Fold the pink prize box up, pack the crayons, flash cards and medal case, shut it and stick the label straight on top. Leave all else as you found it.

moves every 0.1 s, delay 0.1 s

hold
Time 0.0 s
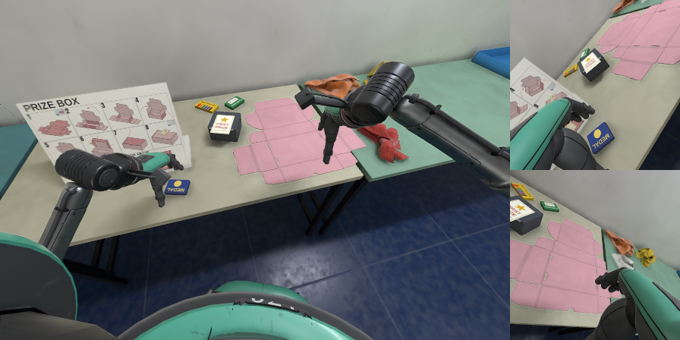C553 R544589337500600499514501599096t515488623i521606624m504606625r487607622l472604602e608563264 L440610320500600500487500401096t515512623i521394624m504394625r487393622l472396602e408595224 E508548

E510498
E532494
E559490
E574487
E566488
hold
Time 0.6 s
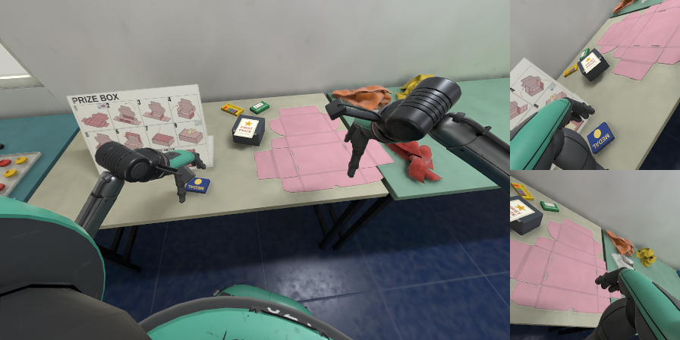C551 R566590325500600499535501594096t515488623i521606624m504606625r487607622l472604602e613564240 L461611330500600500466500406096t515512623i521394624m504394625r487393622l472396602e408596244 E520546

hold
hold
hold
hold
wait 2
B500498502
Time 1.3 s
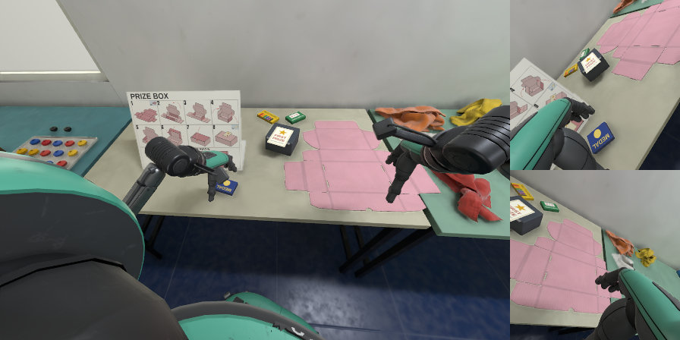C550 R576590317500600499545501590096t515488623i521606624m504606625r487607622l472604602e613565228 L472611334500600500456500410096t515512623i521394624m504394625r487393622l472396602e410597253 E527545

B502491508
B504479517
B507466527
B509455536
B511446543
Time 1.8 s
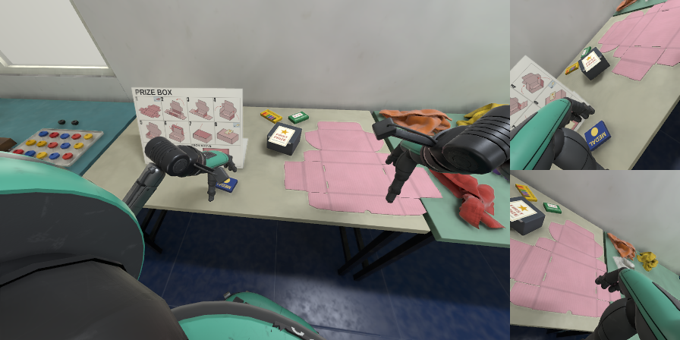C550 R576590317500600499545501590096t515488623i521606624m504606625r487607622l472604602e614565228 L472611334500600500456500410096t515512623i521394624m504394625r487393622l472396602e411597253 E527545

B513439549
B514434553
B515433555
B515433554
B514436552
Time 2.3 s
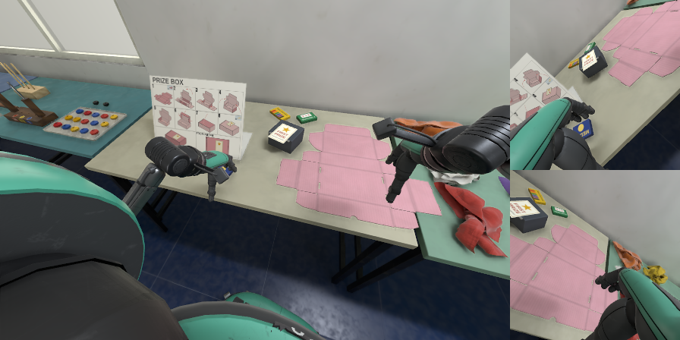C549 R576590317500600499545501589096t515488623i521606624m504606625r487607622l472604602e613565228 L472611334500600500456500410096t515512623i521394624m504394625r487393622l472396602e410597254 E527545

B513440548
B511448542
B509458535
B506469526
B503481516
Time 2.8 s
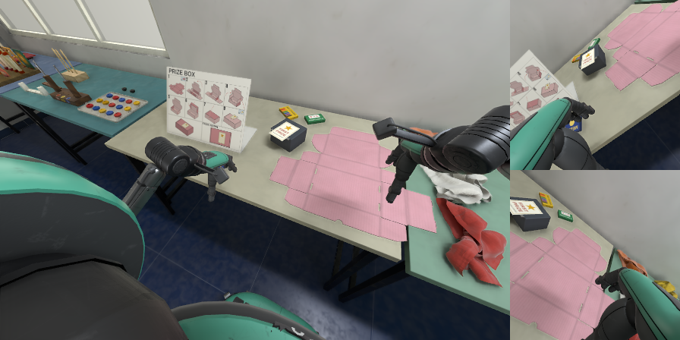C549 R576591317499600499545501589096t515488623i521606624m504606625r487607622l472604602e612565228 L472611334499600500456500410096t515512623i521394624m504394625r487393622l472396602e409597254 E527545

hold
hold
hold
hold
hold
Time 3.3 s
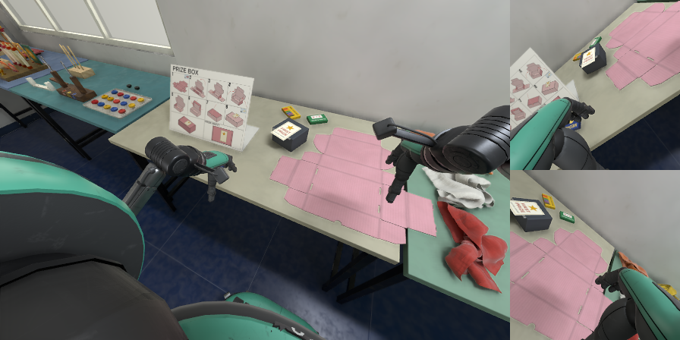C550 R576590317500600499545501590096t515488623i521606624m504606625r487607622l472604602e614565228 L472611334500600500456500410096t515512623i521394624m504394625r487393622l472396602e411597253 E527545

hold
hold
hold
hold
E488500
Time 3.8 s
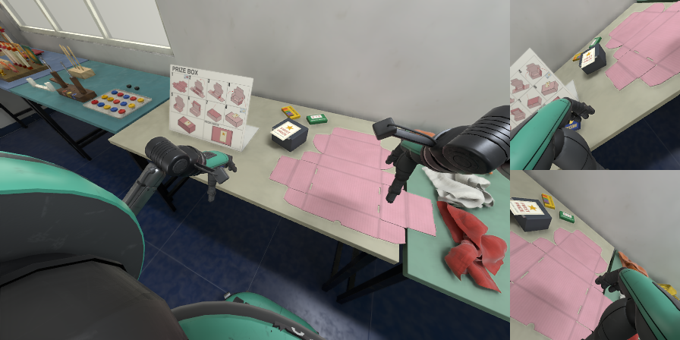C550 R576590317500600499545501590096t515488623i521606624m504606625r487607622l472604602e613565228 L472611334500600500456500410096t515512623i521394624m504394625r487393622l472396602e411597253 E527545

E462500
E428500
E399500
E388500
E399500
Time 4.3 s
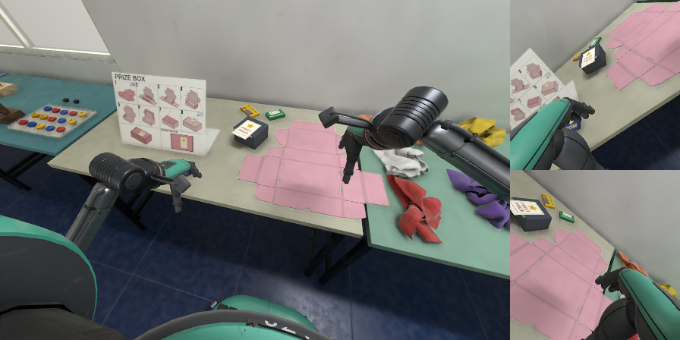C550 R543590337500600499513501599096t515488623i521606624m504606625r487607622l472604602e607565265 L439611319500600500488500401096t515512623i521394624m504394625r487393622l472396602e408596222 E507545

E429500
hold
hold
hold
hold
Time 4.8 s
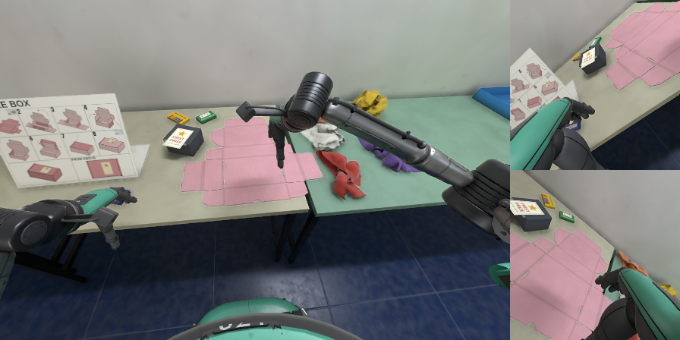C550 R515590344500600499488501599096t515488623i521606624m504606625r487607622l472604602e596565290 L419611301500600500513500401096t515512623i521394624m504394625r487393622l472396602e412596200 E493545

hold
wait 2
R500505500e496513499 L500504500e500504500
R500513500e491533497 L500513500e499511500
R500523500499500500500e487549497 L500522500499500500500e499519500
R500526501e486552497 L500526500e499522500
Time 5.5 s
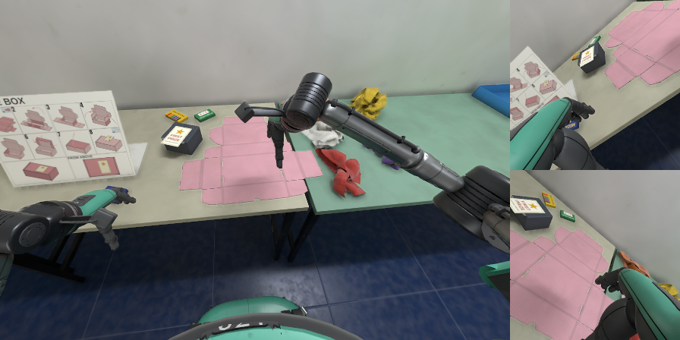C551 R515591342500600499488501599096t515488623i521606624m504606625r487607622l472604602e593571288 L419612299500600500513500401096t515512623i521394624m504394625r487393622l472396602e412596198 E493545

R500523501e486549498 L499525501e499522500
R500516500e486543498 L499521501499500500500e498519501
R500506499501500500500e486531497 L500511500e498512502
R500499499e491515497
Re496504498
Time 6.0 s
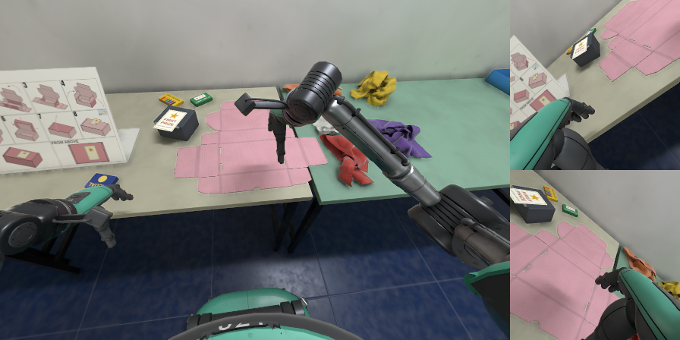C553 R516588339500600499488501599096t515488623i521606624m504606625r487607622l472604602e587580282 L420610296500600498513499401096t515512623i521394624m504394625r487393622l472396602e412594195 E493545

hold
hold
hold
R513512517499499499500 L512505520498499499500
R525524533498497499500 L524509539496497499500
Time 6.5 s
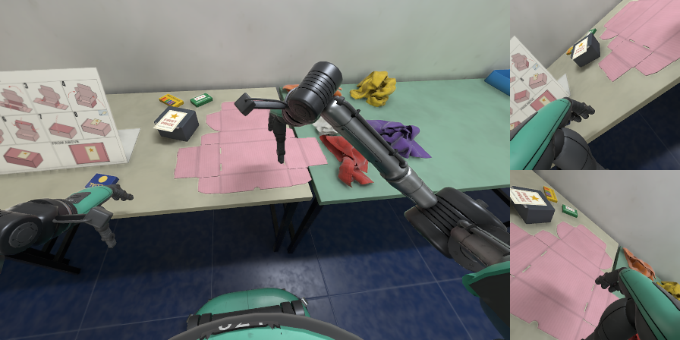C553 R517589341501600499487501599096t515488623i521606624m504606625r487607622l472604602e588580282 L421611298500600498513498401096t515512623i521394624m504394625r487393622l472396602e412595198 E493545

R534532543496496499500 L531511553495496499500
R534532544496496500500 L532511553495496499500
R534530543497496500500 L531511552496497499500
R533530542497496500500 L530510551496497499500
R533530542498496500500 L528510552497496499500
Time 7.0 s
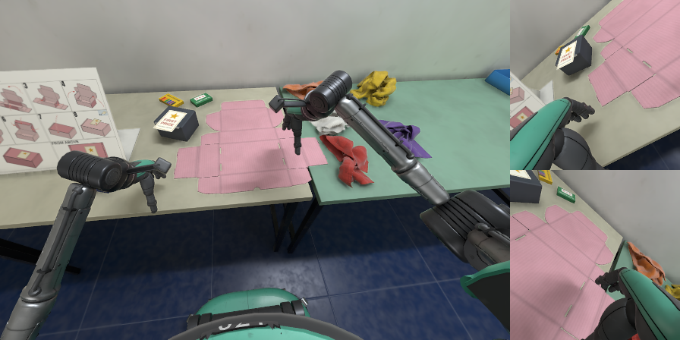C553 R533605361502600492481508598096t515488623i521606624m504606625r487607622l472604602e592578280 L436617324502599489519489403096t515512623i521394624m504394625r487393622l472396602e416600231 E493545

R533531543498496499500 L525509554498495500500
R533531543497496499500 L521508556500495500500
R532529541497496499500 L516507557501494500500
R526524534498497500500 L513506558503494500500e518483544
R519517525499498500500 L510505558504493500500e512477543
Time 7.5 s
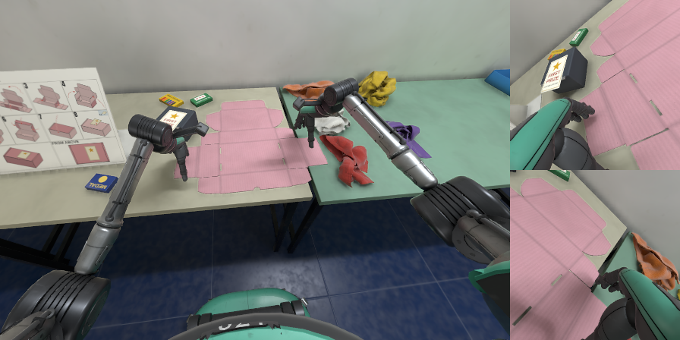C553 R549619381503599486474514596096t515488623i521606624m504606625r487607622l472604602e587575287 L446621351503599487528487405096t515512623i521394624m504394625r487393622l472396602e427595256 E493545

R510509513 L507504552504494500500e505474539
R504503505 L505504543504495500500e502475532
L503503525503497500500e500484519
L501501510502498500500
hold
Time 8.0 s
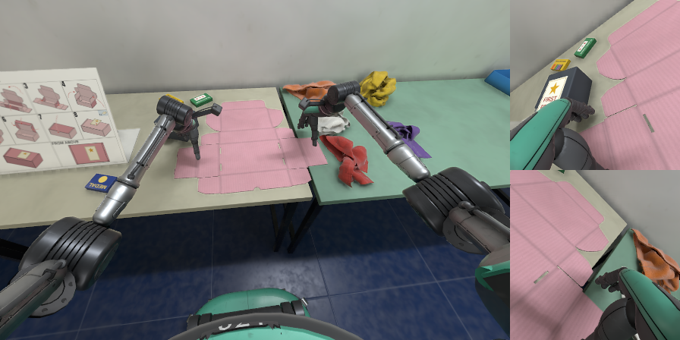C553 R552622384503599486474514595096t515488623i521606624m504606625r487607622l472604602e585574289 L448622369503600491535491407096t515512623i521394624m504394625r487393622l472396602e429585270 E493545

hold
hold
R500507499 L500507499
R500518499 L500518498
R500522498 L501522497
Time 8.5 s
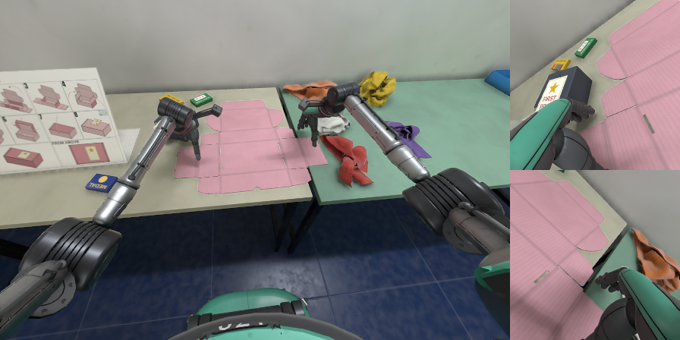C553 R552625384504599486474514595096t515488623i521606624m504606625r487607622l472604602e584575288 L448625369503600492535491407096t515512623i521394624m504394625r487393622l472396602e429586269 E493545

R500514499 L500514498
R500505500 L500505500
R500502500 L500502500
R501501496 L500502495
R501501490 L499502486
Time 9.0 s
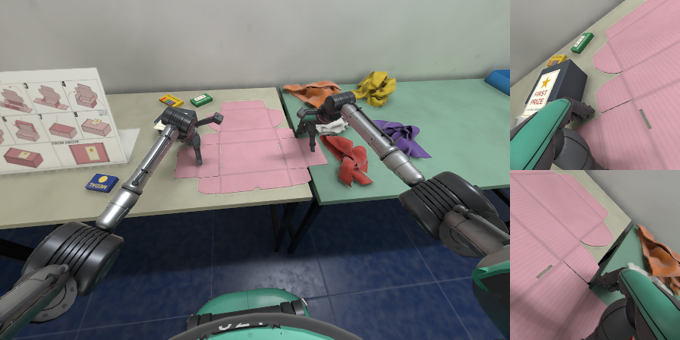C553 R552629384504599486474514595096t515488623i521606624m504606625r487607622l472604602e584576288 L448629368503600492535492407096t515512623i521394624m504393625r487393622l472396602e429588268 E493545

R501501482 L496502477
R498501476 L494501471
R495501472 L492501469
R493502470 L492501468499501499500m499503501
R493502469 L491501468
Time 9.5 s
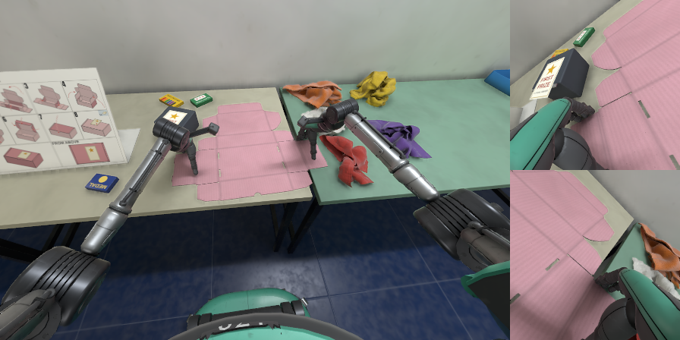C553 R550629372504599487474513596096t515488623i521606624m504607625r487607622l472604602e592580279 L446629356503600493535493407096t515512623i521394624m504392625r487393622l472396602e423594257 E493545

R493501469 L492502468m500503501
R492501469499501500500 L492502469m500504501
R492500469m500498500 L492502469
R492500469 L491502468498500500500
R493500470 L491502468m499504501
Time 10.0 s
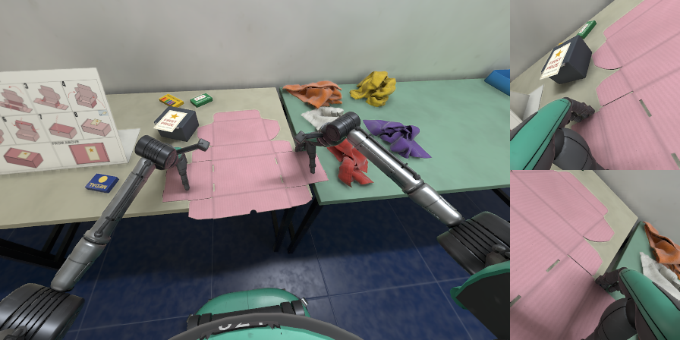C553 R547629357503599487475513596096t515488623i521606624m504606625r487607622l472604602e599582269 L442629341503600494534493406096t515512623i521394624m505392625r487393622l472396602e416597243 E493545

R493501470i500499500 L492502470498501499500m499505501
R493501470m500500501 L493502475
R493501472499501500500 L495502483
R494501476 L498502491m499504501
R496501484
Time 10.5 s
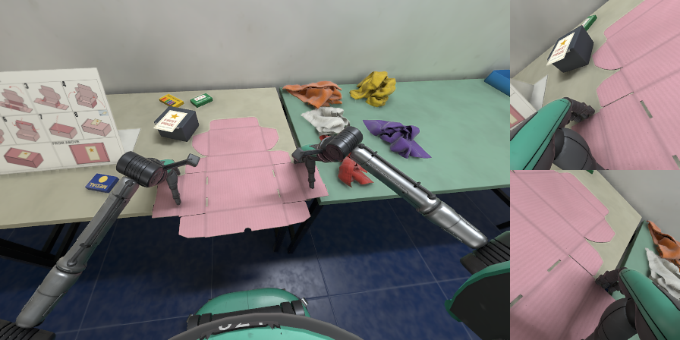C553 R543629343503599487476513596096t515488623i521605624m504608625r487607622l472604602e604582262 L439629331503600493533493406096t515512623i521394624m504394625r487393622l472396602e411597234 E493545

R498501492
hold
Rm501497500
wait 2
Ri500501500 Lm500504501
R500499502m501497501 L501500499499500500500
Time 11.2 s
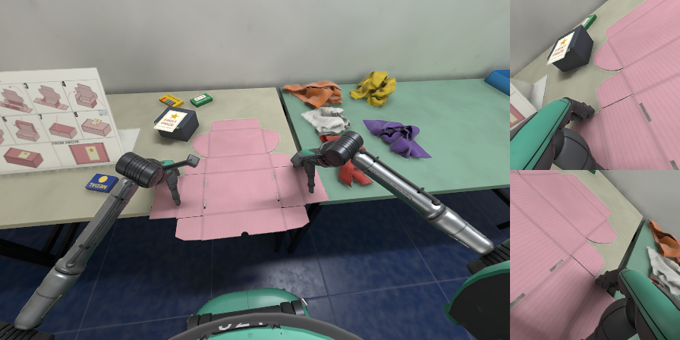C553 R543629341503599487476513596096t515488623i521605624m504607625r487607622l472604602e605582261 L439629330503600493533492406096t515512623i521394624m504394625r487393622l472396602e411597234 E493545

R500488510500501503500 L507490499500503500500
R500478520501502507500 L516481499503507500500
R502479530503504513500m500501500 L527481494506513499500m501500500
R504489534504506517500 L536489486508516499500m500497499
R505496535504507519500 L540495482509518499500
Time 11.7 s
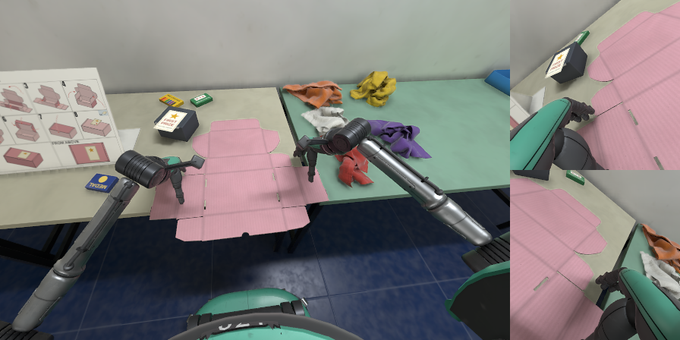C553 R543623351487599490479508597096t515488623i521606624m505605626r487607622l472604602e603582263 L449623328503600500518499402096t515512623i521394624m504396626r487393622l472396602e411597232 E493545

R504497535504507520500 L540496482509518500500
R504498535504507520500m499501500 L539497482509518500500m500499500
R504498535505507520500 L540497482509518499500
R504498535505507519500 L540497481510518499500
R504498535504507519500 L540497481510518499500
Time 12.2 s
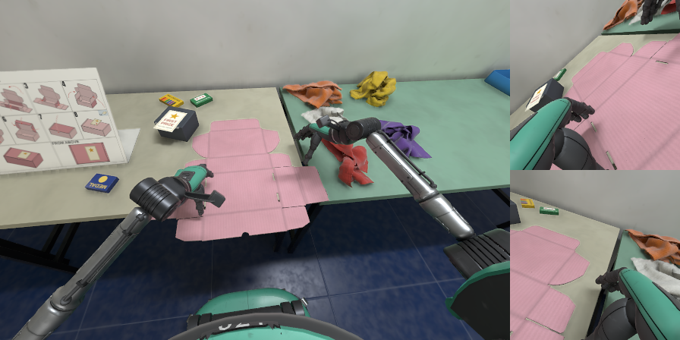C553 R544621369454589499490496599096t515488623i521606624m504606626r487607622l472604602e598585266 L469621320505599515487515402096t515512623i521394624m504394625r487393622l472396602e410598225 E493545

R503499535504507520500 L538498482510518499500
R504500535504508520500 L534500484509516499500
R503500535505508519500 L523509489510511498500
R503499535505507519500 L510516493511505496500
R503499535504507519500 L501520496511501495500
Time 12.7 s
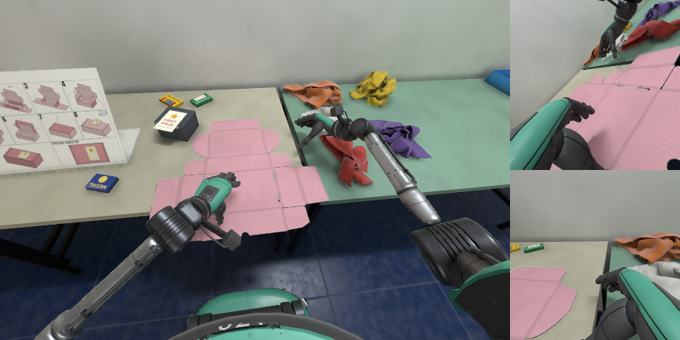C553 R544620387428568512505488599096t515488623i521606624m504607626r487607622l472604602e586588274 L483624314511595530467532412096t515512623i521394624m504394625r487393622l472396602e409598218 E493545

R502500534504507519500 L499517498510500495500
R499506528503506516500 L499515499509500496500
R495512521503505512500 L498513500508500497500
R493514511 L499509499
R493513503501502502500
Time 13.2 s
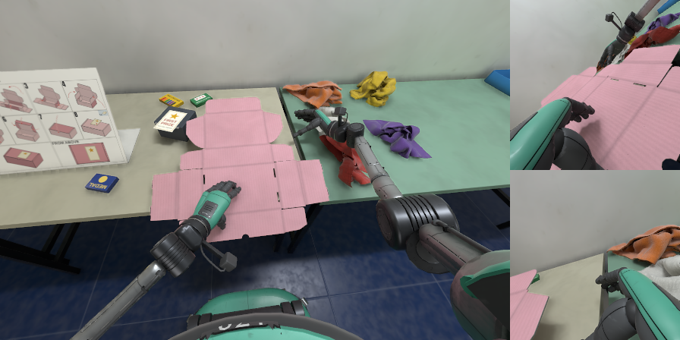C553 R542623400415548521517486598096t515488623i521606624m504607626r487607622l472604602e573584285 L483630313517589543468546417096t515513623i521394624m504394625r487393622l472396602e411597208 E493545

R496508500
Lt501499500
hold
hold
hold
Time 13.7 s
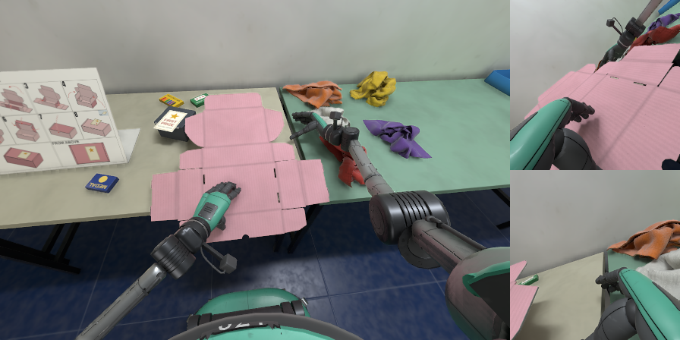C553 R541625400415548522518486597096t515488623i521606624m504607626r487607622l472604602e571584286 L483631314517589543468546417096t515513623i521394624m504394625r487393622l472396602e411597208 E493545

hold
hold
R501499500
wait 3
R500500500 Lt501498500
hold
Lt501497501
Lt501496501
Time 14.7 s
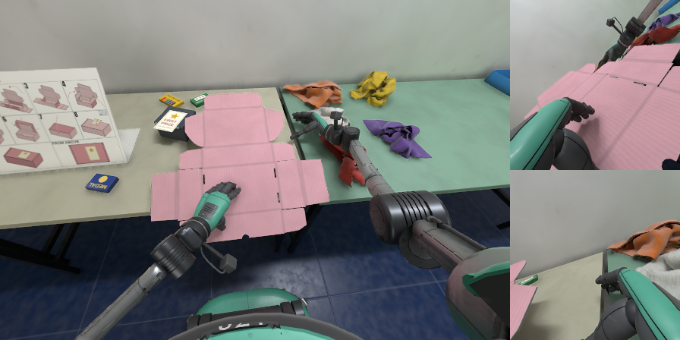C553 R542625400415548522518486597096t515488623i521606624m504607626r487607622l472604602e571584286 L483631313517589543468546417096t516512622i521394624m504394625r487393622l472396602e411597209 E493545

Lt501495501
hold
Lt500497501
L500500501
hold
Lt499499500
hold
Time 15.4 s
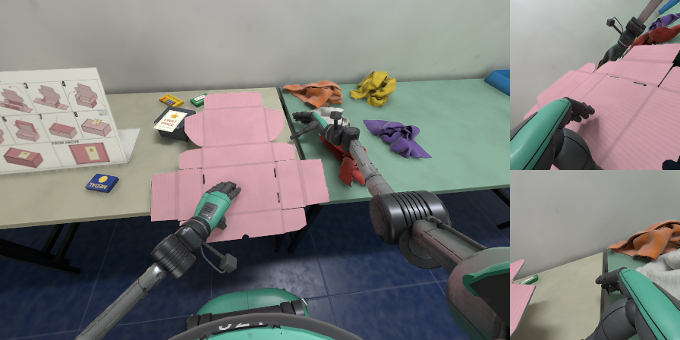C553 R542625400415548522518486597096t515488623i521606624m504607626r487607622l472604602e571584286 L483630314517589543468546417096t517509623i521394624m504394625r487393622l472396602e411597209 E493545

hold
hold
Lt498499500
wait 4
Lt498499500
R497500500
R484500498
R468500495500499500500
R459500494
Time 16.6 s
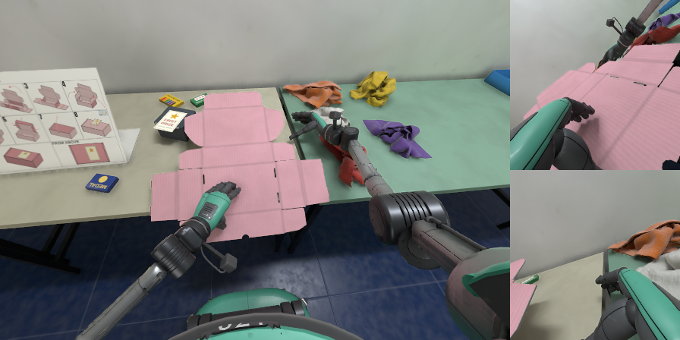C553 R538625399415548522517486597096t515488623i521606624m504607626r487607622l472604602e570586284 L483630314517589543468546417096t515508623i521394624m504394625r487393622l472396602e411597209 E493545

R457500494
R457500494 L500501500499500500500e497499504
R460500495 L500501500497500501500
R474500497 L501501501493500503500t499499500
R488500498 L502501502489500504500
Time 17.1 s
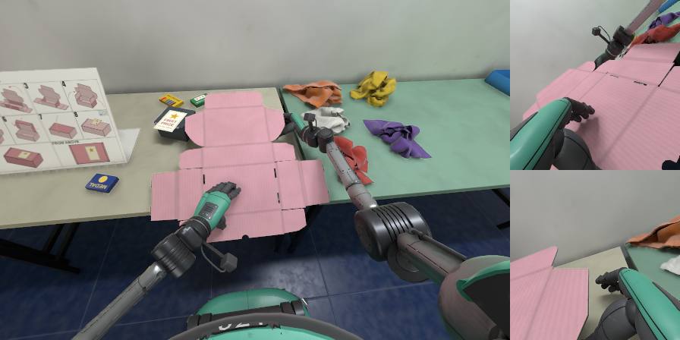C553 R517625397415548522517486598096t515488623i521606624m504607626r487607622l472604602e564590281 L483631314516590541468544416096t515508623i521394624m504394625r487393622l472396602e410597212 E493545

L502500504485500506500
L503499506482500507500
L503499506480500508500
L502501505479500508500t500503500
L502503503479501508500t501505500
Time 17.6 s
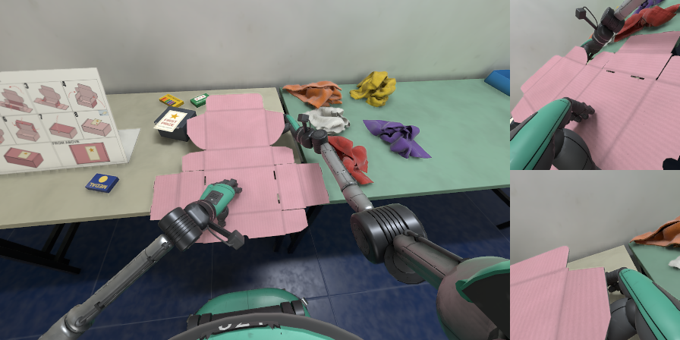C553 R516625396415548522517486598096t515488623i521606624m504607626r487607622l472604602e564590281 L483630315506599515466516407096t514507623i521394624m503394625r487393622l472396602e413599228 E493545

L502504502479501508500m501499501
L502505499481501507500
L501507498484501506500
R500499501499500500500t502499500 L501510496488501504500m503500502
hold
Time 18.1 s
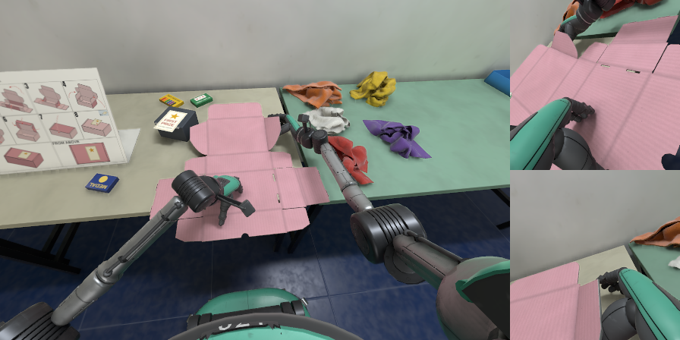C553 R516625396415548522517485598096t514488623i521606624m504607626r487607622l472604602e563590281 L484628316496599490465489407096t515512623i521394624m502392624r487393622l472396602e419599241 E493545

L500512496494500501500m504502503
Rt503499500 Lm504503503
hold
R499497498499499501500 Lm504504503
R497489492498497504500t504500500
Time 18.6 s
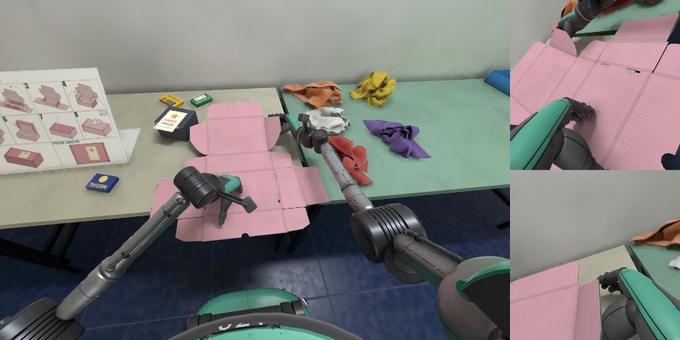C553 R516625396415548521516486598096t514488623i521606624m504607626r487607622l472604602e564590281 L484628316496599490466489407096t515512623i521394624m503392624r487393622l472396602e419599241 E493545

R495484486498495507500t504499500 Lm504504504
R492484483497493508500 Lm504504504
R489488480497490506500t504495499e510504493 Lm504504503
R489492476498488504500e511503494
R490497473498485503500t504496499e509502495 Lm505505502
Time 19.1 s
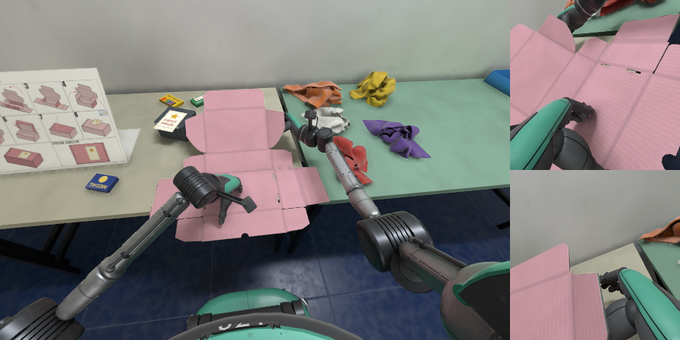C553 R513617388409539510506490599096t515489623i521606624m504607626r487607622l472604602e568592277 L484628316496599490466490406096t515512623i521394624m503392626r487393622l472396602e419599241 E493545

R490499472498482502500t504496499
R489500474498480501500
R488500477498479500500t502495498
R488500481499478500500
R488502483499478499500t501493498 Lm502504502
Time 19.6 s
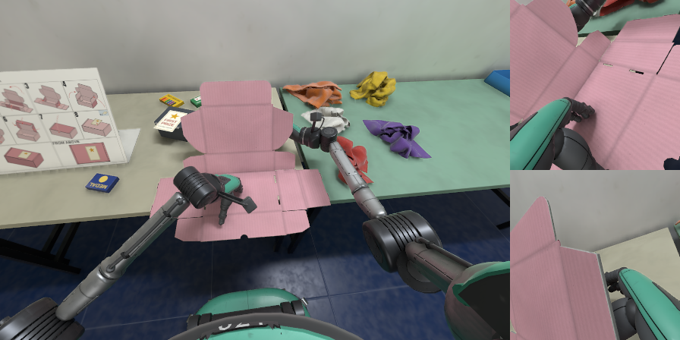C553 R508616374409537479475493596096t517491624i521606624m504607626r487607622l472604602e569590281 L484628316496599490466489407096t515512623i521394624m505394625r487393622l472396602e419599241 E493545

R490504479499481499500t501492497
R494505472499484499500
R497509467500489500500t497493497
R500511468500493500500t494493497 Lm501503503
R501511477t494494498
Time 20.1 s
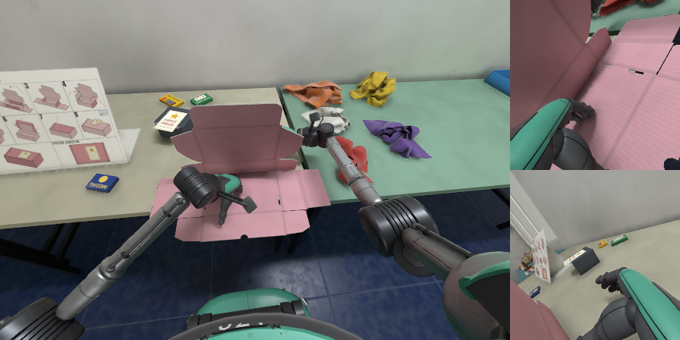C553 R504618361419537455449493586096t520487623i521606624m504607626r487607622l472604602e569590280 L484628316496599490466489407096t515512623i521394624m505394625r487393622l472396602e419599241 E493545

R501506492t494495498
R501500513500501500500t494495498
R499495532500503500500
R501493539501508500500 Lm501504502
R507498532501514499500t498500499
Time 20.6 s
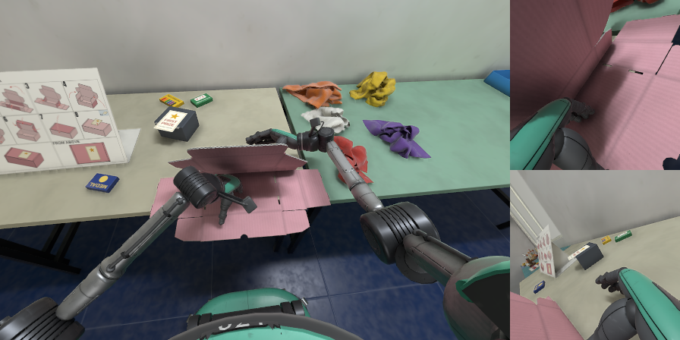C553 R504618364418537455450494586096t513483621i521606624m504607626r487607622l472604602e566586286 L484628316496599490466489407096t515512623i521394624m505394626r487393622l472396602e419599241 E493545

R513504523501519499500t500501500
R515505519502522499500t500501500 Lm501503502
R514507519502522498500t499502501
R511510521502520497500t500502501 Lm501503502
R508514522502516496500t502502501
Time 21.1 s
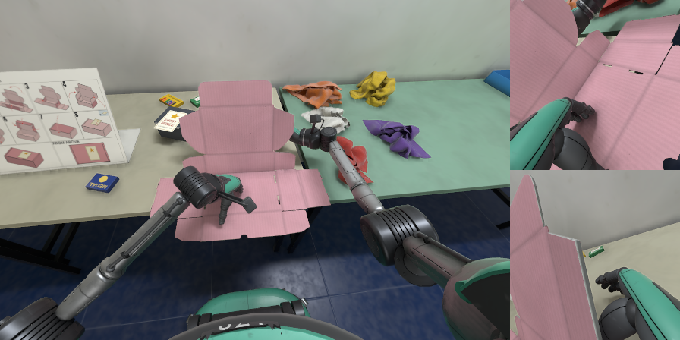C553 R510620376410540484479492597096t512486622i521606624m504607626r487607622l472604602e569592279 L484628316496599490466489407096t515512623i521394624m504394625r487393622l472396602e418599241 E493545

R504516521502512495500t503501501
R502513517501508496500
R500508509
R500503504500502499500
hold
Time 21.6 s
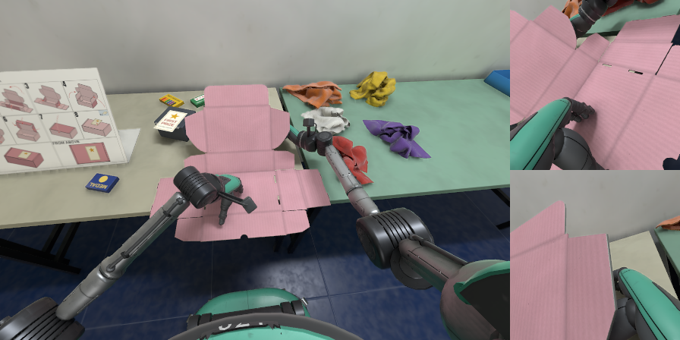C553 R511626384411545498493491599096t514487623i521606624m504607626r487607622l472604602e566591279 L484628316496599490466489407096t515512623i521394624m504394625r487393622l472396602e419599241 E493545

hold
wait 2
Lm501503501
R500502502
hold
hold
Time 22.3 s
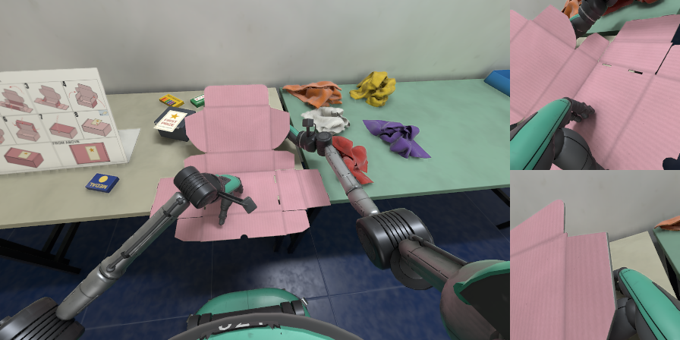C553 R511626384411546499494491599096t514487623i521606624m504607626r487607622l472604602e566591280 L484628316496599490466489407096t515512623i521394624m504393624r487393622l472396602e419599241 E493545

Lm501503503
hold
R503500501t501505502i500497501m500497500r500497500l500498501 L499510497494501501500t500498501i500502501m501507502r500503500l500502501
R522495503t501510502i500492502m500491500r500492500l500494503 L499496498494503501500t500492501i500508501m500511501r500508500l500506503
R544489505t500513501i500488501m500488499r500488500l500492504e524493501 L498480500495507501500t500488501i500511501m500514501r500512500l500508504
R558483506t500512500i500487500m500489500r500488500 L496471504497513500500t500494502i500503501m500502501r500506500l500504502
R558482502501500500500t500510500i500490500m500488500r500488500l500495502 L495472506500518498500t500485503i500507501m500501500r500504500l500503502
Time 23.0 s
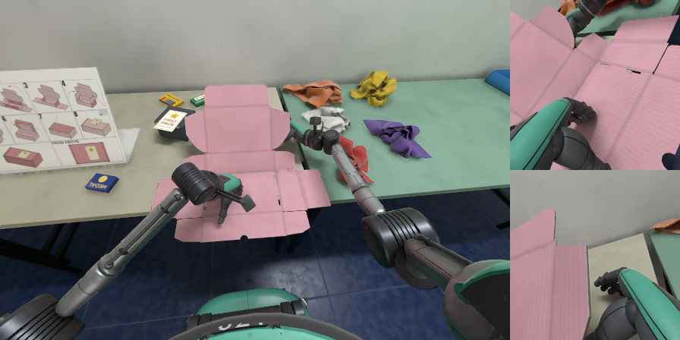C553 R522623385411546499494491599081t515499625i521595626m504596625r488597622l472598606e574589279 L483623315495599487460486410085t515504624i521404626m504404626r488403622l472402606e418597244 E493545

R547485488504499497500t500511500i500489500m500488500r500488500l501493503 L494480507501520497500t500504500i500502500m500502500r500502500l500502501
R535489473508498494500t500505500i500490500m500489500r500490500l501489503 L495484508502521497500t500504498i500501499m500504499l501500500
R522491456512497491500t500504500i500497500m500495500r500495500l500490502 L495490510502521497500t500506498i500500499m500503500l501501501
R514492445515497489500t500503500i500497500m500497500r500497500 L496495510502520497500t500500499m500502500
R508492438516496488500l500498500 L497502512502520497500t500497500
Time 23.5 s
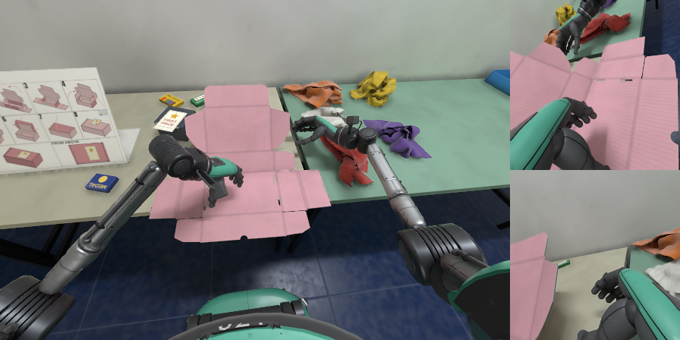C553 R541617374416554503490479597057t515510625i521583626m504582625r488582622l472584610e588594262 L481615319495600492430491429082t515503625i521406626m504406625r488406622l473404607e413593249 E493545

R507492437516496488500t500499500i500499500 L498507513503520498500t500494501i500503500m500502500
R505493439516496489500t500505500i500497500m500497500 L498511514503521498500t500482501i500510501m500506500
R502496440516496489500t500501500i500499500m500499500 L499514514502521497500t500501500i500499500m500500499
R497498441517496490500t500504500i500498500m500499500 L499515514502521497500t500495500i500502500m500501500
R492500442517497490500t500499500i500501500m500501500 L498516514502520498500t500508498i500494499m500497500
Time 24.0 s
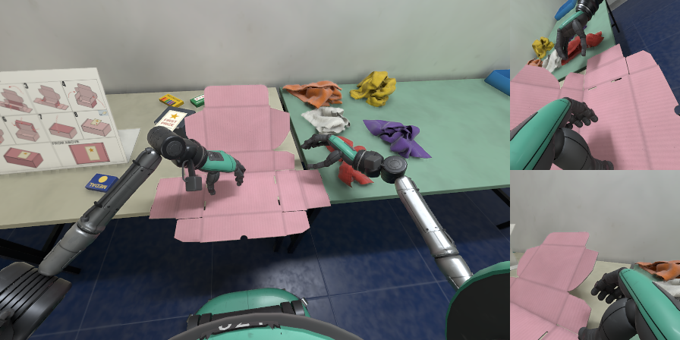C553 R545614344428568516478456587051t515514625i521579626m504579625r488581622l473583610e596596230 L480619326497600497410496457069t515494626i521411626m504409625r488406622l473407608e413590254 E493545

R486502443517498491500e489496438 L499518511502516498500
R480504444516498491500e482493439 L499522508502511499500m500498500
R474507445516498492500 L500521503501506499500
R470508447517499492500 L500517501t500501500
R467510448517499492500 L500513500
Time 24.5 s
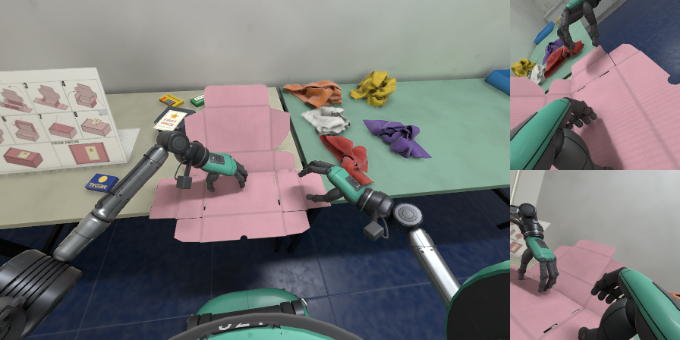C553 R536615317438571534467437570052t515513625i521580626m504580625r488581622l473583610e585592200 L480628331499600500403499477077t515499624i521407625m504407625r488406622l473407608e415590256 E493545

R466510449517499492500e468477449 L499509500
R466511449517499493500e477471455 L498509500
R468513452516499493500e480470462
R476517466511500495500e482481476
R485522482507500497500e484495491 Lm499498502
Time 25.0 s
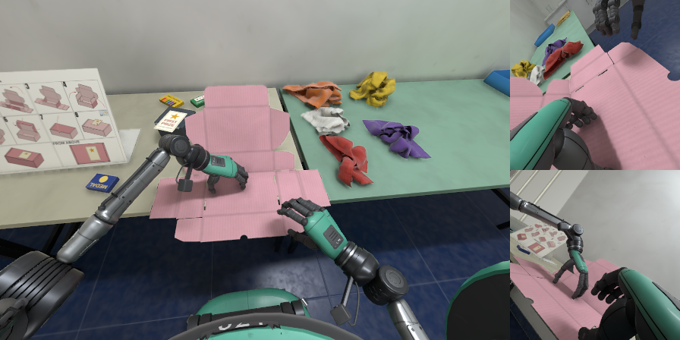C553 R520620293447565554458424550052t515513625i521580626m504580625r488581622l473583610e571580179 L480630331501600501403501478078t515500624i521407625m505408624r488406622l473407608e415590257 E493545

R493527496e487507502 Lm499498502
R495526504501499499500e490512508 Lt499500501m499497502
R491518513
R486510519 L498509499
R482504524 Lt499500500
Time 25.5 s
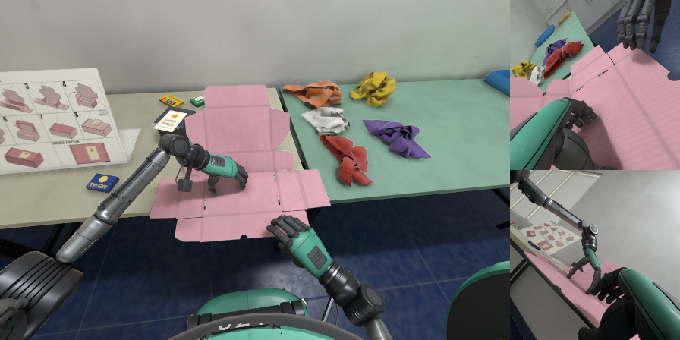C553 R516631293448564557456423547052t515513625i521580626m504580625r488581622l473583610e567586183 L480629331501600501403501478077t515500625i521407625m504408625r488406622l473406608e415591257 E493545

R481498525499500499500 Lm499496501
R486486520496501497500
R492473514493502494500 Lm499495502
R496471512492501494500e558498525
R496474514495499495500t499505500e528504520
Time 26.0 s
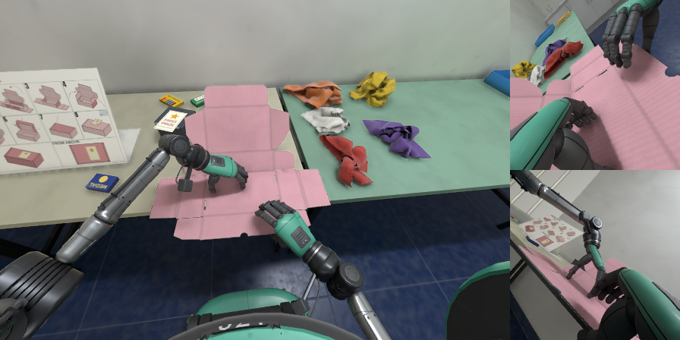C553 R509625301453571553452429552057t515508625i521580626m504580625r488581622l473583610e582590194 L480629331501600501403501477077t515499625i521407625m504408625r488406622l473406608e415591257 E493545

R496480515495498496500t499507500e489510508
R496483515494498494500t500508500e469515503 Lm500494501
R495485522490498491500t500509500e462523516
R494487530487498488500t500510500e468530536 Lt500500499m500494501
R494491538486499487500t500511499e482530555 Lm500494501
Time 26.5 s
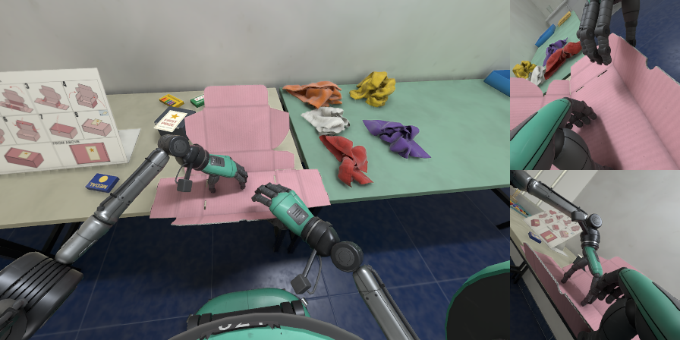C553 R507617309459581542443441558058t515507625i521580626m504580625r488581622l473583610e571598202 L480629332501600501403501477077t514499625i521407625m503407625r488406622l473406608e415591257 E493545

R494497540488500488500t500513499e498524565
R495505540490500490500t500514499e505516562 Lt501501500
R496512536493500493500t499514499e507509554
R497510524496500496500t498514499e508503535 Lt501502500m502495501
R500505510t497512499e510500515
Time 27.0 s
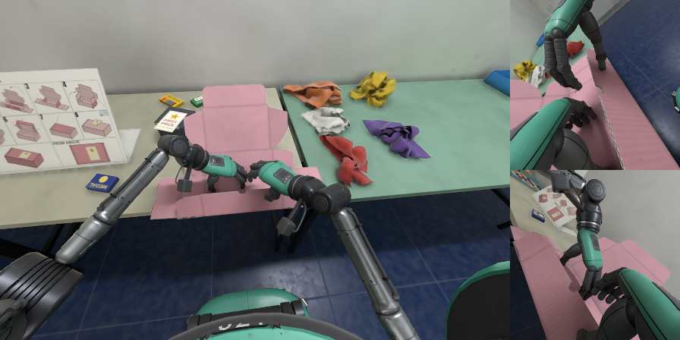C553 R505619325474593526434463566052t517513624i521580626m504580625r488581622l473583610e572606228 L480629332501600502403501477077t515499624i521407625m502406625r488406622l473406608e415591256 E493545

R502497493502500502500t496511499e511497493 Lm503496501
R503492482505500504500t496509499e512494476 Lt501503500
R504491471507500506500t497505499e514489461 Lm503499501
R505494466508500508500t498502500
R505502464510500511500t499500500 Lm502500501
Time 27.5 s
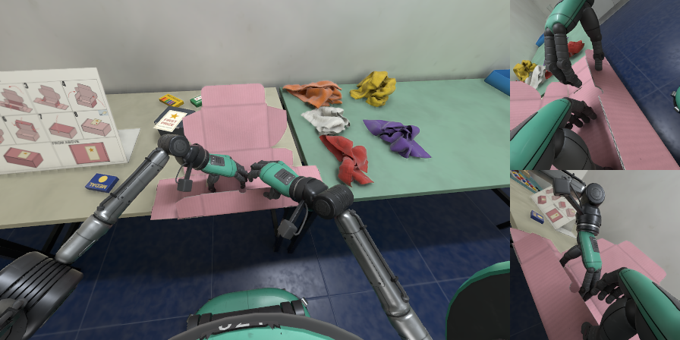C553 R506616318469589532437455563044t513522623i521580626m504580625r488581622l473583610e579601216 L480629332501600502403501477079t515499624i521407625m504404625r488406622l473406608e415590256 E493545

R506508467512501512500t500497500
R506508477509502509500t501495500 Lm502501501
R504505489505502505500t502493501
Lt501502501m502502502
hold
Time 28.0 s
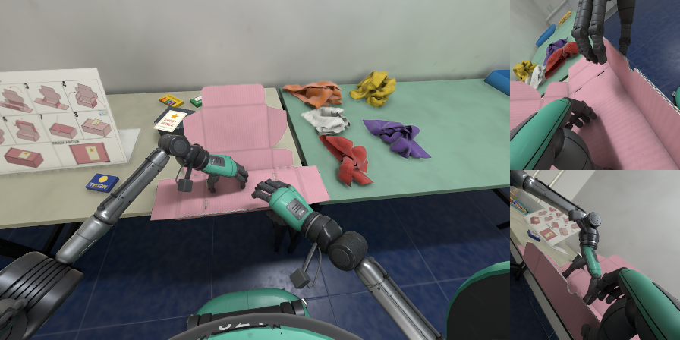C553 R508617307458579545446438557049t514516624i521580626m504580625r488581622l473583610e589592204 L480629332501600502403501477080t515500624i521407625m504404625r488406622l473406608e415591256 E493545

Rt500498500 Lt500501501m502502502
Rt500499500 Li500501500m501500501
Lt500494500i500504501m500501500
Lt500487500i500507501m500503500
Lt500478500i500511501m500506500
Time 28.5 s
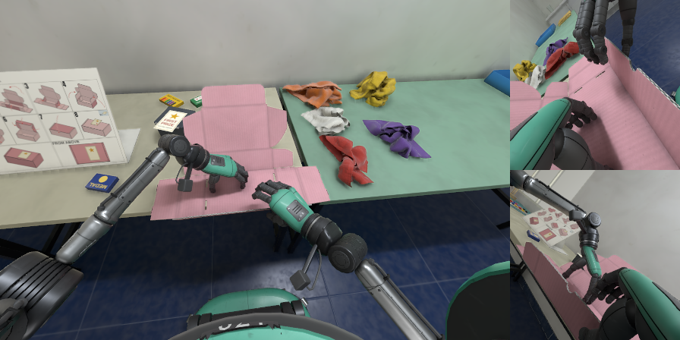C553 R508617307458579545446438557052t515513624i521580626m504580625r488581622l473583610e589592204 L480629331501600501403501477078t515500625i521409626m504404625r488406622l473406608e415590256 E493545

R499500500 Lt501480500i500509500
Lt501484500i500507500
Lt501491500i500503500
R500500501 Lt501496500i500499500m500501500
Lt501500500i500498500
Lt500502500i500497500
R509498500498496498500t500505500i500495500m500495500r500495500l500497500 Lt500504500i500496500m500499500
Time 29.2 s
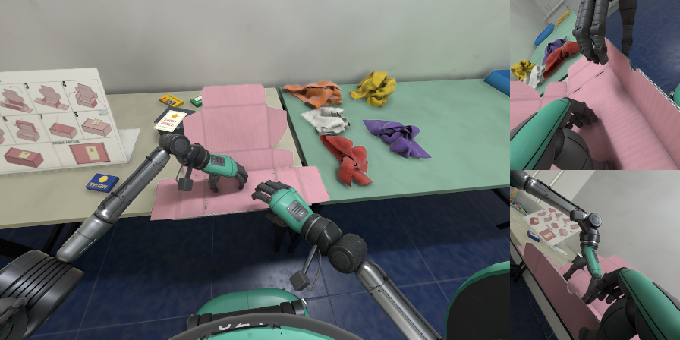C553 R508617307458579545446438557052t515513624i521580626m504580625r488581622l473583610e589592204 L480629331500600501403500477066t515491625i521413626m504408625r488406622l473406608e415590257 E493545

R524494499496490494500 Lt500505500
R537491498494485491500t500505500i500495500m500495500r500495500l500497500e568461538 L499510499499500501500t500506500i500495500
R542490498493483489500t500504500i500494500m500495500r500495500l500497500e572444544
R542491497492483489500t500504500i500494500m500495500r500495500l500497500e564432544
R541491497493484490500t500504500i500494500m500495500r500495500l500497500e547434533 Lt500504499
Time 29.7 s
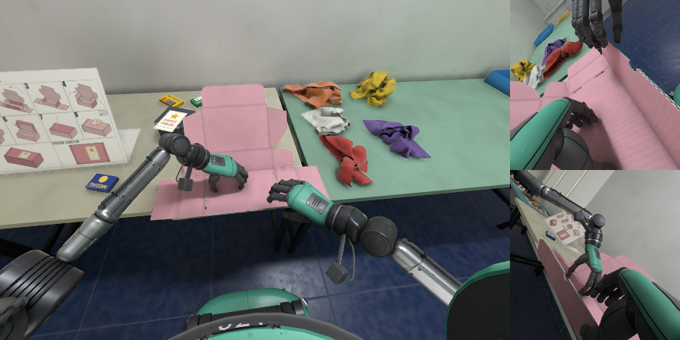C553 R523614305461587530428451549039t515519625i521573626m504573625r488574622l473579610e618571221 L480629331500600501403500478069t515494625i521413626m504408625r488406622l473406608e415590257 E493545

R541495495494487492500t500505500i500494500m500495500r500495500l500497500e522458507
R542500492495490494500t500505500i500494500m500495500r500495500l500497500 Lm500499500
R546506487497494496500t500505500i500494500m500495500r500495500l500496500
R548513484498498499500t500505500i500494500m500495500r500495500 Lt500503500
R548520481499501501500t500505500i500494500m500495500r500495500l500496500
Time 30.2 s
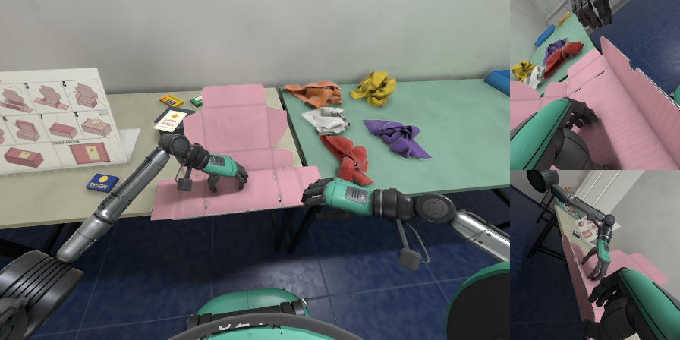C553 R544613300466593517416462538023t515526625i521563626m504565625r488566622l473574610e620563212 L480629331501600501403501478071t515496624i521413626m504407625r488406622l473406608e415590257 E493545

R545524480501504503500t500505500i500493500m500495500r500495500l500496500e469515451
R535525481502506504500t500505500i500493500m500495500r500495500l500495500e464520458
R520524486502507505500t500505500i500493500m500495500r500495500l500495500
R500521494502506506500t500505500i500494500m500495500r500495500l500495500
R481517502503505507500t500505500m500495500r500495500l500494500
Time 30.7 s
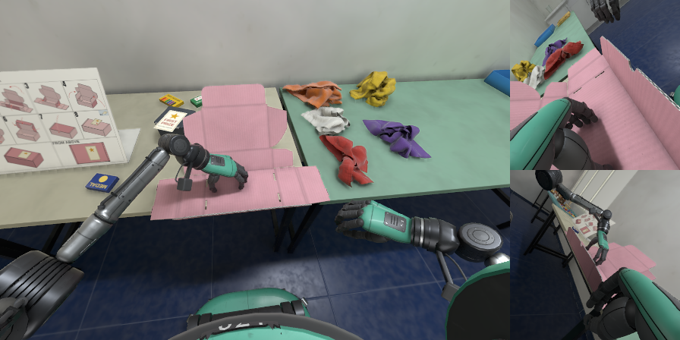C553 R560623292461589522422455543007t515534625i521554626m504557626r488558622l472567610e606570194 L480629331501600501403501478071t515496624i521413626m504407625r488406622l473406608e415590257 E493545

R464513509503504507500t500505500m500494500r500494500l500494500
R452511513504503507500t500506500l500494500
R452507520504502506500t500506500l500494500
R461503528503502504500t500507498i500498499m500498499l500492500e498522525
R477496536501500502500t500504498i500498499
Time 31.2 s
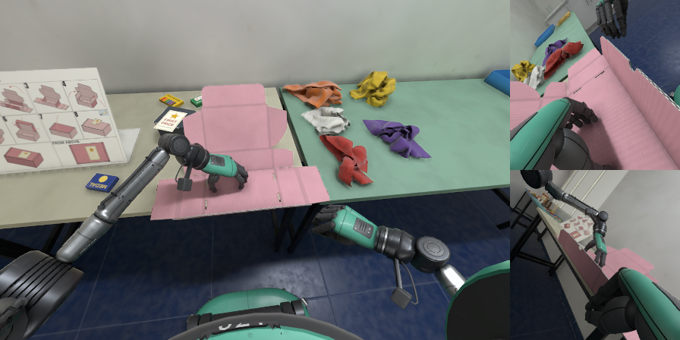C553 R541628298453583530430444544000t515540625i521550626m504551626r488551622l472558610e600582200 L480629331501600501403501478071t515496624i521413626m504407625r488406622l473406608e415590257 E493545

R492488542500497501500i500499499
R495484546500494501500t501505499
R489487546501493501500t501506498i500499500
R477492540501492502500
R466495530502492504500t501505498i500500499
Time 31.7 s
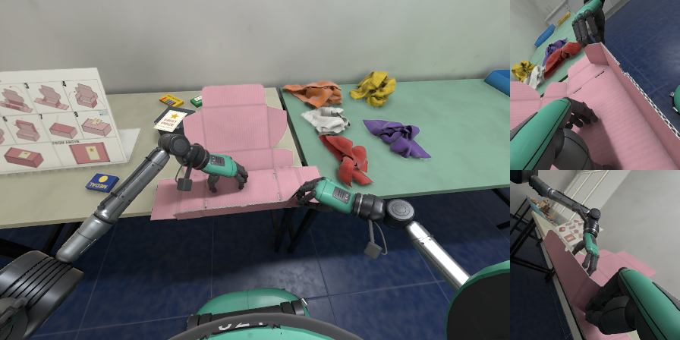C553 R534623319449581527428442538000t514540625i521549625m504549624r488551622l472552610e603589224 L480629331501600501403501478072t515496624i521413626m504407625r488406622l473406608e415590257 E493545

R459498514502493505500t501505498i500498499
R456501496502496505500i500499499
R464502488502499503500
R480501490501500502500
R501499499500500500500
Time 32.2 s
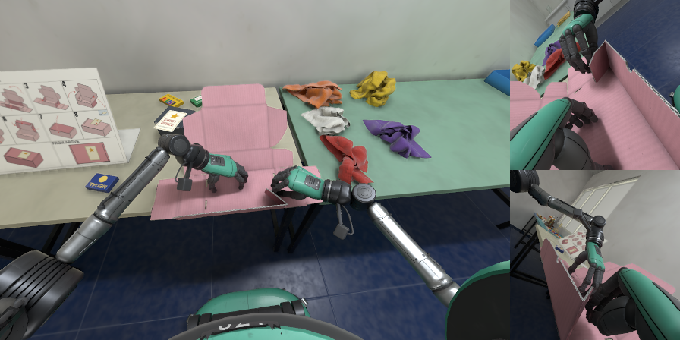C553 R515623321441577525429436530000t515541624i521551625m504550625r488551622l472552610e597595230 L480629331501600501403501478072t515496624i521413626m504407625r488406622l473406608e415590257 E493545

R519498508499500499500
R532496509499501497500e515489501
R541495503498502497500e519484493
R538495497498503497500e518484487
R527497495499503498500
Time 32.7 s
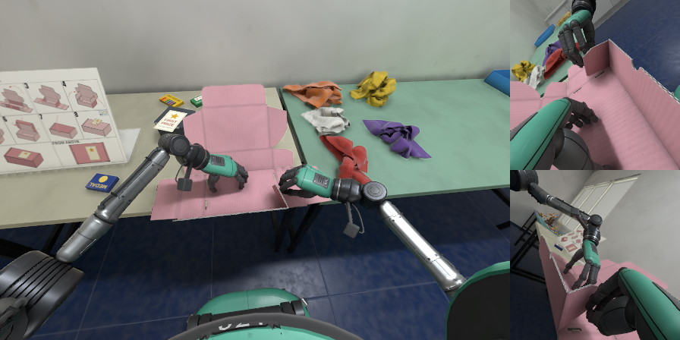C553 R528621322444579525428439532000t515541624i521551625m504550625r488551622l472552610e603590227 L480629331501600501403501478072t515496624i521413626m504407625r488406622l473406608e415590257 E493545

R514499497499502498500t501504499i500497499
hold
hold
Ri499497499
hold
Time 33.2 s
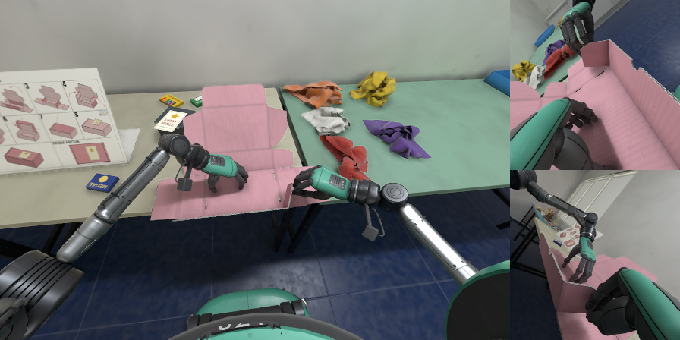C553 R533620321446581525427441535000t515541624i521551625m504550625r488551622l472552610e605588225 L480629331501600501403501478072t515496624i521413626m504407625r488406622l473406608e415590257 E493545

R502501504
R510502522500500501500
R519504543499500503500
R525505556499500504500
R526505558498500504500
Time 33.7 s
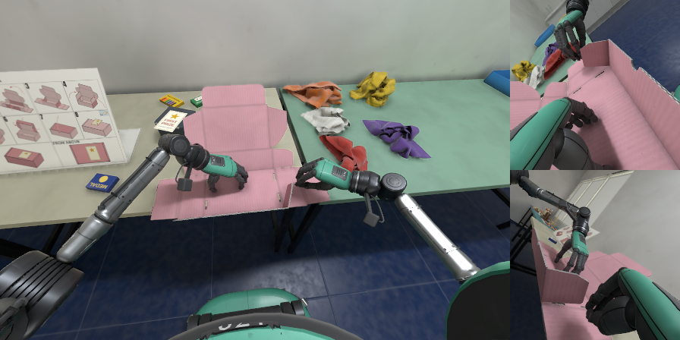C553 R539621334444579525429439535000t515541624i521551625m504550625r488551622l472552610e602591237 L480629331501600501403501478072t515497624i521413626m504407625r488406622l473406608e415590257 E493545

R526505556498501503500
R526505556498501503500
R523505557498501503500
R518505557497502503500
R506505557494503502500
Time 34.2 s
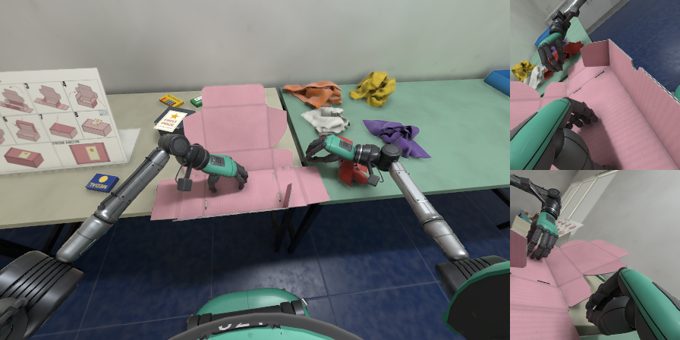C553 R550623362439576522434435538000t515541624i521551625m504550625r488551622l472552610e593590264 L480629331501600501403501478072t515497624i521413626m504407625r488406622l473406608e415590257 E493545

R493506554491504501500
R477506541491505502500i500497499
R466509524494505502500
R456512502498505504500e486515491
R455511486501505504500
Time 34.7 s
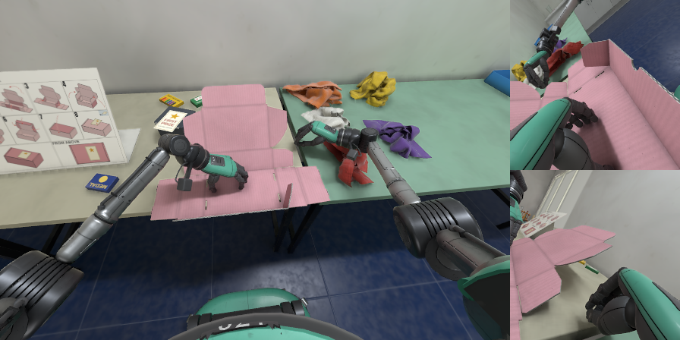C553 R538627378436575518439437548000t515541624i521551626m504550625r488551622l472552610e580586281 L480629331501600501403501478072t515497624i521413626m504407625r488406622l473406608e415590257 E493545

R470505469503503503500m500499500
R490495460505499501500
R503489455507496499500
R503487454508494498500
R494490454509494496500e521505459
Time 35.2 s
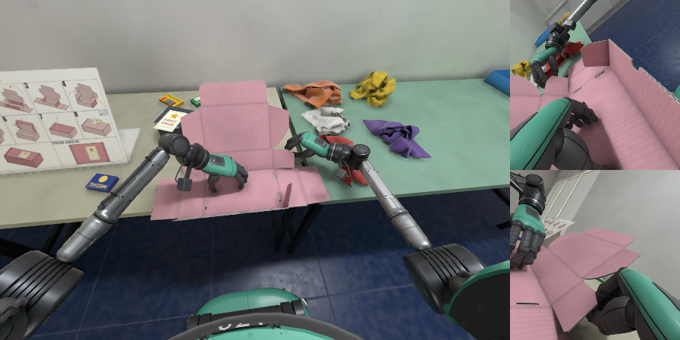C553 R531624359435573524439432541000t515541624i521552626m504550625r488551622l472552610e588596259 L480629331501600501403501478072t515497624i521413626m504407625r488406622l473406608e415590257 E493545

R482492457509495495500
R468494466506499494500
R460496478503503495500
R456498493500507496500
R460500503499509497500
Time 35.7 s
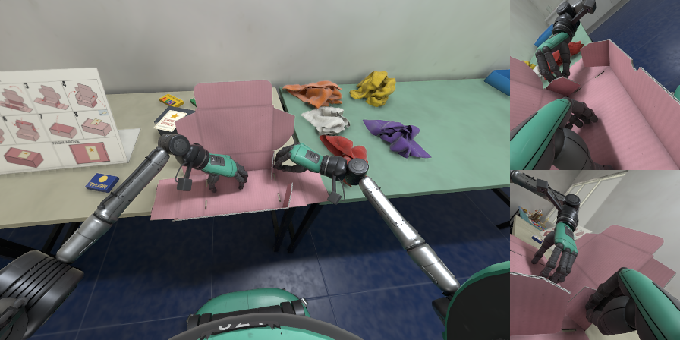C553 R517621344443576531433435536000t515541624i521551625m504550625r488551622l472552610e592597247 L480629331501600501403501478072t515497624i521413626m504407625r488406622l473406608e415590257 E493545

R475500506499507498500
R493500504500502500500
R518499502501495501500t500503499
R537498503501490503500
R545496514500491504500
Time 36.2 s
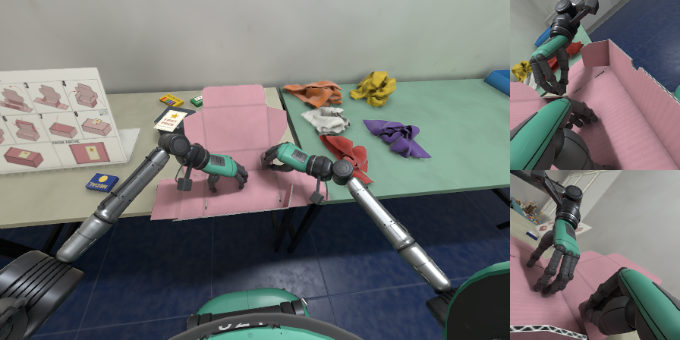C553 R517620346443576531433435536000t514541624i521551625m504550625r488551622l472552610e592597248 L480629331501600501403501478072t515497624i521413626m504407625r488406622l473406608e415590257 E493545

R540496524499494505500
R528497525
R517499518499498502500
R508500510
hold
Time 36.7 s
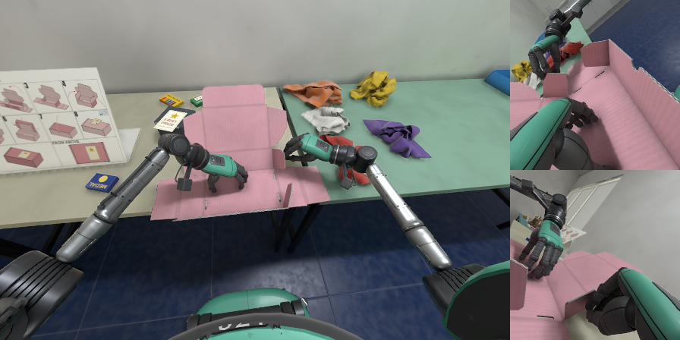C553 R530619354437573526435432532000t514541624i521551625m504550625r488551622l472552610e591595256 L480629331501600501403501478072t515497624i521413626m504407625r488406622l473406608e415590257 E493545

hold
Rt501504499
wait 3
R501501501
hold
hold
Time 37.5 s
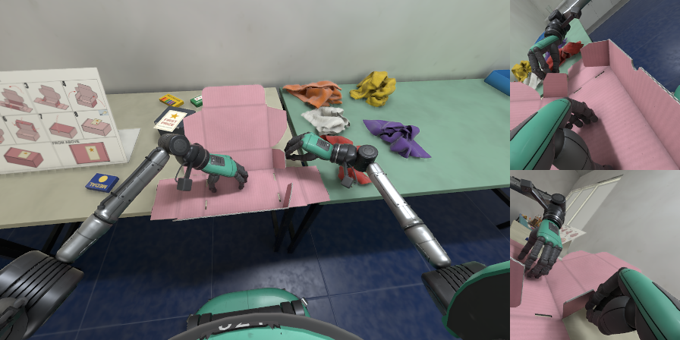C553 R530619354437573526434432532000t514541624i521551625m504550625r488551622l472552610e591595256 L480629331501600501403501478072t515497624i521413626m504407625r488406622l473406608e415590257 E493545

hold
R516503483501508501500t501503499l500501500
R532505466503516503500t501499500i500502500m500504500r500504500l500504500e516503438
R539507454504520503500t500491500i500510500m500511501r500508500l500509500
R534506455504519503500t500486500i501515501m500515500r500512500l500512500
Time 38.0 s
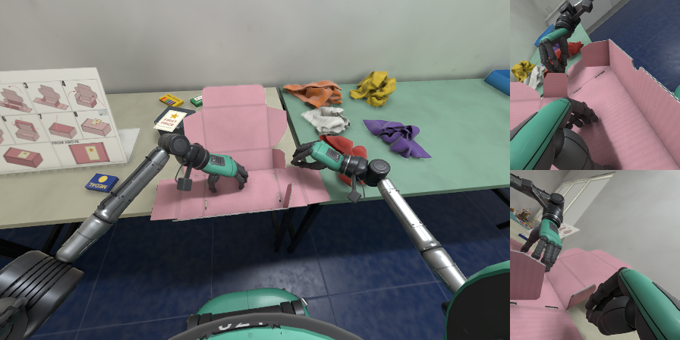C553 R539620344441570539442429540000t515539624i521554625m504554625r488555622l472556610e595596237 L480629332501600501403501478072t515497624i521413626m504407625r488406622l473406608e415590257 E493545

R525507455504518503500i500514500m500512500r500509499l500512500
R516506456503517503500m500508500r500509500l500509500
R506504456502516502500
R499503457502515501500e468490439
R495504458502514501500e466486444
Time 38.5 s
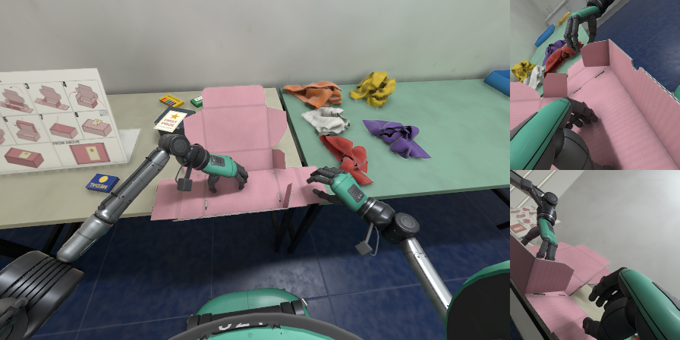C553 R547622322452566558458425551025t515527624i521568625m504567625r488567622l472569610e585594203 L480629331501600501403501478072t515497624i521413626m504407625r488406622l473406608e415590257 E493545

R494506463502512501500e470483453
R496513476501508501500e480488473
R498521490e487498492
R500526501e490507505
R499524506e491510510
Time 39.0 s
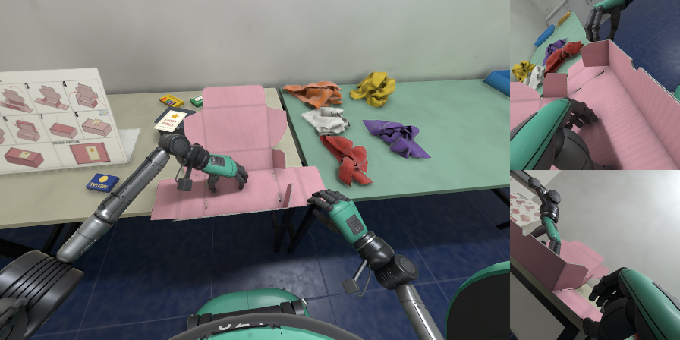C553 R546629312459564565465423554026t515527624i521568625m504567625r488567622l472570610e574591191 L480629331501600501403501478072t515497624i521413626m504407625r488406622l473406608e415590257 E493545

R499517514e498511514
R498508521e504512518
R498502527e508512521
R497498526e510509521
R498489518500496500500e520502517
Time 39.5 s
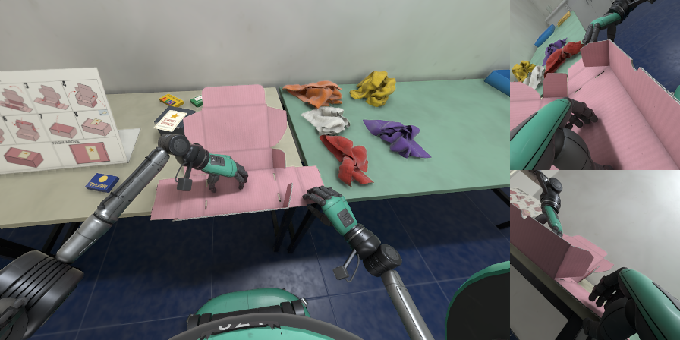C553 R544633321459564565465423554026t515527624i521568625m504567625r488567622l472570610e576596200 L480629331501600501403501478072t515497624i521413626m504407625r488406622l473406608e415590257 E493545

R500479509500491500500
R504478503500485500500
R508482503500481500500
R512486503500479500500
R512486504499478500500t500501500
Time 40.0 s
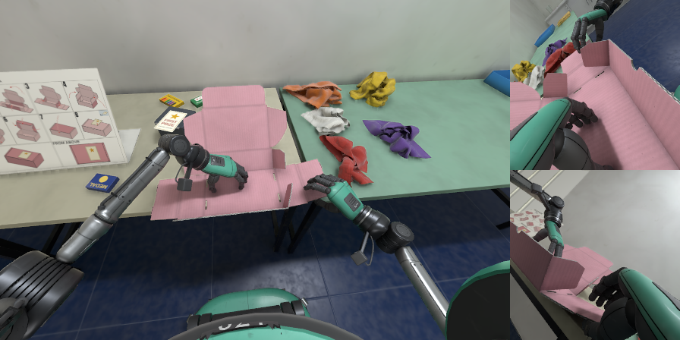C553 R546624323444564553453423543027t515526624i521568625m504567625r488567622l472570610e591594210 L480629331501600501403501478072t515497624i521413626m504407625r488406622l473406608e415590257 E493545

R511486503499478500500
R509485503500479500500
R508485503500479500500t500502500e523491534
R506484503500479500500
R503484504499479499500t500503500
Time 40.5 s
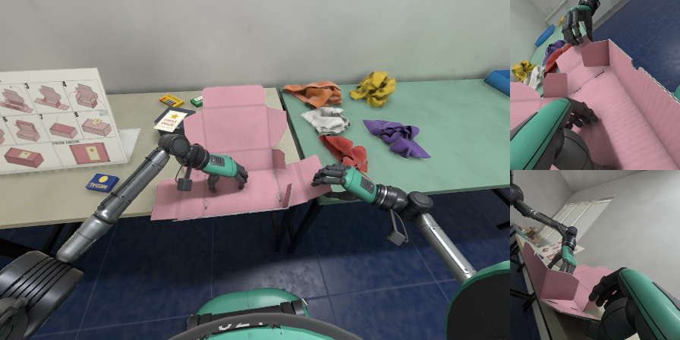C553 R550617323429564529440423523028t515524625i521568625m504567625r488567622l472570610e603590227 L480629331501600501403501478072t515497624i521413626m504407625r488406622l473406608e415590257 E493545

R499484505499479500500
R494483507500479500500t500504500
R489483509500479500500
R486483510500479499500
R484483509499480499500t500503499
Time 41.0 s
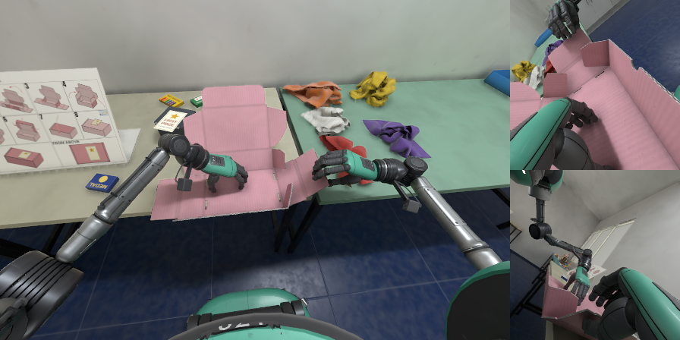C553 R547608325423564501436423501026t515526625i521568625m504567625r488567622l472570610e605587247 L480629331501600501403501478072t515497624i521413626m504407625r488406622l473406608e415590257 E493545

R479481508500486500500
R472479507500492500500
R466480506e494500513
R464481506t499501499
R462485507
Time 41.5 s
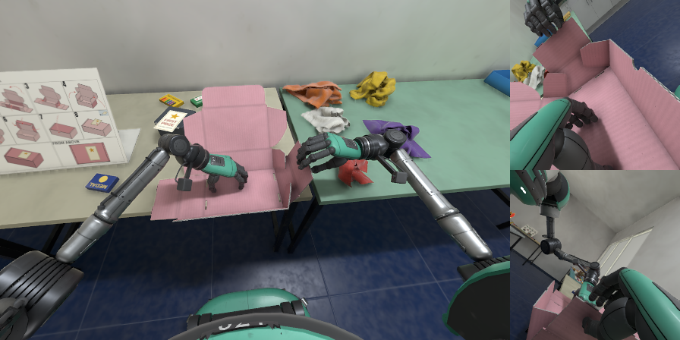C553 R533599328424565490436424492025t515527624i521568625m504567625r488567622l472570610e601587258 L480629331501600501403501478072t515497624i521413626m504407625r488406622l473406608e415590257 E493545

R460489508
R461495507t499500500
R466499506
R479500504
R495501503
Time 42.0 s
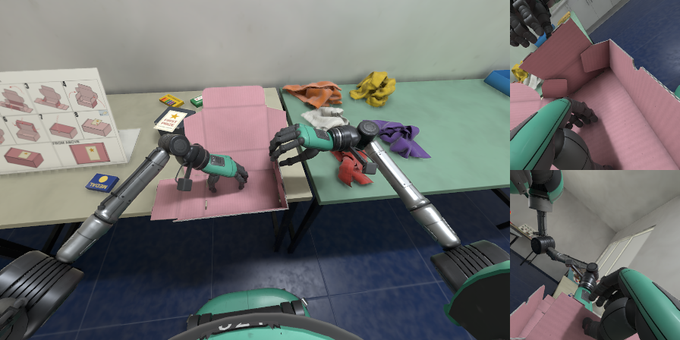C553 R516596330424565490436424492026t515527624i521568625m504567625r488567622l472570610e594590263 L480629331501600501403501478072t515497624i521413626m504407625r488406622l473406608e415590257 E493545

R521503505
R544506509
R556511511e515489500
R558517511e513489502
R557521511t500499501e509490506
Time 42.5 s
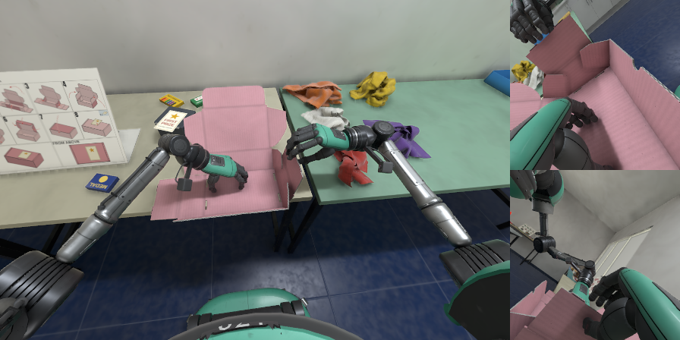C553 R535599334424564491436424492025t515527624i521568625m504567625r488567622l472570610e599587263 L480629331501600501403501478072t515497624i521413626m504407625r488406622l473406608e415590257 E493545

R554522511e507488510
R549518512e505487514
R541513511e502488516
R525507508
hold
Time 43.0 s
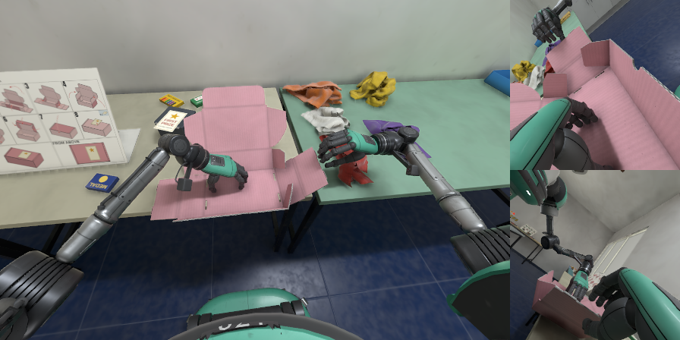C553 R556607339424564491436423492026t514526625i521568625m504567625r488567622l472570610e600582269 L480629331501600501403501478072t515497624i521413626m504407625r488406622l473406608e415590257 E493545

hold
hold
hold
R498502505494503500500t501495500i500504500m500505500r500505500l500505500 L499486499t500490500i500505499m500506500r500508500l499506502
R497503509488505499500t501490500i500510500m500510500r500511500l500510500 L499465498499499502500t501477499i500512499m500509500
R495504511485507499500t500485500i500515500m500515500r500512500l500515500 L500452497500495501500t502465495i500520498m500512499
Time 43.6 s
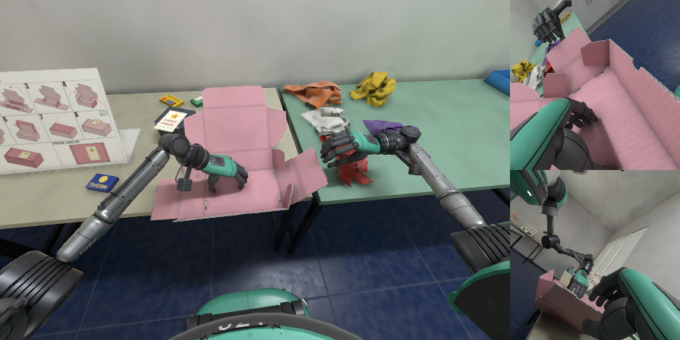C553 R556607339424564489436423497031t515524625i521570625m504570625r488570622l472572610e600582269 L480626331500600500403500478065t515493625i521415625m504410625r488410622l473411609e414589257 E493545

R495503510485507499500t500483500i500517500m500517500r500514500l501514500 L500459491500490500500t502469494m500512499
R496503507487506500500t500482500i500517500m500518500r500516500l501513498 L500474489500488500500t499516501i500490501m500499501l499496499
R498501504493504500500t500482500i500517500m500518500r500517500l501512496 L500488494500492500500m500495501
Rt500482498i500513500m500517500r500520500l500511495 L500498498
Ri500509499m500512499l500508496 Ll500497499
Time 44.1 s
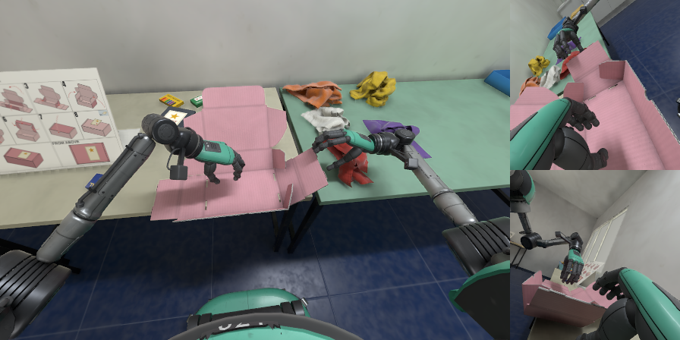C553 R555608343423562484436425518086t515497625i521597626m504597626r488595622l473594607e599582270 L480612328500600500406500465056t515487625i521416626m504416625r488413622l472412610e412588256 E493545

Ri500506498l499507497
Rr500503499l499506497 L500499500
R499500500499501500500i500503499l499506497 L500498499500498500500
R498501503495502500500l499505497 L500494495500493500500
R497502506491504500500 L500491490501488499500
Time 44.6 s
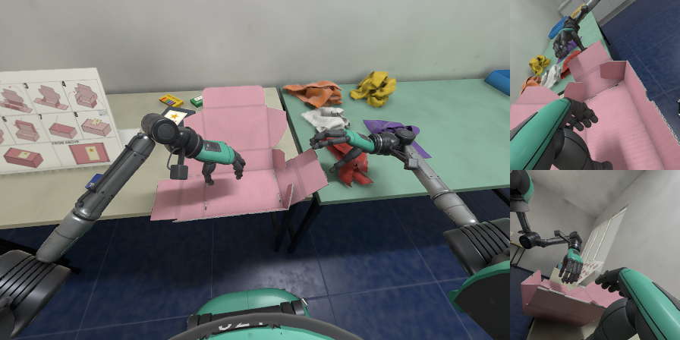C553 R554609343423562484436426519096t515488623i521606624m504606625r487607621l472602604e599582270 L480611327500600500407500463062t515492625i521415626m504415625r488413622l472411609e411588255 E493545

R496502508488506499500 L501486486501483499500
R496503509486507499500 L501485485501480499500
R496503510485507499500 L501485485500479500500
R495504510485507499500 L502488485500479500500
R495504510485507499500 L503491485500479499500
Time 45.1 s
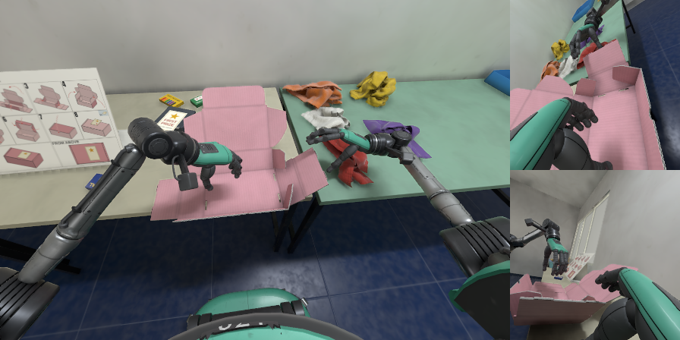C553 R552610347422559478438433542096t515488623i521606624m504606625r487607621l472602603e598582271 L480605321501600501423501436062t515492625i521415626m504415625r488413622l472411609e409591249 E493545

R495504510485507499500 L504494485501479499500
R495503510485508499500 L505497486501480500500
R495503510485508499500 L506499487500480500500
R496504510485508499500 L506503487500479499500
R496504510486507499500 L507506487500479499500
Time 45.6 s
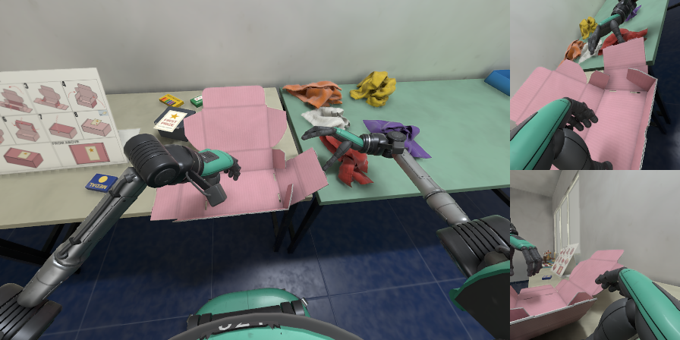C553 R550612352420554473444449565096t515488623i521606624m504606625r487607621l472602603e597582271 L482603314501600503450503413062t515492625i521414626m504415625r488413622l472411609e412595244 E493545

R495504509486507499500 L508508487500479500500
R495503509485507499500 L508509488500479500500
R495503510485508499500 L508510488500479500500
R496503510485508499500e503496502 L508512489500480500500
R495504509485507499500 L508514490502481500500
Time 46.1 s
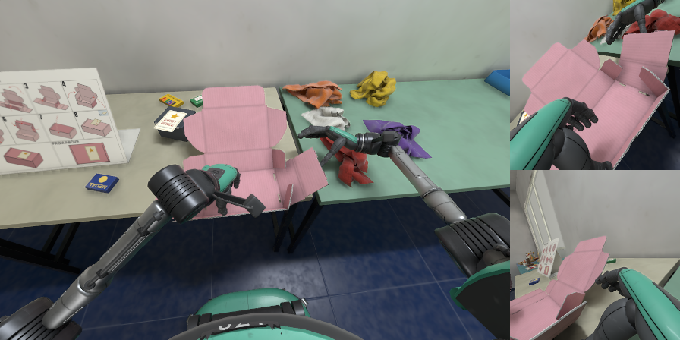C553 R547613357417548470453469582096t515488623i521606624m504606625r487607621l472602603e597582272 L486607308501600503485503401062t515492625i521414626m504415625r488413622l472411609e420600239 E493545

R496504510485507499500 L506519493505484500500
R495504510486507499500 L503530498511490499500
R495504509486508499500 L501539503516496500500
R495503509485508499500 L499542505517499500500
R496503509485507499500 L499537507514500500500
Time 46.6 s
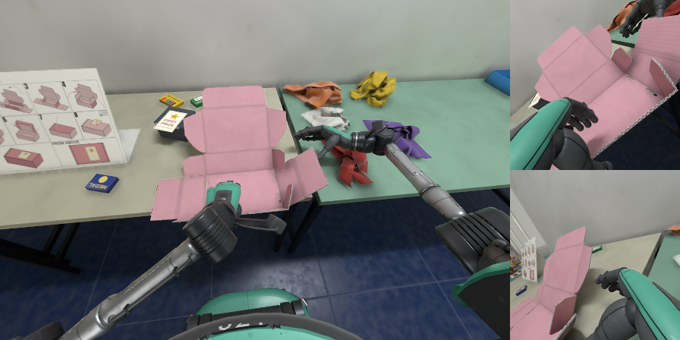C553 R545615362414541470463492593096t515488623i521606624m504606625r487607621l472602603e597581273 L488621307500598520504520402063t515492625i521414626m504414625r488413622l472411609e418602228 E493545

R496503510485507499500 L499527511509501500500
R493504509485507500500 L499517513505501500500
R486504506484505502500 L499512511
R478503502483501504500 L499510507e499500504
R470502499482498505500 L499510503e499500503
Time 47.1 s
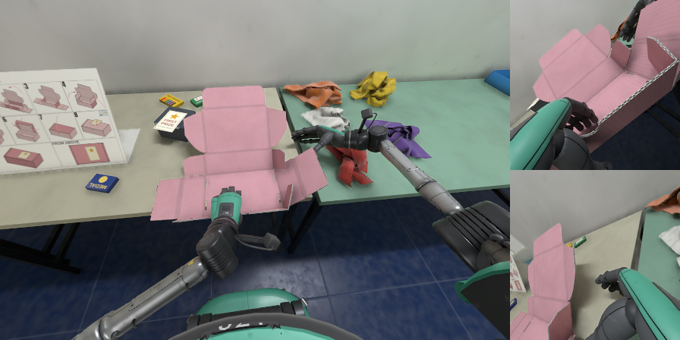C553 R540617365411532468473518595096t515488623i521606624m504606625r487607621l472602603e594580277 L488632312500595531503531405063t515492625i521414626m504414625r488413622l472411609e417601227 E493545

R465501497482496506500 L499509501e499500501
R464499494482494504500 Le500500499
R467498493482493502500
R472496494484493501500
R479497495488494500500 Lm500502502
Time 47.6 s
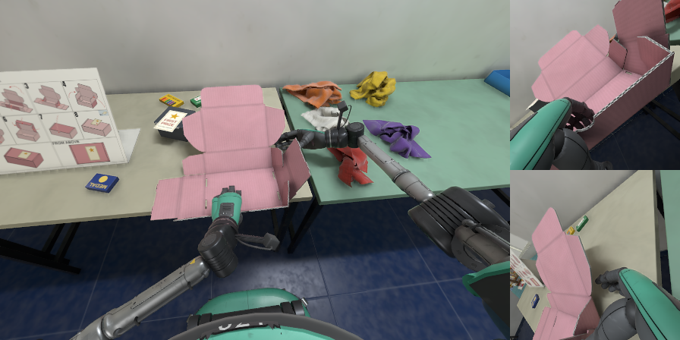C553 R524616362413513453463544582096t514488623i521606624m504606625r487607621l472602603e585579285 L488633313500594533503533406063t515492625i521414626m504413624r488413622l472411609e417601227 E493545

R489498497 Li500501499
R496499499498499499500t502499500
hold
hold
R501500489506499501500 L499504502489499500500
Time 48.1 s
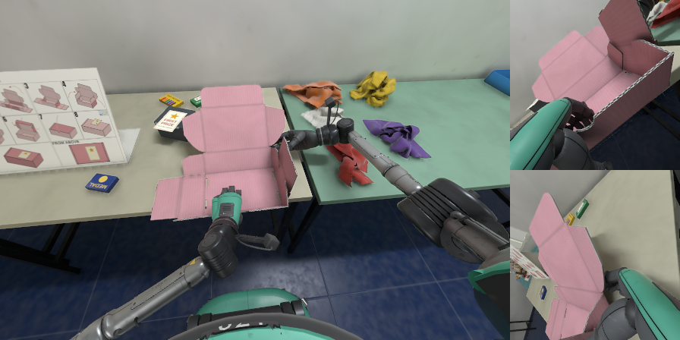C553 R520615361415510449460550577096t515487623i521606624m504606625r487607621l472602603e584578286 L488633313500594533503533406063t515492625i521415625m504413625r488413622l472411609e417601227 E493545

R501499477511498501500e526508476 L499501503481498500500m501503502
R502499471513498501500t501501500e530508471 L499500504476499500500
R500499476511498501500 L499500504476500499500
R497500485507500501500 L499501504475500499500m500501503
R495501493i499498501 L499501504475500499500
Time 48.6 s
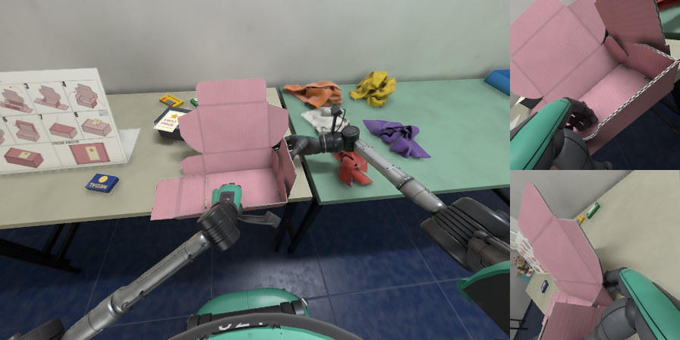C553 R520615351416517449457536583096t516487623i521607623m504606625r487607621l472602603e594581276 L487630315500600506505506400062t515492625i521415625m504416625r488413622l472411609e423602237 E493545

R494501497501501501500 L499502504475501499500t501499500
R494501498501501501500t499501501i500497501 L499502503476501499500
R494501498i500497501 L499504501481501499500i500499501m500497503
R496501499501500500500 L499505499488501500500m500496502
R497500499501500500500t499501500 L499507497493500500500
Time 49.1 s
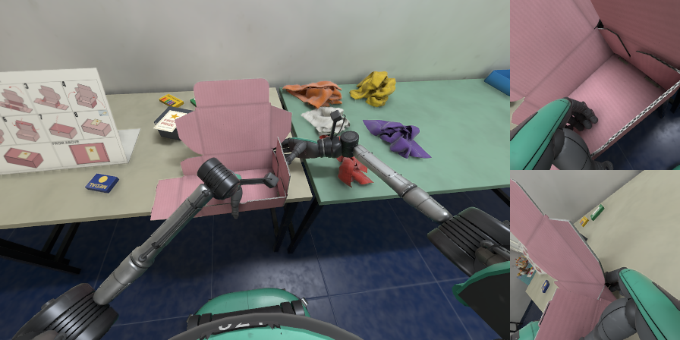C553 R518615349415517451458534584096t516487623i521606624m504606625r487607621l472602603e595582274 L487627316502597475504475403060t516492624i521416625m504418626r488413622l472411609e430601247 E493545

Rt498501500 Li501498500m500495501
R499500500 L499508497496500500500m500495501
Rt501501500 Lt499500500m500494501
Rt501501500i501498500
Rt502501500i501497500 Li501498501m499493501
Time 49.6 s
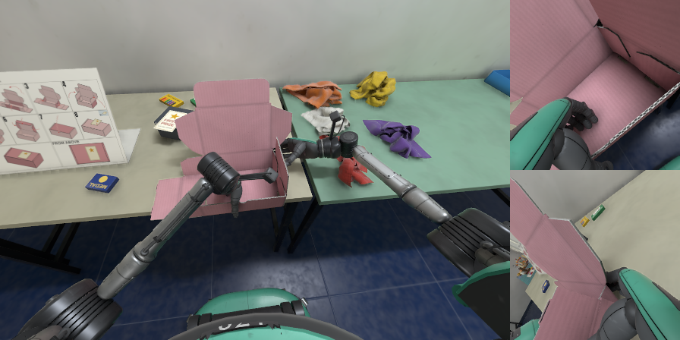C553 R518615349415518451458533585096t516487623i521606624m504606625r487607621l472602603e595583274 L488627316502597474505474404061t515492624i521415625m504417626r488413622l472411609e430601247 E493545

hold
Rt500502501i500494502 Lm499492501
Rt507515502i500493502m500490500r500493501l500492504 Lm499492500
Rt506523502i500488502m500488501r500492501
Rt505520501m500489500r500492501l500494503
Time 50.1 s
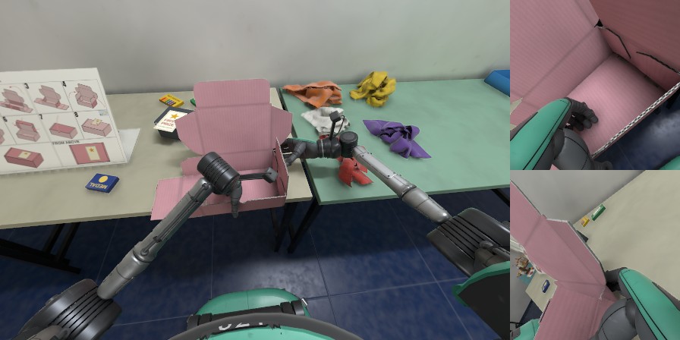C553 R518615349415518451458533585094t519492624i521601625m504601625r488603622l472598606e595583274 L488627316503597474505474404062t515492624i521415626m504415626r488413622l472411609e430601247 E493545

Rt501510500i500493501m501490500r500494500 Li501497500
Rt498501500i500495501m501489499r500495499 Lm500494500
Rt498497500m501488500r500496499
Rt501508500i500493500
hold
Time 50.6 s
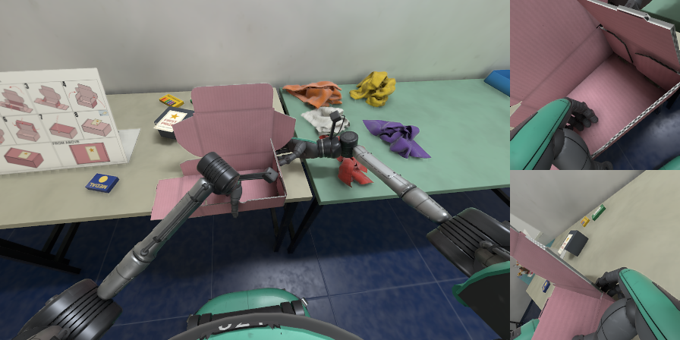C553 R518615349415518451458533584076t520499624i521591626m504590625r488594621l472595607e595583274 L488627316503596474505474404063t515492624i521415625m504413625r488413622l472411609e430601247 E493545

Lm500495501
hold
Lm500496501
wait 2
R495501503494501499500 Lm501497501
R492502505489502499500
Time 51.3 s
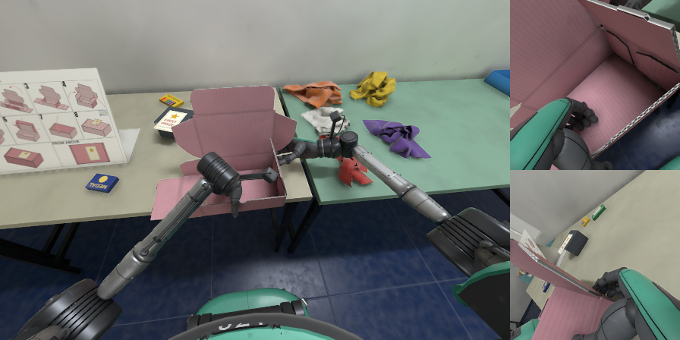C553 R518615349415518450458533584072t521502624i521587626m505589626r488594621l472595607e594582274 L487627316502596474505474404063t515492624i521415625m504413625r488413622l472411609e430601247 E493545

R491502503493507498500
R491503497502512496500
R492503493510514495500m498514500 Lt501499500i500496500
R492505490514512495500m498515500 Lm500497501
R493507490516508494500m498515499
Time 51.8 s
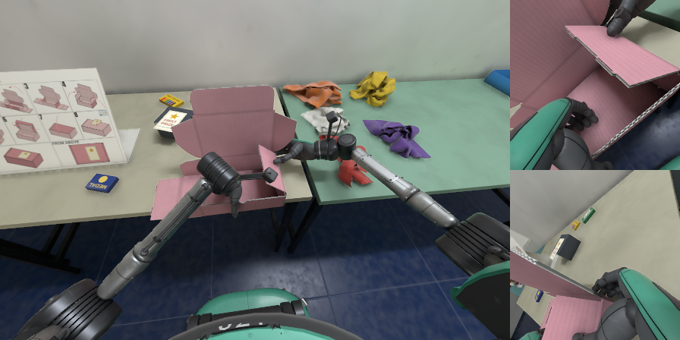C553 R515616349410522463472534589069t523505624i521586626m504592626r488594621l472595607e599583268 L487627316502597474505474404063t515492624i521415625m504413625r488413622l472411609e430601248 E493545

R495509490517504493500m500501500 Lm500498501
R496509492515501495500t497501500m501496500
R498509494512501497500t496499500m501494500
R499507496507501499500t496497500 Lt499500500i500496500m501499502
Rt496496500
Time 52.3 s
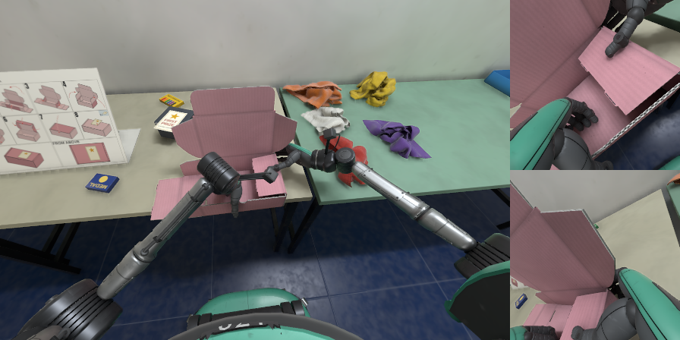C553 R514619346410536475479513597066t525510624i522588626m504595625r488594621l472595607e602584262 L488627316502597474505474404063t516492624i521415625m504413625r488413622l472411609e430601247 E493545

Rt496495500
hold
Li500495500
R499504498
L499504493499503500500m500499501
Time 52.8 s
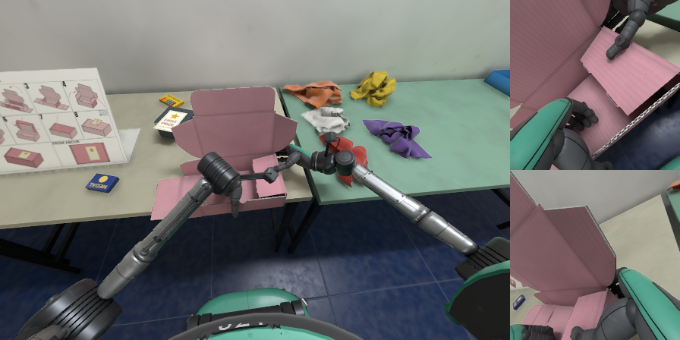C553 R513619346410536476479513597067t526509624i522588626m504594625r488594621l472595607e602585262 L487627316502597474505474404063t515492624i521415625m504414625r488413622l472411609e431601248 E493545

L498496486505509499500e482499490
L498487481510514499500
Ri500499500 L497479480513515498500i500501500m500501500
L498477484512516498500i500503500m500501499
L498478488509517498500i500504500
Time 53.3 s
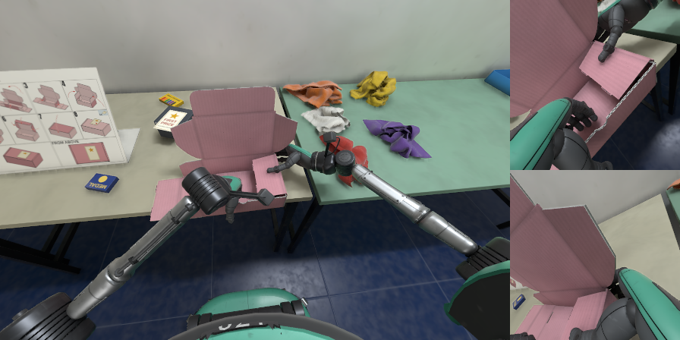C553 R513619346410536476479513597069t527507624i521587626m504594625r488594621l472595607e602584261 L486620309500600491484491402064t515492624i521412625m504413626r488413622l472411609e419600240 E493545

L500477493507519498500m500501499
L500477497506519498500
L502479499506520498500
Ri500499500 L506482501505520499500
L510487502504520499500
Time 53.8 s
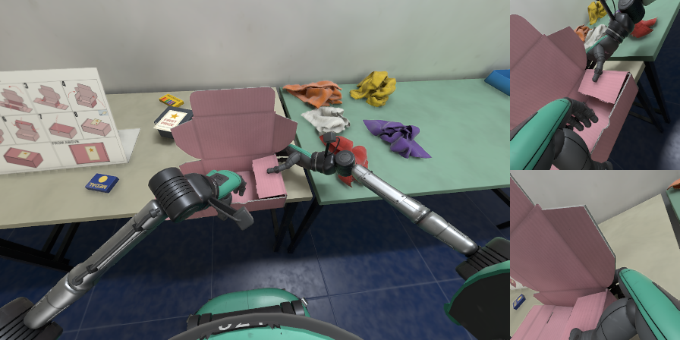C553 R513619346410536476479513597069t527507624i521587626m504594625r488594621l472595607e602584261 L487610308501600502452502412062t515492624i521415625m504414625r488413622l472411609e411595241 E493545

L509494503502513500500
hold
hold
hold
R500500500500500500500 L500500500500500500500
hold
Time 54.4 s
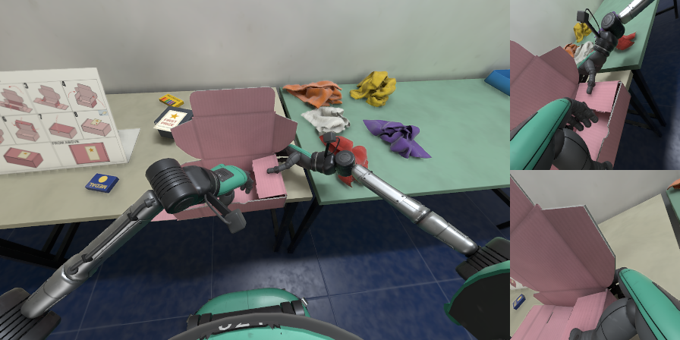C553 R513619346410536476479513597069t527506624i521587626m504594625r488594621l472595607e602584261 L490608309501600504443504418062t515492624i521415625m504414625r488413622l472411609e411594243 E493545

hold
hold
hold
L505499502501505500500
L511498504502511501500
L518499507502517501500
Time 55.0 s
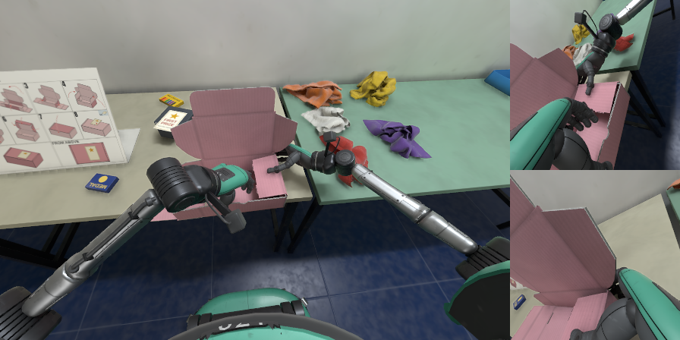C553 R513619346410536476479513597069t526506624i521587626m504594625r488594621l472595607e602584261 L492608309501600505437505422062t515492624i521415625m504414625r488413622l472411609e411594245 E493545

L521500508502520502500
L523501508503521502500
L523500508503521502500
L523500508503520501500
L523500509503520501500
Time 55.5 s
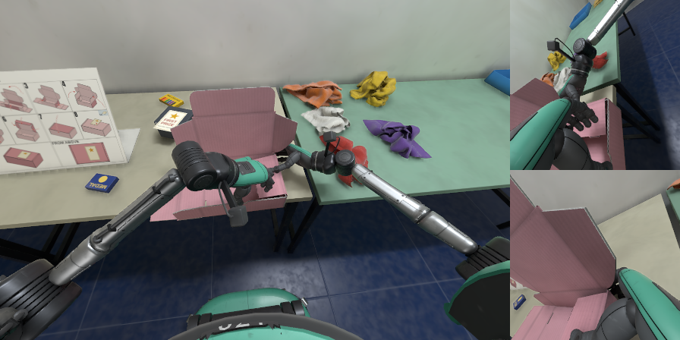C553 R513619346410536476479513597069t526506624i521587626m504594625r488594621l472595607e602584261 L503608314500600509414505449062t515492624i521415625m504414625r488413622l472411609e416592255 E493545

L523500509503521501500
L523500509503521502500
L523500509503521502500
L523501508502520502500
L523501508502520501500
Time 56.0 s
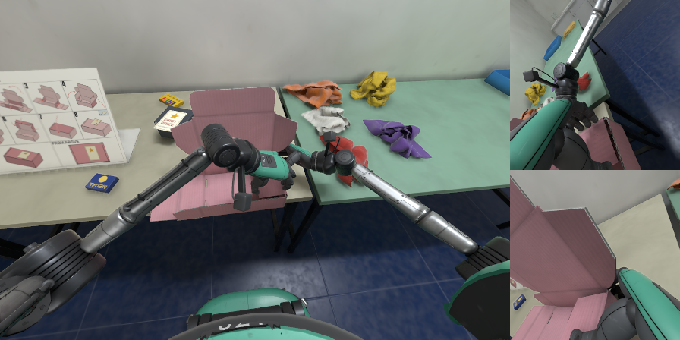C553 R513619346410536476479513597069t526506624i521587626m504594625r488594621l472595607e602584261 L514608318501599514402503483062t515492624i521415625m504414625r488413622l472411609e425587266 E493545

L522500508503520501500
L520500508503518501500
L516500507502515501500
L509500503501509501500
L503499501
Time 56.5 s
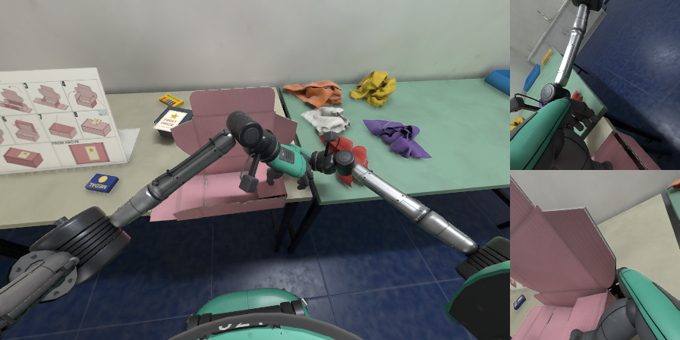C553 R513619346410536476479513597069t526506624i521587626m504594625r488594621l472595607e602584261 L523608322503599516401501511062t515492624i521415625m504414625r488413622l472411609e433583273 E493545

hold
hold
L500500500
L500504499
L500511498
R500501499 L499517498
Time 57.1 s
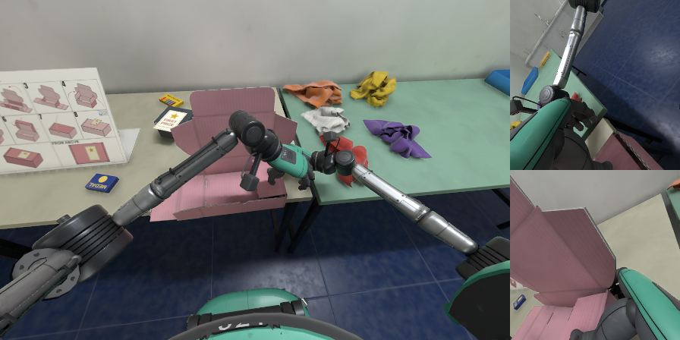C553 R513619346410536476479513597069t526506624i521587626m504594625r488594621l472595607e602584261 L524610321503599517401501511062t515492624i521415625m504414625r488413622l472411609e433584273 E493545

R500501499499500500500 L497518498
R500500499497499500500 L495517498
R501498500496499499500 L493518498t501500500
R501498500496498499500 L493519499
R501498500497499500500 L494520499t502501500
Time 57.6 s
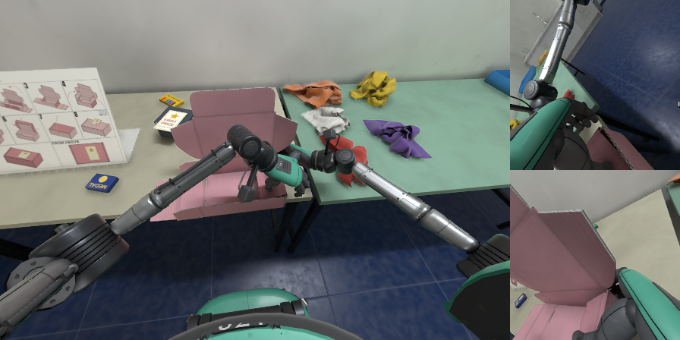C553 R513618345410535473478518596070t522505624i521587626m504594625r488594621l472595607e603583263 L521618321502599517401501511062t514492624i521415625m504414625r488413622l472411609e431586270 E493545

R500499500498499500500 L498520499
L502519500t502500500
L504515500
L504510500500500499500
hold
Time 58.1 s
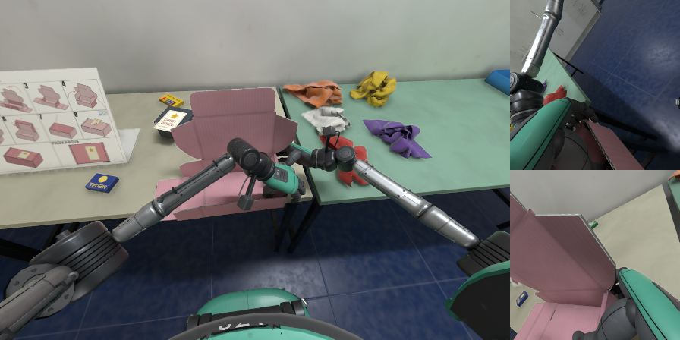C553 R513618345411535471477520595070t522505624i521587626m504594625r488594621l472595607e603583263 L521626321502599517401501511064t515494624i521415625m504414625r488413622l472411609e431588268 E493545

Lt501498501
Lt501497501
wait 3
Lt500498500
R500499499
R500498498
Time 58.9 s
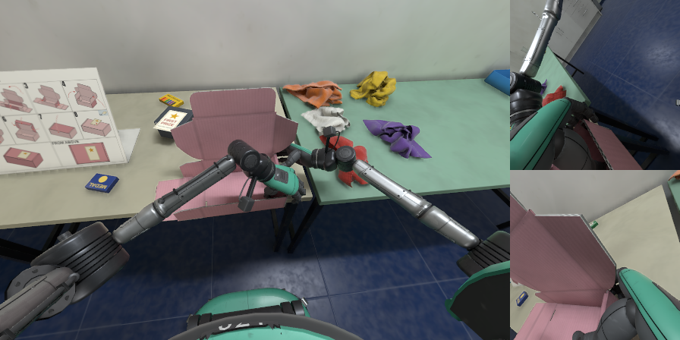C553 R513618345411535471477519595070t522505624i521587626m504594625r488594621l472595607e603583263 L522626321503599517401501511063t516492625i521415625m504414625r488413622l472411609e432589268 E493545

Lt500498499
hold
Lt499498499
Lt499499500
hold
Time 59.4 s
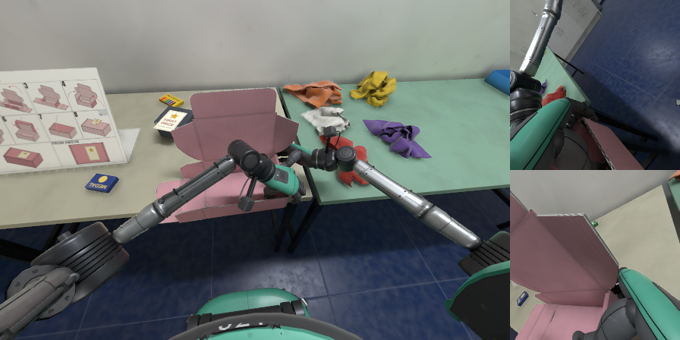C553 R514618345411535471477520595070t522505624i521587626m504594625r488594621l472595607e603583263 L522626321503599517401501510061t515491624i521415625m504414625r488413622l472411609e431589268 E493545

hold
R500500500499499500500 Lt499498500i500503500m500503500r500503500l500501500
R501500500 L501501500500499500500t500499500i500505500m500505500r500505500l500504500
R502499500499498500500 Li500505500r500505500l500503500
Li500505500m500505500r500505500l500500499
R502499500 L501500501500500501500i500505500m500505500r500505500l499497498
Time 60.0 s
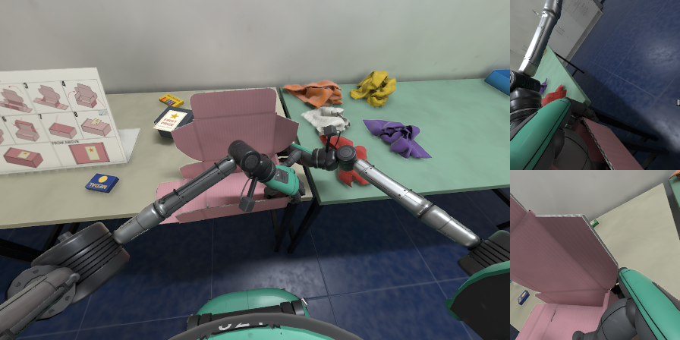C553 R514617345411534469475521595070t522505624i521587626m504594625r488594621l472595607e603582263 L522626321503599517400501509057t515491624i521419625m504419625r488418622l473417611e432589267 E493545

Li500505500m500505500r500505500l499497498
L501500501500499500500i500505500m500505500r500505500l499492498
L501501500500499500500i500505500m500505500r500505500
Li500505500m500504500r500505500
L501500500i500505500m500504500r500505500
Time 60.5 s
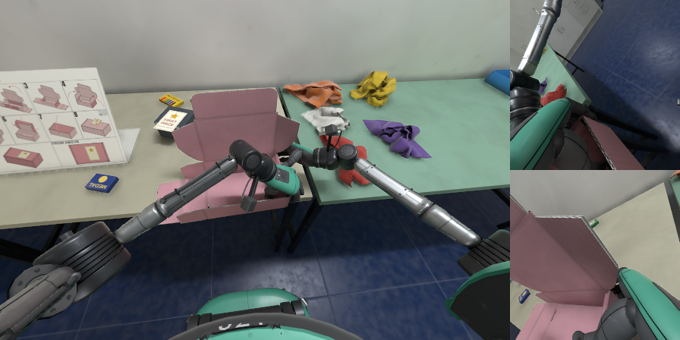C553 R514617345411534469475521595070t522505624i521587626m504594625r488594621l472595607e603582263 L522627321501599517400500508049t516491624i521427625m504427625r488426622l473411609e432589268 E493545

L501500500500499500500i500505500m500504500r500505500
Li500505500m500504500r500505500
L501501500i500501500m500504500r500505500
Lm500504500r500505500
L501500500m500504500r500505500
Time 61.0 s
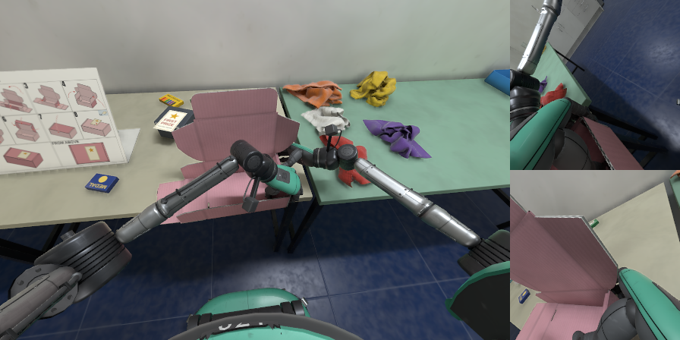C553 R514617345411534469475521595070t522505624i521587626m504594625r488594621l472595607e603582263 L523627321501599517400500507044t516491624i521432626m504433625r488434622l472410609e433589268 E493545

L501500500m500504500r500505500
L502500500m500504500r500505500
Lm500505500r500505500
Lt500489500i500505499m500501500r500501500
L501500501t501474497i499512497m500503498r500499500l500501500
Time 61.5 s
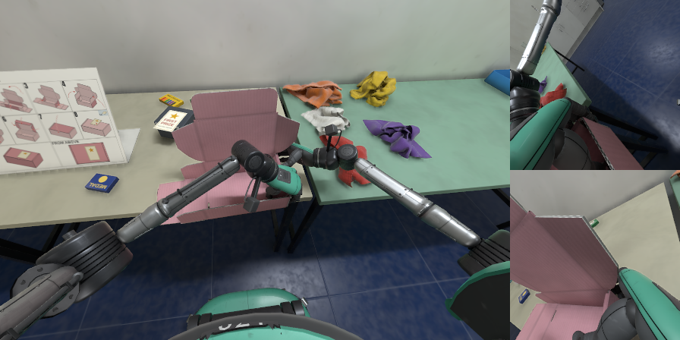C553 R514617345411534469475521595070t522505624i521587626m504594625r488594621l472595607e603582263 L523627321501599517400500508042t516492624i521432626m504438626r488442622l472410609e433589268 E493545

Lt502462492i499517494m500507496
Lt502466491i499518494m500509496l500502500
Lt502471491i499523492m500512497r500501500l500502501
Lt502473491i499524492m500512496r500505500l500503501
Lt502472490i499525491m501513496r500507500
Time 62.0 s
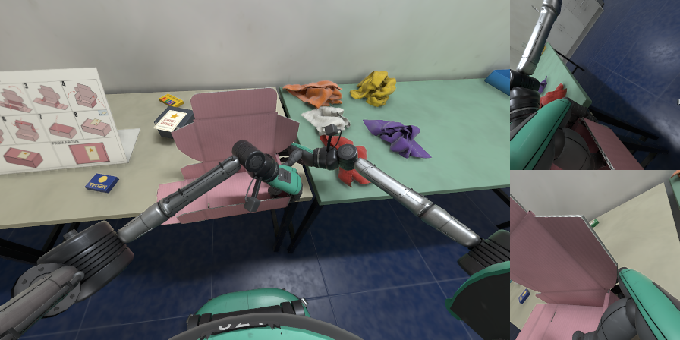C553 R514617345411534469475521595070t522505624i522588626m504594625r488594621l472595607e603582263 L523627321501599517400500508020t516475623i520438625m504442625r488441622l472412610e433589268 E493545

Lt503469489i500524491m501513496r500507500l501500500
Lt504469489m501512496r500505500
hold
R500500499 Lt504474490i503518493m501509497r500504500l500499500
Li502519492m501510496r500504500
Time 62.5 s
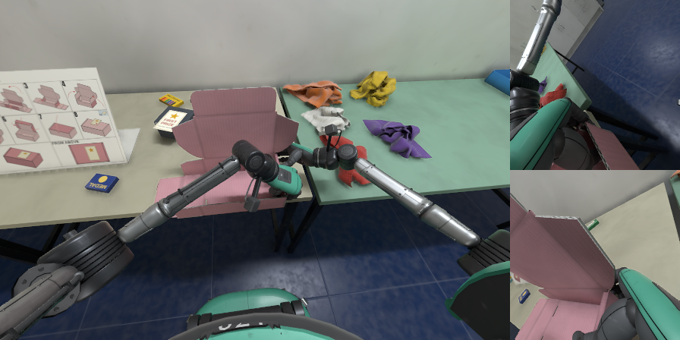C553 R514617345411534469475521595071t522505624i522589626m504594625r488594621l472595607e603582263 L523627321501599517400500508004t515467622i517448623m504450623r488449622l473413610e433589268 E493545

hold
R500501499501500500500 Lt503471488i500520491m500512495l500499500
R500502499504502500500
R499503498506503501500
R499503498507504501500
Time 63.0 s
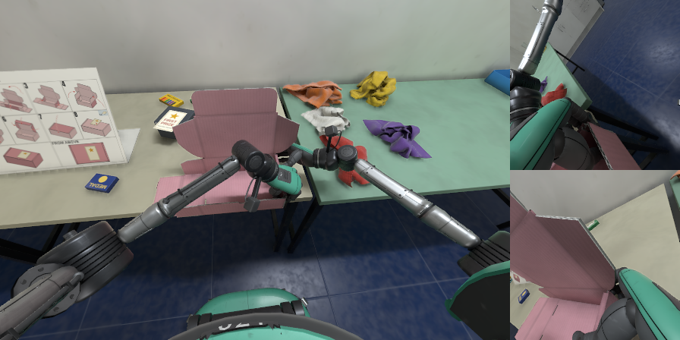C553 R514618345411535472477518596071t522505624i522588626m504594625r488594621l472595607e603583262 L523627321501599517400500507003t517468623i521449625m505452625r488453622l472412609e433589268 E493545

R499504497506503501500
R499505497506503500500i500499500
R499505498505503500500t496499500
R499505498504502500500i499500500 Lt501469486i498518491
Rt494498500i500501500
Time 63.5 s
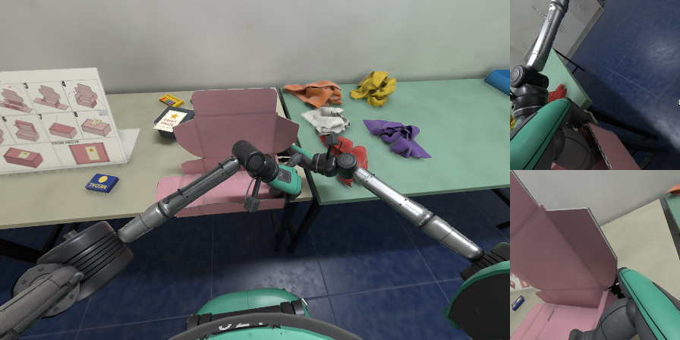C553 R514619345409537480482509598071t528505623i522588626m504594625r488594621l472595607e603585259 L523627322501599517400500508003t517469623i521449625m505452625r488453622l472411609e433589268 E493545

Rt494500500i500498500
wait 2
L500500500t500475491i499512495m500509495
L500501500t499480493i499510496m500508496
Lt499484495i499508497m500506496
L500502500t499486495i499507497m501505497
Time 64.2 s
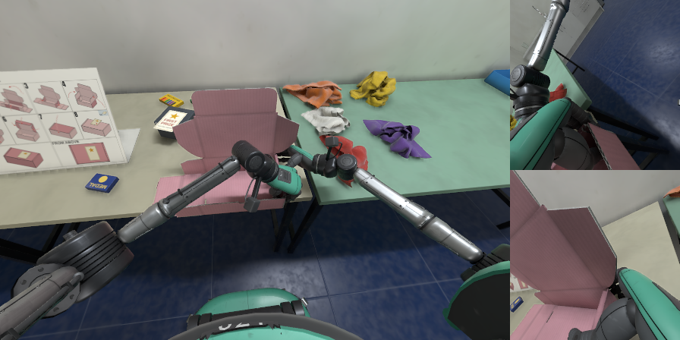C553 R514619345409537480482508598070t528506623i522588626m504594625r488594621l472595607e603585259 L523627321501599517400500508004t516469624i521449625m504452625r488453622l472411609e433589268 E493545

Lt498487496i499506498l500499500
Lt498488497m501504498
Lt498489497
Li500505498
Lt498490497
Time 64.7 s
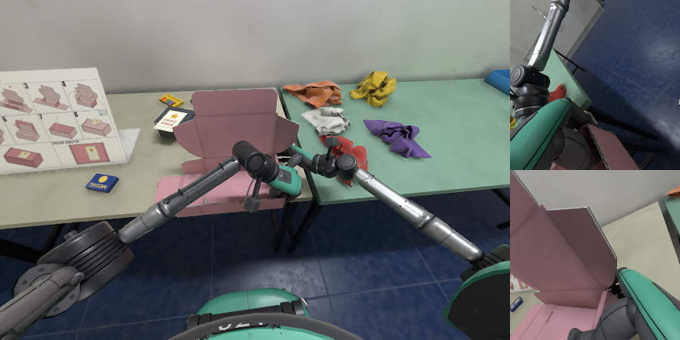C553 R514619345409537480482508598070t528506623i522588626m504594625r488594621l472595607e603585259 L524627321501599517400500508005t515470624i521450625m504452624r488453622l472411609e433589268 E493545

hold
Li500504498
R499499499t497500500 Lt499495499i500502499m500502499
R501492502t500499500i500500501 Lt500499500i499500500m500500501
R513486506i500501500m500501500r500501500l500501500 L499495501t500501500i500499500m500499500r500499500
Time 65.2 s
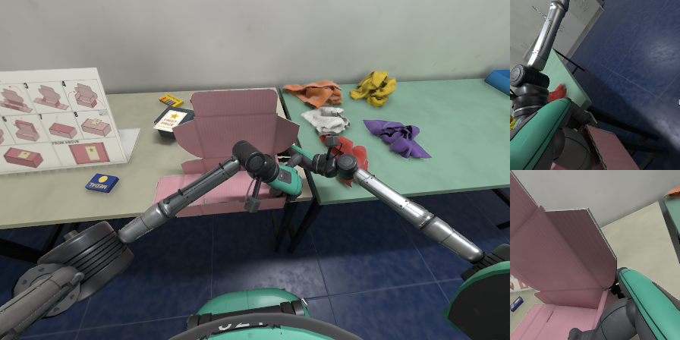C553 R514618345409537480481508598070t527506623i522588626m504594625r488594621l472595607e604584259 L524627321501599517400500508006t516471624i521449625m504452625r488453622l472411609e433589268 E493545

R534484512t501498500i500502500m500502500r500502500l500502499 L499484501t500502500i500498500m500498500r500498500l500498499
R551488512t495492501i500507499m500506500r500506500l500505498 L500467500t500502500i500498500m500498499r500497500l500497499
R558490509t491493501m500504500r500503500l500504498e514488493 L501452499t500502500i500497500m500497500r500496500
R550492495502496499500t490495501m500501501r500500501l500502499e515488489 L491449498500500498500t500506500i500489500m500489500r500492500l500492497
R535494477506491498500t493499500m500497500r500497500l500499500e516488484 L475460495500499495500t499504500i500488500m500485500r499486500l500496498
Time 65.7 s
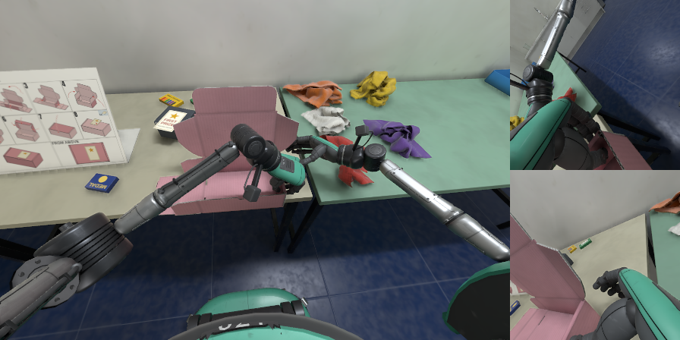C553 R536612348410538480481506598083t520498624i522594625m504599625r488598622l473596606e609579255 L523610321502598517400501508015t516475624i521444625m504447625r488448622l472408608e432585272 E493545

R519497460508486496500t496500500m500496500 L458475492499498491500t499502500m500488500r500489500
R510497450509484495500t497501500i499500500 L446486490498498487500t500498500l500501500
R505496448510482494500l499503499 L440491493498497486500t500496500r500495500l500501501
R502494451510482495500 L438495498499495486500t500495500
R497487459510482495500 L439496505499493487500l501503502
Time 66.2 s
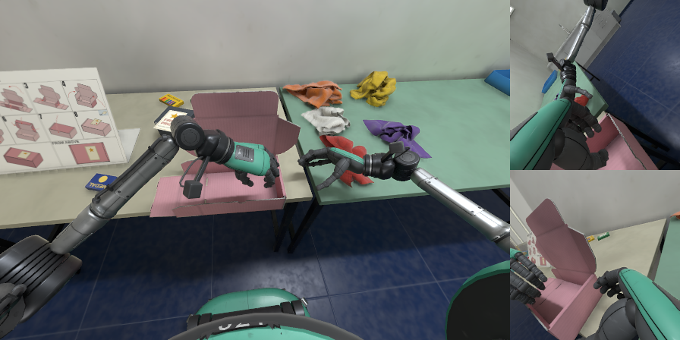C553 R543610326421549464456494589081t515499624i521595625m504595625r488595621l473595607e618572244 L498602318521596517402521503025t515474624i521434625m504435625r488435622l472406608e410587257 E493545

R491481468510483495500 L439498510498491488500l501505502
R483473478510483495500e508483506 L439497513498490489500
R477467487510483495500 L439498513499490490500l500503500
R472460495511484495500 L439497513499491489500l500504500
R467455503511485496500 L439498513499491489500l499501500
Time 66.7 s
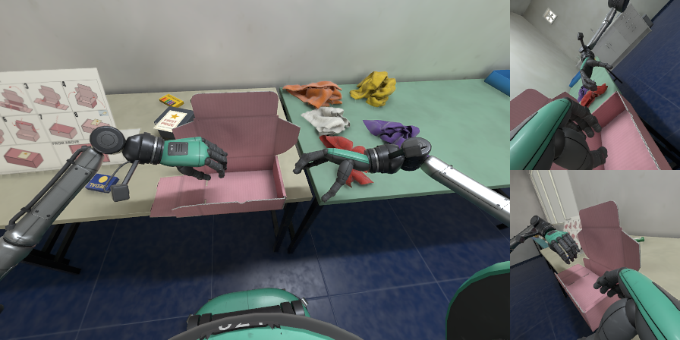C553 R535597315437563454432484571081t515499624i521595625m504595625r488595621l472596607e621566248 L468600323537591520409540487023t515472624i521434625m504435625r488434622l473414609e396584240 E493545

R465452507511485496500 L440497514499490489500l500504500
R464452509511485496500 L440498514498490489500l500505500
R465458510511486495500 L440497514498490489500l500505500
R467467510512487495500 L440497513499490490500l500504500
R471480510512488494500 L444498513499490490500l500505500
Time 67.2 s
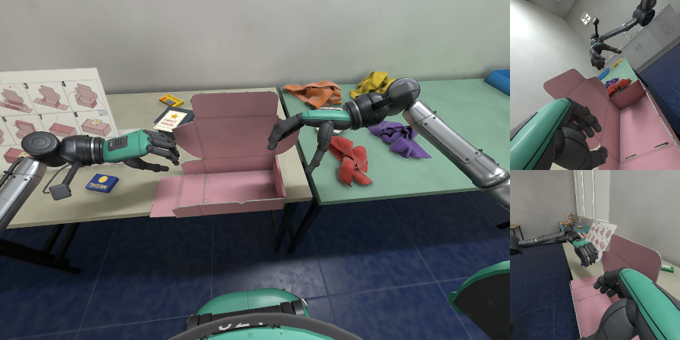C553 R519576319455576453415479548081t515499624i521595625m504595625r488595621l472596607e610570269 L438598330550582526422556472023t515472624i521434625m504435625r487434622l472420609e392582232 E493545

R475493509513488493500 L450501514499491490500l500505500
R479507509514489492500 L462505515498491491500l500505500
R482521510515490492500 L474509517497491492500l500504500
R486534510515491492500 L488514519497490493500l500504500
R489545510516491491500 L502519521496490494500l500504500
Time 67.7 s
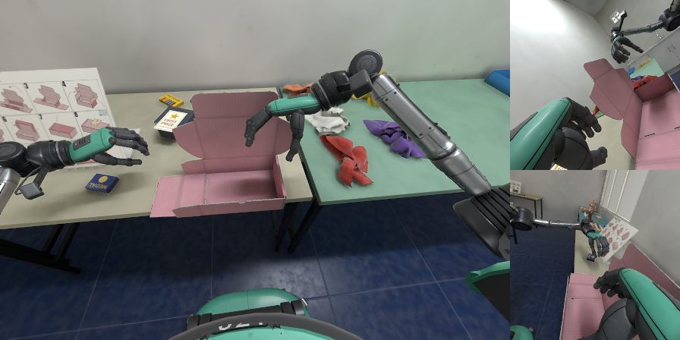C553 R509582325475591466405483526081t515499624i521595625m504595625r488595621l472596607e599571280 L421601338558575533438566459023t515472624i521434625m504435625r487434622l472427609e395584235 E493545

R490551510516491490500 L516524522496490495500l500505500
R491553509516491489500 L528528523495491495500
R491553509516491490500 L537532524495491496500
R491554509517491490500 L541533525494491496500
R492551508514493492500 L540531522495491497500
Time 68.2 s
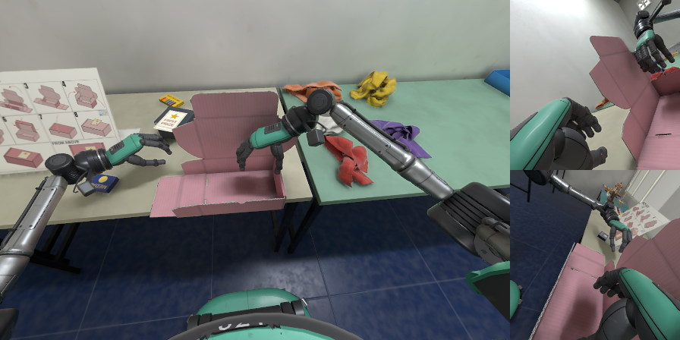C553 R505609330495599490400496507081t515499624i521595625m504595625r488595621l472596607e593576282 L434615350559573535451567444023t515472624i521434625m504435625r487434622l472432609e405591240 E493545

R494545505510495494500 L534526518496492498500
R498539503506498497500e496507497 L523517512498495499500e512506506
R499534501 L511507506
R500526500 L502501502500499500500
R499518500
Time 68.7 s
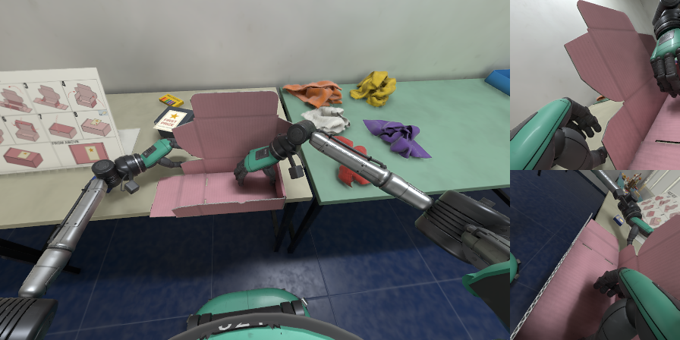C553 R504628332501600500400501502081t515499624i521595625m504595625r488595621l472596607e590580280 L444623356558573537457566438023t515472624i521434625m504435625r487434622l472432609e410594243 E493545

R500511499500500500500
R500507500
Rm500501501
hold
Rm500502501
hold
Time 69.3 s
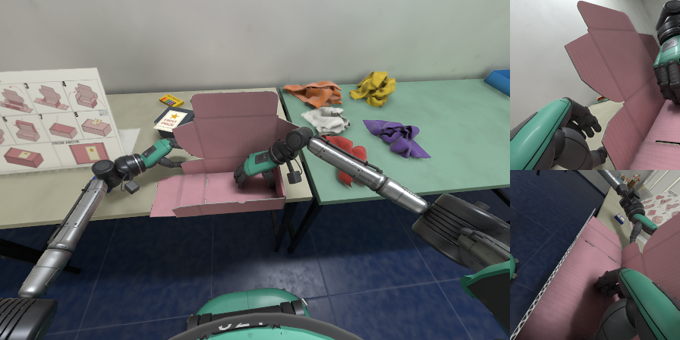C553 R503630332500600500400500502081t515498624i521595625m504594624r488595621l472596607e590581280 L444623356558573537458566438023t515472624i521434625m504435625r487434622l472432609e410594243 E493545

hold
R502506499
R502508499m500503502
hold
R501509499
R501510499m500504502 L500501501
Rt499501500
R502510499
Rm499505501
Rm499506501
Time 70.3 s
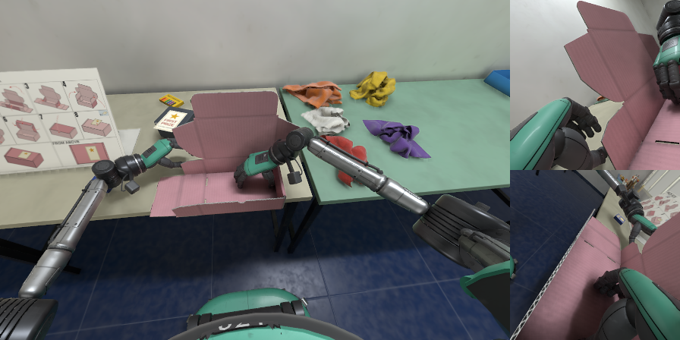C553 R503630333499600501400499502081t515498624i521595625m504594625r488595621l472596607e590581280 L444623356558572537458566438023t515472624i521434625m504435625r487434622l472432609e410594243 E493545

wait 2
Rt499502501 L502500482502504501500t500496500i500504500m500504500r500505500l500506500
Rm500506502 L504499463505507503500
Rm499507501 L511500452509509505500t500496500i500504500m500504500r500505500l501506500
L519500456511509506500t500496500i500504500m500504500r500506500l501506500
L531503466508505507500t500496500i500504500m500504500r500505500l500506500
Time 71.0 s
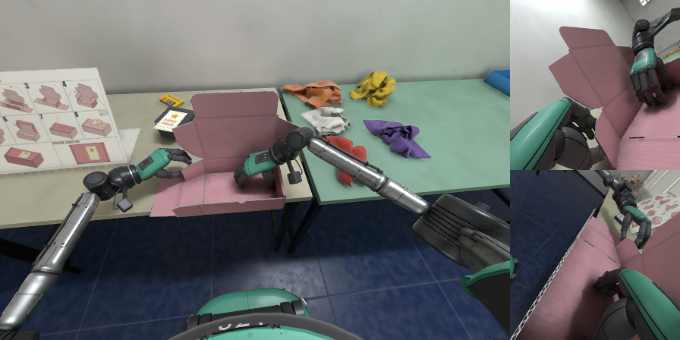C553 R503630333499600501400499502080t515499625i521595625m504594625r488595621l472596607e590581280 L448622340557572539447569450013t515467624i521438625m504439625r487440622l473439610e408597230 E493545

Rm500508501 L540504477504500508500t500496500i500505500m500504500r500506500l500506500e500502474
Rt499501500 L548504491500494506500t500496500i500504500m500504500r500506500l500505500e501501484
L547502501498489505500t500496500i500504500m500504500r500506500e502501494
L539499508497485503500t500496500i500504500m500504500
Rt499501499m499508501 L529495510498483502500t500496500i500505500m500503501
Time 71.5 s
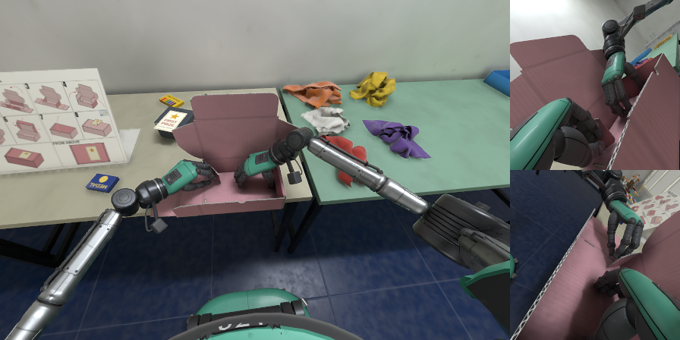C553 R503631333500600501400499502080t515499625i521595625m504594625r488595621l472596607e590581280 L469624335544578545446563444000t515461624i521446625m504447624r487449622l472447610e409598222 E493545

L520494510499484501500t500496500m500501501
Rm499509501 L514494509499487501500t502485495i500508497m500503499
L506498505500494500500t504471486i499515493m501508496
L497502501500502500500i499515493e488494504
L488506497501509500500t502484493i498511496m500504498e466483510
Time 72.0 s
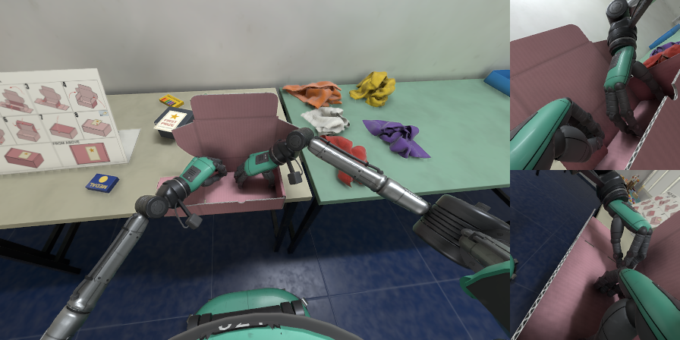C553 R503631333499600501400499502080t515499624i521595625m504595625r488595621l472596607e589581280 L474622338536578551455562436000t515453622i524449625m504450624r488450622l472447610e414600222 E493545

L482508495501513499500t501495498i497505499m500501500r500499500e468482509
Rt499500501 L477507494501515498500t500504501i496500500m500500501e480488504
L470504493502516498500i499502499
L462500495502515497500t501502500
L455497500501511495500t500501500m499500500
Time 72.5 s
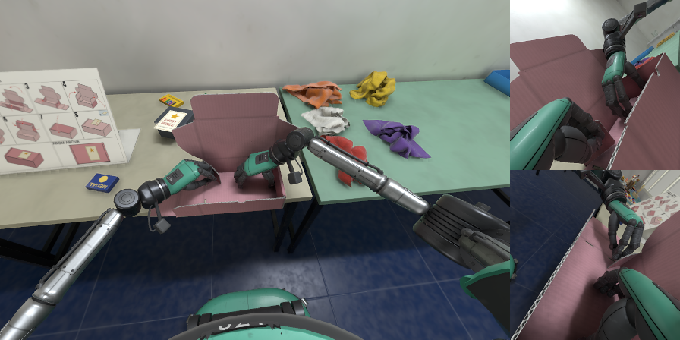C553 R503630333499600501400499502081t515499625i521595625m504596625r488595621l472596607e590581280 L462623334549576543443565450000t514454622i522448626m504450625r488449622l472447610e405595223 E493545

Rm500508501 L456495505500506495500t500501500i500502500
Rm500507501 L467497506499503497500t500501500i500501500
L482499504499501498500m500499500
L493500503
Rm500506501
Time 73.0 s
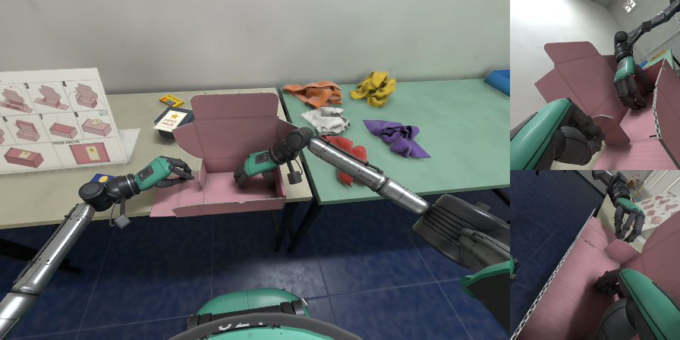C553 R503630333499600501400499502082t515499625i521595625m504596625r488595621l472596607e590581280 L449622335556573540444569454000t513456622i522450626m503450625r488449622l472447610e404594225 E493545

hold
Rt499501500i500499500m500503500 Lt501500500
Rt500506500i500497500m500499500
Rt500508501i500496501m500498500
Rt500507501m500497501 Lt500500499
Rt500506501i500499501 L500502502i501498500
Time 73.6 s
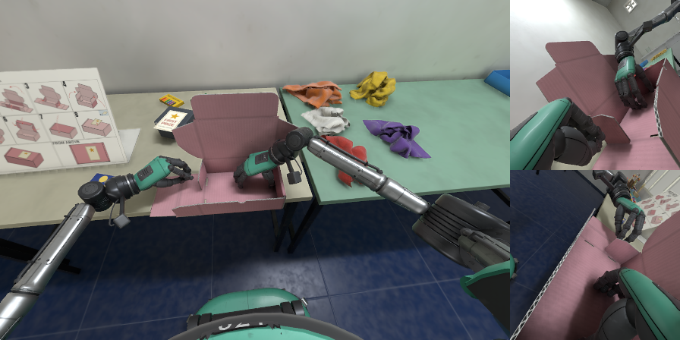C553 R503630333500600501400500502081t515499625i521593626m504596625r488595621l472596607e590581280 L449622335556573540444569453000t513457622i522450625m503449625r488449622l472447610e404594225 E493545

Rt500505500i500499500
Rt500506501 Lm501501500
Rt500507501i500498500 Lt501499500
Rt500506501i500499500
Rt500505500 L500500500m500501499
L497494486499502501500
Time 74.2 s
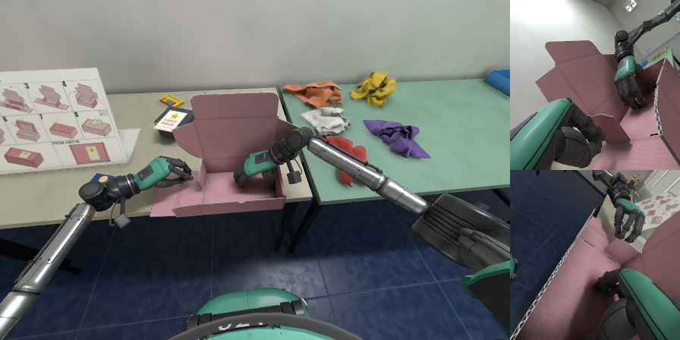C553 R503630333500600501400500502081t515498624i521593626m504596625r488595621l472596607e590581280 L449622335556573540444569453000t513458622i522451625m504449626r488449622l472447610e404594225 E493545

L494485465498504503500e478484470
Rt500504501i500501500m500498501 L492478450497505504500e472475458
L492476445497505504500e474471455
Rt500503501 L492476446497505504500e479469455
Rm500499500 L493477446497505504500e484469456
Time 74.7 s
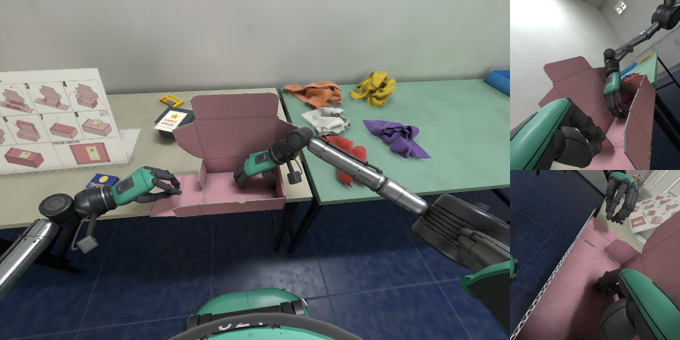C553 R503631333499600501400499502081t515498624i521593626m504596625r488595621l472596607e590581280 L445612313553578533436563455000t513458622i522451625m504449625r488449622l472447610e393583207 E493545

L493477447497505504500e491470456
Rt500504500 L493478449497505503500e499474456
L496486456498503503500e507480460
Rm500498501 L501498467498499502500
Rt500503501m500498501 L509515483499493502500
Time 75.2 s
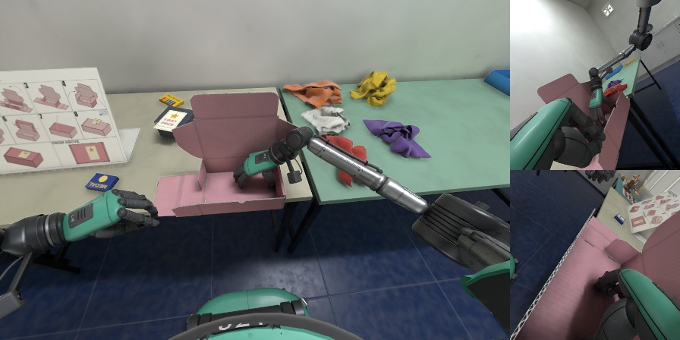C553 R503631333500600500400500502081t515499624i521594625m504596625r488595621l472596607e589581280 L443604289550582528431557456000t513458622i522451625m504449625r488449622l472447610e394571186 E493545

Rt500502501 L516530497500488501500
L521540509501485500500
L523544517502483500500
Rt500505500i501500500 L514534528501488501500e506521515
Rt500507500i500499500m500498500 L501517539501496501500e492519534
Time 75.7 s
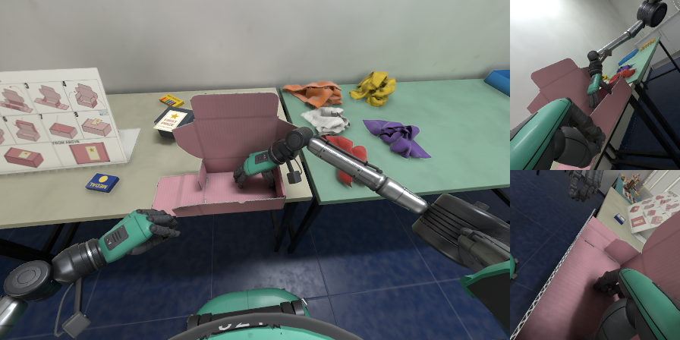C553 R503630333500600501400500502081t515498625i521593626m504596625r488595621l472596607e589581280 L452622294541582540442558442000t513458622i522451625m504449625r488449622l472447610e402579183 E493545

L494504548500504501500e483517550
Rt500505501 L498499551500507500500e486517556
Rt500504501i500499500m500498501 L509498547498509501500e489514559
Rt500503501i501500500 L522496542497511503500
L532494531494513505500
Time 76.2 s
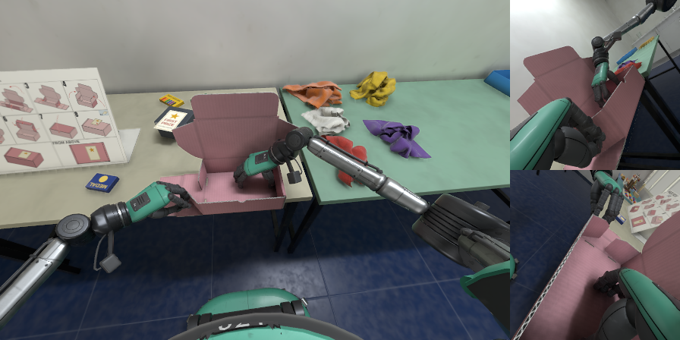C553 R503631333500600501400500502081t515498624i521593625m504596624r488595621l472596607e590581280 L455622316545583533434555449000t513458622i522451625m504450625r488450621l472447610e396586210 E493545

Rt500503500 L538493518490515506500
Rt500502500i500501500 L537494505488515507500
Rm500499501 L532495497487515507500
L526496492487515507500
L521497489487515506500
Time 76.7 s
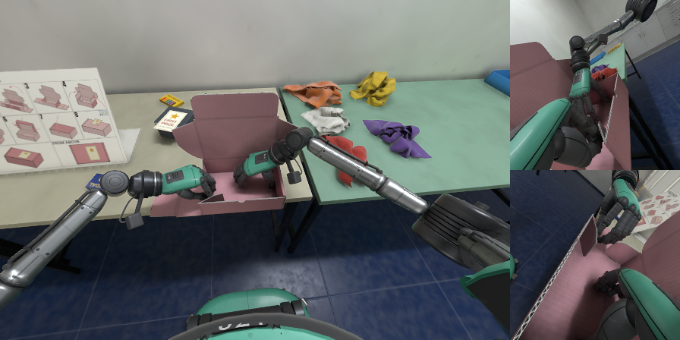C553 R503631333500600501400500502081t515498624i521593625m504596625r488595621l472596607e590581280 L471620317540592504417538459000t513458622i522451625m504449625r488450621l473447610e397587233 E493545

L514499490490511504500
L508499494494506502500
L501499499499500500500
L495498505504495498500
L488495510509490495500i501496501
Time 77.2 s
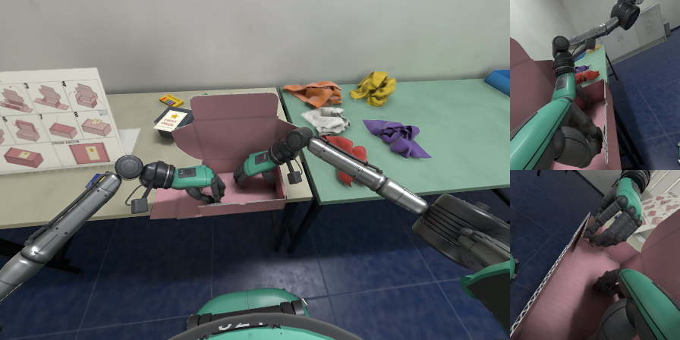C553 R503631332499600500400499502082t515497624i521593625m505595625r488595621l472596607e589581280 L474619315537593495413532463000t513458622i522451625m504449625r488450621l473447610e398587237 E493545

L482493514512487494500
L477488512513486494500
L472482509512486494500
L473478505510488495500
L477478501508491496500
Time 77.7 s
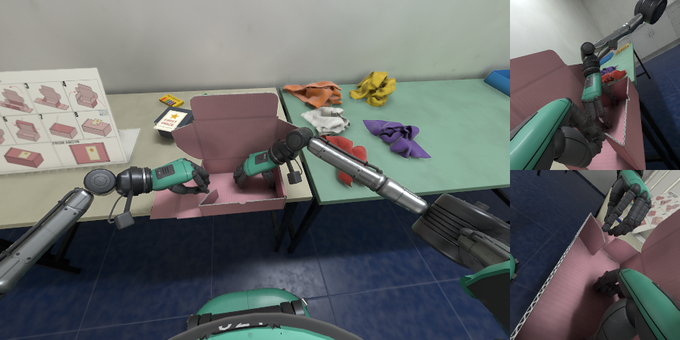C553 R503631333499600500400499502082t515498624i521593625m505595625r488595621l472596607e590581280 L463611320543587522426549453000t513458622i522451625m504449625r488450621l473447610e392584224 E493545

L486484499505494497500
hold
L499499501
hold
hold
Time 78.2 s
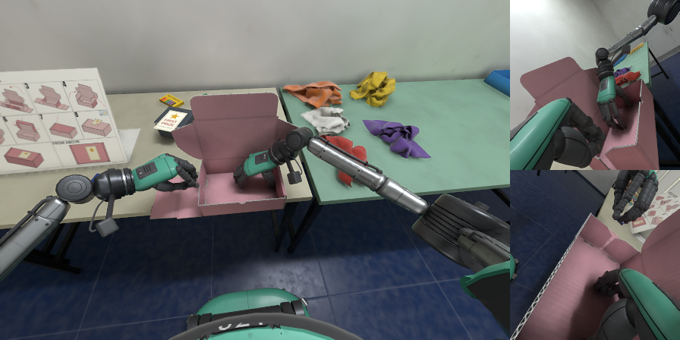C553 R503631333499600500400499502082t515497624i521593625m505595625r488595621l472596607e589581280 L459607320544585529430553452000t513458622i522451625m504449625r488450621l473447610e391582219 E493545

hold
L479508496501507496500t501500500i501495502r500499500
L459515490503514492500t500505500i502490502m500495500r500494501l499495500
L446519486504517489500t500514501i501485502m500492501r500492499l500492500
L446518486505518488500t500517501i501483501m500488500r500488500l499489500
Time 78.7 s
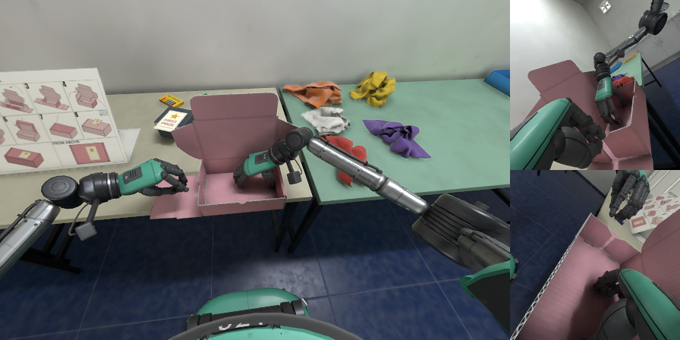C553 R503631333499600501400499502082t515498624i521593625m505596625r488595621l472596607e590581280 L447611316555580524429560464003t513463623i523445627m504445625r488445622l472443610e393584217 E493545

L446518486505518488500i499485500m500488500r500492499l500488500
L446518487504518489500t501506501i499493498m500491500r500491501l500492500
L448519487504517490500i498497498l501495500
L453520488503516490500
L470523492502511493500t501499500
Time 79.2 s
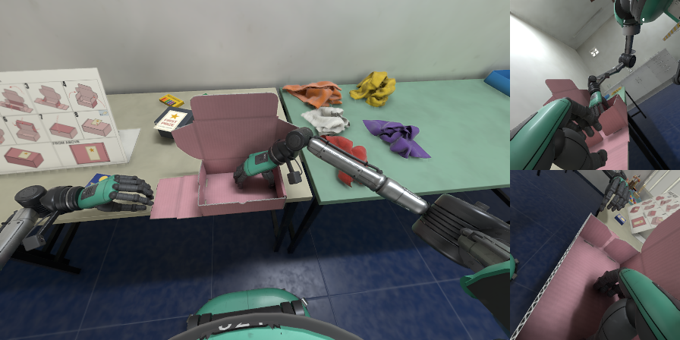C553 R503631333499600501400499502082t515498624i521593625m505595625r488595621l472596607e590581280 L422619308574566512435575489028t514475624i522432626m504433625r488433622l473431610e395587228 E493545

L488526497
L500529499
L504527501500501501500i500501500
L512519503
L520509504
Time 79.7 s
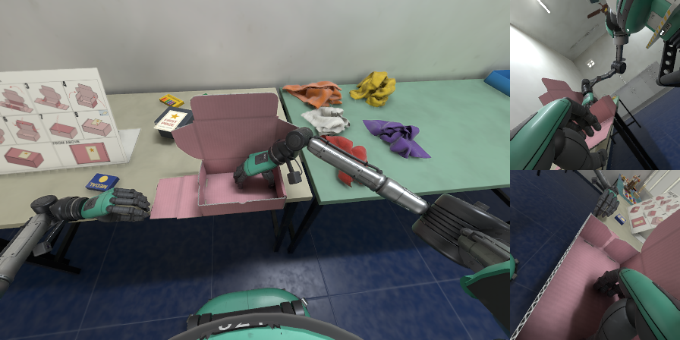C553 R503631333499600500400499502082t515497624i521593625m505595625r488595621l472596607e590581280 L421631307577564509437577493027t514475624i521432626m504433625r488433622l473430610e400589236 E493545

L525503504t501499501e503504493
L525498505
L518484505
L510469505
L507460505
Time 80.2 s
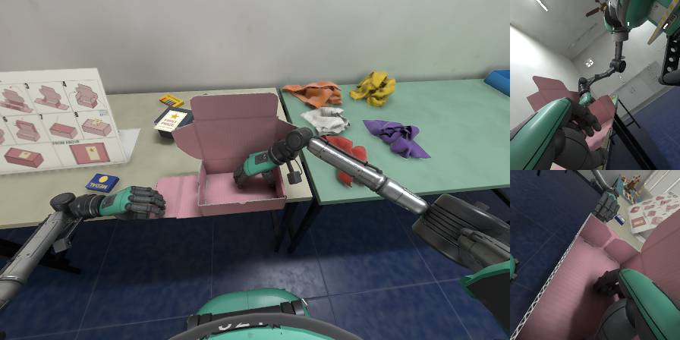C553 R503631333499600500400499502082t515497624i521593625m505595625r488595621l472596607e589581280 L431626309576564509436577493027t515474625i521433626m504433625r488433622l473430610e400590232 E493545

L509459506
L514461508t499499499
L517463510e494495499
L522466512
L525469513
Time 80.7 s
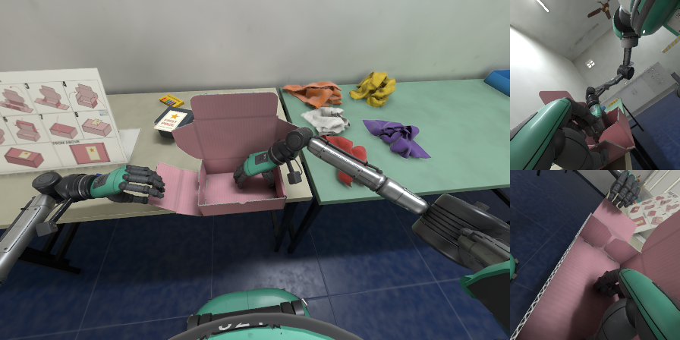C553 R503631333499600500400499502082t515497624i521593625m505595625r488595621l472596607e590581280 L438607313576565509436576493028t515475624i521433626m504433625r488433622l473430610e397588230 E493545

L529472513t499497499
L532476513
L535481515
L535485516t499498500
L528491513
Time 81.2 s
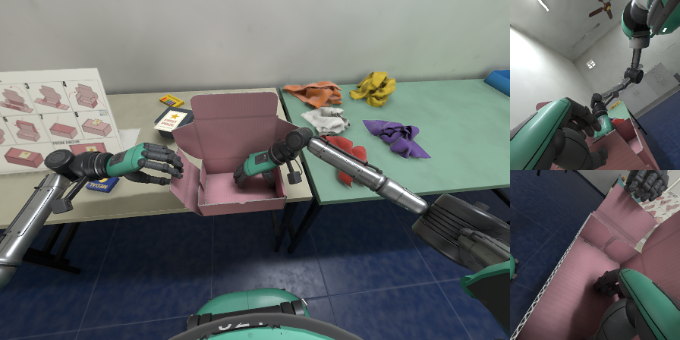C553 R503631333499600501400499502082t515497624i521593625m505595625r488595621l472596607e590581280 L454596319576564508436577493026t515474624i521433626m504433625r488433622l473430610e400589235 E493545

L517495510e503501508
L500500507
L482504507
L465513505t499499500
L453520504
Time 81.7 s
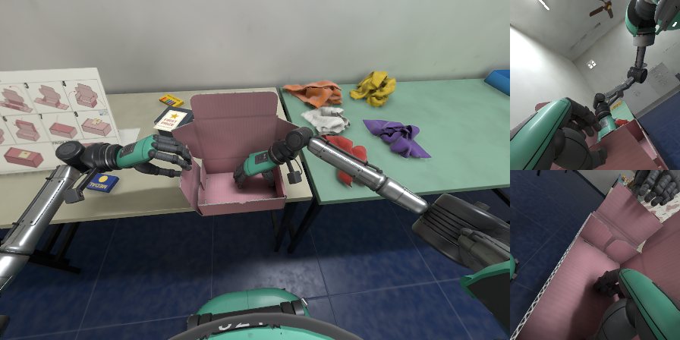C553 R503630332499600501400499502082t515497624i521593625m505595625r488595621l472596607e589581280 L452596322576564509436577493025t515473624i521433626m504433625r488432622l473430610e400588238 E493545

L447526502
L446527500
L448522501t500501500
L453515502t501501500e493487515
L470509502
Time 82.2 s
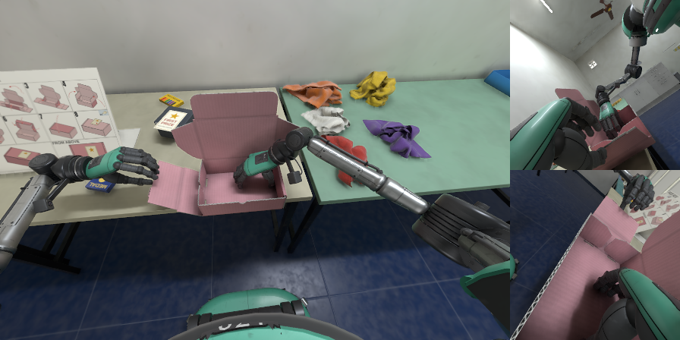C553 R503630332499600501400499502082t515497624i521593625m505595625r488595621l472596607e590581280 L427607322577563509437577493025t514473624i521433626m504433625r488432622l473430610e397585243 E493545

hold
hold
hold
hold
L481512496499499507500t500506500i500495500m500494500r500494500l500494500
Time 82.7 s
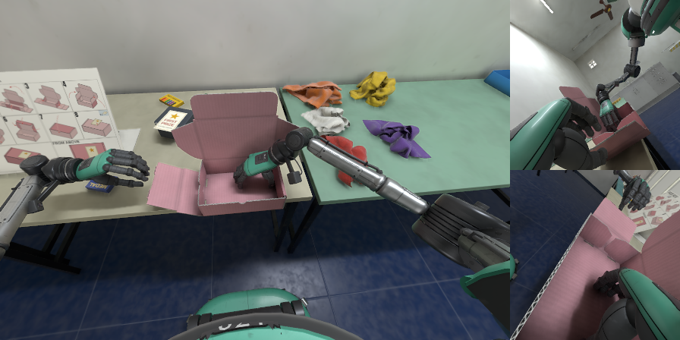C553 R503631333499600500400499502082t515497624i521593625m505595625r488595621l472596607e589581280 L424608322576564509437577493026t515473624i521433626m504433625r488432622l473430610e397584244 E493545

L466524490498497513500t500510500i500490500m500490500r500490500l500490500
L471530490498498512500
L492528494
L518520501500502499500
L535511505500502496500
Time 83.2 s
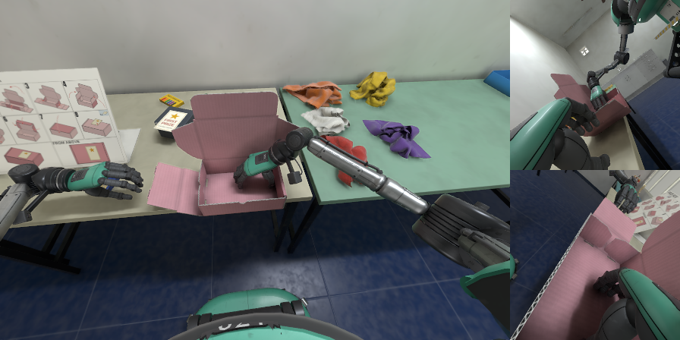C553 R503631333499600500400499502082t515497624i521593625m505595625r488595621l472596607e590581280 L416620319568573509428568490045t515483624i521423626m504423626r488423622l473421610e396583243 E493545

L542499506500502496500
L539490505e504507491
L536483505
L536484505
L537488505
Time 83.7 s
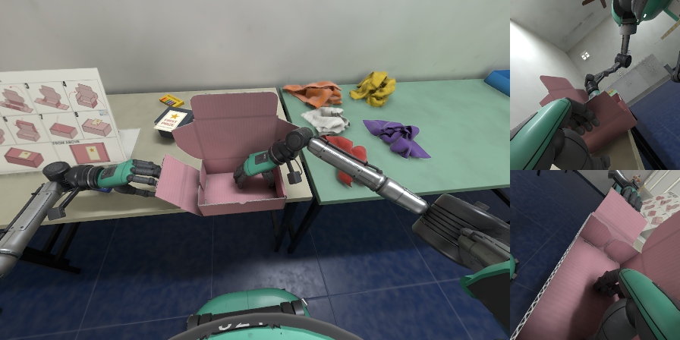C553 R503631333499600501400499502082t515497624i521593625m505595625r488595621l472596607e590581280 L436615321570571508430571492046t515483624i521423626m504423625r488423622l473421610e399587240 E493545

L538493505500500500500
L538495505500500503500
L538494505500500506500
L536493504499500510500e498498502
L534493504499500513500m501499500
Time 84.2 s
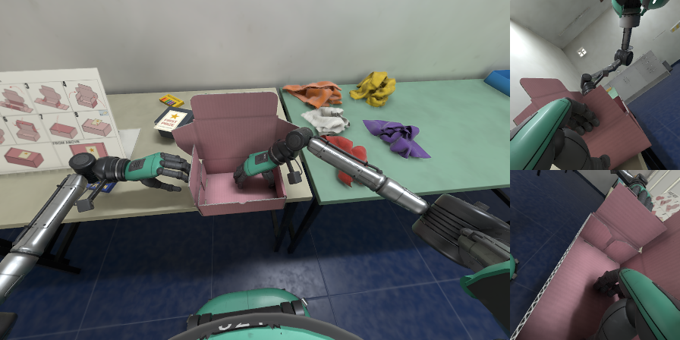C553 R503631333499600500400499502082t515497624i521593625m505595625r488595621l472596607e590581280 L454612323565576507424565492044t515483624i521424625m504424625r488423622l473421610e401589239 E493545

L529497504498500516500
L526502504498500519500
L521506503498500521500i500494500m500497500
L517507503498500521500i500495500
L512506503498499521500i500499500m499497501
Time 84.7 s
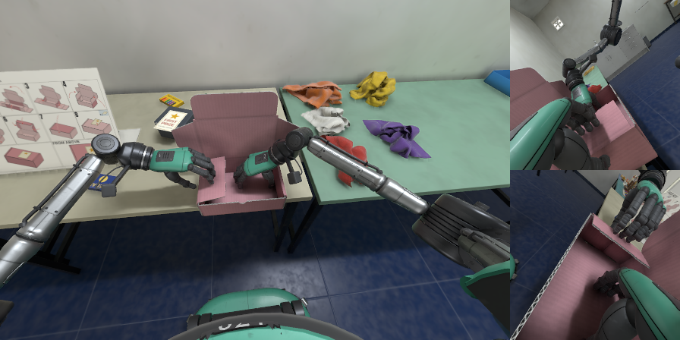C553 R503631333499600501400499502082t515497624i521593625m505595625r488595621l472596607e589581280 L465612324538593504408538490046t515483624i521422625m505423624r488423622l473421610e399585245 E493545

L507505502498499520500i500501500
L503504502499500514500
L501503501499500507500
L500502501499500503500m500499501
L500501501
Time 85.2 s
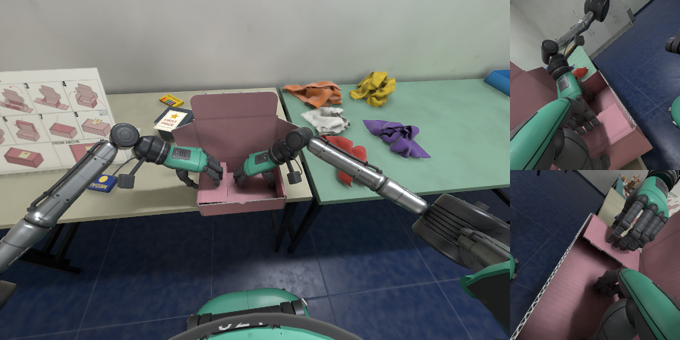C553 R503631333499600501400499502082t515497624i521593625m505595625r488595621l472596607e589581280 L466614325518598502402518489046t515483624i521422625m504422625r488423622l473421610e399582250 E493545

hold
hold
L499508504500500504500
L497515507499500508500m500500501
L496519507499501509500m500501500
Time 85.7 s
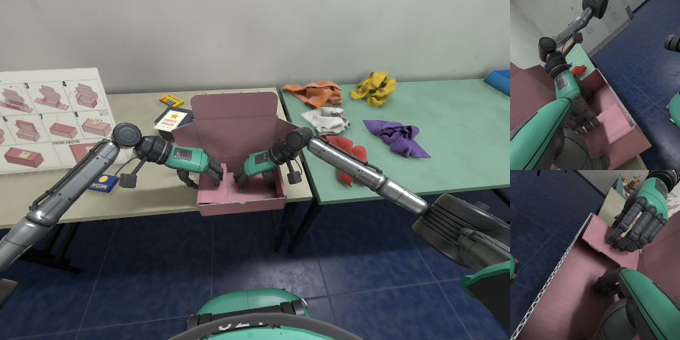C553 R503631333499600501400499502082t515498624i521593625m505595625r488595621l472596607e590581280 L466616326513599502401513489047t515483624i521422625m504421626r488423622l473421610e400582252 E493545

L496520505499502507500
L496521502499502505500
L496521501500502504500m500502500
L497516501
L498510501500501501500i500501500m500502500
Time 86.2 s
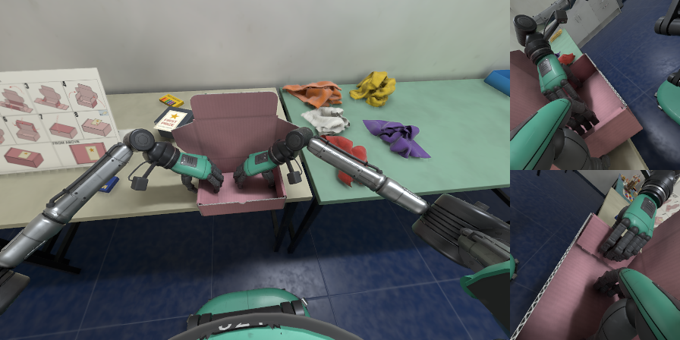C553 R503631333499600501400499502082t515498624i521593625m505595625r488595621l472596607e589581280 L464625326504600501400504492046t515483624i521422625m504422626r488423622l473421610e401583253 E493545

L499505501
Li499502500
hold
hold
L499501501t500495500i500499500r500506500l499503500
hold
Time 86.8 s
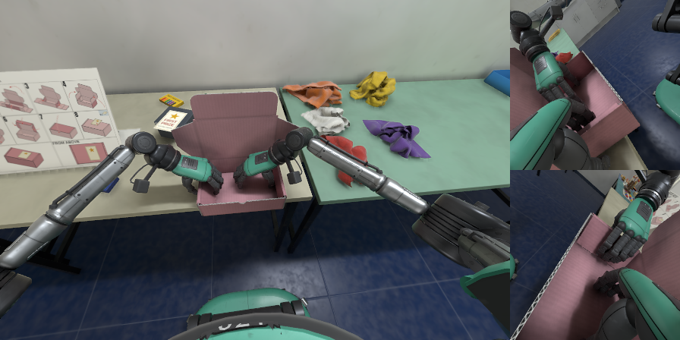C553 R503631333499600501400499502082t515498624i521593625m505595625r488595621l472596607e589581280 L463626326504600501400504492045t515483624i520423625m504423626r488423622l473421610e402583253 E493545

Lr500506500l500503500
L499501501t500496500r500501499l500504500
Lr500500499
Lt500497500l500503500
Lt500497500l500504500
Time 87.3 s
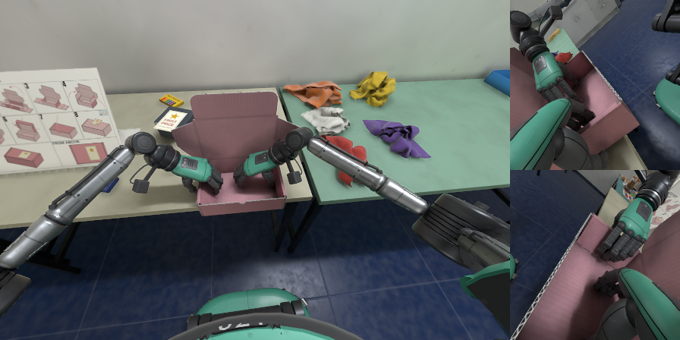C553 R503631333499600501400499502082t515498624i521593625m505595625r488595621l472596607e589581280 L463627326504600501400504492039t515477624i521422625m504423626r487425622l472426610e402583253 E493545

Lt500497500l500504500
Lt500497500l500505500
Lt500497500l500505500
Lt500497500l500506500
Lt500497500l500501500
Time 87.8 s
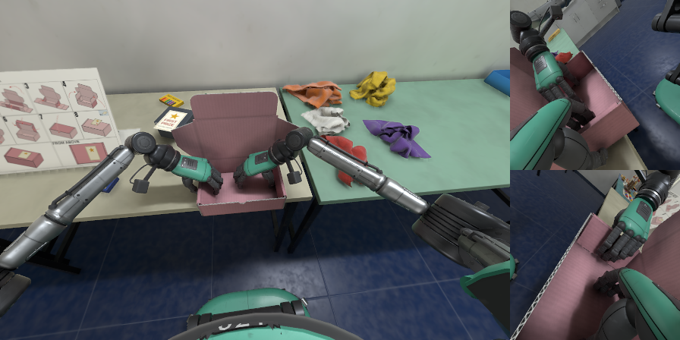C553 R503631333499600501400499502082t515498624i521593625m505596625r488595621l472596607e589581280 L463627326504600501400504492035t515472624i521422625m504423626r487425622l472432610e401583253 E493545

Lt500497500
Lt500497500
hold
Lt500496498i500503500m500503499l500494499
Lt501482494i500511499m500507498r500502500
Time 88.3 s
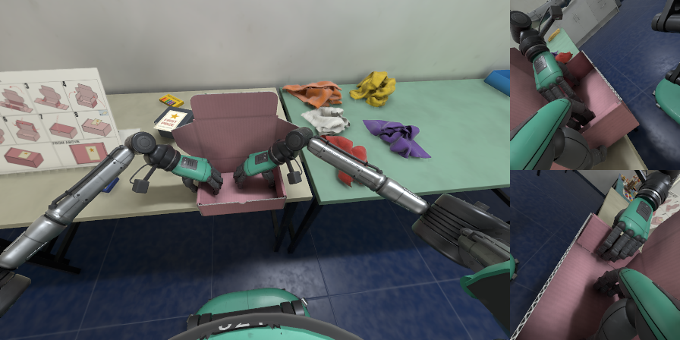C553 R503631333499600501400499502082t515498624i521593625m505595625r488595621l472596607e589581280 L463626326504600501400504492032t515469624i521422625m504423626r487426621l472431610e401583253 E493545

Lt503470487i500517497m500510497r500504499
Lt504469486i500517496m500510497r500505499
L501499501t504470486i500516496m500509498r500504499l500503500
hold
L501499501m501509498r500503500
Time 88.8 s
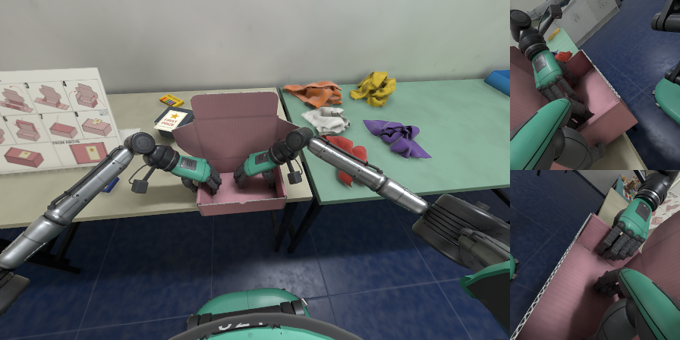C553 R503630332499600500400499502082t515497624i521593625m505595625r488595621l472596607e590581280 L462627326504600500400504492020t516464623i521428625m504429624r487429621l472429609e401583252 E493545

Li499515496l500502500
Lt503471486i499515496m500509498r500503500l500502500
L502499501i499515496m500508498r500503500
Lt504471486r500503500l500502500
L502498502m500507498r501503499
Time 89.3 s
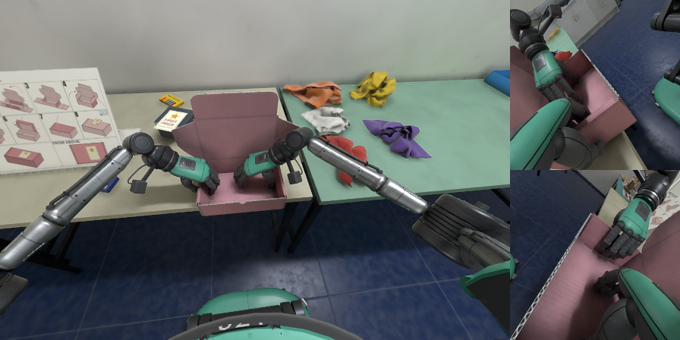C553 R503631333499600500400499502082t515497624i521593625m505595625r488595621l472596607e590581280 L462627326504600500400504492012t515460622i520433624m504433624r487433621l473431609e401583252 E493545

L502498502t504472486i500513496r501503499l500502500
Lt504472486m500506498r500503499
L503498501i500512497m500506499r500502500
Li500511497l500501500
L503498501i499512496m500505499r500501500
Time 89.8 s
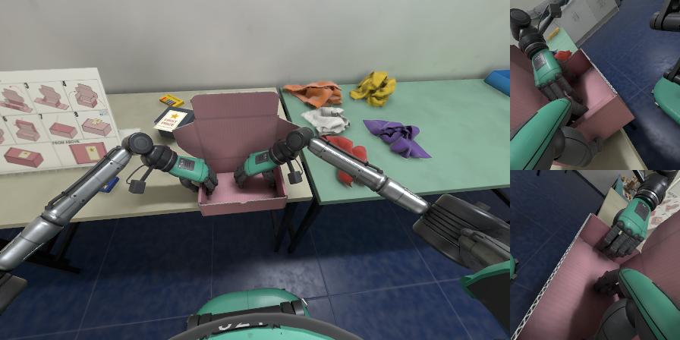C553 R503631333499600500400499502082t515496624i521593625m505594625r488595621l472596607e590581280 L461627326504600500400504492004t516456621i521437624m504437624r488436620l473433609e401583252 E493545

Lt504475487m501506498l500501500
Lr500502500l500501500
Li500513496l500501500
Lm500506498l500501500
L503500501r500503500l500501500
L503503501
L503506501t503474486r500503499l500501500
L503509501
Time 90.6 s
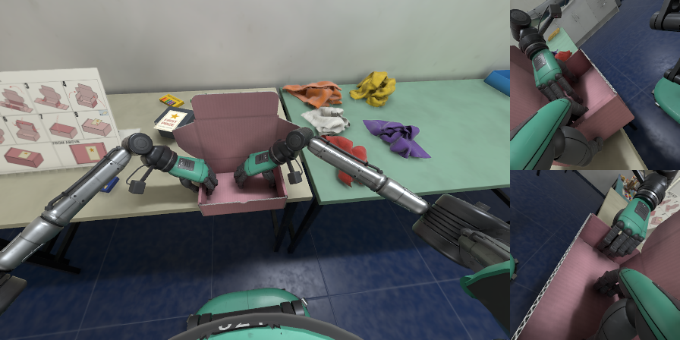C553 R503631333499600501400499502082t514497624i521593625m505594625r488595621l472596607e590581280 L461627326504600501400504492004t516456622i521437624m504437624r488438621l473435609e401583252 E493545

L503512501
L503515501
L503516501t504473485m500506498r500502500l500501500
hold
hold
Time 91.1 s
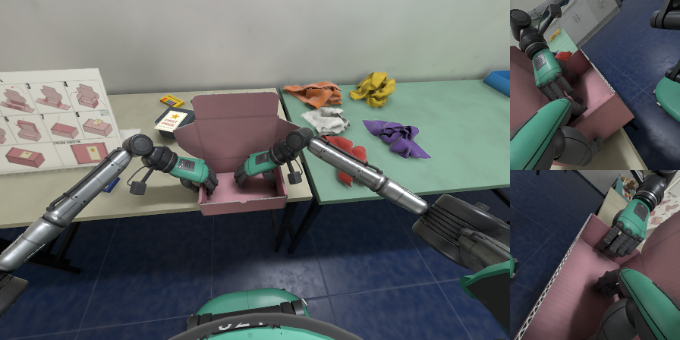C552 R503631333499600501400499502082t514497624i520593625m504594625r488595621l472596607e590581281 L461628327505600502400505492003t516455621i521437624m504437623r488437621l473436609e401583253 E493545

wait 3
L503512501t502486494i500507498m500503499r500502500
L503509501t500500501i500501500m500501500r500501500
L503506501t500501500i500499500m500499500r500499500l500499500
L502501501499500501500t500501499i500498500m500498500r500498500l500498500
L502494501t500500499i500497500m500497500r500496500l500497500
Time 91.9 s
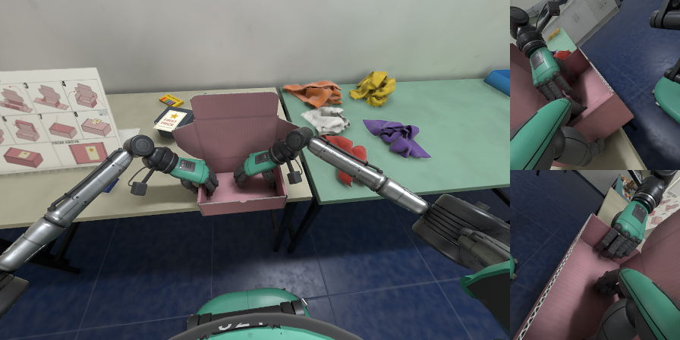C553 R503630332499600501400499502082t515497624i521593625m505594625r488595621l472596607e590581280 L461629326504600500400504492009t516460623i521436624m504436623r488437621l473436609e401583252 E493545

L501488500t500500499i500497500m500497500r500496500l500496500
L501471501t500514501i500490501m500491501r500491500l500491500
L500454501t499520501l500491500
L499450502
L499459501t499508501i500499501m500499501
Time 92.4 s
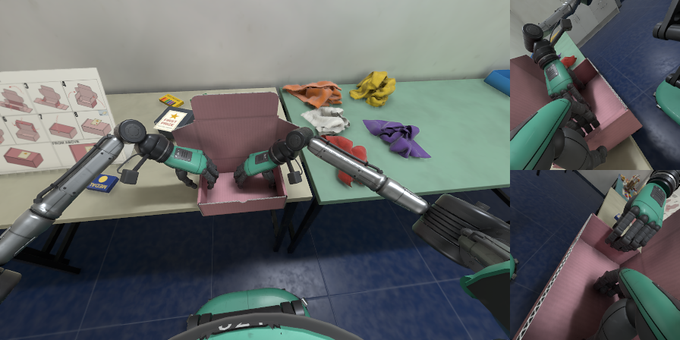C553 R503631333499600501400499502082t515497624i521593625m505594625r488595621l472596607e590581280 L461613326504600501400504492036t515477624i521426625m504427624r487427621l473425609e399579254 E493545

L500477501t500502501i500502501l499499500
hold
Li500501500
L500501501
hold
L488497500500498499500t500495500i500506500m500505500r500504500l500506500
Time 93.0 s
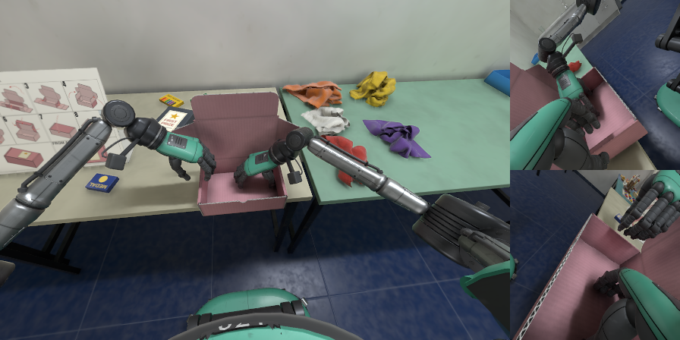C553 R503631333499600501400499502082t515497624i521593625m505594625r488595621l472596607e590581280 L461607326504600501400504492037t515479625i521427626m504427625r487427621l472424609e398578256 E493545

L466491499500494496500
L447486498501491493500t500495500i500506500m500505500r500504500l500506500e471486470
L440485497501490492500t500495500i500506500m500505500r500504500l500505500
L442487501501490492500t500496500i500506500m500505500r500504500l500505500
L446492506501491492500t500495500i500506500m500505500r500504500l500505500
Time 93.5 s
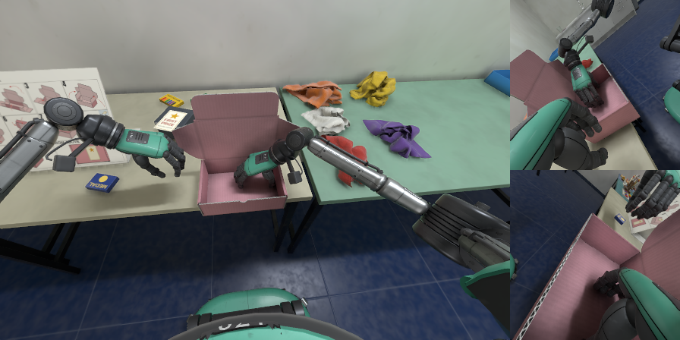C553 R503630333499600501400499502082t515497624i521593625m505594625r488595621l472596607e590581280 L439600325514599504403514479021t515472625i521437626m504435625r487433621l472433609e387572243 E493545

L451498513502491493500t500495500i500507500m500505500r500504500l500505500
L456504520503491493500i500506500m500505500r500504500l500505500
L462510529504491493500t500495500i500507500m500505500r500504500l500505500
L467516537505492493500t500495500i500507500m500505500r500504500l500505500
L474519543505492493500t500495500m500505500r500504500l500505500
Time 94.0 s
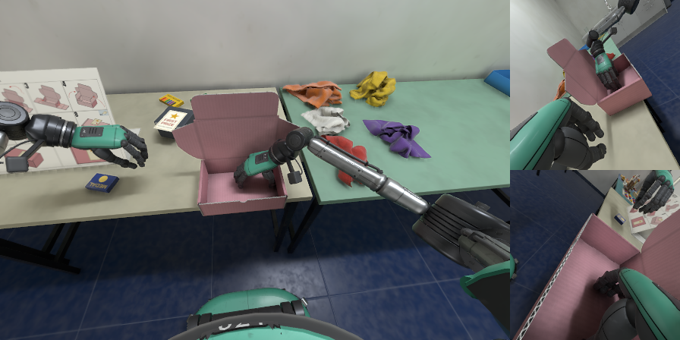C553 R503630333499600501400499502082t514497624i521593625m505594625r488595621l472596607e590581280 L418602335526596513410529466005t515465625i521446626m504443625r487439621l472441609e387573243 E493545

L480521545505492493500t500495500m500505500r500504500l500505500
L489518541506491493500t500495500m500505500r500504500l500505500
L497512534506489493500t500495500r500504500l500503500
L507503525506487493500t501491497i499505498m500503499r500506500
L518494517505486493500t502482493i499510496m500505498
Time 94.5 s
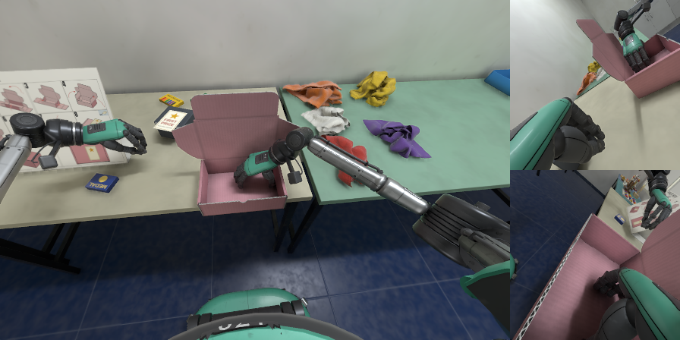C553 R503630333499600501400499502082t515497624i521593625m505594625r488595621l472596607e590581280 L413608353535590527422544455000t515459625i521449626m504449625r487446621l472447609e395577253 E493545

L529486508505484492500t502482492i499511495m500505497e498514475
L537478500505483492500t502487495i499509496m500503498
L543473493504482491500t501496499i499505499m501500500
L547470490504481491500t500500499i500503499m501499500
L547473489504484492500i500503499
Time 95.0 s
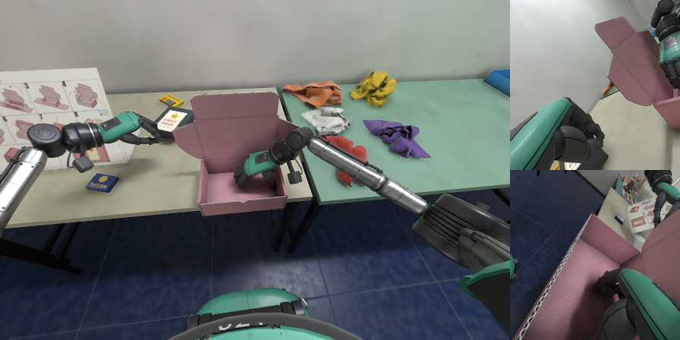C553 R503631333499600501400499502082t515497624i521593625m505594625r488595621l472596607e590581280 L431597354536582544445557439000t515457624i521448626m504450625r487449621l472447609e393582238 E493545

L543480487503489494500
L533490482502494496500
L520498474501496498500
L513502469500496499500
L514502468499495499500i500506498r500504500l500504500
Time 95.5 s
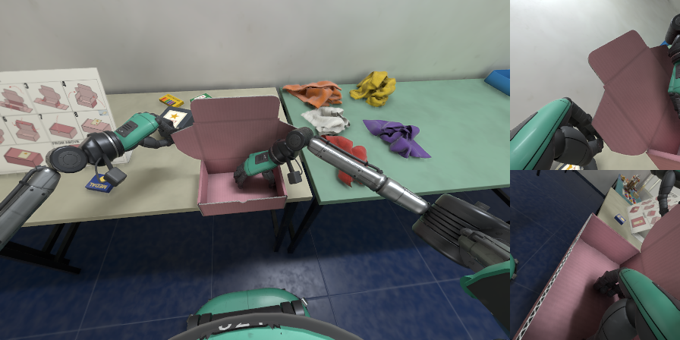C553 R503630333499600501400499502082t515497624i521593625m505594625r488595621l472596607e590581280 L445592343534579552456562435000t515458623i521449626m504450624r487449621l472447609e390581226 E493545

L522500472499494499500
L529498478500494500500t502484495i499512496m500503499
L532497485500496500500t504472487i498514493m500507497r500497500l500497500
L532498490500499500500t506466482i497517491m500508496
L525499495500502500500t506468482r500497500l500497500
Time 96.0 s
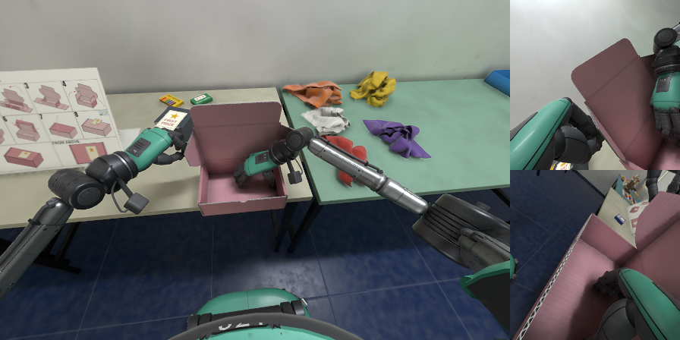C553 R503630333499600501400499502082t515497624i521593625m505594625r488595621l472596607e590581280 L458591333530579554462562431000t512455623i517449625m503450625r487450621l472448609e398590218 E493545

L514500498t508469483i502520490
L497501502499500500500
L480501505499498500500
L464502502499497500500t507476487i499516492m502507496
L453503494t505482491i500512494m502505497
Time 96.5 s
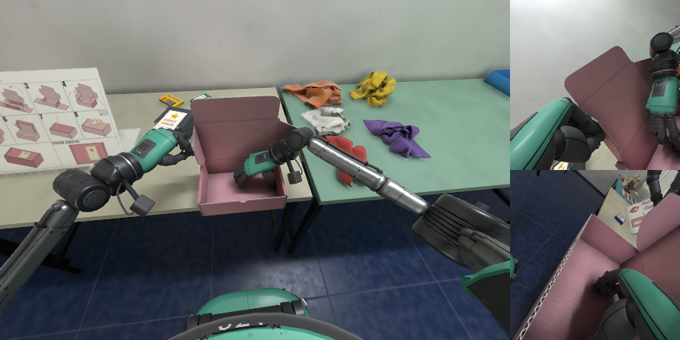C553 R503630333499600501400499502082t515497624i521593625m505594625r488595621l472596607e589581280 L455591332530579554462562431000t512453622i521450625m503450625r487449621l472447609e395587216 E493545

L453502488500499500500t504489494i500509496m501504498e467457474
L461501488t502495497i499504498m500502499
L475501492t501503500i499500500m500500501
L488501498
Lt501501500i499501500
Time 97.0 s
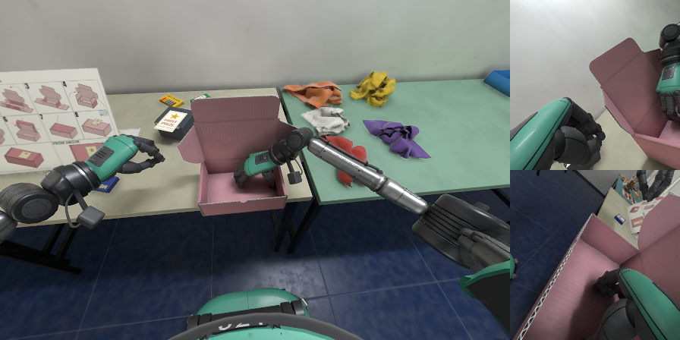C553 R503631333499600501400499502082t514497624i521593625m505594625r488595621l472596607e590581280 L439591327530578554463562431000t513457622i523449625m503449626r487449621l472447609e384570207 E493545

Lm500501499
L500501501
Li500501500
Re496507496
Re492512493 Lm501501500
R502508499t500505501i500498500m499500501r500493500l500494502e490515491 L500501501
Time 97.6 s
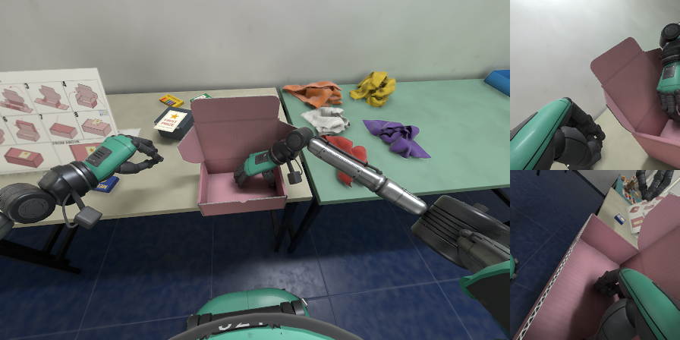C553 R503631333499600501400499502082t515497624i521593625m505594624r488595621l472596607e588583279 L438591327529579554463562431000t513457622i522449626m503449625r487449621l472447609e384570207 E493545

R502490499t501516502i500492501m499497501e492510494 L504500494497505504500t501505501i501496501m500495501r500495501l499495501
R502467499t501529500i500485501m500493501 L509498486494511508500t500518502i501483502m500481502r499482502l498483502
R502446501t502539495i500480499m500489499 L512496480492515511500t500529501i500476501m499470502r500472501l500477501
R505440499500500501500t502532493i500482498m500489499r500496500l500497501 L513495477492516511500t500526501i499476500m500479500r501479499l501480500
R513451496500501503500t499490500i500504499m500498500l500494501 L512496479493514510500i498484498m501488498l501488499
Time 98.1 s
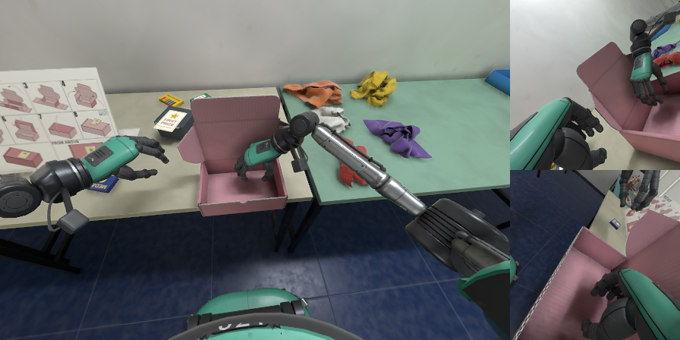C553 R504614332500600500400500502028t516536621i521572625m504584624r488588621l472590609e588582279 L443591320527587542444550434042t514482624i523427627m503424627r487424623l472425611e377557210 E493545

R512474496500501503500t499484503i500505501m500497501r500495500l500493500 L507498488496509505500t501506500i499491499m501495498r500494499l501491499
Rt499490503i500500501m500496501r500495500 Lt501501500i499497499
Rt500501500i500495500r500495500l500496500 L500500500
R499500501500500500500t500503500i500494500m500495500r500495500l500494500
Rt500503500i500494500m500495500r500495500l500494500
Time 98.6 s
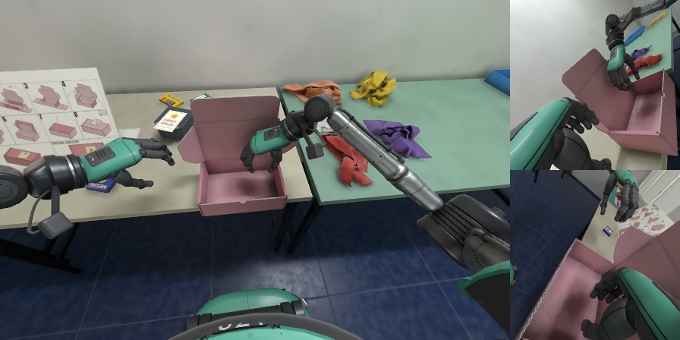C553 R507607331497600500400497503037t515524624i521573625m504579626r488580621l473580609e592580279 L445590317526589537437545437054t515488624i521419626m504419625r487419622l473416610e376554211 E493545

Rm500495500r500495500l500495500 L500500500
Ri500494500m500495500r500495500l500495500
Rt500503500i500494500m500495500r500495500l500495500
Ri500494500m500495500r500495500l500495500 L500500500
Rt500503500i500494500m500495500r500495500l500495500
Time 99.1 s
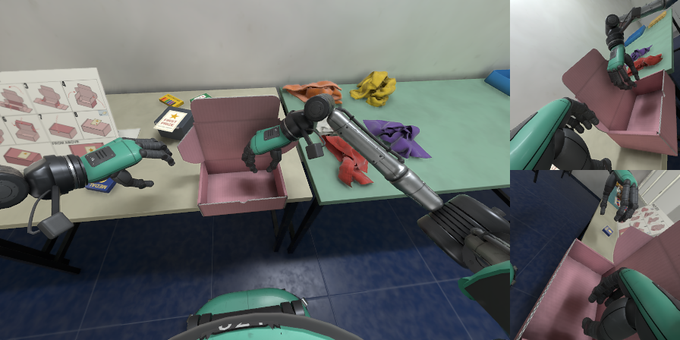C553 R507607331497600500400497503024t515528624i521564626m504570626r488572621l472571609e591580279 L445590317526589537437545437054t515488624i521419626m504419625r487418622l473416610e376555211 E493545

Rt500503500i500494500m500495500r500495500l500495500
Rt499503500i500494500m500495500r500495500l500495500
R506495498500500502500t499503500i500493500m500494500r500495500l500495500 L502499497499502502500
R519485495501501505500t500504500i500493500m500494500r500495500l500495500 L505498491497507505500
R534475492502503509500t500504500i500494499m500494500r500495500l500495500 L510497485495511507500
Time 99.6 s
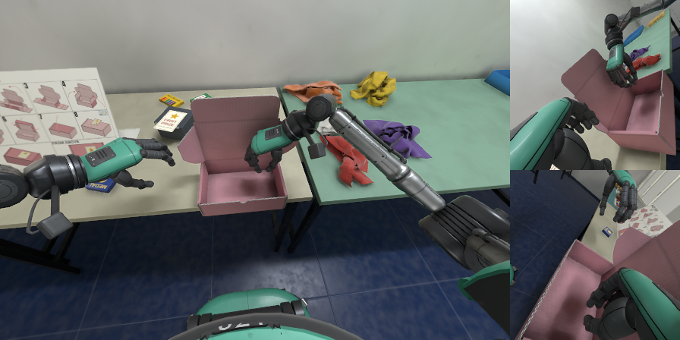C553 R510605330494600501400494503011t515532624i521554626m504562626r488564621l472564609e595580277 L445590315525591534433542438054t515488624i521419626m504419625r487418622l473416610e376553212 E493545

R545470489503504512500t500504500m500494500r500495500l500495500 L513497481493514509500
R548470488502503514500t500504500m500494499r500495500l500495500 L515498481493514510500e495480518
R545473489502503513500t500504500m500494499r500495500l500495500 L513500486494513509500
R541476491502503512500t500505500m500495500r500495500l500495500 L513502491495511507500
R541477492502504511500t500505500m500496500r500495500l500496500 L515505495495510507500
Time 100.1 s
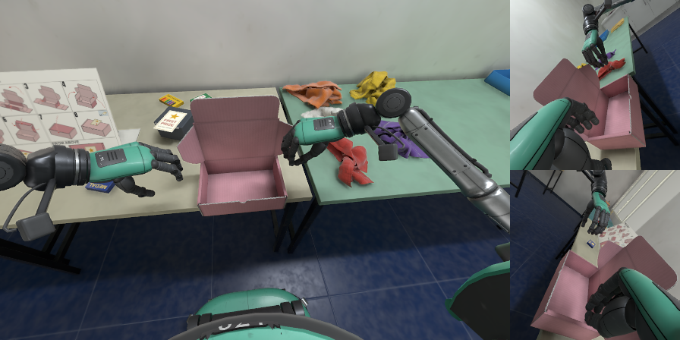C553 R530591326473596507404473509000t515538625i521551625m504553625r488556622l472556609e613573259 L451590307517597520416525451054t515488624i521419626m504419625r487418622l473416610e374550219 E493545

R544478493502505512500t500505500r500495500 L520508498494510507500
R546483496502507512500t501514494i500492497m500497498r500496500 L524512503494510507500
R545490500502510511500t503527487i499485493m500493496 L527515507495509507500
R542498505501512508500 L529519513496508506500
R539505509501514507500t502515494i498490496m501497499 L530523518497507505500
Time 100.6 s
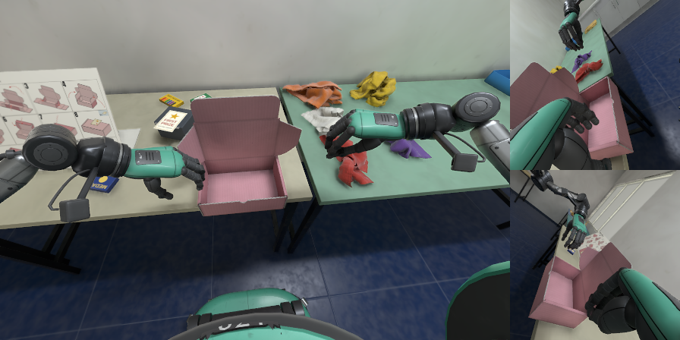C553 R551583325458589516413455520000t514546623i523550625m503549624r488551622l472553609e618573240 L463597309508599508407510464054t515488624i521419626m504419625r487418622l473416610e384570236 E493545

R536513513500517505500t502505498i498495498m501499500 L532526522497506504500
R533520516500519504500t501499500i499498500m500501501 L533527524497505504500
R528523519500520503500 L534527525498504503500
R524523520500519503500t500501499 L533528525498504503500
R514519521501517502500 L530529524498504503500
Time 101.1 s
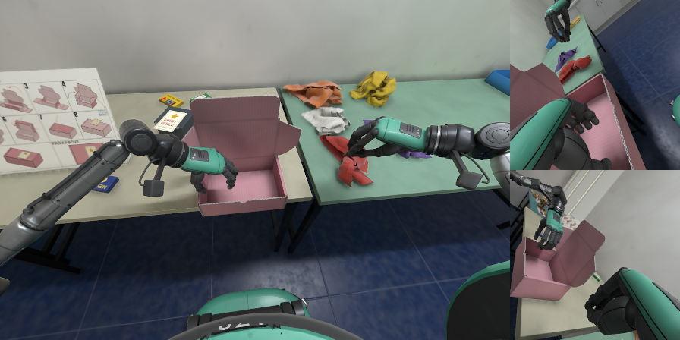C553 R567592334458586529427449545000t514542623i522551626m504550625r488551622l472553609e613580231 L479611321502600502404502472054t515488624i521419626m504419625r487418622l473416610e401581254 E493545

R504515522501515503500i499498499 L527529521498503503500
R490510522501512503500 L518531514499502502500
R479506522502508503500 L508533506
R466500522502505503500t501503499 L501530501
R455496523503502504500 L499522499
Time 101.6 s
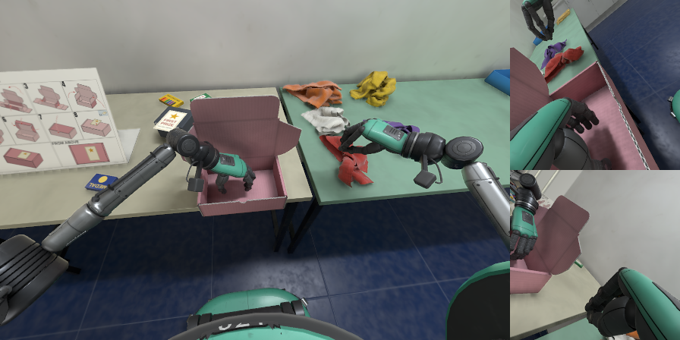C553 R561597345460583538439444556000t513540623i521548625m504550625r488551622l472553609e610584234 L487626327498600499403498475054t515488624i521419626m504419625r487418622l473416610e411585260 E493545

R448493524503501505500 L499515500
R446492524503500505500 L500511500
R456493518t501503499i501501500 L499509500i500499500
R471496512502499502500
R486498506 Li499497500
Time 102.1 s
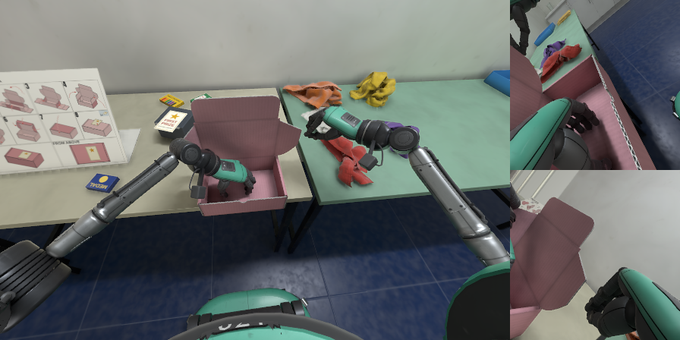C553 R539594355455579541442439555000t513540624i522548625m504550625r488551622l472553609e605587248 L487629327500600500403500475053t515488624i521421625m504420625r487418622l473416610e411586259 E493545

Ri500502500
Li499496500m499498500
Lm499498501
hold
Lt501500500i500495501m500498501
hold
R500501502
R501501503 Lm500497501
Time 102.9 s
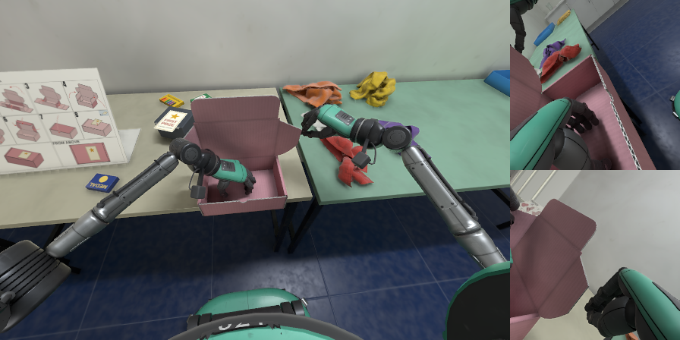C553 R538593356455579542443438554000t513540623i521548625m504550625r488551622l472553609e604588249 L487629327500600500403500476053t515488624i521420625m504419625r487418622l473416610e411586259 E493545

L499509500i499494500
Rt501503499
R500501501
Lt501500501i499494501
R497500499
R488499492
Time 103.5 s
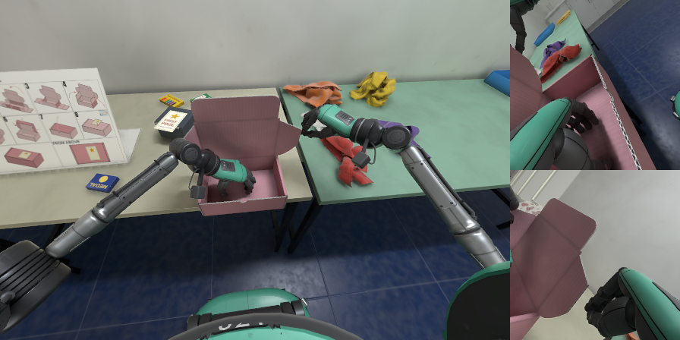C553 R538593356455579542443438554000t513540623i521548625m504550625r488551622l472553609e604588249 L487629327500600500403500476054t515487625i521419626m504419625r487418622l473416610e411586259 E493545

R481499483500501499500 Lm499497501
R481500475500503499500
R483501470500505500500 Li500494500
R479501471499505501500
R474499476500504500500
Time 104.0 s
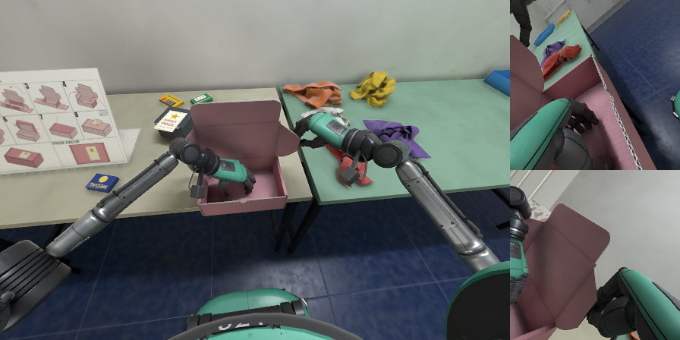C553 R529593344457579544446438557000t513540623i521548625m504550625r488551622l472553609e604590240 L487629327500600500403500476054t515488625i521419626m504419625r487418622l473416610e411586259 E493545

R471498482500501500500t501503499 Lt501500500
R475499488500499500500i501503501 Li500493500
R485500494t501503499 Lt501501499
R498500500 Lm500498501
R515501507499501500500
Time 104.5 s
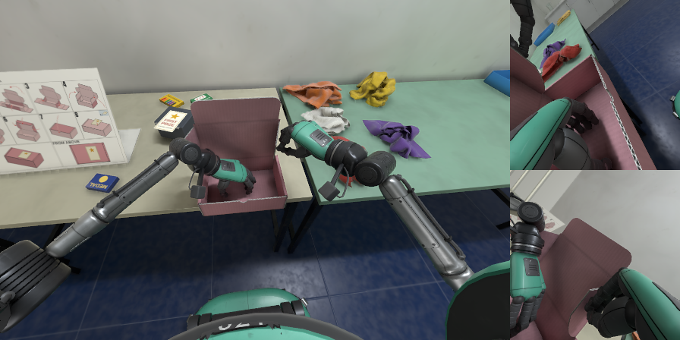C553 R520593338458579545446438557000t513540623i522548625m504550625r488551622l472553609e599594237 L487629327500600501403501476055t515488624i521418625m504418625r487418622l473416610e411586259 E493545

R531502511499503500500
R545502507
R550501500e530472481
R543500497i500501500e523476481
R530500498e513485486 Lt500500501
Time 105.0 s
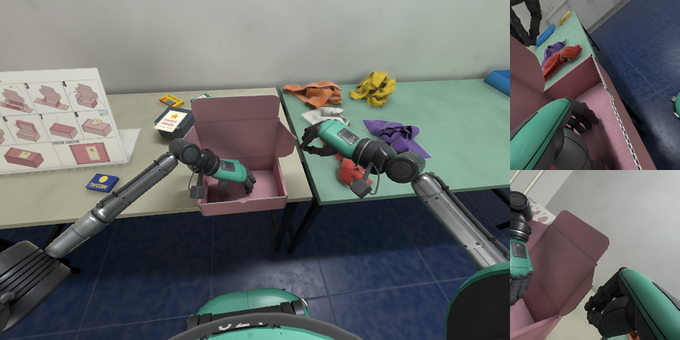C553 R540593339459579545447439559000t513540623i522549625m504550625r488551622l472553609e610584231 L487629327501600501403501476055t515488624i521418625m504418625r487418622l473416610e411586259 E493545

R514500500e506493493
R505501501e502498498
R500501502500500500500 Li500496499
Li500497500
R500500501 Lt500502500i500496500m499496501r500498500l500498500
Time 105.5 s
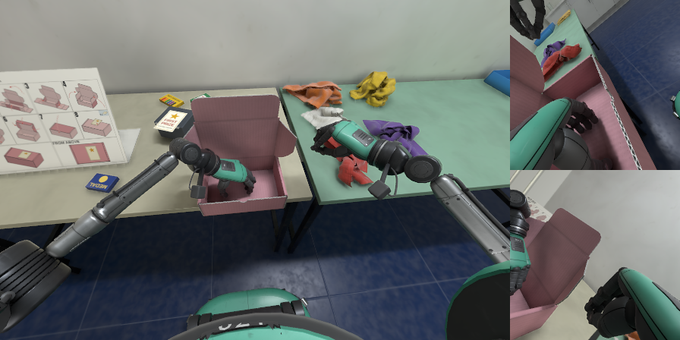C553 R543593339459579546447438559000t513540623i522548625m504550625r488551622l472553609e612582230 L487629327500600501403500475057t515488625i521414625m504419625r487418622l473416610e411586259 E493545

R512501498496500496500 L498501499i500501501m499495502
R527501494490501491500 L498491499500499500500i500502500m499494502r500498500
R539502489485501487500 L499487501501494499500
R542503483484501486500 L502488502504487498500i500502500m500499500
R541505477484500486500 L502494502505482497500m501502499
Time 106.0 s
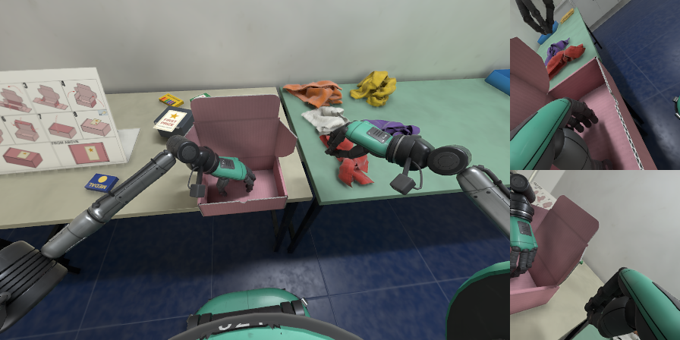C553 R557594334472590532440457568000t513540623i522548625m504550625r488551622l472553609e617574227 L487625327501600502405501468060t515490625i521416625m503413627r487416622l473414610e410586257 E493545

R539506472484499486500 L503497502506481495500m501503499
R529506476487499489500 L503499502506481495500
R517504486492500493500 L503499502506480495500m500501499
R507502495 L503499503506480496500
Rt501503499 L503499503507480496500
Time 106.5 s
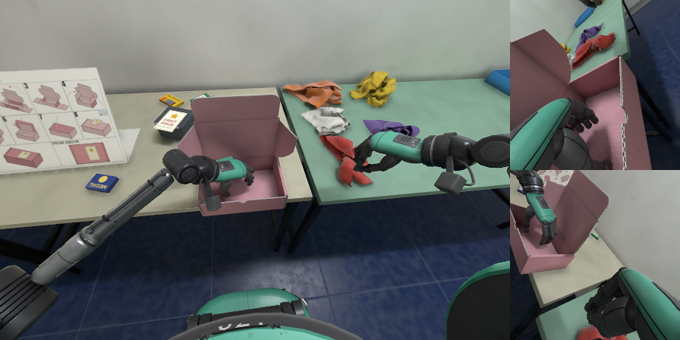C553 R570596325486598516435479573000t513540623i522548625m504550625r488551622l472553609e620569223 L489625329506599513422513439059t515490625i521416626m504416625r487416622l473414610e409591248 E493545

L504499503507481496500
L503499502507480496500
L504499503506480496500
L504499503506480496500
L504499503507481496500
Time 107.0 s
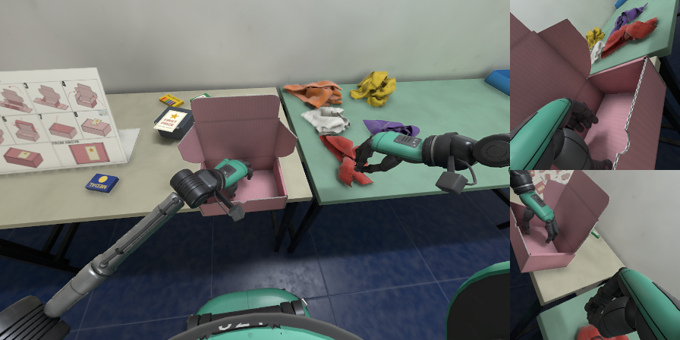C553 R570596325486598515435479573000t513540623i522548625m504550625r488551622l472553609e620569223 L490624331506596526448525418059t515490625i521416626m504416625r487416622l473414610e416599239 E493545

L504499503507481496500
L504499503507480496500
L503499503506480496500
L503499503506480496500
L504499503506480496500e529507487
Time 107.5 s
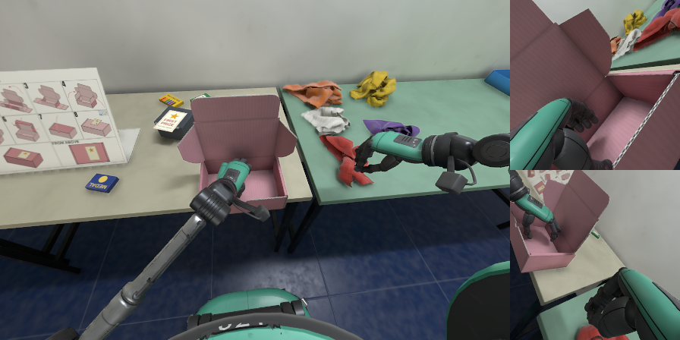C553 R570596325486598515435479573000t513540623i522548625m504550625r488551622l472553609e620569223 L492624333502593538480537410059t515490625i521416626m504416625r487416622l473414610e431606229 E493545

L504499503507480496500e520504496
L504499503507481496500e512501505
L502500508505484497500e506499514
L501499515503489498500e502497522
L499500526502494499500e496494532
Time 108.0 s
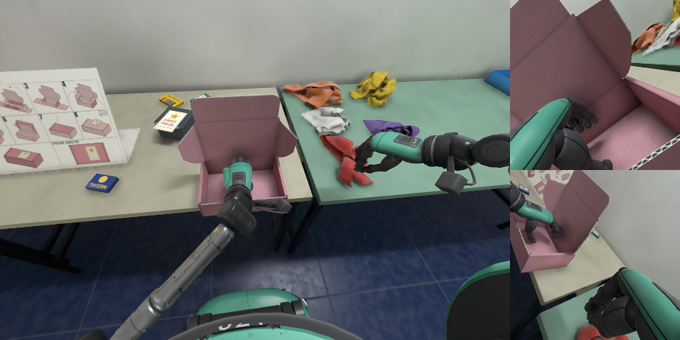C553 R570596325486598515435479573000t513540623i522548625m504550625r488551622l472553609e620569223 L493623336496589546509546412059t515490625i521416626m504416625r487416622l473414610e438606232 E493545

L497501535e494491538
L495500541e498490536
L495500543e504490531
L496499542500501500500
L496499542
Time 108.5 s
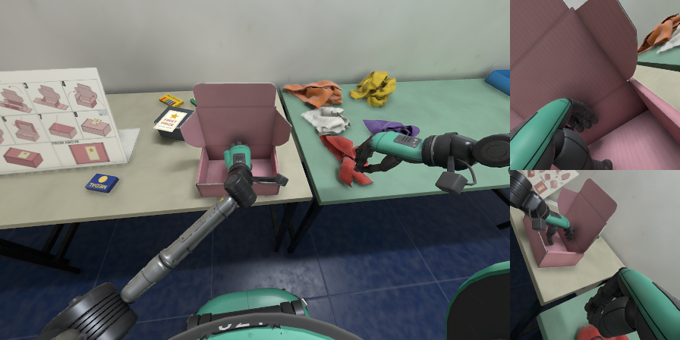C553 R570596325486598515435479573000t513540623i522548625m504550625r488551622l472553609e620569223 L491624356495588547510547412058t515490625i521416626m504417625r487416622l473414610e438601249 E493545

L496499538
L496499533
L498500521
L499499510
hold
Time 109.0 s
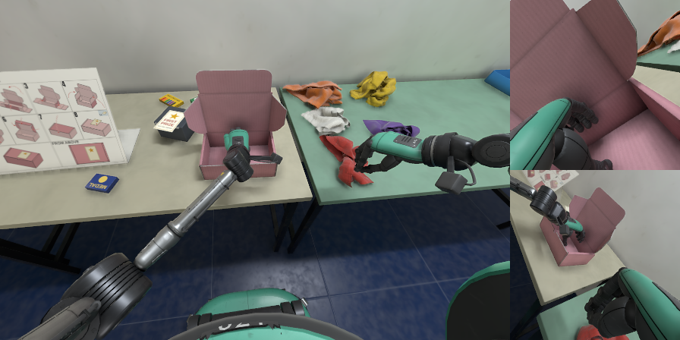C553 R570596325486598515435479573000t513540623i522548625m504550625r488551622l472553609e620569223 L490624369495588547510547412058t515490625i521416626m504417625r487416622l473414610e442598257 E493545

hold
L500500499
hold
hold
R499499499 L500499499
L500499498
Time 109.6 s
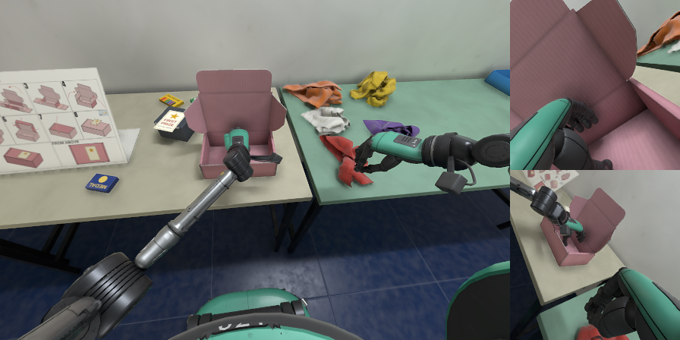C553 R570596325486598515435479573000t513540623i522548625m504550625r488551622l472553609e620569223 L490623369495588547510547412059t515490625i521416626m504416625r487416622l473414610e442598257 E493545

hold
R500500499
hold
hold
R500499500 L500479491e492499501
L499459483e481495505
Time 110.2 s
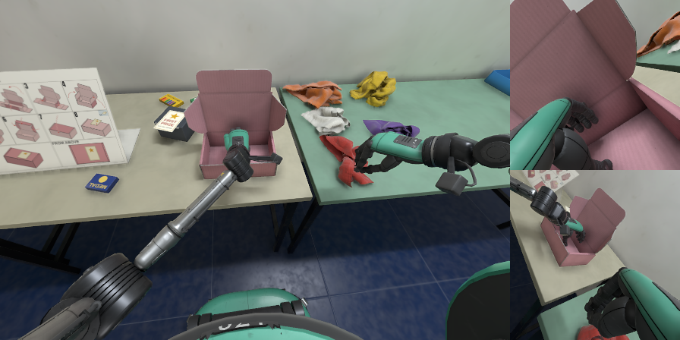C553 R570596324486598515435479573000t513540623i522548625m504550625r488551622l472553609e619569223 L490621368495588547510547412059t515490625i521416626m504416625r487416622l473414610e441598257 E493545

L493450479498501500500
L483456479495502501500
L468466477493504501500
L456474475491505501500
L449480473489505500500
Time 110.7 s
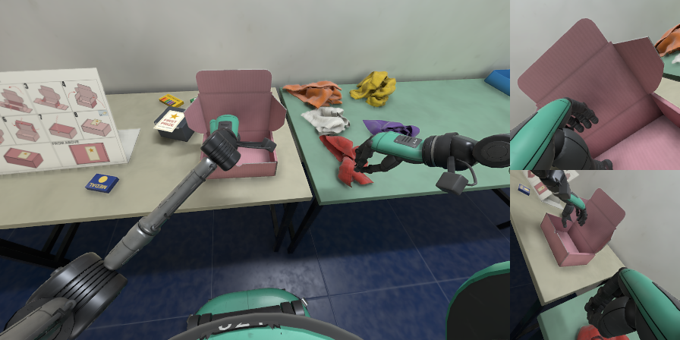C553 R570596324486598515435479573000t513540623i522548625m504550625r488551622l472553609e619569223 L479602357497591540506540409059t515490625i521416626m504416625r487416622l473414610e427596255 E493545

L448480473489505500500
L448481472489506501500
L448481472489506501500
L448483473489506501500
L448485473491505500500
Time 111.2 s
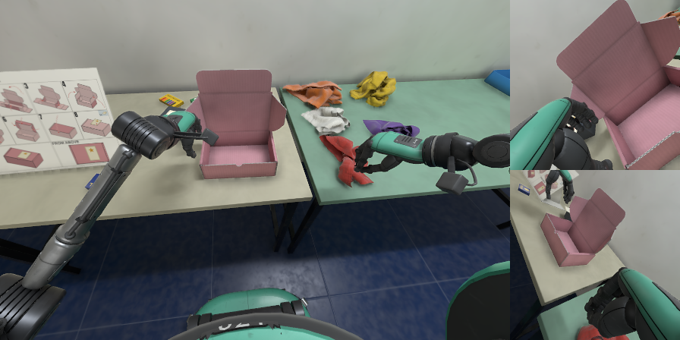C553 R570596324486598515435479573000t513540623i522548625m504550625r488551622l472553609e620569223 L454592342499597524497524403059t515490625i521416626m504416625r487416622l473414610e407590247 E493545

L447489473493506500500
L446492473495506500500
L446496473497506500500
L446499474499506500500
L446502474501507500500e482486447
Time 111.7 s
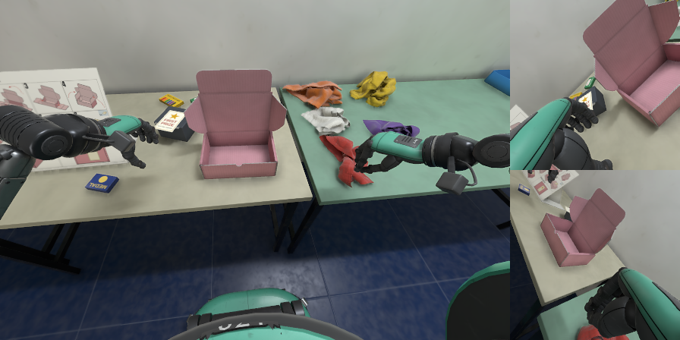C553 R570596324486598515435479573000t513540623i522548625m504550625r488551622l472553609e620569223 L428589329502598517487517402059t515490625i521416626m504416625r487416622l473414610e390581227 E493545

L446505474503507499500e494493446
L445508475504507499500e505501449
L444508475505507499500e511504457
L444509475505507500500
L446509476505506500500
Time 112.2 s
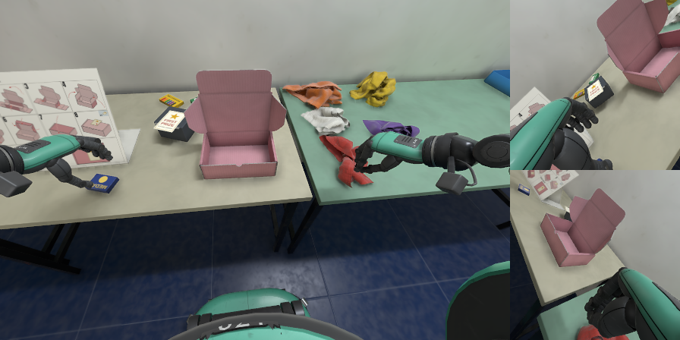C553 R570596324486598515435479573000t513540623i522549625m504550625r488551622l472553609e620569223 L401592316506597524475525406059t515490625i521416626m504416625r487416622l473414610e392581204 E493545

L458507482504505500500
Ri500501500 L472505488502504500500
L487502494
hold
L500500500
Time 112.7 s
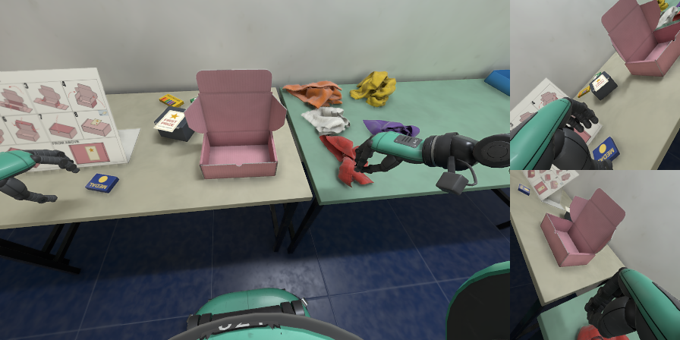C553 R570596324486598515435479573000t513540623i522548625m504550625r488551622l472553609e620569223 L388594310507596528470529409059t515490625i521416626m504416625r487416622l473414610e395582199 E493545

L500500500
hold
B500501498
B501504490
B503508479
B505512467
B507516457
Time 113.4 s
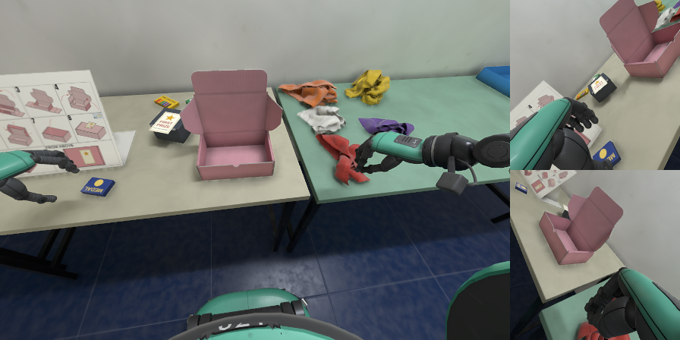C553 R570596324486598515435479573000t513540623i522548625m504550625r488551622l472553609e619569223 L388594310507596528470528409059t515490625i521416626m504416625r487416622l473414610e395582200 E493545

Ri500502500 B508520447
B510524438
B511526430
B512528424
B513530419
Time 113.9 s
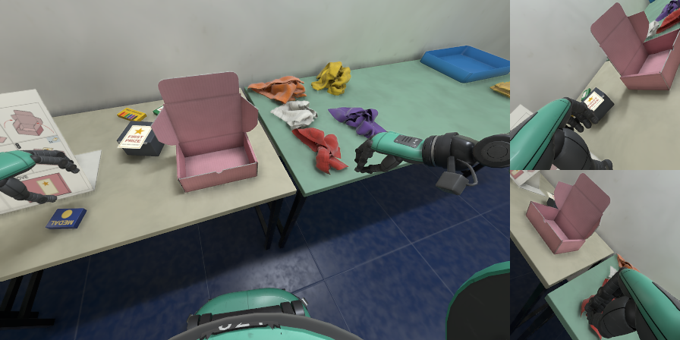C553 R570596324486598515435479573000t513540623i521548625m504550625r488551622l472553609e620569223 L388594310507596528470528409059t515490625i521416626m504416625r487416622l473414610e395582200 E493545

B514532415
B515532413
B514532413
B514531415
B513531417
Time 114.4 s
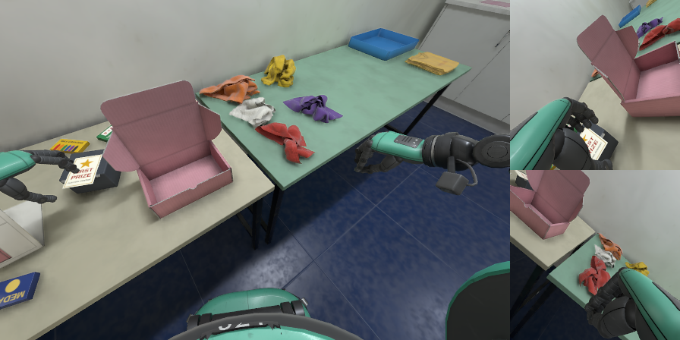C553 R570596324486598515435479573000t513540623i521548625m504550625r488551622l472553609e620569223 L388594310507596527470528409059t515490625i521416626m504416625r487416622l473414610e395582199 E493545

Ri501502500 B513529422
B511527428
B510523436
B508520445
B507517455
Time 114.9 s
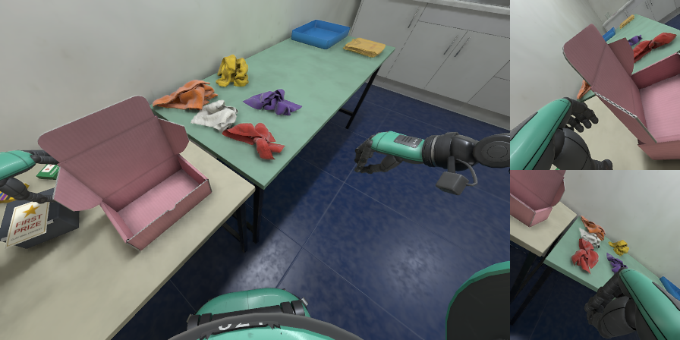C553 R570596324486598515435479573000t513540623i522548625m504550625r488551622l472553609e620569223 L388595310507596527470528409059t515490625i521416626m504416625r487416622l473414610e395582199 E493545

B505514465
B504509476
B502505488
hold
hold
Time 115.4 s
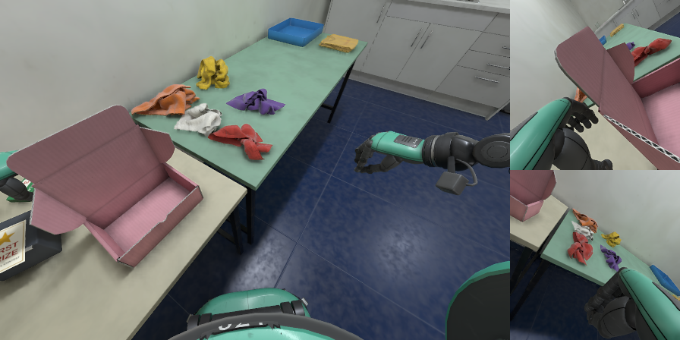C553 R570596324486598515435479573000t513540623i522548625m504550625r488551622l472553609e620569223 L388594310507596527470528409059t515490625i521416626m504416625r487416622l473414610e395582199 E493545

hold
hold
hold
E504500
E520500
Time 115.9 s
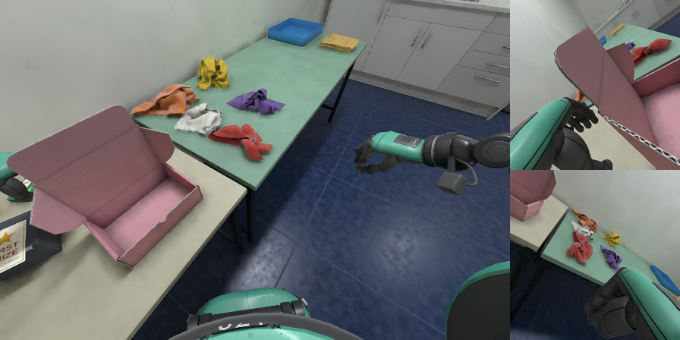C553 R570596324486598515435479573000t513540623i522548625m504550625r488551622l472553609e620569223 L388594310507596528470528409059t515490625i521416626m504416625r487416622l473414610e395582200 E493545

E548499
E583497
E616496
E641495
E655495
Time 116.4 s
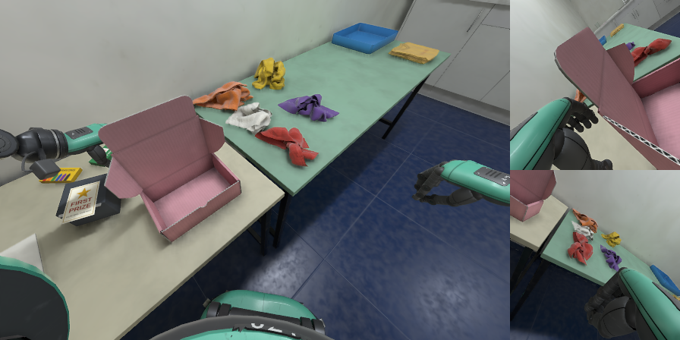C552 R602596289493598520469479593000t513540623i522548625m504550625r488551622l472553609e608569177 L429595348517596523437528428059t515490625i521416626m504416625r487416622l473414610e392583243 E516544

E657495
E646495
E623496
E590497
hold
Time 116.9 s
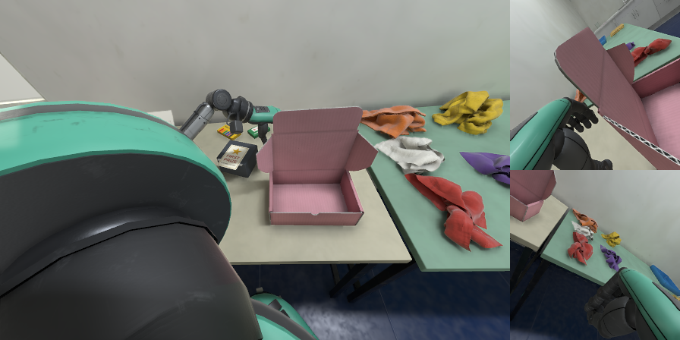C547 R617598210507598519536479591000t513540623i522548625m504550625r488551622l472553609e548571120 L523596366528596506405528486059t515490625i521416626m504416625r487416622l473414610e427584310 E557543

hold
hold
hold
hold
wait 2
L492505521502494503500t500504500i500496500m500496500r500495500l500495499
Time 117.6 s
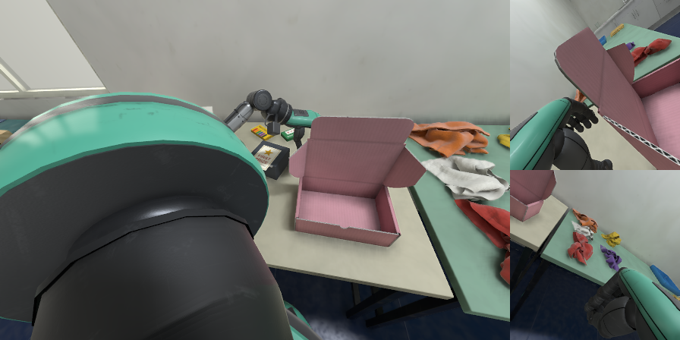C546 R614598200509598519544479587000t513540623i522548625m504550625r488551622l472553609e538571116 L535597364528596504404528495059t515490625i521416626m504416625r487416622l473414610e434584317 E562542

L484511541503487506500t500505500i500495500m500495500
L479515554504484508500
L479515554505484508500r500498500
L479515554505484508500
L478515553505485508500
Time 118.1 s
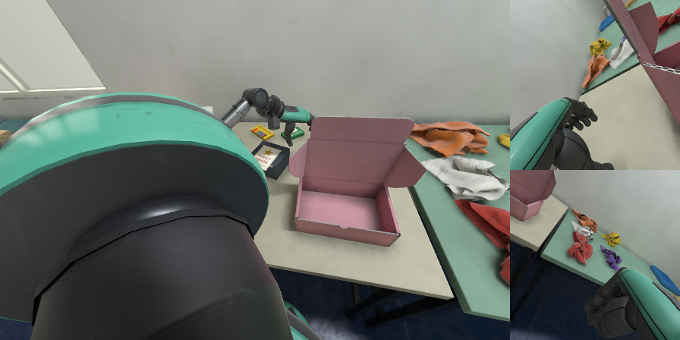C546 R614598200509598519544479587000t513540623i522548625m504550625r488551622l472553609e538571116 L526603385516598514405519475068t515495625i521412626m504412625r487411622l473409609e435581321 E562542

L476515553504486508500
L474516552504487507500
L473516552504488507500
L471517550503489507500
L470517550503490507500
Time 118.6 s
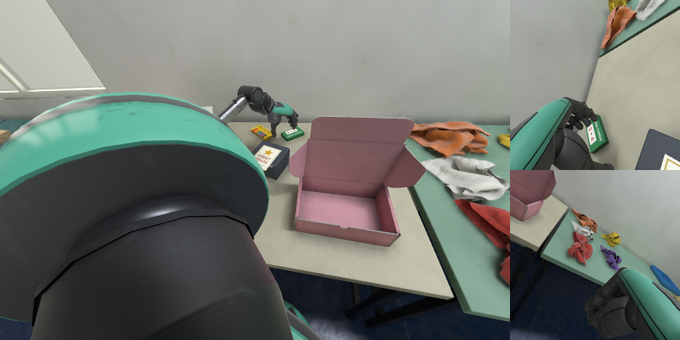C546 R614598200509598519544479587000t513540623i522548625m504550625r488551622l472553609e538571116 L513611411500598521411510455068t515495625i521412626m504412625r487411622l473409609e439576328 E562542

L469517549503491507500
L469517549503492507500
Ri500502500 L470516548503492507500
L474514541502493506500
L480510531502495504500
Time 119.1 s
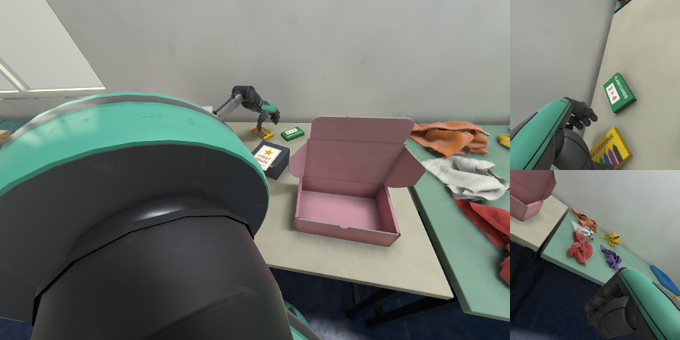C546 R614598200509598519544479587000t513540623i522548625m504550625r488551622l472553609e538571116 L497619435486596523418501442068t515495625i521412626m504412625r487411622l473409609e448570337 E562542

L489505517
L496502506501499501500
hold
L500499500
hold
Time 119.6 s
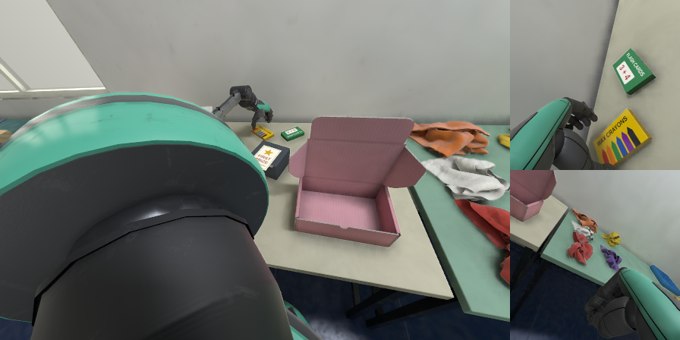C546 R614598200509598519544479587000t513540623i522548625m504550625r488551622l472553609e538571116 L493621441482596523420500440068t515495625i521412626m504412625r487411622l473409609e451569339 E562542

hold
hold
L501499500
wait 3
L502512495
L504523491
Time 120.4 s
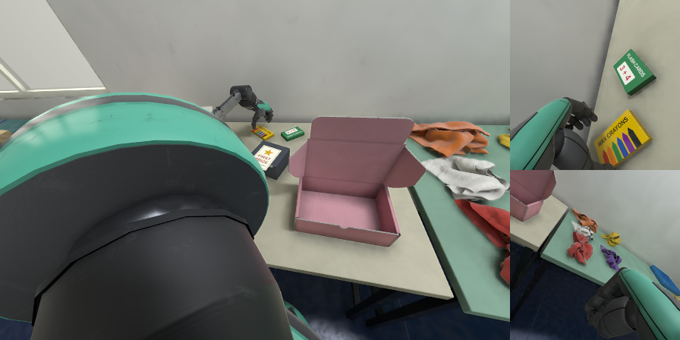C546 R614598200509598519544479587000t513540623i522548625m504550625r488551622l472553609e538571116 L493621441482596523420500440068t515495625i521412626m504412625r487411622l473409609e451569339 E562542

L504528491
L502522497
L501514499
hold
hold
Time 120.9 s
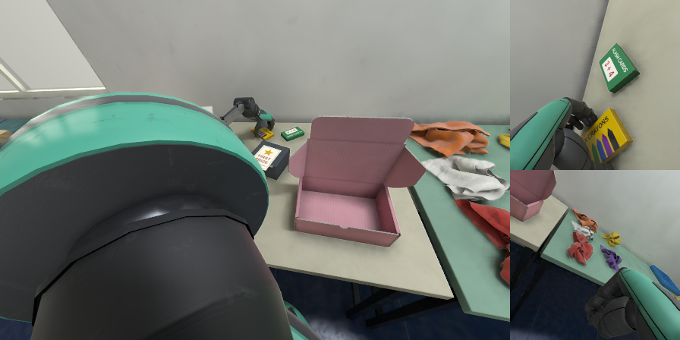C546 R614598200509598519544479587000t513540623i522548625m504550625r488551622l472553609e538571116 L494631438482596523420500440068t515495625i521412626m504412625r487411622l473409609e453573337 E562542

hold
Lt500498500i501502500m500503501r500503500l500504501
Lt500492500i501507500m500505501r500508500l500506501
Lt500490500i501510500m500505500r500506500
Lt499496500i500505500m500505500r500505500l499504500
Lt499497500i500505500m500505500r500504500l499503499
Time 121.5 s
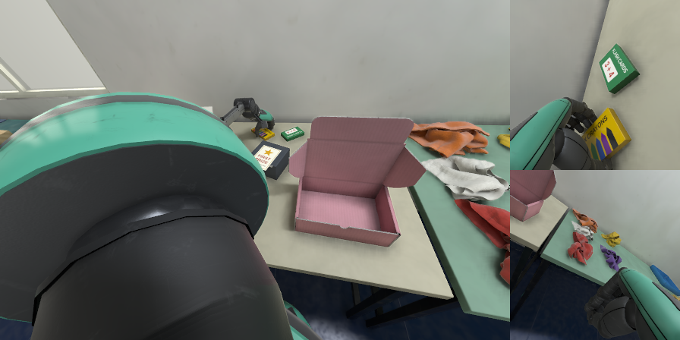C546 R614598200509598519544479587000t513540623i522548625m504550625r488551622l472553609e538571116 L494631438483596524420500440056t515488625i521417626m504417626r487417622l473416610e453573337 E562542

Lt500498500i500502500m500501500r500504500l500504500
Lt501490499i500505500m500501499r500503500
Lt501484498i500507499m500502499
Li500508499m500504499
Lt501485498i500511499m500507499r500503500l500502500
L499501500m500508499l500503500
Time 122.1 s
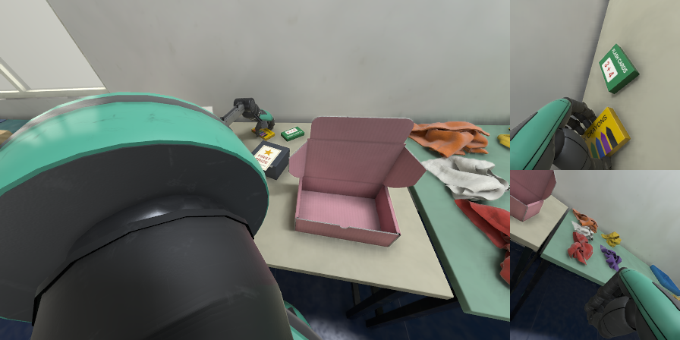C546 R614598200509598519544479587000t513540623i522548625m504550625r488551622l472553609e538571116 L494631438483596523420500440054t516485624i521417625m504417625r487422622l473420610e453573337 E562542

Li500512499
Lt500485498
hold
L499499500
L499485499
L500470495
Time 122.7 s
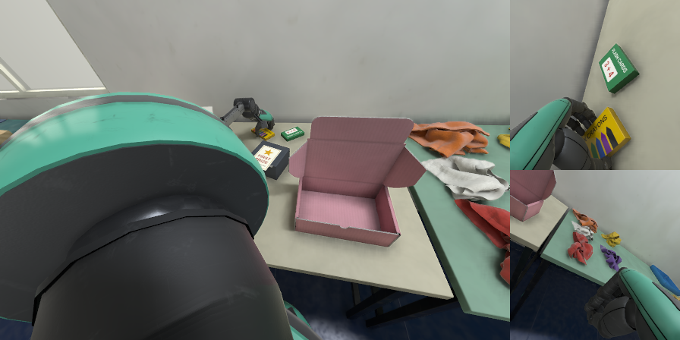C546 R614598200509598519544479587000t513540623i522548625m504550625r488551622l472553609e538571116 L494630438482596523420500440053t516486625i521418625m504418625r487423622l473423610e452573337 E562542

L502462483500503500500
L505465467500505500500
L508469454500507500500
L509470449499508500500
L508471447499509500500
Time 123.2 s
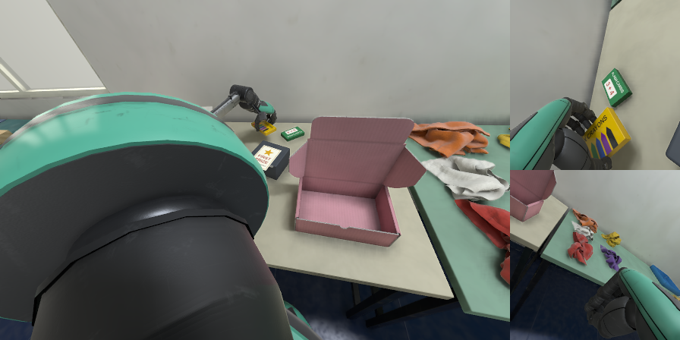C546 R614598200509598519544479587000t513540623i522548625m504550625r488551622l472553609e538571116 L497613422484595525415500447053t516486625i521418625m504418625r487423622l473423610e436572330 E562542

L508470447499509500500
L507472447499510500500
L507474448499510499500t499485498i500510500m500506499r500502500
L505479451499512499500
L502483453499513498500
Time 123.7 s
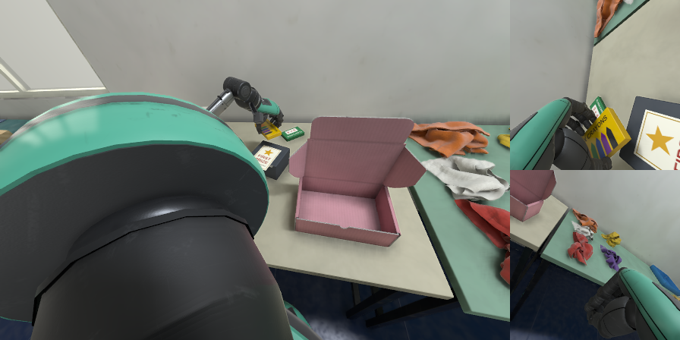C546 R614598200509598519544479587000t513540623i522548625m504550625r488551622l472553609e538571116 L501600396490596528407501462053t516486625i521418626m504418625r487423622l473423610e427577318 E562542

L499488457498515498500
L497492459498516497500
L496497463498518497500
L493501465498519496500
L492503467497520496500
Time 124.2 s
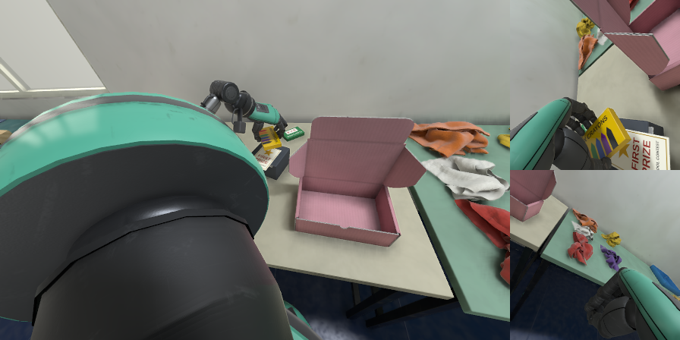C546 R614598200509598519544479587000t513540623i522548625m504550625r488551622l472553609e538571116 L500597377502596527401505489053t515486624i521418626m504418625r487423622l473423610e422581307 E562542

L491505467497521496500
L491505468498521495500
L490506468498521495500
L490505469498521495500
L491505469498522495500
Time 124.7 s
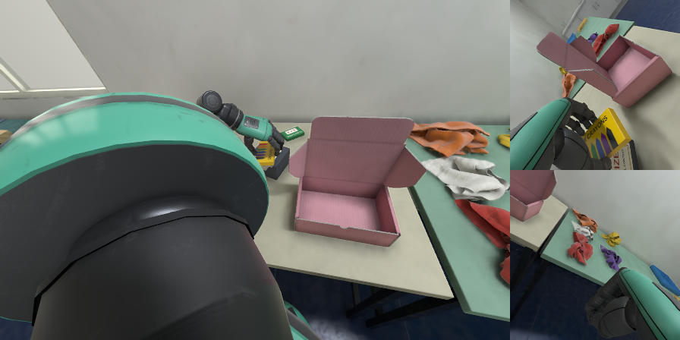C546 R614598200509598519544479587000t513540623i522548625m504550625r488551622l472553609e538571116 L496599360517596521404512524053t515486624i521418626m504418625r487423622l473423610e420584296 E562542

L491506469497521495500
L491506468497521496500
L491505469498521496500
L491505469498521495500
L491506469498521495500
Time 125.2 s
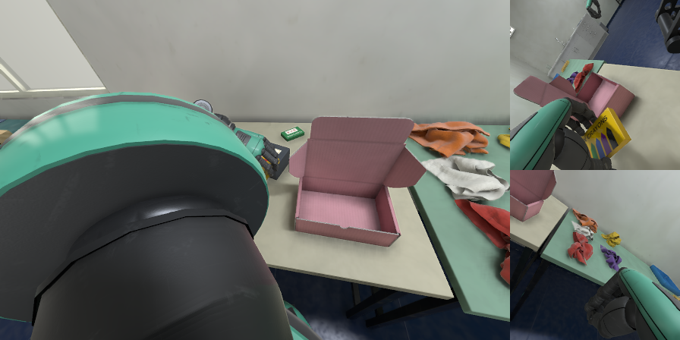C546 R614598200509598519544479587000t513540623i522548625m504550625r488551622l472553609e538571116 L492602344529595510419519556053t515486624i521418626m504418625r487424622l473423610e419585289 E562542

L492506469498521495500e495497491
L493505470498520496500e494495493
L495505471498519496500e491490495
L501504473498515497500e490487498
L508504476499511498500e492490499
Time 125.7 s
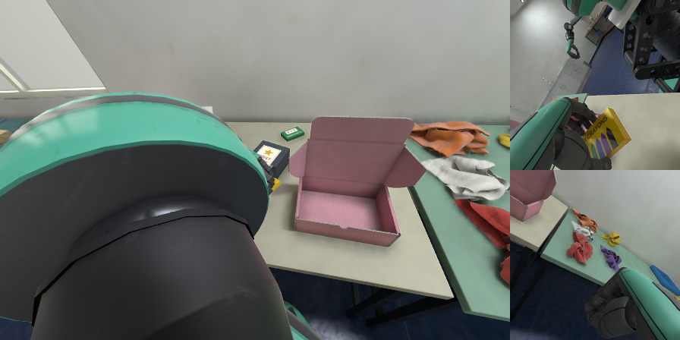C546 R614598200509598519544479587000t513540623i522548625m504550625r488551622l472553609e538571116 L490605329537593497443525578053t515486624i521418626m504418625r487424622l473423610e415581285 E562542

L516504480500505500500
L523503484501501501500
L531502488502495502500
L538502491502491502500
L545501494503486503500
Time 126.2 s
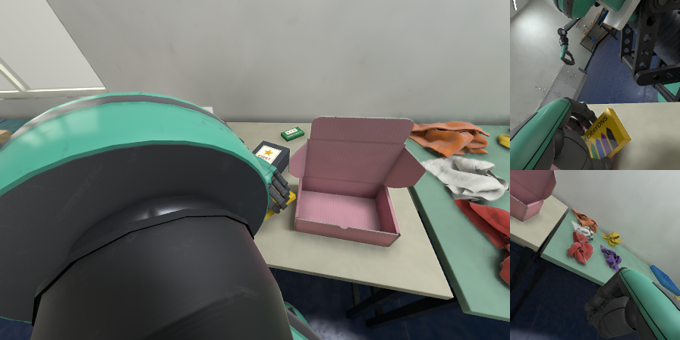C546 R614598200509598519544479587000t513540623i522548625m504550625r488551622l472553609e538571116 L502607321535594499441522578053t515486624i521418626m504418625r487424622l473423610e416582287 E562542

L551500497504483504500
L554500498504480505500
L555500499504479505500
L556500499505479505500
L556500500505480504500
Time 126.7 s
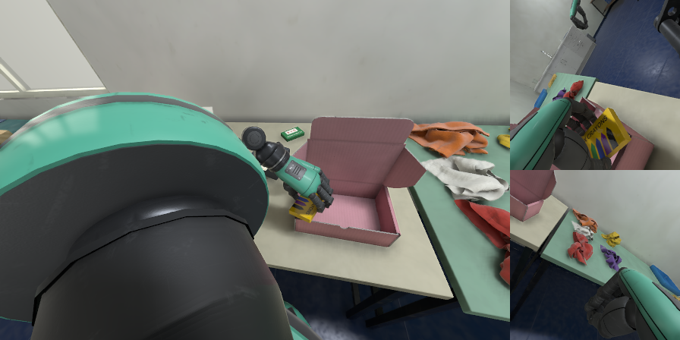C546 R614598200509598519544479587000t513540623i522548625m504550625r488551622l472553609e538571116 L528608321523596515418511556053t515486624i521418626m504418625r487424622l473423610e424586301 E562542

L556500500505480504500
L556500500505480504500
L553500500504481504500e558514533
L547500501504483503500e557516519
L530500500502489502500e538511508
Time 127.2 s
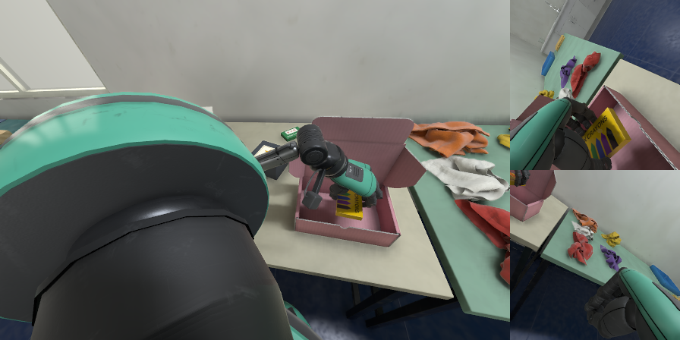C546 R614598199509598519544479587000t513540623i522548625m504550625r488551622l472553609e538571116 L553608321508596527404501528053t515486624i521418626m504418625r487424622l473423610e448591320 E562542

L512498500501495500500
L501499500
hold
hold
L501517500
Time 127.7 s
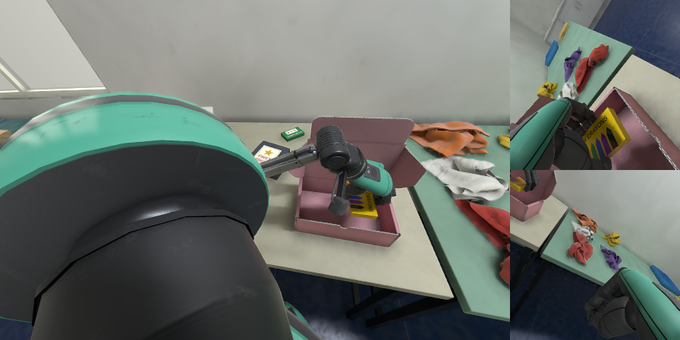C546 R614598200509598519544479587000t513540623i522548625m504550625r488551622l472553609e538571116 L557608321507596528403500524053t515486624i521418626m504418625r487424622l473423610e453592320 E562542

L501534499
Ri500501500 L500545498
L500543499
L500535499
L500524499
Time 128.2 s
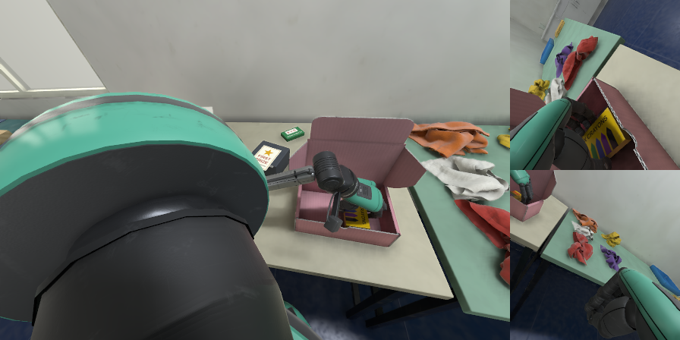C546 R614598200509598519544479587000t513540623i522548625m504550625r488551622l472553609e538571116 L557627321507596528403500524053t515486624i521418626m504418625r487424622l473423610e448594315 E562542

L501514499
L500510500
hold
hold
L500500500500500500500
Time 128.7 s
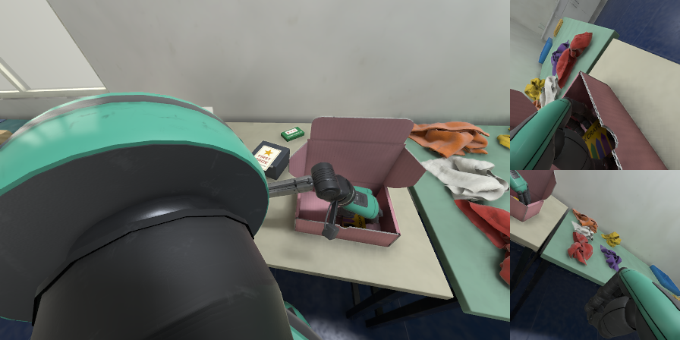C546 R614598200509598519544479587000t513540623i522548625m504550625r488551622l472553609e538571116 L557631321508596528403501524053t515486624i521418626m504418625r487423622l473423610e447594314 E562542

hold
hold
Ri500502500
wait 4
Lt500486498i500508499m501505499r500502499
Lt500493500i500504500m500502500r500501500
Lt500500501i500499500m499500500r500499500
Lt500501500m500499500l500499500
Ri501502500 Lt500501500i500498500m500498500r500498500l500498500
Lt500502499i500498500m500498500r500497500l500497500
Lt500503500i500496500m500497500r500496500l500496500
Rt501502499 Lt500507500i500493500m500495500r500489500l500492500
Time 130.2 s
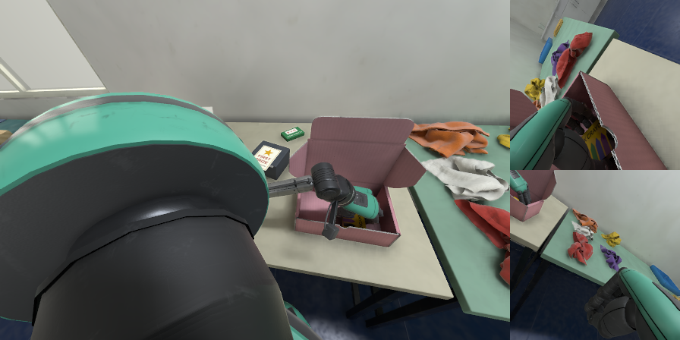C546 R614598200509598519544479587000t513540623i522548625m504550625r488551622l472553609e538571116 L557631321508596528403501524060t515490624i521416626m504415626r487420622l473420610e447594314 E562542

Lt500505500i500492500l500493500
Lm500498500l500495500
Li500500499l500497499
Li500503500l500497499
L500499500
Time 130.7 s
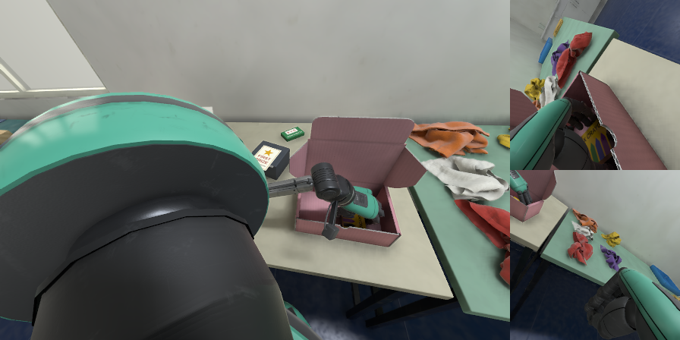C546 R614598200509598519544479587000t513540623i522548625m504550625r488551622l472553609e538571116 L557631321508596528403501524069t515495624i521410625m504412626r487411622l473412610e447594314 E562542

L500485500
L500464500500500501500
L496450501500501500500
Rt501503500 L490449501499503499500
L474461503498507498500e476483507
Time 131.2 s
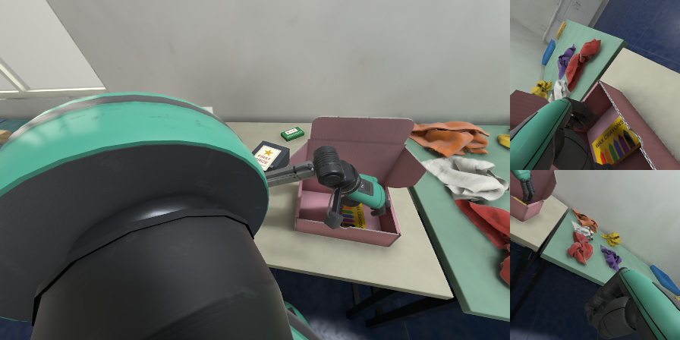C546 R614598200509598519544479587000t513540623i522548625m504550625r488551622l472553609e538571116 L556615321509596528403501526069t515495624i521411626m504412626r487411622l473410609e448591319 E562542

L457476503496513496500e451478492
L444488504495518494500e436477473
L440491504495519493500e439481459
L440491506495519492500e451487451
L441491506495519493500e464491451
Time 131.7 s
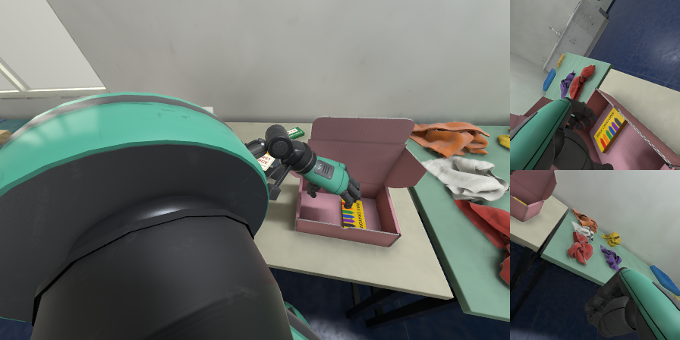C546 R614598200509598519544479587000t513540623i522548625m504551625r488551622l472553609e538571116 L531606322525595516415514551069t515495624i521411626m504412626r487411622l473410609e423582305 E562542

L441491507495519493500e475494456
L442492506495519494500
L444493507495517494500
L449493508495514494500
L457494510495509495500
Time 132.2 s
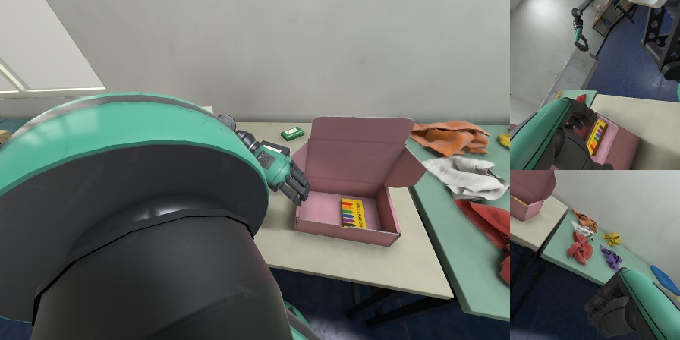C546 R614598200509598519544479587000t513540623i522548625m504551625r488551622l472553609e538571116 L504601324539592500436527572069t515495624i521411626m504412626r487411622l473410609e414580288 E562542

L465495512495504496500
L473496514495498498500
L480497515495493499500
L488498516495489500500
L496498518495484500500
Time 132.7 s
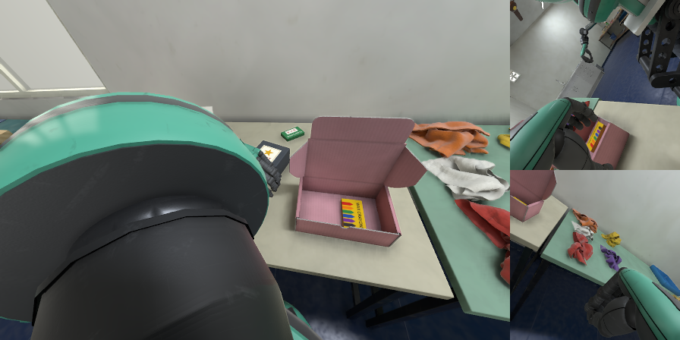C546 R614598200509598519544479587000t513540623i522548625m504551625r488551622l472553609e538571116 L491599330544590494435536567069t515495624i521411626m504412626r487411622l473410609e414580284 E562542

L501498519495481501500e499500493
L503498519496480501500
L504499519496480501500
L504498519496479501500
L504498519496479501500
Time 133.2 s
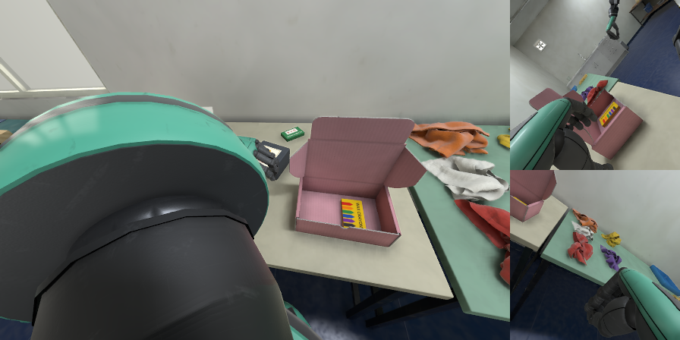C546 R614598200509598519544479587000t513540623i522548625m504551625r488551622l472553609e538571116 L492598340543590502416540538069t515495624i521411626m504412626r487411622l473410609e414581281 E562542

L504497519496479501500
L504498519496479501500
L504498519496479501500
Ri500502500 L504498519497480501500e498498495
L504497518497480500500
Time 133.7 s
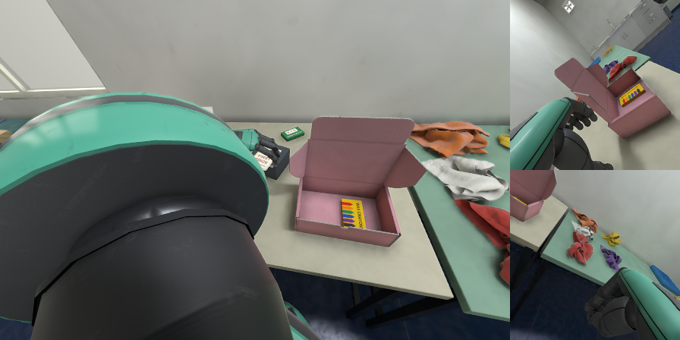C546 R614598200509598519544479587000t513540623i522548625m504551625r488551622l472553609e538571116 L494597350540591510408540503069t515495624i521411626m504412626r487411622l473410609e414581278 E562542

L504498519496479501500
L504498519496479501500
L505498519496480501500
L504498519496480500500
L504498519496479501500
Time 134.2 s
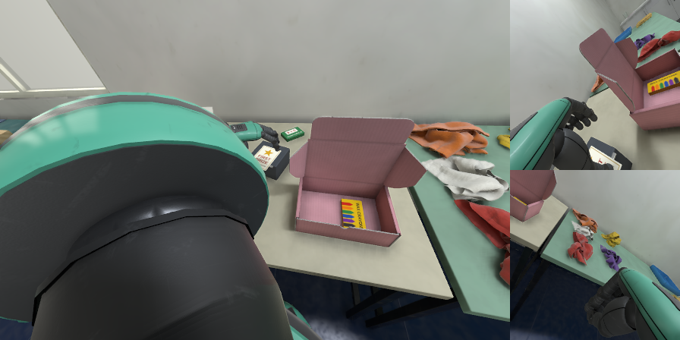C546 R614598200509598519544479587000t513540623i522548625m504551625r488551622l472553609e538571116 L496596360534593516413538468069t515495624i521411626m504412626r487411622l473410609e414580279 E562542

L504497519496479501500
L505497519496479501500
L505497520496479501500
L504498520496479501500
L504498520496479501500
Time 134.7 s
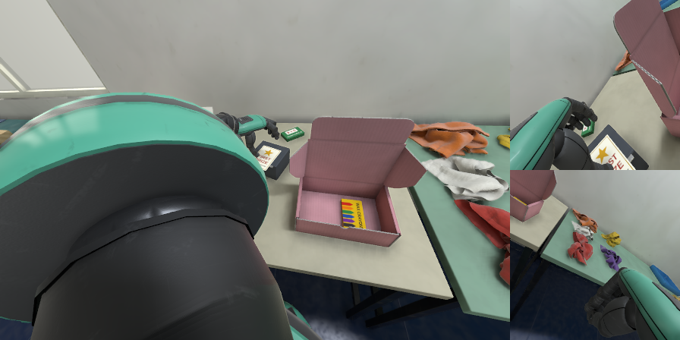C546 R614598200509598519544479587000t513540623i522548625m504551625r488551622l472553609e538571116 L498595370526594520430533437069t515495624i521411626m504412626r487411622l473410609e415581285 E562542

L505499521496479501500
L508501523496480500500
L510504526495480500500
L511506529495479500500
L514508531495479499500
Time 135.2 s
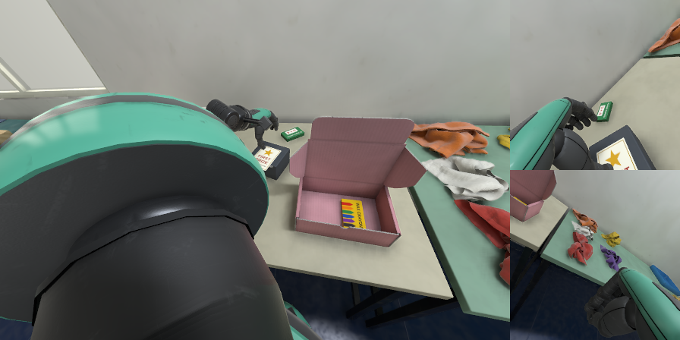C546 R614598200509598519544479587000t513540623i522548625m504551625r488551622l472553609e538571116 L501596382519596520456526414069t515495624i521411626m504412626r487411622l473410609e423586298 E562542

L516511533495480499500
L519515536494480498500e527502537
L521518539494480498500e530499538
L522520541494480497500e534498537
L523520542495480497500
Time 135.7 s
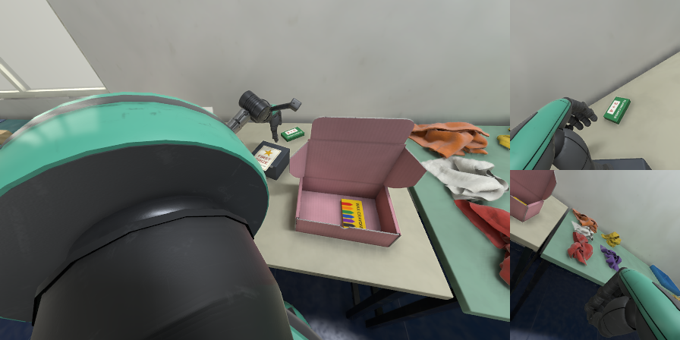C546 R614599200509598519544479587000t513540623i522548625m504551625r488551622l472553609e538571116 L511604400516597515489517402069t515495624i521411626m504412626r487411622l473410609e438587316 E562542

L524521542495480497500
L525521542494481497500
L525522543494481496500
L525522543494480496500
Rt501503499 L524521542495481496500
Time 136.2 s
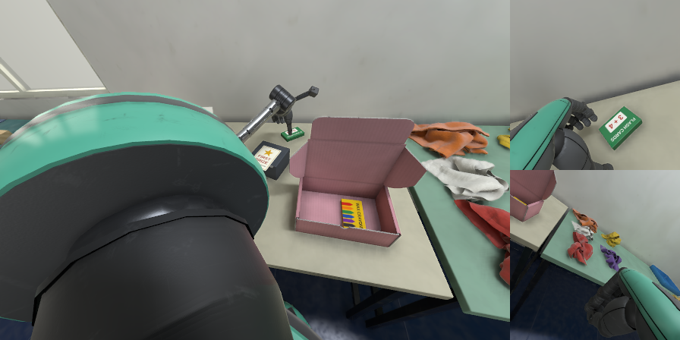C546 R614598200509598519544479587000t513540623i522548625m504551625r488551622l472553609e538571116 L522615422517598511524506403069t515495624i521411626m504412626r487411622l473410609e462585331 E562542

L523519539495482497500
L517514528496487498500
L510507513
hold
L501501499
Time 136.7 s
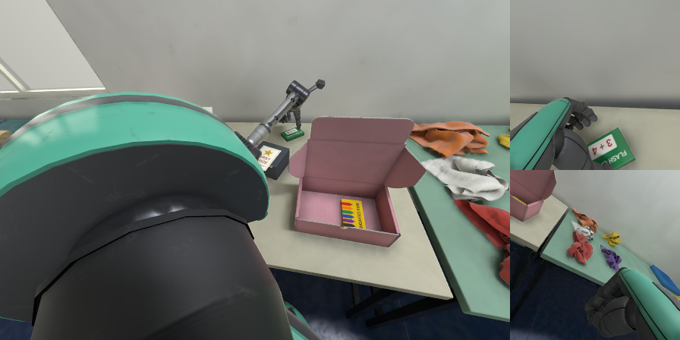C546 R614599200509598519544479587000t513540623i522548625m504551625r488551622l472553609e538571116 L529620433519598508542500409069t515495624i521411626m504412626r487411622l473410609e480578336 E562542

hold
L501504499
L502514496500499500500
L502524494500498500500
L502526495
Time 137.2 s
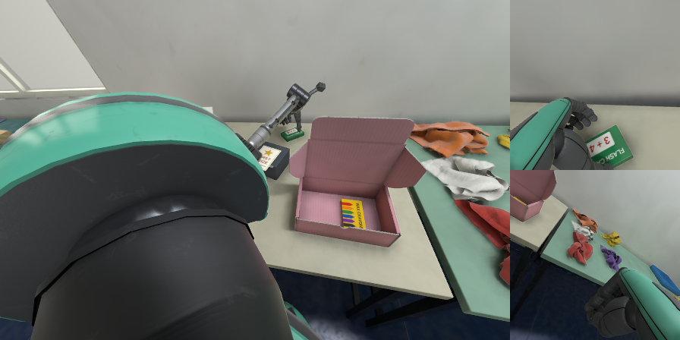C546 R614599200509598519544479587000t513540623i522548625m504551625r488551622l472553609e538571116 L529626432518598508543500409069t515495624i521411626m504412626r487411622l473410609e481580335 E562542

L501520499
L500512500
Rt501502499
hold
hold
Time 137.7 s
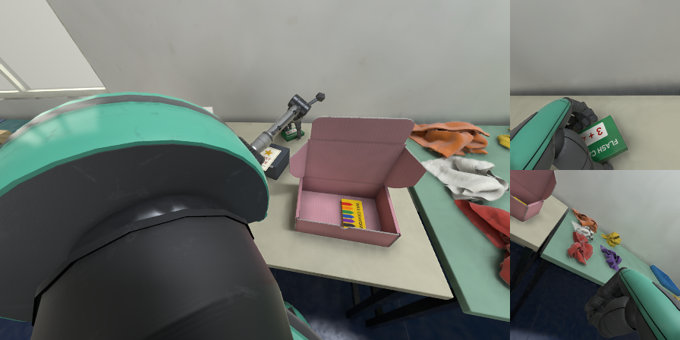C546 R614598200509598519544479587000t513540623i522548625m504551625r488551622l472553609e538571116 L530631432519598509543500410069t515495624i521411626m504412626r487411622l473410609e482581334 E562542

hold
Li500499500l499500500
Lt500494500i500504500m500505500r500506500l500504500
Lt500490500i500510500r500510500l500504500
Lt500495500m500505500r500505500l500502500
Lt500496500i500503500m500505500r500505500l499498499
Rt501503499 Lt500501500i500499500m500501500r501500500l499498498
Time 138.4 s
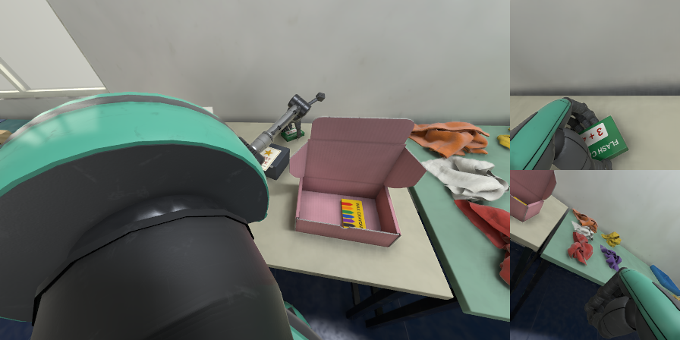C546 R614598200509598519544479587000t513540623i522548625m504551625r488551622l472553609e538571116 L529631432519598509543500410056t515489625i521418626m504418626r487418622l474418611e482581334 E562542

Lt501493499i500502499m500501499r500501500l499503498
Lt501487499i500506499m500502499r500501500
Lt501484498i500508499m500504499r500502499
Lr500503499
Lt500484498i500510499m501506499l500502500
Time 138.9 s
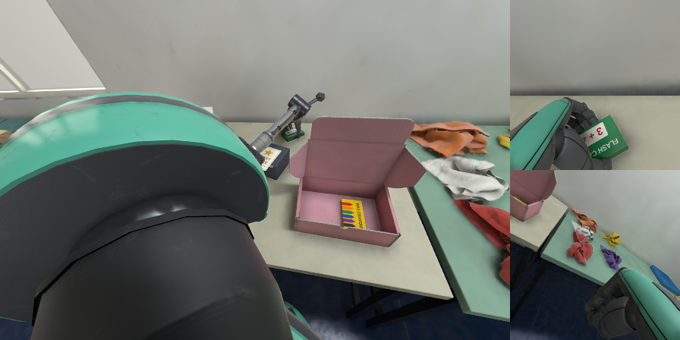C546 R614598200509598519544479587000t513540623i522548625m504551625r488551622l472553609e538571116 L529631432519598509543500410054t516487624i521418625m503418625r487419621l473420609e482581334 E562542

hold
Ll500502500
Lt499484498
hold
L500490499
L499475498500501500500
L496466494500505500500
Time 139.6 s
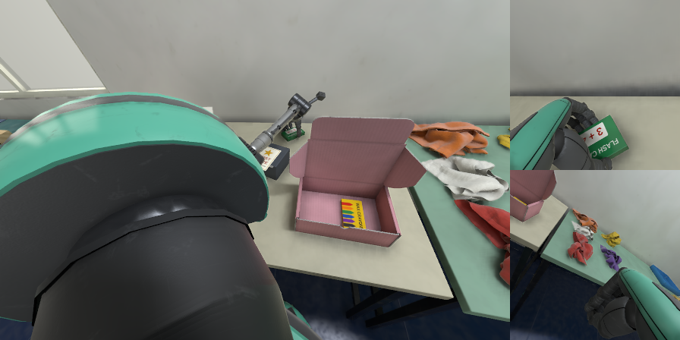C546 R614598200509598519544479587000t513540623i522548625m504551625r488551622l472553609e538571116 L529627431519598509543500410053t516487624i521419625m504419625r487419621l473421609e481581334 E562542

L492469486500511500500
L489476478500516500500e459507496
L486481473499519500500
L485482471499521500500
L485482470499521500500
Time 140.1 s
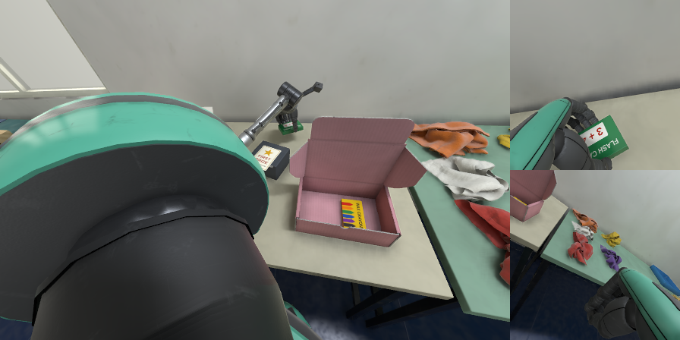C546 R614598200509598519544479587000t513540623i522548625m504551625r488551622l472553609e538571116 L524615421520598504518500402053t516487624i521419625m504419625r487419621l473421609e462584332 E562542

L486482470499522500500
L486483471499522500500
L485483471499522500500
L485483471499521500500
L485482471499521500500t498484498m500505500r501503500
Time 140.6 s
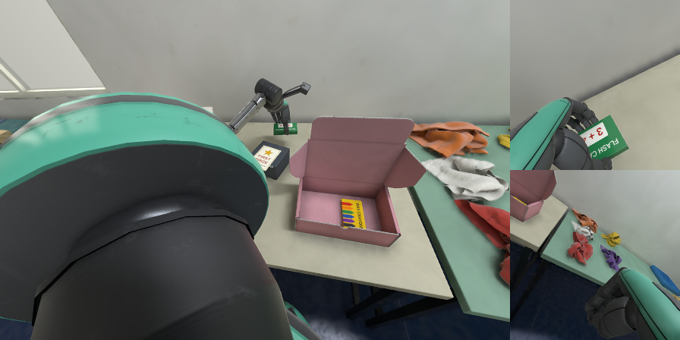C546 R614598200509598519544479587000t513540623i522548625m504551625r488551622l472553609e538571116 L517606406520598497481500402053t516487624i521419625m504419625r487419621l473421609e446584325 E562542

L485483471499521500500
L485482471499521499500
L486483472499522499500
L486482472499522500500
L486482472499522500500
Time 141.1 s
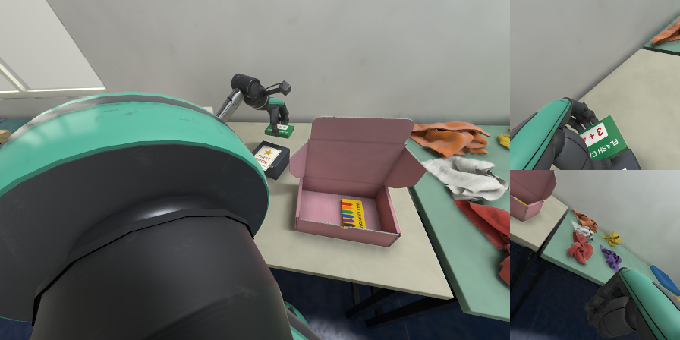C546 R614598200509598519544479587000t513540623i522548625m504551625r488551622l472553609e538571116 L511597392518598489447500415053t515487624i521419625m504419625r488419621l473421609e437585319 E562542

L485482471499521500500
L485483471499521500500
L486483471499521500500
L486482472499521500500
L486482472499521500500
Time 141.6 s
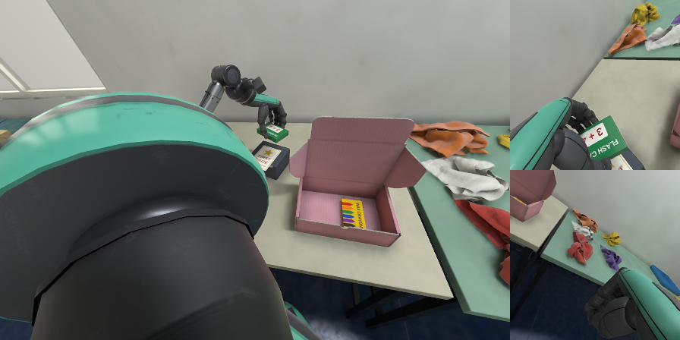C546 R614598200509598519544479587000t513540623i522548625m504551625r488551622l472553609e538571116 L504588377512598484421500439053t515487624i521419625m504419625r488419621l473421609e433584315 E562542

L486482471499522500500
L488485476499518500500
L491490484499512499500
Rt502503500 L495495492499507500500
Lt500485498i500508500l501502500
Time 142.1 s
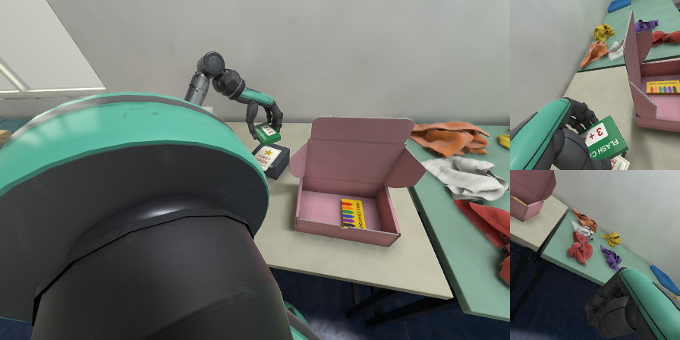C546 R614598200509598519544479587000t513540623i522548625m504551625r488551622l472553609e538571116 L498582367508598481408500462053t515487624i521419625m504419625r488419621l473421609e431584314 E562542

L500499499
Ri500501500
hold
B500500501
B500499506
Rt501503499 B501497515
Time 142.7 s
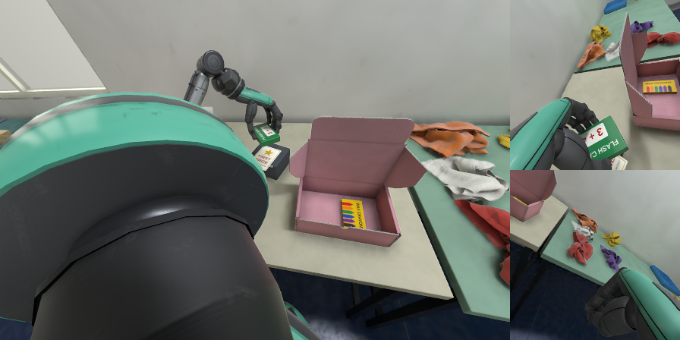C546 R614598200509598519544479587000t513540624i522548625m504551625r488551622l472553609e538571116 L498582366507598480407499462053t515488624i521419626m504419626r488419622l474422609e431584315 E562542

B501494526
B502491537
B502489547
Ri500502500 B503488557
Lt500484498l499500500 B504486565
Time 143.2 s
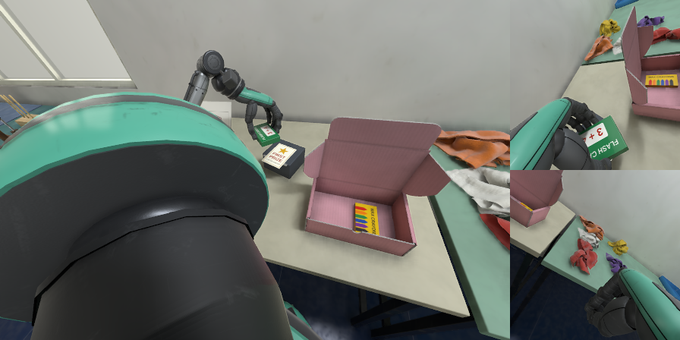C546 R614598200509598519544479587000t513540624i522548625m504551625r488551622l472553609e538571116 L498582366507598480407499462053t515488624i521419626m504419626r488419621l474422609e431584315 E562542

B505484572
B505483577
B505483582
Rt501502499 B505482585
B505481587
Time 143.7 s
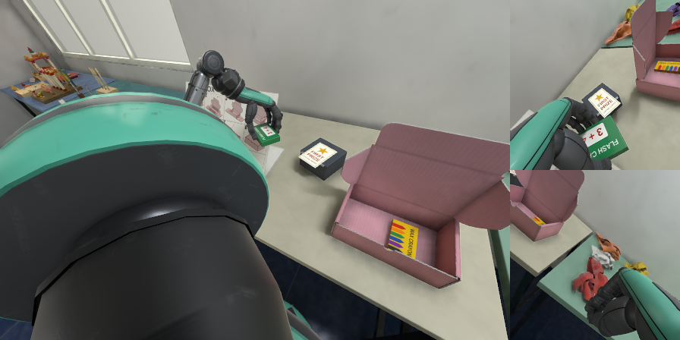C546 R614598200509598519544479587000t513540623i521548625m504551625r488551622l472553609e538571116 L498582366507598480407500462053t515488624i521419626m504419626r488419622l473422609e431584315 E562542

B505481588
Ri501502500 B505481587
B505482584
B505483579
B505484574
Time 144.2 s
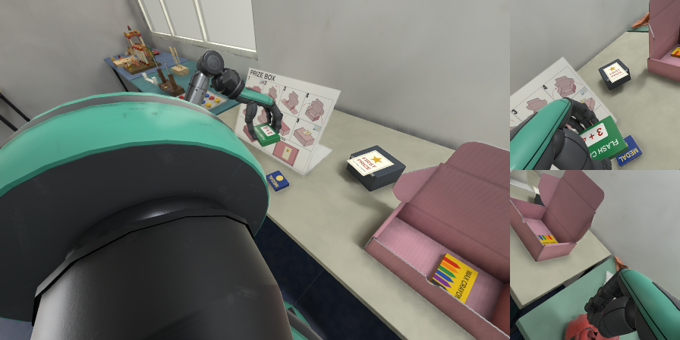C546 R614598200509598519544479587000t513540623i522548625m504551625r488551622l472553609e538571116 L498582366508598480407500462053t515488624i521419626m504419626r488419622l473422609e431584315 E562542

L500500501 B504485568
B503487560
Lt501484498m499505499 B503489551
B502491542
B501493532
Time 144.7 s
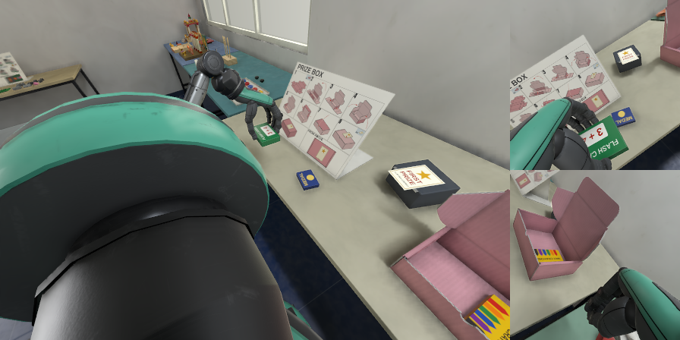C546 R614598200509598519544479587000t513540623i522548625m504551625r488551622l472553609e538571116 L498582366508598480407500462053t515488624i521419626m503419626r488419622l473422609e431584315 E562542

B501495521
hold
Ri500502500
hold
Rt502503499
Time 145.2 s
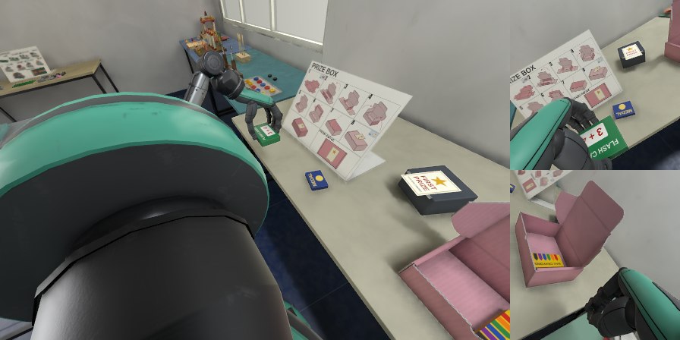C546 R614598200509598519544479587000t513540623i522548625m504551625r488551622l472553609e538571116 L498582366507598480407499462053t515488624i521419626m503419625r488419622l473422609e431584315 E562542

hold
hold
Rt501503499
E487500
E463500
E429500
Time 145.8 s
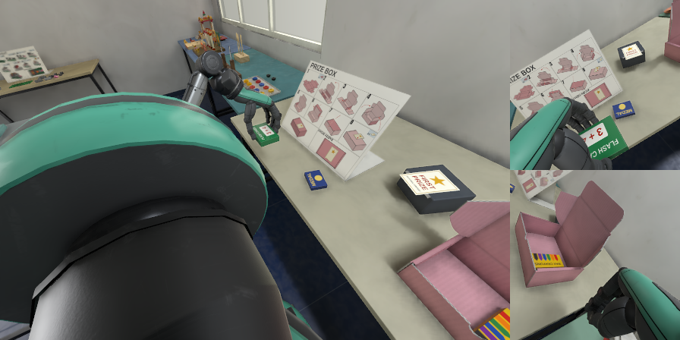C547 R616598204508598519541479589000t513540623i522548625m504551625r488551622l472553609e543571118 L493582366508598481409499459053t515488624i521419626m503419625r488419622l473422609e428584312 E560542

E395500
E366500
E346500
E338500
E340500
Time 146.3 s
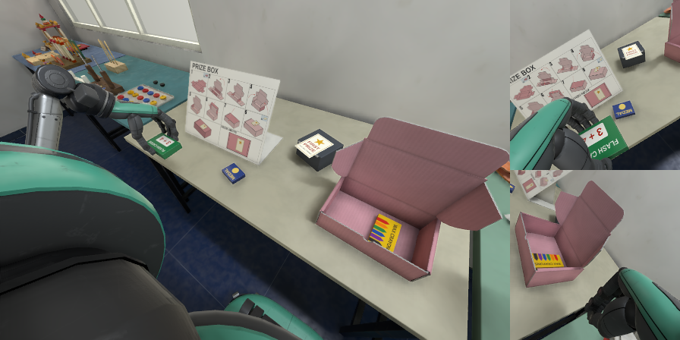C550 R608597278495598520480479596000t513540623i522548625m504551625r488551622l472553609e601570165 L413581334518598489452499412053t515488624i521419626m503419625r488419622l473422609e393583252 E523542

E355500
E379500
E412500
hold
hold
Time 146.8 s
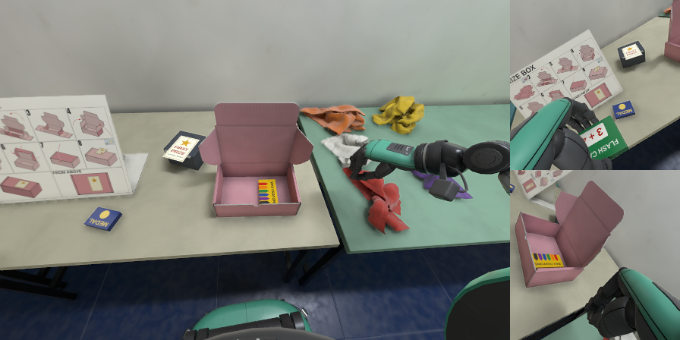C550 R562597329485598514430479568000t513540623i522548625m504551625r488551622l472553609e620570232 L369581267521598501509499400053t515488624i521419626m503419625r488419622l473422609e399582188 E489542

Lt499484498m501505499r500502500l501500500
hold
hold
hold
Rt501502499
L507501502499500500500l499501501
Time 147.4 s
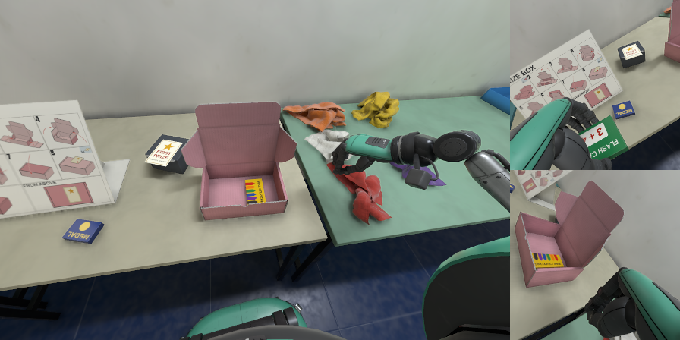C550 R559597331484598514428479566000t513540623i522548625m504551625r488551622l472553609e620570235 L368581263521598502512499401053t515487624i521419626m504419625r488419622l474422609e400582185 E487542

L526505509496500500500
L545510516493501499500
L556512520492501499500t500484498l500499500
L557512520492501499500
L557512520492500499500
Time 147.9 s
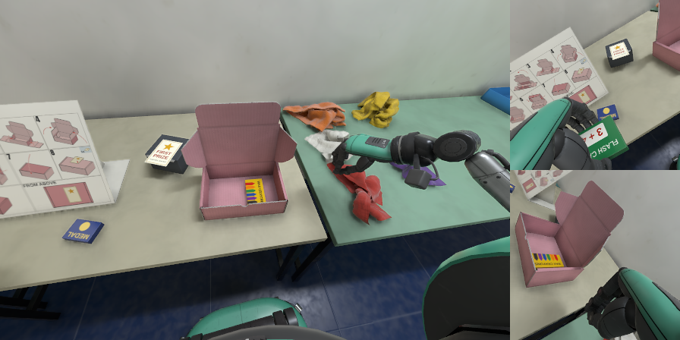C550 R559597331484598514428479566000t513540623i522548625m504551625r488551622l472553609e620570235 L388586270522597491511489401053t515487624i521419626m504419625r488419622l473422609e400583184 E487542

L556512520493501499500
L556511521494502499500
L555510522495503499500
L555510523496504499500
Rt501503500 L555509524498505499500
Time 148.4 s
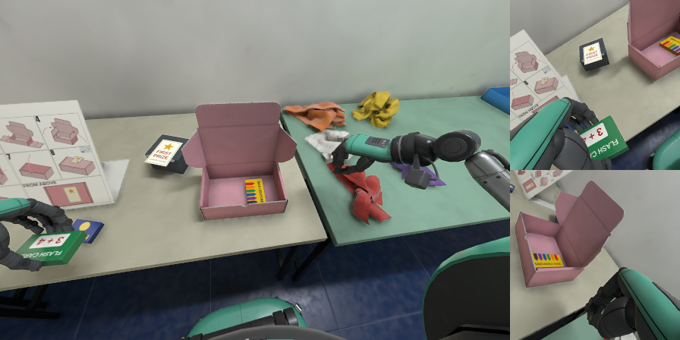C550 R559597331484598514428479566000t513540623i522548625m504551625r488551622l472553609e620570235 L416591281522595479507478403053t515487624i521419626m504419625r488419622l473421609e391577192 E487542

L555508524499506499500
L555507525501506499500
L553507526502507499500
L553507527503508499500
L554506528503509499500
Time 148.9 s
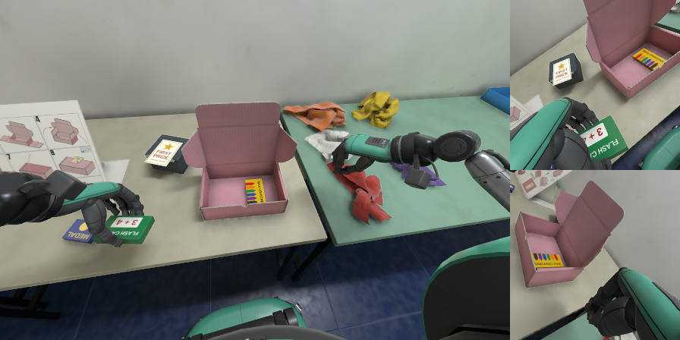C550 R559597331484598514428479566000t513540623i522548625m504551625r488551622l472553609e620570235 L443596293520595477495477403053t515487624i521419626m504419625r488419622l473421609e385574215 E487542

L555506529503508500500
L553506531504505500500
L549507534505502500500
L544509537507497500500
L540510541509493500500
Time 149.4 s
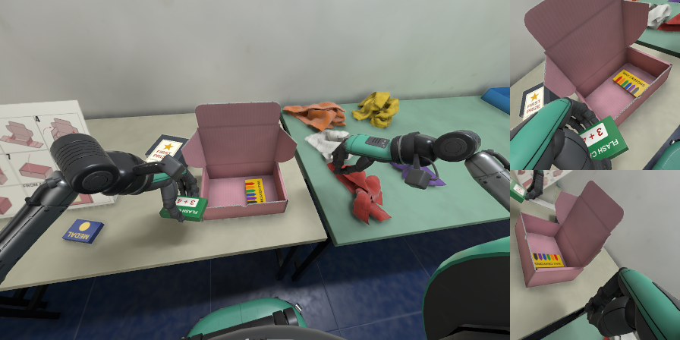C550 R559597331484598514428479566000t513540623i522548625m504551625r488551622l472553609e620570235 L468600309519596481489483402053t515487624i521419626m504419625r488419622l473421609e401586239 E487542

L535511545510489500500
L532511546510486500500t501484498l499499500
L528511544510485499500
L522509535509487499500
L512505521
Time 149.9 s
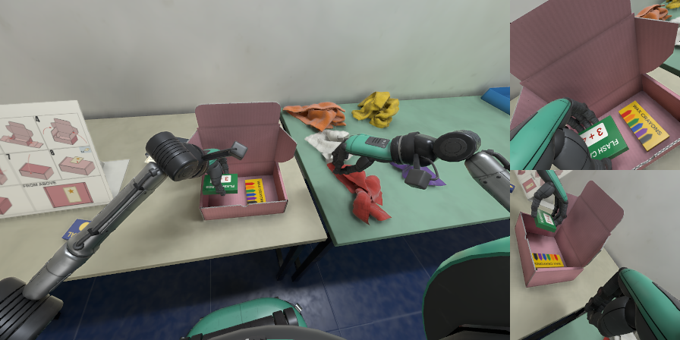C550 R559597331484598514428479566000t513540623i522548625m504551625r488551622l472553609e620570235 L483606330521598500509498400053t515487624i521419626m504419625r488419622l473420609e417591251 E487542

hold
hold
hold
hold
hold
L499517500
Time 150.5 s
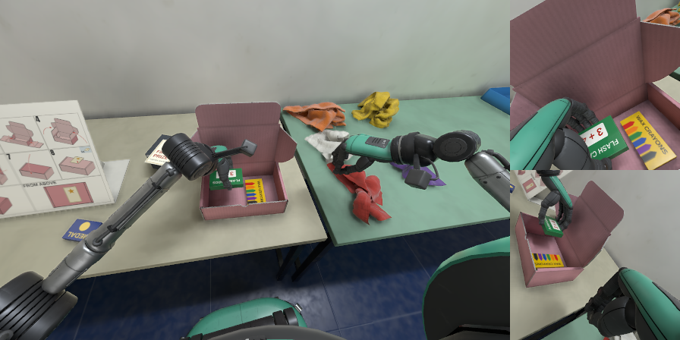C550 R559597331484598514428479566000t513540623i522548625m504551625r488551622l472553609e620570235 L484606332521598502512500401053t515487624i521419626m504419625r488419622l473420609e419591252 E487542

L499534500
L499546500
L499543501
L500535500
L500523500
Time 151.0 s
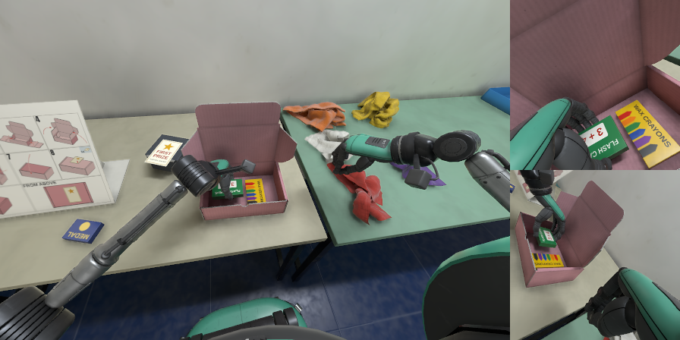C550 R559597331484598514428479566000t513540623i522548625m504551625r488551622l472553609e620570235 L484624333521598502511500401053t515487624i521419626m504419625r488419622l473420609e419595246 E487542

L500514500
L500509500
L500505499
hold
hold
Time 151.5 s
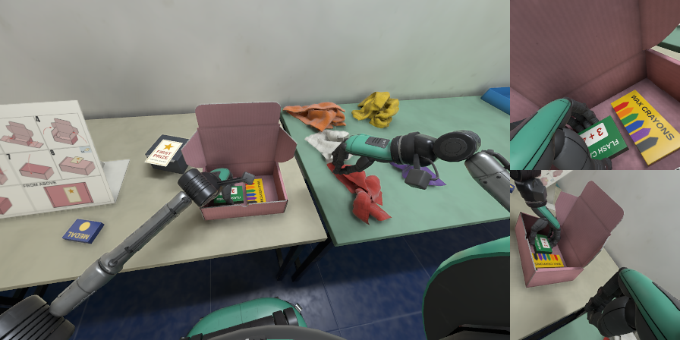C550 R559597331484598514428479566000t513540623i522548625m504551625r488551622l472553609e620570235 L484629333521598503512500401053t516487624i521419626m504419625r488419622l473420609e419596244 E487542

hold
L500500500500500500500
hold
Rt502503499
hold
L500500500
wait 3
Lt500489499i500506499m500503499r500501500
Lt500497500i500502500m500501500
Lt500501500i500499500m500499500r500499500l500499500
Lt500501500i500498500m500499500r500498500l500498500
Lt500502500i500498500m500498500r500497500l500497500
Lt500502500i500497500m500497500r500497500l500497500
Lt500506500i500494500m500494500r500494500l500493500
Lt500505500i500495500l500495500
hold
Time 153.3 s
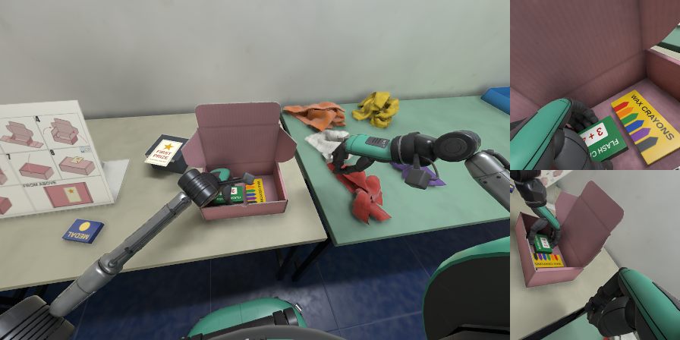C550 R559597331484598514428479566000t513541623i522548625m504551625r488551622l472553609e620570235 L484629333521598503512500401065t516493624i521413626m504414625r488413622l472413610e419596244 E487542

Ll500498499
hold
hold
L500494500t500499500l500499500
L500475500
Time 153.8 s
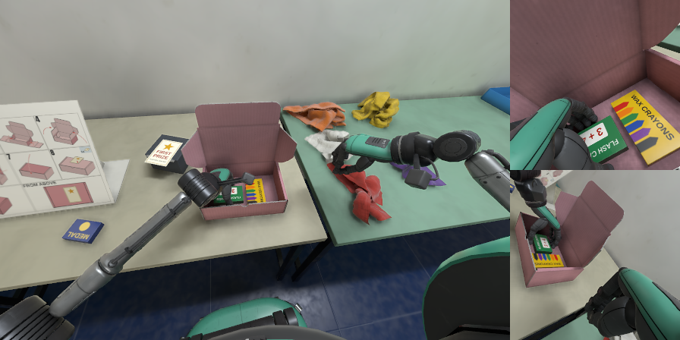C550 R559597331484598514428479566000t513541623i522549625m504551625r488551622l472553609e620570235 L484629333521598503512500401069t515495624i521412626m504412625r488412622l473410608e419596244 E487542

L499454499
L498443495499500500500
L496443490498501501500
L494447480496503502500e493487515
L490451471494505502500
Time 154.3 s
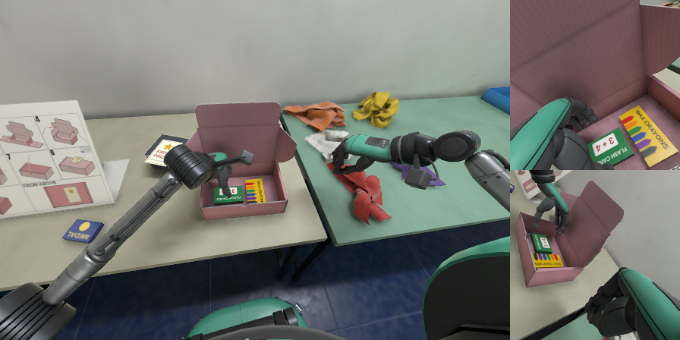C550 R559597331484598514428479566000t513541623i522549625m504551625r488551622l472553609e620570235 L483606330520598501511499401068t516495624i521412626m504412625r488411622l473409609e418591251 E487542

L486456466493506502500
L482462465493507502500
L476471465493507502500
L469481466493506502500e471487490
L462493468493506502500e454477479
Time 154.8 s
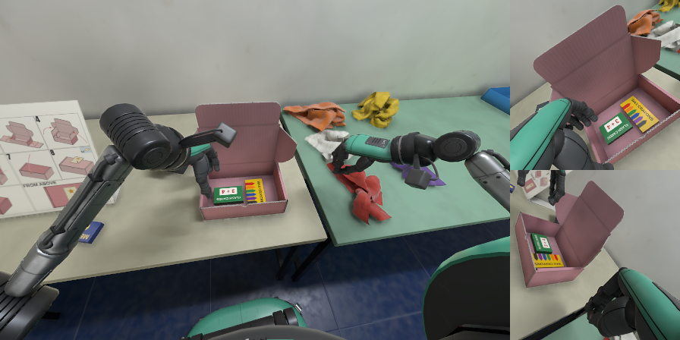C550 R559597331484598514428479566000t513541623i522549625m504551625r488551622l472553609e620570235 L474587313517598490501489401068t516495624i521412626m504412625r488411622l473409609e409586250 E487542

L455502469493506502500e448474466
L451508469492507501500e453479453
Ri500501500 L450511469492507500500
L449512470493506500500
L449513472494506501500
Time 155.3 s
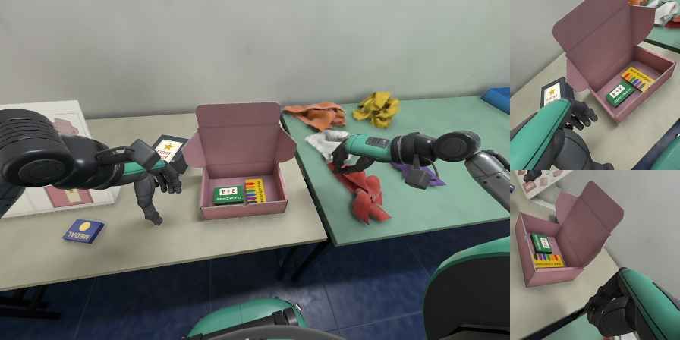C550 R559597331484598514428479566000t513541623i522549625m504551625r488551622l472553609e620570235 L452589297514596477490478403068t516495624i521412626m504412625r488411622l473409609e388575227 E487542

L450514476496505502500e477470443
L450515482498504502500e487475448
L450518489500503502500e495483454
L451520496502502502500e502493461
L451523503504501502500e508505470
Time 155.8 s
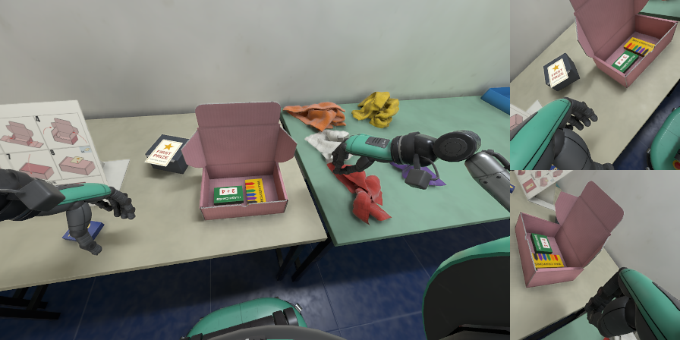C550 R559597331484598514428479566000t513540623i522548625m504551625r488551622l472553609e620570235 L427597288509596473484475405068t516495624i521412626m504412625r488411622l473409609e382565202 E487542

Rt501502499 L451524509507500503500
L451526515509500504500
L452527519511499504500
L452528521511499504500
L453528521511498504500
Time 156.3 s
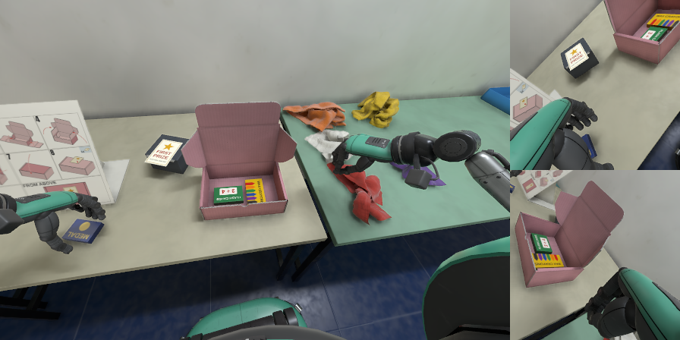C550 R559597331484598514428479566000t513540623i522548625m504551625r488551622l472553609e620570235 L402609294504599486485487402068t515495624i521412626m504412625r488411622l473409609e387571194 E487542

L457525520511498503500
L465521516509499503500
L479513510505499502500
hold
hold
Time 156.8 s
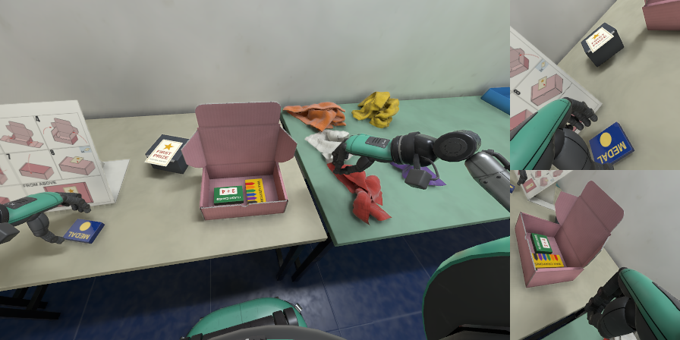C550 R559597331484598514428479566000t513540623i522548625m504551625r488551622l472553609e620570235 L385619302500600499487499401068t515495624i521412626m504412625r488411622l473409609e389574195 E487542

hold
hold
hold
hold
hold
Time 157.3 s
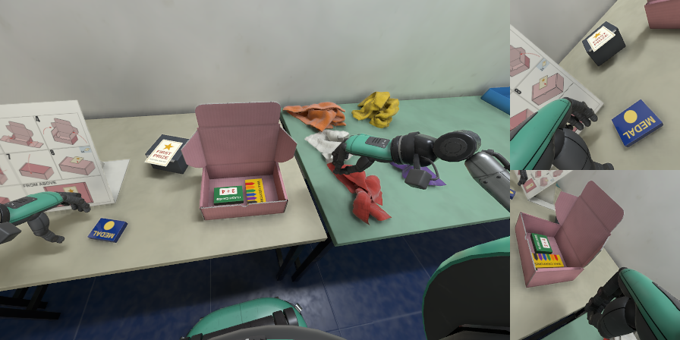C550 R559597331484598514428479566000t513540623i522548625m504551625r488551622l472553609e620570235 L385619302500600499487499401068t515495624i521412626m504412625r488411622l473409609e389575195 E487542

L524499500t500499500
L547499501i500501500
L559499501
L552498501501499500500t499500500
L532498500
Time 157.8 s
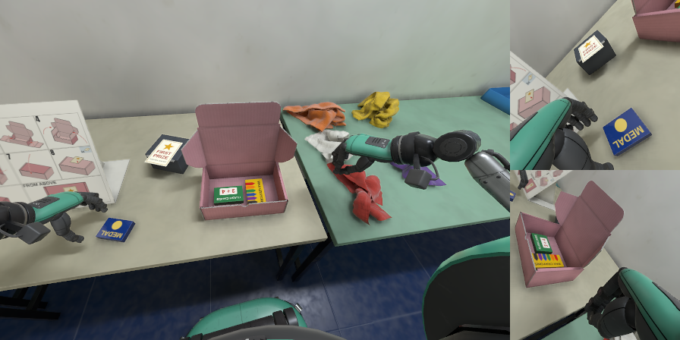C550 R559597331484598514428479566000t513540623i522548625m504551625r488551622l472553609e620570235 L402619302500600499487499401067t516494624i521412626m504412625r488411622l473409609e391578195 E487542

L513499500
hold
hold
Ri501503500
L500507500
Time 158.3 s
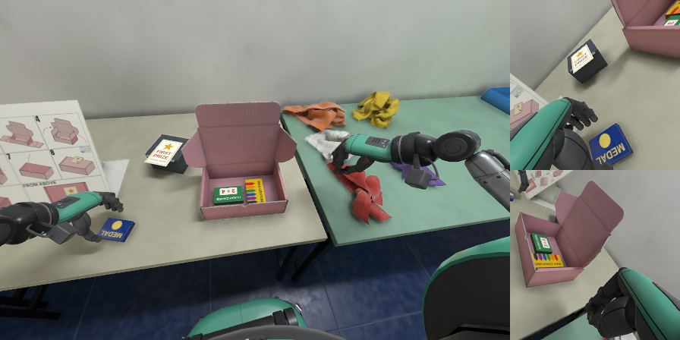C550 R559597331484598514428479566000t513540623i522548625m504551625r488551622l472553609e620570235 L407619302500600500488500401067t515494624i521412626m504412625r488411622l473409609e392578195 E487542

L501519500
L501527499
L500525499
L500517500
L500508500
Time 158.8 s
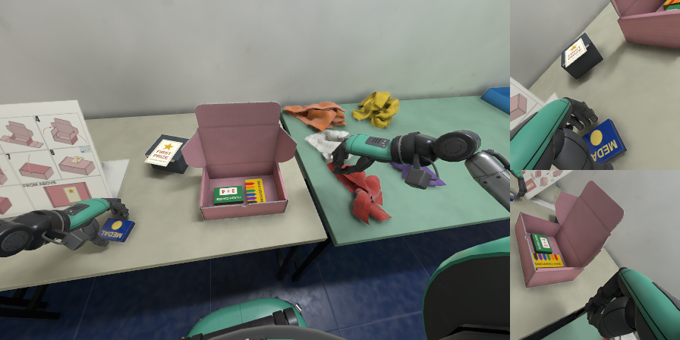C550 R559597331484598514428479566000t513540623i522548625m504551625r488551622l472553609e620570235 L408629302500600500488500401067t515494624i521412626m504412625r488411622l473409609e394581195 E487542

hold
hold
hold
Ri500502500 Lt500495500i500505500m500506500r500505500l500506500
Lt500490500i500510500m500511500r500511500l500511500
Lt500496500i500501500m500501500r500505500l500505500
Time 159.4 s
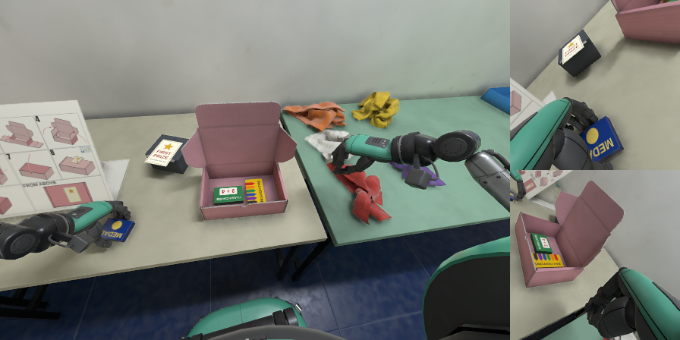C550 R559597331484598514428479566000t513540623i522548625m504551625r488551622l472553609e620570235 L408630302500600500488500401058t515490624i521417626m504417625r488416622l473416609e394581195 E487542

Li500500499m500501500
Lt500498500i500502500m500501500r500503500l500504500
Lt501491500i500507500m500505500l500503500
Lt501485498i500509499m500506499
Lt501484498i500508499l500502500
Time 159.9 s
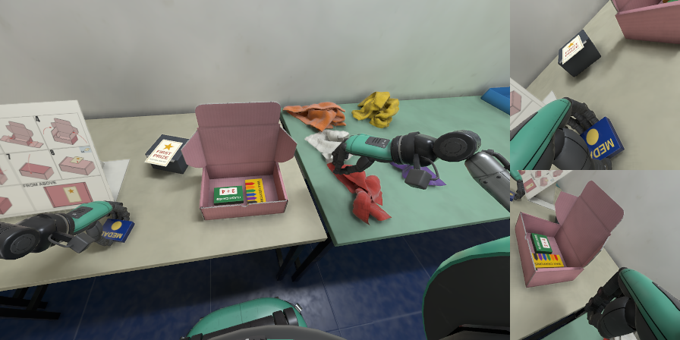C550 R559597331484598514428479566000t513540623i522548625m504551625r488551622l472553609e620570235 L408630302500600500488500401052t515487625i521420625m504420625r488420622l473420609e394581195 E487542

Lt500484498i500509499m500506499r500503499l500503500
Li500510499l500504500
hold
Lt500484498r500502500
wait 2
L500491500
L501476500t499485498i500508499
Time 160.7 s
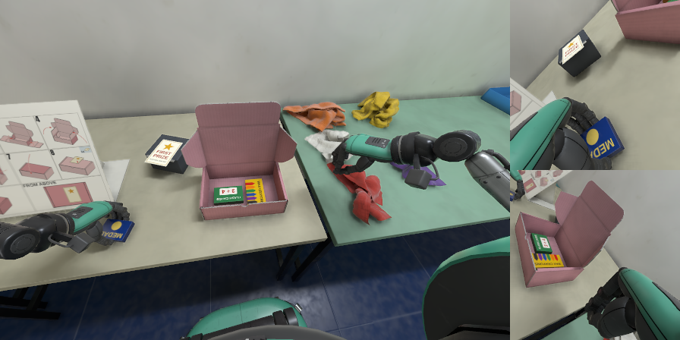C550 R559597331484598514428479566000t513540623i522548625m504551625r488551622l472553609e620570235 L408629302500600500488500401051t515486625i521421625m504421625r487421622l473424609e394581195 E487542

L511466502
L526466504m501504499
L542472506501499500500
L551475508t500486498
L555477509501499500500
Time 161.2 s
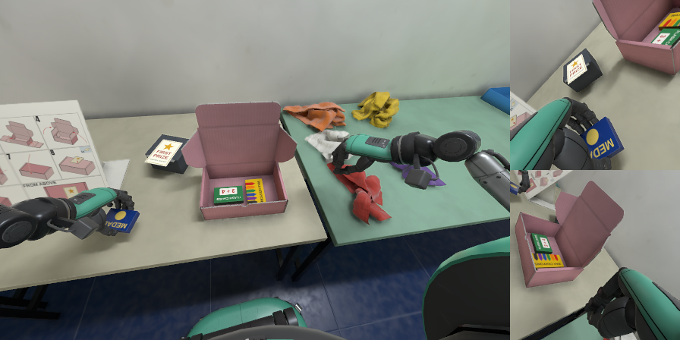C550 R559597331484598514428479566000t513540623i522548625m504551625r488551622l472553609e620570235 L422614305500600501489501401051t515486624i521421625m504421625r487421622l473424609e393582201 E487542

L556478510501499499500
L556480510501498499500
L556482512501498499500
L556485514501498500500
L555489517501497500500
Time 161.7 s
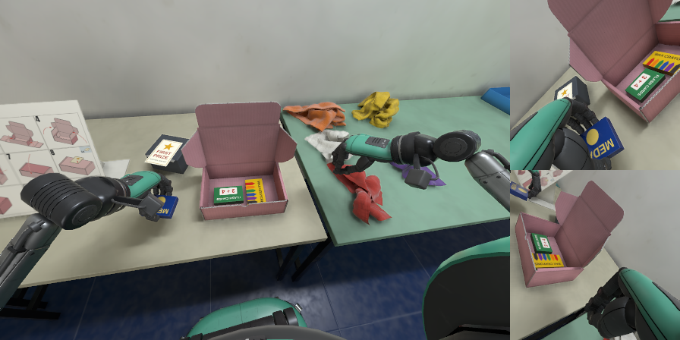C550 R559597331484598514428479566000t513540623i522548625m504551625r488551622l472553609e620570235 L450605311500600502492502400051t515487624i521421625m504421625r487421622l473424609e403593222 E487542

L555493519500496500500
L555497521500495500500
L555500523500495500500
L555502525499495499500
L555503526499494499500e541495540
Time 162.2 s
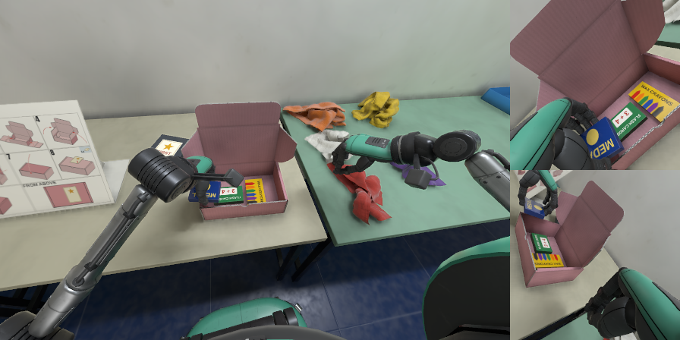C550 R559597331484598514428479566000t513540623i522548625m504551625r488551622l472553609e620570235 L477604322500600501501501400051t515487624i521421625m504421625r487421622l473424609e424598244 E487542

Ri500503500 L555504526499494500500e531484544
L553504526500494500500e529479543
L553504527500494500500e538481535
L543504521500495499500e537487522
L524502512500497499500
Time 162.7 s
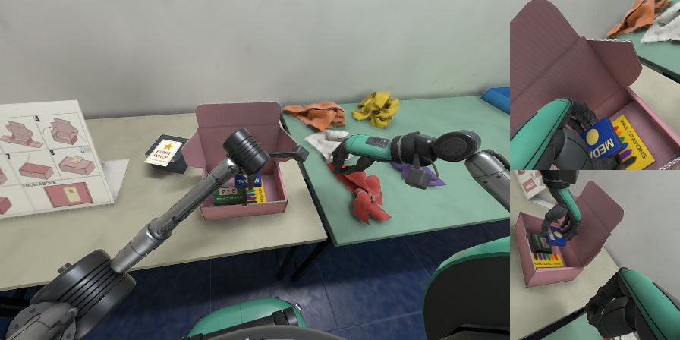C550 R559597331484598514428479566000t513540623i521548625m504551625r488551622l472553609e620570235 L504606334500600500511500401051t515487624i521421625m504421625r487421622l473424609e443590262 E487542

L507501504
hold
hold
hold
hold
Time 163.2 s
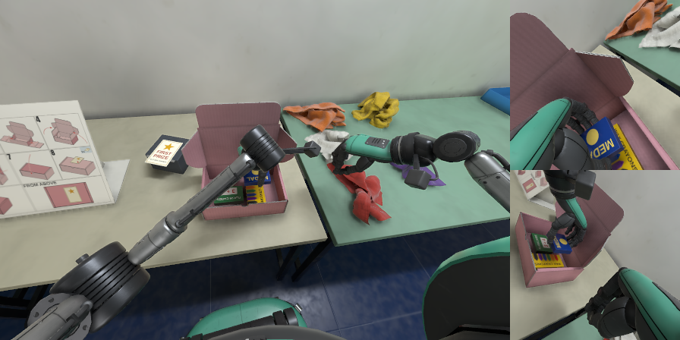C550 R559597331484598514428479566000t513540623i521548625m504551625r488551622l472553609e620570235 L506607335500600500512500401051t515487624i521421625m504421625r487421622l473424609e444590263 E487542

L500517499
L500534499
L500543499
L500537499
L500529499
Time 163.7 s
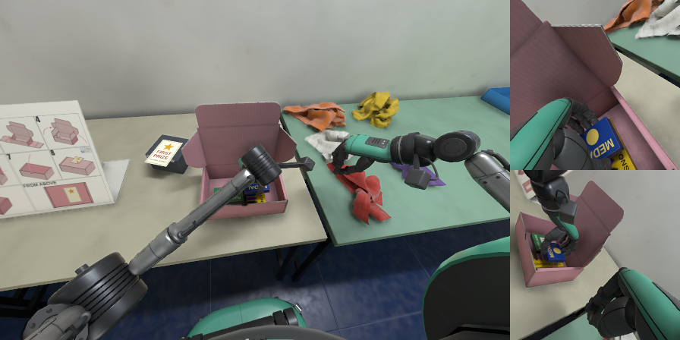C550 R559597331484598514428479566000t513540623i521548625m504551625r488551622l472553609e620570235 L506621335500600500512500401051t515487624i521421625m504421625r487421622l473424609e443593259 E487542

L500520499
L500510500
L500505500
Ri501503500
Lt501485498m499504499r501502500
hold
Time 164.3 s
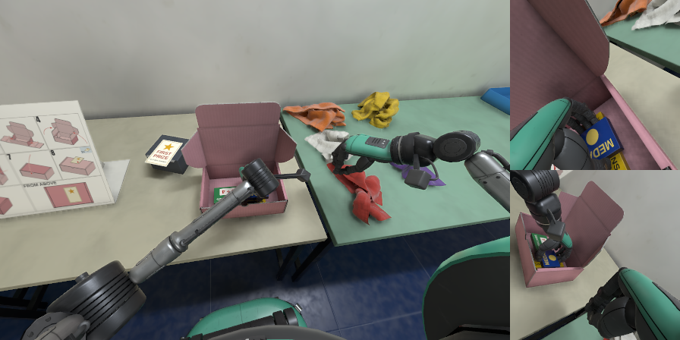C550 R559597331484598514428479566000t513540623i522548625m504551625r488551622l472553609e620570235 L506626335500600500512500401051t515487624i521421625m503421625r488421622l473424609e443595257 E487542

hold
L500500500
hold
hold
hold
L500500500
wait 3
Ri500502500 Lt501489499i499506500m500503500
Lt500497500i500502500m500501500r500501500
Lt500501500i500499500m500499500r500499500l500499500
Lt500501500i500499500m500499500r500498500l500498500
Lt500501500i500498500m500498500r500497500l500497500
Lt500502500i500498500m500497500r500497500l500497500
Lt500506500i500494500m500494500r500493500l500492500
Ll500491500
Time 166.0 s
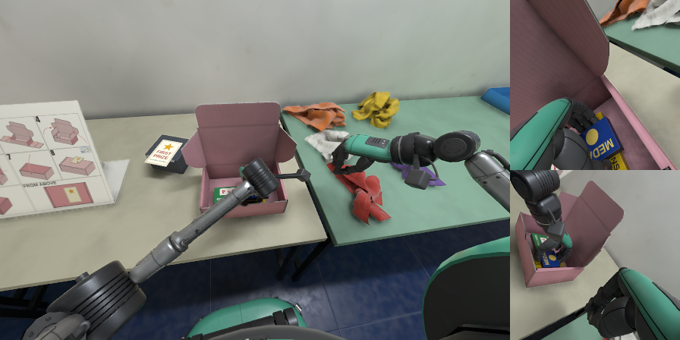C550 R559597331484598514428479566000t513540623i522548625m504551625r488551622l472553609e620570235 L506626335500600500512500401059t515491624i521417625m503416625r488416622l473419609e443595257 E487542

Lt500503500i500496500
hold
Lm501499500
hold
L500494500
L500475500r499500500
L500457500
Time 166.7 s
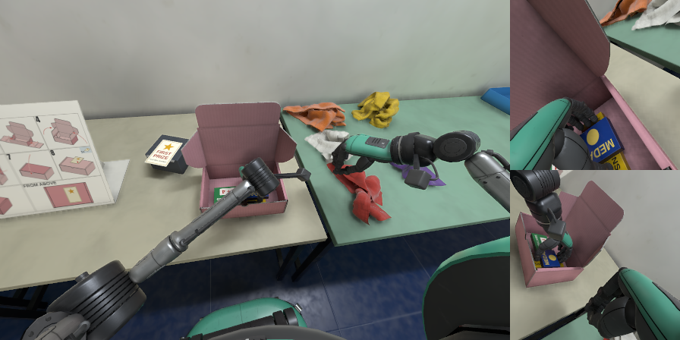C550 R559597331484598514428479566000t513540623i522548625m504551625r488551622l472553609e620570235 L506623335500600500512500401066t515494624i521413625m504413625r488412622l473412609e443594258 E487542

L500455500
L500467499
L499483500
hold
hold
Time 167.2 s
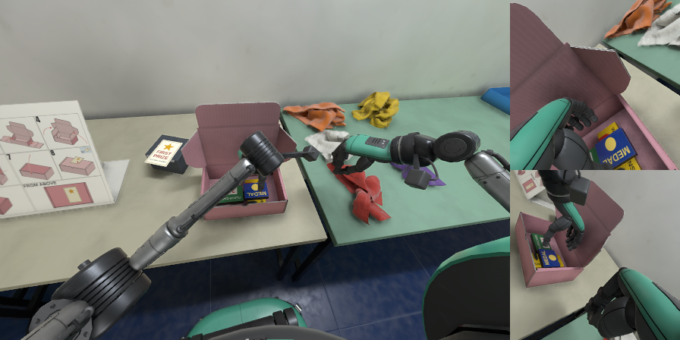C550 R559597331484598514428479566000t513540623i522548625m504551625r488551622l472553609e620570235 L505609335501600500512500401066t515494624i521413625m504413625r487412622l473412609e445591262 E487542

hold
R499498501501500501500i501504501 L501497497501500501500i500499500
R494493506503498507500t501497501i502511503m500505501r499505501l499504501 L502481486508500501500t500506500i500494500m500494500r500494500l499493498
R489488512506496514500t500479503i503528505m500518503r499522503l496519503 L503463473516500501500t500511500i500488500m500488500r500488500l499488496e489503496
R486484515509495518500t501461502i503542503m500536502r499539501l499535500 L503452467520500501500t500516499i500487500m500484500r500484500l499486494e487501497
R485483516510495518500t501461500i500538499m501537499r500533500l500534497 L501451470520500501500t500513499i500490500m500487500r501490500l500490495e489498501
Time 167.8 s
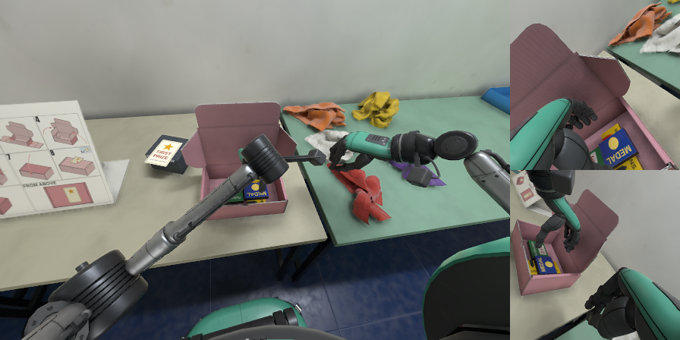C550 R556594334472594518429467562020t513529625i524565629m503562627r487564624l469565612e617574236 L506599329499599514512514402083t515502625i521404626m504404625r487403622l472403606e441592260 E487542

R485483516509495518500i498521497r501519498l503522495 L498450479519502501500i500494499r500493500
R485485517509495519500i497512497m500513498r501511498l503511496 L495450488518504501500i500496499
R485485517509495519500t500497499i498504498m500505499 L491448500517506501500
R484485517509496519500 L487448509516507500500e483486512
R484484517509496518500 L484447515515508499500e479484512
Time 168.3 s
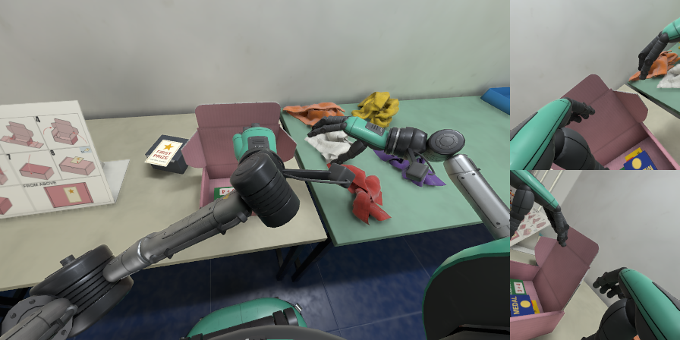C550 R547585343442577528440437548084t514497624i522597626m504596625r487595622l472596606e609585242 L504574324500589545505545411096t515512623i521394624m504394625r487393622l472397603e435588264 E487542

R484485517509495519500t501501500 L483448518515509499500e478483510
R485485517509495519500 L484452520515508500500e479485506
R485486516509495518500i500499500 L485459521515507500500e479488502
R488489512507497513500 L488473521516505500500e479494496
R492493508504498508500 L490489522517502499500e480501490
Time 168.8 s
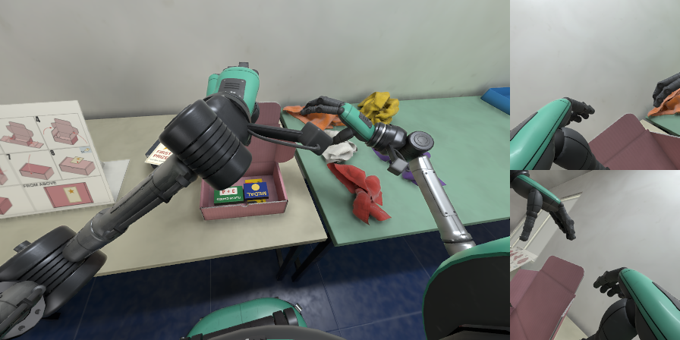C550 R538577351420550532460414533083t515498624i521596625m504596625r487596622l473597606e595596251 L497550334507575565495566425096t515512623i521394624m504394625r487393622l472397603e425581266 E487542

R496497503502499504500 L494509523518499499500
L496524524518496499500
L499538524519494499500
L501547524519492499500e505522478
L503552519517493499500e509519481
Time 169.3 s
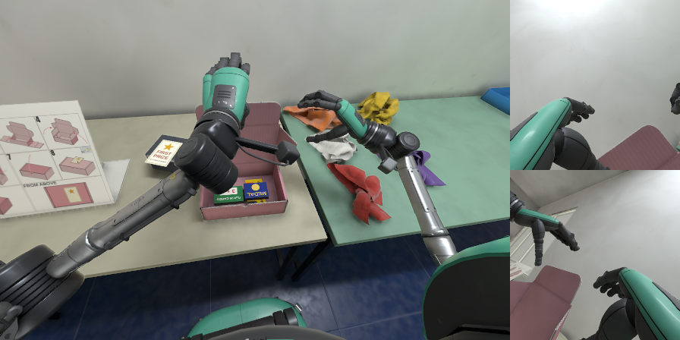C550 R537576353417545532464412530083t515498624i521595625m504596625r487596622l473597606e593597253 L494558347503552586498586448096t515512623i521394624m504394625r487393622l472397603e421589257 E487542

L503549510513494500500e509515485
L503536492508497500500
L503523474
R500499500 L504514463
L504513459
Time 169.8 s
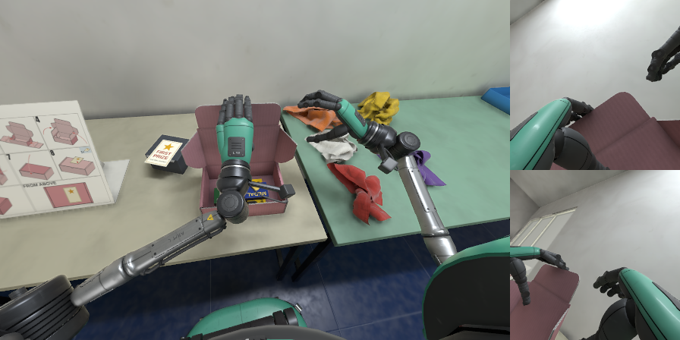C550 R537576353417545532464412530083t515498624i521595625m504596625r487596622l473597606e593597253 L495576344498537593501593463096t515512623i521390622m504394625r487393622l472397603e422595248 E487542

L504513460i500507503e494508479
L503515462498499500500i499508503r501501500l499498499e494507480
L502520468496499500500i499510504e496506482
L502526476493499500500i499510504l500499499
L500530493487500500500i499511504
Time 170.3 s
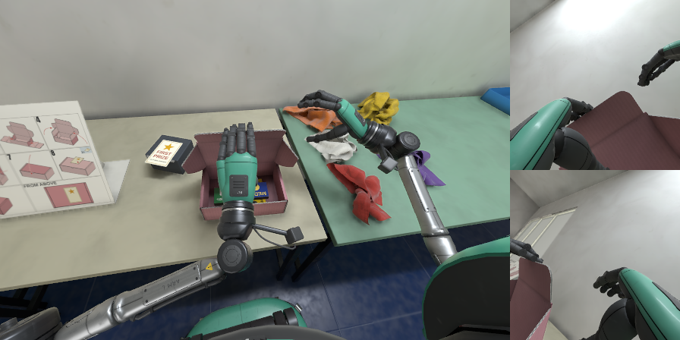C550 R537576353417545532464412530083t515498624i521595625m504596625r487596622l473597606e593597253 L498582326498538592501592462096t515512623i521389622m504394625r488393622l472395602e420599239 E487542

L498530509483500500500i499512504
L496523517484500500500i500511504l500501501
L497514514489499500500
L499502503494499500500l500500501
L499492492
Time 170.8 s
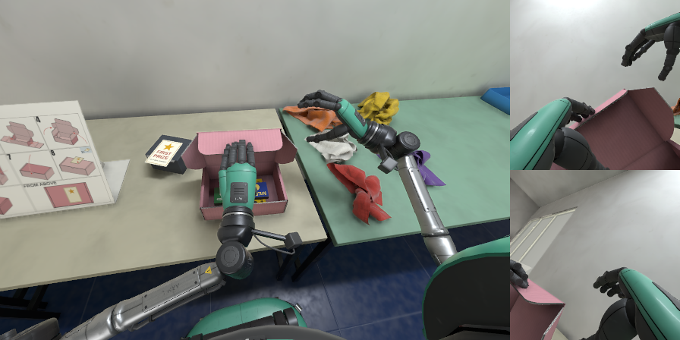C550 R537576353417545533464412530083t515498624i521595625m504596625r487596622l473597606e593597253 L497593328498556583502583444096t515512623i521396625m504393625r488393622l472396603e422600238 E487542

L495480480498500500500i499504501e493499496
L490474473e488498493
L487474475i499501500
L486481481
L491489490i500496499
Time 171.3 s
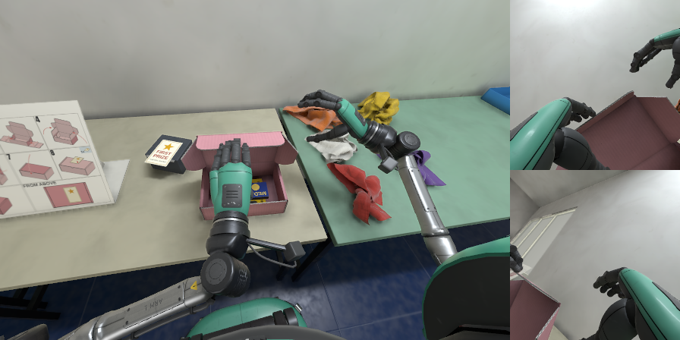C550 R537576353417545532464412530083t515498624i521595625m504596625r487596622l473597606e593597253 L494583318498557582502582443096t515512623i520400626m504394625r488393622l472397603e417599234 E487542

L496496496i501495499
Li501496499
Li500498499
hold
L495489506497501500500t500492502i500505501m500506500r500505500l500504502
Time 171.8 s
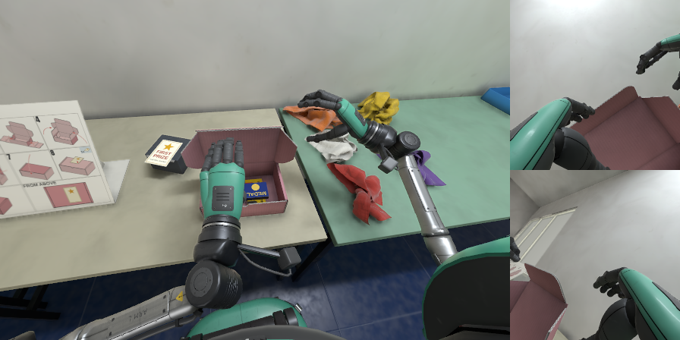C550 R537576353417545533464412530083t515498624i521595625m504596625r487596622l473597606e593597253 L492581316498557582502582443096t515512623i521397625m504394625r488393622l472397603e416599233 E487542

R499502499 L484471515491502500500m500510500r500510500e495491519
R498503500 L476455523486503500500t500493501m500505500r500504500l500504502e494485531
R497504500 L473450525484504500500m500505500r499504500e495480538
R498503500 L472452524485505500500i500496498r499502500
R498504499 L471459521487506500500t500501499i500495498r500503500
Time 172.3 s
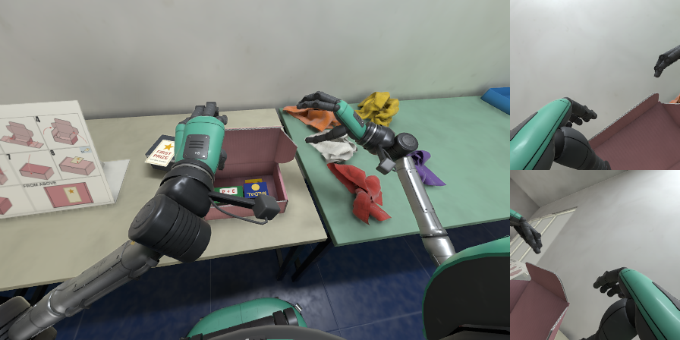C550 R536577353417545533464412530083t515498624i521595625m504596625r487596622l473597606e592597252 L481562326502573568499568427083t515502625i521405627m504403625r487402622l473404606e414591247 E487542

R498504500 L469470518489508499500t500499500
R498504500 L467482515491510498500t500499500i500493498
R498503500 L464496511493513498500i500496498
R497503499 L461508507496515497500
R497503499 L458520503498517496500
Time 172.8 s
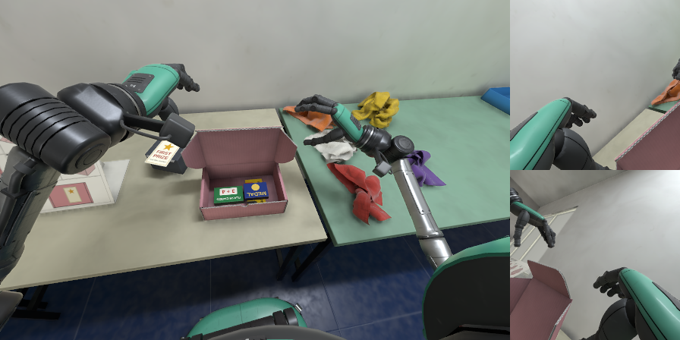C550 R535579353417545533464412530083t515498624i521595625m504596625r487596622l473597606e591598252 L464555332515582555485557419083t515502625i521404627m504404625r488403622l473404607e401583244 E487542

R497503499 L456530499500518496500
R498503499 L458535498502519495500
R498503500 L464535499504519494500t500499500i500493498
R498503500 L471531502505518493500t500500499e486486467
R498503500 L478528505506516492500i500497499e503506484
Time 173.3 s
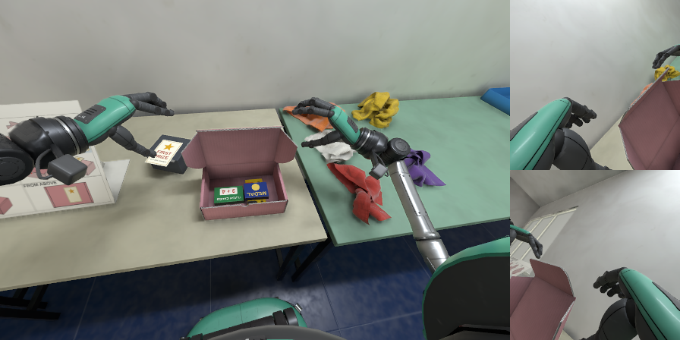C550 R534581353417545532464412530083t515498624i521595625m504596625r487596622l473597606e591598252 L446571332538578550466562430084t515501625i520402626m504404625r488403622l473404607e386575219 E487542

R499504500 L488524509508515490500t500501500e518525498
R499504500 L499520512510513489500i501499499e529536509
R498503500 L509515515512512488500i501497498e538540517
R498503500 L517513517513511487500e543539522
R497503500 L520510518512510487500t500498500i500492498
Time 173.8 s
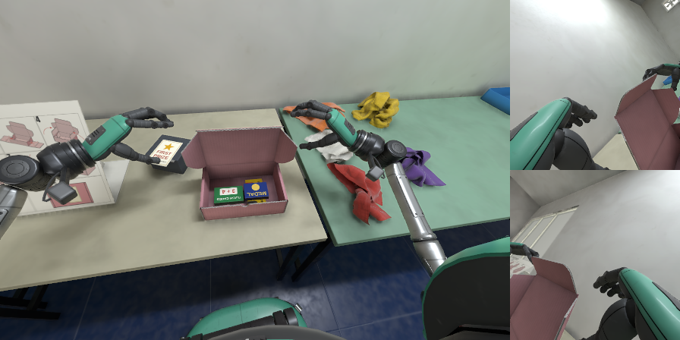C550 R533582352417545533464412530083t515498624i521595625m504596625r487596622l473597606e590599251 L446580338563559551466579450083t515502624i521405627m504404625r488403622l473404607e400591223 E487542

R494503499 L522509516511508488500t500492501i500495499m500502500
R489502498 L523506513508506492500t500486501i499500500m500504500
R483501497 L524503507504503496500t500502500i500500499m500499500
R479500497 L525500504t500507499i500500499m500498500
R477499497 L525499502
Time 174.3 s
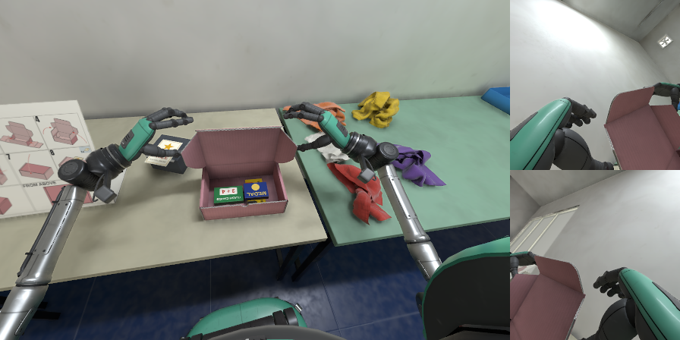C550 R527583352417545533464412530083t515498624i521595625m504596625r487596622l473597606e588600251 L458582344574545551472588462079t515499625i521404627m504405625r488403622l473404606e414598231 E487542

R476499496 L525500502
R477500497 L524500502
R481503497 L521503501501500500500
R488510496t501501501 L513510498t501494501i500494498m500501500
R495515494501500500500 L506515495501500500500t502488501i500497499m500503500
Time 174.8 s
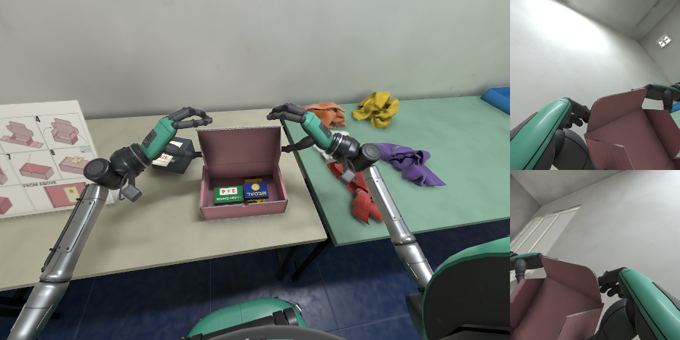C550 R517584350417545532464412530083t514497624i521595625m504596625r487596622l473597606e584601251 L468584345573545551472588462082t514502624i521405627m504404625r488403622l473404606e418600232 E487542

R499516493 L502515493501500500500t502484501i501500500m500504500
R500512492502500500500t502501500 L502512492502500501500t501505500i501496499m500499500
R501509490503500500500 L502510490503499501500t501510499i500500497e502503488
R501507488504500500500 L503509489503500501500t502513499i500500497
R501508487503500500500t503500500e500501486 L503508487503500501500t501505499i500496498m500501500r500501500l499500500
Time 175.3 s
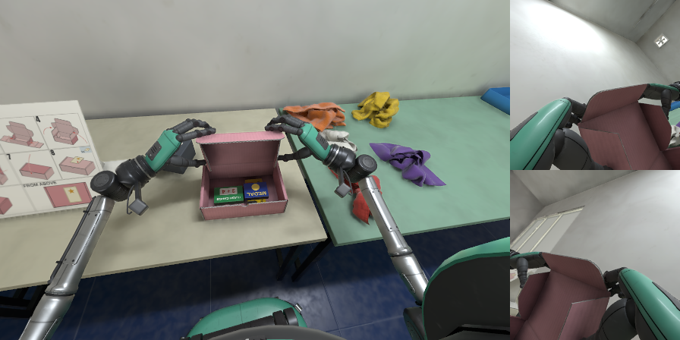C550 R517590345417544534463411526083t514498624i521596625m504596625r487596622l473597606e582603245 L469589340572545553470589465084t514503624i521404625m504405625r488403622l473404606e419602227 E487542

R500508486504500499500 L502507486504500502500t501494501i500496501m500502500r500503500l499501501
R500508486504500498500 L503508486505500503500t501490501m500503500
R499508486505500498500 L503507487505500503500i500502501r500503500l500501501
R499508487506500497500i500498500 L503508488505500504500t502492501i500504501m500502500
R499509488506500496500t503501501 L504510489505500505500
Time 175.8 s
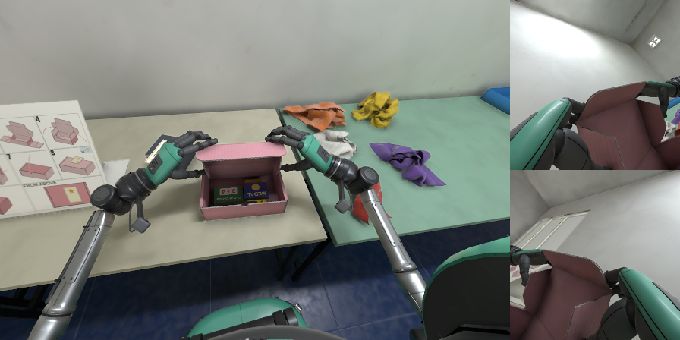C550 R518594339419544538460410519084t514497624i521597625m504596625r487596622l473597606e582604238 L470593334570544556466590472080t514498625i521399626m504408625r488407622l472407608e421603220 E487542

R499510489506499496500 L504510489505500505500t502497500r500501500
R499510490506499497500t503501501i500498501 L504510490504500504500t501500500i500502501
R499509492505500497500i500498501 L503508493504500504500t501501500i500501500
R499506494503500498500t503501500 L503506496
Rt501502500i500497500m500499500r500496500l500497501 Lt502501500
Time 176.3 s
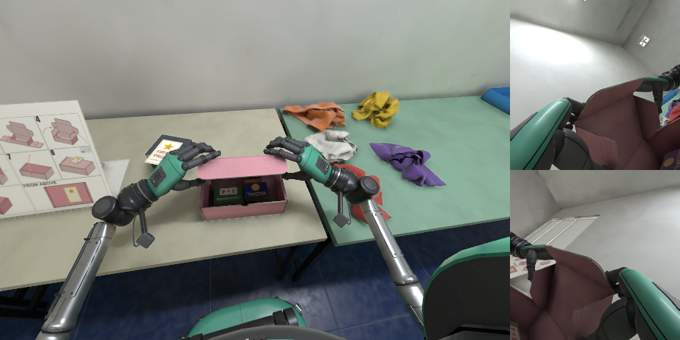C550 R517598335421545542455411511084t515497625i521597625m504596625r487596622l473597606e580604234 L472597330566545560459589479079t513498625i521399626m504408625r488408622l473408608e423604216 E487542

Rt500506501i500495501m500498500r500494500l500495502 Lm500499500
Rt499507501 L500500500
Ri500496501m500498500r500497500
hold
R500501500t500503500 L499500500t501500500l500499500
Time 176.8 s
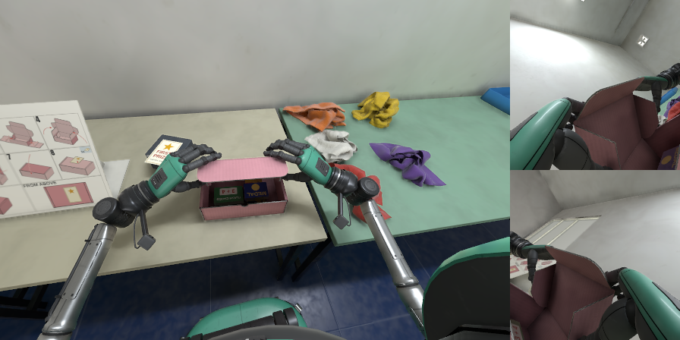C550 R517598334421545542455411511080t514500625i520595626m504593625r488590622l473592608e581604233 L472597329566545560459589478080t514499625i521399625m504407625r488408622l473408608e423604216 E487542

R505503496500501498500t500501500i500499500 L494502495500500501500
R512507490500501497500t500499500i500501500m500501500r500501500l500501500 L487505490500501503500t500501500i500499500
R515510486498501496500t501498500i500501500m500502500r500502500l500502499 L486509485498500504500t500501500m500499500r500498500l500499500
R514513484496501495500 L489512483495500504500t500502500i500498500m500497500r500497500l500498499
R509514484495501494500 L495514482493499504500
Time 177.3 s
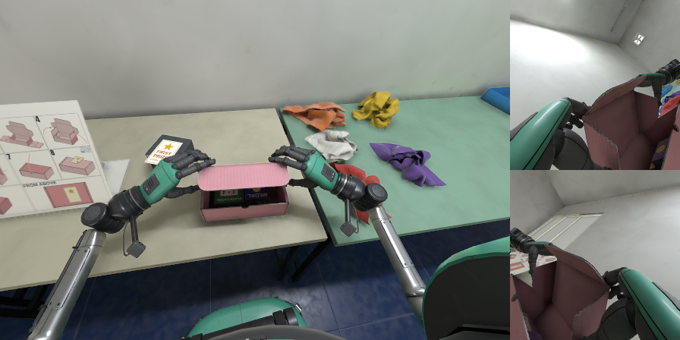C550 R522602330424550542451414514083t514498625i520598625m504595625r487591622l473591609e583602228 L467601324564550558455586476084t513500624i521397625m504406625r488406622l473407608e420603210 E487542

R504515485494501494500t500501500m500501500 L499514483493499504500
R500510490t500501500 L502511488495500503500
Rl499503499
Ri500497501 L501502499499500500500
R500500500i501497501
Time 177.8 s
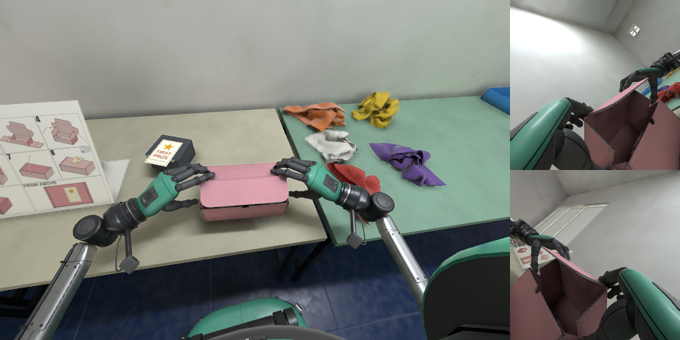C550 R523606325427556540446418519083t515499625i520598625m504596625r487592622l473591609e585600223 L467605319562556555452582470086t513501624i521396625m504405625r488405622l473408608e417601205 E487542

L500500500
Ri501497501
hold
Ri501499500m500499500r500501500l500503499 L497492500498499501500t502496500m500505500r500504500l499504501
Rt501505500i500497500m500498500r500500499l500501500 L489476500495497503500t502491500e472485500
Rt501509501i500495501m500497500l500501500 L484461501490494506500t501496500m500505500r500504500e455473502
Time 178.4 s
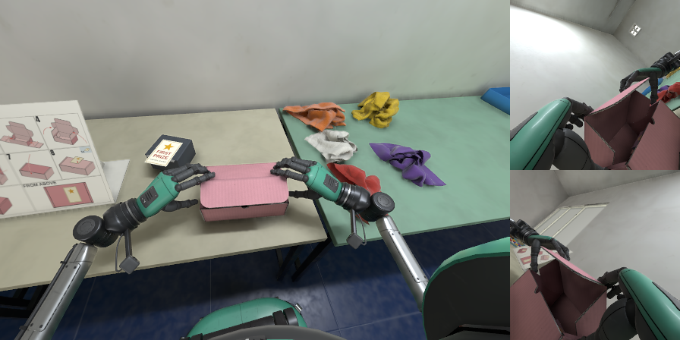C550 R524606325427556540446418519082t515499625i521598626m504595625r487592622l473593608e585600223 L466603319561558554452581467082t514499625i521397625m504407625r488407622l473412609e413599205 E487542

L486456501486492508500t500496500m500505500r500505500e444462508
Rt500504500m500498500r500498500l500499501 L491456502484490508500t500497500m500505500e444455514
Rt501500500i501497500 L494459502484490508500t500492500i500504501m500501500r500498500l499492497
Rt501497500i501498500 L496462503485489507500t500499500i500501500m500501500r500501500l499495499
Rt501497500m500501500 L500469502484488507500t500500499i500506500m500501500r500502500l499497499
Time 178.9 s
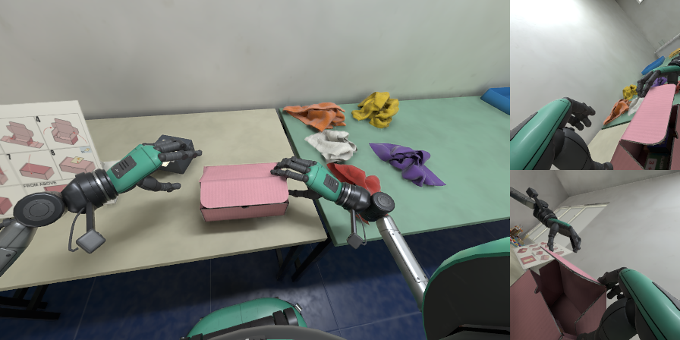C550 R524606325427556540446418519074t514505625i521597626m504592625r487590621l473592608e586600223 L460583320545577546448564443069t515490625i521399626m504413625r488411622l473413610e389580213 E487542

Rt501496499i500499500 L507477502484487507500t500502500i500510500
L512485502485486507500i500511500
L518494501486486507500t500499500i500507500
Rt501497500 L524502499487485507500t501485499m500504499
L530509498487485507500t501500500i500500499m499500500
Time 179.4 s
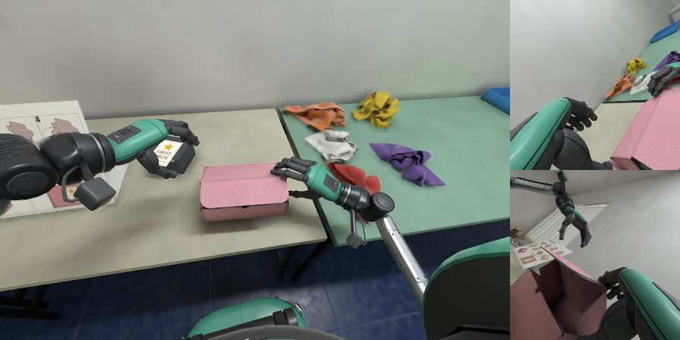C550 R524606325428556540446418519079t515502624i520597625m504593625r487590621l473592608e586600223 L465576320526591532458540419064t515491624i521411626m504414625r488414622l473412609e393582231 E487542

L534514498487484506500t500501500i500501500m499500500
Rt500499500i501499500 L536517498488484506500t499508500i500503500
L537519498488484507500m500499500
L536519498488485507500
L536519498487485507500t500501500
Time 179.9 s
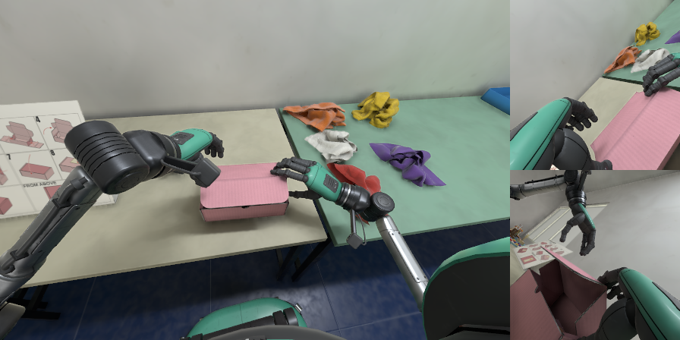C550 R524606325428556540446418519081t515500625i521598625m504593625r487590621l473592608e585600223 L481584319509598516480517404062t515491624i521414625m504415625r488414622l473412609e413587252 E487542

R501499500 L532519498489486506500
R503497500 L524519498492490505500
R509491506499498500500 L514517498495494503500
R517482517499493499500t500498500i500498500m500503500r500507500l500505498e520496530 L506513499
R520477532499488499500e524494553 L501508500
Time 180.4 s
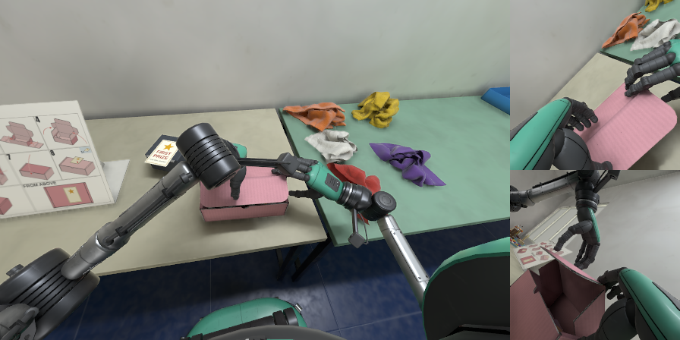C550 R526604327427557538446418518081t515499625i521597625m504593625r487590621l473592608e589599228 L493593317500600502497502400063t515492624i521414625m504414625r488414622l473412609e426588260 E487542

R514484529500490499500 L500505500
R505493516
hold
hold
hold
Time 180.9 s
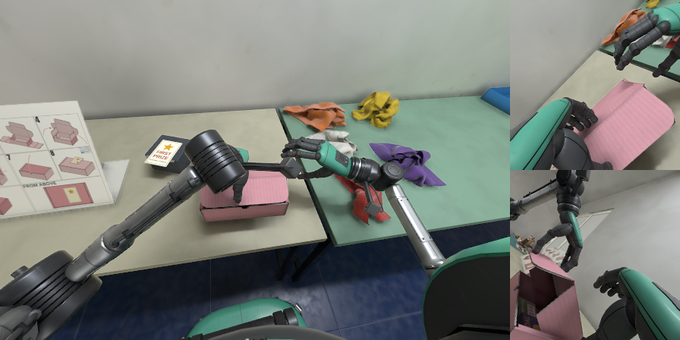C550 R530599335424558530443419513083t515497625i521596625m504596625r487597621l473597606e593598240 L493595317500600502497502400063t515492624i521414625m504414625r488414622l473412609e426589259 E487542

hold
R502495516499494500500 Li501502500
R504490533499488499500
R506485549499483498500
R505487552498482496500 Li500502500
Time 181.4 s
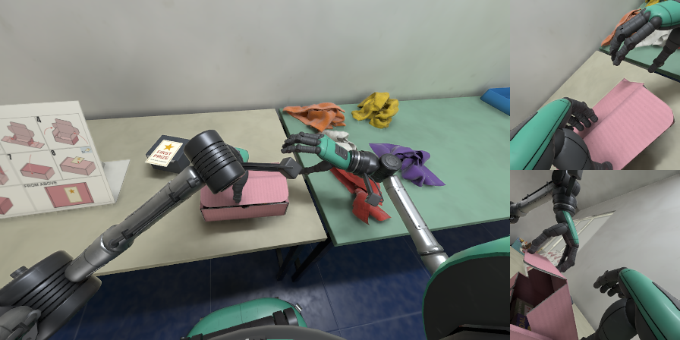C550 R531597343421558521442419507083t515497625i521596625m504596625r487597621l473597606e593595258 L493595317500600502497502400064t515492624i522414625m504414625r488414622l473412609e426589259 E487542

R500491551498483494500
R493498546497486492500
R484506541497489489500
R476513536497492486500
R468522530497495483500 Lt501499500
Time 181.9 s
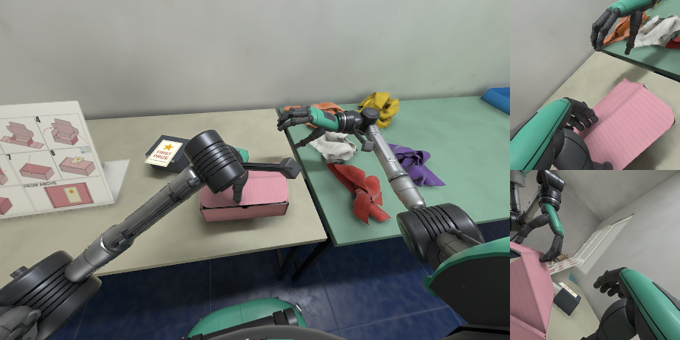C550 R528596365427568497432427494083t515497625i521596625m504596625r487597621l473597606e581580291 L493595317500600502497502400064t515493624i521414625m504414625r488414622l473412609e426589259 E487542

R463529525496498481500
R461533518496499480500 Lt501498501i499502500
R461533509497499480500
R462532495498499482500
R465531482497499484500 Lt500499500
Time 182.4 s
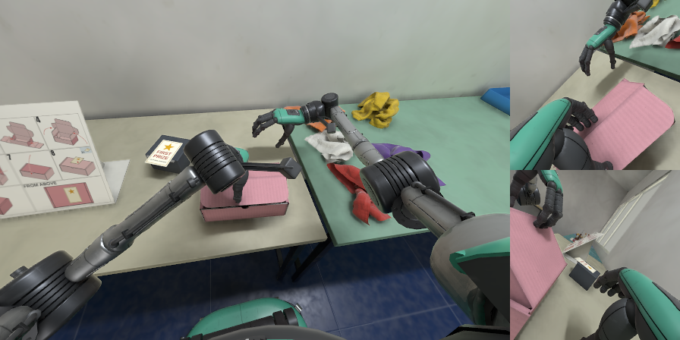C550 R511612373452587489413452494083t515497625i521596625m504596625r487597621l473597606e565571303 L493595317500600502497502400063t515492625i521414625m504414625r488414622l473412609e426589259 E487542

R468531468497498486500 Lt500500499r500502500l500502500
R471528462497498489500e510525481 Lt500496500i500504500m500502500r500506500l500506500
R481519465498499493500 Lt500494500
R493508475 Lt500494500i500505500m500503500r500505500
R500501486500500499500 Lt500497500r500504500l500503500
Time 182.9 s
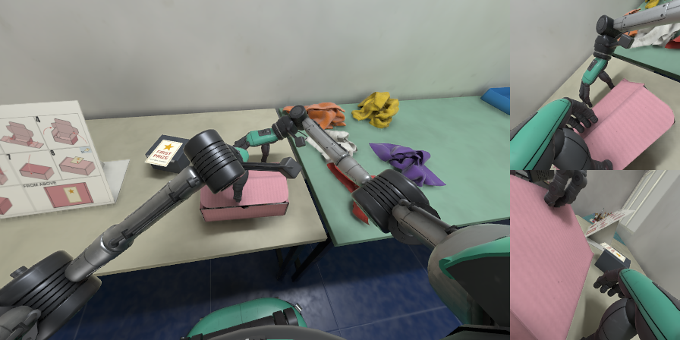C550 R498625358471594484405469494083t515497625i521596625m504596625r487597621l473597606e569581295 L493595317500600501497501400058t515489625i521415625m504415625r488419622l473418609e426589259 E487542

R501500494 Lm500503500l500503500
Lt500501500
Lr500502500l500502500
hold
hold
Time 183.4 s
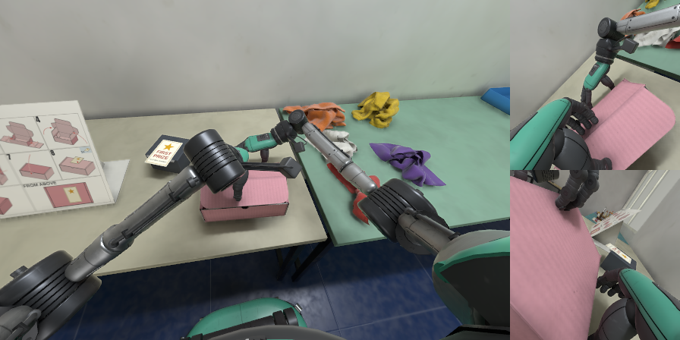C550 R498625355471594484405470493083t515497625i521596625m504596625r487597621l473597606e570582294 L493595317500600502497502400056t515488625i521417625m504417625r488423622l473421609e426589259 E487542

L501505499508500500500
L501510499516500499500t500501500
L500514502519500499500
L500514507517500499500
L499514514
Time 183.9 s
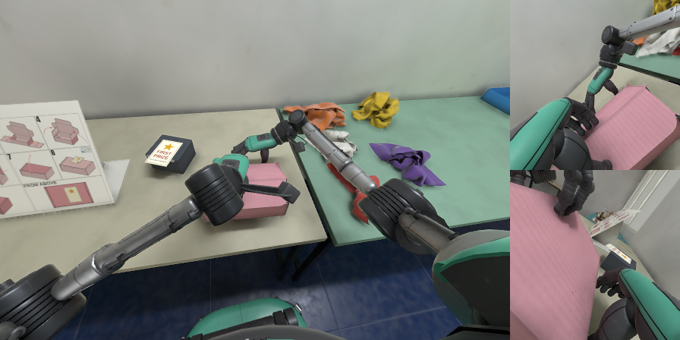C550 R498625356471594484405470493083t515497625i521596625m504596625r487597621l473597606e570582294 L494599319500597523497523403057t515491625i521419625m504418625r488423622l473422609e420591253 E487542

L499513518
L498511520496500500500
L498509518493500500500
L499505513
Ri501500501
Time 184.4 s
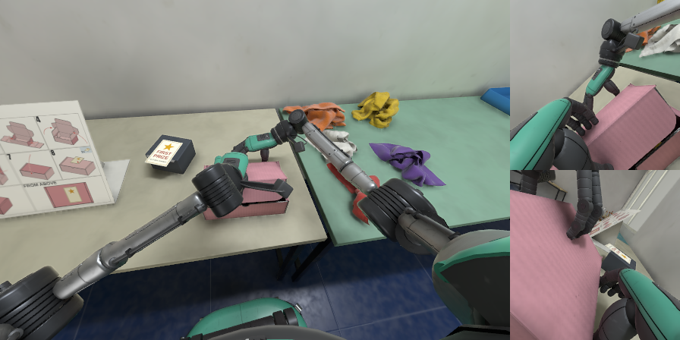C550 R498625356471594484405470494083t514498625i520596625m504596625r487597621l473597606e570582294 L493603327501598520497520402062t515496624i521419625m504418625r488423622l473422609e421591254 E487542

R500500499t501500500
hold
hold
Ri502500500 L499501507
L498501511
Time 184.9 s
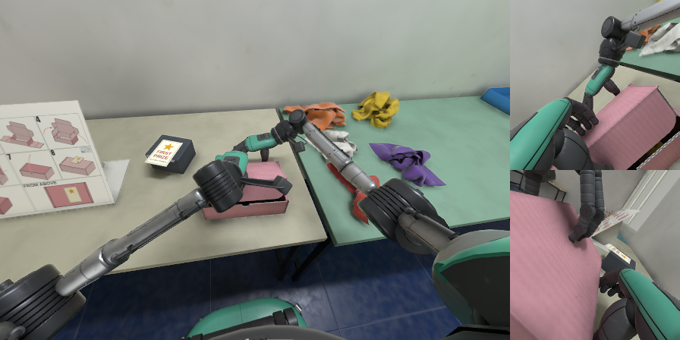C550 R498625356471594484405470494084t514497625i520596626m504596625r487597621l473597606e570582294 L493603327501598520497520402062t515496624i521419625m504418625r488423622l473422609e421591255 E487542

hold
Rt502501500i502500500 L499500505
Lt499495500i500495500m500496500r499490500l500491500
hold
Ri502500500 Lt499494500
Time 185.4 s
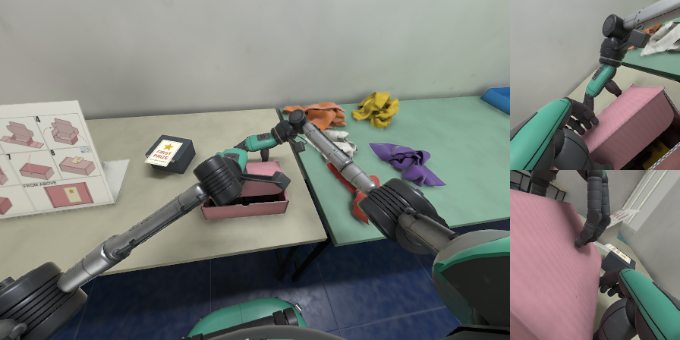C550 R498625356471594484405470494083t515498624i521596626m504596625r487597621l473597606e570582294 L493604329501598519497520402066t515496624i521416625m504416625r487416622l473414609e422590255 E487542

Rt502498500i502502500m500502500r500502500l500502499 L500503498505500500500t499495500i500497500m500497500r500496500l500497500
Rt502497500 L500508493512500499500t499494500l500497500e488504485
Ri502502500 L501512488514500499500
Rt501497499 L501513485510500499500t500494500
L502513485501500500500
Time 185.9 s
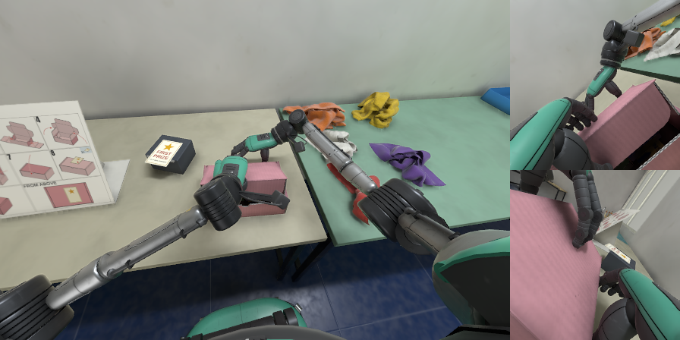C550 R498625356471594484405470494087t516496624i522598626m504598625r487599621l472598605e570582294 L493607326501594533497533406068t515494624i521411625m504412625r487412622l473411609e418592249 E487542

L502511487490500501500t500495501
Rt499500500i501501499 L502511488482500501500
Rt499501501i499500500 L502511490479500501500i501506501m501506500
L502513492483501501500t500496500i500503501m501501500r500502500l499501500
L501510495490501501500t500493499i500504500m501502500
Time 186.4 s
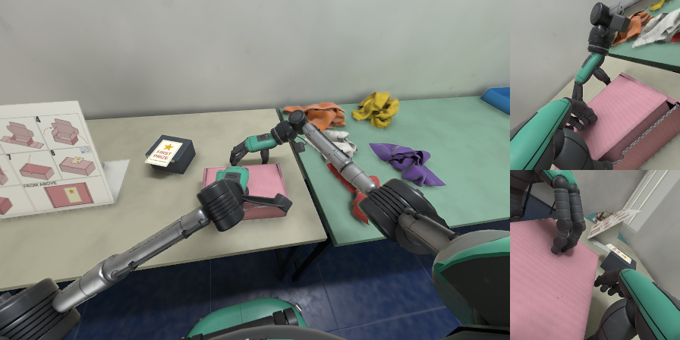C550 R498625355471594484405470493088t515495624i522598625m504598625r487599621l472599605e570582294 L494612320500599511497511401066t515491625i521411626m504408625r487413622l473412610e421593251 E487542

L500508496t501491499i500505500m500503500
L500506498498500500500t501495500i500504500r500502500l500499499
Lt500498500i500506500m500505500r500498500l499496499
Lt500497500i500505500r500503500l499499499
Lt500498500i500504500l499499499
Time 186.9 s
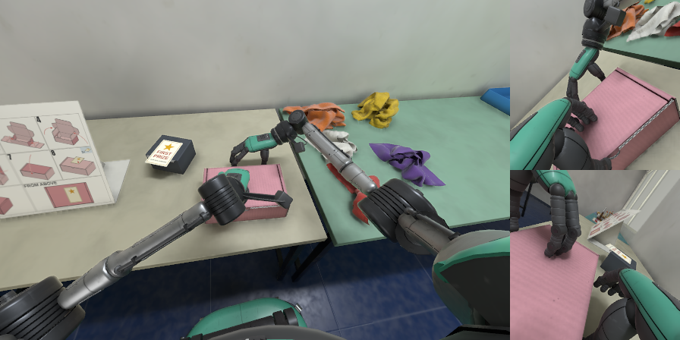C550 R498625356471594484405470493088t515495625i521598626m504598625r487599621l472599605e570582294 L494613320500600508496508400063t515488624i521412625m504408625r487414622l473415610e422593251 E487542

Lt500499500i500502500m500503500l500500499
Lt501500500l499498498
R501497501t500502500i500498500m500497500r500496500l500501500 L500504499t501497500i500503500
R505481507t500508500i500492500m500491500r500490500l500497502 L500494499t501494500i500505501m500504501
R510463512t500511500i500489500m500488500r500487500l500492503 L498482499m500505501e500494508
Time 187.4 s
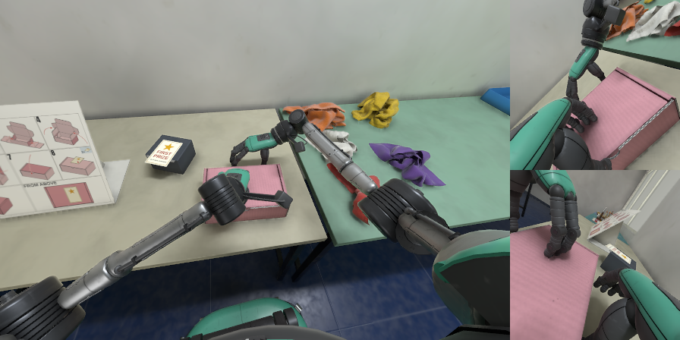C550 R499623356471594484405470493081t515498625i521595626m504594625r487594621l472599605e570581294 L494613319500600507496507400060t515486624i521414625m504410625r487417622l472416609e422593251 E487542

R517453509501500499500t500510500i500489500m500488500r500487500l500490504 L493470502504499500500t500495500i500505500m500504500r500501500l500501500e495492508
R524455500502500497500t500510500i500489500m500488500r500487500l500492502 L486467504509498500500t500494499i500505499m500504499r500503500l500503500e488492503
R533469490504501493500t500510500i500489500m500488500r500488500l500490501 L479475505514497500500t499500500i500500499m500502500e480495493
R526485489503501493500t500509500i500489500m500489500r500495500l500487500 L483487504511497500500t500496500i500504500m500507500r500507500l500507500
Rt500509500i500495500m500495500r500495500l500488500 Lt500498500i500509500m500511500r500511500l500512500
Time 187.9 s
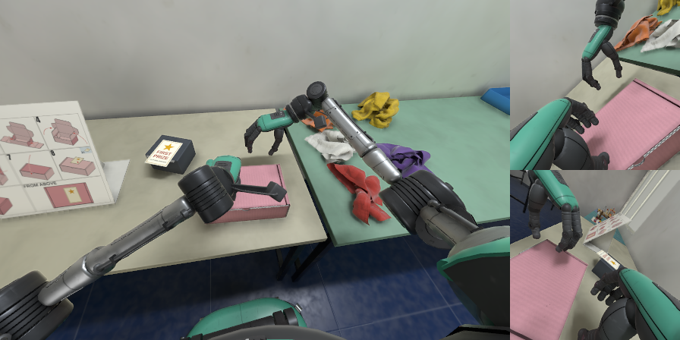C550 R511605356478597488403477493046t515514625i521577626m504575625r487575621l472581609e581577294 L487601321500598522500522402048t515481624i521419625m504416625r487421622l472420609e416590251 E487542

R501500499t500504500i500498500m500499500l500495500 L499500501501500500500i500512500m500512500r500511500l500507500
Rt500509498i499493498m500497499l500497500 Lt500498500i500510500m500512500r500506499l500505500
Rt500501500i500497500m500498500 Li500505500m500504500r500503499l500503500
Rt500505499i500497500 L500499499t500498500m500505500r500501500
Rt501514497i500494499m500497499 Lt500497500l500501500
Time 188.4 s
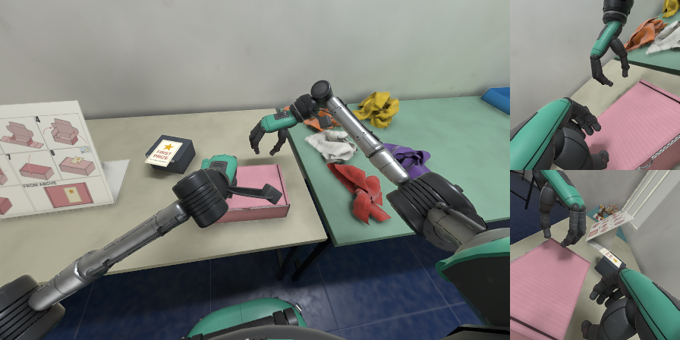C550 R511605356478597488403478493034t515522624i521571625m504571625r487572621l472574609e582577294 L487601321500597523500523403031t515477624i521432625m504430625r487432621l472430609e415590251 E487542

Rt500501500i500501500m500501500 L500500500t500499500i500501500m501500500
Rt500496501i500502500m500501500 Lt500501500i501500500m500501500
R510499494502501497500t499492502i500504501m500502501 L494498502504499500500t500498500i500501500
R525498487504501492500 L485494503510498500500t501487497i500506498m500504499
R536497481506502488500 L478492504514497500500t500500501i500500501m500501500
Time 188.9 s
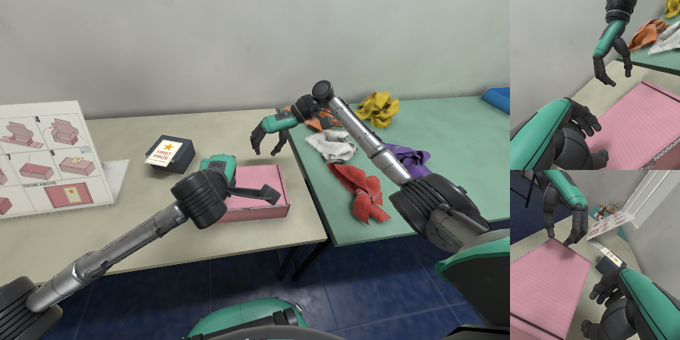C550 R516605354483598491402482494034t515523624i521571625m504572625r487572621l472574609e586576291 L484600322499596528501528404024t516473624i521434625m504433625r487432622l472430609e413590248 E487542

R538497480506502488500 L477491505516497500500t499502501i500498501m500499501
R536499480506502488500 L474491507517497499500t499505502i500497501m500498501
R533500483505501489500 L471492508518497499500t500501500m500499500
R522500488503500492500 L466494509519497499500
R510499494 L464498510519499500500e471486470
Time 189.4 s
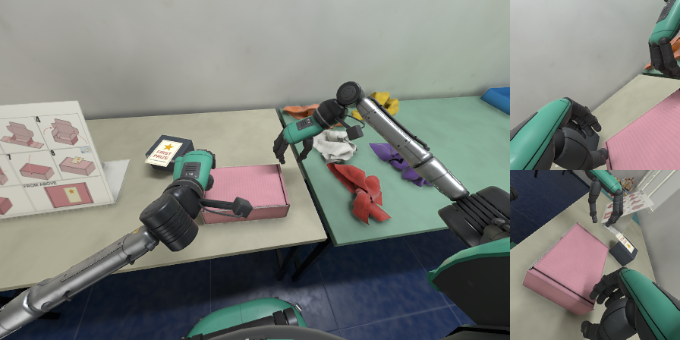C550 R533605346501600501400501495034t515522625i521571626m504572625r487572621l472574609e601572283 L470595327498584555506555417026t515474624i521433626m504433625r487432622l472430609e401587236 E487542

L460504511517501500500e469481469
L458509512516503499500e472479469
L454514514514505499500
L452518514513507499500
R500500500 L449522515512509500500
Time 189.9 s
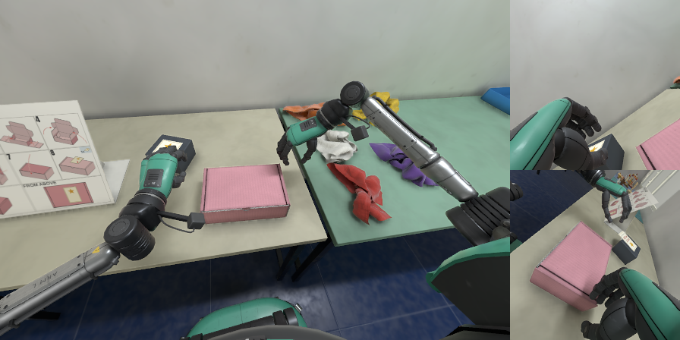C550 R534604345502600500400502495034t515522625i521571626m504572625r487572621l472574609e602572282 L449599334502566575501575434026t515474624i521433626m504433625r487432622l472430609e388577221 E487542

L448525515512510500500e492489481
L448527516511510500500e493490493
L449528515510511500500e493487508
L460526514508509500500e496491516
L475520514506506499500
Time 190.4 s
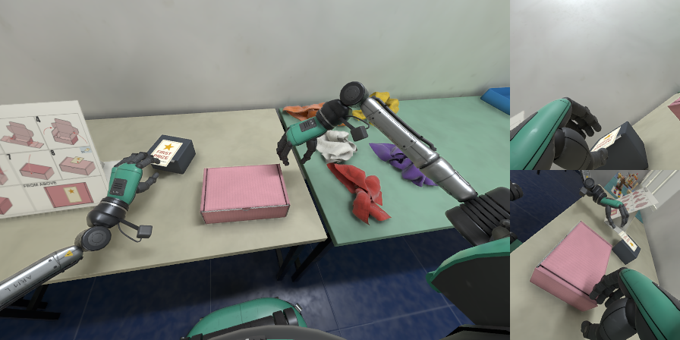C550 R534605345502600500400502495034t515522625i521571626m504572625r487572621l472574609e602572282 L424612342515552584490585449026t515474624i521433626m504433625r487432622l472430609e384572219 E487542

L491514510503503499500
L497506505
hold
hold
hold
L501499501
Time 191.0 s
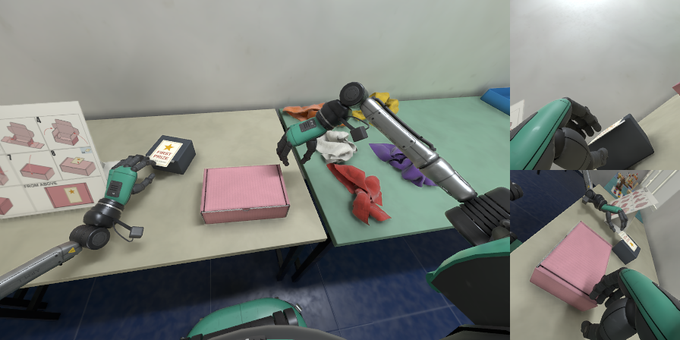C550 R533605345502600500400502495034t515522625i521571626m504572625r487572621l472574609e602572283 L421615344517550585490587451026t515474624i521433626m504433625r487432622l472430609e385573223 E487542

L505499507
L509498514
L509498518
L506499517
L503500512
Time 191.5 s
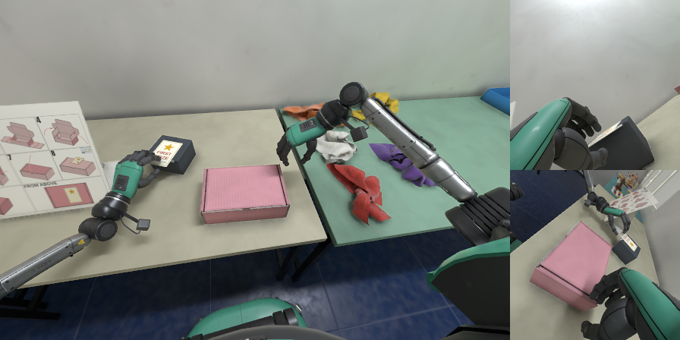C550 R533605345502600500400502495034t515522625i521571626m504572625r487572621l472574609e602572282 L424615351517550585490587451026t515474624i521433626m504433625r487432622l472430609e388576227 E487542

L502500507
L500500502
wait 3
Lt500497500i500503500m500503500r500503500l500503500
Lt500495500i500506500m500505500r500506500l500505500
Ll500505500
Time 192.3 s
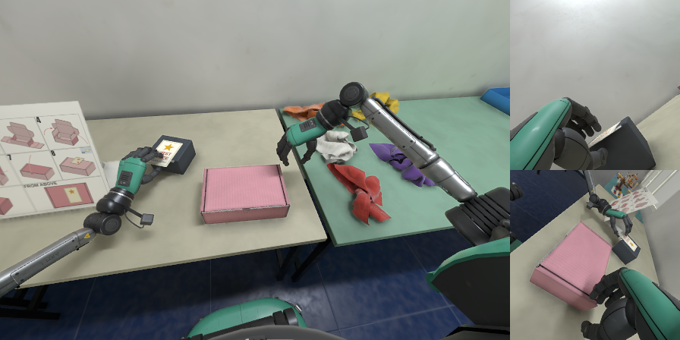C550 R533605345502600500400502495034t515522625i521571626m504572625r487572621l472574609e602572283 L425615352517550585490587451023t515472624i521434626m504434625r487433622l472431609e389576229 E487542

Lt500496500i500506500m500505500r500506500l500505500
Lt500496500i500506500m500505500r500506500l500505500
Lt500496500i500506500m500505500r500506500l500505500
Lt500496500i500506500m500505500r500506500l500505500
Lt500496500i500506500m500505500r500506500l500505500
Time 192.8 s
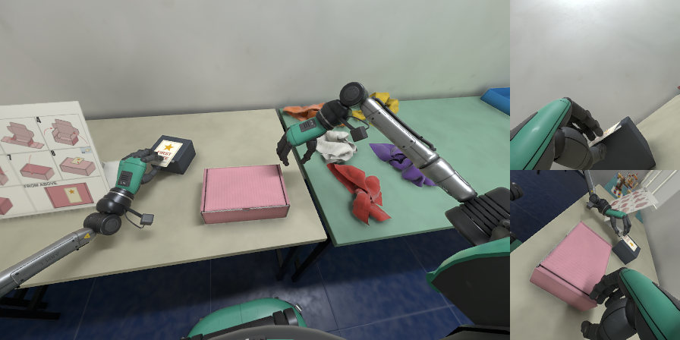C550 R533605345502600500400502495034t515522625i521571626m504572625r487572621l472574609e602572283 L425615352517550585490587451008t515466624i521444626m504442625r487443622l472440609e389576229 E487542

Lt500496500m500505500r500505500l500505500
Lt500496500i500501499m500505500l500505500
Lt500497499i500505498m500501499r500505499l500506500
Lt500492497i499508497m500501498r500505499l500506500
Lt501487495i499510497m500503498r501503499
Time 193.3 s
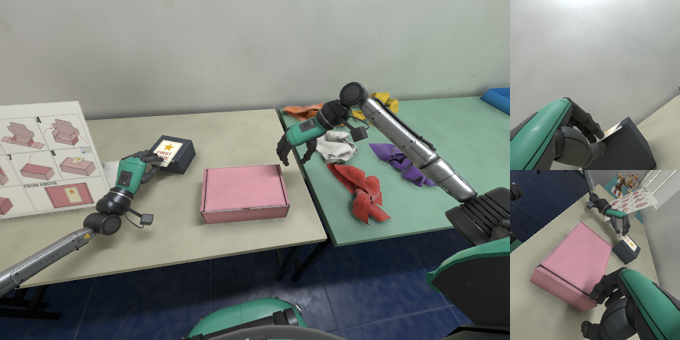C550 R533605346502600500400502495034t515522625i521571626m504572625r487572621l472574609e602572283 L425615352517550585490587451002t515463625i521447626m504446626r487449622l472448609e389576229 E487542

Lt501486495i499510497r501504499
Lr501504498
Lt501489496i499510496
hold
hold
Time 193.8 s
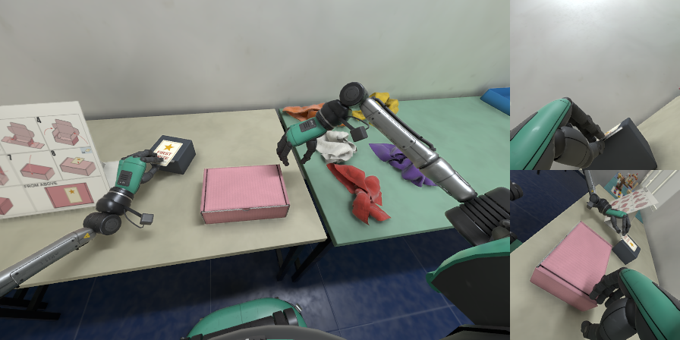C550 R533605346502600500400502495034t515522625i521571626m504572625r487572621l472574609e602572283 L425614353517549585490587452000t515461624i521448626m504447625r487449622l472451609e388576229 E487542

L500496499
L500488498
L499481497
L499475495
L499471494
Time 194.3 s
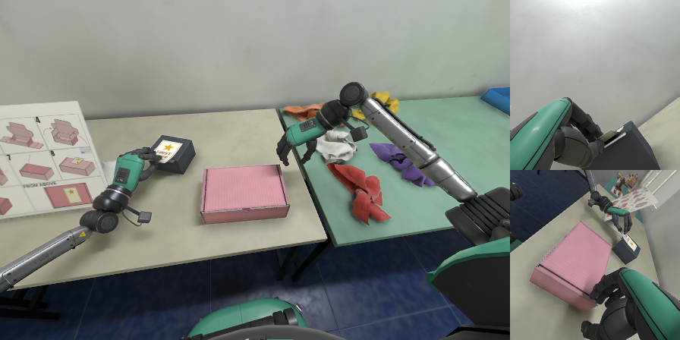C550 R533605345502600500400502495034t515522625i521571626m504572625r487572621l472574609e602572282 L425609352517550585490587451000t515459623i520449626m504448625r487451621l472451609e386574226 E487542

L499469494m501503499r500501500
L499469495
L499470495
L500472494
L504475493
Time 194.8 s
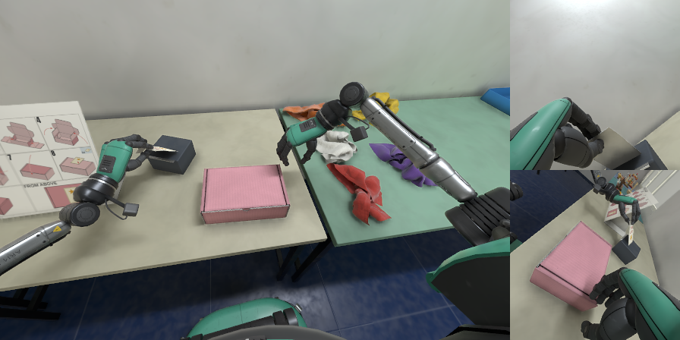C550 R533605345502600500400502495034t515522625i521571626m504572625r487572621l472574609e602572282 L424595349517550585490587451000t515459623i520449626m505447625r488453621l472451609e382568221 E487542

L522483490500498500500
L543491487499497500500e504508502
L557495485499496500500e508514509
L560497485499495500500e512519514
L559498484499495500500e517525516
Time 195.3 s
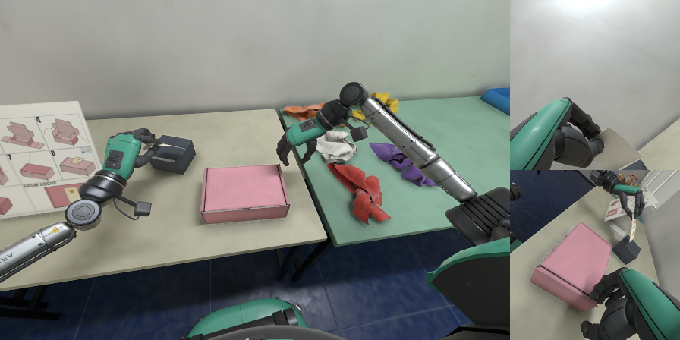C550 R533605345502600500400502495034t515522625i521571626m504572625r487572621l472574609e602572283 L441588343514551585492586450000t515459623i520449626m505447625r488453621l472451609e384571223 E487542

L559499484499495501500e522529518
L560499484500494501500e529533520
L560500484501493501500e537536521
L560501484501492500500e545538520
L560503484501492500500e552538519
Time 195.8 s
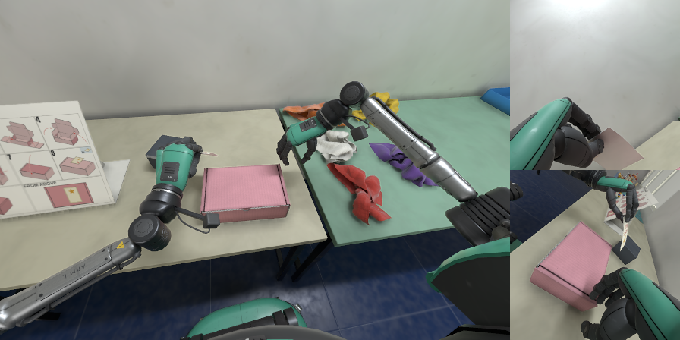C550 R534605345502600500400502495034t515522625i521571626m504572625r487572621l472574609e602572283 L470588336504551586497586449000t515459623i520449626m505447625r488453621l472451609e400588233 E487542

L560503485501491500500m500504498r500501500e558535517
L558504485501491500500e561530514
L550502487501492500500e554521511
L539502490500494500500
L521501495
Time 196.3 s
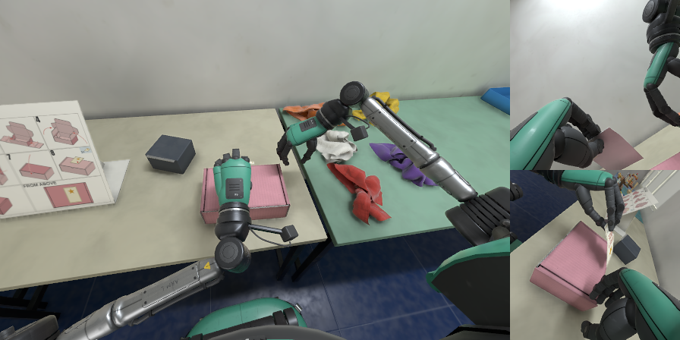C550 R533605345502600500400502495034t515522625i521571626m504572625r487572621l472574609e601572282 L497590329491550586504587450000t515459623i520449626m505448625r488454621l472451609e427601239 E487542

L508500498
hold
hold
hold
L500505505501498499500
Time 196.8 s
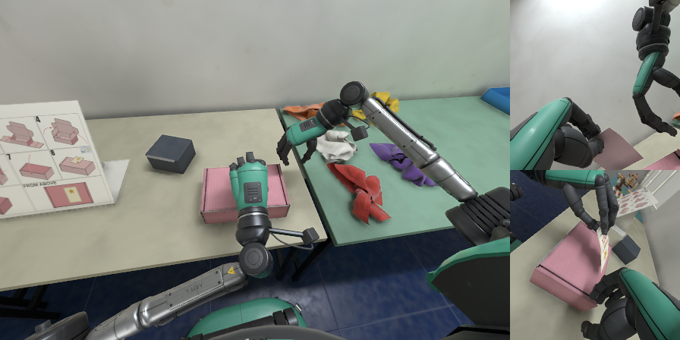C550 R534604345502600500400502495034t515522625i521571626m504572625r487572621l472574609e602572282 L501590328490550586505587450000t515459623i520449626m505448625r488454621l472451609e430602240 E487542

L500509509501496499500
L500512509500496499500
L500511506
L500511502
R497500499 L500511500
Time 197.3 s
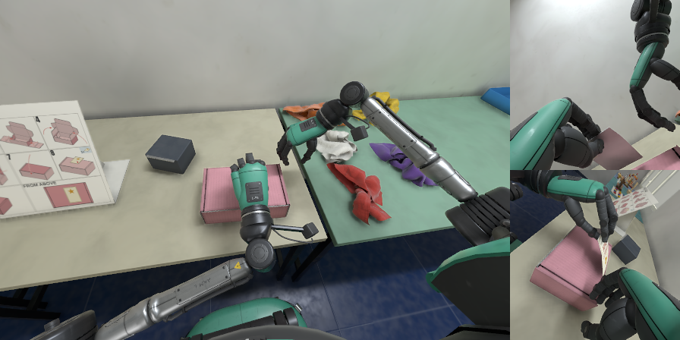C550 R533605345502600500400502495034t515522625i521571626m504572625r487572621l472574609e602572282 L501595331487550586509587451000t515459623i520449626m505448625r488454621l472451609e432602240 E487542

R484500498 L501512495
R467501496500501500500 L501513491
R452502494 L501514488
R444503493 L500515488t502491497m500504497r500501500
R444504493 L501515489
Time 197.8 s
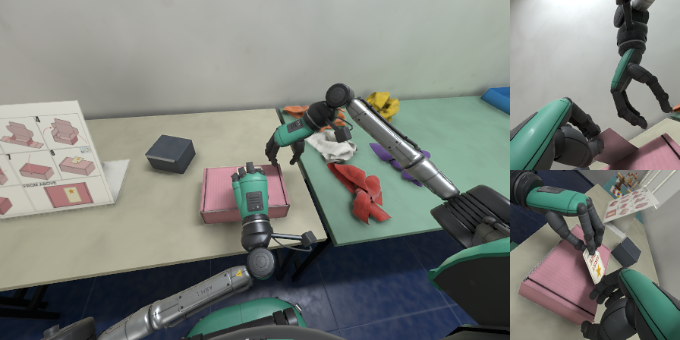C550 R520605344502600500400502496034t515522625i521571626m504572625r487572621l472574609e593576287 L502601328487550586508587451000t515459623i520449626m505448625r488454621l472451609e432603237 E487542

R451507494 L500515491
R464511496 L501511494
R477515497 L501508496
R488516499 L501503498
R494514499
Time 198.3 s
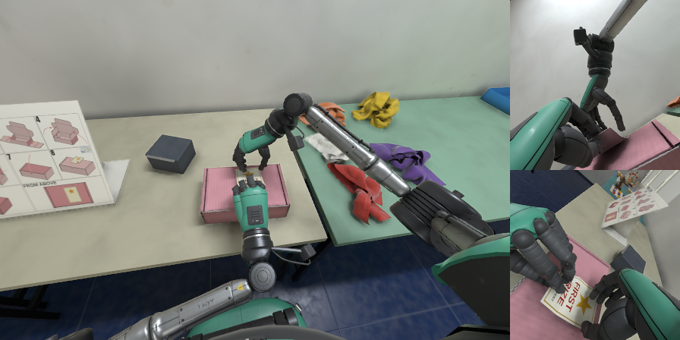C550 R501611341503600500400503496034t515522625i521571626m504572625r487572621l472574609e583580290 L502607324487550586508587451000t515460623i520449626m504448624r487454621l472451609e432604235 E487542

R498511500
R500511500
R501511500
Ri500503501
hold
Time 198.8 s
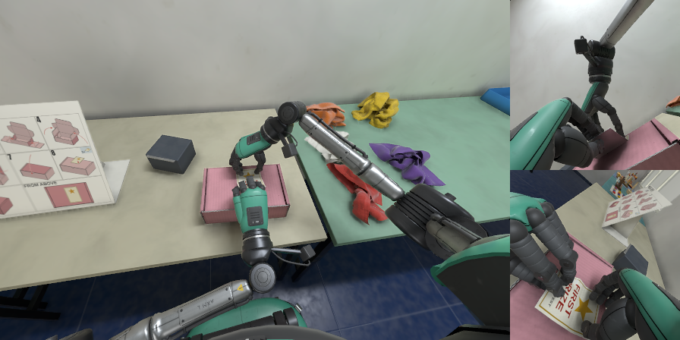C550 R499613342501600501400501496032t515523624i521569625m504571625r487572621l472574609e582581291 L502607325487550586508587451000t516460623i520449625m504448624r487454621l472451609e432604235 E487542

hold
Ri500504501 Lt500495499i500504499m500502500
Rt500499500m500502501 Lt500499500i500499500m500500501
Lt500501500m500499500r500499500l500499500
Ri500505501 Lt500502500i500498500m500498499r500498500l500498500
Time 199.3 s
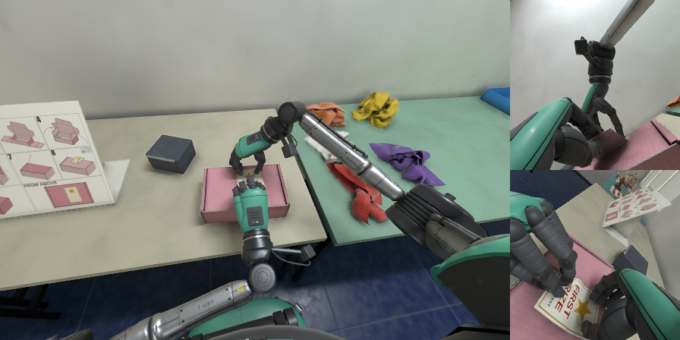C550 R499613342501600501400501496033t515523624i521570625m504571625r487572621l472574609e582581291 L502607324487550586508587451000t515461624i520449626m504448625r487454621l472451609e432604235 E487542

Rm499502501 Lt500502499i500493501m500497499r500497500l500497500
Lt500502500i500496500m500496500r500496500l500496500
Rm499503501 Lt500509500i500484499m500491501r500486501l500490500
Ri500506501m500503501 Lt500515500i500484500m500489501r500483501l499486500
Lt500515500i501486500m500491501r500487500l500489500
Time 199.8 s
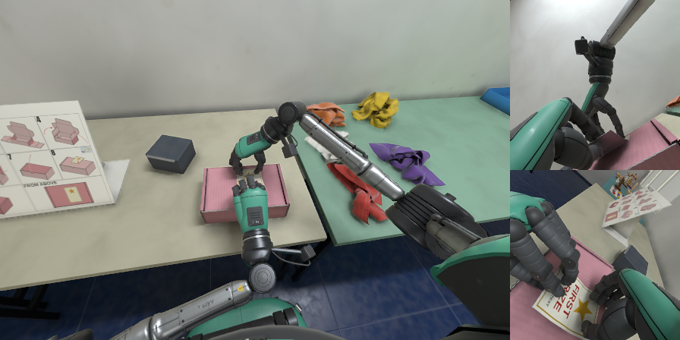C550 R499613342501600501400501496033t515523624i521570625m504571625r487572621l472574609e582581290 L502607324487550586508587451011t515468624i520443626m504440624r487444622l472443609e432604235 E487542

Rt500498500 Lt500512500i501494500r500491500l500490500
Ri500506501 Lt500507500m500498500
hold
Ri500507501 L500500499t500501500
L500500496t500498500e499499501
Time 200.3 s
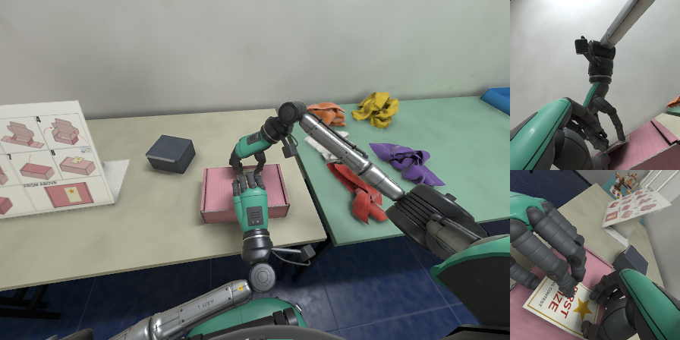C550 R499613342501600501400501496033t515522624i521570625m504571625r487572621l472574609e582581290 L502607325487550586508587451034t515482624i521433626m504433625r487432622l472430609e432604235 E487542

Rm500503502 L501499492t500497501
L501498487t500497500
Ri500507501 L502498483t500497500
Rm500504502 L503497481500500499500t501497500
R503507500 L496491483t501497500
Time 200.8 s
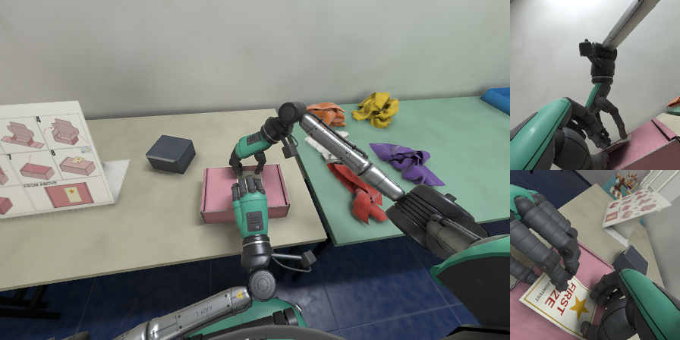C550 R499613342501600501400501495036t515521624i521574625m504571625r487572621l472574609e582581290 L502607320487549586508587451030t514478624i521433626m504433625r487432622l472430609e431604233 E487542

R503504500 L484483488t501497500
R502499500t500503500i500499500m500499500 L477479494496500500500t500497500
R501492500t500508499i500495499m500497499 L479479498492501500500
R501489492t501511498i500492499m500495499 L487482501488503501500e486495501
R503492479t500498500i500498500m500500499 L494486505484505501500e493496506
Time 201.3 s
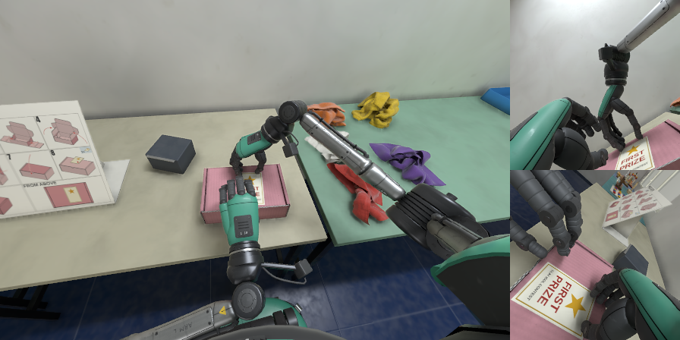C550 R500612341502600500400502496031t515526624i521573625m504571625r487572621l472574609e583580290 L495599315488555582509583445026t515474625i521433626m504433625r487432622l472430609e423602229 E487542

R504500474500500500500m500501500 L499488507481505501500e500497510
R503506483 L500490507480505501500e505498512
R501509494 L501490507480506501500
R499512498 L500491508480506501500
R500509496 L500490508480506501500
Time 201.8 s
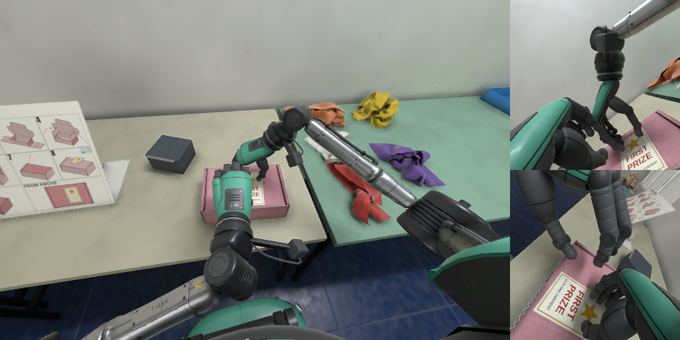C550 R501613334502600501400502496034t515522624i521572625m504571625r487572621l472574609e587582286 L494594318494579561501561421026t515474625i521433626m504433625r487432622l472430609e425601236 E487542

R501505490 L500490507480506501500
R503505484 L497491506481506501500
R503504482m500502500 L491492506484507501500
R503504481m500502501 L483494504487509500500
R502504480 L473496502491511499500i500496501
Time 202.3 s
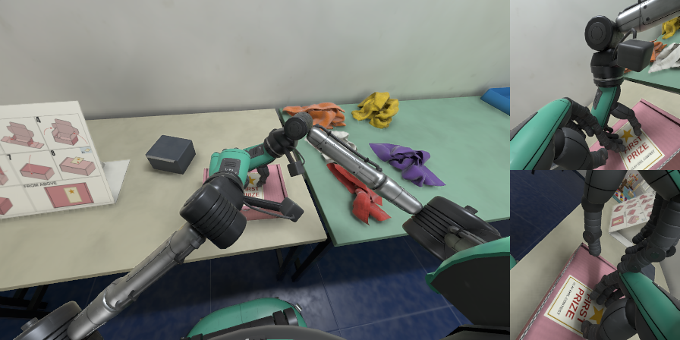C550 R501614328501600501400501496034t515522624i521571625m504571625r487572621l472574609e590582283 L492590320498594534491534406023t515474625i521438624m504433625r487432622l472430609e428599244 E487542

R502504480 L464498500496512499500i500492502
R502504481 L456499497500513498500
R502499484 L448500495503515497500i500499500e441483457
R502491490 L442501493506516496500e434473444
R507479496 L441501492507516495500e437462438
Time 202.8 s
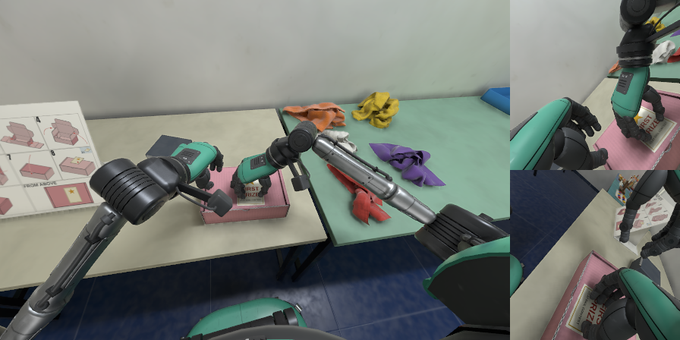C550 R502614320501600500400501496035t515522624i521572625m504572626r487572621l472574609e594582280 L472589318508595531470532410027t515474625i521432626m504433625r487432622l472430609e404592228 E487542

R517468500 L445502492507516495500i500501500e446454441
R533467503m500499499 L459500495506512496500e462458458
R547475506 L479500498
R556483507
R559486508 L501500500
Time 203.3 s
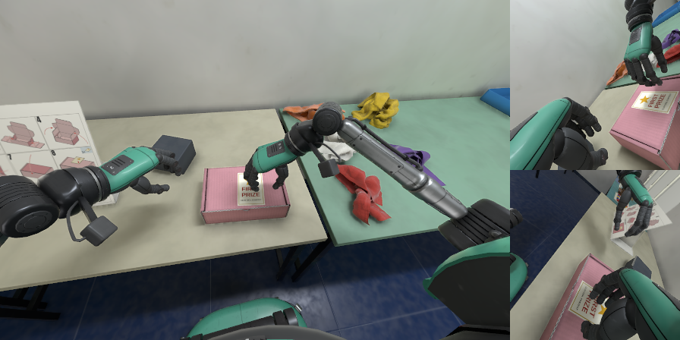C550 R516600321502600501400502496034t515522624i521572625m504571625r487572621l472574609e606573277 L453589316520590537456543421026t515474625i521433626m504433625r487432622l472430609e388577211 E487542

R560487507
R560487508
R548489506e525464480
R527493504e514476490
R510498502e505490497
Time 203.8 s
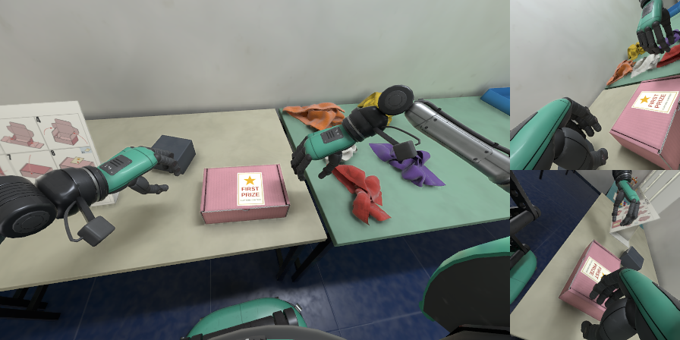C550 R543594325501600501400501496034t515522624i521572625m504571625r487572621l472574609e620556266 L453589316520591537456542421026t515474625i521433626m504433625r487432622l472430609e388578211 E487542

hold
hold
hold
hold
hold
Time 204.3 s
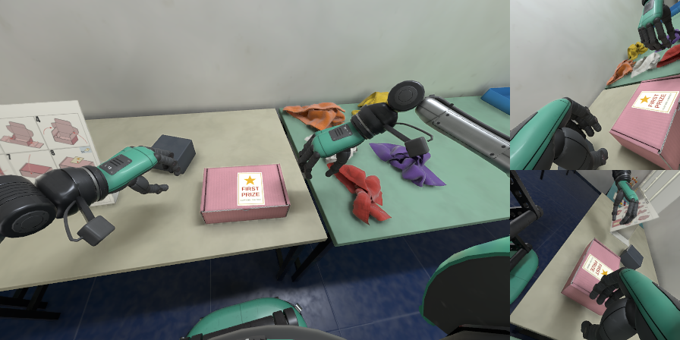C550 R544594325502600500400502496034t515522624i521572625m504571625r487572621l472574609e620556266 L453589316520591537456542421026t515474625i521433626m504433625r487432622l472430609e388577211 E487542

hold
hold
hold
hold
hold
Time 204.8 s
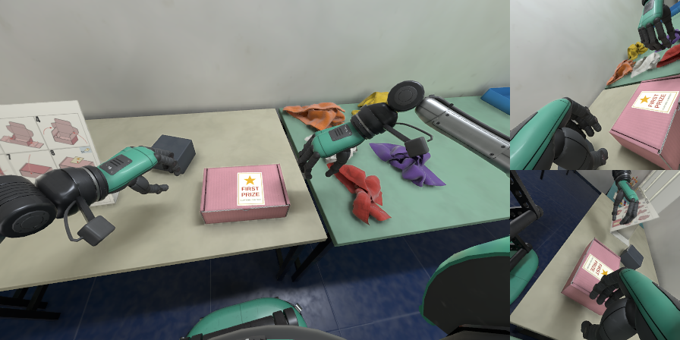C550 R544594325502600500400502496034t515522624i521572625m504571625r487572621l472574609e620556266 L453589316520591537456542421026t515474625i521433626m504433625r487432622l472430609e388577210 E487542

done
